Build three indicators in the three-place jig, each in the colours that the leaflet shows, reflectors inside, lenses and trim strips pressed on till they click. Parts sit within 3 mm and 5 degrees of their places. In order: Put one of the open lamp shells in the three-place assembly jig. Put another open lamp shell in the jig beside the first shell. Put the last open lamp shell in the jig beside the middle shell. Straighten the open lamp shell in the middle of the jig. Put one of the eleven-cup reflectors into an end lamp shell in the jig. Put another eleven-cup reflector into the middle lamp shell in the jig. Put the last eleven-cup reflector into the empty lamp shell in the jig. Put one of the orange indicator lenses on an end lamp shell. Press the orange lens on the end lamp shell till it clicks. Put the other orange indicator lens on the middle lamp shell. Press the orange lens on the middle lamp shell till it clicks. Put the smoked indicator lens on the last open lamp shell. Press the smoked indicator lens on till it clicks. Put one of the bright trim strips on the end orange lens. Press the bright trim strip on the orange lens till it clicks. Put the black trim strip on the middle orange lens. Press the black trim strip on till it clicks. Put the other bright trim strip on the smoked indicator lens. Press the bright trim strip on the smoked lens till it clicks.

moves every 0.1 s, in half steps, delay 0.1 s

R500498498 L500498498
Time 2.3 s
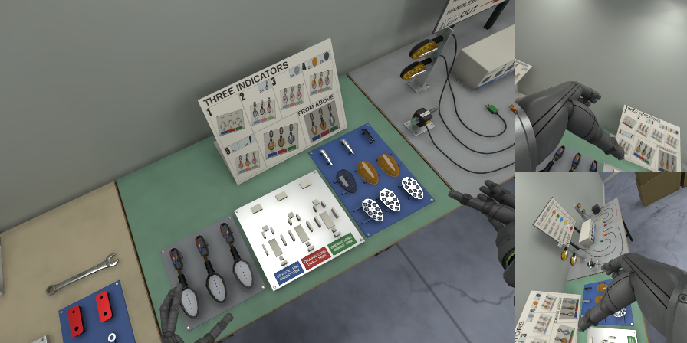C562 R581625303453534581585543531081t513490603i518589604m503590605r489590602l476588586e641603216 L465638260536528589583533456081t513510603i518411604m503411605r489410602l476412586e414660167

B501497500
B505490502
R502500498 B510480503
B515470505
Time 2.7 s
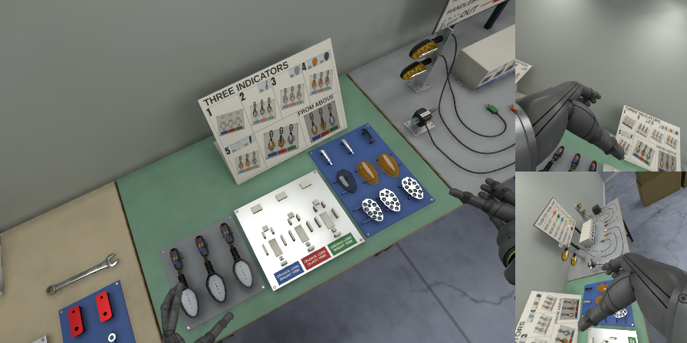C562 R581625305453534581585543532081t513490603i518589604m503590605r489590602l476588586e641603218 L465637261536528589584533456081t513510603i518411604m503411605r489410602l476412586e415660168

B520460506
B524452508
L504500500 B527445509
B530441510
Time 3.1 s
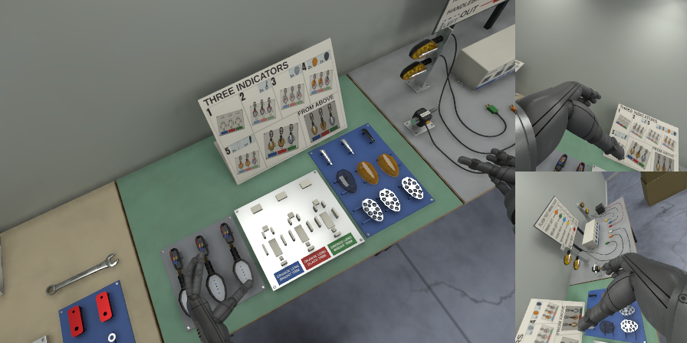C562 R590625322451534580584543533081t513490603i518589604m503590605r489590602l476588586e650603234 L475637276534528590584533458081t513510603i518411604m503411605r489410602l476412586e424660180

B532438510
B532437510
B531437510
B530440510
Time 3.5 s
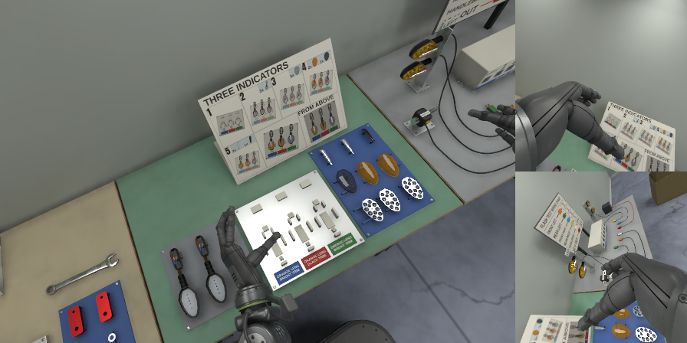C562 R601625347449535579583543535081t513490603i518589604m503590605r489590602l476588586e664603260 L488638298531529591586533460081t513510603i518411604m503411605r489410602l476412586e439660199

B528445509
B525451508
B521458507
B516466505
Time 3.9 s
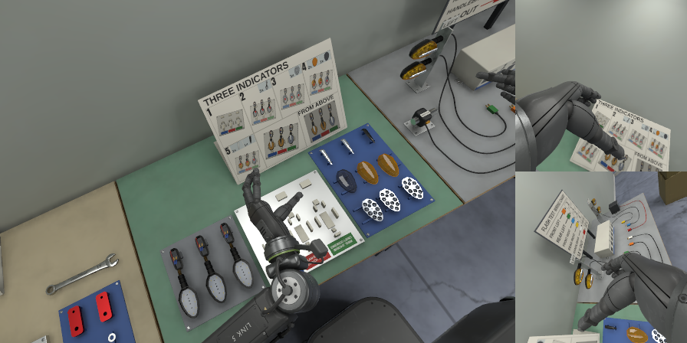C562 R611626369447535577582543537081t513490603i518589604m503590605r489590602l476588586e676603284 L499638317529529591586533462081t513510603i518411604m503411605r489410602l476412586e453660218

B511476504
B506487502
hold
hold
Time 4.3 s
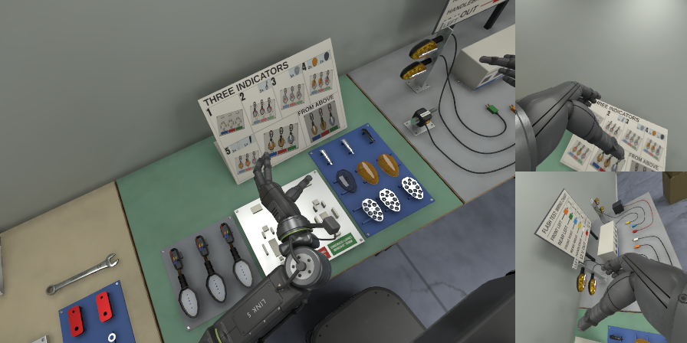C562 R615626377446535577582543538081t513490603i518589604m503590605r489590602l476588586e681602295 L503638324528529592587533463081t513510603i518411604m503411605r489410602l476412586e459660226

hold
hold
hold
hold
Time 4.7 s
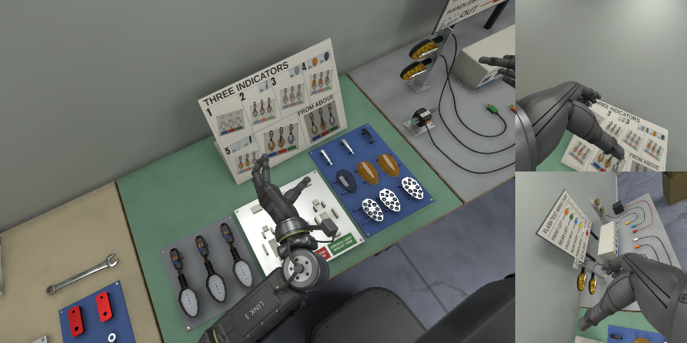C562 R614625376446534577582543538081t513490603i518589604m503590605r489590602l476588586e681603295 L502638323528528592587533463081t513510603i518411604m503411605r489410602l476412586e459660226

hold
hold
Lm500501500
Li498500500m500513500r500507501l500501501
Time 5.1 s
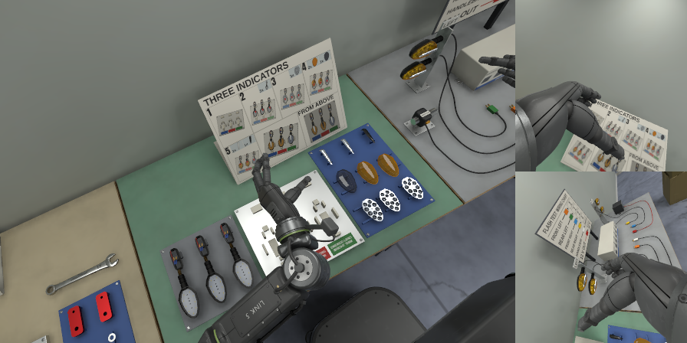C562 R614625376446534577582543538081t513490603i518589604m503590605r489590602l476588586e681603295 L502638323528528592587533463081t513510603i518411604m503411605r489410602l476412586e459660226

Li497500500m500540488r500532497l501517506
Li496500500m501547471r501553476l505544499
Li497500500m502536460r502547460l506553476
Lm502516468r501524458l504536460
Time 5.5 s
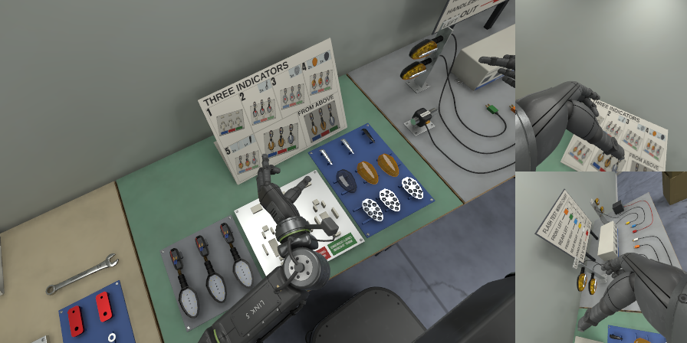C562 R614625376446535577582543538081t513490603i518589604m503590605r489590602l476588586e681603295 L502638323528529592587533463065t513510603i514411604m504455587r491454591l480443590e459660226

Li499500500
Lr500500493l500499485
Lr501500498l500500496
Rm500499500 Lr501500498l500500498
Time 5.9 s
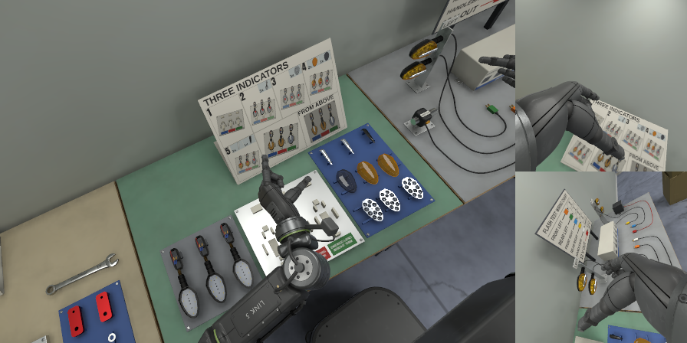C562 R614625376446535577582543538081t513490603i518589604m503590605r489590602l476588586e681603295 L502638323528529592587533463061t513511603i513411604m505463563r491466558l482467552e459660226

Ri498500500m500487500r500493501l500499501 Lr500500498
Ri497500500m500460488r500468497l501483506
Ri496500500m501453471r501447476l505456499 Ll501500499
Ri497500500m502463460r502454458l506447476
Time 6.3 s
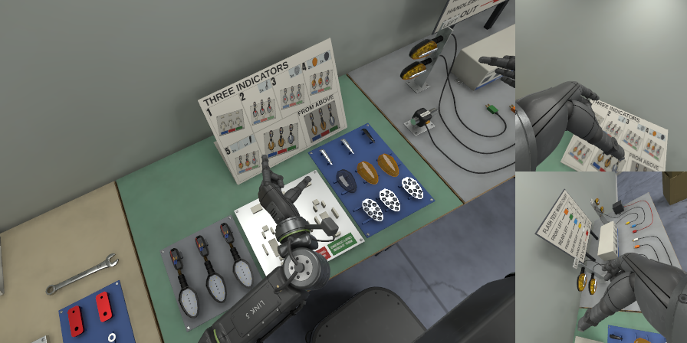C562 R614625376446534577582543538073t513490603i516589604m503562601r489570602l477578590e681603295 L502638323528529592587533463061t513511603i513411604m505463562r491466556l482467551e459660226

Rm502484468r501476461l504464460
Ri499500500r500496477
Rr500499494l500501485
Rr501500498l500500496
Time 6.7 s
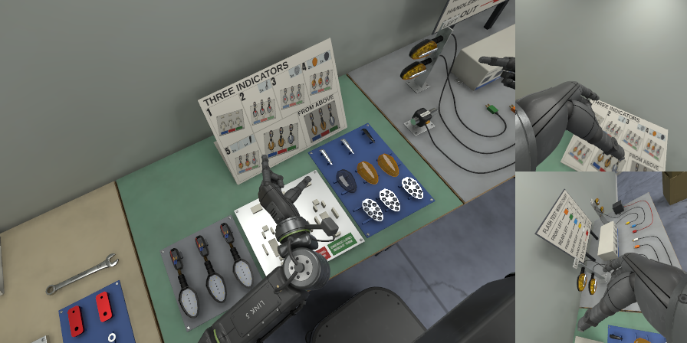C562 R614625376446535577582543538061t513490603i513589604m505537563r491534559l482533553e681603295 L502638323528529592587533463061t513511603i513411604m505463562r491466556l482467550e459660226

R500500498r501500498l500500498
R496506496496498502500r500501497
R493518491490494505500r500500497e502504502
R485534485479490510500l501500499e504506502
R476550478470486518500e504508502
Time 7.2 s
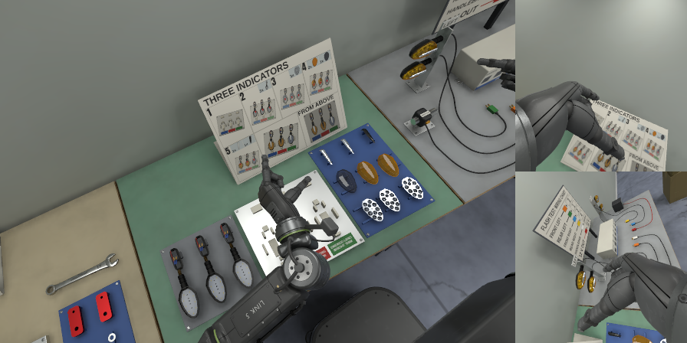C562 R613627376444536575581545538061t513489603i513589604m505537562r491534556l482533551e681603295 L502638323528529592587533463061t513511603i513411604m505463562r491466556l482467550e459660226

R465562467462482523500e506512504
R453570456453478530500e507516507
R444572445447474540500e509520507
R433568436442472550500e511522509
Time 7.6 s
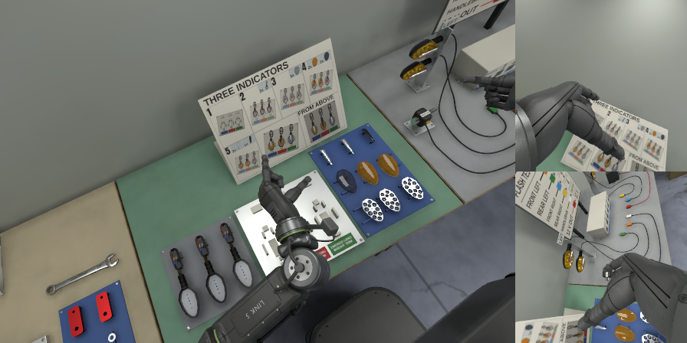C562 R607638370433542560570563534061t513489603i513589604m505537562r492534556l482533550e682605296 L502638323528529592587533463061t513511603i513411604m505463562r491466556l482467550e459660226

R424556428437472561500e511526509
R416538421434474571500e513530511
R412516423433480581500e513534511
R411492431433486589500e513536515
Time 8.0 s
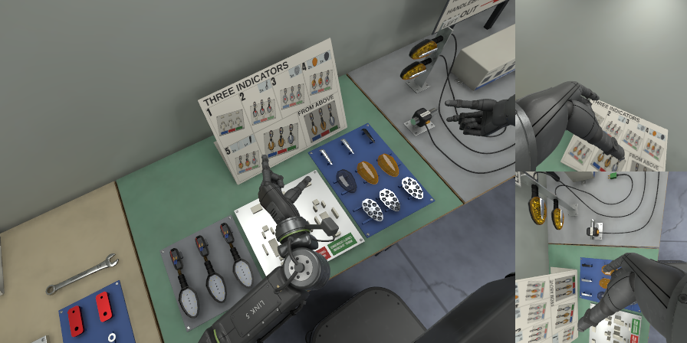C562 R594646358413533536540590515061t513489603i513589604m505537562r492534556l482533550e684608297 L502638323528529592587533463061t513511603i513411604m505463562r491466556l482467550e459660226

R420468447434496597500e513538515
R432450471434510601500e513542517
R450440500434524601500e513544517
R470444530432538595500e511544519
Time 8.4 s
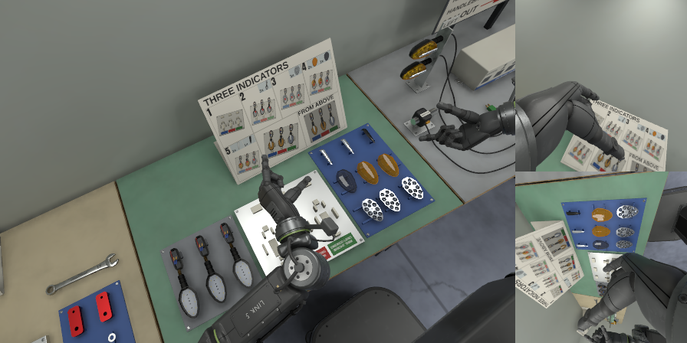C562 R581641350405496529489597480061t513489603i513589604m505537562r492534556l482533550e686613298 L502638323528528592587533463061t513511603i513411604m505463562r491466556l482467550e459660226

R491458557431550587500e511546519
R512482577426560576500e509546519
R531516589421568562500e509544517
R543552590414572545500e505540518
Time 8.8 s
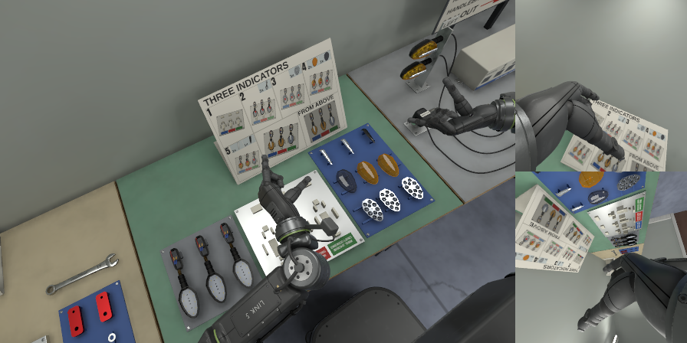C562 R580634360425472560440567456061t513489603i513589604m505537562r492534556l482533550e687620301 L502638323528529592587533463061t513511603i513411604m505463562r491466556l482467550e459660226

R550588578409570531500e503540518
R550618558406564517500e503540518
R546640530403556504500e501538518
R540652499402546494500e499536518
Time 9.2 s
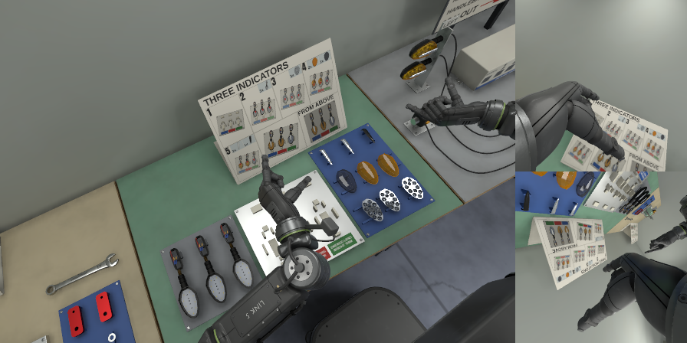C562 R588648374457499590414532460061t513489603i513589604m505537562r492534556l482533550e688626304 L502638323528529592587533463061t513511603i513411604m505463562r491466556l482467550e459660226

R531654468401534488500e499532518
R523644444405524486500e497530518
R514630425409512485500e499526516
R509610412415504485500e493526517
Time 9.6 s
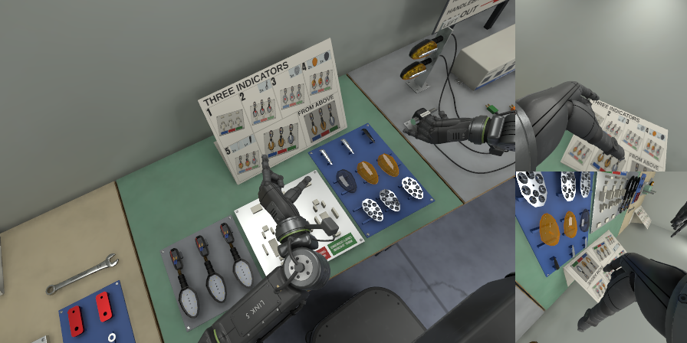C562 R594674370476549584408517464061t513489603i513589604m505537562r492534556l482533550e688631306 L502638323528529592587533463061t513511603i513411604m505463562r491466556l482467550e459660226

R503590408423498488500e495524516
R499568410433496491500e495522514
R499550418442494493500
R498536430454492494500
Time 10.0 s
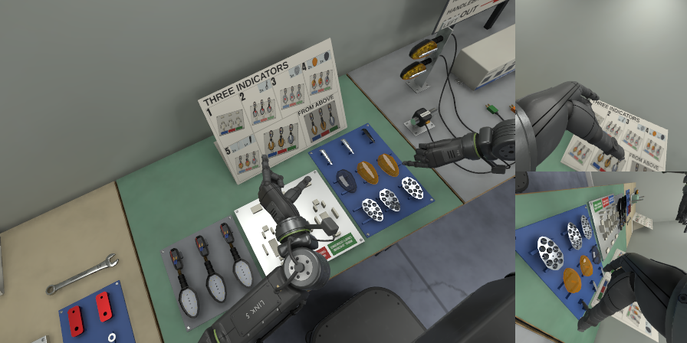C562 R595690355480580556409507459061t513489603i513589604m505537562r492534556l482533550e688634308 L502638323528529592587533463061t513511603i513411604m505463562r491466556l482467550e459660226

R498522446466492497500
R499514464476494498500
R500506480
hold
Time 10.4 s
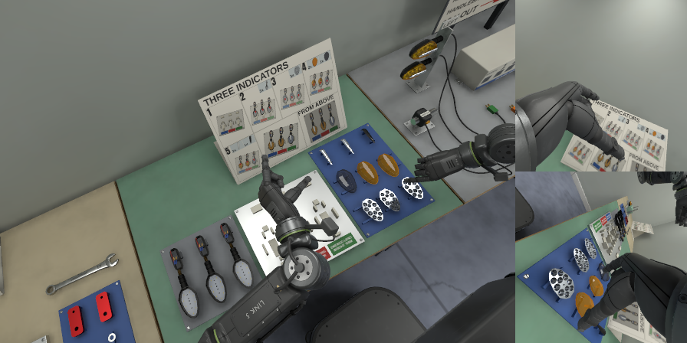C562 R595694346480590539411500455061t513489603i513589604m505537562r492534556l482533550e687636309 L502638323528529592587533463061t513511603i513411604m505463562r491466556l482467550e459660226

hold
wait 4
R498496496
hold
hold
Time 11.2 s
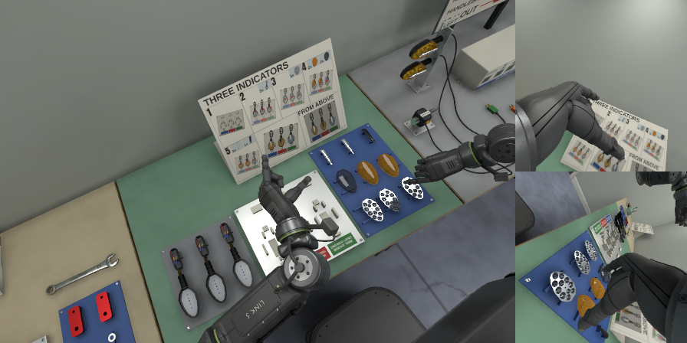C562 R595694345480590538411500454061t513489603i513589604m505537562r492534556l482533550e687636309 L502638323528529592587533463061t513511603i513411604m505463562r491466556l482467550e459660226

hold
R502526498t500501500i500499500 L482518505487498513500t500498500i500501500
R502554498t500507501i500493501 L459538509472496526500t500493501i500507501
R502574498t500511501i500489501 L435564511455494541500t500488501i500511501
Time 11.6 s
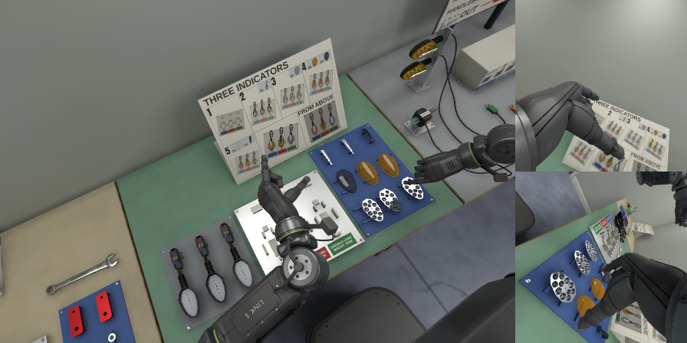C562 R595696345480590538411500454059t513490603i513588604m505537562r492534556l482533550e687636310 L501639324527532591586534462059t513509604i513412604m505463562r491466556l482467550e459660226

R500576496t500514501i500486501 L419578510442496548500t500485501i500514501
R500554496t500506501i500494501r500500499 L409588503434500553500t500487500i500514500e489460465
R500530496t500501500i500498500r500500499 L408590495432508553500t500488500i500513500e489458461
Rt500503500i500498500r499500500 L409588483430516553500t500487500i500512500
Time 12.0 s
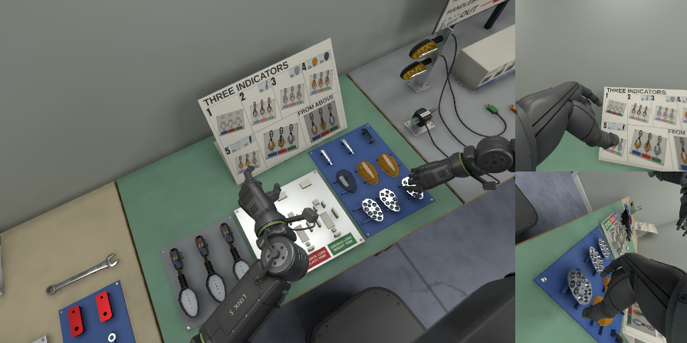C562 R595707345480590538411499454041t513502605i513575606m505537562r492534555l482533550e686640312 L488653325513564576576542451035t513493604i513429605m505463562r491466556l482467550e458656222

Rt500505500i500495500r499500500 L410586473430522549500t500495500i500503500r500500499
Rt500501500i500499500r500500501 L413582465430530547500t500492499i500506499m500500498r500500498l500500498
Ri500499500 L415576459430538543500t499500500i500503500m499500500r501500500l500501500
Rt500504500i500495500m500500499r501500499 L419570453435546539500t500497500m500500501l500500501
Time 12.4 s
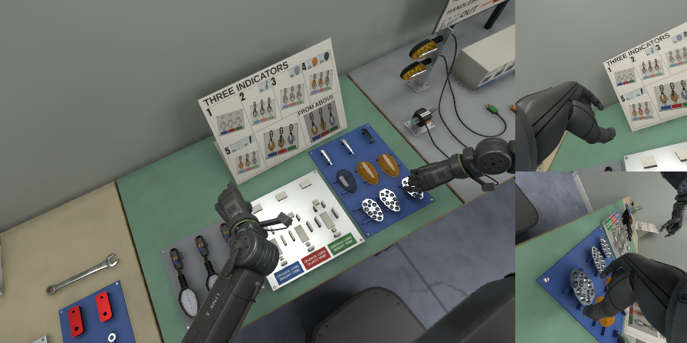C562 R595708345480590538411500454037t513505605i513573606m505537562r491534556l482533550e686640312 L473668321500589545558537427021t513484604i513438605m505463562r491466555l482467549e457650215

Rt500500499i499500500m499500500r501500500 L422564448437554535500t500498500i500502500m500500501r500500501l500500501
Rt500501500i500498500m499500500r500500499 L426556442443560532500t500499500i499501500
Ri500503500m500500501r499500500 L429550436448568528500t500497500i500503500
Rr499500500 L433542434456574525500t501493499i501507499m500500498r500499498l500500498
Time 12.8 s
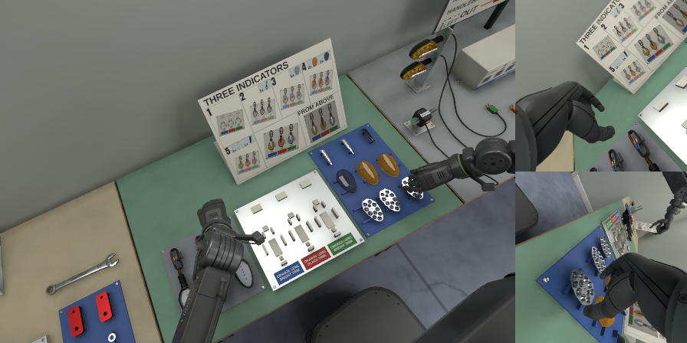C562 R595708345480590538411500454036t513505604i513571606m505537562r492534555l482533550e686640312 L461679311490599513527516405018t513482604i513440605m505463562r492467556l482467550e456647210

Rt500501500 L435540433464578521500t500500501i500499500m499500500r500499500l501500500
L437536433474582518500t500502500m500500501
L437534433483586517500i499496501m500500501r500500501l500500501
L439532435495588516500
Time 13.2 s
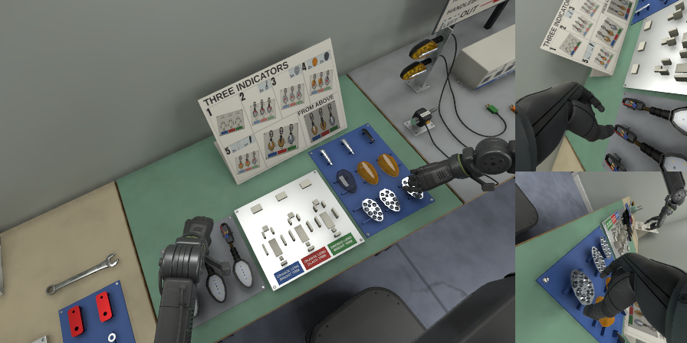C562 R595708345480590538411500454036t513506605i513573606m505537563r491534555l482533550e686640312 L450686300481598500484497401017t513481605i513440605m505464562r492466555l483467550e457647204

L439534437505588516500
L441542439517586517500e507512462
L440548441524584520500e507510466
L442560443534578523500
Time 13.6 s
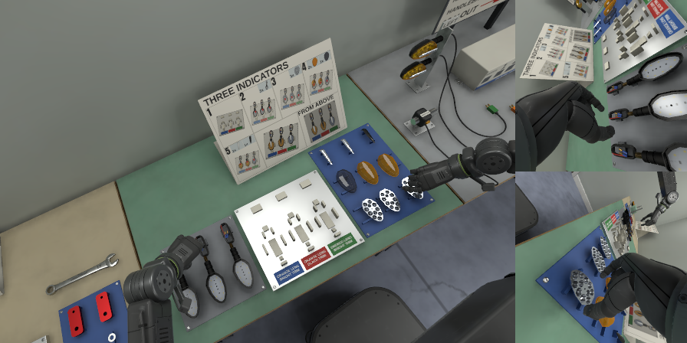C562 R595708345480590538411500454036t513506605i513573606m505537563r491534555l482533550e686640312 L440692291475596514440496420018t513482604i513439606m505464562r492466556l482467550e458649198

L444568447542572525500
L450572454542560523500
L459566463538546523500
L474546476527528516500
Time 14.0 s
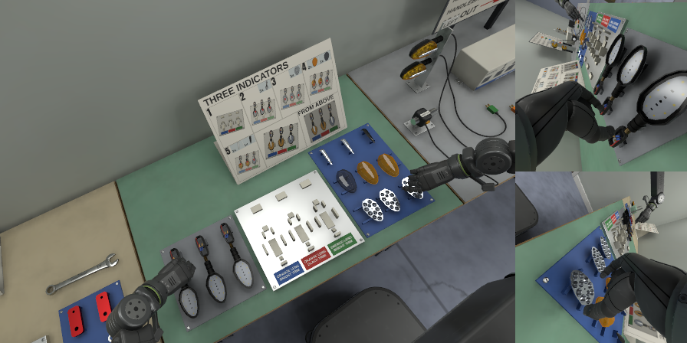C562 R595708345480590538411500454036t513506605i513573606m505537563r491534555l482533550e686640313 L431702284475587543414501448018t513482604i513439606m505464562r492466556l482467550e459652193

hold
hold
hold
hold
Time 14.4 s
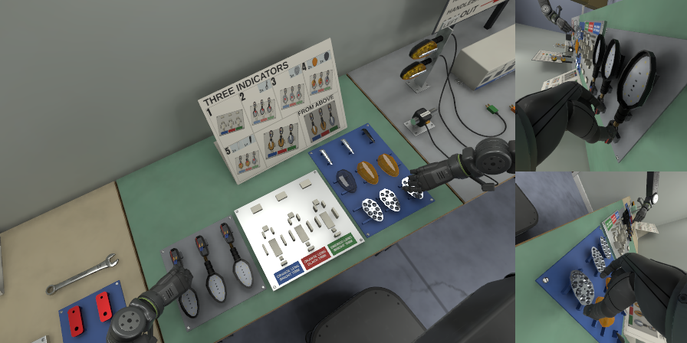C562 R595708345480590538411500454036t513506605i513573606m505537563r491534555l482533550e686640313 L429706282474581553410500456018t513482604i513439606m505464562r492466556l482467550e460654192

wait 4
L502498498
hold
hold
L500516496
L496534496500498500500
L496540496
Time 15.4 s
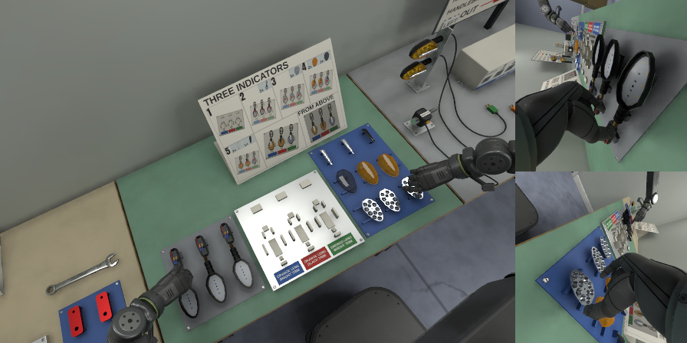C562 R595708345480590538411500454036t513506605i513573606m505537563r491534555l482533550e686640313 L429707282474581553410500456018t513482604i513439606m505464562r492466556l482467550e460654192

L496534498
L500520498
hold
hold
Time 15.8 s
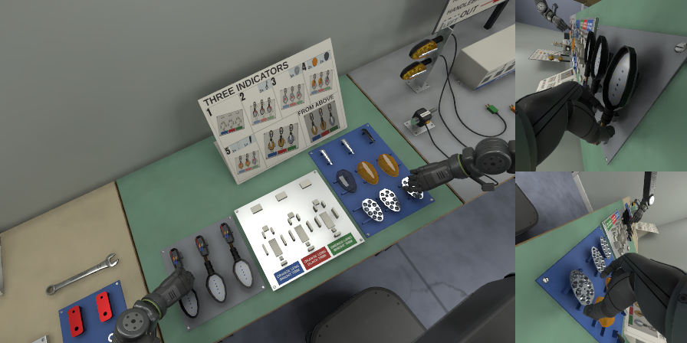C562 R594708345480590538411500454036t513506605i513573606m505537563r491534555l482533550e686640313 L428713281474581553411500455018t513482604i513439606m505464562r492466556l482467550e460656193

Lt500497500i500504500
Lt500495500i500506500
Li500506499
Lt500496500i500506499
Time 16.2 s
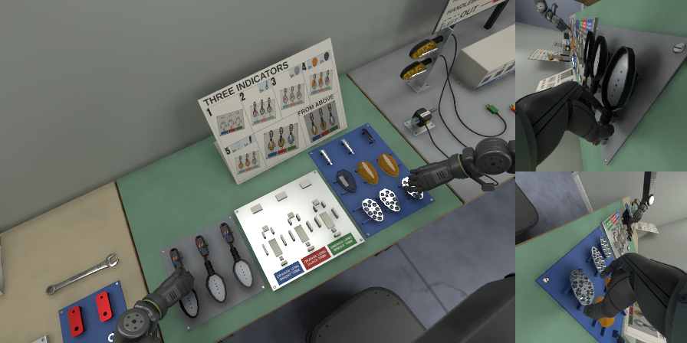C562 R595708345480590538411500454036t513506605i513573606m505537563r491534555l482533550e686640313 L428713281474581553411500455013t513479604i513443606m505464562r492466556l482467550e460656193

Lt500497500i501506500
Lt500497500i500504500
Lt500497500i501504500
Lt500499500i500502500
Lt500491498i501510497m500500499r500500499l500500499
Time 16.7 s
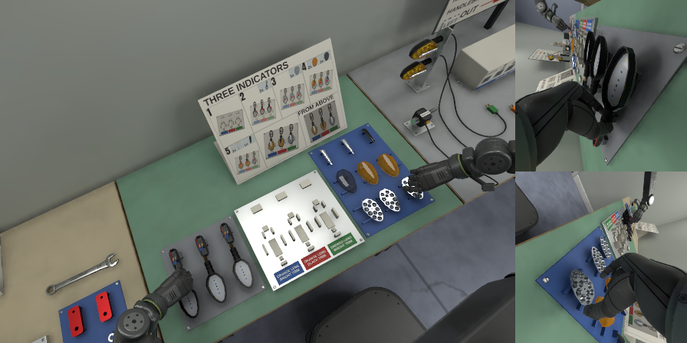C562 R595708345480590538411500454036t513506605i513573606m505537563r491534555l482533550e686640313 L428713281474581553411500455007t513476605i513448606m505464562r492466556l482467550e460656193

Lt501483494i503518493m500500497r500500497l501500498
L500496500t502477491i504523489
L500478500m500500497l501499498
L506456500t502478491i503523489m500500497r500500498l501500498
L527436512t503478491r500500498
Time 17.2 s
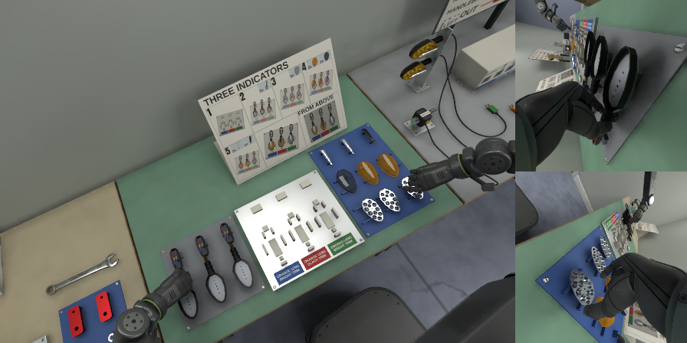C562 R595708345480590538411500454036t513506605i513573606m505537563r491534555l482533550e686640313 L428712281474581553411500455004t512474604i515450605m505463559r492466553l483467548e460656193

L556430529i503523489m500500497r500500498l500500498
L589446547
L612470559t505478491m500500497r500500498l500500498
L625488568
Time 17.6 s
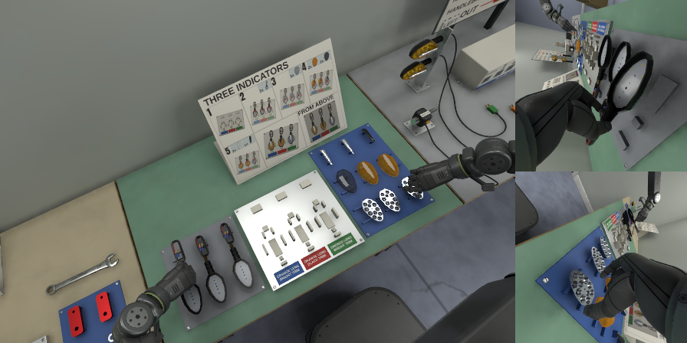C562 R595708345480590538411500454036t513506605i513573606m505537563r491534555l482533550e686640313 L435703285473581552411500455004t512474604i513450605m505463556r492466551l482467546e460653191

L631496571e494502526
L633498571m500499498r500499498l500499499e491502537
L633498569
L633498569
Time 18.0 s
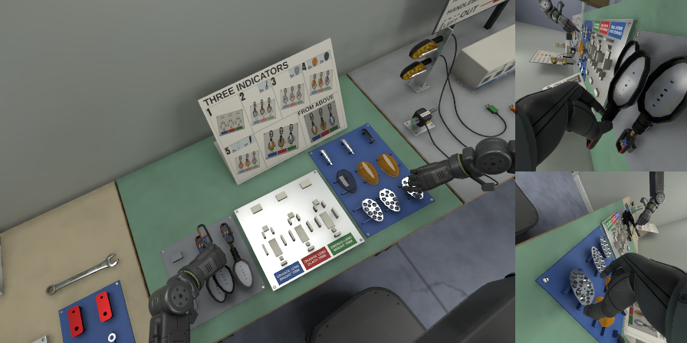C562 R595707345480590538411500454036t513506605i513573606m505537563r491534555l482533550e685640313 L454701296473581552411499455005t514474604i513450605m505463554r492466549l482467544e459653194

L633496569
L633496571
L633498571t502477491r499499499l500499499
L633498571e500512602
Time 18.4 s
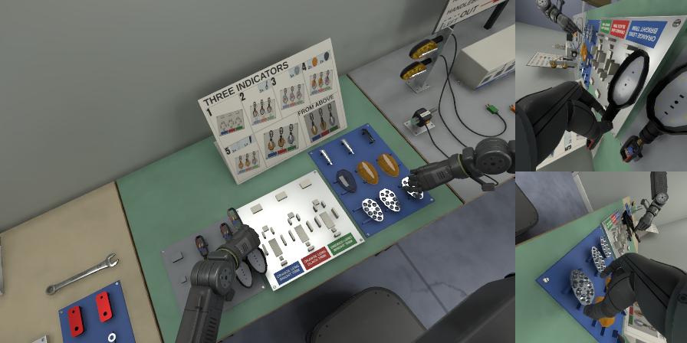C562 R595708345480590538411500454036t513506605i513573606m505537563r491534555l482533550e686640313 L475702308473581552411499455005t514474604i513450605m505462553r492465548l482466544e458655204

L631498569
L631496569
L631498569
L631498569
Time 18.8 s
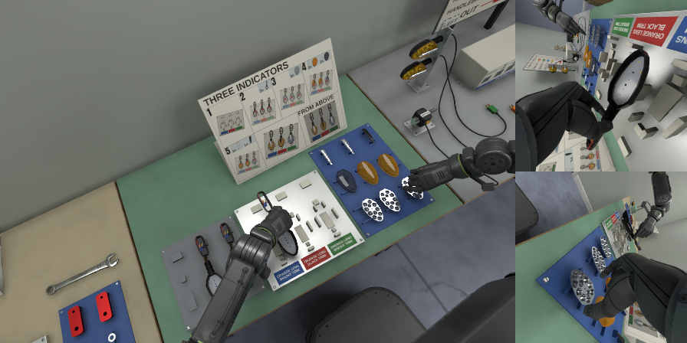C562 R595708345480590538411500454036t513506605i513573606m505537563r491534555l482533550e686640313 L496702320473581552411500455005t514474604i513450605m505462553r491464547l482465543e458657220

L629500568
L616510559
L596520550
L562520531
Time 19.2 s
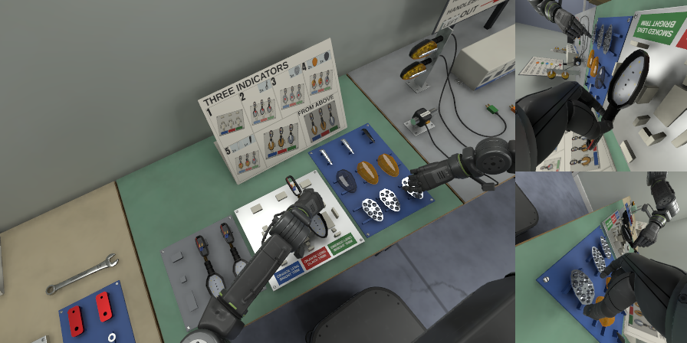C562 R595708345480590538411500454036t513506605i513573606m505537563r491534555l482533550e686640313 L517702331474581552411500455005t514474604i513450605m505462553r491464547l482465543e463662239

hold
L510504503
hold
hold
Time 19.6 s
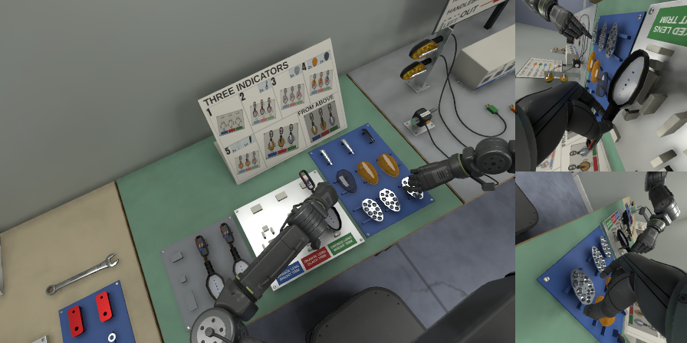C562 R595708345480590538411500454036t513506605i513573606m505537563r491534555l482533550e686640313 L525704336474581552411500455005t514474604i513450605m505462553r491464547l482465543e468666246

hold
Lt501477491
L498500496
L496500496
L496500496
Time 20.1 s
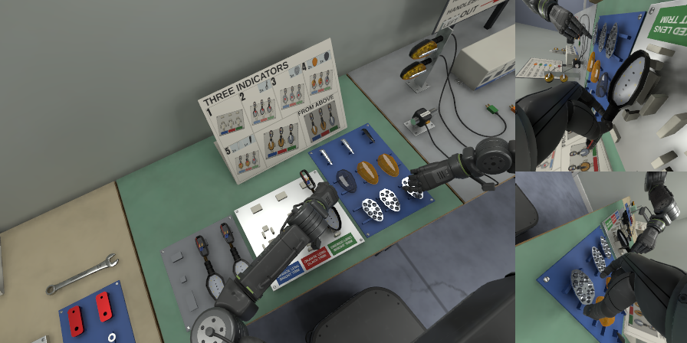C562 R595708345480590538411500454036t513506605i513573606m505537563r491534555l482533550e686640313 L525704336474581553411500455005t513474604i513450605m505462553r491464547l482465543e468666246

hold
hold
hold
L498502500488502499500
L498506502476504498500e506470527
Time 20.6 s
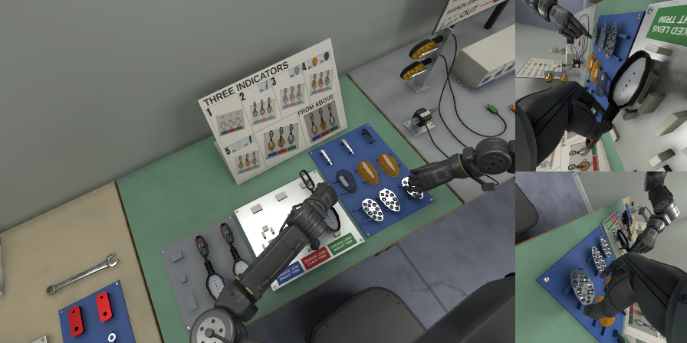C562 R595708345480590538411500454036t513506605i513573606m505537563r491534555l482533550e686640313 L524705336474581553411500455005t513474604i513450605m505462553r491464547l482465543e467666246

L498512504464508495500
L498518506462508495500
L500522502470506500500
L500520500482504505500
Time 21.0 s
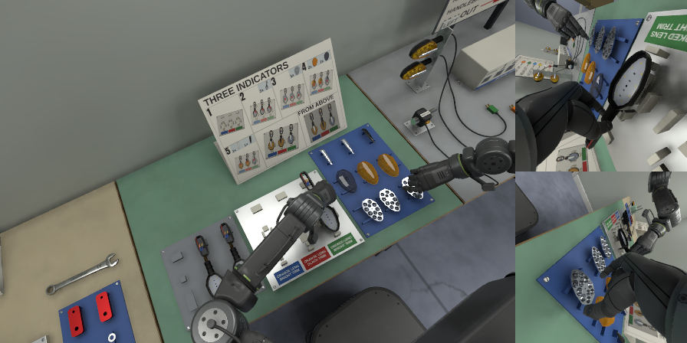C562 R595708345480590538411500454036t513506605i513573606m505537563r491534555l482533550e686640313 L524707336477589540409495459005t513474604i513450605m505462553r491464547l482465543e469662251

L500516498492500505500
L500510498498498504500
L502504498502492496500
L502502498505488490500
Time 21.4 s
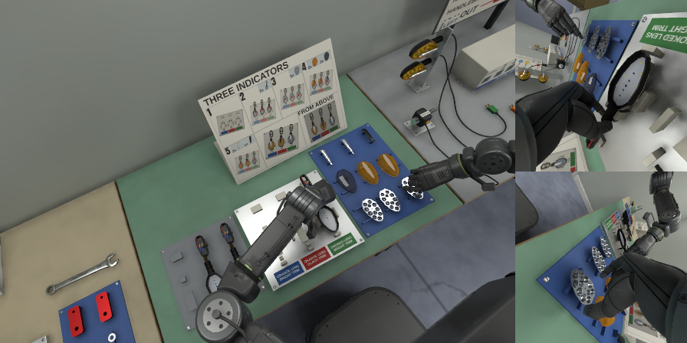C562 R595708345480590538411500454036t513506605i513573606m505537563r491534555l482533550e686640313 L524710336475591533409490460005t513474604i513450605m505462553r491464547l482465543e471661254

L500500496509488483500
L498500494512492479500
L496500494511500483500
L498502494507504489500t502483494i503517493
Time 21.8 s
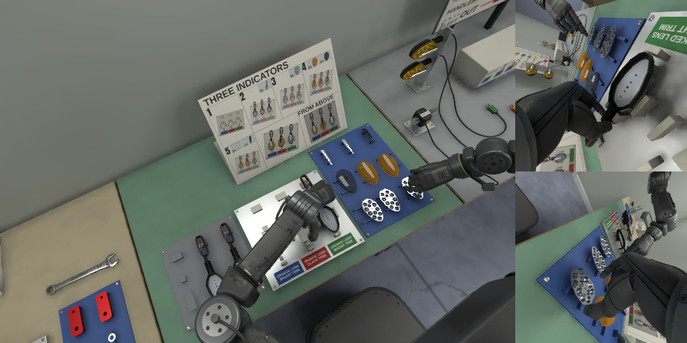C562 R595708345480590538411500454036t513506605i513573606m505537563r491534555l482533550e686640313 L524711336480591535411498455005t512474604i513450605m505462553r491464547l482465543e470663251

Lt501494498i501506498
Lt500501500i500499500
Lt500501500i500499500
Lt500501500i500498500
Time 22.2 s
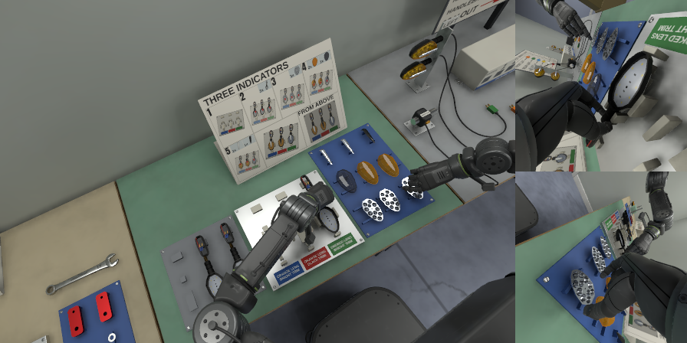C562 R595708345480590538411500454036t513506605i513573606m505537563r491534555l482533550e686640313 L524711336485591538410504456007t512475604i513449605m505462553r491464547l482465543e469665249

Lt500502500i500498500
Lt500505500i499494500m500500501r500500501l500501501
Lm500500502r500502503l500501503
Lt501503500i500495500m500501506r500501505
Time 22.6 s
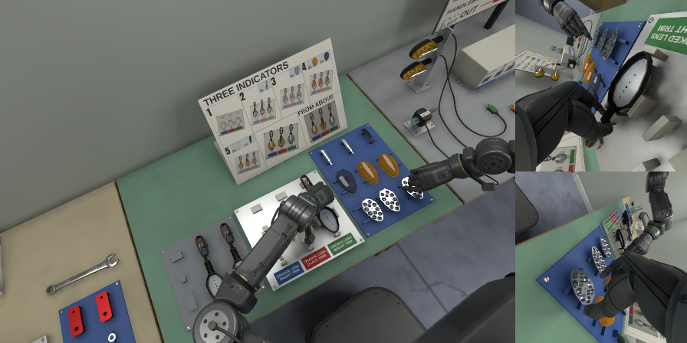C562 R595708345480590538411500454036t513506605i513573606m505537563r491534555l482533550e686640313 L524711336485591538410504456011t512478604i513446605m505462553r491464547l482465543e469665249

Li500498500m500501504r500501503l501501505
L500494496m500501506r500500502
L500476496t500499500m500500504r500500502
L494458494t500501500i500498500m500500504
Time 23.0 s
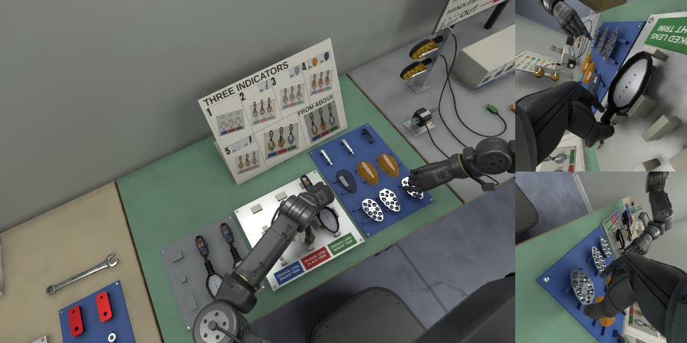C562 R595708345480590538411500454036t513506605i513573606m505537563r491534555l482533550e686640313 L524711336485591538410504456016t513481604i513441605m505464558r491466552l482467548e469665249

L466448479r500500502l500500501
L433452461502500502500r500500502l500500501
L402468442504500504500m500500501e455472414
L383486430506500504500e454478394
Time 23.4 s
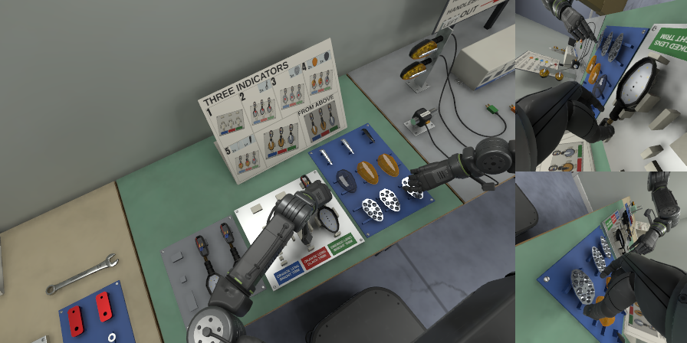C562 R595708345480590538411500454036t513506605i513573606m505537563r491534555l482533550e686640313 L521704333485591538410503456017t513481604i513440605m505464562r491466554l482467549e466661245

L374496424506500504500r500500501e459480384
L370502421506500504500
L370504423506500504500
L370504423504500504500
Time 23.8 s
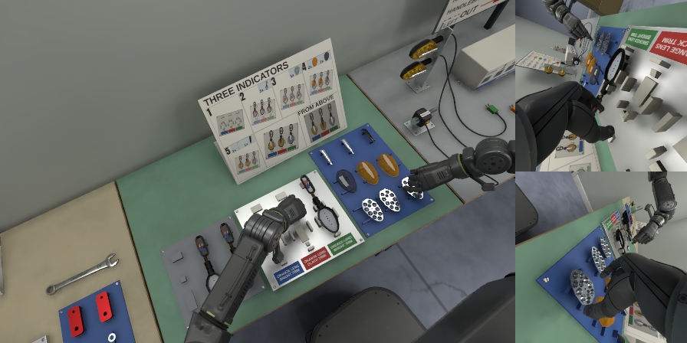C562 R595708345480590538411500454036t513506605i513573606m505537563r491534555l482533550e686640312 L502702322483589541410503456017t513481604i513439605m505464562r491466555l482467550e459658228

L368504423504500504500
L368504421504500504500
L370504421506500504500
L370504423506500506500
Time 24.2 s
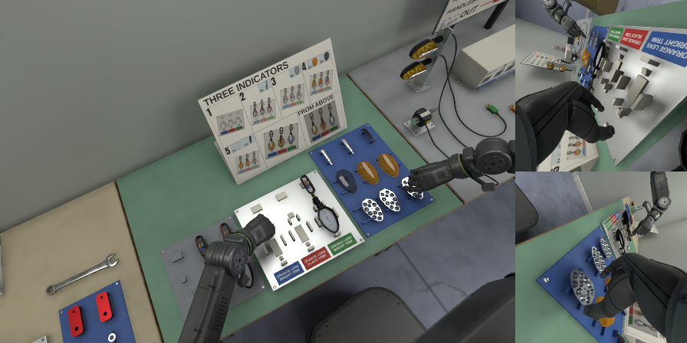C562 R595708345480590538411500454036t513506605i513573606m505537563r491534555l482533550e686640313 L481703310481588544410502457017t513481604i513439605m505464562r491466555l482467550e457657210

L370504423506500506500
L372504426e506482444
L383512430504500504500
L402518442504500504500
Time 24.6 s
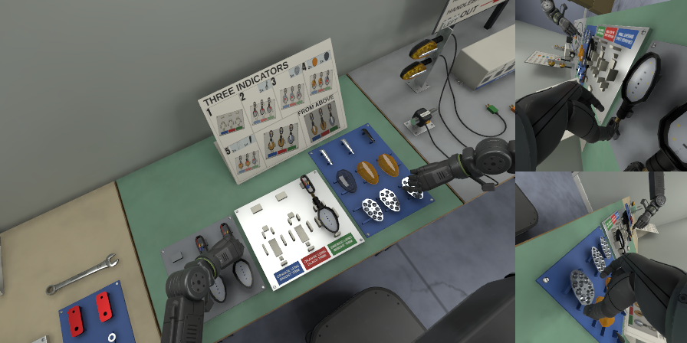C562 R595708345480590538411500454036t513506605i513573606m505537563r491534555l482533550e686640313 L460704298479586546410501457017t513481604i513439605m505464562r491466555l482467550e459655198

L435518461
hold
hold
hold
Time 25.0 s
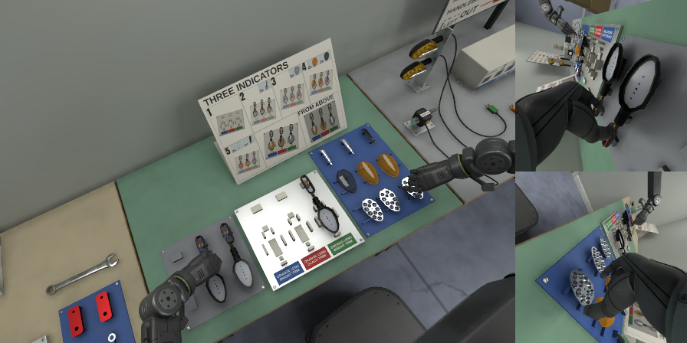C562 R594708345480590538411500454036t513506605i513573606m505537563r491534555l482533550e686640313 L447706291477585548410500457017t513481604i513439605m505464562r491466555l482467550e459654194

hold
hold
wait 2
L504500500
hold
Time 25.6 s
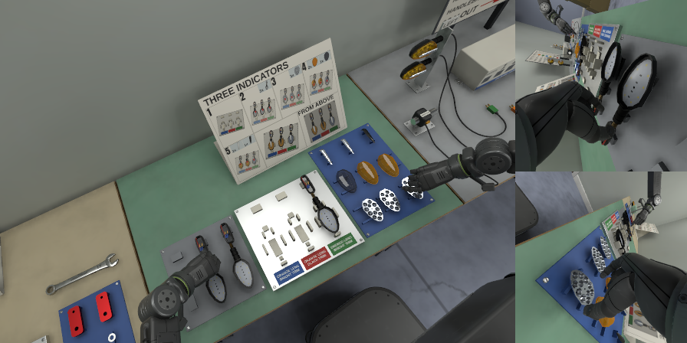C562 R595708345480590538411500454036t513506605i513573606m505537563r491534555l482533550e686640313 L447707290477585548410500457017t513481604i513439605m505464562r491466555l482467550e459654194

hold
L502498498
hold
L500498498
L500502498
L496516498500498500500
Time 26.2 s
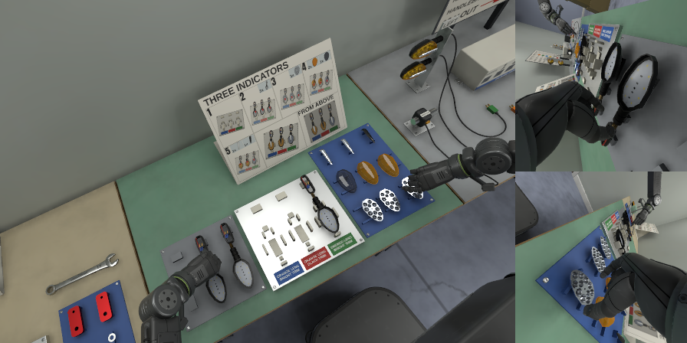C562 R595708345480590538411500454036t513506605i513573606m505537563r491534555l482533550e686640313 L447707291477585548410500457017t513481604i513439605m505464562r491466555l482467550e459654194

L494532498500496498500
L494536498
L496530498
L498518498
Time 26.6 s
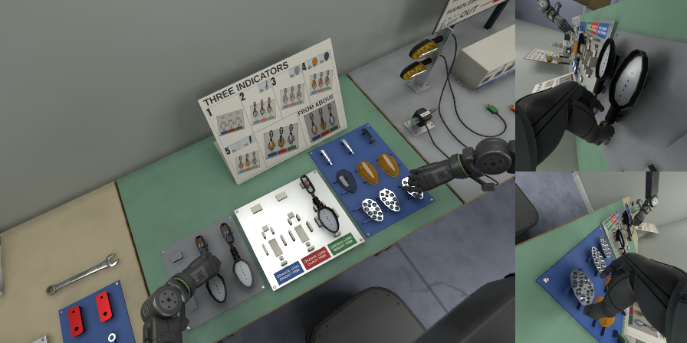C562 R595708345480590538411500454036t513506605i513573606m505537563r491534555l482533550e686640313 L446711290477585547410501455017t513481604i513439605m505464562r491466555l482467550e459656194

hold
hold
Lt500498500i500503500
Lt500496500i500505500
Li500505500
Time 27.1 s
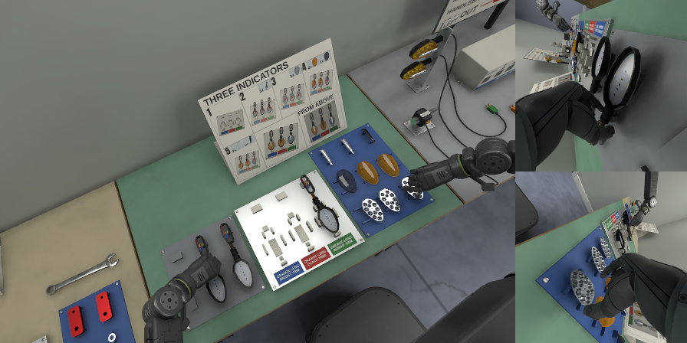C562 R595708345480590538411500454036t513506605i513573606m505537563r491534555l482533550e686640313 L446713290477585547411501455017t513481604i513440605m505464562r491466555l482467550e459657195

Lt500496500i500506500
Lt500497500i500506500
Lt500497500i501506500
Lt500497501i501506500
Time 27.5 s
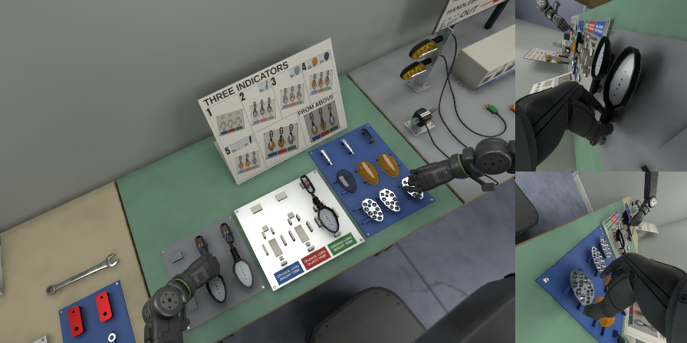C562 R595708345480590538411500454036t513506605i513573606m505537563r491534555l482533550e686640313 L446713290477585547411501455009t513477604i513446606m505464562r491466555l482467550e459657195

Lt500497500i500501499
Lt500493498i501509497m500500499r500500499
Lt502484494i503517493m500500497r500500497l500500498
L502496500t502478491i504524489l501500498
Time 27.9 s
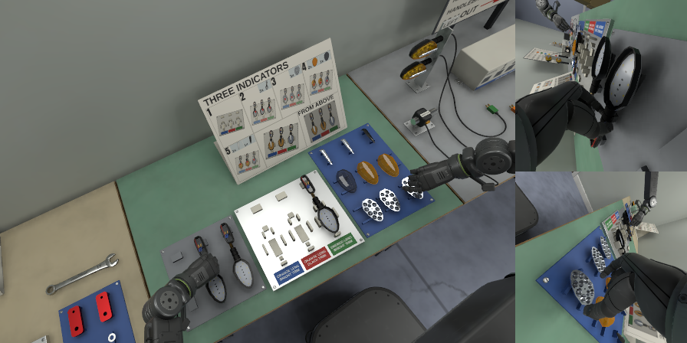C562 R595708345480590538411500454036t513506605i513573606m505537563r491534555l482533550e686640313 L446713290477585547411501455006t513475605i513449605m505464562r491466555l482467550e459657195

L502480498m500500497
L506460500t502478491i503523489m500500497r500500498l501500498
L523438512r500500498
L546430526t504479492m500500497r500500498l500500498
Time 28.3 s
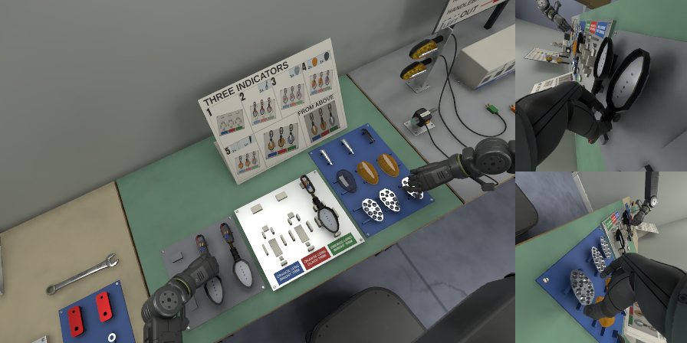C562 R595708345480590538411500454036t513506605i513573606m505537563r491534555l482533550e686640313 L446711290477585547411501455004t512474604i515450605m505464558r492466552l483467548e459656194

L575444544
L598468556m500500497r500500498l500500498
L613486565500500500500e492506546
L621494570e492506556
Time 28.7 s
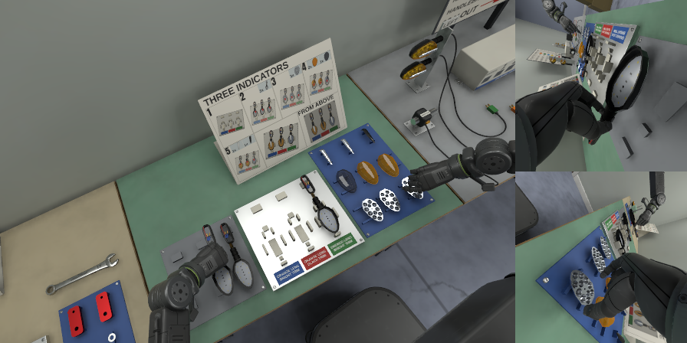C562 R595708345480590538411500454036t513506605i513573606m505537563r491534555l482533550e686640313 L455702296477585547411500455004t512474604i514450605m506464555r492466550l482467546e459654196

L623496570m500499498r500499498l500499499e493508568
L623498570e494510574
L623498568e497512582
L623498568502500500500e501510590
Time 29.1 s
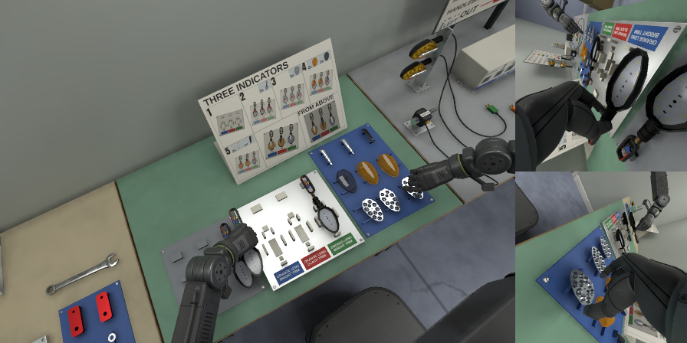C562 R595708345480590538411500454036t513506605i513573606m505537563r491534555l482533550e686640313 L474701308476585547411500455005t513474604i514450605m506463553r492466548l482466544e458656206

L623496570t504478491r500499499l500499499
L619500568
L608508561
L588520549
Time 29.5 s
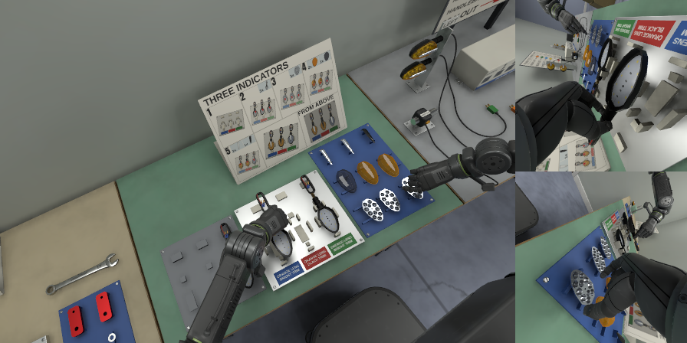C562 R595708345480590538411500454036t513506605i513573606m505537563r491534555l482533550e686640313 L493701320476585547411500455005t513474604i514450605m506463553r492465547l482465543e458658221

L556520531
L529512512
hold
hold
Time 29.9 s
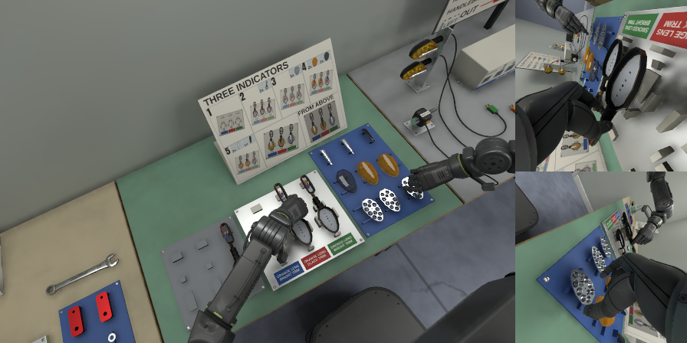C562 R595708345480590538411500454036t513506605i513573606m505537563r491534555l482533550e686640313 L505704326476585547411500455005t513474604i514450605m506463553r492465547l482465543e460661231

hold
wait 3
L498500498
Lt505478491r500499500
hold
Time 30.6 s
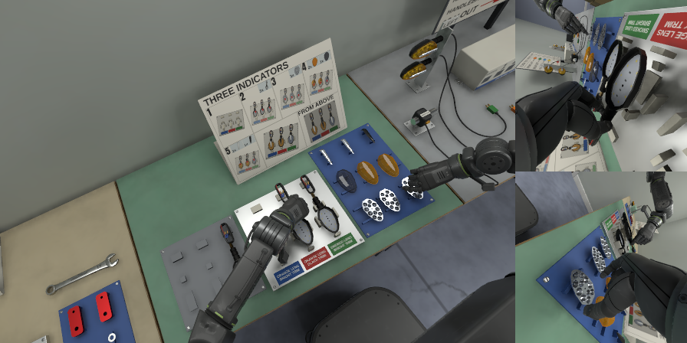C562 R595708345480590538411500454036t513506605i513573606m505537563r491534555l482533550e686640313 L505704326476585547411500455005t513474604i514450605m506463553r492465547l482465543e460661231

hold
L500514500494504506500
L500528500487506509500
L502534502485508513500
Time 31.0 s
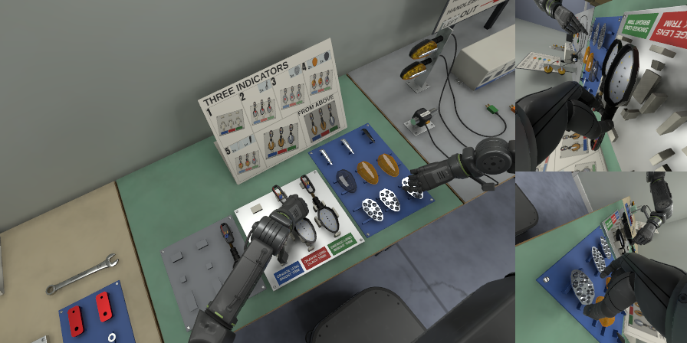C562 R595708345480590538411500454036t513506605i513573606m505537563r491534555l482533550e686640313 L505705326476585547411499455005t516474604i514450605m506463553r492464547l482465543e461661231

L500530500489504511500t501478492
L502520500
L500510498498496504500
L502504498502492498500
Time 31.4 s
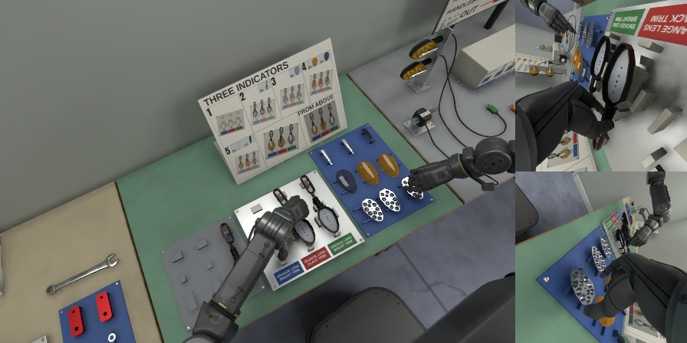C562 R595708345480590538411500454036t513506605i513573606m505537563r491534555l482533550e686640313 L505710327472586542410491458005t516474604i514450605m506463553r492464547l482465543e462662235

L502502498505488492500
L500502496509488483500t501477490i503522490
L498502494512492477500
L498500494510498481500
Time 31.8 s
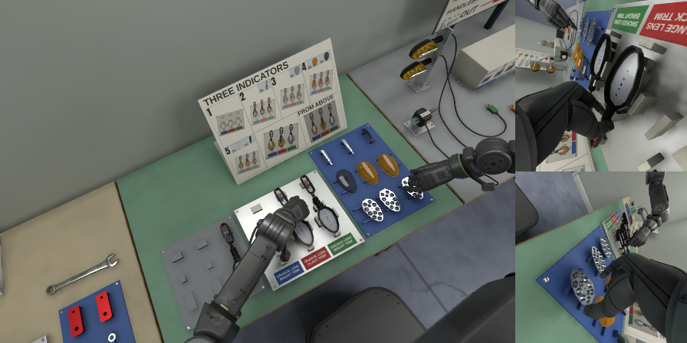C562 R595708345480590538411500454036t513506605i513573606m505537563r491534555l482533550e686640313 L505711327473587542412495454005t515475604i514451605m506463553r492464547l482465543e462663234

L500502494507504489500t502482493i502516493
L500502496502504496500t501494499i500506498
Lt501501501i499500500
Lt501502500i500499500
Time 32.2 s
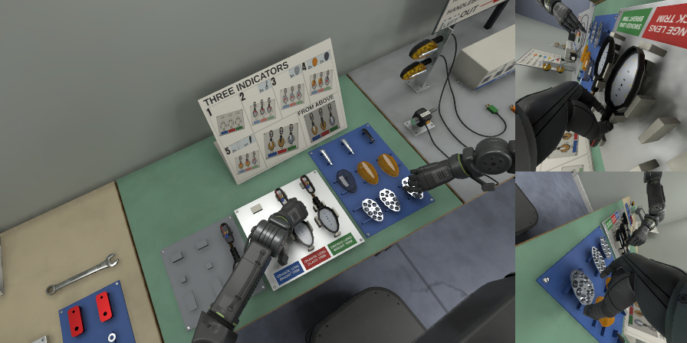C562 R595708345480590538411500454036t513506605i513573606m505537563r491534555l482533550e686640313 L505711326480587546411504454006t514475604i514450605m506463553r492464547l482465543e461664231

Lt501501500i501498500
Lt500502500i500498500
Lt500505500i500494500m500500502r500501501l500501501
Lt499504500i499493500m500501505r500500503l500500502
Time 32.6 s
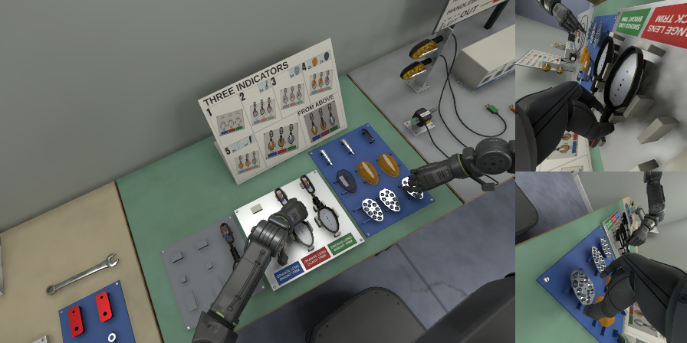C562 R595708345480590538411500454036t513506605i513573606m505537563r491534555l482533550e686640313 L505711326480587546411504454010t514477605i514448605m506463553r492464547l482465543e461664231

Lt499502500m500500505r500501503l500501503
Lm500500505r500502504l501502503
L500494498t499499500i499499500m500500505r500502505l501502504
L500476498
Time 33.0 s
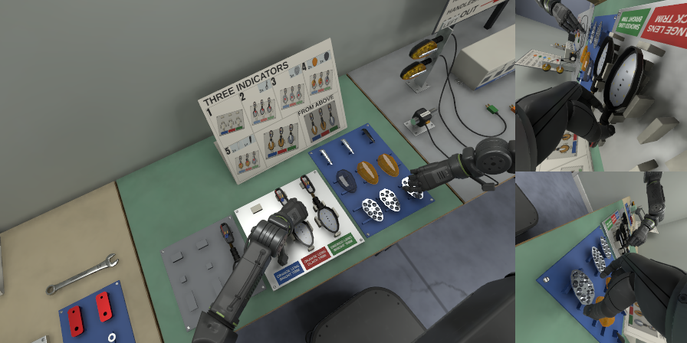C562 R595708345480590538411500454036t513506605i513573606m505537563r491534555l482533550e686640313 L505711326480587546411504454016t513481605i513441605m506463558r492465550l482466546e461664231

L494458496t499501500i499498500m500500503r500500503l500500503
L472448480
L443452461502502502500e482464450
L414470441502502504500
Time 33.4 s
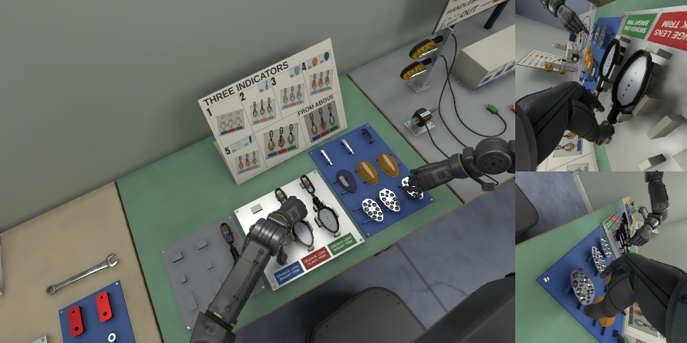C562 R595708345480590538411500454036t513506605i513573606m505537563r491534555l482533550e686640313 L504707326480587546411504454017t513481605i513440605m506463562r492466555l482467549e460662230

L397486432502502504500
L388498425502502504500
L386504425500502504500
L384506425500502504500
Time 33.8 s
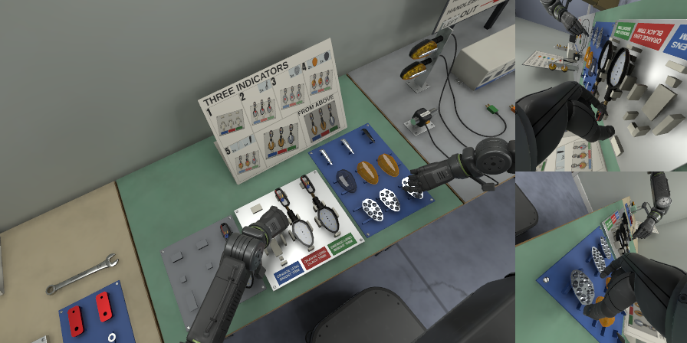C562 R595708345480590538411500454036t513506605i513573606m505537563r491534555l482533550e686640312 L489703316479586547411503455018t512481605i512439605m506463562r492466555l482467550e458658216

L387506427500502504500
L397514432502502504500
L414520441
L443518461
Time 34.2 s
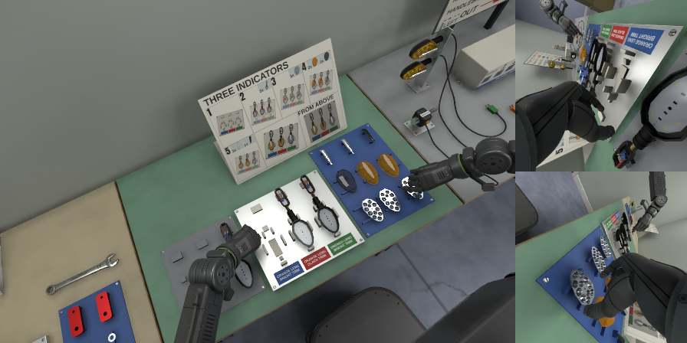C562 R595708345480590538411500454036t513506605i513573606m505537563r491534555l482533550e686640313 L471704304478585547410501456018t512481605i512439605m506463562r492466555l482467550e458656202

L472512480500500502500
hold
hold
L500498498
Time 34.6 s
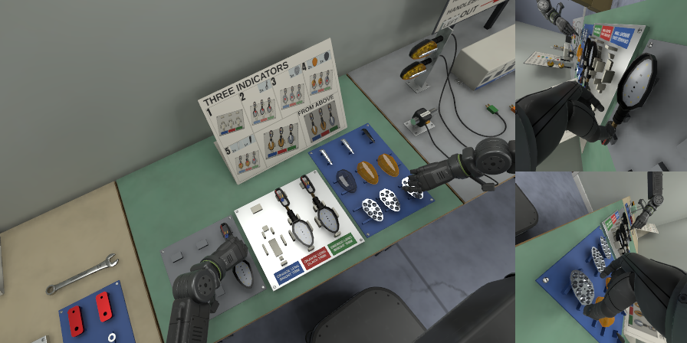C562 R595708345480590538411500454036t513506605i513573606m505537563r491534555l482533550e686640313 L464707299477585548410500456018t512481605i512439605m506463562r492466555l482467550e459656198

hold
L498508498
L498524498498498500500
L496536500e499504508
L498534498
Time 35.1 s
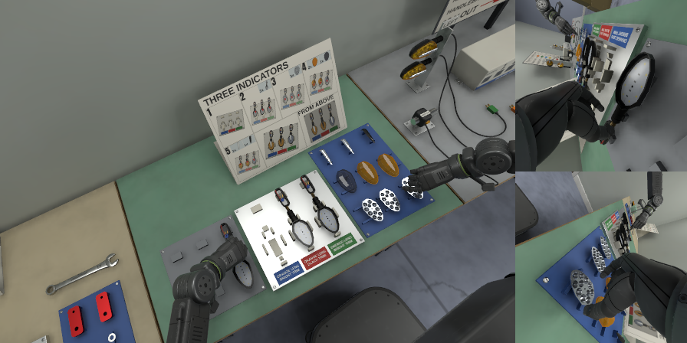C562 R595708345480590538411500454036t513506605i513573606m505537563r491534555l482533550e686640313 L464708299477585548410500456018t512481605i512439605m506463562r492466555l482467550e459657198

L498524498500498500500
hold
hold
hold
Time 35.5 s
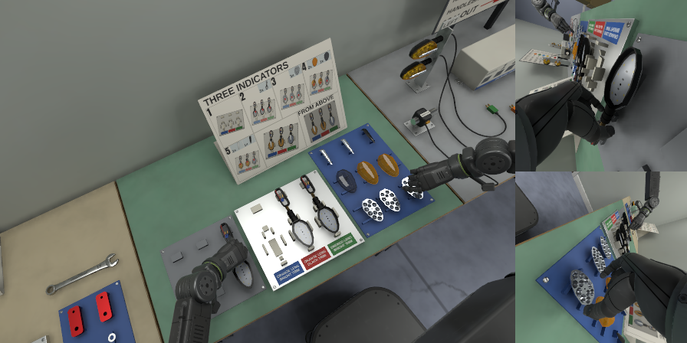C562 R595708345480590538411500454036t513506605i513573606m505537563r491534555l482533550e686640313 L463713299477585547411500455018t512481605i512439605m506463562r492466555l482467550e459657199

Lt500494500i500506500
hold
Lt500494500i500506500
Lt500495500i501506500
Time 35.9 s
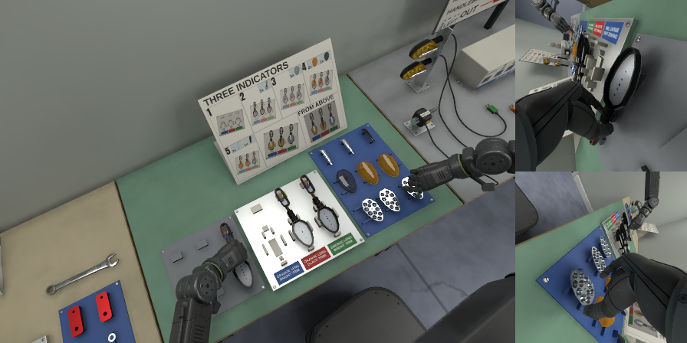C562 R595708345480590538411500454036t513506605i513573606m505537563r491534555l482533550e686640313 L463713299476585547411500455011t513477605i512444606m506463562r492466555l482467550e459657199

Lt500495500i501506500
Lt500495500i501506500
Lt500495498i500506498
Lt501487495i502514495m500500498r500500499l500500499
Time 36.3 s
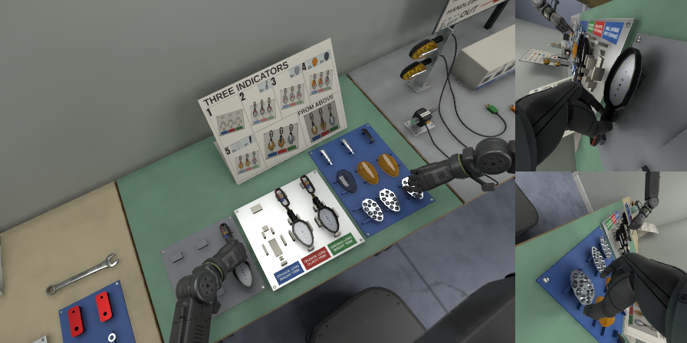C562 R595708345480590538411500454036t513506605i513573606m505537563r491534555l482533550e686640313 L464713299476585547411500455006t513474605i513447606m506463562r492466555l482467550e459657199

L500500500t502478491i504522490m500500497r500500497l501500498
Lt503476490i505523489
L502488498t503476490m500500497l501500498
L502466498r500500498l500500498
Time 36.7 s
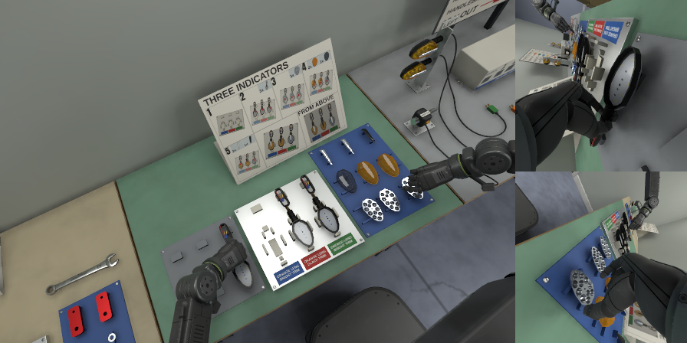C562 R595708345480590538411500454036t513506605i513573606m505537563r491534555l482533550e686640313 L463713299476585547411500455004t513473604i513449605m506463560r492466552l483467548e459657199

L515444509m500500497r500500498
L538432527r500500498l500500498
L568440550
L595460570m500500498r500500498l500499498
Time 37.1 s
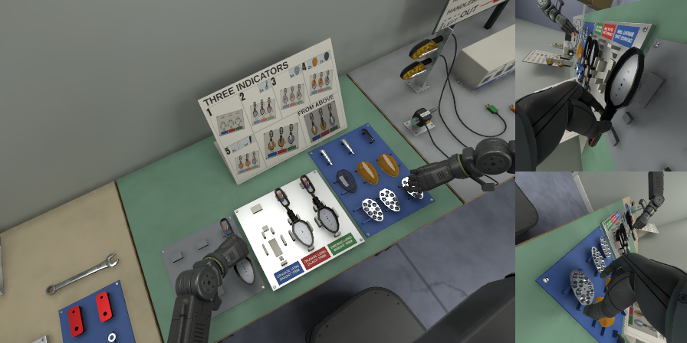C562 R595708345480590538411500454036t513506605i513573606m505537563r491534555l482533550e686640313 L467705302476585547411500455004t513473604i513449605m506463557r492466550l482467546e458656199

L604486577
L599510572502500500500e499516584
L576520554m500500498r499499499l500499499e501510566
L546516532e502508544
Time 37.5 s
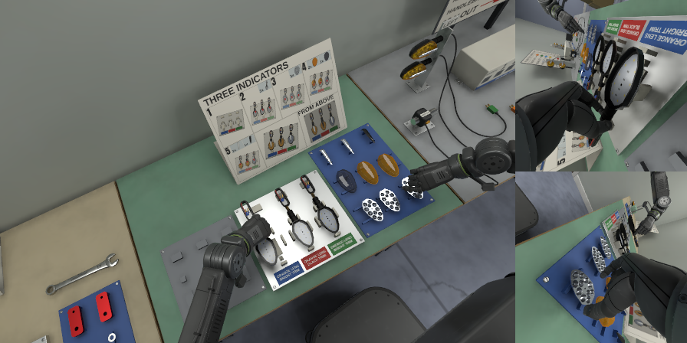C562 R595708345480590538411500454036t513506605i513573606m505537563r491534555l482533550e686640313 L482703314476585546411500455004t513473604i513449605m506463555r492466549l482466544e457657211

L521506512
hold
Lm500499499r500499499l500499499
hold
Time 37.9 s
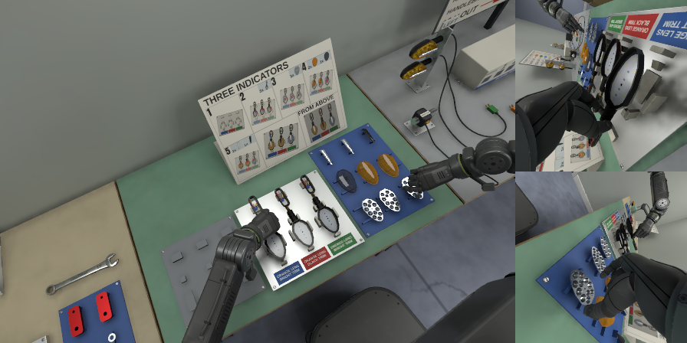C562 R595708345480590538411500454036t513506605i513573606m505537563r491534555l482533550e686640313 L486704317476585547411500455004t513473604i513449605m506463553r491465548l482465543e458658216

L500502498500500502500
L500514500491504507500
L502528500483508513500
L502534502483510517500
L502532500487506515500
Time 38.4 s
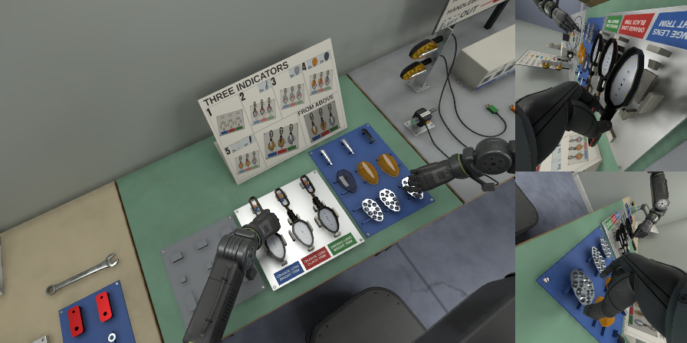C562 R595708345480590538411500454036t513506605i513573606m505537563r491534555l482533550e686640313 L486706317474586545410496457005t513473604i513449605m506462553r491465547l482464543e458658218

L502522498
L500512498498496504500
L500504498502492498500
L502500498505488490500
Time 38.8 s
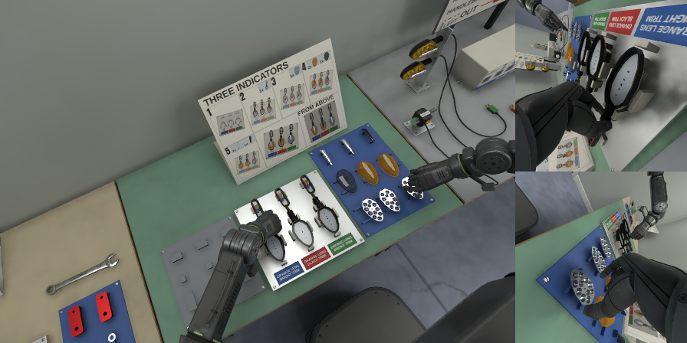C562 R595708345480590538411500454036t513506605i513573606m505537563r491534555l482533550e686640313 L486711317470587540410488459005t513473604i513449605m506462553r491465547l482464543e458659221

L502500496509490483500
L500500496512494479500
L498502494509498483500
L498502494505502488500t502482493i503517493r500499500
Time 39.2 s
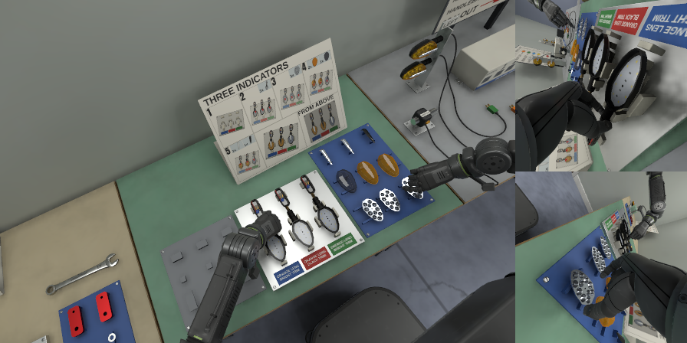C562 R595708345480590538411500454036t513506605i513573606m505537563r491534555l482533550e686640313 L486711317474587542411496454005t512473604i513449605m506462553r491465547l482464543e458660219

Lt501494498i501506498r500499500
Lt500501500i500499500r500501500
Lt500501500i500499500r500501500
Lt500502500i500499500
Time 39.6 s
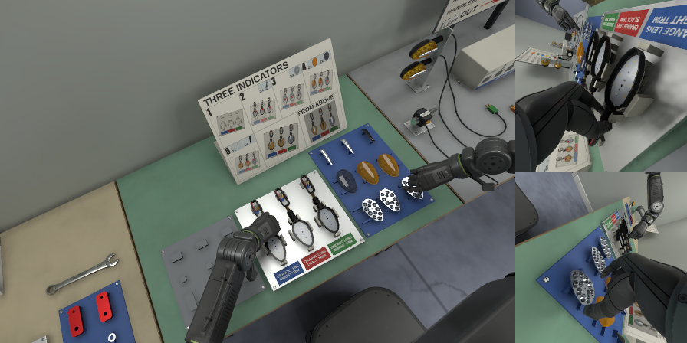C562 R595708345480590538411500454036t513506605i513573606m505537563r491534555l482533550e686640313 L486711316479587544411501455007t512474604i513448605m506462553r492464547l482464543e458661217

Lt500502500i500498500
Lt501506500i500495500m500500501r500500501l500501501
Li500494500m500499503r500501503l501502502
Lt501503500i500496500m500502506l500501502
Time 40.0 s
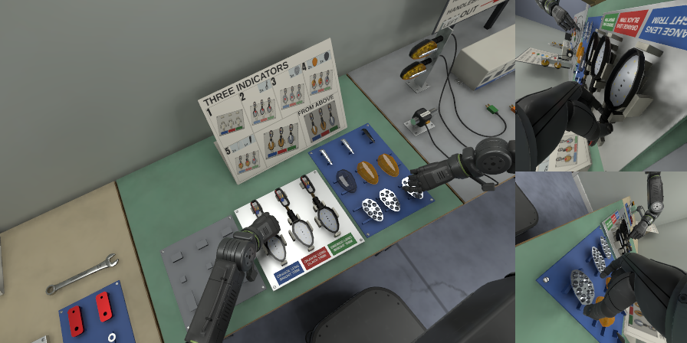C562 R595708345480590538411500454036t513506605i513573606m505537563r491534555l482533550e686640313 L486711316479587544411501455013t512478604i513444605m506462553r492465548l482465543e458661217

Lt500501500m499502506r500501506l500501505
L502494498m499501506l500500503
L502478498
L504458500t500502500i500498500m500500502r500500502l500500501
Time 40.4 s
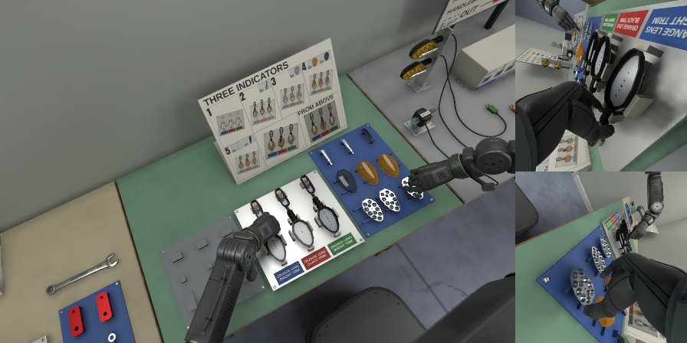C562 R595708345480590538411500454036t513506605i513573606m505537563r491534555l482533550e686640313 L486711316479587544411501455016t513480604i513441605m505463560r492466554l482466547e458661217

L523448510m500500502l500500501
L548450524r500500501
L573466536498500500500l501501502e505488561
L587484545496500502500
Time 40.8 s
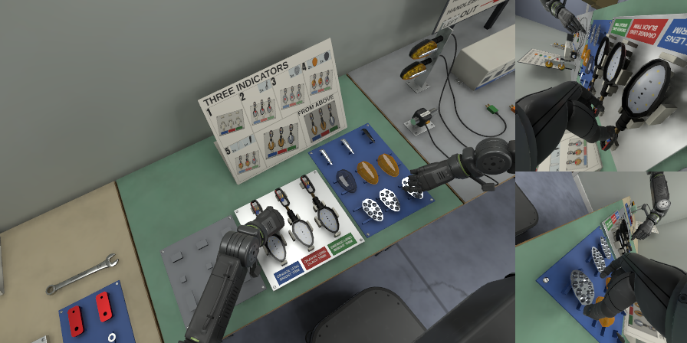C562 R595708345480590538411500454036t513506605i513573606m505537563r491534555l482533550e686640313 L490704319479587544411501455018t513482604i513439606m505463562r492466555l482466548e458659219

L583504541
L572516534
L547516520
hold
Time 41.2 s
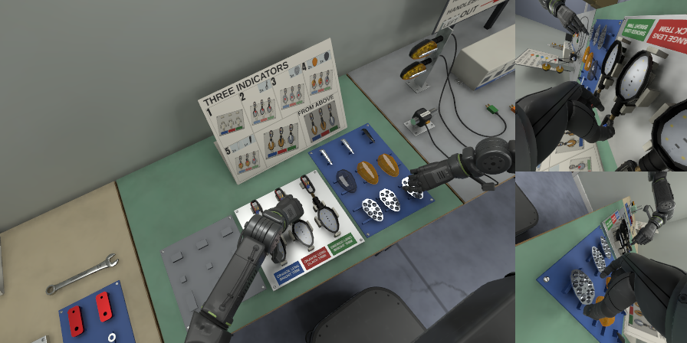C562 R595708345480590538411500454036t513506605i513573606m505537563r491534555l482533550e686640313 L503704325478588542411499455018t513482604i513439606m505463562r492466555l482467550e460659230

hold
hold
hold
L498512498500498494500
L498526496501494488500
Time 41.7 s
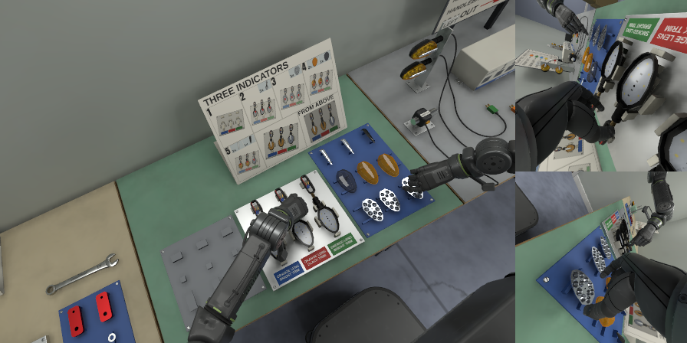C562 R595708345480590538411500454036t513506605i513573606m505537563r491534555l482533550e686640312 L505705326478588542411500455018t513482604i513439606m505463562r492466555l482467550e461660233

L498534496
L498532496
hold
L500510498
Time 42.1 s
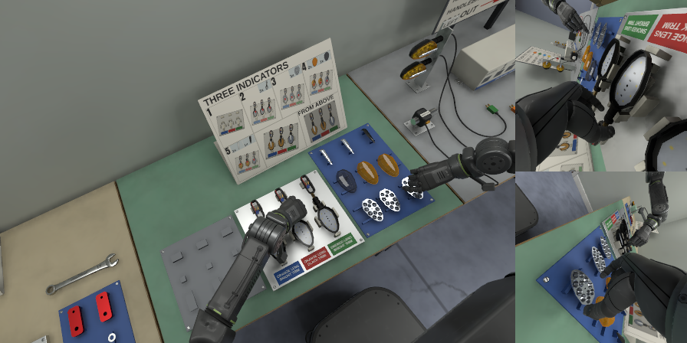C562 R595708345480590538411500454036t513506605i513573606m505537563r491534555l482533550e686640312 L505710326482589542412504452019t513482604i513439606m505463562r492466555l482467550e461663231

hold
Lt500497500i500503500
Lt500495500i500505500
Li500505500
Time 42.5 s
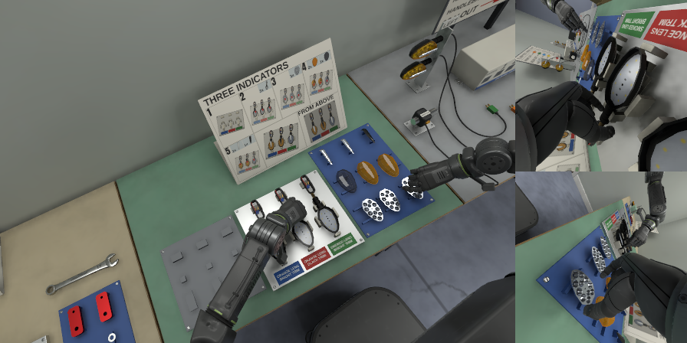C562 R595708345480590538411500454036t513506605i513573606m505537563r491534555l482533550e686640313 L505711326482589542412504452018t513482604i513439606m505463562r492466555l482467550e461663231

Lt500496500i500506500
Lt500496500i500506500
Li500506500
Lt500496500i500506500
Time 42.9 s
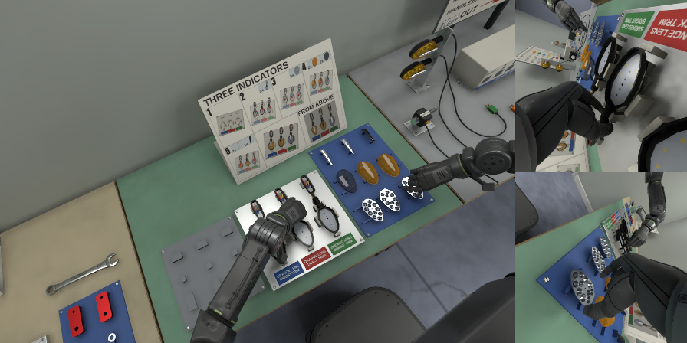C562 R595708345480590538411500454036t513506605i513573606m505537563r491534555l482533550e686640313 L505711326482589542412504452009t513476604i513446606m505463562r492466555l482467550e461663231

Lt500499500i500502500
Lt501491498i502510497m500500499r500500499l500500499
Lt501483494i503518492m500500497r500500498l500500498
L500498498t502476490i504523488
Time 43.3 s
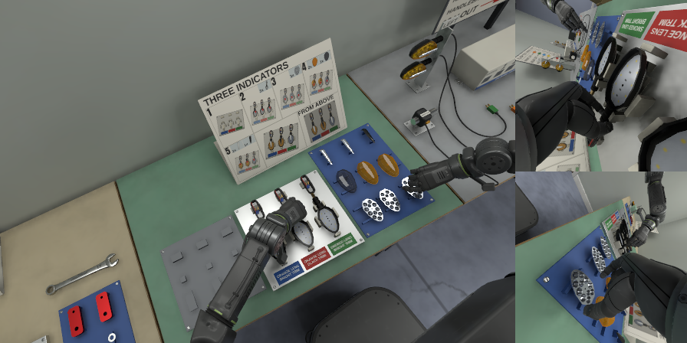C562 R595708345480590538411500454036t513506605i513573606m505537563r491534555l482533550e686640313 L505711326482589542412504452007t513475605i513449606m505463562r492466555l482467550e461663231

L500488498i504522489m500500497r500500497l501500498
L500476498t502476490i504523490m500500497l501500498
L500462498500504506500t502477491r500500498
L502458500497506510500i503524489m500500497r500500498l500500498
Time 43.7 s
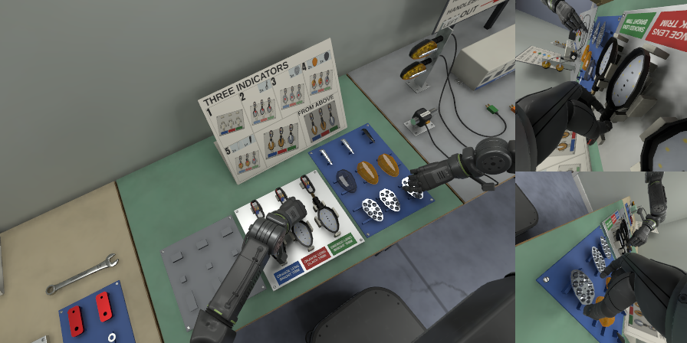C562 R595708345480590538411500454036t513506605i513573606m505537563r491534555l482533550e686640313 L505710326482589542412504452004t512473604i514450605m505463559r492467552l483467547e461663231

L502466500
Lt504477491m500500498r500500498l500500498
L500492498500502502500t505477491m500500498r500500498
L500498498
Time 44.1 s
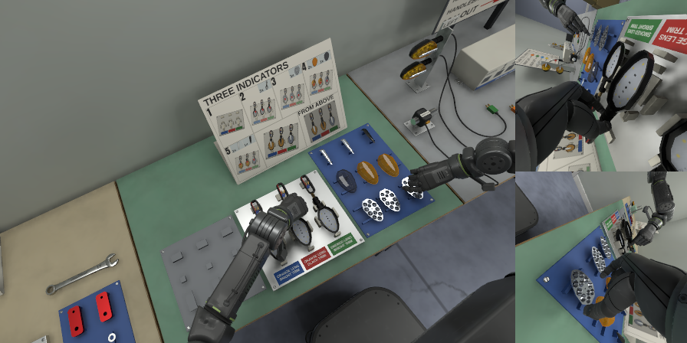C562 R595708345480590538411500454036t513506605i513573606m505537563r491534555l482533550e686640313 L505705326479589541411500455004t512473604i514450606m505463556r492467550l482467545e461660233

Lm500500498r500499498l500499499
hold
R502508498500502498500 L500508500498498500500
R502524498 L500522500494496500500
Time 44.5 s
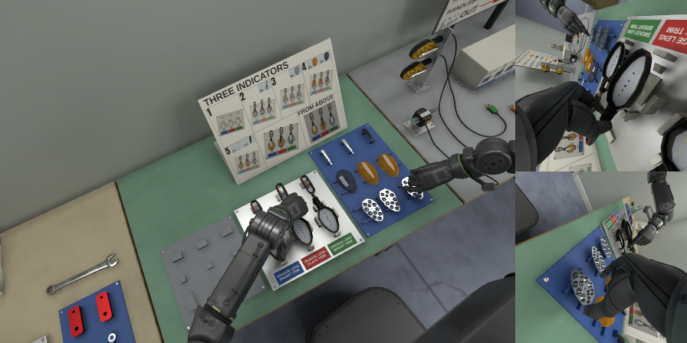C562 R595708345480590538411500454036t513506605i513573606m505537563r491534555l482533550e686640313 L505704326479588542411500455004t513473604i514450606m505463554r492466548l482466544e461660233

R502534498498502498500 L500534502492496501500
R500534498 L500534500492498503500m500499499r499499499l500499499
R502524498 L500526500496498506500
L500514498
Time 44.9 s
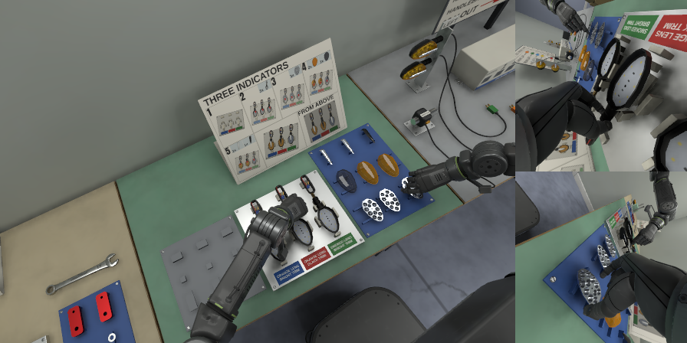C562 R595712345481591537411500455036t513506605i513573606m505537563r491534555l482533550e685642314 L505709327478590538411498454005t513473604i514450606m505463553r492466548l482466543e462661235

L502506498500494500500e500498502
L502502498502490494500t504477491r500499500e500502498
L502500498507488487500
L500502496512490481500
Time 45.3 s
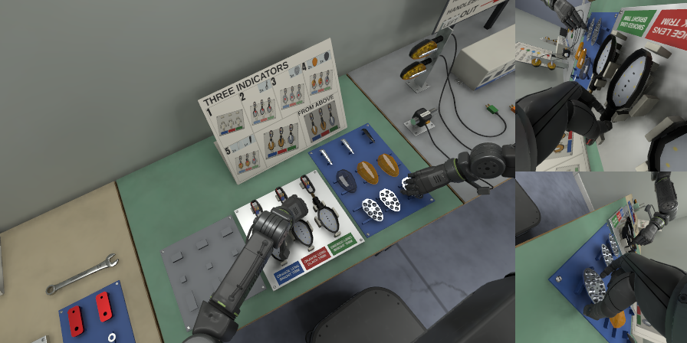C562 R595714345482591537411500455036t513506605i513573606m505537563r491534555l482533550e685642314 L505711327476590537413497451005t513473604i514450606m505462553r491465547l482465543e462662235

L498502494512496479500
L499502492507502485500
hold
hold
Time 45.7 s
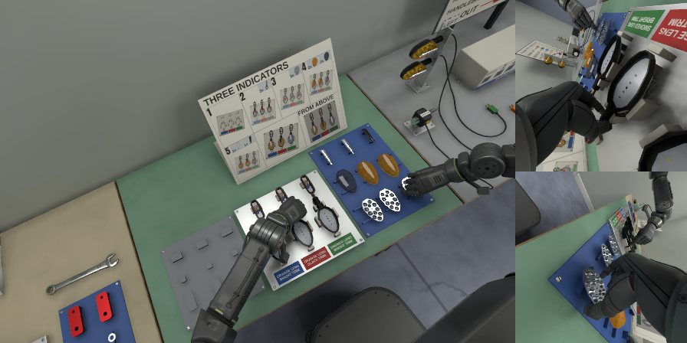C562 R595714345482591537411500455036t513506605i513573606m505537563r491534555l482533550e685642314 L505711327484590541415508449005t512474604i514450606m505462553r491464547l482465543e461664231

L500500498
Lt506476490i504523489
Rt500504500i500496500 Lt503488496i501512495
Lt499500500i501500500
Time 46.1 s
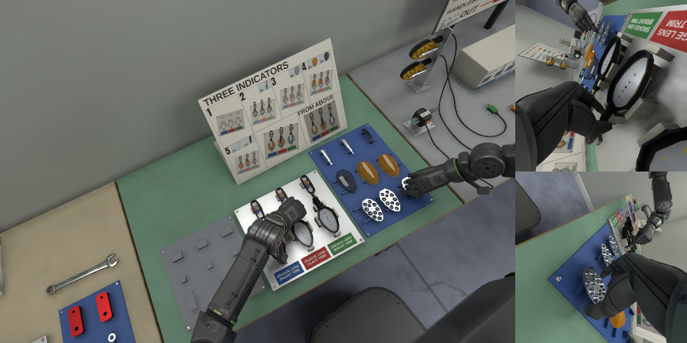C562 R595714345482591537411500455036t513506605i513573606m505537563r491534555l482533550e685642314 L505712326486590541414509450005t512473604i514450606m505462553r491464547l482465543e461664231

Rt500504500i500496500 Lt500501500i501499500
Rt500504500i500496500 Lt500501500i501498500
Rt500504500i500495500 Lt501502500i500498500
Ri500495500 Lt501502500i500498500
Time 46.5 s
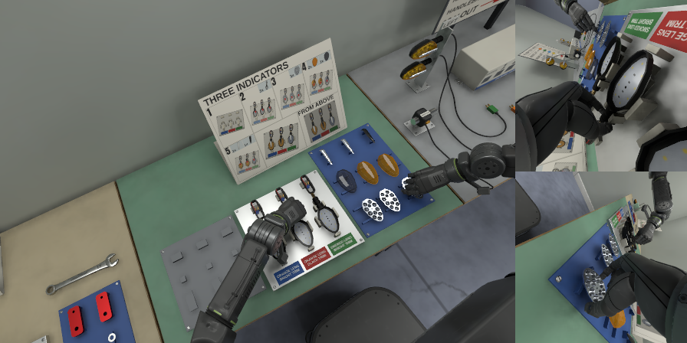C562 R595714345482591537411500455029t513511605i513568606m505537563r491534555l482533550e685642314 L505712326486590541414509450008t512476604i514448606m505462553r491464547l482465543e461664231

Rt500504500i500495500 Lt500506500i499494500m500501504r500500502l500500502
Rt500502500i500497500m500500499 Lt500504500m500502506r500501503l500501503
Rt500507499i501493499m500500498r500500499l500500499 Lm500502506r500501506l500502505
Rt500512498i501489498m500500497r500500497l500500498 Lm500500505r500501505
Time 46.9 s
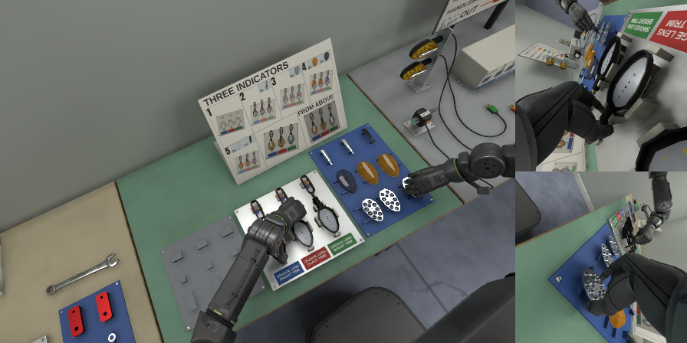C562 R595714345482591537411500455026t513512605i513565606m505537563r491534555l482533550e685642314 L505712326486590541414509450015t512480604i513443606m505463556r491465549l482465544e461664231

R500490498t500512498i501488498m500500497 L500488498m500500502r500500503l500500503
R498472498t501513498i501487498m500500497l501500498 L500466498m500500502r500500502l501500501
R487452493502500500500m500500497r500500498l501501498 L487448487498498498500m500500502r500500502l501500501
R463440483504500500500r500500498 L467438465493494491500t500499500
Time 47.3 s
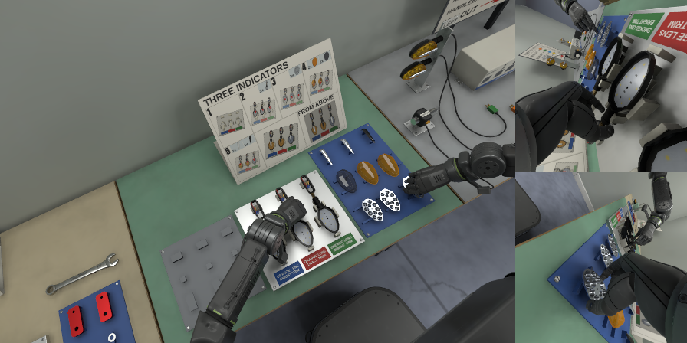C562 R595712345482591537411500455023t513514604i513563605m505537559r491534553l482533548e685642314 L505710327485590541414509450016t512481604i513441606m505464560r492466553l482467548e461663231

R432444473506500502500m500500497r500500498l500500498 L440444443489490487500l500500501
R403460460506500504500 L420454425485486481500l500500501
R385478455508500505500m500500498r500500498l500500498 L408466416482486478500e485472411
R377488452510502505500m500500498r500501498 L405472412480484476500e489472407
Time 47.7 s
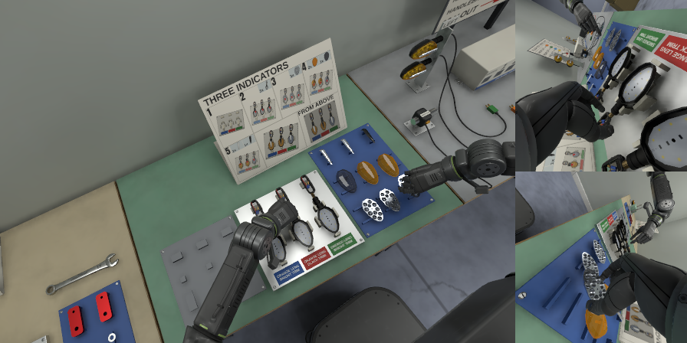C562 R587704342481590539411501455023t513514604i513563606m505537556r492533550l482533546e683645316 L498701319489592537417512445015t512480604i513441606m505464562r492466555l482467549e458659222

R375492452510502505500e408606573 L403476412480484476500e495474411
R374492450509502507500 L401476412480482476500
R374492450509502507500m500501499r500501499l500501499 L401476410480482476500
R374492450509500507500 L401476410480484476500
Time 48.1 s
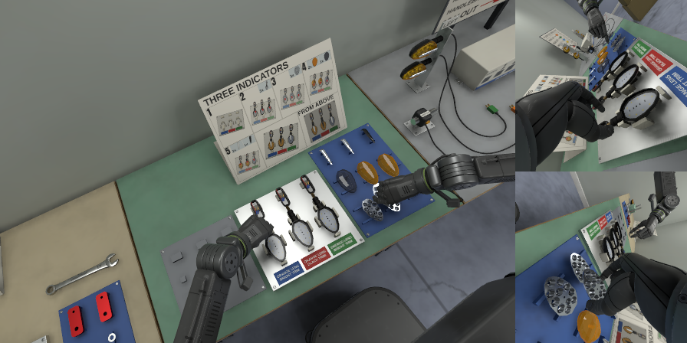C562 R567703334479588543410501455023t513514604i513563606m505537554r492534549l482534544e670661328 L483697305498597526424516437015t512480604i513441606m505464562r492466555l482467550e457655208

R376494450510500505500 L409484414480484478500
R376494450510500505500 L418494423481486480500
R384498451510500505500m500500499r500501499l500501499 L438502443487490485500
R395506458510500505500 L463504465
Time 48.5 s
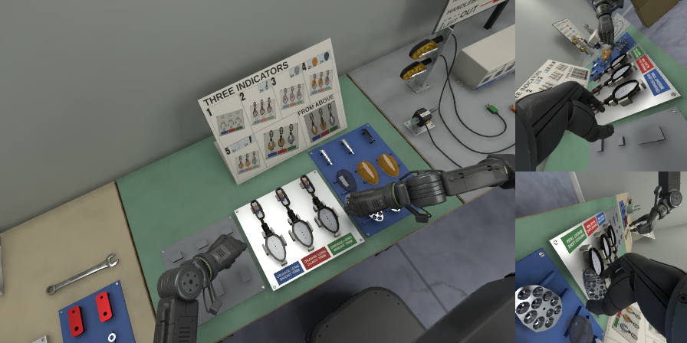C562 R546702327477585548410501456024t513514604i513563606m505538553r492535548l482535543e647676335 L468694292508598516432518428015t512480604i513441606m505464562r492466555l482467550e458652197

R422510466 L485502483
R455510480504500502500 L496500494498498500500
hold
hold
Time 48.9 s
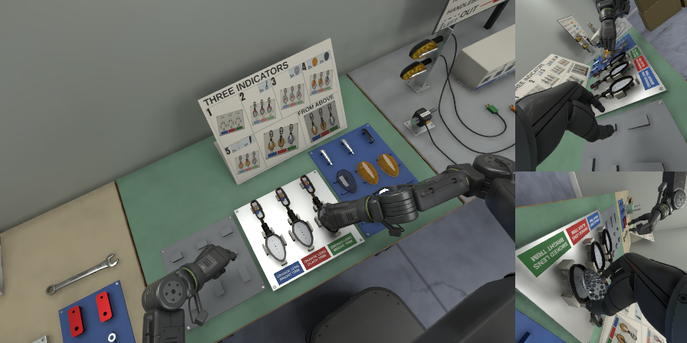C562 R532703321476583551410501456024t513514604i513563606m505538552r492536547l481536543e630684336 L463695287512598514435518426015t512480604i513441606m505464562r492466555l482467550e459652194

hold
hold
R502500498
L504498500
R504500498 L506498500
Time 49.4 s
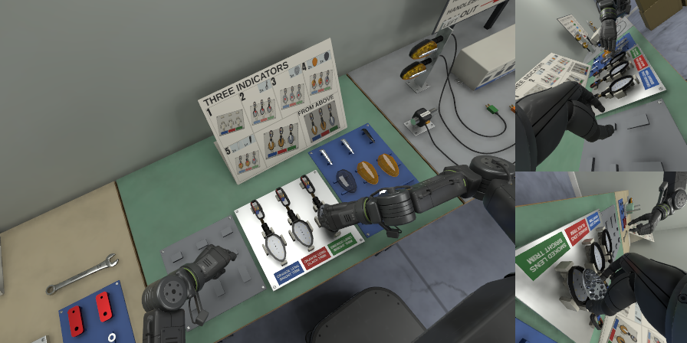C562 R531703321476582551410500456024t513514604i513563606m505538552r492536547l481536543e629684335 L463695287512598513435518426015t512480604i513441606m505464562r492466555l482467550e459652194

R506500500
hold
R504500500
hold
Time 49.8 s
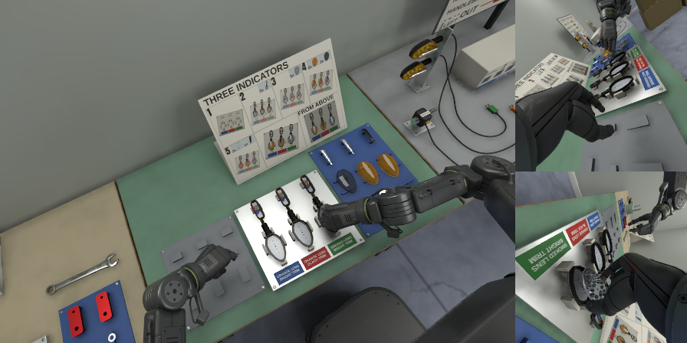C562 R531703321475582551410500456024t513514604i513563606m505538552r492536547l481536543e630684335 L464695287512598513435518426015t512480604i513441606m505464562r492466555l482467550e459652194

hold
Lt504499500i499498500m500500501
Lt524487498i500484500m499500512r500501506l500500501
Lt540471487i501459492m498476538r499495527l500500514
Lt540455474i505449483m497432538r495461545l493482534
Lt519449463i507458479m499414514r494423529l486446531
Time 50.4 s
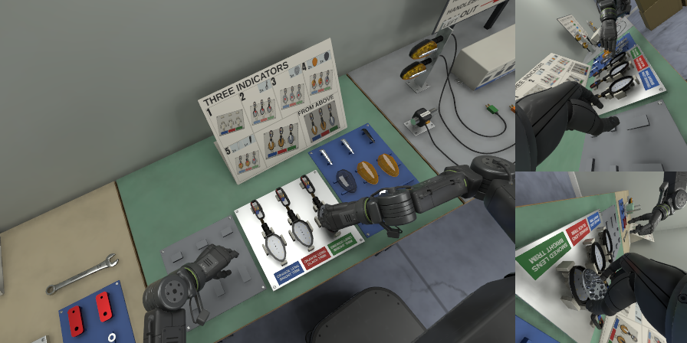C562 R531703321475582551410500456024t513514604i513563606m505538552r492536547l481536543e630684335 L464695287512598513435518426013t534470603i513424606m504463577r491467564l482468553e459652194

Lt495457467i508476482m500432490r495422503l484435511
Lt488474480i506490490l489451492
Lt495491492i502499499m501493494l497483492
Lt498504504i496516513m500516509r500503502l499496497
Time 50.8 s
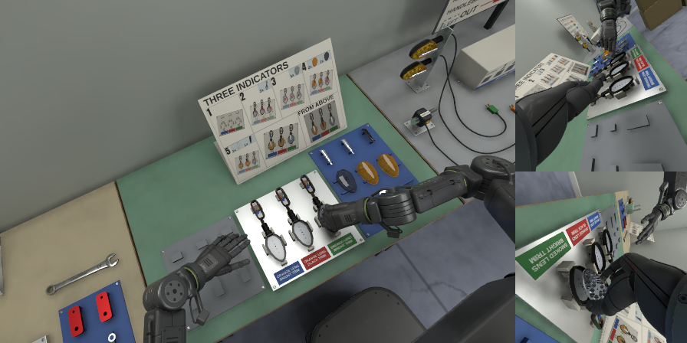C562 R531703321475582551410500456024t513514604i513563606m505538552r492536547l481536543e630684335 L464695287512598513435518426023t551416564i521383586m503377592r486387590l467407580e459652194

Lt495518511i492544522m500557513r502538514l502516508
Lt485530511i493565517m501581486r505573498l509546505
Lt475538503i498557506m502567465r506573467l514561481
Lt475533495i500534498m502533463r504545459l511545467
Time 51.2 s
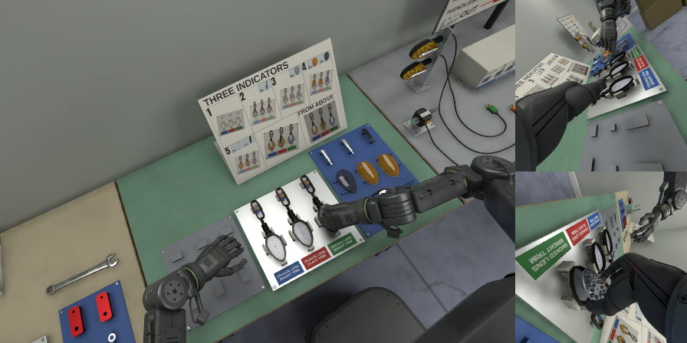C562 R531703321475582551410500456024t513514604i513563606m505538552r492536547l481536543e630684335 L464695287512598513435518426000t543429573i514424607m503431603r488422601l470422586e459652194

Lt483522495l508520469
Lt491510496i500506498m500502494l503503488
Lt496503499i500502499m500500495r500500495l501500495
R502504498 Lt498501498i500502499r500500496l500499497
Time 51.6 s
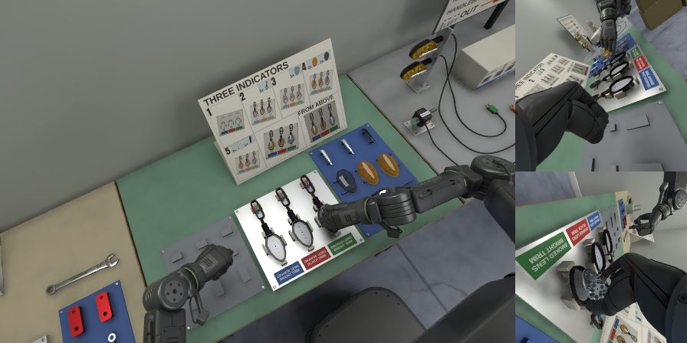C562 R531703321475582551410500456024t513514604i513563606m505538552r492536547l481536543e630684335 L464695287512598513435518426000t521461570i514456606m505463566r492467560l481468554e459652194

R500516496498500502500 Lt499501499i500501500r500499496
R498522496 Li501503499
R500522498498500502500 Li500502500
R500516498t500507499i500493499 Li500501500
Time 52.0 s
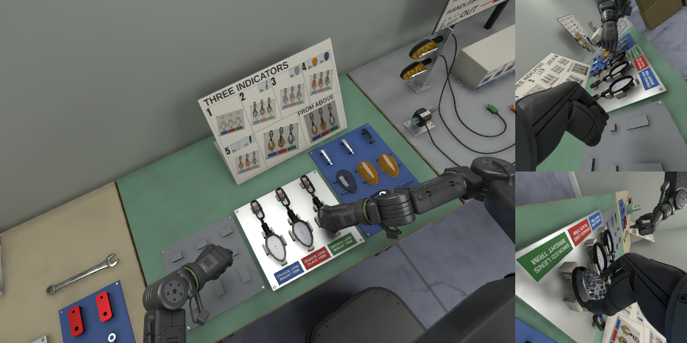C562 R531705321475583551410500456024t513514604i513563606m505538552r492536547l481536543e630685335 L464695287512598513435518426000t518462568i514460605m505463562r492466555l481467551e459652194

Rt499500500i500499500
Rt500499500i500501500 Li500499500
Rt500498500i500502500
Ri500502500
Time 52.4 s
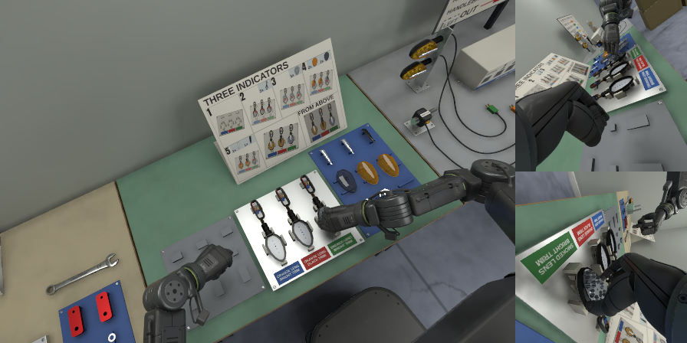C562 R531707320475583550410499456026t512513605i513564606m505538552r492536547l481536543e630686334 L464695287512598513435518426000t518463568i515461604m505463562r492466555l481467551e459652194

Rt500497500i500502500
Rt501496500i501503500
Rt501497500 Li500499501
Rt500499500i500502500m500500501r500500501l500500501
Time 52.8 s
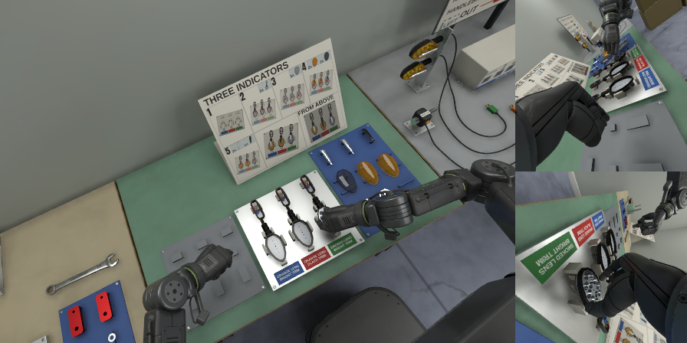C562 R531707320475583550410499456029t512511604i513567606m505538552r492536547l481536543e630686334 L464695287512598513435518426000t518463568i515462604m505463562r492466555l481467551e459652194

Rt500501500m500499505r500500503l500499503
R502486500m500498506r500499503l501498504 Li500499500
R502466500m500499506r500498506l500499503
R520454506498500500500t500499500i500502500m500500505r500499504l501499504
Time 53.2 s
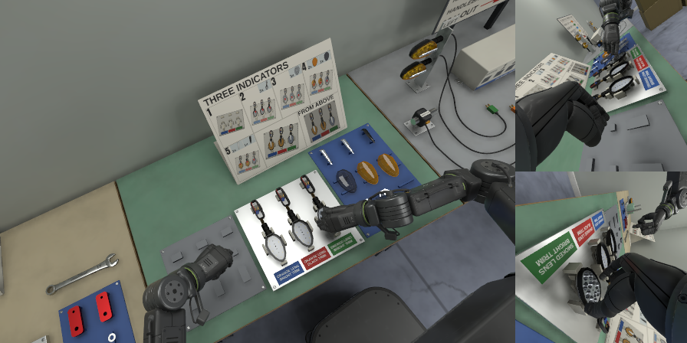C562 R531707320475583550410499456031t513509604i513569606m505537556r492535549l481534545e630686334 L464695287512598513435518426000t518463568i515461604m505463562r492466555l481467551e459652194

R551454516496500498500m500501504 Li500501500
R586470527492500497500r500500502l501499502
R612490535490498495500l500500501 Li500501500
R625506540488498495500l500500501 Li500499500
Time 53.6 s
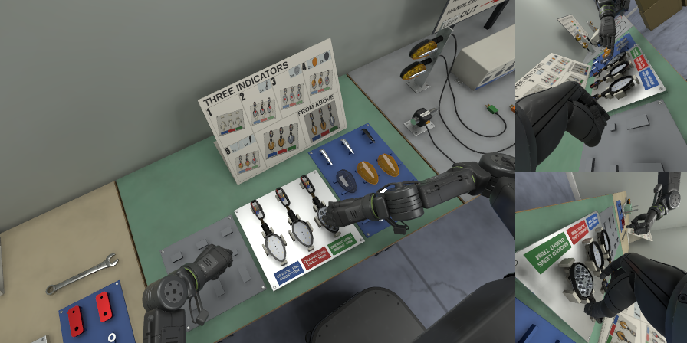C562 R537701322475584549410499456032t513509604i513571606m505537562r492534554l482533549e636681336 L464695287512598513435518426000t518463568i515460604m505463562r492466555l481467551e459652194

R629516542489498493500r500500501l500500501
R631518545489500493500 L502498500
R631520545489500493500
R623524542491500493500 Li499499501
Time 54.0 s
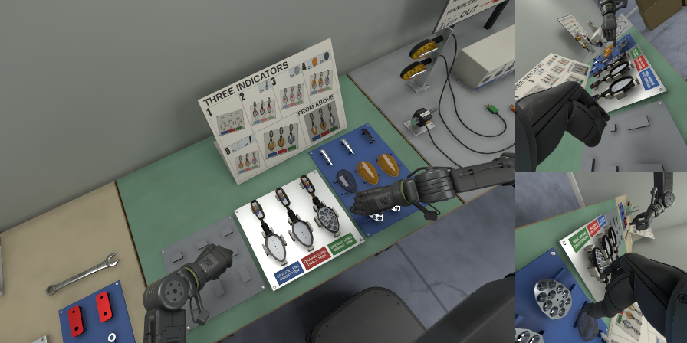C562 R556702329477587543411499455033t513509604i513571606m505537562r492534555l482533550e659670332 L464695287512598513435518426000t518463568i515462604m505463562r492466555l481467551e459652194

R607532537491500493500
R580530526
R549520516
hold
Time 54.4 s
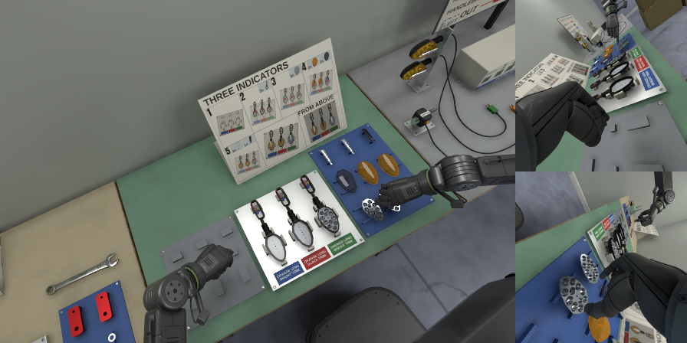C562 R574707335480590539411500455033t513508604i513571606m505537562r492534555l482533550e676656323 L464695287512598513435518426000t518463568i515461604m505463562r492466555l481467551e459652194

hold
hold
R500500498
R500502498
R500516496498498500500
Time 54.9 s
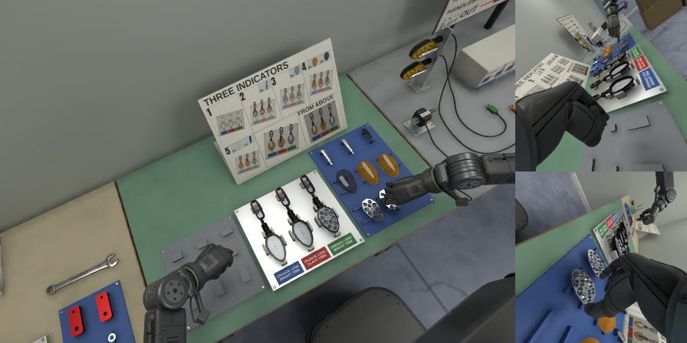C562 R577708336481590538411500455033t513508604i513571606m505537562r492534555l482533550e677654322 L464695287512598513435518426000t518463568i515460604m505463562r492466555l481467551e459652194

R502530496
R502534496
R502528498
R502516500
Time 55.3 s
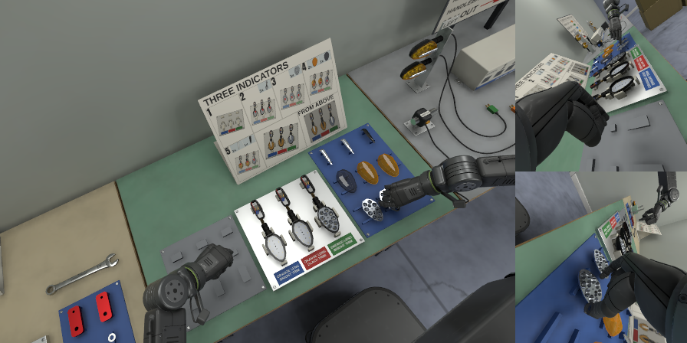C562 R577712336481591537411500454033t513508604i513571606m505537562r492534555l482533550e677656322 L464695287512598513435518426000t518463568i515460604m505463562r492466555l481467551e459652194

hold
R500502498
Rt500503500i500499500
Rt500505500i500496500
hold
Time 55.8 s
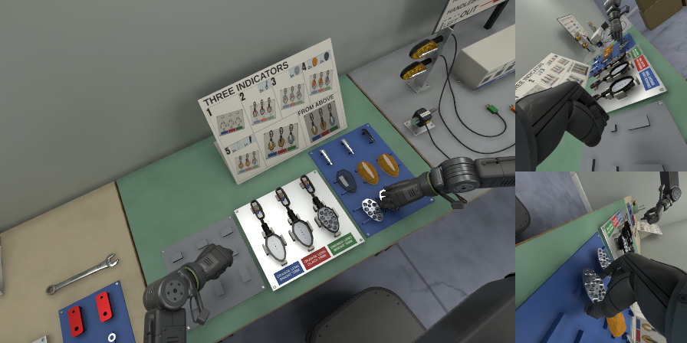C562 R577714336481591537411500454032t513509604i513571606m505537562r492534555l482533550e677657322 L464695287512598513435518426000t518463568i515460604m505463562r492466555l481467551e459652194

Rt500504500i500496500
Rt500504500i500495500
Ri500495500
Rt500501500i500498500
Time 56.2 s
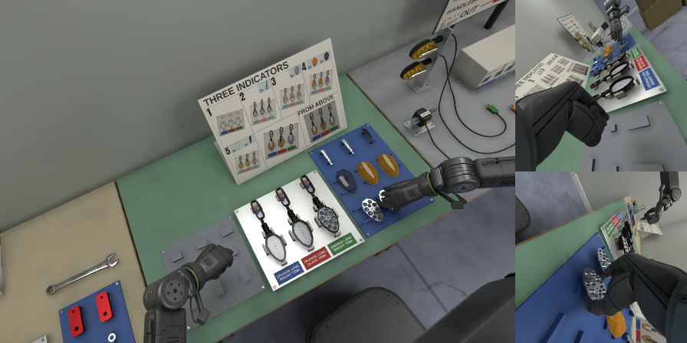C562 R577714336481591537411500454026t513513605i513566606m505537562r492534555l482533550e677657322 L464695287512598513435518426000t518463568i515460604m505463562r492466555l481467551e459652194

Rt500506499i501495499m500500499r500500499l500500499
Rt500511498i501490498m500500497r500500497l500500498
Rt500512498i501488498
R502496498t501513498i501487498m500500497l501500498
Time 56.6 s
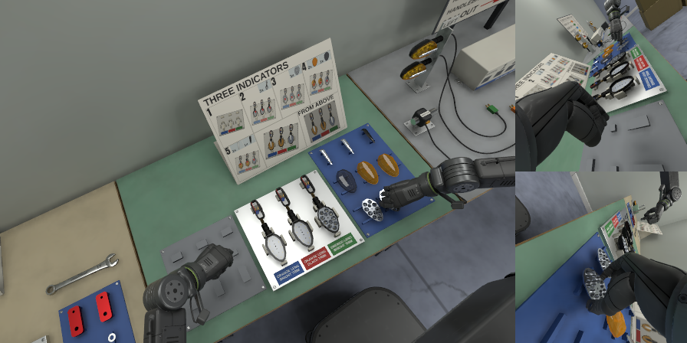C562 R577714336481591537411500454023t513515604i513564605m505537560r492534554l482533549e677657322 L464695287512598513435518426000t518463568i515460604m505463562r492466555l481467551e459652194

R502482498m500500497r500500498l501500498
R498462498r500500498
R475444490502500500500m500500497r500500498l500500498
R447438480504500502500
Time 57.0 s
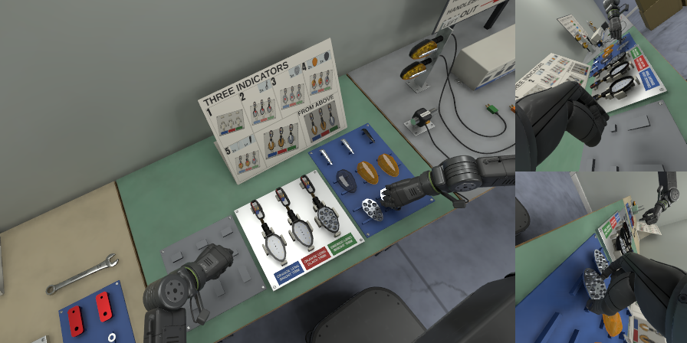C562 R577711336481591537411500454023t513515604i513564605m505537557r492534551l483533546e677656322 L464695287512598513435518426000t518463568i515460604m505463562r492466555l481467551e459652194

R415452465506500502500m500500498r500500498l500500498e432558549
R393470457508500505500m500500498r500500498
R379484452510500505500
R376490450510500505500
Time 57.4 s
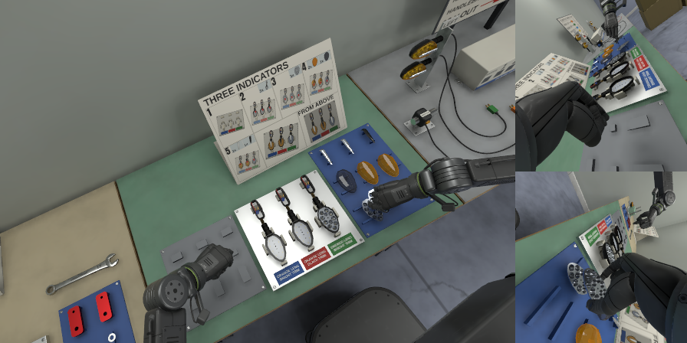C562 R563704331480589540411500454023t513515604i513564605m505537554r492534549l482533544e668663328 L464695287512598513435517426000t518463568i515460604m505463562r492466555l481467551e459652194

R376492448510500505500m500501499r499501499l500501499
R374492448509500507500
R374494446509500507500
R374492448509500507500
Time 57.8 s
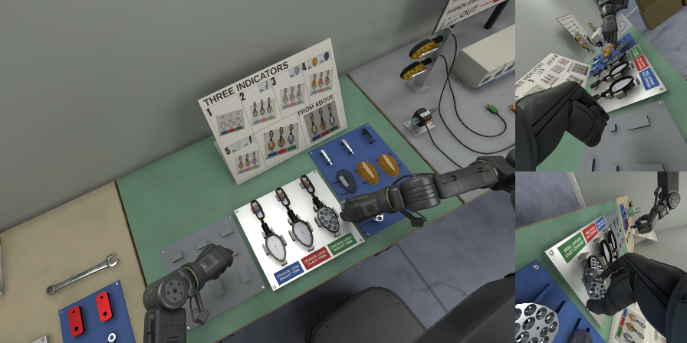C562 R543702323478587544411500454023t513515604i513564605m505538553r491535548l482534544e646677335 L464695287512598513435517426000t518463568i515460604m505463562r492466555l481467551e459652194

R376494448510500505500r500501499l500501499
R378494448510500505500e354516498
R389502453510500505500e372498498
R407508460508500505500e398494494
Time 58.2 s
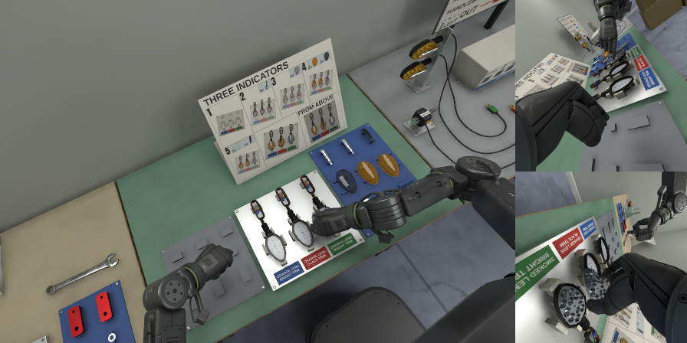C562 R523702315476584549411500455023t513515604i513564605m505538553r491535547l482535543e621685336 L464695287512598513435517426000t518463568i515460604m505463562r492466555l481467551e459652194

R440510475e436498493
Re468502493
R492504495
hold
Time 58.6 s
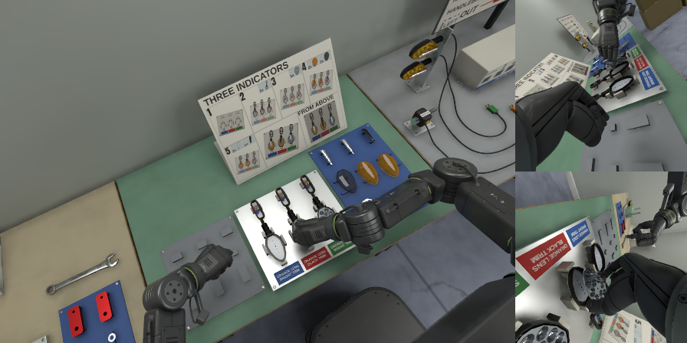C562 R513703311475582551411500455023t513515604i513564605m505538553r491535547l482535543e607684335 L464695287512598513435518426000t518463568i515460604m505463562r492466555l481467551e459652194

hold
hold
R502512500
R502522502498500500500
R504526502
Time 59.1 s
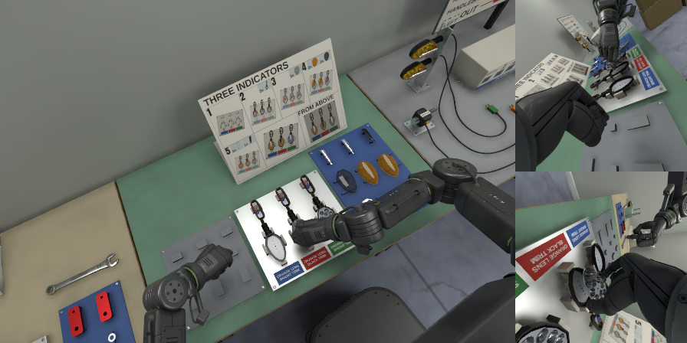C562 R512703311474582551411500455023t513515604i513564605m505538553r491535547l482535543e607684335 L464695287512598513435518426000t518463568i515460604m505463562r492466555l481467551e459652194

R504520502t501510499i500491499r500501500
R502512500t500503500i500497500r500501500
R502506498t500499500i500501500r500499500
Rt500498500r500499500
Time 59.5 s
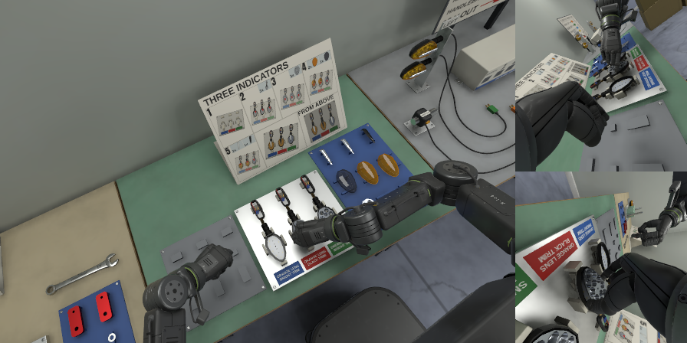C562 R513707311475583550411500455024t513515605i512565605m505538553r492536547l482535543e608686334 L464695287512598513435518426000t518463568i515460604m505463562r492466555l481467551e459652194

Rt500498500i500501500
Rt500498500i500502500
Rt500497500i500503500
hold
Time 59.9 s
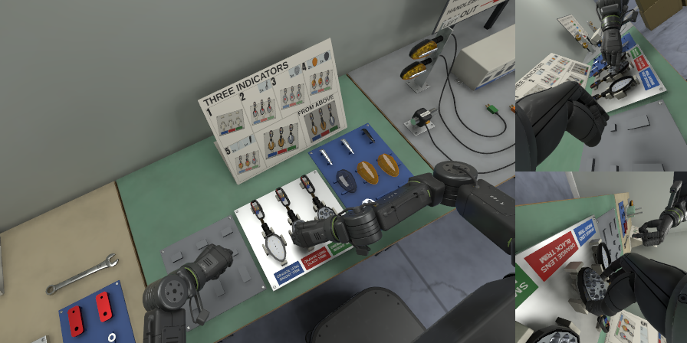C562 R512707311475583550411500455027t513513605i513566605m505538553r492535547l482535543e608686334 L464695287512598513435518426000t518463568i515460604m505463562r492466555l481467551e459652194

Rt501497500
Rt501499500
R502494500m500499503r500500501l500499503
R502476500m500500505r500499505
R508458501t499497500i500503500m500500505l500498505
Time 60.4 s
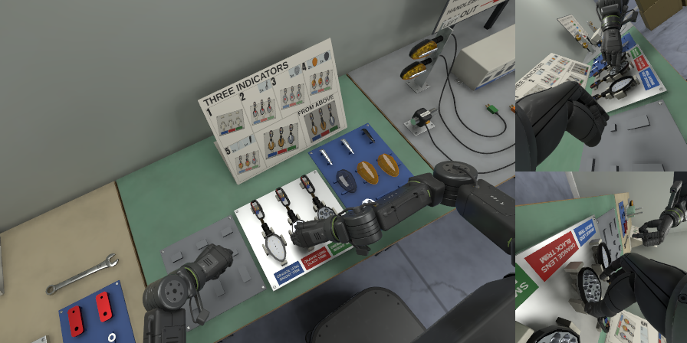C562 R512707311475583550411500455031t513510605i513569605m505538553r492535547l482535543e608686334 L464695287512598513435518426000t518463568i515460604m505463562r492466555l481467551e459652194

R539452511498500500500t499496500i500504500m500500505
R576460524496498498500m500499504r500500502l500500502
R611480539494498496500t500498500m500499504r500500502l501500501
R631498545492496495500l501500501
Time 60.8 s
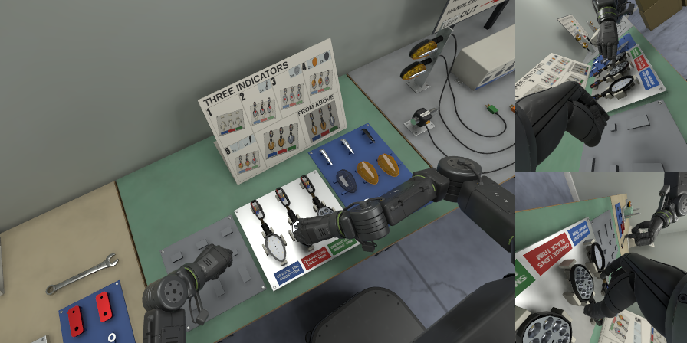C562 R517701312475583549411500454035t512507605i513572605m505537560r492534552l481533548e612683336 L464695287512598513435518426000t518463568i515460604m505463562r492466555l481467551e459652194

R641512547492496495500r500500502
R645518548492496495500r500500502l500500501
R645520550492496495500l500500501
R643522547492496495500l500500501
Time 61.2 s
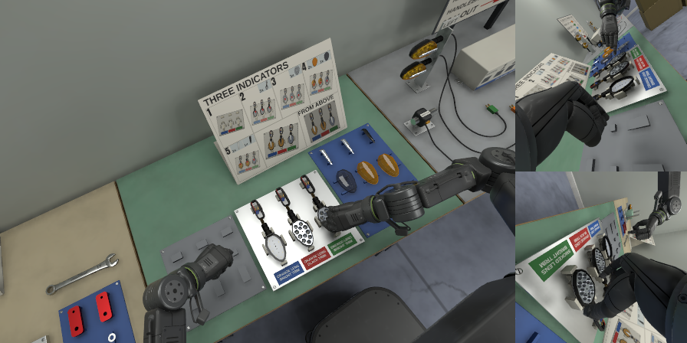C562 R535701319475585546412500453036t513506605i513573605m505537562r492534554l482533549e636678338 L464695287512598513435518426000t518463568i515460604m505463562r492466555l481467551e459652194

R629528544
R611532537494498496500
R574528524
R541516513
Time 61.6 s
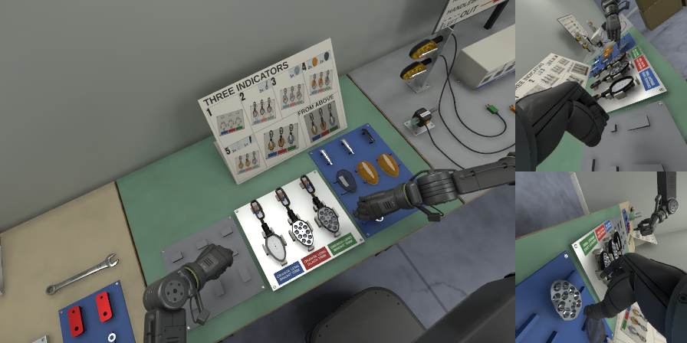C562 R558706327476587542413500451036t513506605i513573605m505537562r492534555l482533550e662668332 L464695287512598513435518426000t518463568i515460604m505463562r492466555l481467551e459652194

hold
hold
hold
hold
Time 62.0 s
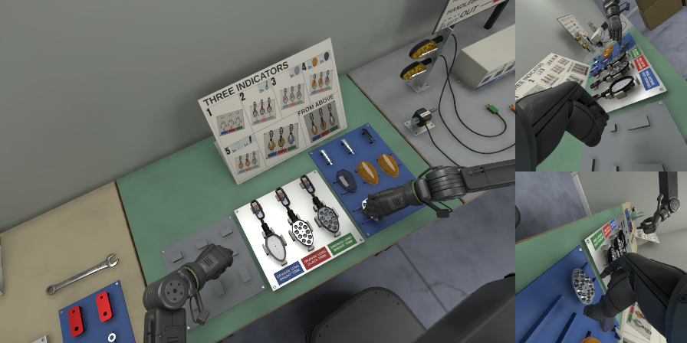C562 R563708329477588541413500450036t513506605i513573605m505537562r492534555l482533550e667665329 L464695287512598513435518426000t518463568i515460604m505463562r492466555l481467551e459652194

R502516498
R502530496
R500536496
R500528498
R502516498
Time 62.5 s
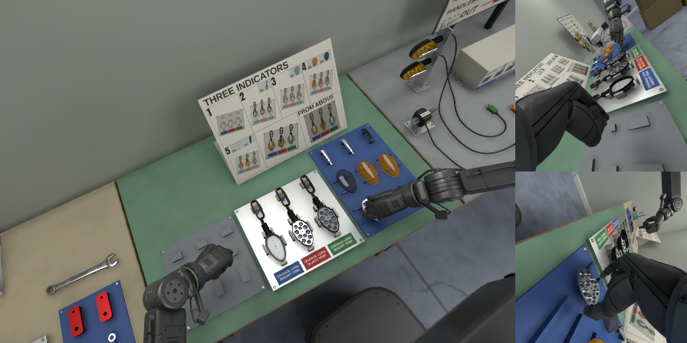C562 R564712329477588541413500451036t513506605i513573605m505537562r492534555l482533550e667666329 L464695287512598513435518426000t518463568i515460604m505463562r492466555l481467551e459652194

R502508498
hold
Rt500502500i500498500
Rt500504500i500495500
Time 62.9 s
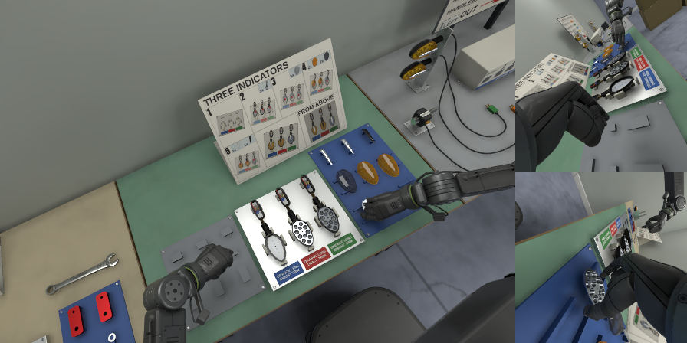C562 R564714328477588541413500450036t513506605i513573605m505537562r492534555l482533550e666667329 L464695287512598513435518426000t518463568i515460604m505463562r492466555l481467551e459652194

Rt500504500
Rt500504500i500495500
Rt500504500i500495500
Rt500504500i500495500
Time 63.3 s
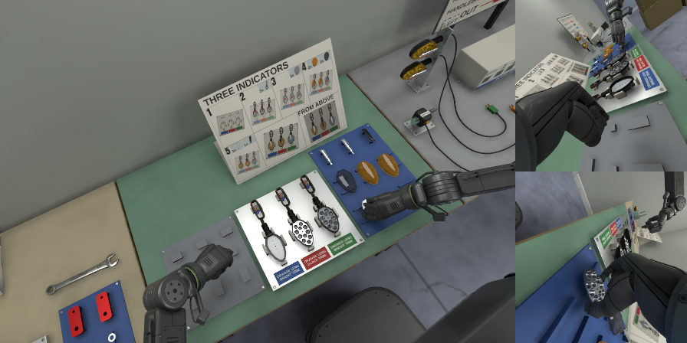C562 R563714328477588541413500450029t513510605i513567605m505537562r492534555l482533550e666667329 L464695287512598513435518426000t518463568i515460604m505463562r492466555l481467551e459652194

Rt500504500i500495500
Rt499500500i500499500
Rt500505499i501495499m500500499
Rt500509499i501490498m500500497r500500498l500500498
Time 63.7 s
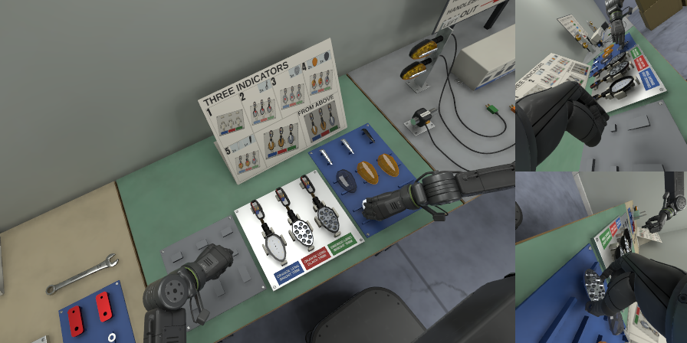C562 R563714328477588541413500450026t512511605i512564606m505537562r492534555l482533550e666667329 L464695287512598513435518426000t518463568i515460604m505463562r492466555l481467551e459652194

R502496500t501512498i501488498l501500498
R502478500m500500497r500500497
R496458498t501513498i501488498m500500497l501500498
R469444485r500500498e468500524
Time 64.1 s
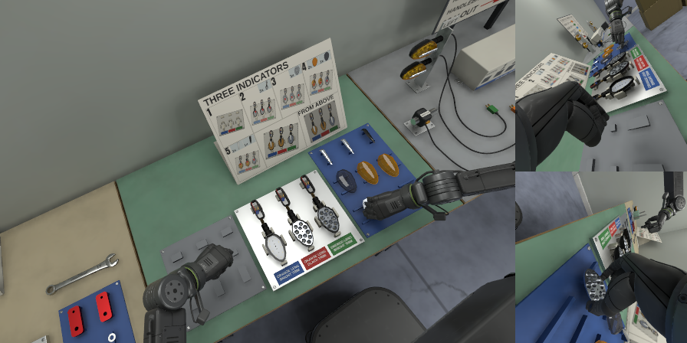C562 R564712329477588541413500451024t513513604i513563605m505537559r492534553l483533548e667666329 L464695287512598513435518426000t518463568i515460604m505463562r492466555l481467551e459652194

R438442473504502502500m500500497r500500498l500500498e431526537
R403454460506502504500r500500498l500500498e388550547
R381472452508502505500
R370484447508502505500m500500498r500500498l500500498
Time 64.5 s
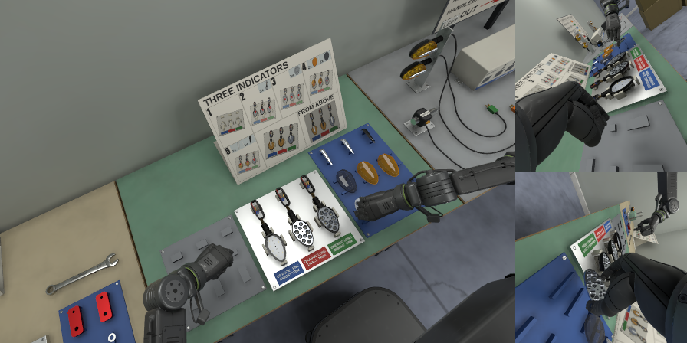C562 R553704325476587543413500451023t513514604i513562605m505537556r492534551l482533545e658669333 L464695287512598513435517426000t518463568i515460604m505463562r492466555l481467551e459652194

R368490445510504505500
R366492443509504507500
R366492443509504507500m500501498r500501498l500501499
R366492443509502507500
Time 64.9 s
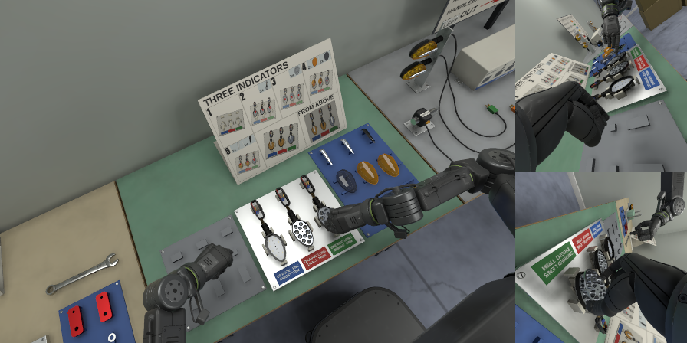C562 R532703317475585547412500453023t513514604i512562605m505537554r492534549l482533544e632680338 L464695287512598513435517426000t518463568i515460604m505463562r492466555l481467551e459652194

R366492445509502507500
R366494445509502507500
R370496445509502507500e358492465
R382502448510502505500r499501499l500501499e376468474
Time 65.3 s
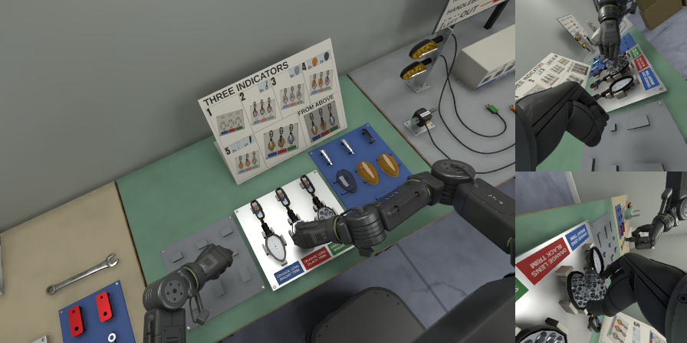C562 R510702308474582551411500454024t513514604i512562605m505538553r492535548l482534543e606685334 L464695287512598513435518426000t518463568i515460604m505463562r492466555l481467551e459652194

R399508456508502505500e397454482
R434510473506500504500e433462489
R467506485e466478495
hold
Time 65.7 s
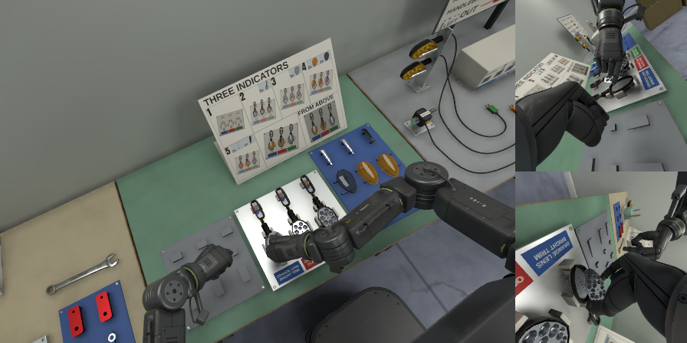C562 R494703301473579555411501455024t513514604i513562605m505538553r491535547l482535542e588679330 L464695287512598513435518426000t518463568i515460604m505463562r492466555l481467551e459652194

R500500500
hold
hold
R502512500498500500500
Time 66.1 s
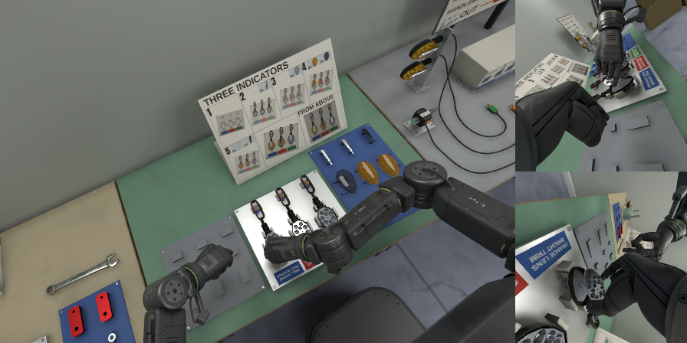C562 R493703301472579555411500455024t513514604i513562605m505538553r491535547l482535542e587678330 L464695287512598513435518426000t518463568i515460604m505463562r492466555l481467551e459652194

R502524500496500500500
R502528502
R502522500t501509499i501491499r500501500
R502512500t500503500i500497500r500501500
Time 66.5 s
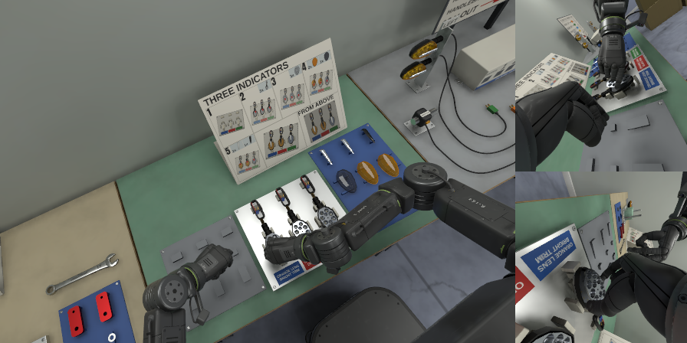C562 R493706301472580554411499455024t513514604i512562605m505538553r491535547l482535542e588680330 L464695287512598513435518426000t518463568i515460604m505463562r492466555l481467551e459652194

Rt500499500i500501500r500499500
Rt500499500i500501500r500499500
R502500500t500498500i500502500
Rt500498500i500502500
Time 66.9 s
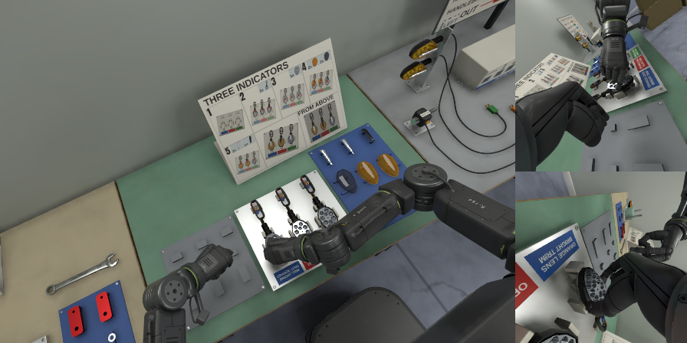C562 R493707301472580554411499455027t513512604i512565605m505538553r491535547l482535542e588680329 L464695287512598513435518426000t518463568i515460604m505463562r492466555l481467551e459652194

Rt500497500i500503500
Rt500497500
Ri500501500
Rt501500500i500501500m500499502r500500501l500500501
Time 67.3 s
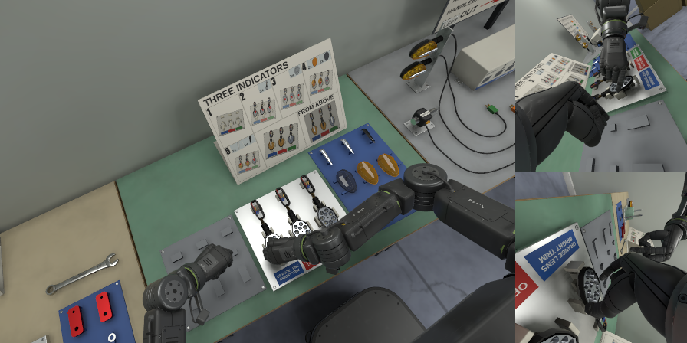C562 R493708301472580553411499455031t512509604i512567605m505538553r491535547l482535542e588681329 L464695287512598513435518426000t518463568i515460604m505463562r492466555l481467551e459652194

R502494498t500501500m500500505r500501504l500498504
R502478498m500500505r500499504l500499503
R508458503t500499500i500503500m500500505l501498505
R532450521498500500500t500494500i500508500m500500505r500498503
R561454543496502498500m500499504r500499503l501499503
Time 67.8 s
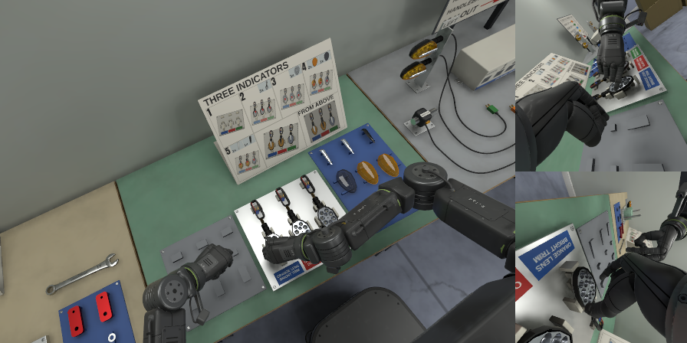C562 R494704302472580553411499455032t513509604i512569605m505537559r491534551l482533547e587679330 L464695287512598513435518426000t518463568i515460604m505463562r492466555l481467551e459652194

R591472563t500495500
R608488575494502498500r500500502l500500501
R616502581494502498500m500500501l500500501
R620508582494502496500e642480535
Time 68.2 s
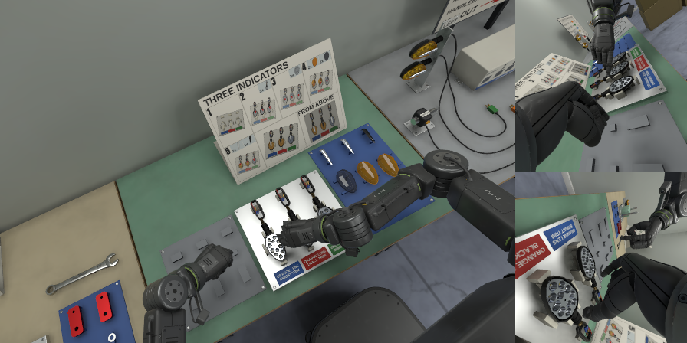C562 R507700311473581552411499455040t513503604i512576605m505536562r492533554l482532549e599677336 L464695287512598513435518426000t518463568i515460604m505463562r492466555l481467551e459652194

R620508584494502496500r500501501
R620508584
R620508584494502496500
R622510584494502496500
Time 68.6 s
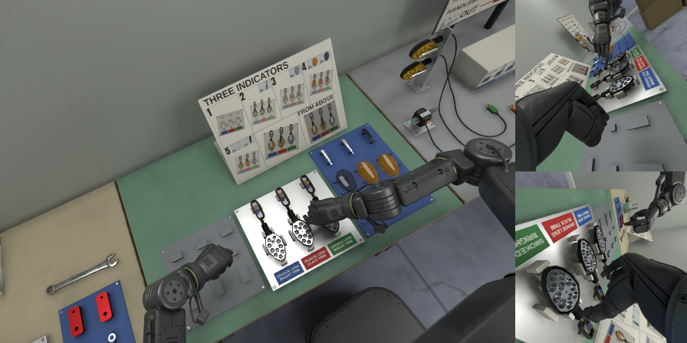C562 R525701325475583550410499456041t513503604i512576605m505537562r492534555l482532550e622674341 L464695287512598513435518426000t518463568i515460604m505463562r492466555l481467551e459652194

R622508584494502496500
R622510584494502498500
R620508584494502498500
R620508584494502498500
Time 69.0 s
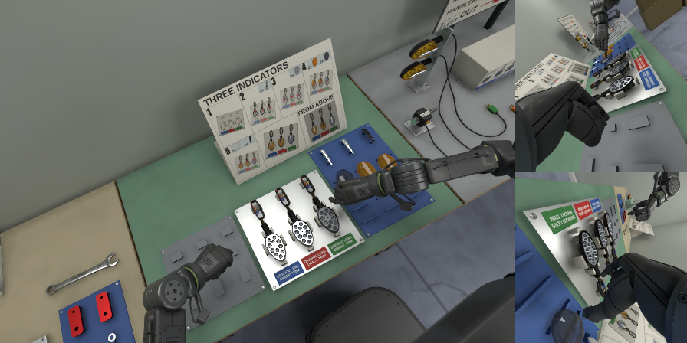C562 R544703338477585547410499457041t513503604i512576605m505537562r492534555l482532550e645667340 L464695287512598513435518426000t518463568i515460604m505463562r492466555l481467551e459652194

R618508584494502498500
R618508584494502496500
R618508584
R616510581496502498500
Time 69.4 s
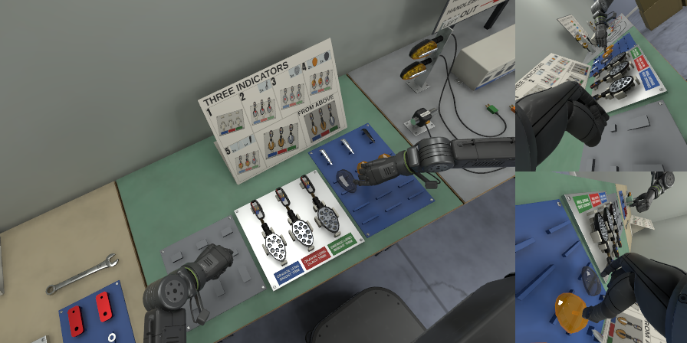C562 R563704352478587545410500457041t513503604i512576605m505537562r492534555l482532550e664659333 L464695287512598513435518426000t518463568i515460604m505463562r492466555l481467551e459652194

R605518573496502498500
R587524561496502498500
R559522539
hold
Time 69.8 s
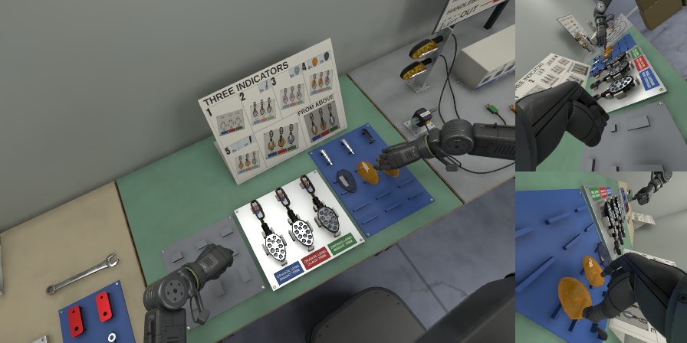C562 R579707363480588543409499458041t513503604i512576605m505537562r492534555l482532550e673653326 L464695287512598513435518426000t518463568i515460604m505463562r492466555l481467551e459652194

hold
hold
hold
hold
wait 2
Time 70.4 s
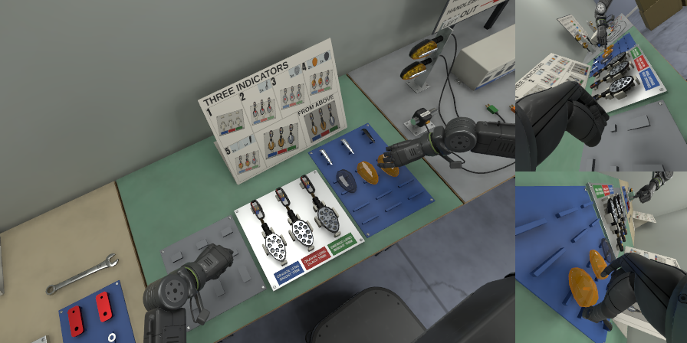C562 R582708365480588543409500458041t513503604i512576605m505537562r492534555l482532550e675653325 L464695287512598513435518426000t518463568i515460604m505463562r492466555l481467551e459652194

R498498498
hold
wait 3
R504514498500502500500
R504530498
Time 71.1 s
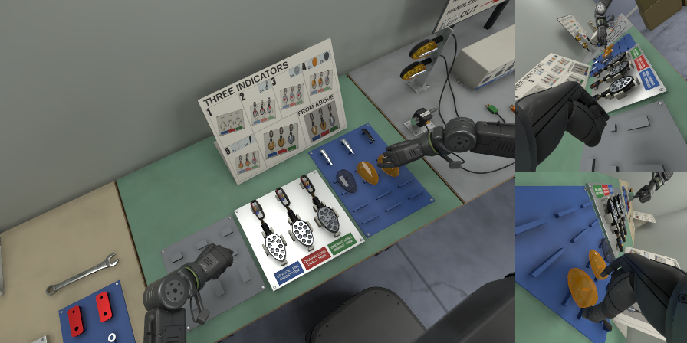C562 R581708365480588543409500458041t513503604i512576605m505537562r492534555l482532550e675653325 L464695287512598513435518426000t518463568i515460604m505463562r492466555l481467551e459652194

R504536498
R504530498
R502518500
hold
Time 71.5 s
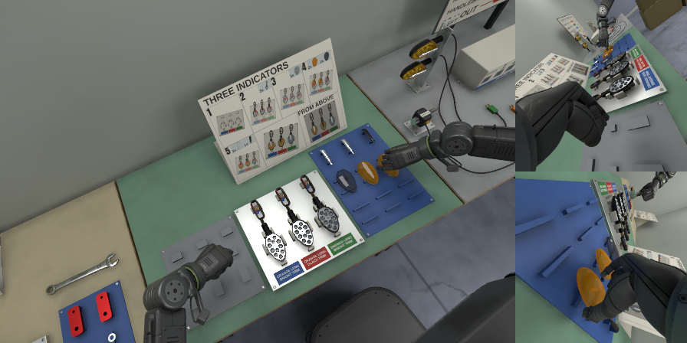C562 R582713365481588543409500459041t513503604i512576605m505537562r492534555l482532550e674654325 L464695287512598513435518426000t518463568i515460604m505463562r492466555l481467551e459652194

hold
Rt500503500i500498500
Rt500505500i500496500
hold
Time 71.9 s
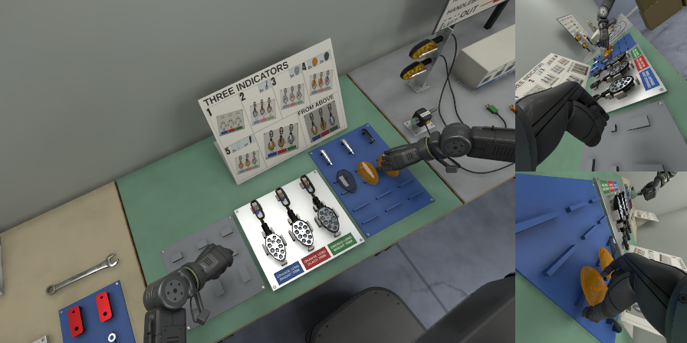C562 R582714365481588543409500459039t513504604i512575605m505537562r492534555l482532550e674655325 L464695287512598513435518426000t518463568i515460604m505463562r492466555l481467551e459652194

Rt500504500i500496500
Rt500504500i500496500
Rt500504500i500496500
Rt500504500i500495500
Rt500501500i500499500
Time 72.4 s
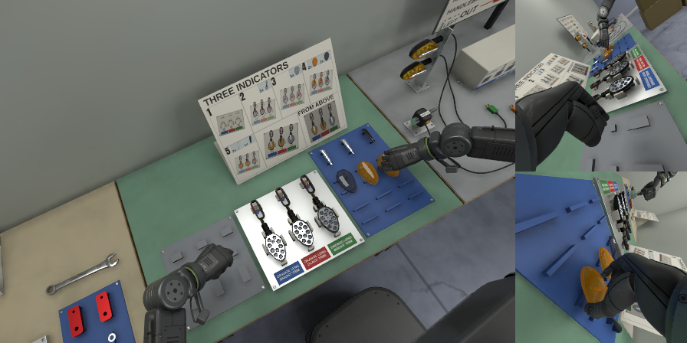C562 R582714365481588543409500459030t513510604i512569605m505537562r492534555l482532550e674655325 L464695287512598513435518426000t518463568i515460604m505463562r492466555l481467551e459652194

Rt500508499i501491499m500500499r500500499
Rt501517498i502483498m500500497r500500497l501500498
R502494498t502523496i503478496
R500478498m500500497
R496460496t502525495i502477495m500500497r500500498l501500498
R474444480t502524495r500500498
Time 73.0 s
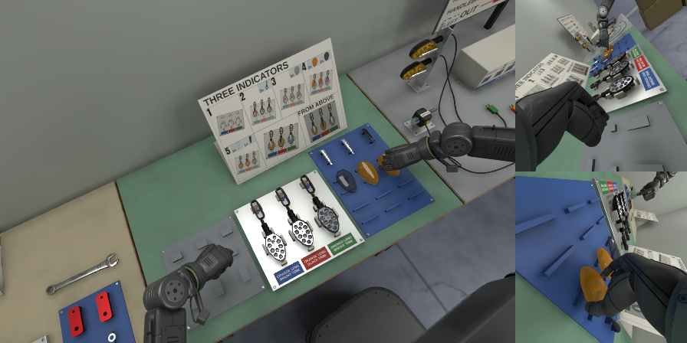C562 R582713365481588543409500459028t513511604i514567605m505537559r492534552l483532548e674654325 L464695287512598513435518426000t518463568i515460604m505463562r492466555l481467551e459652194

R447440460m500500497r500500498l500500498
R417454439r500500498l500500498e461510533
R397472428500498500500e442518546
R388488419m500500498r500500498l500501498e426528552
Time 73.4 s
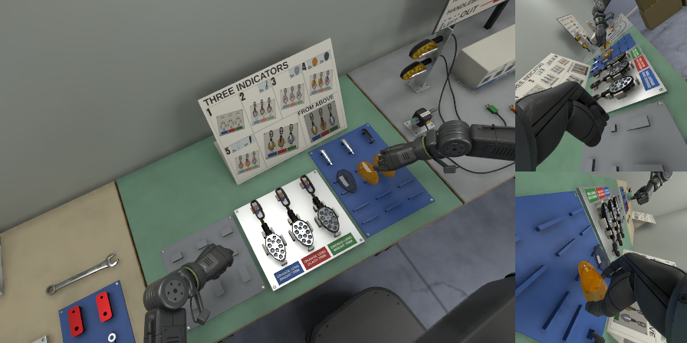C562 R573705359481588543409500459028t513512604i512567605m505537556r492534550l483533545e672654327 L464695287512598513435518426000t518463568i515460604m505463562r492466555l481467551e459652194

R384492417e413538553
R384494415
R384494415500498502500m500501498r500501499l500501499
R384494415
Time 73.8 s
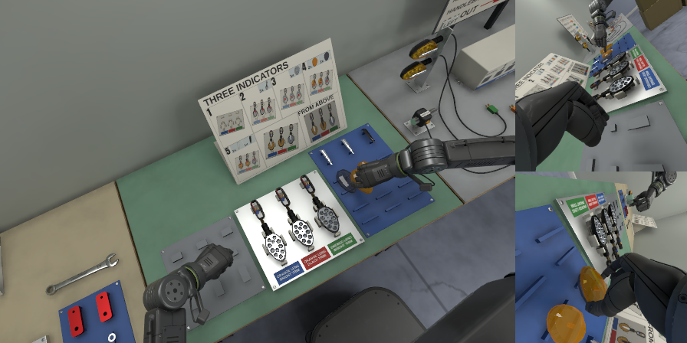C562 R555704346481589542409501458028t513512604i512567605m505537554r492534549l482533544e659659336 L464695287512598513435517426000t518463568i515460604m505463562r492466555l481467551e459652194

R382494414
R382494414500498502500
R384494415r500501499l500501499
R384494415
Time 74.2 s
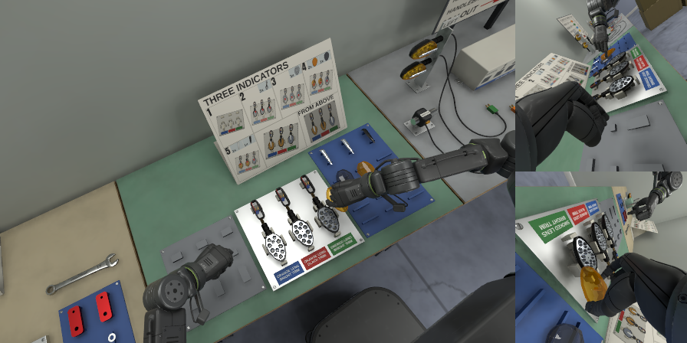C562 R536703332480589542410500457028t513512604i512567605m505538553r492535548l482534543e639667342 L464695287512598513435517426000t518463568i515460604m505463562r492466555l481467551e459652194

R384494415502498502500
R384494415
R386494415500496500500e357514479
R386494415e360506471
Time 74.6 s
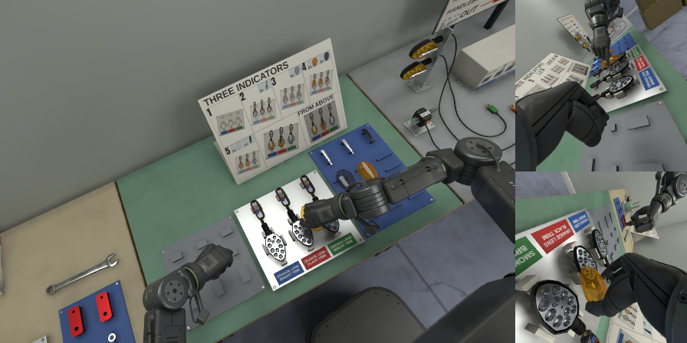C562 R517702319480588542410500457028t513512604i512567605m505538553r492536547l482535542e616672342 L464695287512598513435517426000t518463568i515460604m505463562r492466555l481467551e459652194

R388496417e367502461
R398504424500498502500e383506457
R413510435
R443512457
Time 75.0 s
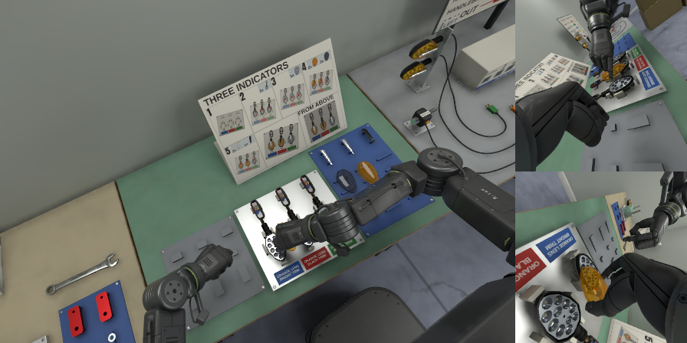C562 R499702306480589541410500456028t513512604i512567605m505538553r492536547l482535542e594673336 L464695287512598513435518426000t518463568i515460604m505463562r492466555l481467551e459652194

hold
hold
R502500498
hold
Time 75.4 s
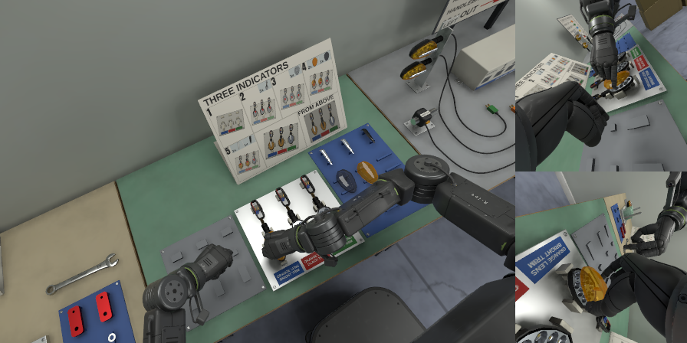C562 R493704302479589541410500455028t513512604i512567605m505538553r492536547l482535542e586674332 L464695287512598513435518426000t518463568i515460604m505463562r492466555l481467551e459652194

hold
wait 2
R504498502
hold
hold
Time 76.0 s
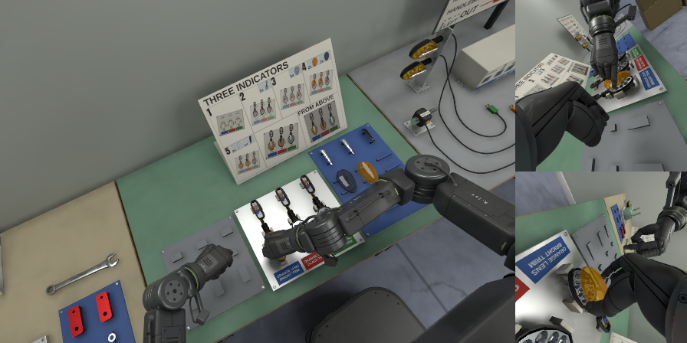C562 R493704302479589541411500455028t513512604i512567605m505538553r492536547l482535542e587674332 L464695287512598513435518426000t518463568i515460604m505463562r492466555l481467551e459652194

hold
R504506498502500500500
R504512498
R504516498
R502516500
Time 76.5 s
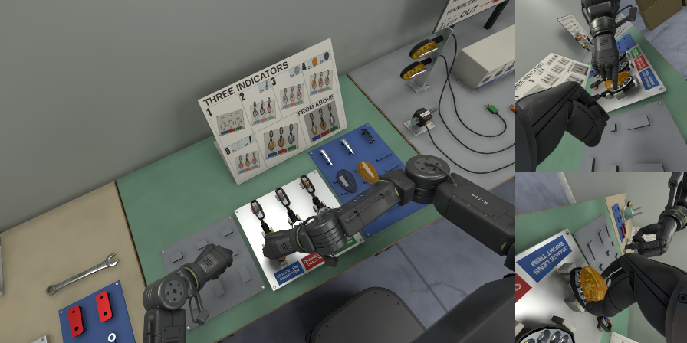C562 R494705302479588542411500455028t513512604i512567605m505538553r492536547l482535542e587675332 L464695287512598513435518426000t518463568i515460604m505463562r492466555l481467551e459652194

R502512500
R502508500t501518497i502482497
R502504498t500506500i500494500
Rt500499500i500501500
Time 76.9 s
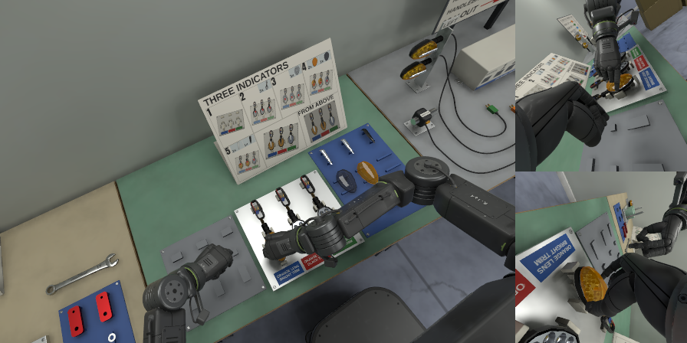C562 R493707302479588542411500455028t513512604i513567605m505538553r492536547l482535542e587676332 L464695287512598513435518426000t518463568i515460604m505463562r492466555l481467551e459652194

Rt500499500i500501500
Rt500499500i500502500
Rt500498500i500502500
Rt500494500i500505500m500500501r500500501l500499501
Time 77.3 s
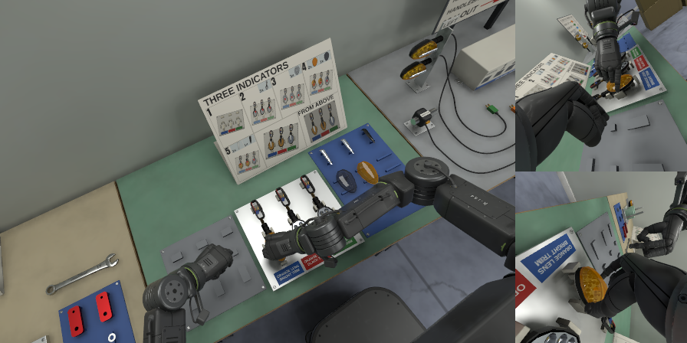C562 R493707302479588542411500455032t513509605i512570605m505538553r492536547l482535542e587676331 L464695287512598513435518426000t518463568i515460604m505463562r492466555l481467551e459652194

Rt500495500m500499505r500498503l501498502
Rt500497500i500502500m500498506r500499505l500499504
Rm500499506r500499503l500499503
R504496500m500500505r500500502l500499505
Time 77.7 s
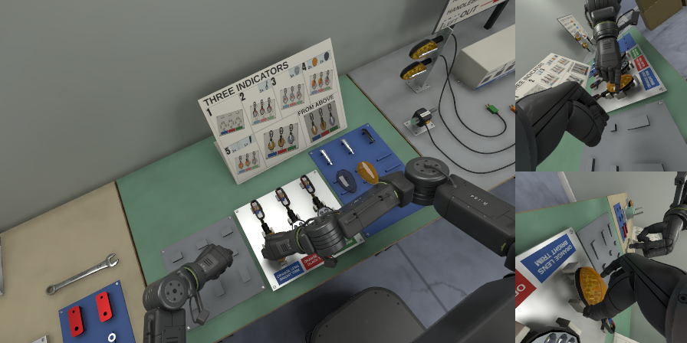C562 R493707302479588542411500455038t513505605i512574605m505536558r492534551l482534545e587676331 L464695287512598513435518426000t518463568i515460604m505463562r492466555l481467551e459652194

R504478500r500500502
R508458503t500498500i500502500
R530448520m500500501
R557452543r500500502l500500501
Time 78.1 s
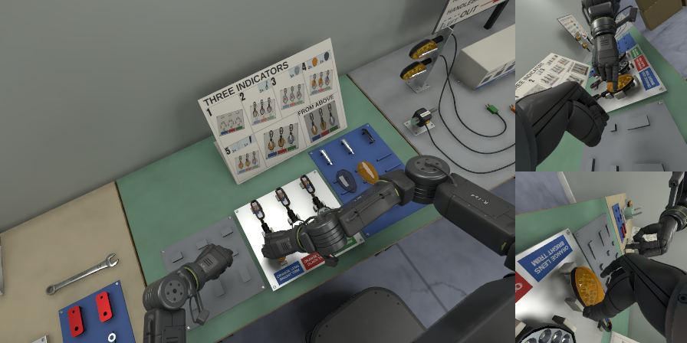C562 R494704302479588542411500455039t513504605i512574606m505536561r492534553l482532549e587675332 L464695287512598513435518426000t518463568i515460604m505463562r492466555l481467551e459652194

R585468565m500500501
R602484578 L508498503
R610496585502498500500r500500501 L531500513
R613502587 L560500527e497502518
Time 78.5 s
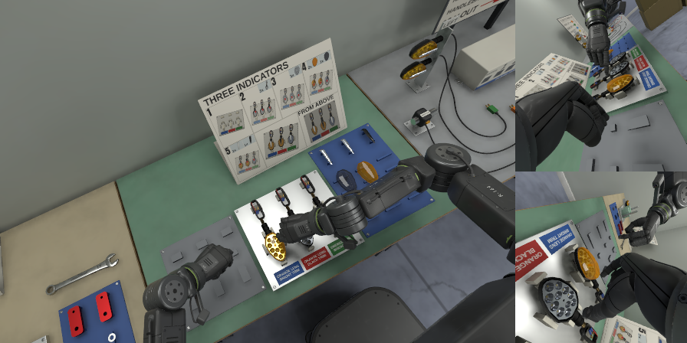C562 R506699312478588542411500455041t513503605i512575606m505536562r492534555l482532550e598672338 L464695287512598513435518426000t518463568i515460604m505463562r492466555l481467551e459652194

R613504587 L587502539e494500530
R615504587 L602502548
R613504587e636472505 L608502551
R613504587e637464497 L608504551
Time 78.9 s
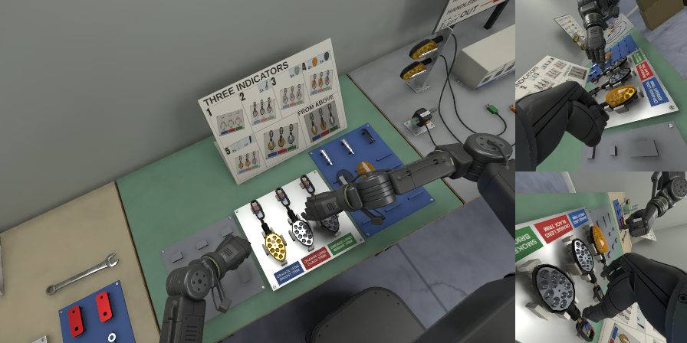C562 R524699326478588543411500454041t513503605i512575606m505536562r492534555l482532550e620670343 L477696294511599513435517426000t518463568i515460604m505463562r492466555l481467551e458652198

R613504587 L595514544
R613504587 L576524534
R613502587502500500500 L549522520
R614502585 L525514508
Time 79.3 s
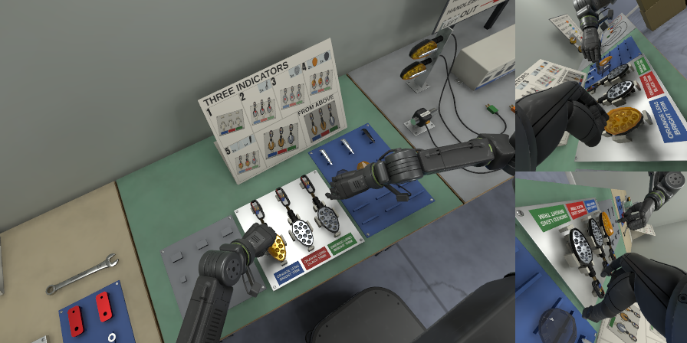C562 R542700340478588543411500454041t513503605i512575606m505536562r492534555l482532550e642665341 L491698301511599513435517426000t518463568i515460604m505463562r492466555l481467551e457654206

R612504585
R608510583
R589532569
R566552549
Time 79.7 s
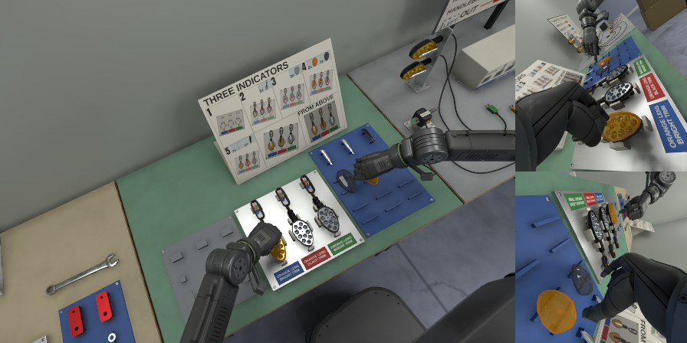C562 R559701354477587543411500454041t513503605i512575606m505536562r492534555l482532550e660659335 L493700302512598513435517426000t518463568i515460604m505463562r492466555l481467551e457655208

R538548527
R517530511
hold
R502502498
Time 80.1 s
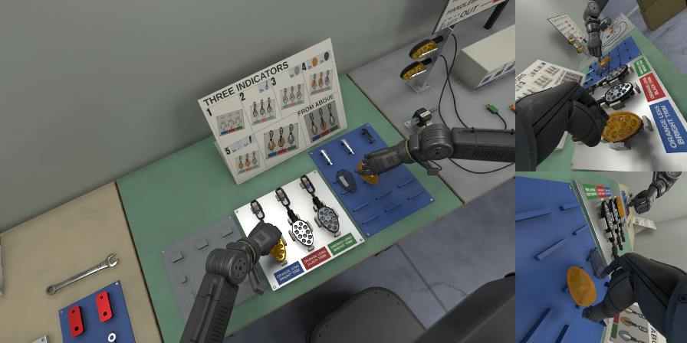C562 R565708359477587543411500454041t513503605i512575606m505536562r492534555l482532550e665658332 L493700302512598513435518426000t518463568i515460604m505463562r492466555l481467551e457655208

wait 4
R498498496 L500500498
hold
hold
hold
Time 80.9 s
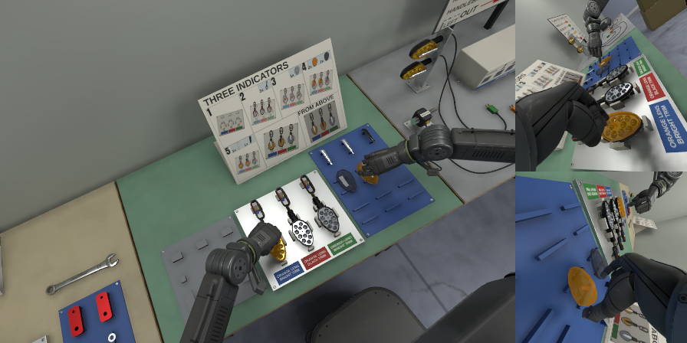C562 R565708359478587543411500454041t513503605i512575606m505536562r492534555l482532550e665659332 L493700302512598513435518426000t518463568i515460604m505463562r492466555l481467551e457655208

L500498498
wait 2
R500516498 L498508498
R502532498502502500500 L498518498
R502538498 L498528498
R502530498 L500532500
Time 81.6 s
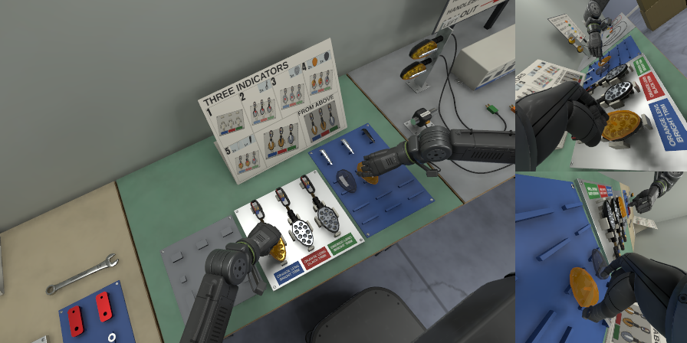C562 R565710359478587544411500454041t513503605i512575606m505536562r492534555l482532550e665659332 L493701302512598513435518426000t518463568i515460604m505463562r492466555l481467551e457655208

R502518498 L500532498
L500532498i500501500
L500532496i500501500
L498528496
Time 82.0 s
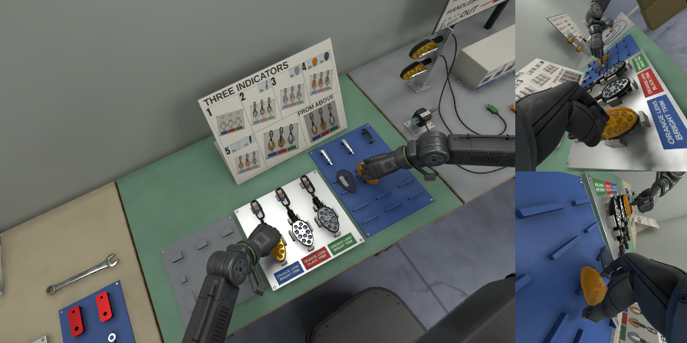C562 R566714359478587544411500455041t513503605i512575606m505536562r492534555l482532550e665660332 L493704302512598514435518426000t518463568i515462604m505463562r492466555l481467551e458657208

L498506496i500497501
L498486496i500497501
Rt500502500i500498500 L500480498
Rt500504500i500496500 Li499497501
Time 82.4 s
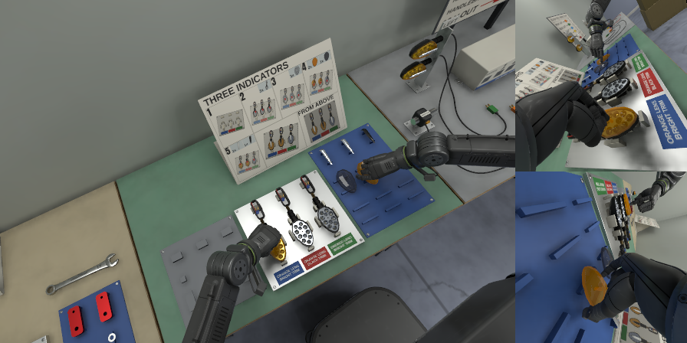C562 R566714359478587544411500455041t513503605i512575606m505536562r492534555l482532550e664661332 L493704302512598513435518426000t518463568i515461604m505463562r492466555l481467551e458657208

L502486496i499498501
Rt500504500i500496500
Rt500503500i500496500
Rt500503500i500496500 Li500501500
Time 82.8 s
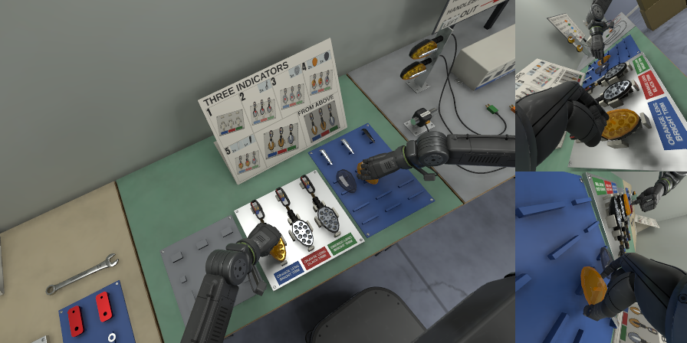C562 R565714359478587544411500455035t513506605i512571605m505536562r492534555l482532550e665661332 L493701302512598513435517426000t518463568i514459605m505463562r492466555l481467551e457656208

Rt500503500i500496500
Rt500503500i500495500
Rt500500499i500499500
Rt500509499i501492499m500500499l501500499
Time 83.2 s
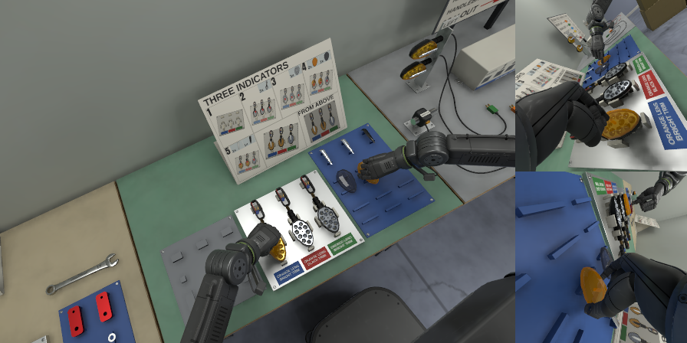C562 R565714359478587544411500455031t512509605i512567606m505536562r492534555l482532550e665661332 L493701302512598513435518426000t518463568i515461604m505463562r492466555l481467551e457656208

Rt501518498i502484497m500500497r500500497l501500498
Rt502524496i503478495
R500496498m500500497l501500498 L500494498
R500480498t502525495i503476494m500500497r500500498l501500498 L491474493
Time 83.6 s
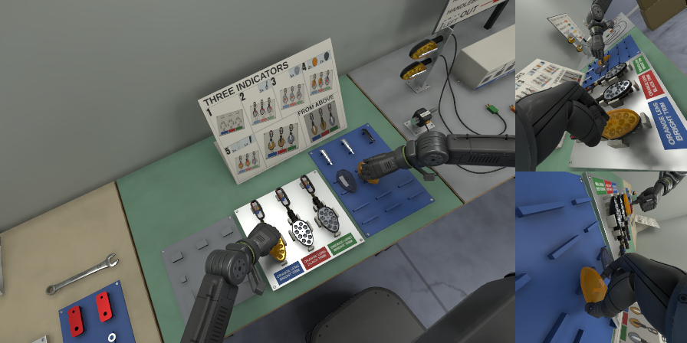C562 R565714359478587544411500455028t513510604i513566605m505536560r492534553l483533548e665661332 L493701302512598513435518426000t518463568i515461604m505463562r492466555l481467551e457656208

R496460496r499500498 L475454486
R478444478i502476494m500500497r499500498l500500498 L454456474
R455438456r500500498l500500498e472492520 L438472467
R429452434 L448488472
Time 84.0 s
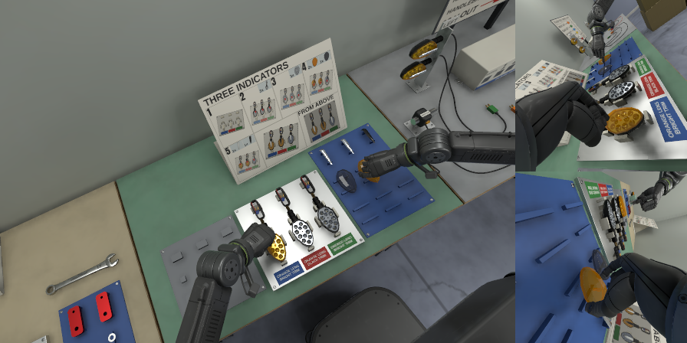C562 R564708358478587544411500455028t513511604i514566605m505537556r492534551l483533546e665659332 L488696299511598513435518426000t518463568i515461604m505463562r492466555l481467551e457654205

R410470419m500500498r500501498l500501498
R401486410
R397492408500500502500
R397494406t503524495m500501498r500501499l500501499 L500500498
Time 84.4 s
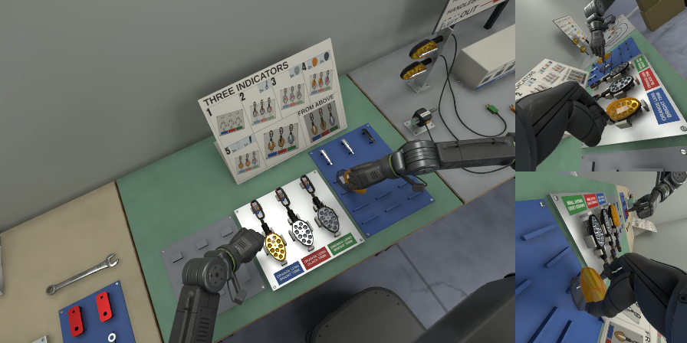C562 R550703345479587544411501455028t513511604i514566605m505537554r492535548l482533544e655662337 L483695297512598513435518426000t518463568i515461604m505463562r492466555l481467551e458653202

R397494404
R397494404
R397492404
R397492406r499501499l500501499e363530503
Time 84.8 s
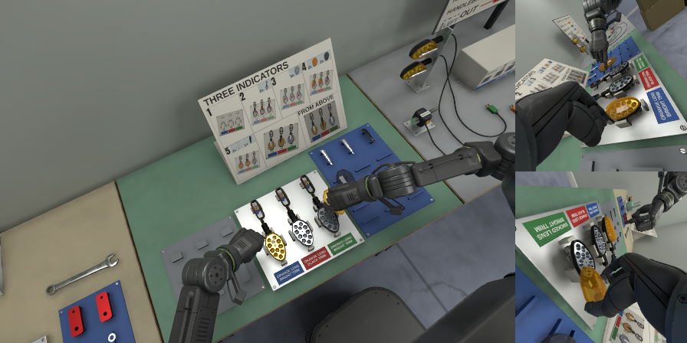C562 R533703330478587544411500455028t514511604i513566605m505538553r492535548l482534543e637669341 L483695297512598513435517426000t518463568i515461604m505463562r492466555l481467551e458653201

R399494406e362524493
R409502414 L502498498
R424510426
R452510452
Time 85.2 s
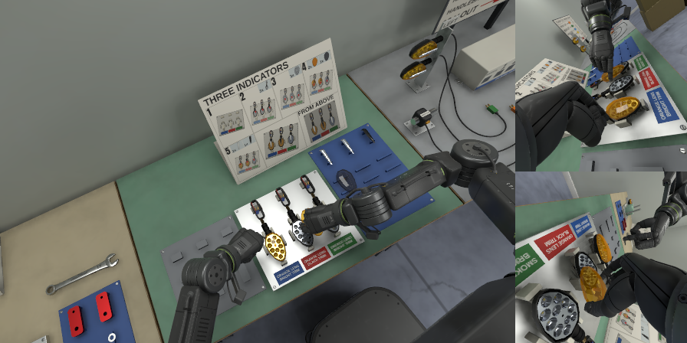C562 R517703316478587544411501455028t514511604i513566605m505538553r491536547l482535542e615674341 L483695297512598513435518426000t518463568i515461604m505463562r492466555l481467551e458653201

R476506474
hold
hold
hold
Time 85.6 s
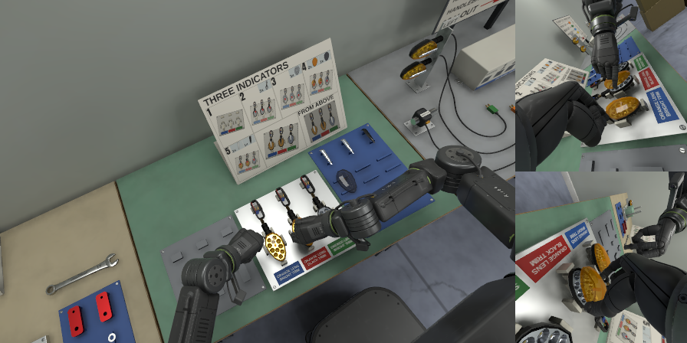C562 R512704311478587544411500455028t514511604i513566605m505538553r491536547l482535542e606676339 L483695296512598513435518426000t518463568i515461604m505463562r492466555l481467551e458653201

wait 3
R504500502 L504498500
hold
hold
R504498500
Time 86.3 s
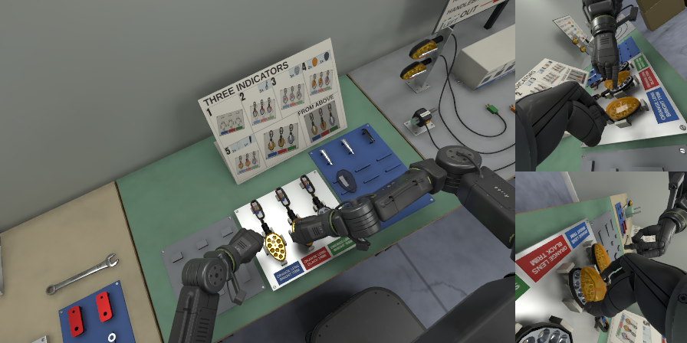C562 R512704311478587544411500455028t514511604i513566605m505538553r491536547l482535542e607676339 L483695297512598513435518426000t518463568i515461604m505463562r492466555l481467551e458653201

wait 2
R502504498
R500510498502498502500
R500516498
R502514498
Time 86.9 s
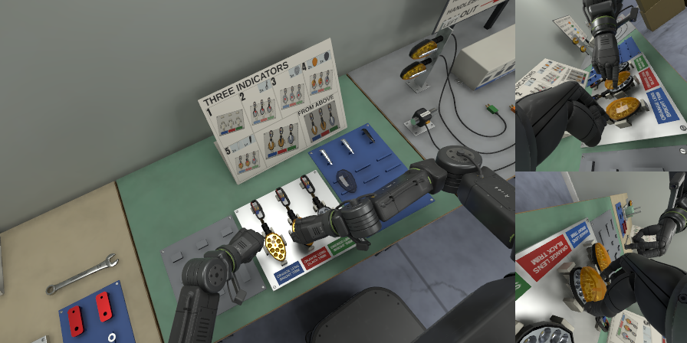C562 R512704311478587544411500455028t514511604i513566605m505538553r491536547l482535542e607676339 L483695297512598513435518426000t518463568i515461604m505463562r492466555l481467551e458653201

R502512500
R502508500500500500500t501518497i501482496
Rt500506500i500494500
Rt500499500i500501500
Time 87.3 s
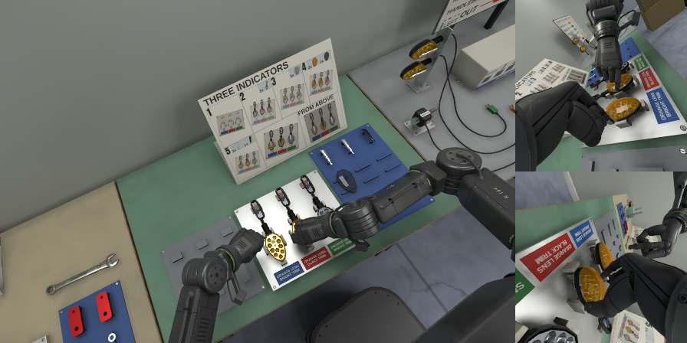C562 R512707311477586545411500454029t514511604i513566605m505538553r491536547l482535542e608678338 L483695297512598513435518426000t518463568i515461604m505463562r492466555l481467551e458653201

Rt500499500i501501500
Rt500499500i500502500
Rt500498500i500502500
Rt500495500i500505500m500500501r500499501l500499501
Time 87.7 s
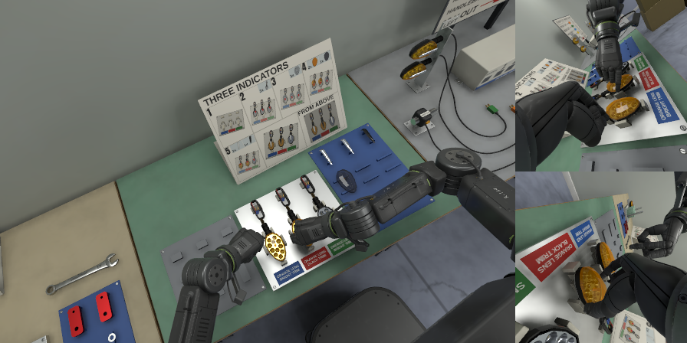C562 R512707311477586545411500454032t514509604i513568605m505538553r491536547l482535542e607678338 L483695297512598513435518426000t518463568i515461604m505463562r492466555l481467551e458653201

Ri500505500m500499505l501498502
Rt499498500m500500505r500498505l500499503
Rm500500505r500499503l501498504
R504496498m500500505r500499506l500499505
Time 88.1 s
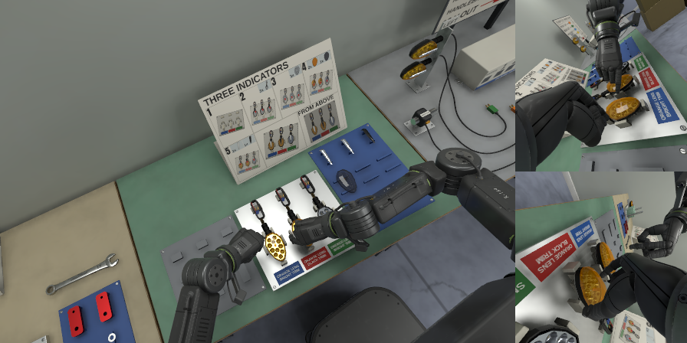C562 R512707311477586545411500454038t514504605i513573605m505537556r491535549l482534544e607678338 L483695297512598513435518426000t518463568i515461604m505463562r492466555l481467551e458653201

R504478498
R508458503t500498500i500502500m500500503r500500504
R524448524l501500501
R546452550502502500500m500500501l501500501
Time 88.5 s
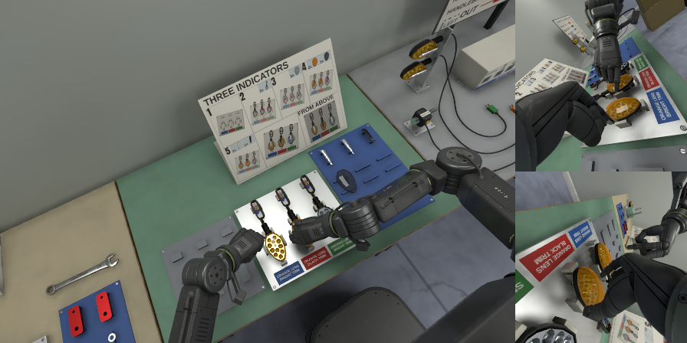C562 R512705311477587545411500454038t513504605i513574605m505537561r491534554l482533549e607677338 L483695297512598513435518426000t518463568i515461604m505463562r492466555l481467551e458653201

R568472574
R581488589502504502500 L508498503
R589500597 L531498515
R590504600502504500500 L560500527
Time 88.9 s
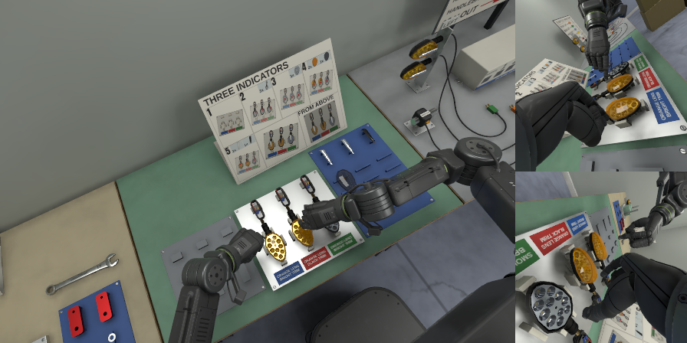C562 R521699321477586545411500455041t513503605i513576605m505537562r491534555l482533550e618672342 L483695297512598513435518426000t518463568i515461604m505463562r492466555l481467551e458653201

R592506600 L587502539e496506554
R592506600502504500500 L603504546e497504568
R592508600 L608504551
R589514595502504500500 L608504551
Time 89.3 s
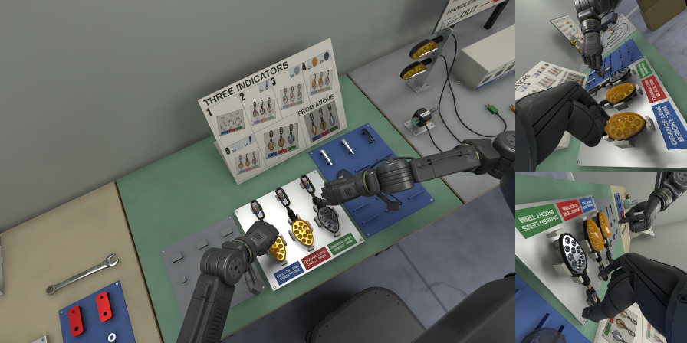C562 R535700337477586546410500456041t513503605i513576605m505537562r491534555l482533550e638668342 L494696302511598513435517426000t518463568i515461604m505463562r492466555l481467551e457654208

R572534578 L595514544
R552552554502502500500 L576524534
R528548530 L549524518500502500500
R513530511 L525516508
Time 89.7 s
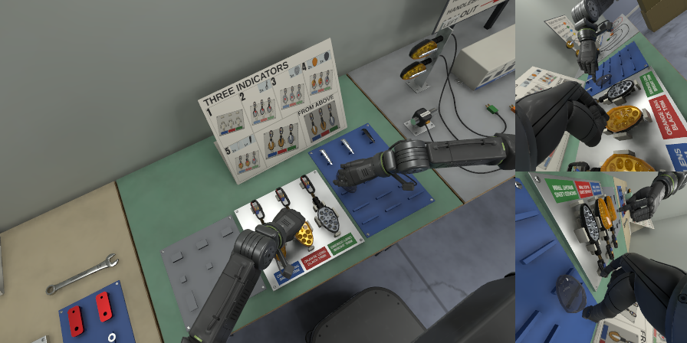C562 R547704351478585547409500458041t513503605i513576605m505537562r491534555l482533550e651665338 L509698310511599513435517426000t518463568i515461604m505463562r492466555l481467551e458656221

hold
hold
hold
hold
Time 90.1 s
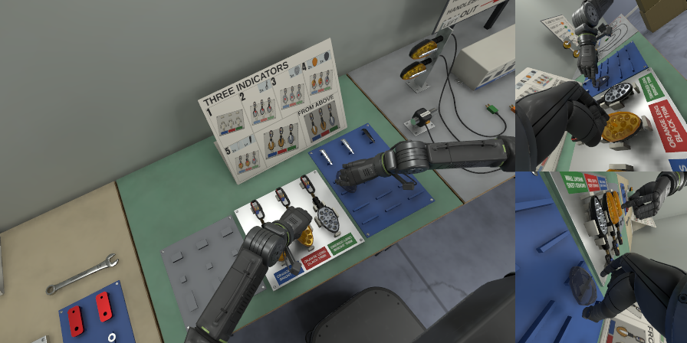C562 R549708353478585548409500458041t513503605i513576605m505537562r491534555l482533550e652665337 L512700311511599512435517426000t518463568i515461604m505463562r492466555l481467551e458657223

hold
hold
R498498498 L498498498
hold
R498498498
hold
L500500498
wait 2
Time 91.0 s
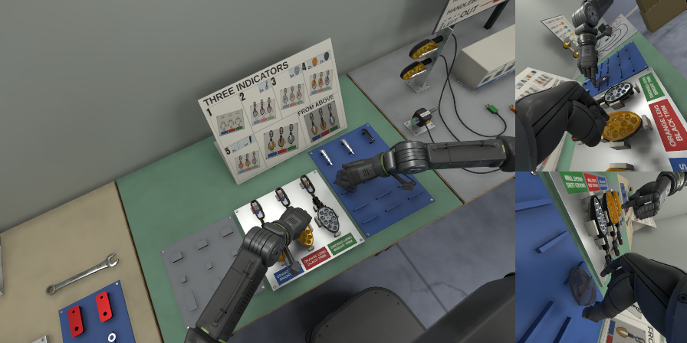C562 R548708353478585548409500458041t513503605i513576605m505537562r491534555l482533550e652666338 L512700311511599513435517426000t518463568i515461604m505463562r492466555l481467551e458657223

R500516498e500504500 L500508498502498500500
R500532498502502500500e498506500 L498518498
R502538498e498510498 L498528498
R502530498 L500532498
L502532498
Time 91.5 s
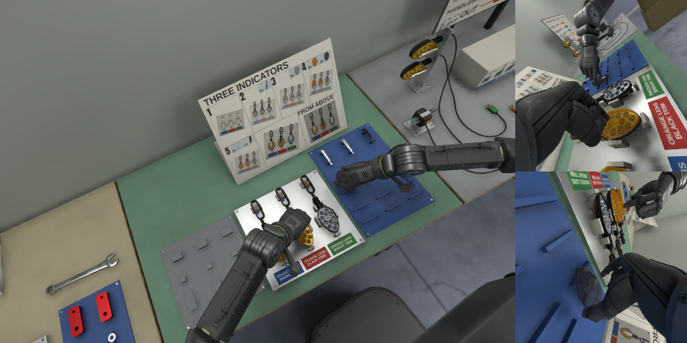C562 R548712352478585548409500459041t513503605i513576605m505537562r491534555l482533550e652666337 L512702311511598513435518426000t518463568i515461604m505463562r492466555l481467551e458658223

R500508498 L502532498
L500532496
L500528496
L498506496
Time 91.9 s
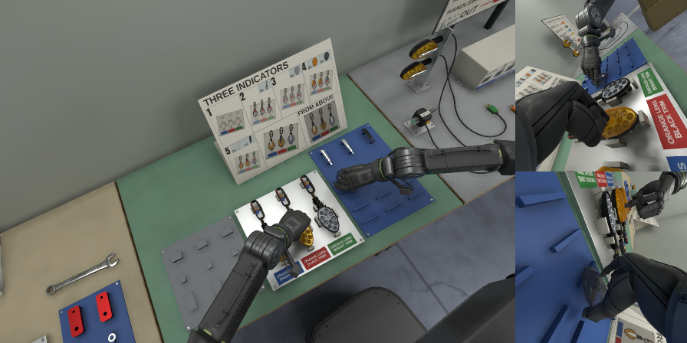C562 R549714352478585549409500459041t513503605i513576605m505537562r491534555l482533550e652667337 L512704311512598515435519426000t518463568i515462604m505463562r492466555l481467551e459659223

L500486498i500498501
R500498500t500502500i500497500 L500482498i500497501
Rt500505500i500495500 L500482498
L502486496i500499500
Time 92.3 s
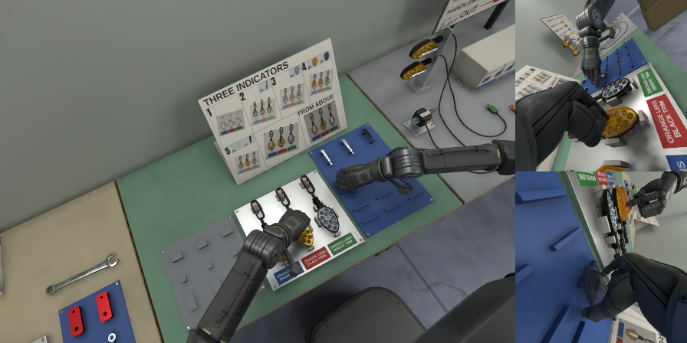C562 R548715353478585548409500459040t513503605i513575605m505537562r491534555l482533550e652667337 L512703311512598513435518426000t518463568i515460605m505463562r492466555l481467551e458659223

Rt500504500i500495500
Rt500503500i499495500
Rt500503500
Rt500503500i500495500 Li499499500
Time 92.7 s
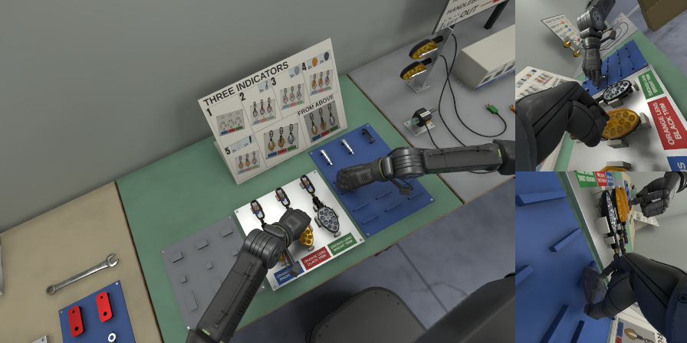C562 R549714352478585549409500459032t513508605i513569605m505537562r491534555l482533550e652667337 L512701311511598513435518426000t518463568i515461604m505463562r492466555l481467551e458658223

Rt500503500
Rt501512499i502488498m500500498r500500498l500501499
Rt501521497i502480496m500500497l500500498
R500496498t502523496i502478495r500500497l501500498 L498496498
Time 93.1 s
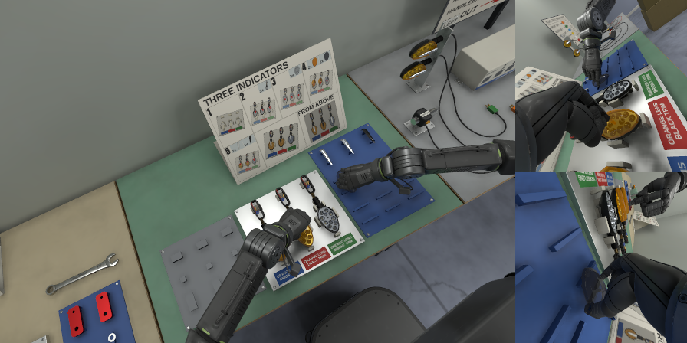C562 R548714352478585549409500459030t513509605i513567605m505537562r491534555l482533550e652667337 L512701311511598513435518426000t518463568i515462604m505463562r492466555l481467551e458658223

R500480498t502525495i502477495m500500497l501500498 L489474493e496482494
R498462494m500500497r500500498l501501498 L475454486
R488444475r500500498l500500498 L454454474
R474436448m500500497r500500498l500500498 L441470465
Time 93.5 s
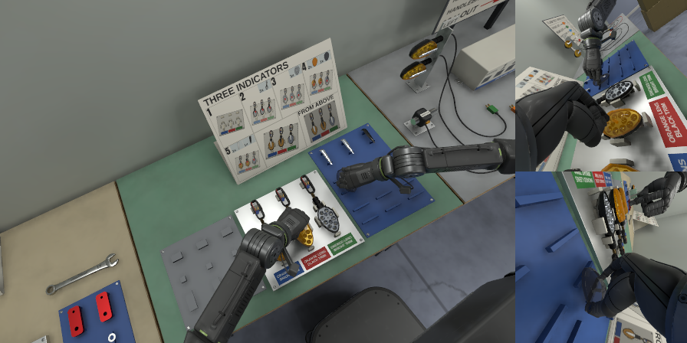C562 R548712352478585549409500459028t513511604i513566605m505537558r491534552l483533547e652666337 L510699311511598513435518426000t518463568i515462604m505463562r492466555l481467551e458656221

R456448418500498500500 L448488472
R444466397500496500500m500500498r500500498l500500498
R437482387m500500498r500501498 L489500493
R437490383500496502500
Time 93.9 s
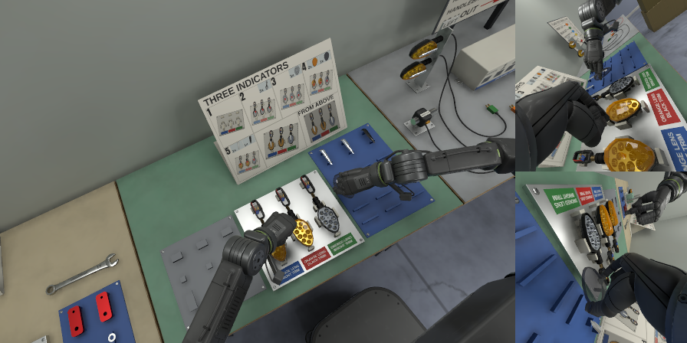C562 R543704342478585549409501458028t513511604i513566605m505537555r492534550l482533545e647667339 L502695306511598514435518426000t518463568i515462604m505463562r492466555l481467551e457654214

R444498393500496502500
R453504408m500501499r500501498l500501499
R469506437
hold
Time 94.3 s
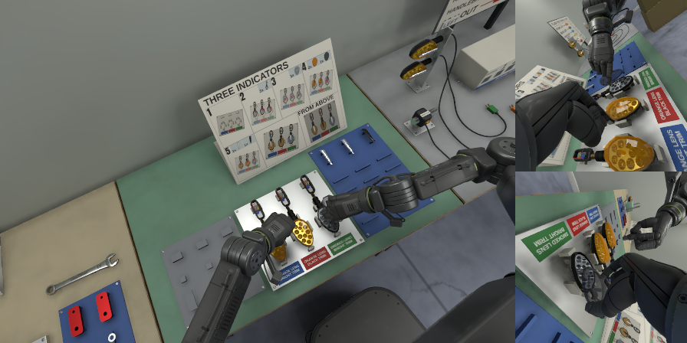C562 R533703325477585548410500456028t513511604i513566605m505537553r492535548l482533544e633673341 L502695306511598513435518426000t518463568i515462604m505463562r492466555l481467551e457654214

hold
hold
R502500498
hold
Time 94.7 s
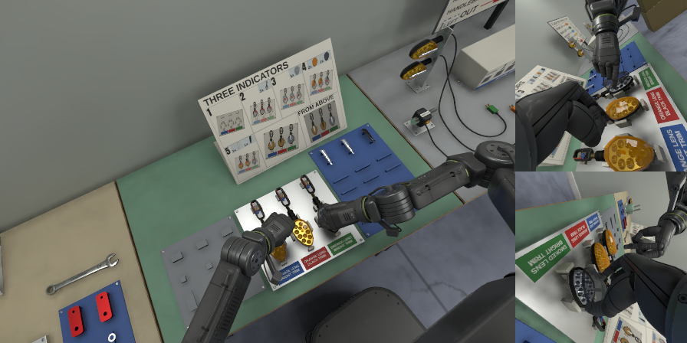C562 R531704321476585548410500456028t513511604i513566605m505538553r492535547l482534543e629675340 L502695306511598513435518426000t518463568i515462604m505463562r492466555l481467551e457654214

hold
hold
R504500500
hold
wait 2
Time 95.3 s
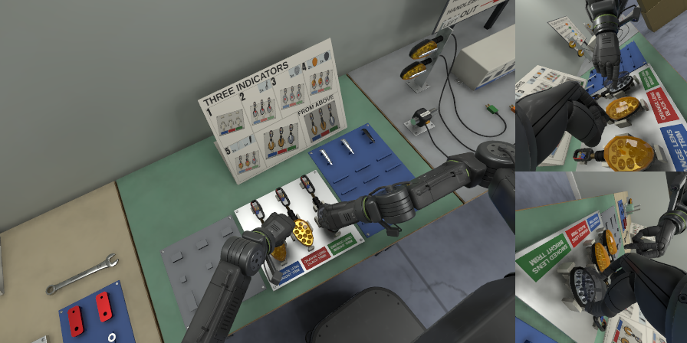C562 R531704321476585548410500456028t513511604i513566605m505538553r492535547l482534543e630675340 L502695306511598513435518426000t518463568i515462604m505463562r492466555l481467551e457654214

hold
R500506498500498500500
R500512496498496498500
R500516496
R500516498
R500512498
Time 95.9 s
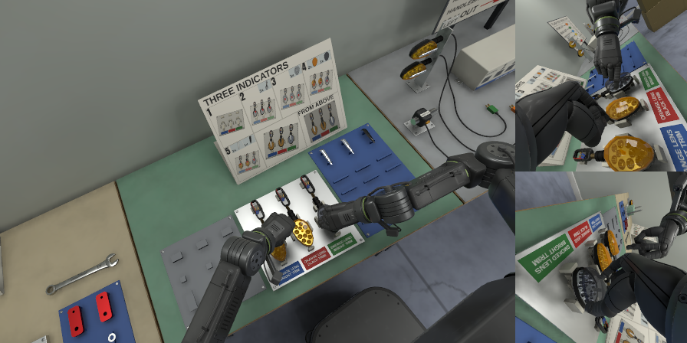C562 R531705320476585547411500455028t513511604i513566605m505538553r492535547l482534543e630676340 L502695306511598513435518426000t518463568i515462604m505463562r492466555l481467551e457654214

R500508498t501518497i502481496r500501500l500501500
R502504498t500506500i500494500r500501500
Rt500499500i500501500r500499500l500499500
Rt500499500i500501500r500499500l500499500
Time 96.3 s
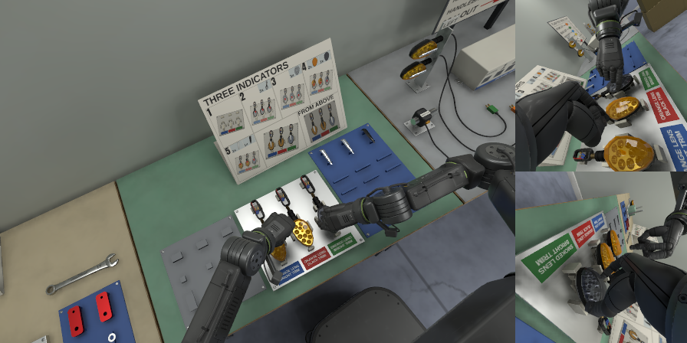C562 R531707320476585547411500454029t513510604i513566605m505538553r492536547l481535543e630677340 L502695306511598513435518426000t518463568i515462604m505463562r492466555l481467551e457654214

Rt500499500i500502500
Rt500498500i500502500
Rt500495500i500505500m500500501r500500501l501500501
Ri500505500m500499505r500498502l501500503
Rt500497500i500503500m500498506r500499505l500501504
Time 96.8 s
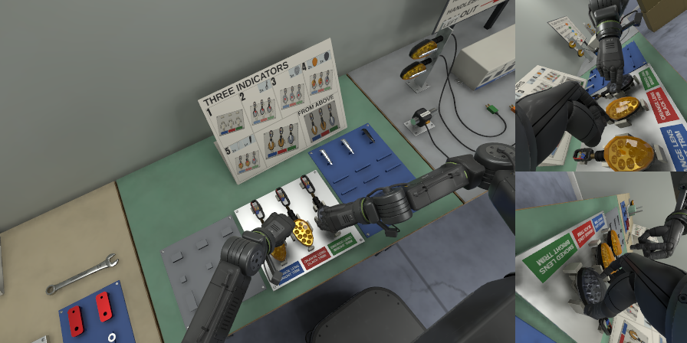C562 R531707320476585547411500454036t512506605i512572606m505538553r492535548l482534543e630677340 L502695306511598513435518426000t518463568i515462604m505463562r492466555l481467551e457654214

Rm500499506l500499504
R502496498m500500505r500500503l500500503
R502478498t500501500r500500502
R504458502t500497500i500504500r500500502l500500501
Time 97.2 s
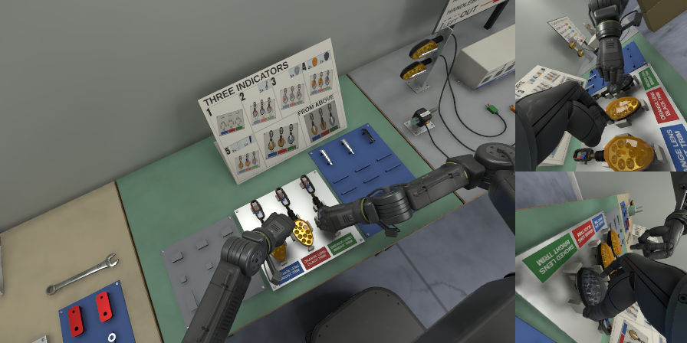C562 R531707320476585547411500454038t512504605i512573606m505536561r492534553l482533548e630677340 L502695306511598513435518426000t518463568i515462604m505463562r492466555l481467551e457654214

R520446524494500498500t500491500i500510500l500500501
R540446549488500495500t500486499i500514499r500500502
R562460575481500490500t500488498i500511498
R575472592477500490500l501499501 L508498501
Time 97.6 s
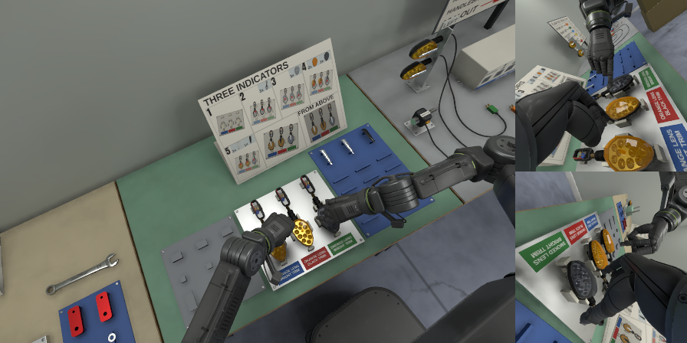C562 R535700325478587544411500454055t512494604i512586605m505537562r492534555l482534549e632672341 L502695306512598513435518426000t518463568i515462604m505463562r492466555l481467551e457654214

R582484601475502488500 L531500513
R582490601475502488500t500499500 L558500527
R575500592477502488500 L585502541
R564510577481500490500e543476487 L598502548e511502591
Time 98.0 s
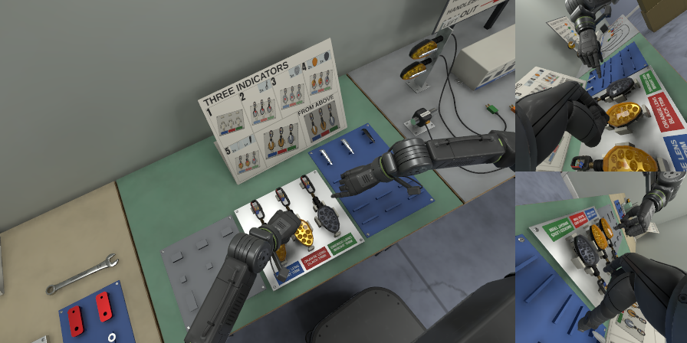C562 R547697340484594532411500455061t512489603i512589604m505537562r492534555l482533550e646664340 L507695309511598513435517426000t518463568i515462604m505463562r492466555l481467551e457655217

R542512550 L606504551
R522508526494500498500 L606504549
L595516542
L574524534
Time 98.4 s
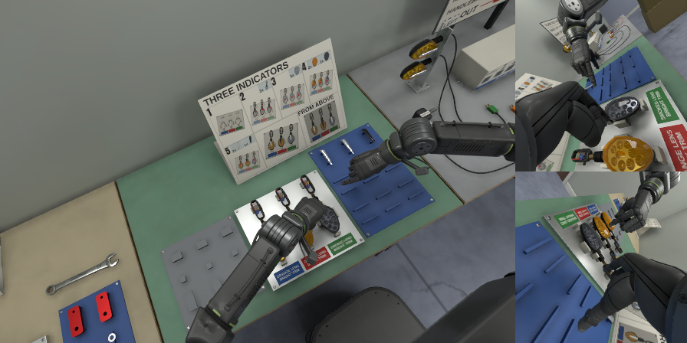C562 R554699348487596525411500454061t512489603i512589604m505537562r492534555l482533550e652661339 L523696317511599513435517426000t518463568i515462604m505463562r492466555l481467551e460655232

L547524520
hold
R500498496 L508506501500500500500
L502500498
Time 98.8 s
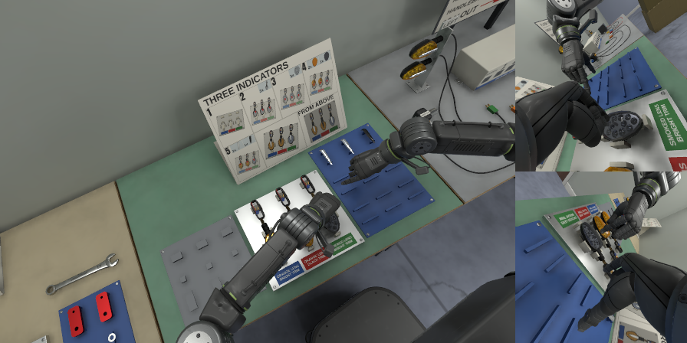C562 R554699348487596525411500455061t512489603i512589604m505537562r492534555l482533550e652660339 L531700321511599513435517426000t518463568i515462604m505463562r492466555l481467551e463658241

hold
hold
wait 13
R499502516498500498500t500505501i500495501 L500508498
R497504534494500498500t500509500i500490498 L498518498
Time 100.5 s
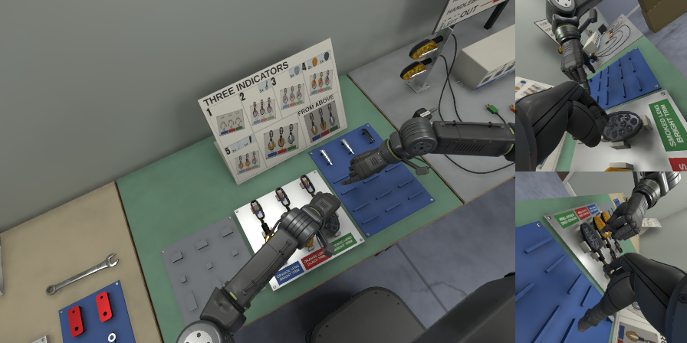C562 R554699348487596525411500455061t512489603i512589604m505537562r492534555l482533550e652660339 L531700321511599513435517426000t518463568i515462604m505463562r492466555l481467551e463658241

R496506548492502497500t500511496i500489496 L498528498
R496506554492502497500t500512490i500488489 L498532498
R496506554494500496500t501512487i501489488 L500534498
R496506556494500496500t501511490i501490491 L502532496
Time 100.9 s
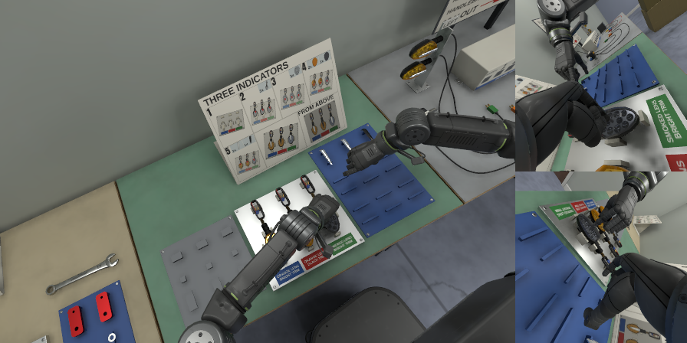C562 R554700356489597521411499455038t513504598i512573597m505537562r492534555l482533550e650661340 L531704321511598513435517426000t518463568i515463604m505463562r492466555l481467551e463660241

R496506556494500496500t501511494i501490496 L500532496i500498501
R495508558492500497500t501510498i501490500 L500526496
R495508558492500497500t500505499i500495500 L500506496i500497501
R495508558494500498500t500502500i501495500 L496482494
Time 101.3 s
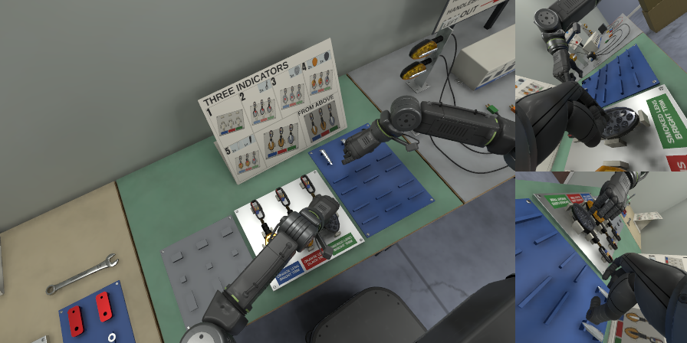C562 R553701365491598517411500455019t514517590i514560592m505537562r492534555l482533550e645662341 L531704321512598514435518426000t518463568i515462604m505463562r492466555l481467551e464661240

R495508558494502496500 L483456489i499497501
R496506556494502496500t500501500 L462436477i499497501
R498504554494502496500t500503500i500499500 L429442458i499498501e471460433
R496504552494500496500t501504500 L398466444
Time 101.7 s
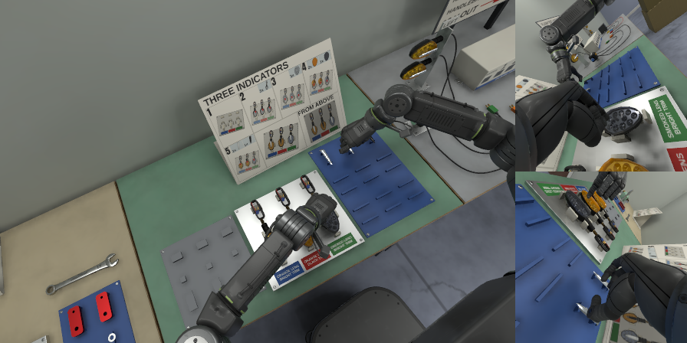C562 R552703374493599512411500455016t514518590i515557591m505537562r492534555l482533550e639663343 L527698319511599513435517426000t518463568i514460605m505463562r492466555l481467551e462658238

R496510552494500496500t500501500i500498500 L377486436
R496516552t500505499i501493498m500500498r500500498l500501499 L369496433
R497528542496500498500t500501500i500499500m500500501r499500500l500501500 L367498433
R500534530i499502500m500500501r500500501l500500501 L367500431
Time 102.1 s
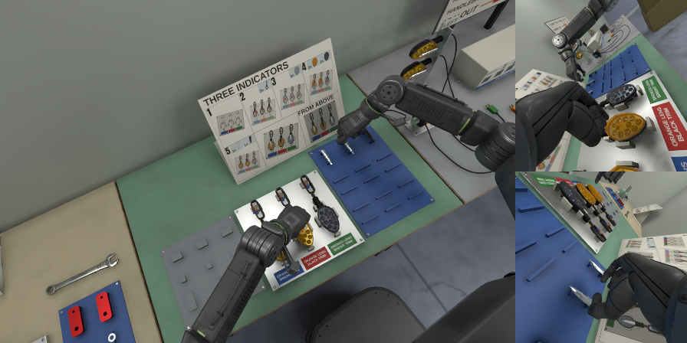C562 R551705383495600509411500455010t514522590i515553591m505537561r492534555l482533549e631663344 L508695309511598513435517426000t518463568i514459605m505463562r492466555l481467551e458655222

R501530514i499504501r500500501 L365498431
L365500431
R502506500 L365498431e506484424
L367500433
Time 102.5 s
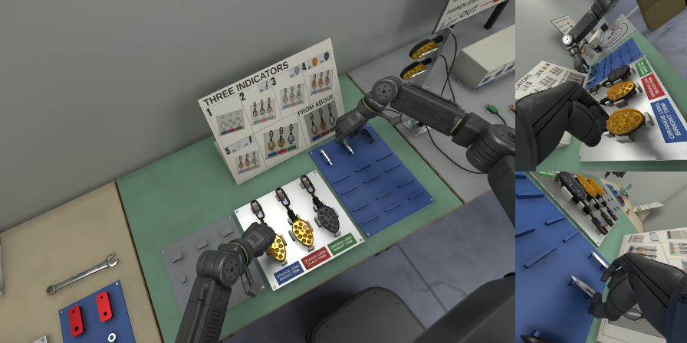C562 R551709386496600508411500455012t514522590i514556591m505537562r492534556l482533551e626665344 L487695299511598513435518426000t518463568i514459605m505463562r492466555l481467551e457654205

L375500436
L386500443
L421498458
L456498476
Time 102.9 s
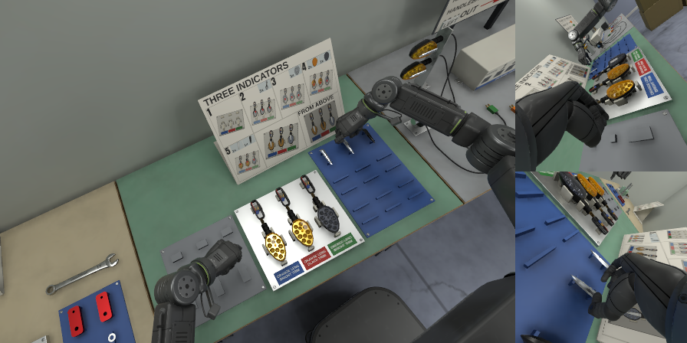C562 R551710386496600508411500455012t514522590i514556591m505537562r492534556l482533551e626665344 L467695289512598513435518426000t518463568i514459605m505463562r492466555l481467551e459651196

hold
hold
hold
hold
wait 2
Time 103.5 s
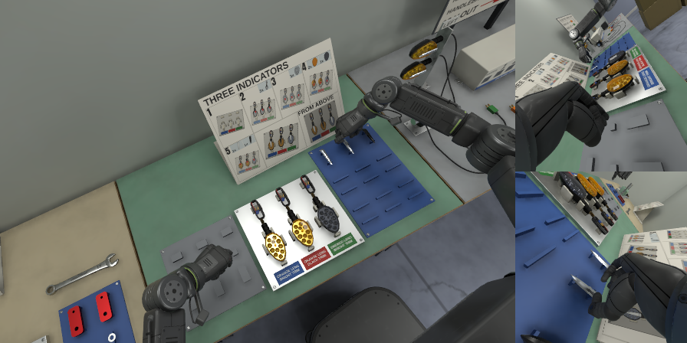C562 R551710386496600508411500455012t514522590i514556591m505537562r492534556l482533551e626665344 L464695287511599513435517426000t518463568i514459605m505463562r492466555l481467551e459651194

L504498500
hold
hold
R502498500
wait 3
R502514498
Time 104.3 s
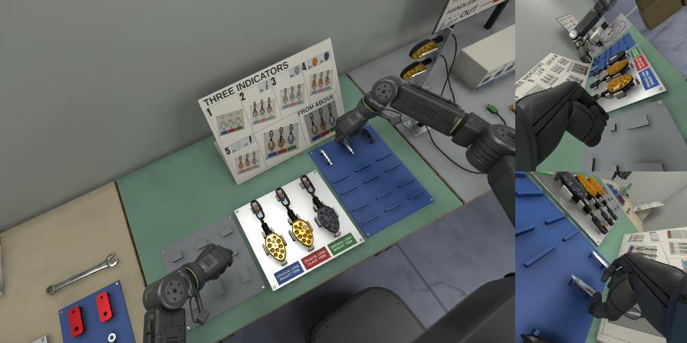C562 R551710386496600508411500455012t514522590i514556591m505537562r492534556l482533551e626664344 L464695287511599513435517426000t518463568i514459605m505463562r492466555l481467551e459651194

R502528498
R502536498
R502528498
R502516498500500500500
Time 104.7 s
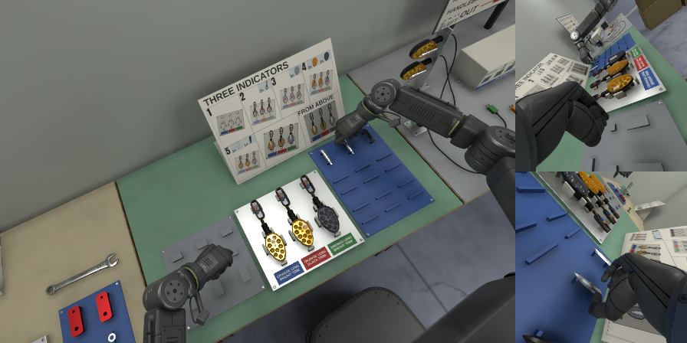C562 R551712386496600508411500455012t514522590i514556591m505537562r492534556l482533551e626666344 L464695287511599513435517426000t518463568i514459605m505463562r492466555l481467551e459651194

R502508498
R502502498
hold
hold
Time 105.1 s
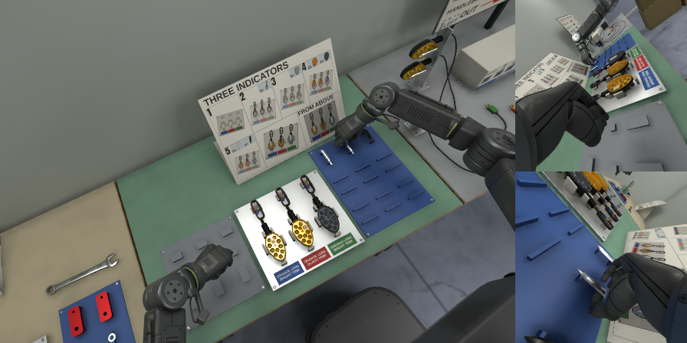C562 R551715386496600508411500455012t514522590i514556591m505537562r492534556l482533551e625667344 L464695287511599513435517426000t518463568i514459605m505463562r492466555l481467551e459651194

Rt500505500i500495500
hold
hold
Ri500495500
Rt500501500i500495500
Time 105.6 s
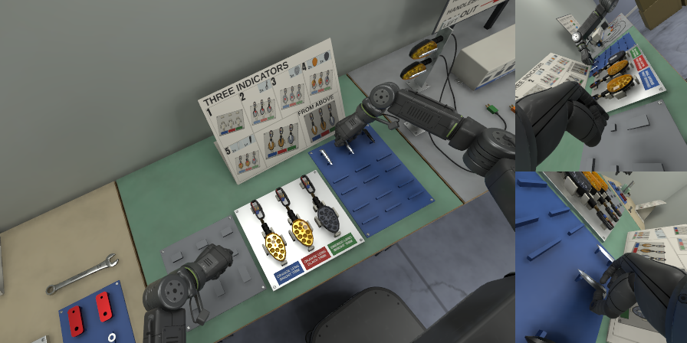C562 R551715386496600508411500455005t514526590i515552592m505537562r492534556l482533551e625667344 L464695287511599513435517426000t518463568i514459605m505463562r492466555l481467551e459651194

Rt500501500
Rt500502500i500495500
Rt500500499i500498499l500500499
Rt501502498i501496497m500500498r500500498l500500498
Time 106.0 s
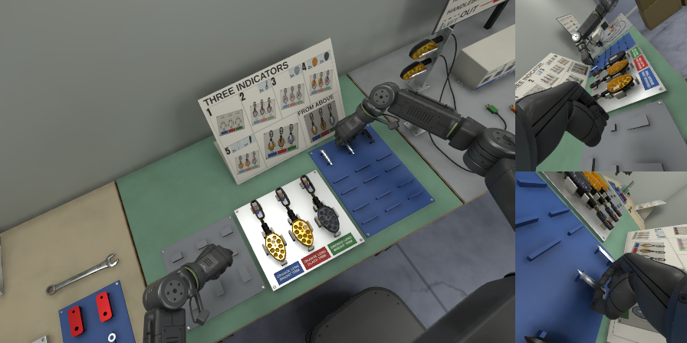C562 R551715386496600508411500455002t514527591i515548592m505537562r492534556l482533551e625667344 L464695287511599513435517426000t518463568i514459605m505463562r492466555l481467551e459651194

Rm500500497
R502490498t501504499i501496498r500500497l501500498
R502470498m500500497l501500498e502482506
R498440494m500500497r500500498e503470510
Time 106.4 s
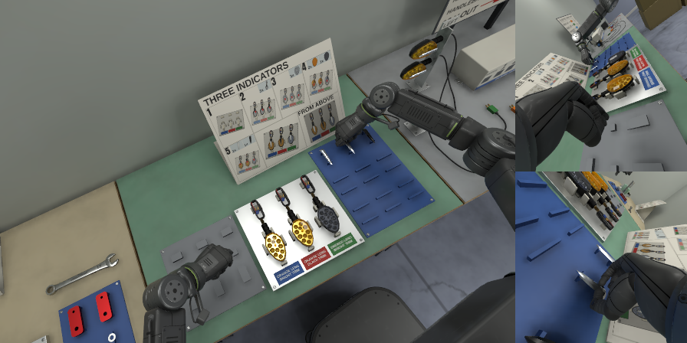C562 R551715386496600508411500455001t515528590i516546591m506537560r492534553l482533548e625667344 L464695287511599513435517426000t518463568i514459605m505463562r492466555l481467551e459651194

R491412485i500496499r500500498l500500498e507448515
R475410464m500500497r500500498l500500498e507450513
R451434434e501466508
R431466408t500505498i501496498m500500498r500501498l500501498e492488503
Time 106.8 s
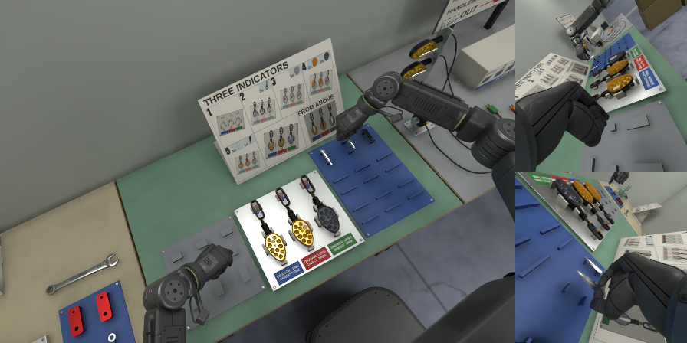C562 R549702383496600508411500455001t515528590i516546592m506537556r492533551l482533546e627660345 L464695287511599513435517426000t518463568i514459605m505463562r492466555l481467551e459651194

R420486393e484500501
R417494387e472504502
R417498385e464506501
R415498385m500501499r500501499l500501499e454506500
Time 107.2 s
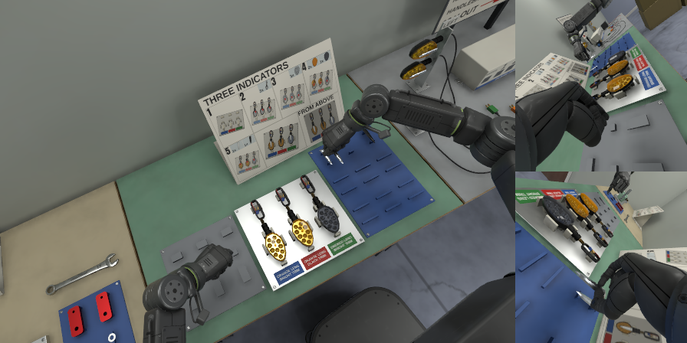C562 R536700367496600508411501455000t515529590i516546592m506537555r492534549l482534544e626659346 L464695287511599513435517426000t518463568i514459605m505463562r492466555l481467551e459651194

R417498385e446504500
R415498387e440504497
R417498387e430500496
R415498387
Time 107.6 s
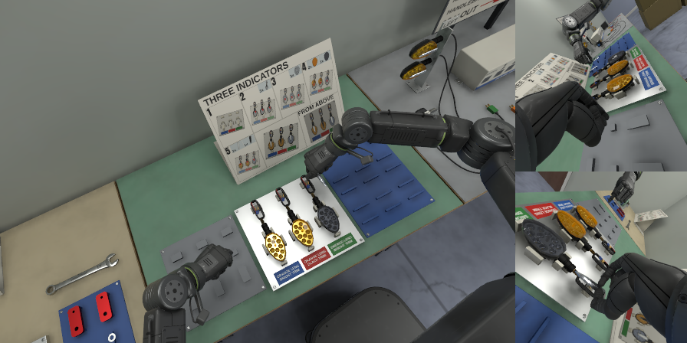C562 R523700348497600508411501455000t515529590i516545592m506538554r492535548l482535543e618659346 L464695287511599513435517426000t518463568i514459605m505463562r492466555l481467551e459651194

R417498385
R417498385
R417498385
R417498387
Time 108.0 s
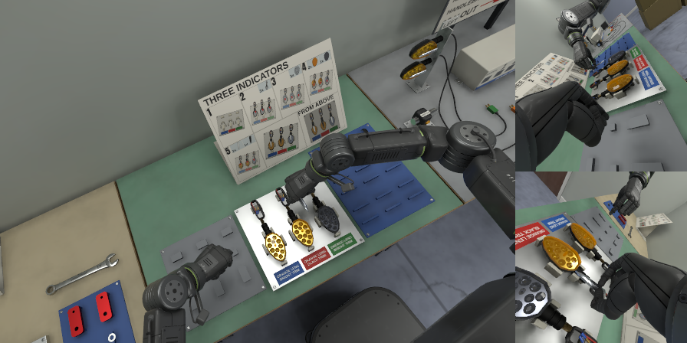C562 R509700330497600508411501455000t515529590i516545592m506538554r492535548l482535543e606659344 L464695287511599513435517426000t518463568i514459605m505463562r492466555l481467551e459651194

R417498387e404492468
R422506395
R435520411
R455526434
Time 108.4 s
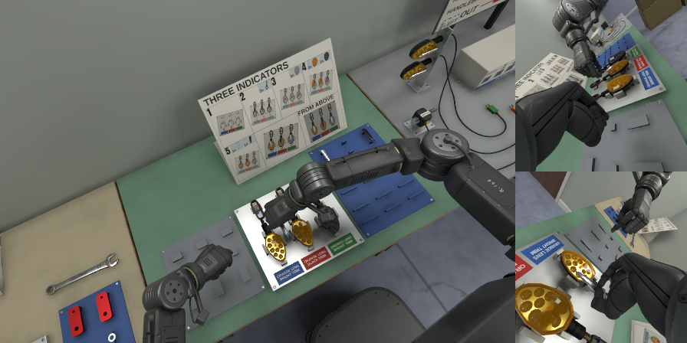C562 R495700313497600508411501455000t514529590i516545591m506538554r492535548l482535543e591659339 L464695287511599513435517426000t518463568i514459605m505463562r492466555l481467551e459651194

R475520462
hold
hold
hold
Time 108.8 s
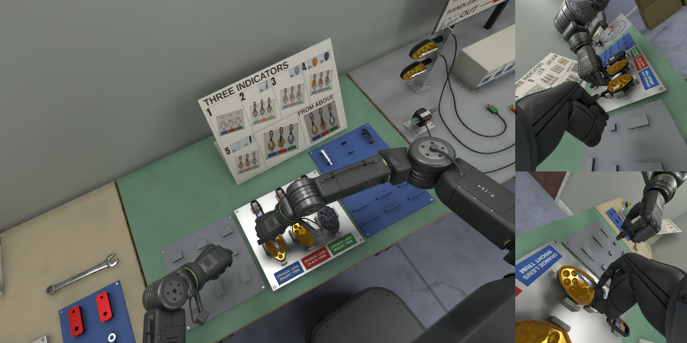C562 R491703306496600508411500455000t514529590i516545591m506538554r492535548l482535543e584660335 L464695287511599513435517426000t518463568i514459605m505463562r492466555l481467551e459651194

hold
R502504502498510500500
R502510504498518498500
R502512504
R504512500500510500500
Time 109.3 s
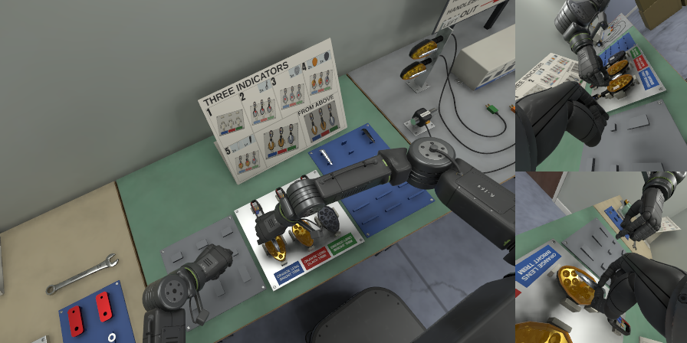C562 R491704306497600508409500459000t514529590i516545591m506538554r492535548l482535543e584661335 L464695287511599513435517426000t518463568i514459605m505463562r492466555l481467551e459651194

R504510498
R504510496500502500500i500496498
R506506496t500502499i500499499m500499502r500500501l500500501
R506504498t500498500i499505500m500499506r500498503l500499503
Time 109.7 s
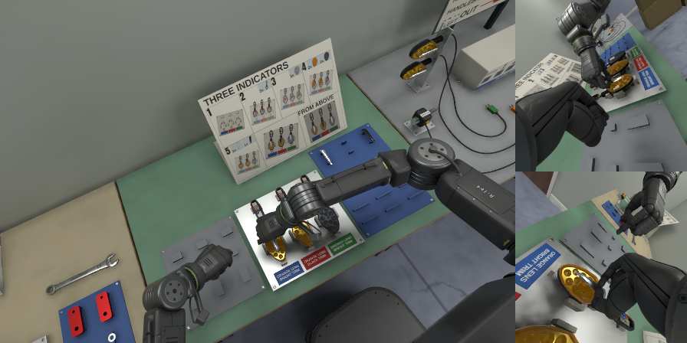C562 R491706307497600508407500463000t514529590i516545591m506538554r492535548l482535543e584662335 L464695287511599513435517426000t518463568i514459605m505463562r492466555l481467551e459651194

Rt500496500i499509500m500499504r500499506l501498505
R506502500t500495501i499509501m500500506r500500504l500498505
Rt500495501i499508501r500500503l500499503
R504496500t500498501i499507502r500500502
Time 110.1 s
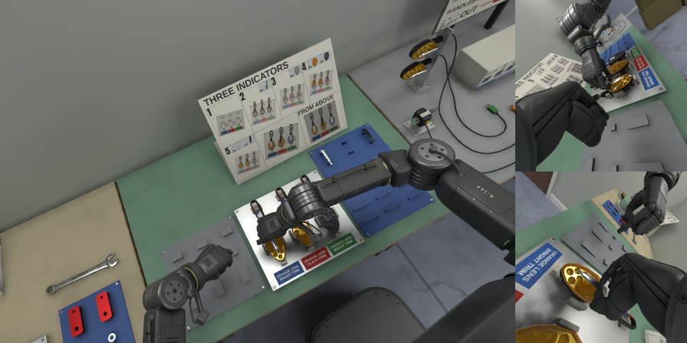C562 R491707306498600507407501463005t514526590i515551590m506536559r492534553l482533548e584662335 L464695287511599513435517426000t518463568i514459605m505463562r492466555l481467551e459651194

R502480498l500500501
R506460502t500498500i499506501
R526448526i500502500
R552452554500498500500i500499500 L504498498
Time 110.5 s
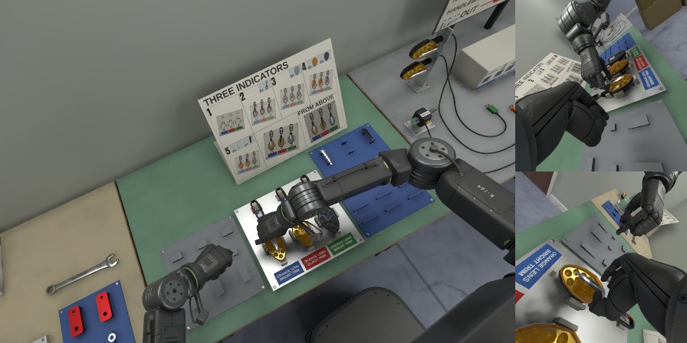C562 R491705307498600507407501463011t514524591i514558592m506537562r492534555l482533550e585661336 L464695287511599513435517426000t518463568i514459605m505463562r492466555l481467551e459651194

R576470580i500498500
R589486597500496500500e595494538 L508498503
R596498604e604496534 L531498515
R598504606500496500500 L558500529
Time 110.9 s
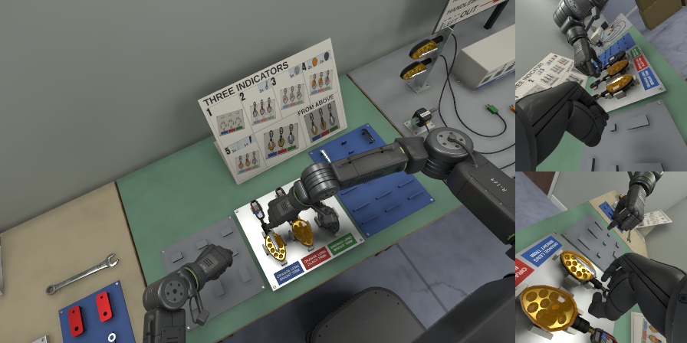C562 R501699317497600507407500462012t514522591i514557592m506537562r492534555l482533550e595659341 L464695287511599513435517426000t518463568i514459605m505463562r492466555l481467551e459651194

R600504606 L583500543
R600506608500498500500 L598500552
R600506608500498500500 L606498557e492506554
R600506608500496500500 L606502557e493508562
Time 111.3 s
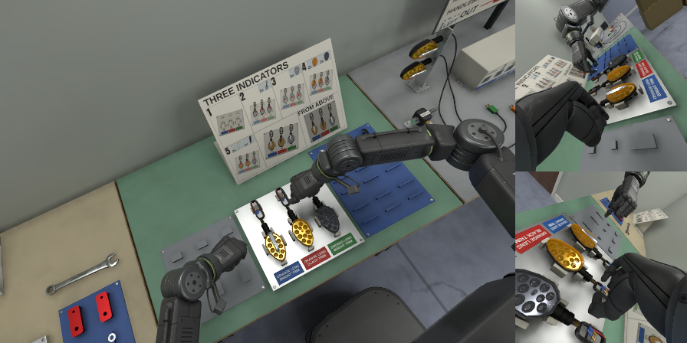C562 R516699334497600507408500460012t514522591i514557592m506537562r492534555l482533550e612659345 L474695293511599513435517426000t518463568i514459605m505463562r492466555l481467551e458652198

R598506606 L593512548e495510558
R598506606 L573524538i500501500e498514550
R598506606500498500500 L546522522e499512532
R598504606502498500500 Le501508518
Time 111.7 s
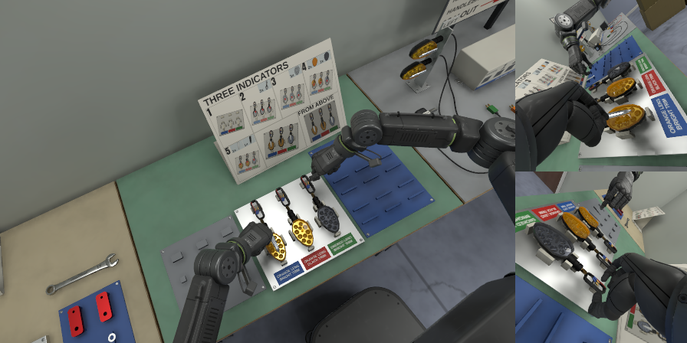C562 R531701352496600507409500459012t514522591i514557592m506537562r492534555l482533550e625659345 L489697301511599512435517426000t518463568i514459605m505463562r492466555l481467551e457654207

R598504606502496498500
R598504606 L502500498502500500500
R598506606
R598506604500498500500
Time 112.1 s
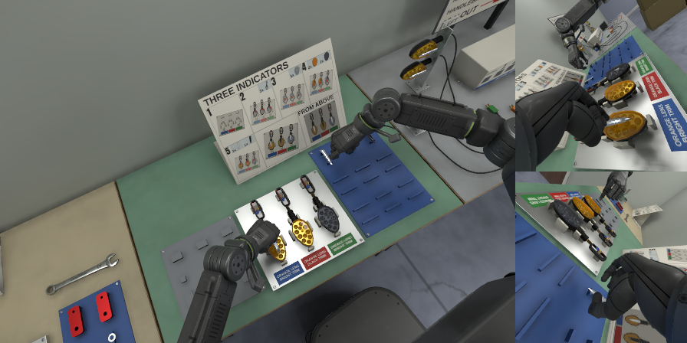C562 R547701369496600508410500457012t514522591i514557592m506537562r492534555l482533550e634659345 L492699303511599513435517426000t518463568i515461604m505463562r492466555l481467551e457655209

R598506604500498500500e504492502
R594510600500496500500e492482505
R578530584e482488505
R559548563
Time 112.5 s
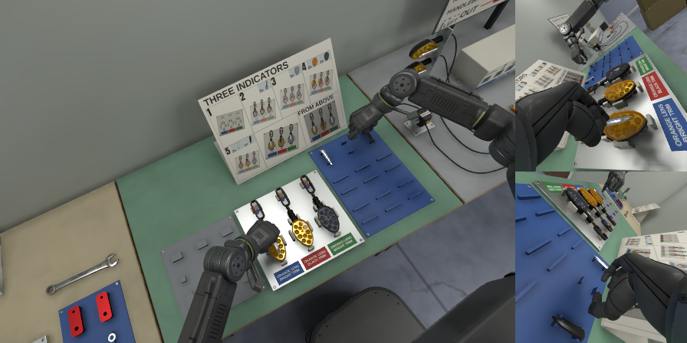C562 R562703386496600507410499456012t514522591i514557592m506537562r492534555l482533550e636658344 L492699303511598513435517426000t518463568i515461604m505463562r492466555l481467551e457655209

R535546537
R517530517
hold
hold
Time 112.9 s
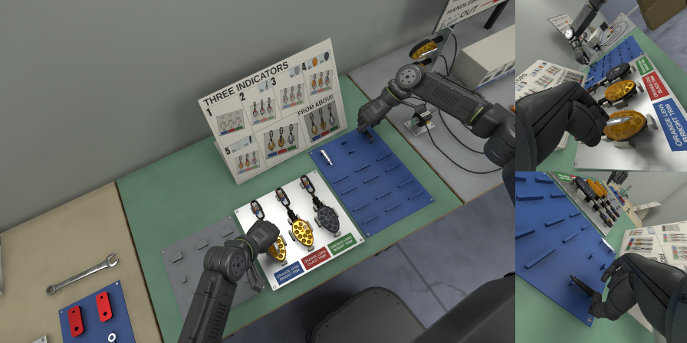C562 R569710395496600507411499455012t514522591i514557592m506537562r492534555l482533550e633659345 L492699303511598513435517426000t518463568i515461604m505463562r492466555l481467551e457655209

hold
hold
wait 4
R498512498502500500500 L502510500
R498524496502498500500 L502520500
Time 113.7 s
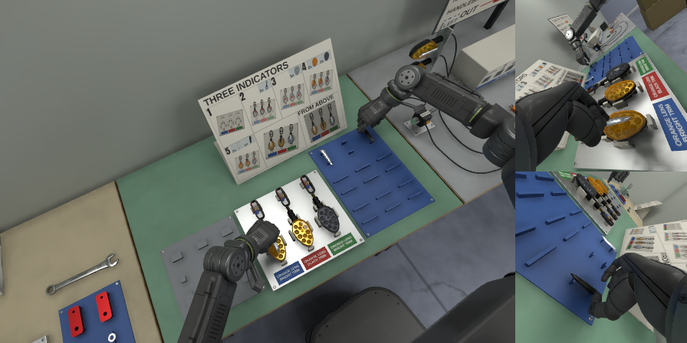C562 R569710395496600507411500455012t514522591i514557592m506537562r492534555l482533550e633659345 L492699303511598513435517426000t518463568i515461604m505463562r492466555l481467551e457655209

R498530496 L502528500
R500524498 L500532498
R500516498 L500532498
L500532498
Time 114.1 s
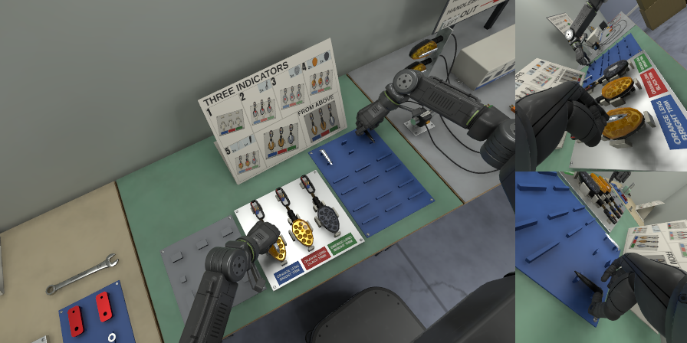C562 R569714395496600508411500454012t514522591i514557592m506537562r492534555l482533550e632661345 L492703303511598513435517426000t518463568i515461604m505463562r492466555l481467551e457656209

L500532496i500498501
L500528496i500498501
L500506496
L500486496e498488502
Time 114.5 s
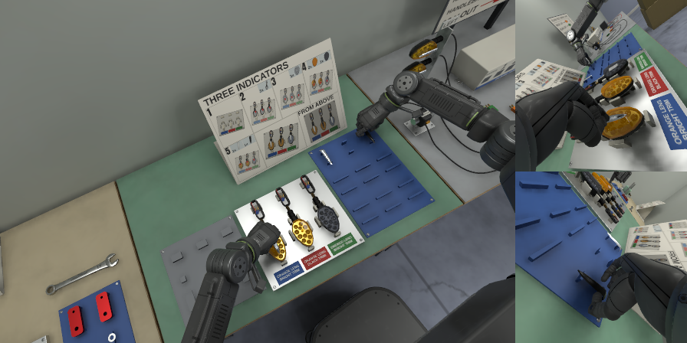C562 R569715395496600508411500454012t514522591i514557592m506537562r492534555l482533550e631661345 L492703303511598515435518426000t518463568i515462604m505463562r492466555l481467551e458657209

L500482498i500497501
Rt500504500i501494500
Li500499500
Ri501494500
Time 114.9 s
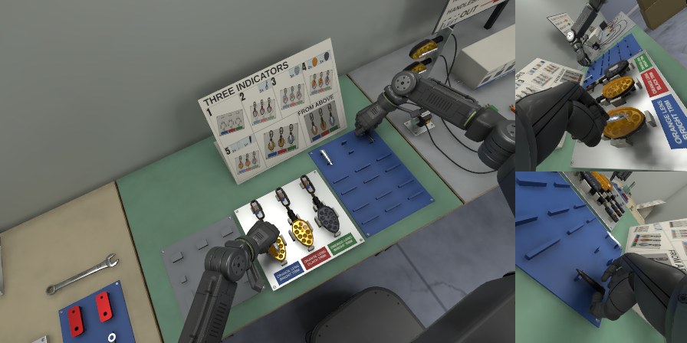C562 R569715395496600508411500454011t514523591i514556592m506537562r492534555l482533550e632662345 L492701303511598513435517426000t518463568i515460605m505463562r492466555l481467551e457656209

Rt500502500i500494500
Ri500494500
Rt500502500i501494500 L500498498i499500500
Rt500501500i501494499
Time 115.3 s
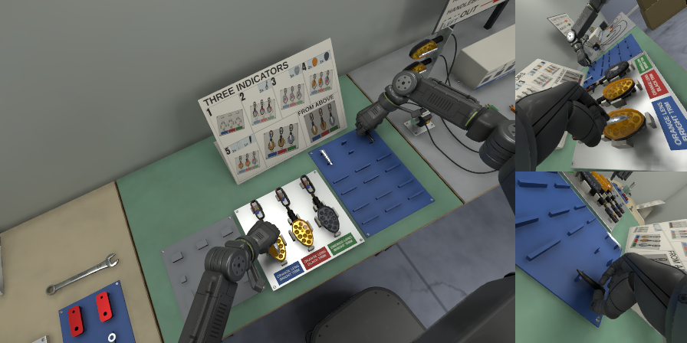C562 R569715395496600508411500454003t514527591i515548592m506537562r492534555l482533550e632661344 L492701303511598513435517426000t518463568i515461604m505463562r492466555l481467551e457655209

Rt500501499i500498498 Li500499500
R502500498t501503498i501497497m500500498r500500498l501501498 Li500498501
Rm500500497
R502488498t501505498i501495498r500500497 L494488496i500499500
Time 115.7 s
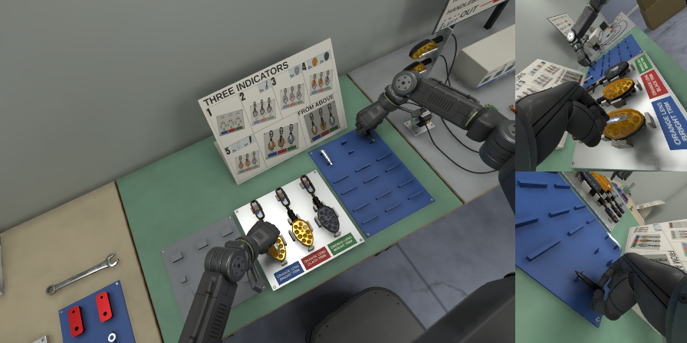C562 R569715395496600508411500454002t514527590i516546591m506537562r492534555l482533550e632661344 L492701303511598513435517426000t518463568i515462604m505463562r492466555l481467551e457655209

R502470498m500500497l500500498 L483466487i500499500
R498440494m500500497r500500498 L466458473
R491412485r500500498l500500498e516456505 L449466460
R475410462m500500497r500500498l500500498e524450504 L447484460i499500500
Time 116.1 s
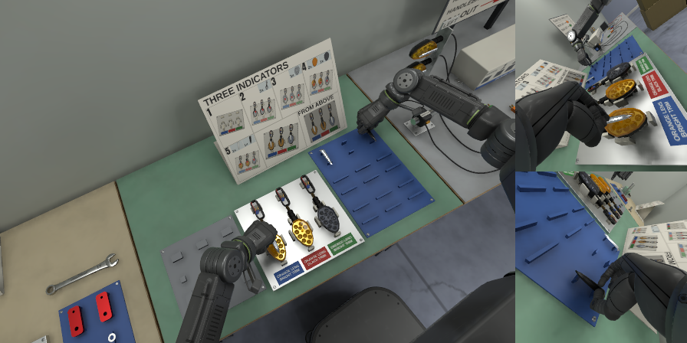C562 R569711395496600508411500454001t515527590i516545592m506537558r492534552l482533547e633660345 L490697302511598513435517426000t518463568i515462604m505463562r492466555l481467551e457654207

R451434432 L462494471
R433466406r499501498l500501498 Li500499500
R422488393 Li500498501
R419498387
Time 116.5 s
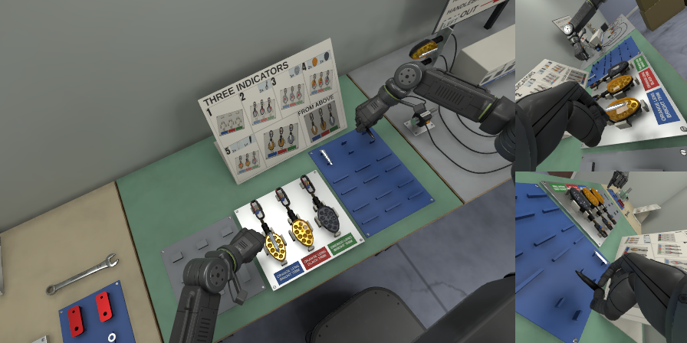C562 R563700387496600509411501454001t515527590i516545592m506537555r492534550l482534545e637654345 L483695297511598514435518426000t518463568i515462604m505463562r492466555l481467551e458653201

R417500385 Li500499500
R415500385 Li500499500
R415498385
R415498385
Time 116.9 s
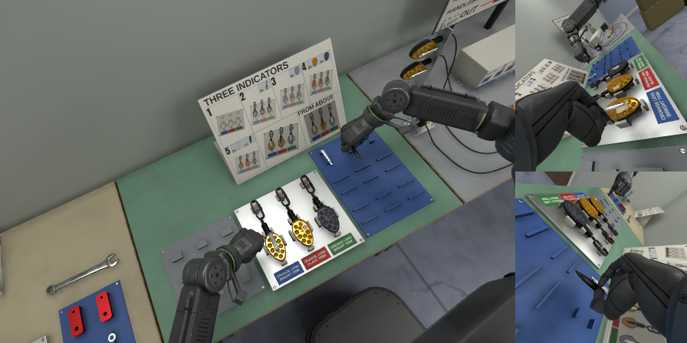C562 R550700369497600509411501455001t515527590i516545592m506537555r491535549l482535544e637654345 L483695297511598513435517426000t518463568i515462604m505463562r492466555l481467551e458653201

R415500385500500502500e455500506
R417500385e443496508
R417500385
R417498385
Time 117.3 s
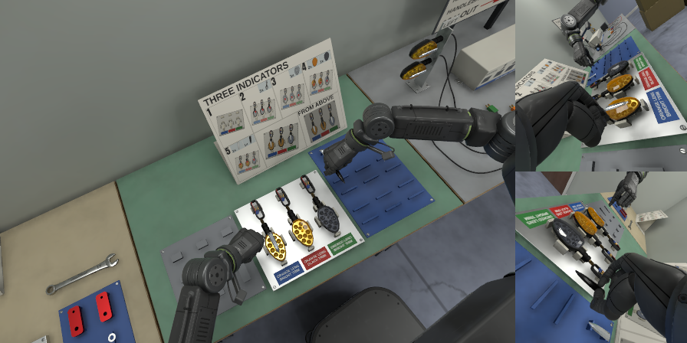C562 R536700351497600509411501455000t515528590i516545592m506537555r491535549l482535544e630654346 L483695297511598513435517426000t518463568i515462604m505463562r492466555l481467551e458653201

R417498385
R417498387
R417498387e406498493
R424508396e409502489
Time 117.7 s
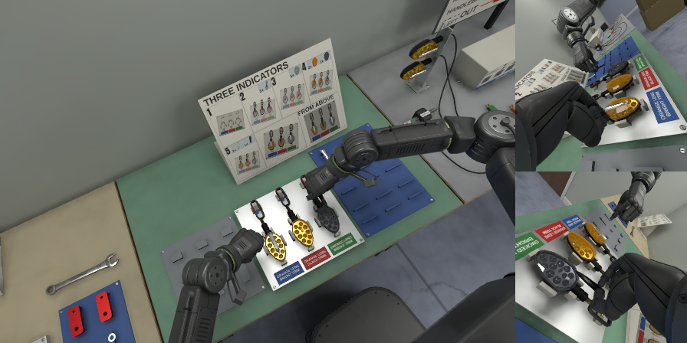C562 R522700333497600509411501455000t515528590i516545592m506537555r491535549l482535544e618654346 L483695297511598513435517426000t518463568i515462604m505463562r492466555l481467551e458653201

R437522409e419508486
R455528434e443512487
R477520462
hold
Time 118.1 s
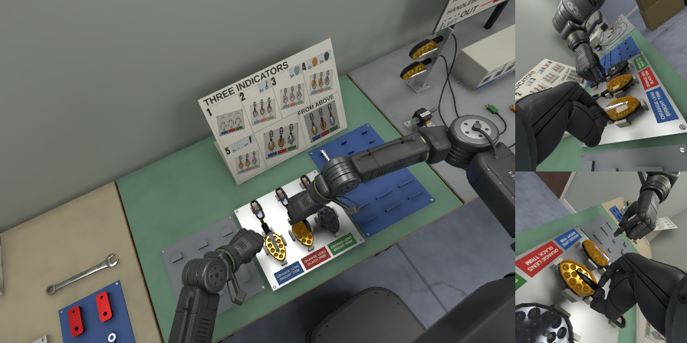C562 R511702317497600509411501455000t515528590i516544591m506537555r491535549l482535544e604655344 L483695296511598513435517426000t518463568i515462604m505463562r492466555l481467551e458652201

hold
R502500498
hold
R502500500500502502500
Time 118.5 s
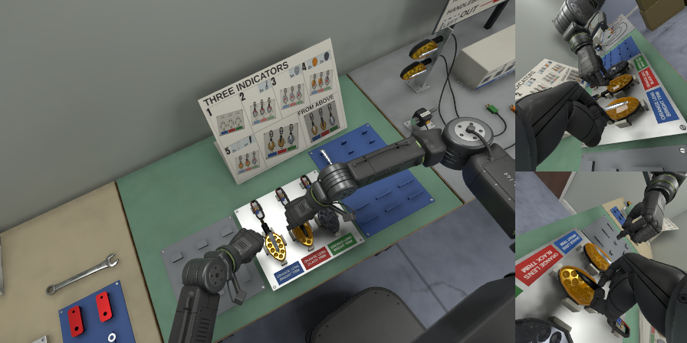C562 R510704316496600509411500455000t515528590i516544591m506537555r491535549l482535544e603655344 L483695297511598513435517426000t518463568i515462604m505463562r492466555l481467551e458652201

R500504502498504502500
R500508504496508504500
R500512504496508504500
R502512502
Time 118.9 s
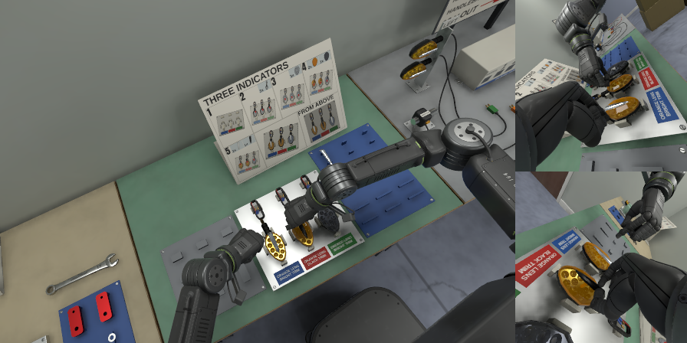C562 R509705316495600507410499457000t515528590i516544591m506537555r491535549l482535544e603656344 L483695296511598513435517426000t518463568i515462604m505463562r492466555l481467551e458652201

R504512498
R504510496i501495498m500501499r500501499
R506508496t500503499i500499499m500500501r500500501l500500501
R510504499t500499500i499505500m500500505r500499504l501499503
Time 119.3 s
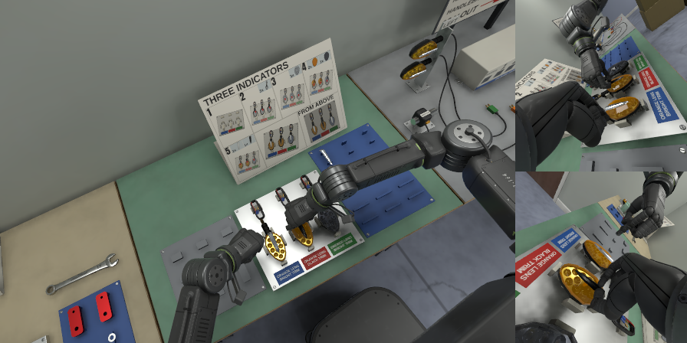C562 R509706316494600506409497458000t515528590i516544592m506537554r491535548l482535544e604658344 L483695296511598513435517426000t518463568i515462604m505463562r492466555l481467551e458652201

Rt500497500i499510500r500498504l501498504
Rt500496501i499510500m499500505r500499505l500499505
Rt500496501i499509501m499501503
R502498500m500500503
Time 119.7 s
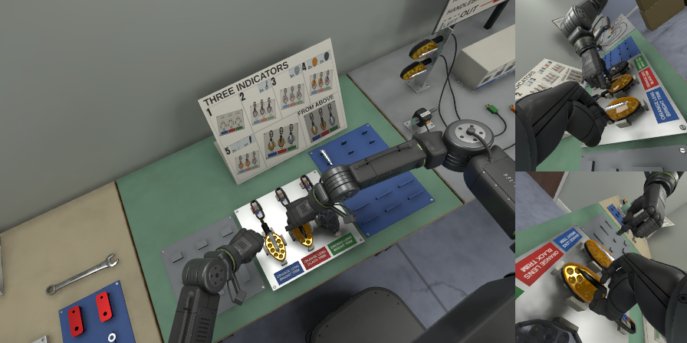C562 R510707316494600506409497458005t515526590i516551590m506537559r491533553l482533548e605658344 L483695296511598513435517426000t518463568i515462604m505463562r492466555l481467551e458652201

R502480500i499504501r500500501
R504460504t500497501i499505501
R514450529i499501500
R527454560t500498500i500499500
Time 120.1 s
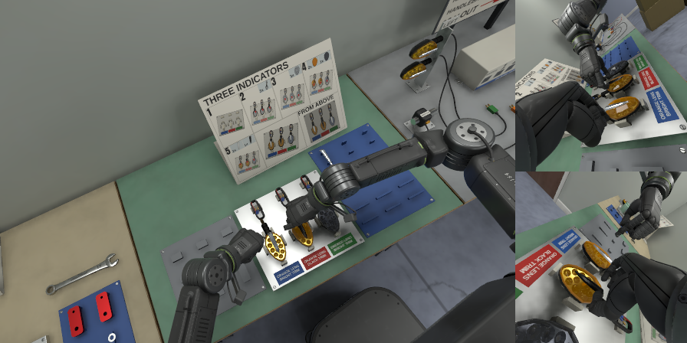C562 R510704316494600507409498458012t515523591i514559592m506537562r491533555l482533550e605657344 L483695297511598513435517426000t518463568i515462604m505463562r492466555l481467551e458652201

R539472591502498500500
R545490610 L508498503
R549502618 L531498517
R550506622502498498500 L558500531
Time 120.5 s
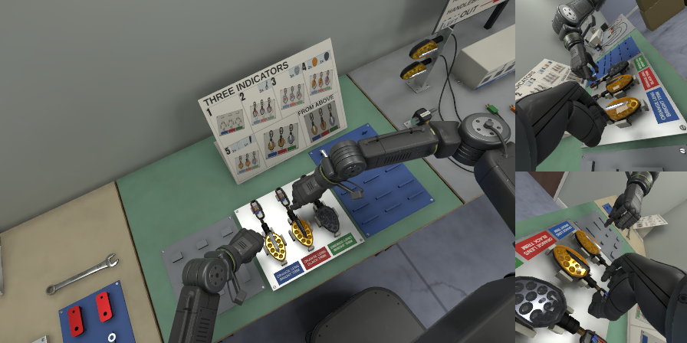C562 R516699330494600507409498458012t515522591i514557592m506537562r491533555l482533550e611655346 L483695297511598513435517426000t518463568i515462604m505463562r492466555l481467551e458652201

R550508622e534502503 L583500545
R552508623504498498500 L598500552
R550508622504498500500 L606500557e499508582
R550508622504498500500 L606500555e503506587
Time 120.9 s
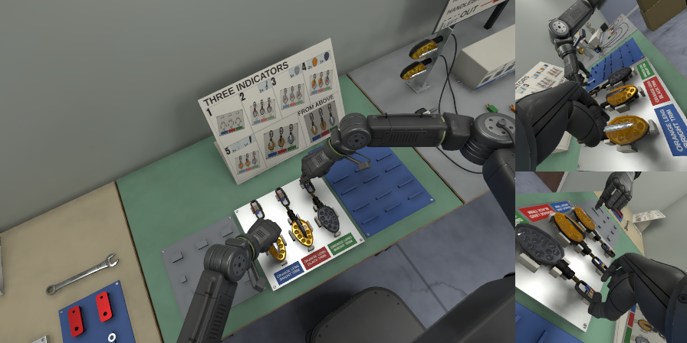C562 R523701350495600508410499457012t515522591i514557592m506537562r491533555l482533550e618656346 L495695304511599513435517426000t518463568i515462604m505463562r492466555l481467551e457654209

R551510620 L593512548e507506583
R549516616 L575524536500500498500
R541534596504498498500 L546522522
R529550568 L523514510
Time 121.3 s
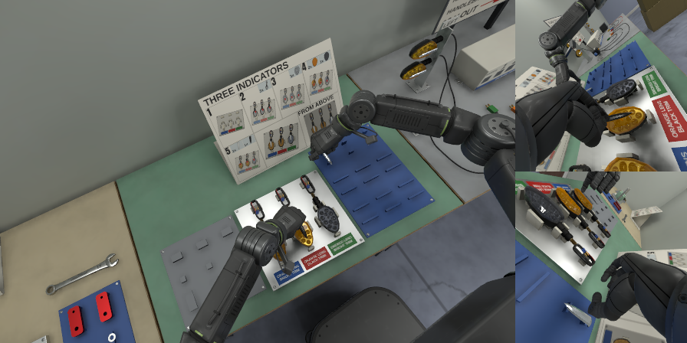C562 R531703370494599509410499456012t515522591i514557592m506537562r491533555l482533550e620657346 L509698312511599513435517426000t518463568i515462604m505463562r492466555l481467551e458655221

R517546537
R509528517502500500500
R504510504
L502498498
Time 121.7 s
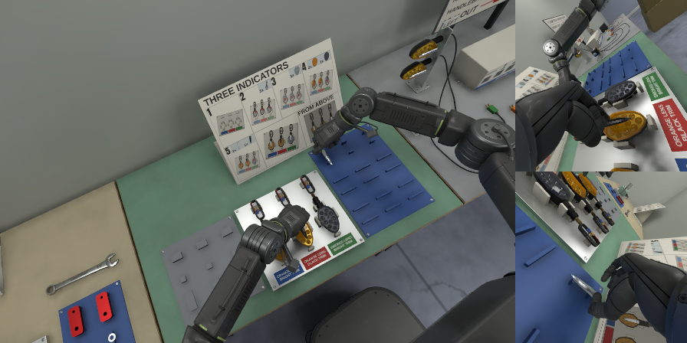C562 R534710377495599510411500455012t515522591i514557592m506537562r491533555l482533550e617660345 L511699313512598513435517426000t518463568i515462604m505463562r492466555l481467551e458656224

hold
hold
R500514498 L500508500
R500528498500498500500 L500518500500500502500
R500534498 L500528500
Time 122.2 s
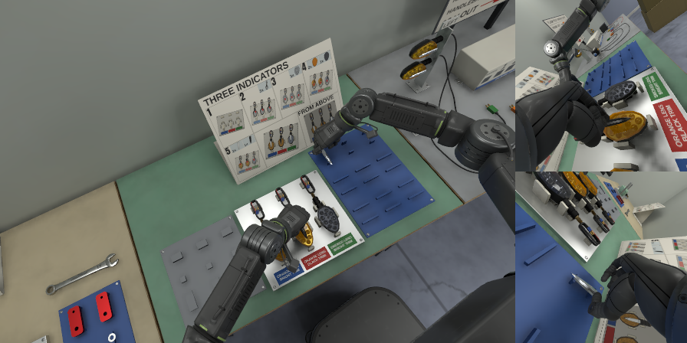C562 R534711377495599510411500455012t515522591i514557592m506537562r491533555l482533550e617660345 L511699313512598513435518426000t518463568i515462604m505463562r492466555l481467551e458656224

R500528498 L502532500
L502534498
L502532498
L500532496i499498501
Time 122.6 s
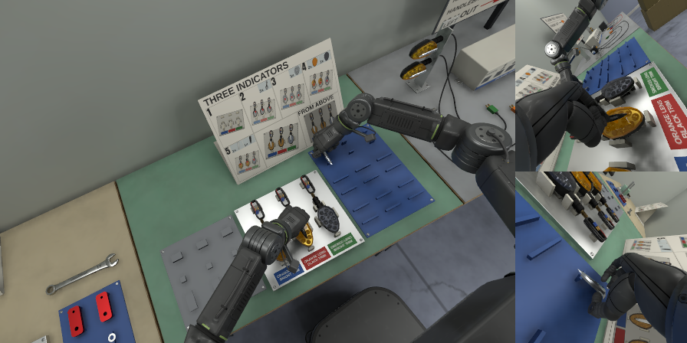C562 R533715377495599510411500454012t515522591i514557592m506537562r491533555l482533550e616663345 L511703313511598514435518426000t518463568i515463604m505463562r492466555l481467551e458658224

R500502500 L500526498
L500506498
L500486498i499497501
L500482498i499497501
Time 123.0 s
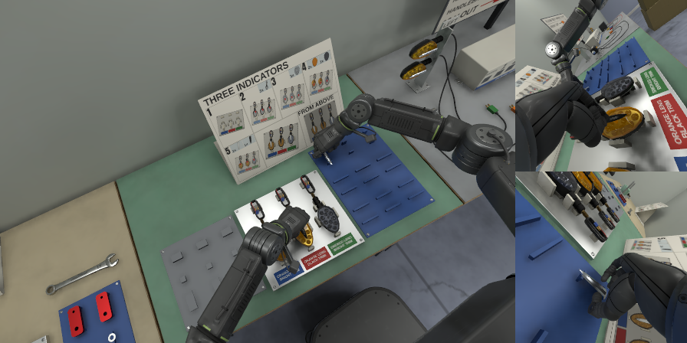C562 R534715377494599510411500454012t515522591i514557592m506537562r491533555l482533550e616663345 L511703313511598514435518426000t518463568i515462604m505463562r492466555l481467551e459658224

Rt500505500i501495500 L500482498i499496501
Li500498501
Ri501495500 Li500499500
Ri500495500
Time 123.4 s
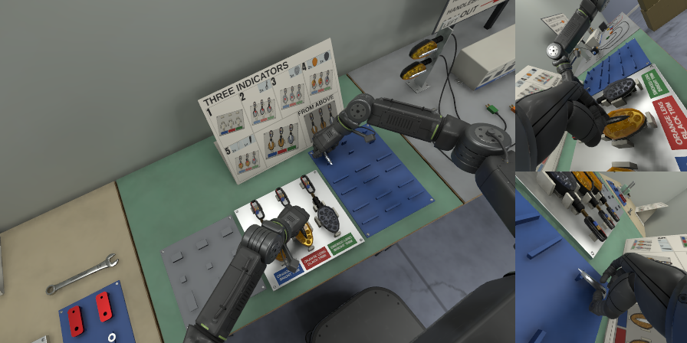C562 R533715377495599510411500454006t515526591i515553592m506537562r491533555l482533550e616663345 L511701313511599513435517426000t518463568i515460605m505463562r492466555l481467551e458657224

Rt500501500i500495500
Rt500501500i500495500 Li500501500
Rt500502500 Li500502500
Rt500500499i500498499 Li500501500
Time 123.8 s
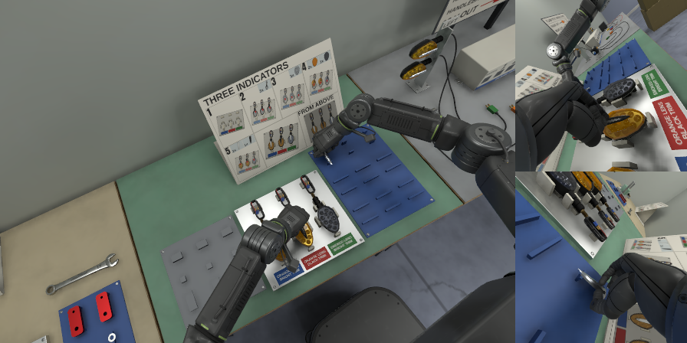C562 R533715377495599510411500454003t515527591i515548592m506537562r491533555l482533550e616663345 L511701313511599513435517426000t518463568i514460605m505463562r492466555l481467551e458657224

Rt501502498i501496497m500500497r500501498l501500498
Rr500500497 Li500499500
R500488498t501504498i501495498 L494488494
R502466498t500504499m500500497r500500498l500500498 L483466487
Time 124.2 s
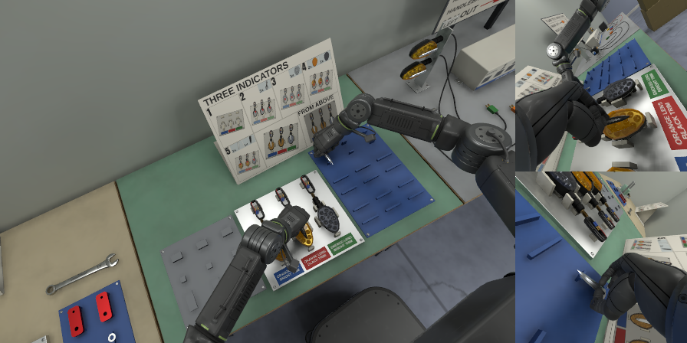C562 R533715377495599510411500454001t515528589i516547591m506537560r492534553l482533548e616663345 L511701313511599513435517426000t518463568i515461604m505463562r492466555l481467551e458657224

R499442484r500500498l500500498e511470507 L466456473
R497424458m500500497r500500498 L449466460
R492430419i501496498m500500497r500500498l500500498 L449482458
R491452387500502500500 L464494469
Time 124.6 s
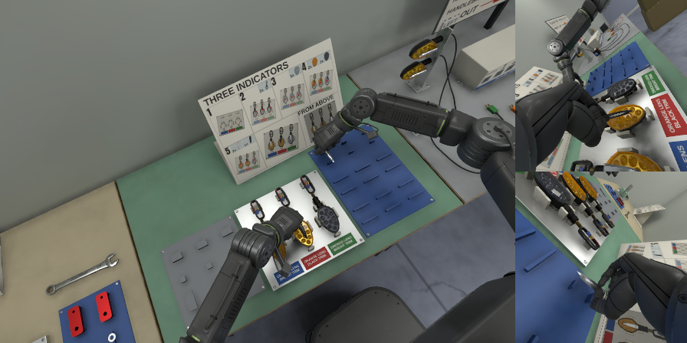C562 R533707374494599510411500454001t515528590i516546591m506537557r492533551l482533546e618659346 L505695309511599513435517426000t518463568i515462604m505463562r492466555l481467551e457655219

R489476365
R488490353e528490500
R486496346498500500500m500500499r500501499l500501499e514490501
R486496346e502490502 Le500494502
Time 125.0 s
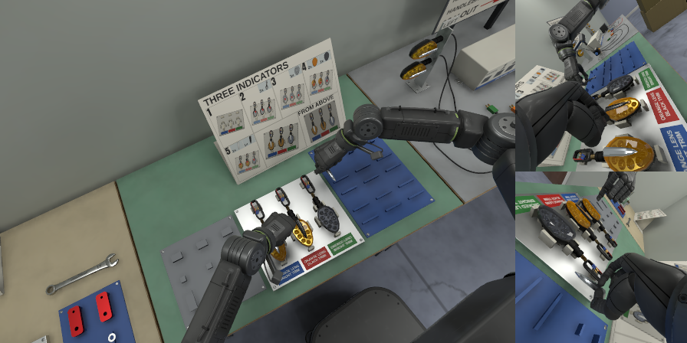C562 R531702353495599511411500455000t515528590i516545591m506537555r492533550l482533545e625656346 L502695306511599513435517426000t518463568i515462604m505463562r492466555l481467551e457654214

R486502352498500500500e490496501
R489510367
R492512397t500504499r500501499
R497510438
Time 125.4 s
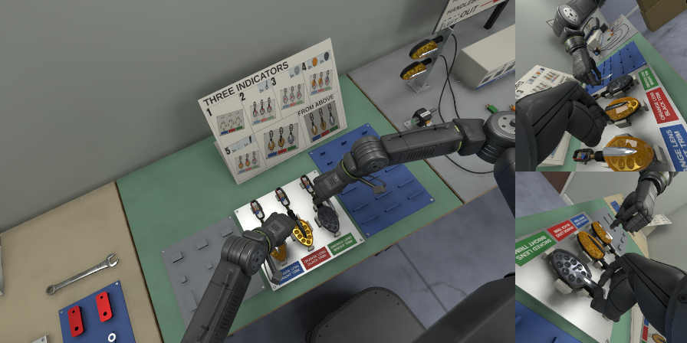C562 R529703331495599511410501456000t515529590i516545591m506537554r492534549l482534544e625655346 L502695306511599513435517426000t518463568i515462604m505463562r492466555l481467551e457653214

hold
hold
R502500496498500500500
hold
R500500498498502500500
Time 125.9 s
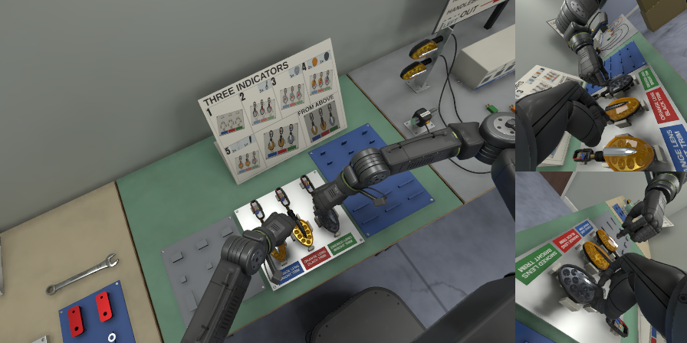C562 R529704325495599510410500456000t514529590i516545591m506537554r492535548l482534544e624656346 L502695306511599513435517426000t518463568i515462604m505463562r492466555l481467551e457653215

R500504500494512498500
R498508502491522493500
R500512502491522493500
R500512500
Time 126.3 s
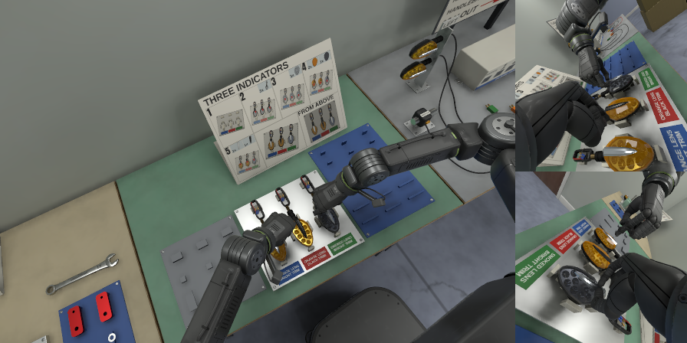C562 R528705325498600507408501462000t514529590i516545591m506537554r492535548l482534544e623656346 L502695306511599513435517426000t518463568i515462604m505463562r492466555l481467551e457653214

R502512498
R504510496i500496498
R506508496t501502499i500499499m500500502r500500501l501500501
R506504498t500498500i499505500m500500505l500500501
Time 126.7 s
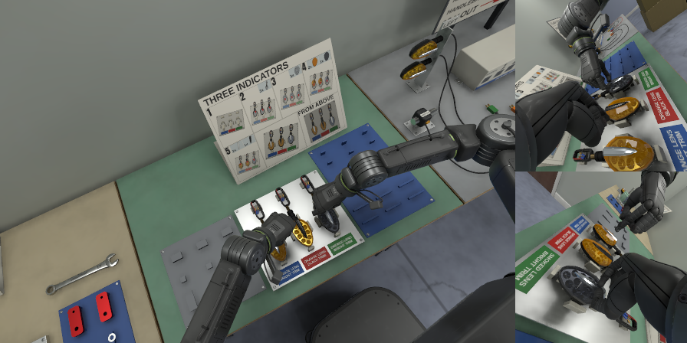C562 R528707325499600505406501466000t514529590i516545591m506537554r492535548l482534544e623657346 L502695306511599513435517426000t518463568i515462604m505463562r492466555l481467551e457653214

R506504498t501496500i499509500m499501506r500500504l500499505
Rt500495501i498509501m499500505r500499504l500499503
Rt500495501i498508501m500500504r500499503
R502498498t500498501i499507502r500500502l500500501
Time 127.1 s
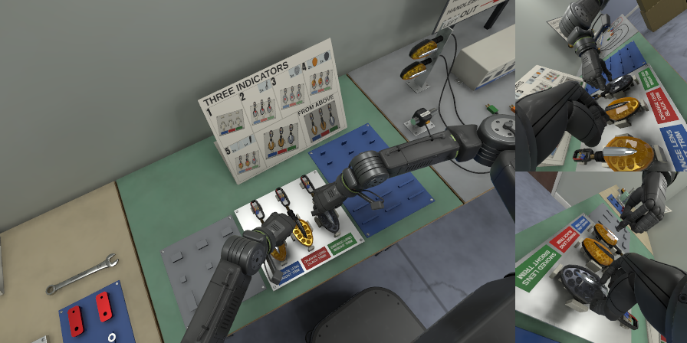C562 R529707325499600505406501466006t515526590i515552590m505537560r492535552l482533548e623657346 L502695306511599513435517426000t518463568i515462604m505463562r492466555l481467551e457653214

R502480498i499505502r500500502l500500501
R506458500t500496500i499507501
R534438505508498505500t499491500i499509500l501500501
R567430509517494507500t499489500i499508500r500500501
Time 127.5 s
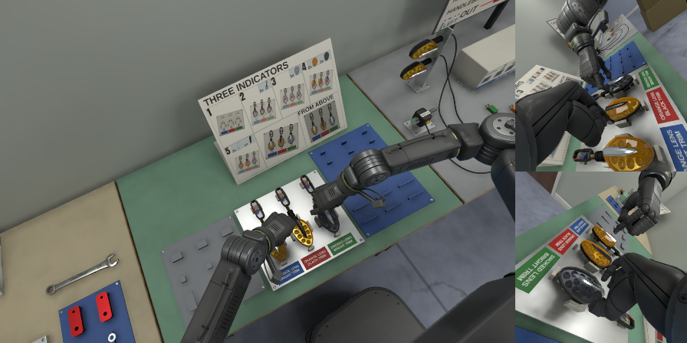C562 R529703325499600506406501466013t514522591i514559592m506537562r492534554l482533549e624656346 L502695306511599513435517426000t518463568i515462604m505463562r492466555l481467551e457653215

R603434516527492512500t499492500e615462487
R625444520533490515500i500502500l500499501e641466473 L508498501
R637454523535488515500e658470456 L529500514
R639460523535488515500e661476439 L556500531
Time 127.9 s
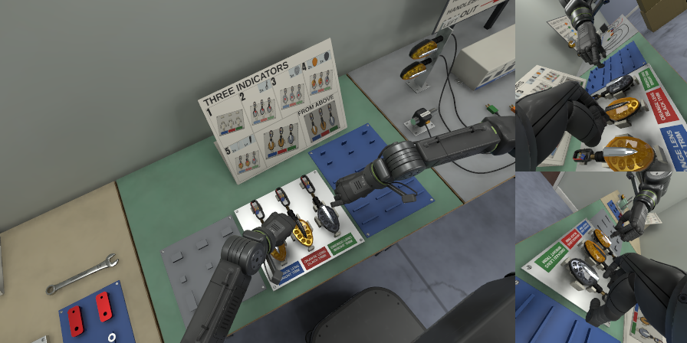C562 R544693329492598520407500462026t513513591i513566592m506537562r492534555l482533550e639651345 L502695306511599513435517426000t518463568i515462604m505463562r492466555l481467551e457653214

R629472520531488513500e646480429 L581500545
R611486517527490510500e626486426 L596500552
R575496510519492508500 L604500554
L602500556
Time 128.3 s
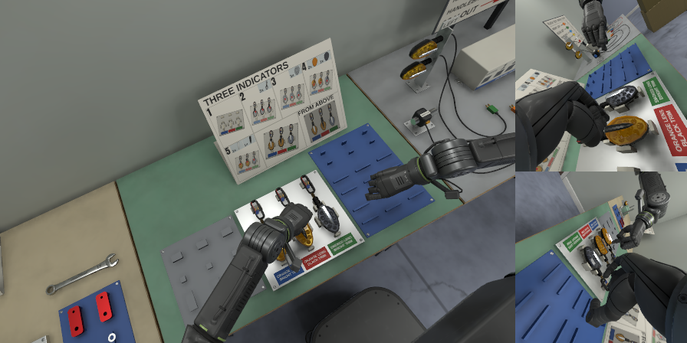C562 R562689332483593534410499457026t513513591i513566592m506537562r492534555l482532550e663647335 L512695312511599512435517426000t518463568i515462604m505463562r492466555l481467551e458654224

R514500501 L591512547502500498500
L571526538
L544524522
hold
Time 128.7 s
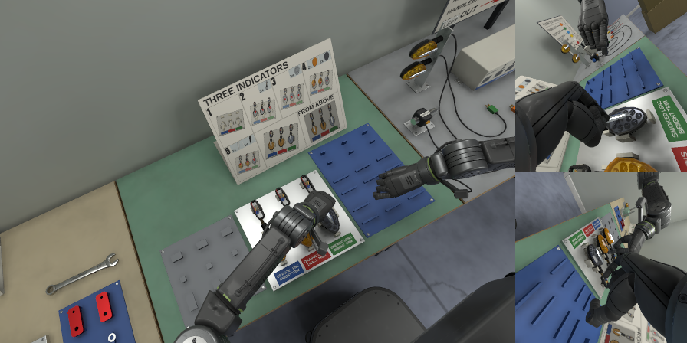C562 R567689334481591538411500455026t513513591i513566592m506537562r492534555l482532550e669647331 L528698321512599512435517426000t518463568i515462604m505463562r492466555l481467551e462656239

L508504501
hold
hold
hold
hold
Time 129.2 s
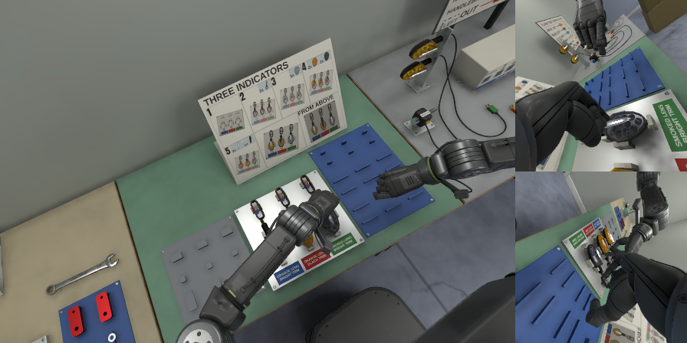C562 R567689333481591538411500455026t513513591i513566592m506537562r492534555l482532550e669647330 L530699322512598513435517426000t518463568i515462604m505463562r492466555l481467551e463657242

hold
L498498498
hold
L496500498
L498500498
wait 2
L500508496
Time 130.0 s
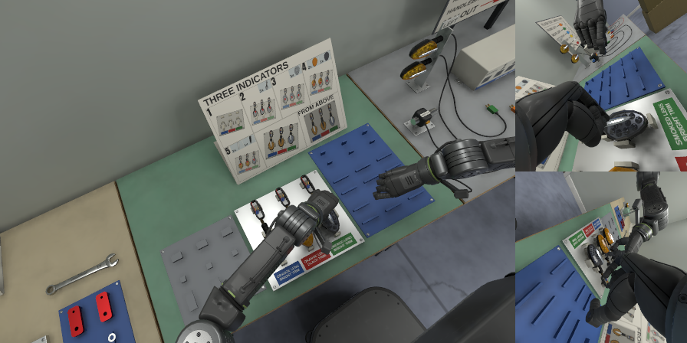C562 R567689333481591538411500455026t513513591i513566592m506537562r492534555l482532550e669647331 L530699322512598513435518426000t518463568i515462604m505463562r492466555l481467551e463657241

L500518496
L500526496
L500530496
L500532498
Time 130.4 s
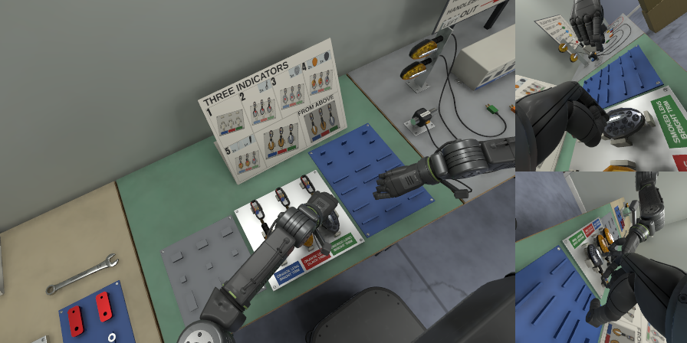C562 R567689333481591538411500455026t513513591i513566592m506537562r492534555l482532550e669647331 L530702322512598513435517426000t518463568i515462604m505463562r492466555l481467551e463659241

L500532498
R500500498 L500532496i500498501
L500526496498500502500
L500506496e500494504
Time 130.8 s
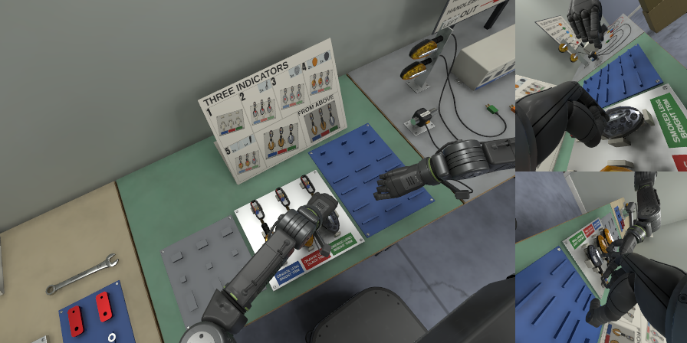C562 R567689333481591538411500455026t513513591i513566592m506537562r492534555l482532550e669647331 L530703322512598515435519426000t518463568i515462604m505463562r492466555l481467551e464660241

L498480496i499497501e498482504
L494448494i499497501e492466497
L485418487i499497501
L457418466i500499500
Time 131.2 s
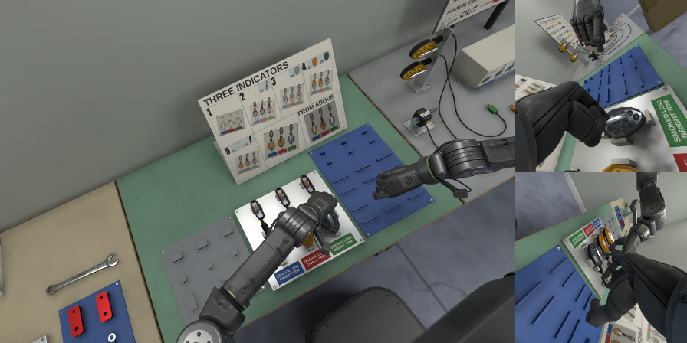C562 R567689334481591538411500455026t513513591i513566592m506537562r492534555l482532550e669647331 L529699322511599513435517426000t518463568i514460605m505463562r492466555l481467551e463658241

L426442446
L401468432i500501500
L390484425i500501500
L386490423i500501500
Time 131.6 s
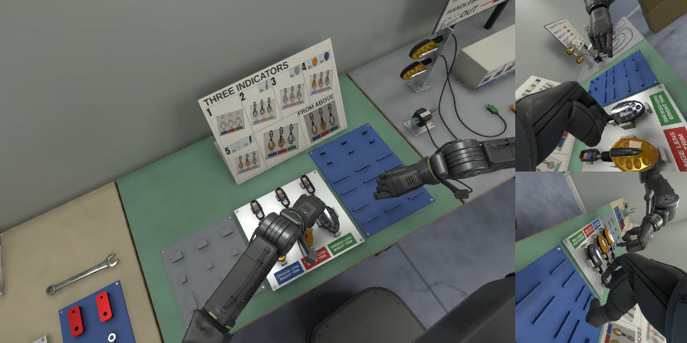C562 R567689333481591538411500455026t513513591i513566592m506537562r492534555l482532550e669647330 L518690314511598513435517426000t518463568i514459605m505463562r492466555l481467551e459653231

L386492423
L386492423
L386494423e502486396
L386494423e508484404
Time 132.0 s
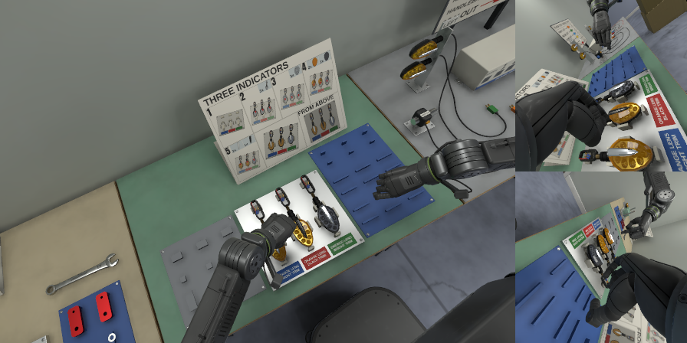C562 R567689333481591538411500455026t513513591i513566592m506537562r492534555l482532550e669647330 L500689302511598514435518426000t518463568i514460605m505463562r492466555l481467551e457652212

L388494423
L393494427
L405494434
L433494455
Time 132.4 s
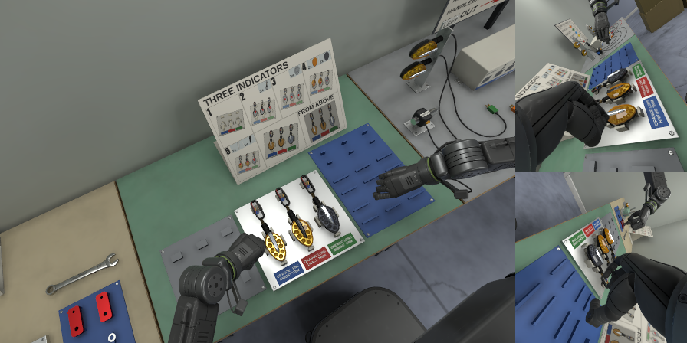C562 R567689333481591538411500455026t513513591i513566592m506537562r492534555l482532550e669646330 L482688290511598514435518426000t518463568i514460605m505463562r492466555l481467551e458649196

L462498473
hold
hold
hold
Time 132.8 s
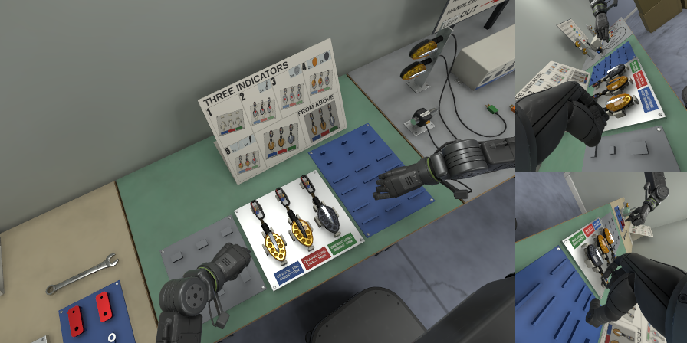C562 R567689333481591538411500455026t513513591i513566592m506537562r492534555l482532550e669646331 L476687286512598513435518426000t518463568i514460605m505463562r492466555l481467551e460648191

hold
hold
hold
hold
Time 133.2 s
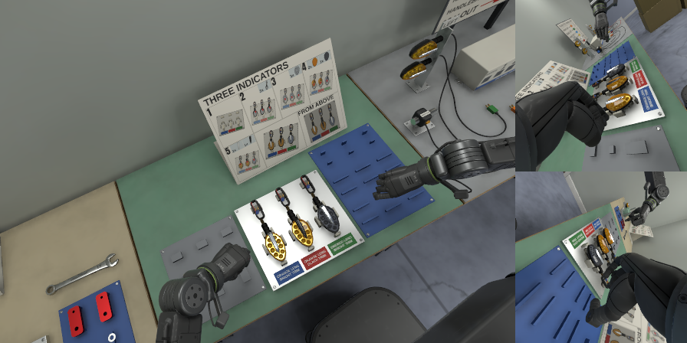C562 R567689333481591538411500455026t513513591i513566592m506537562r492534555l482532550e669646331 L475687286511598513435517426000t518463568i514460605m505463562r492466555l481467551e460648191

L502498500
hold
hold
hold
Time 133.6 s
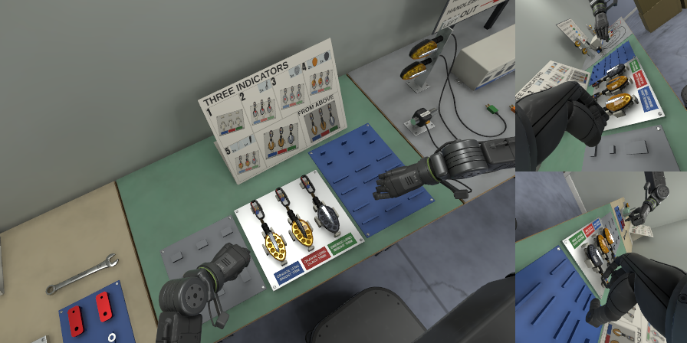C562 R567689333481591538411500455026t513513591i513566592m506537562r492534555l482532550e669646331 L475688286511599513435517426000t518463568i514460605m505463562r492466555l481467551e460648191

done
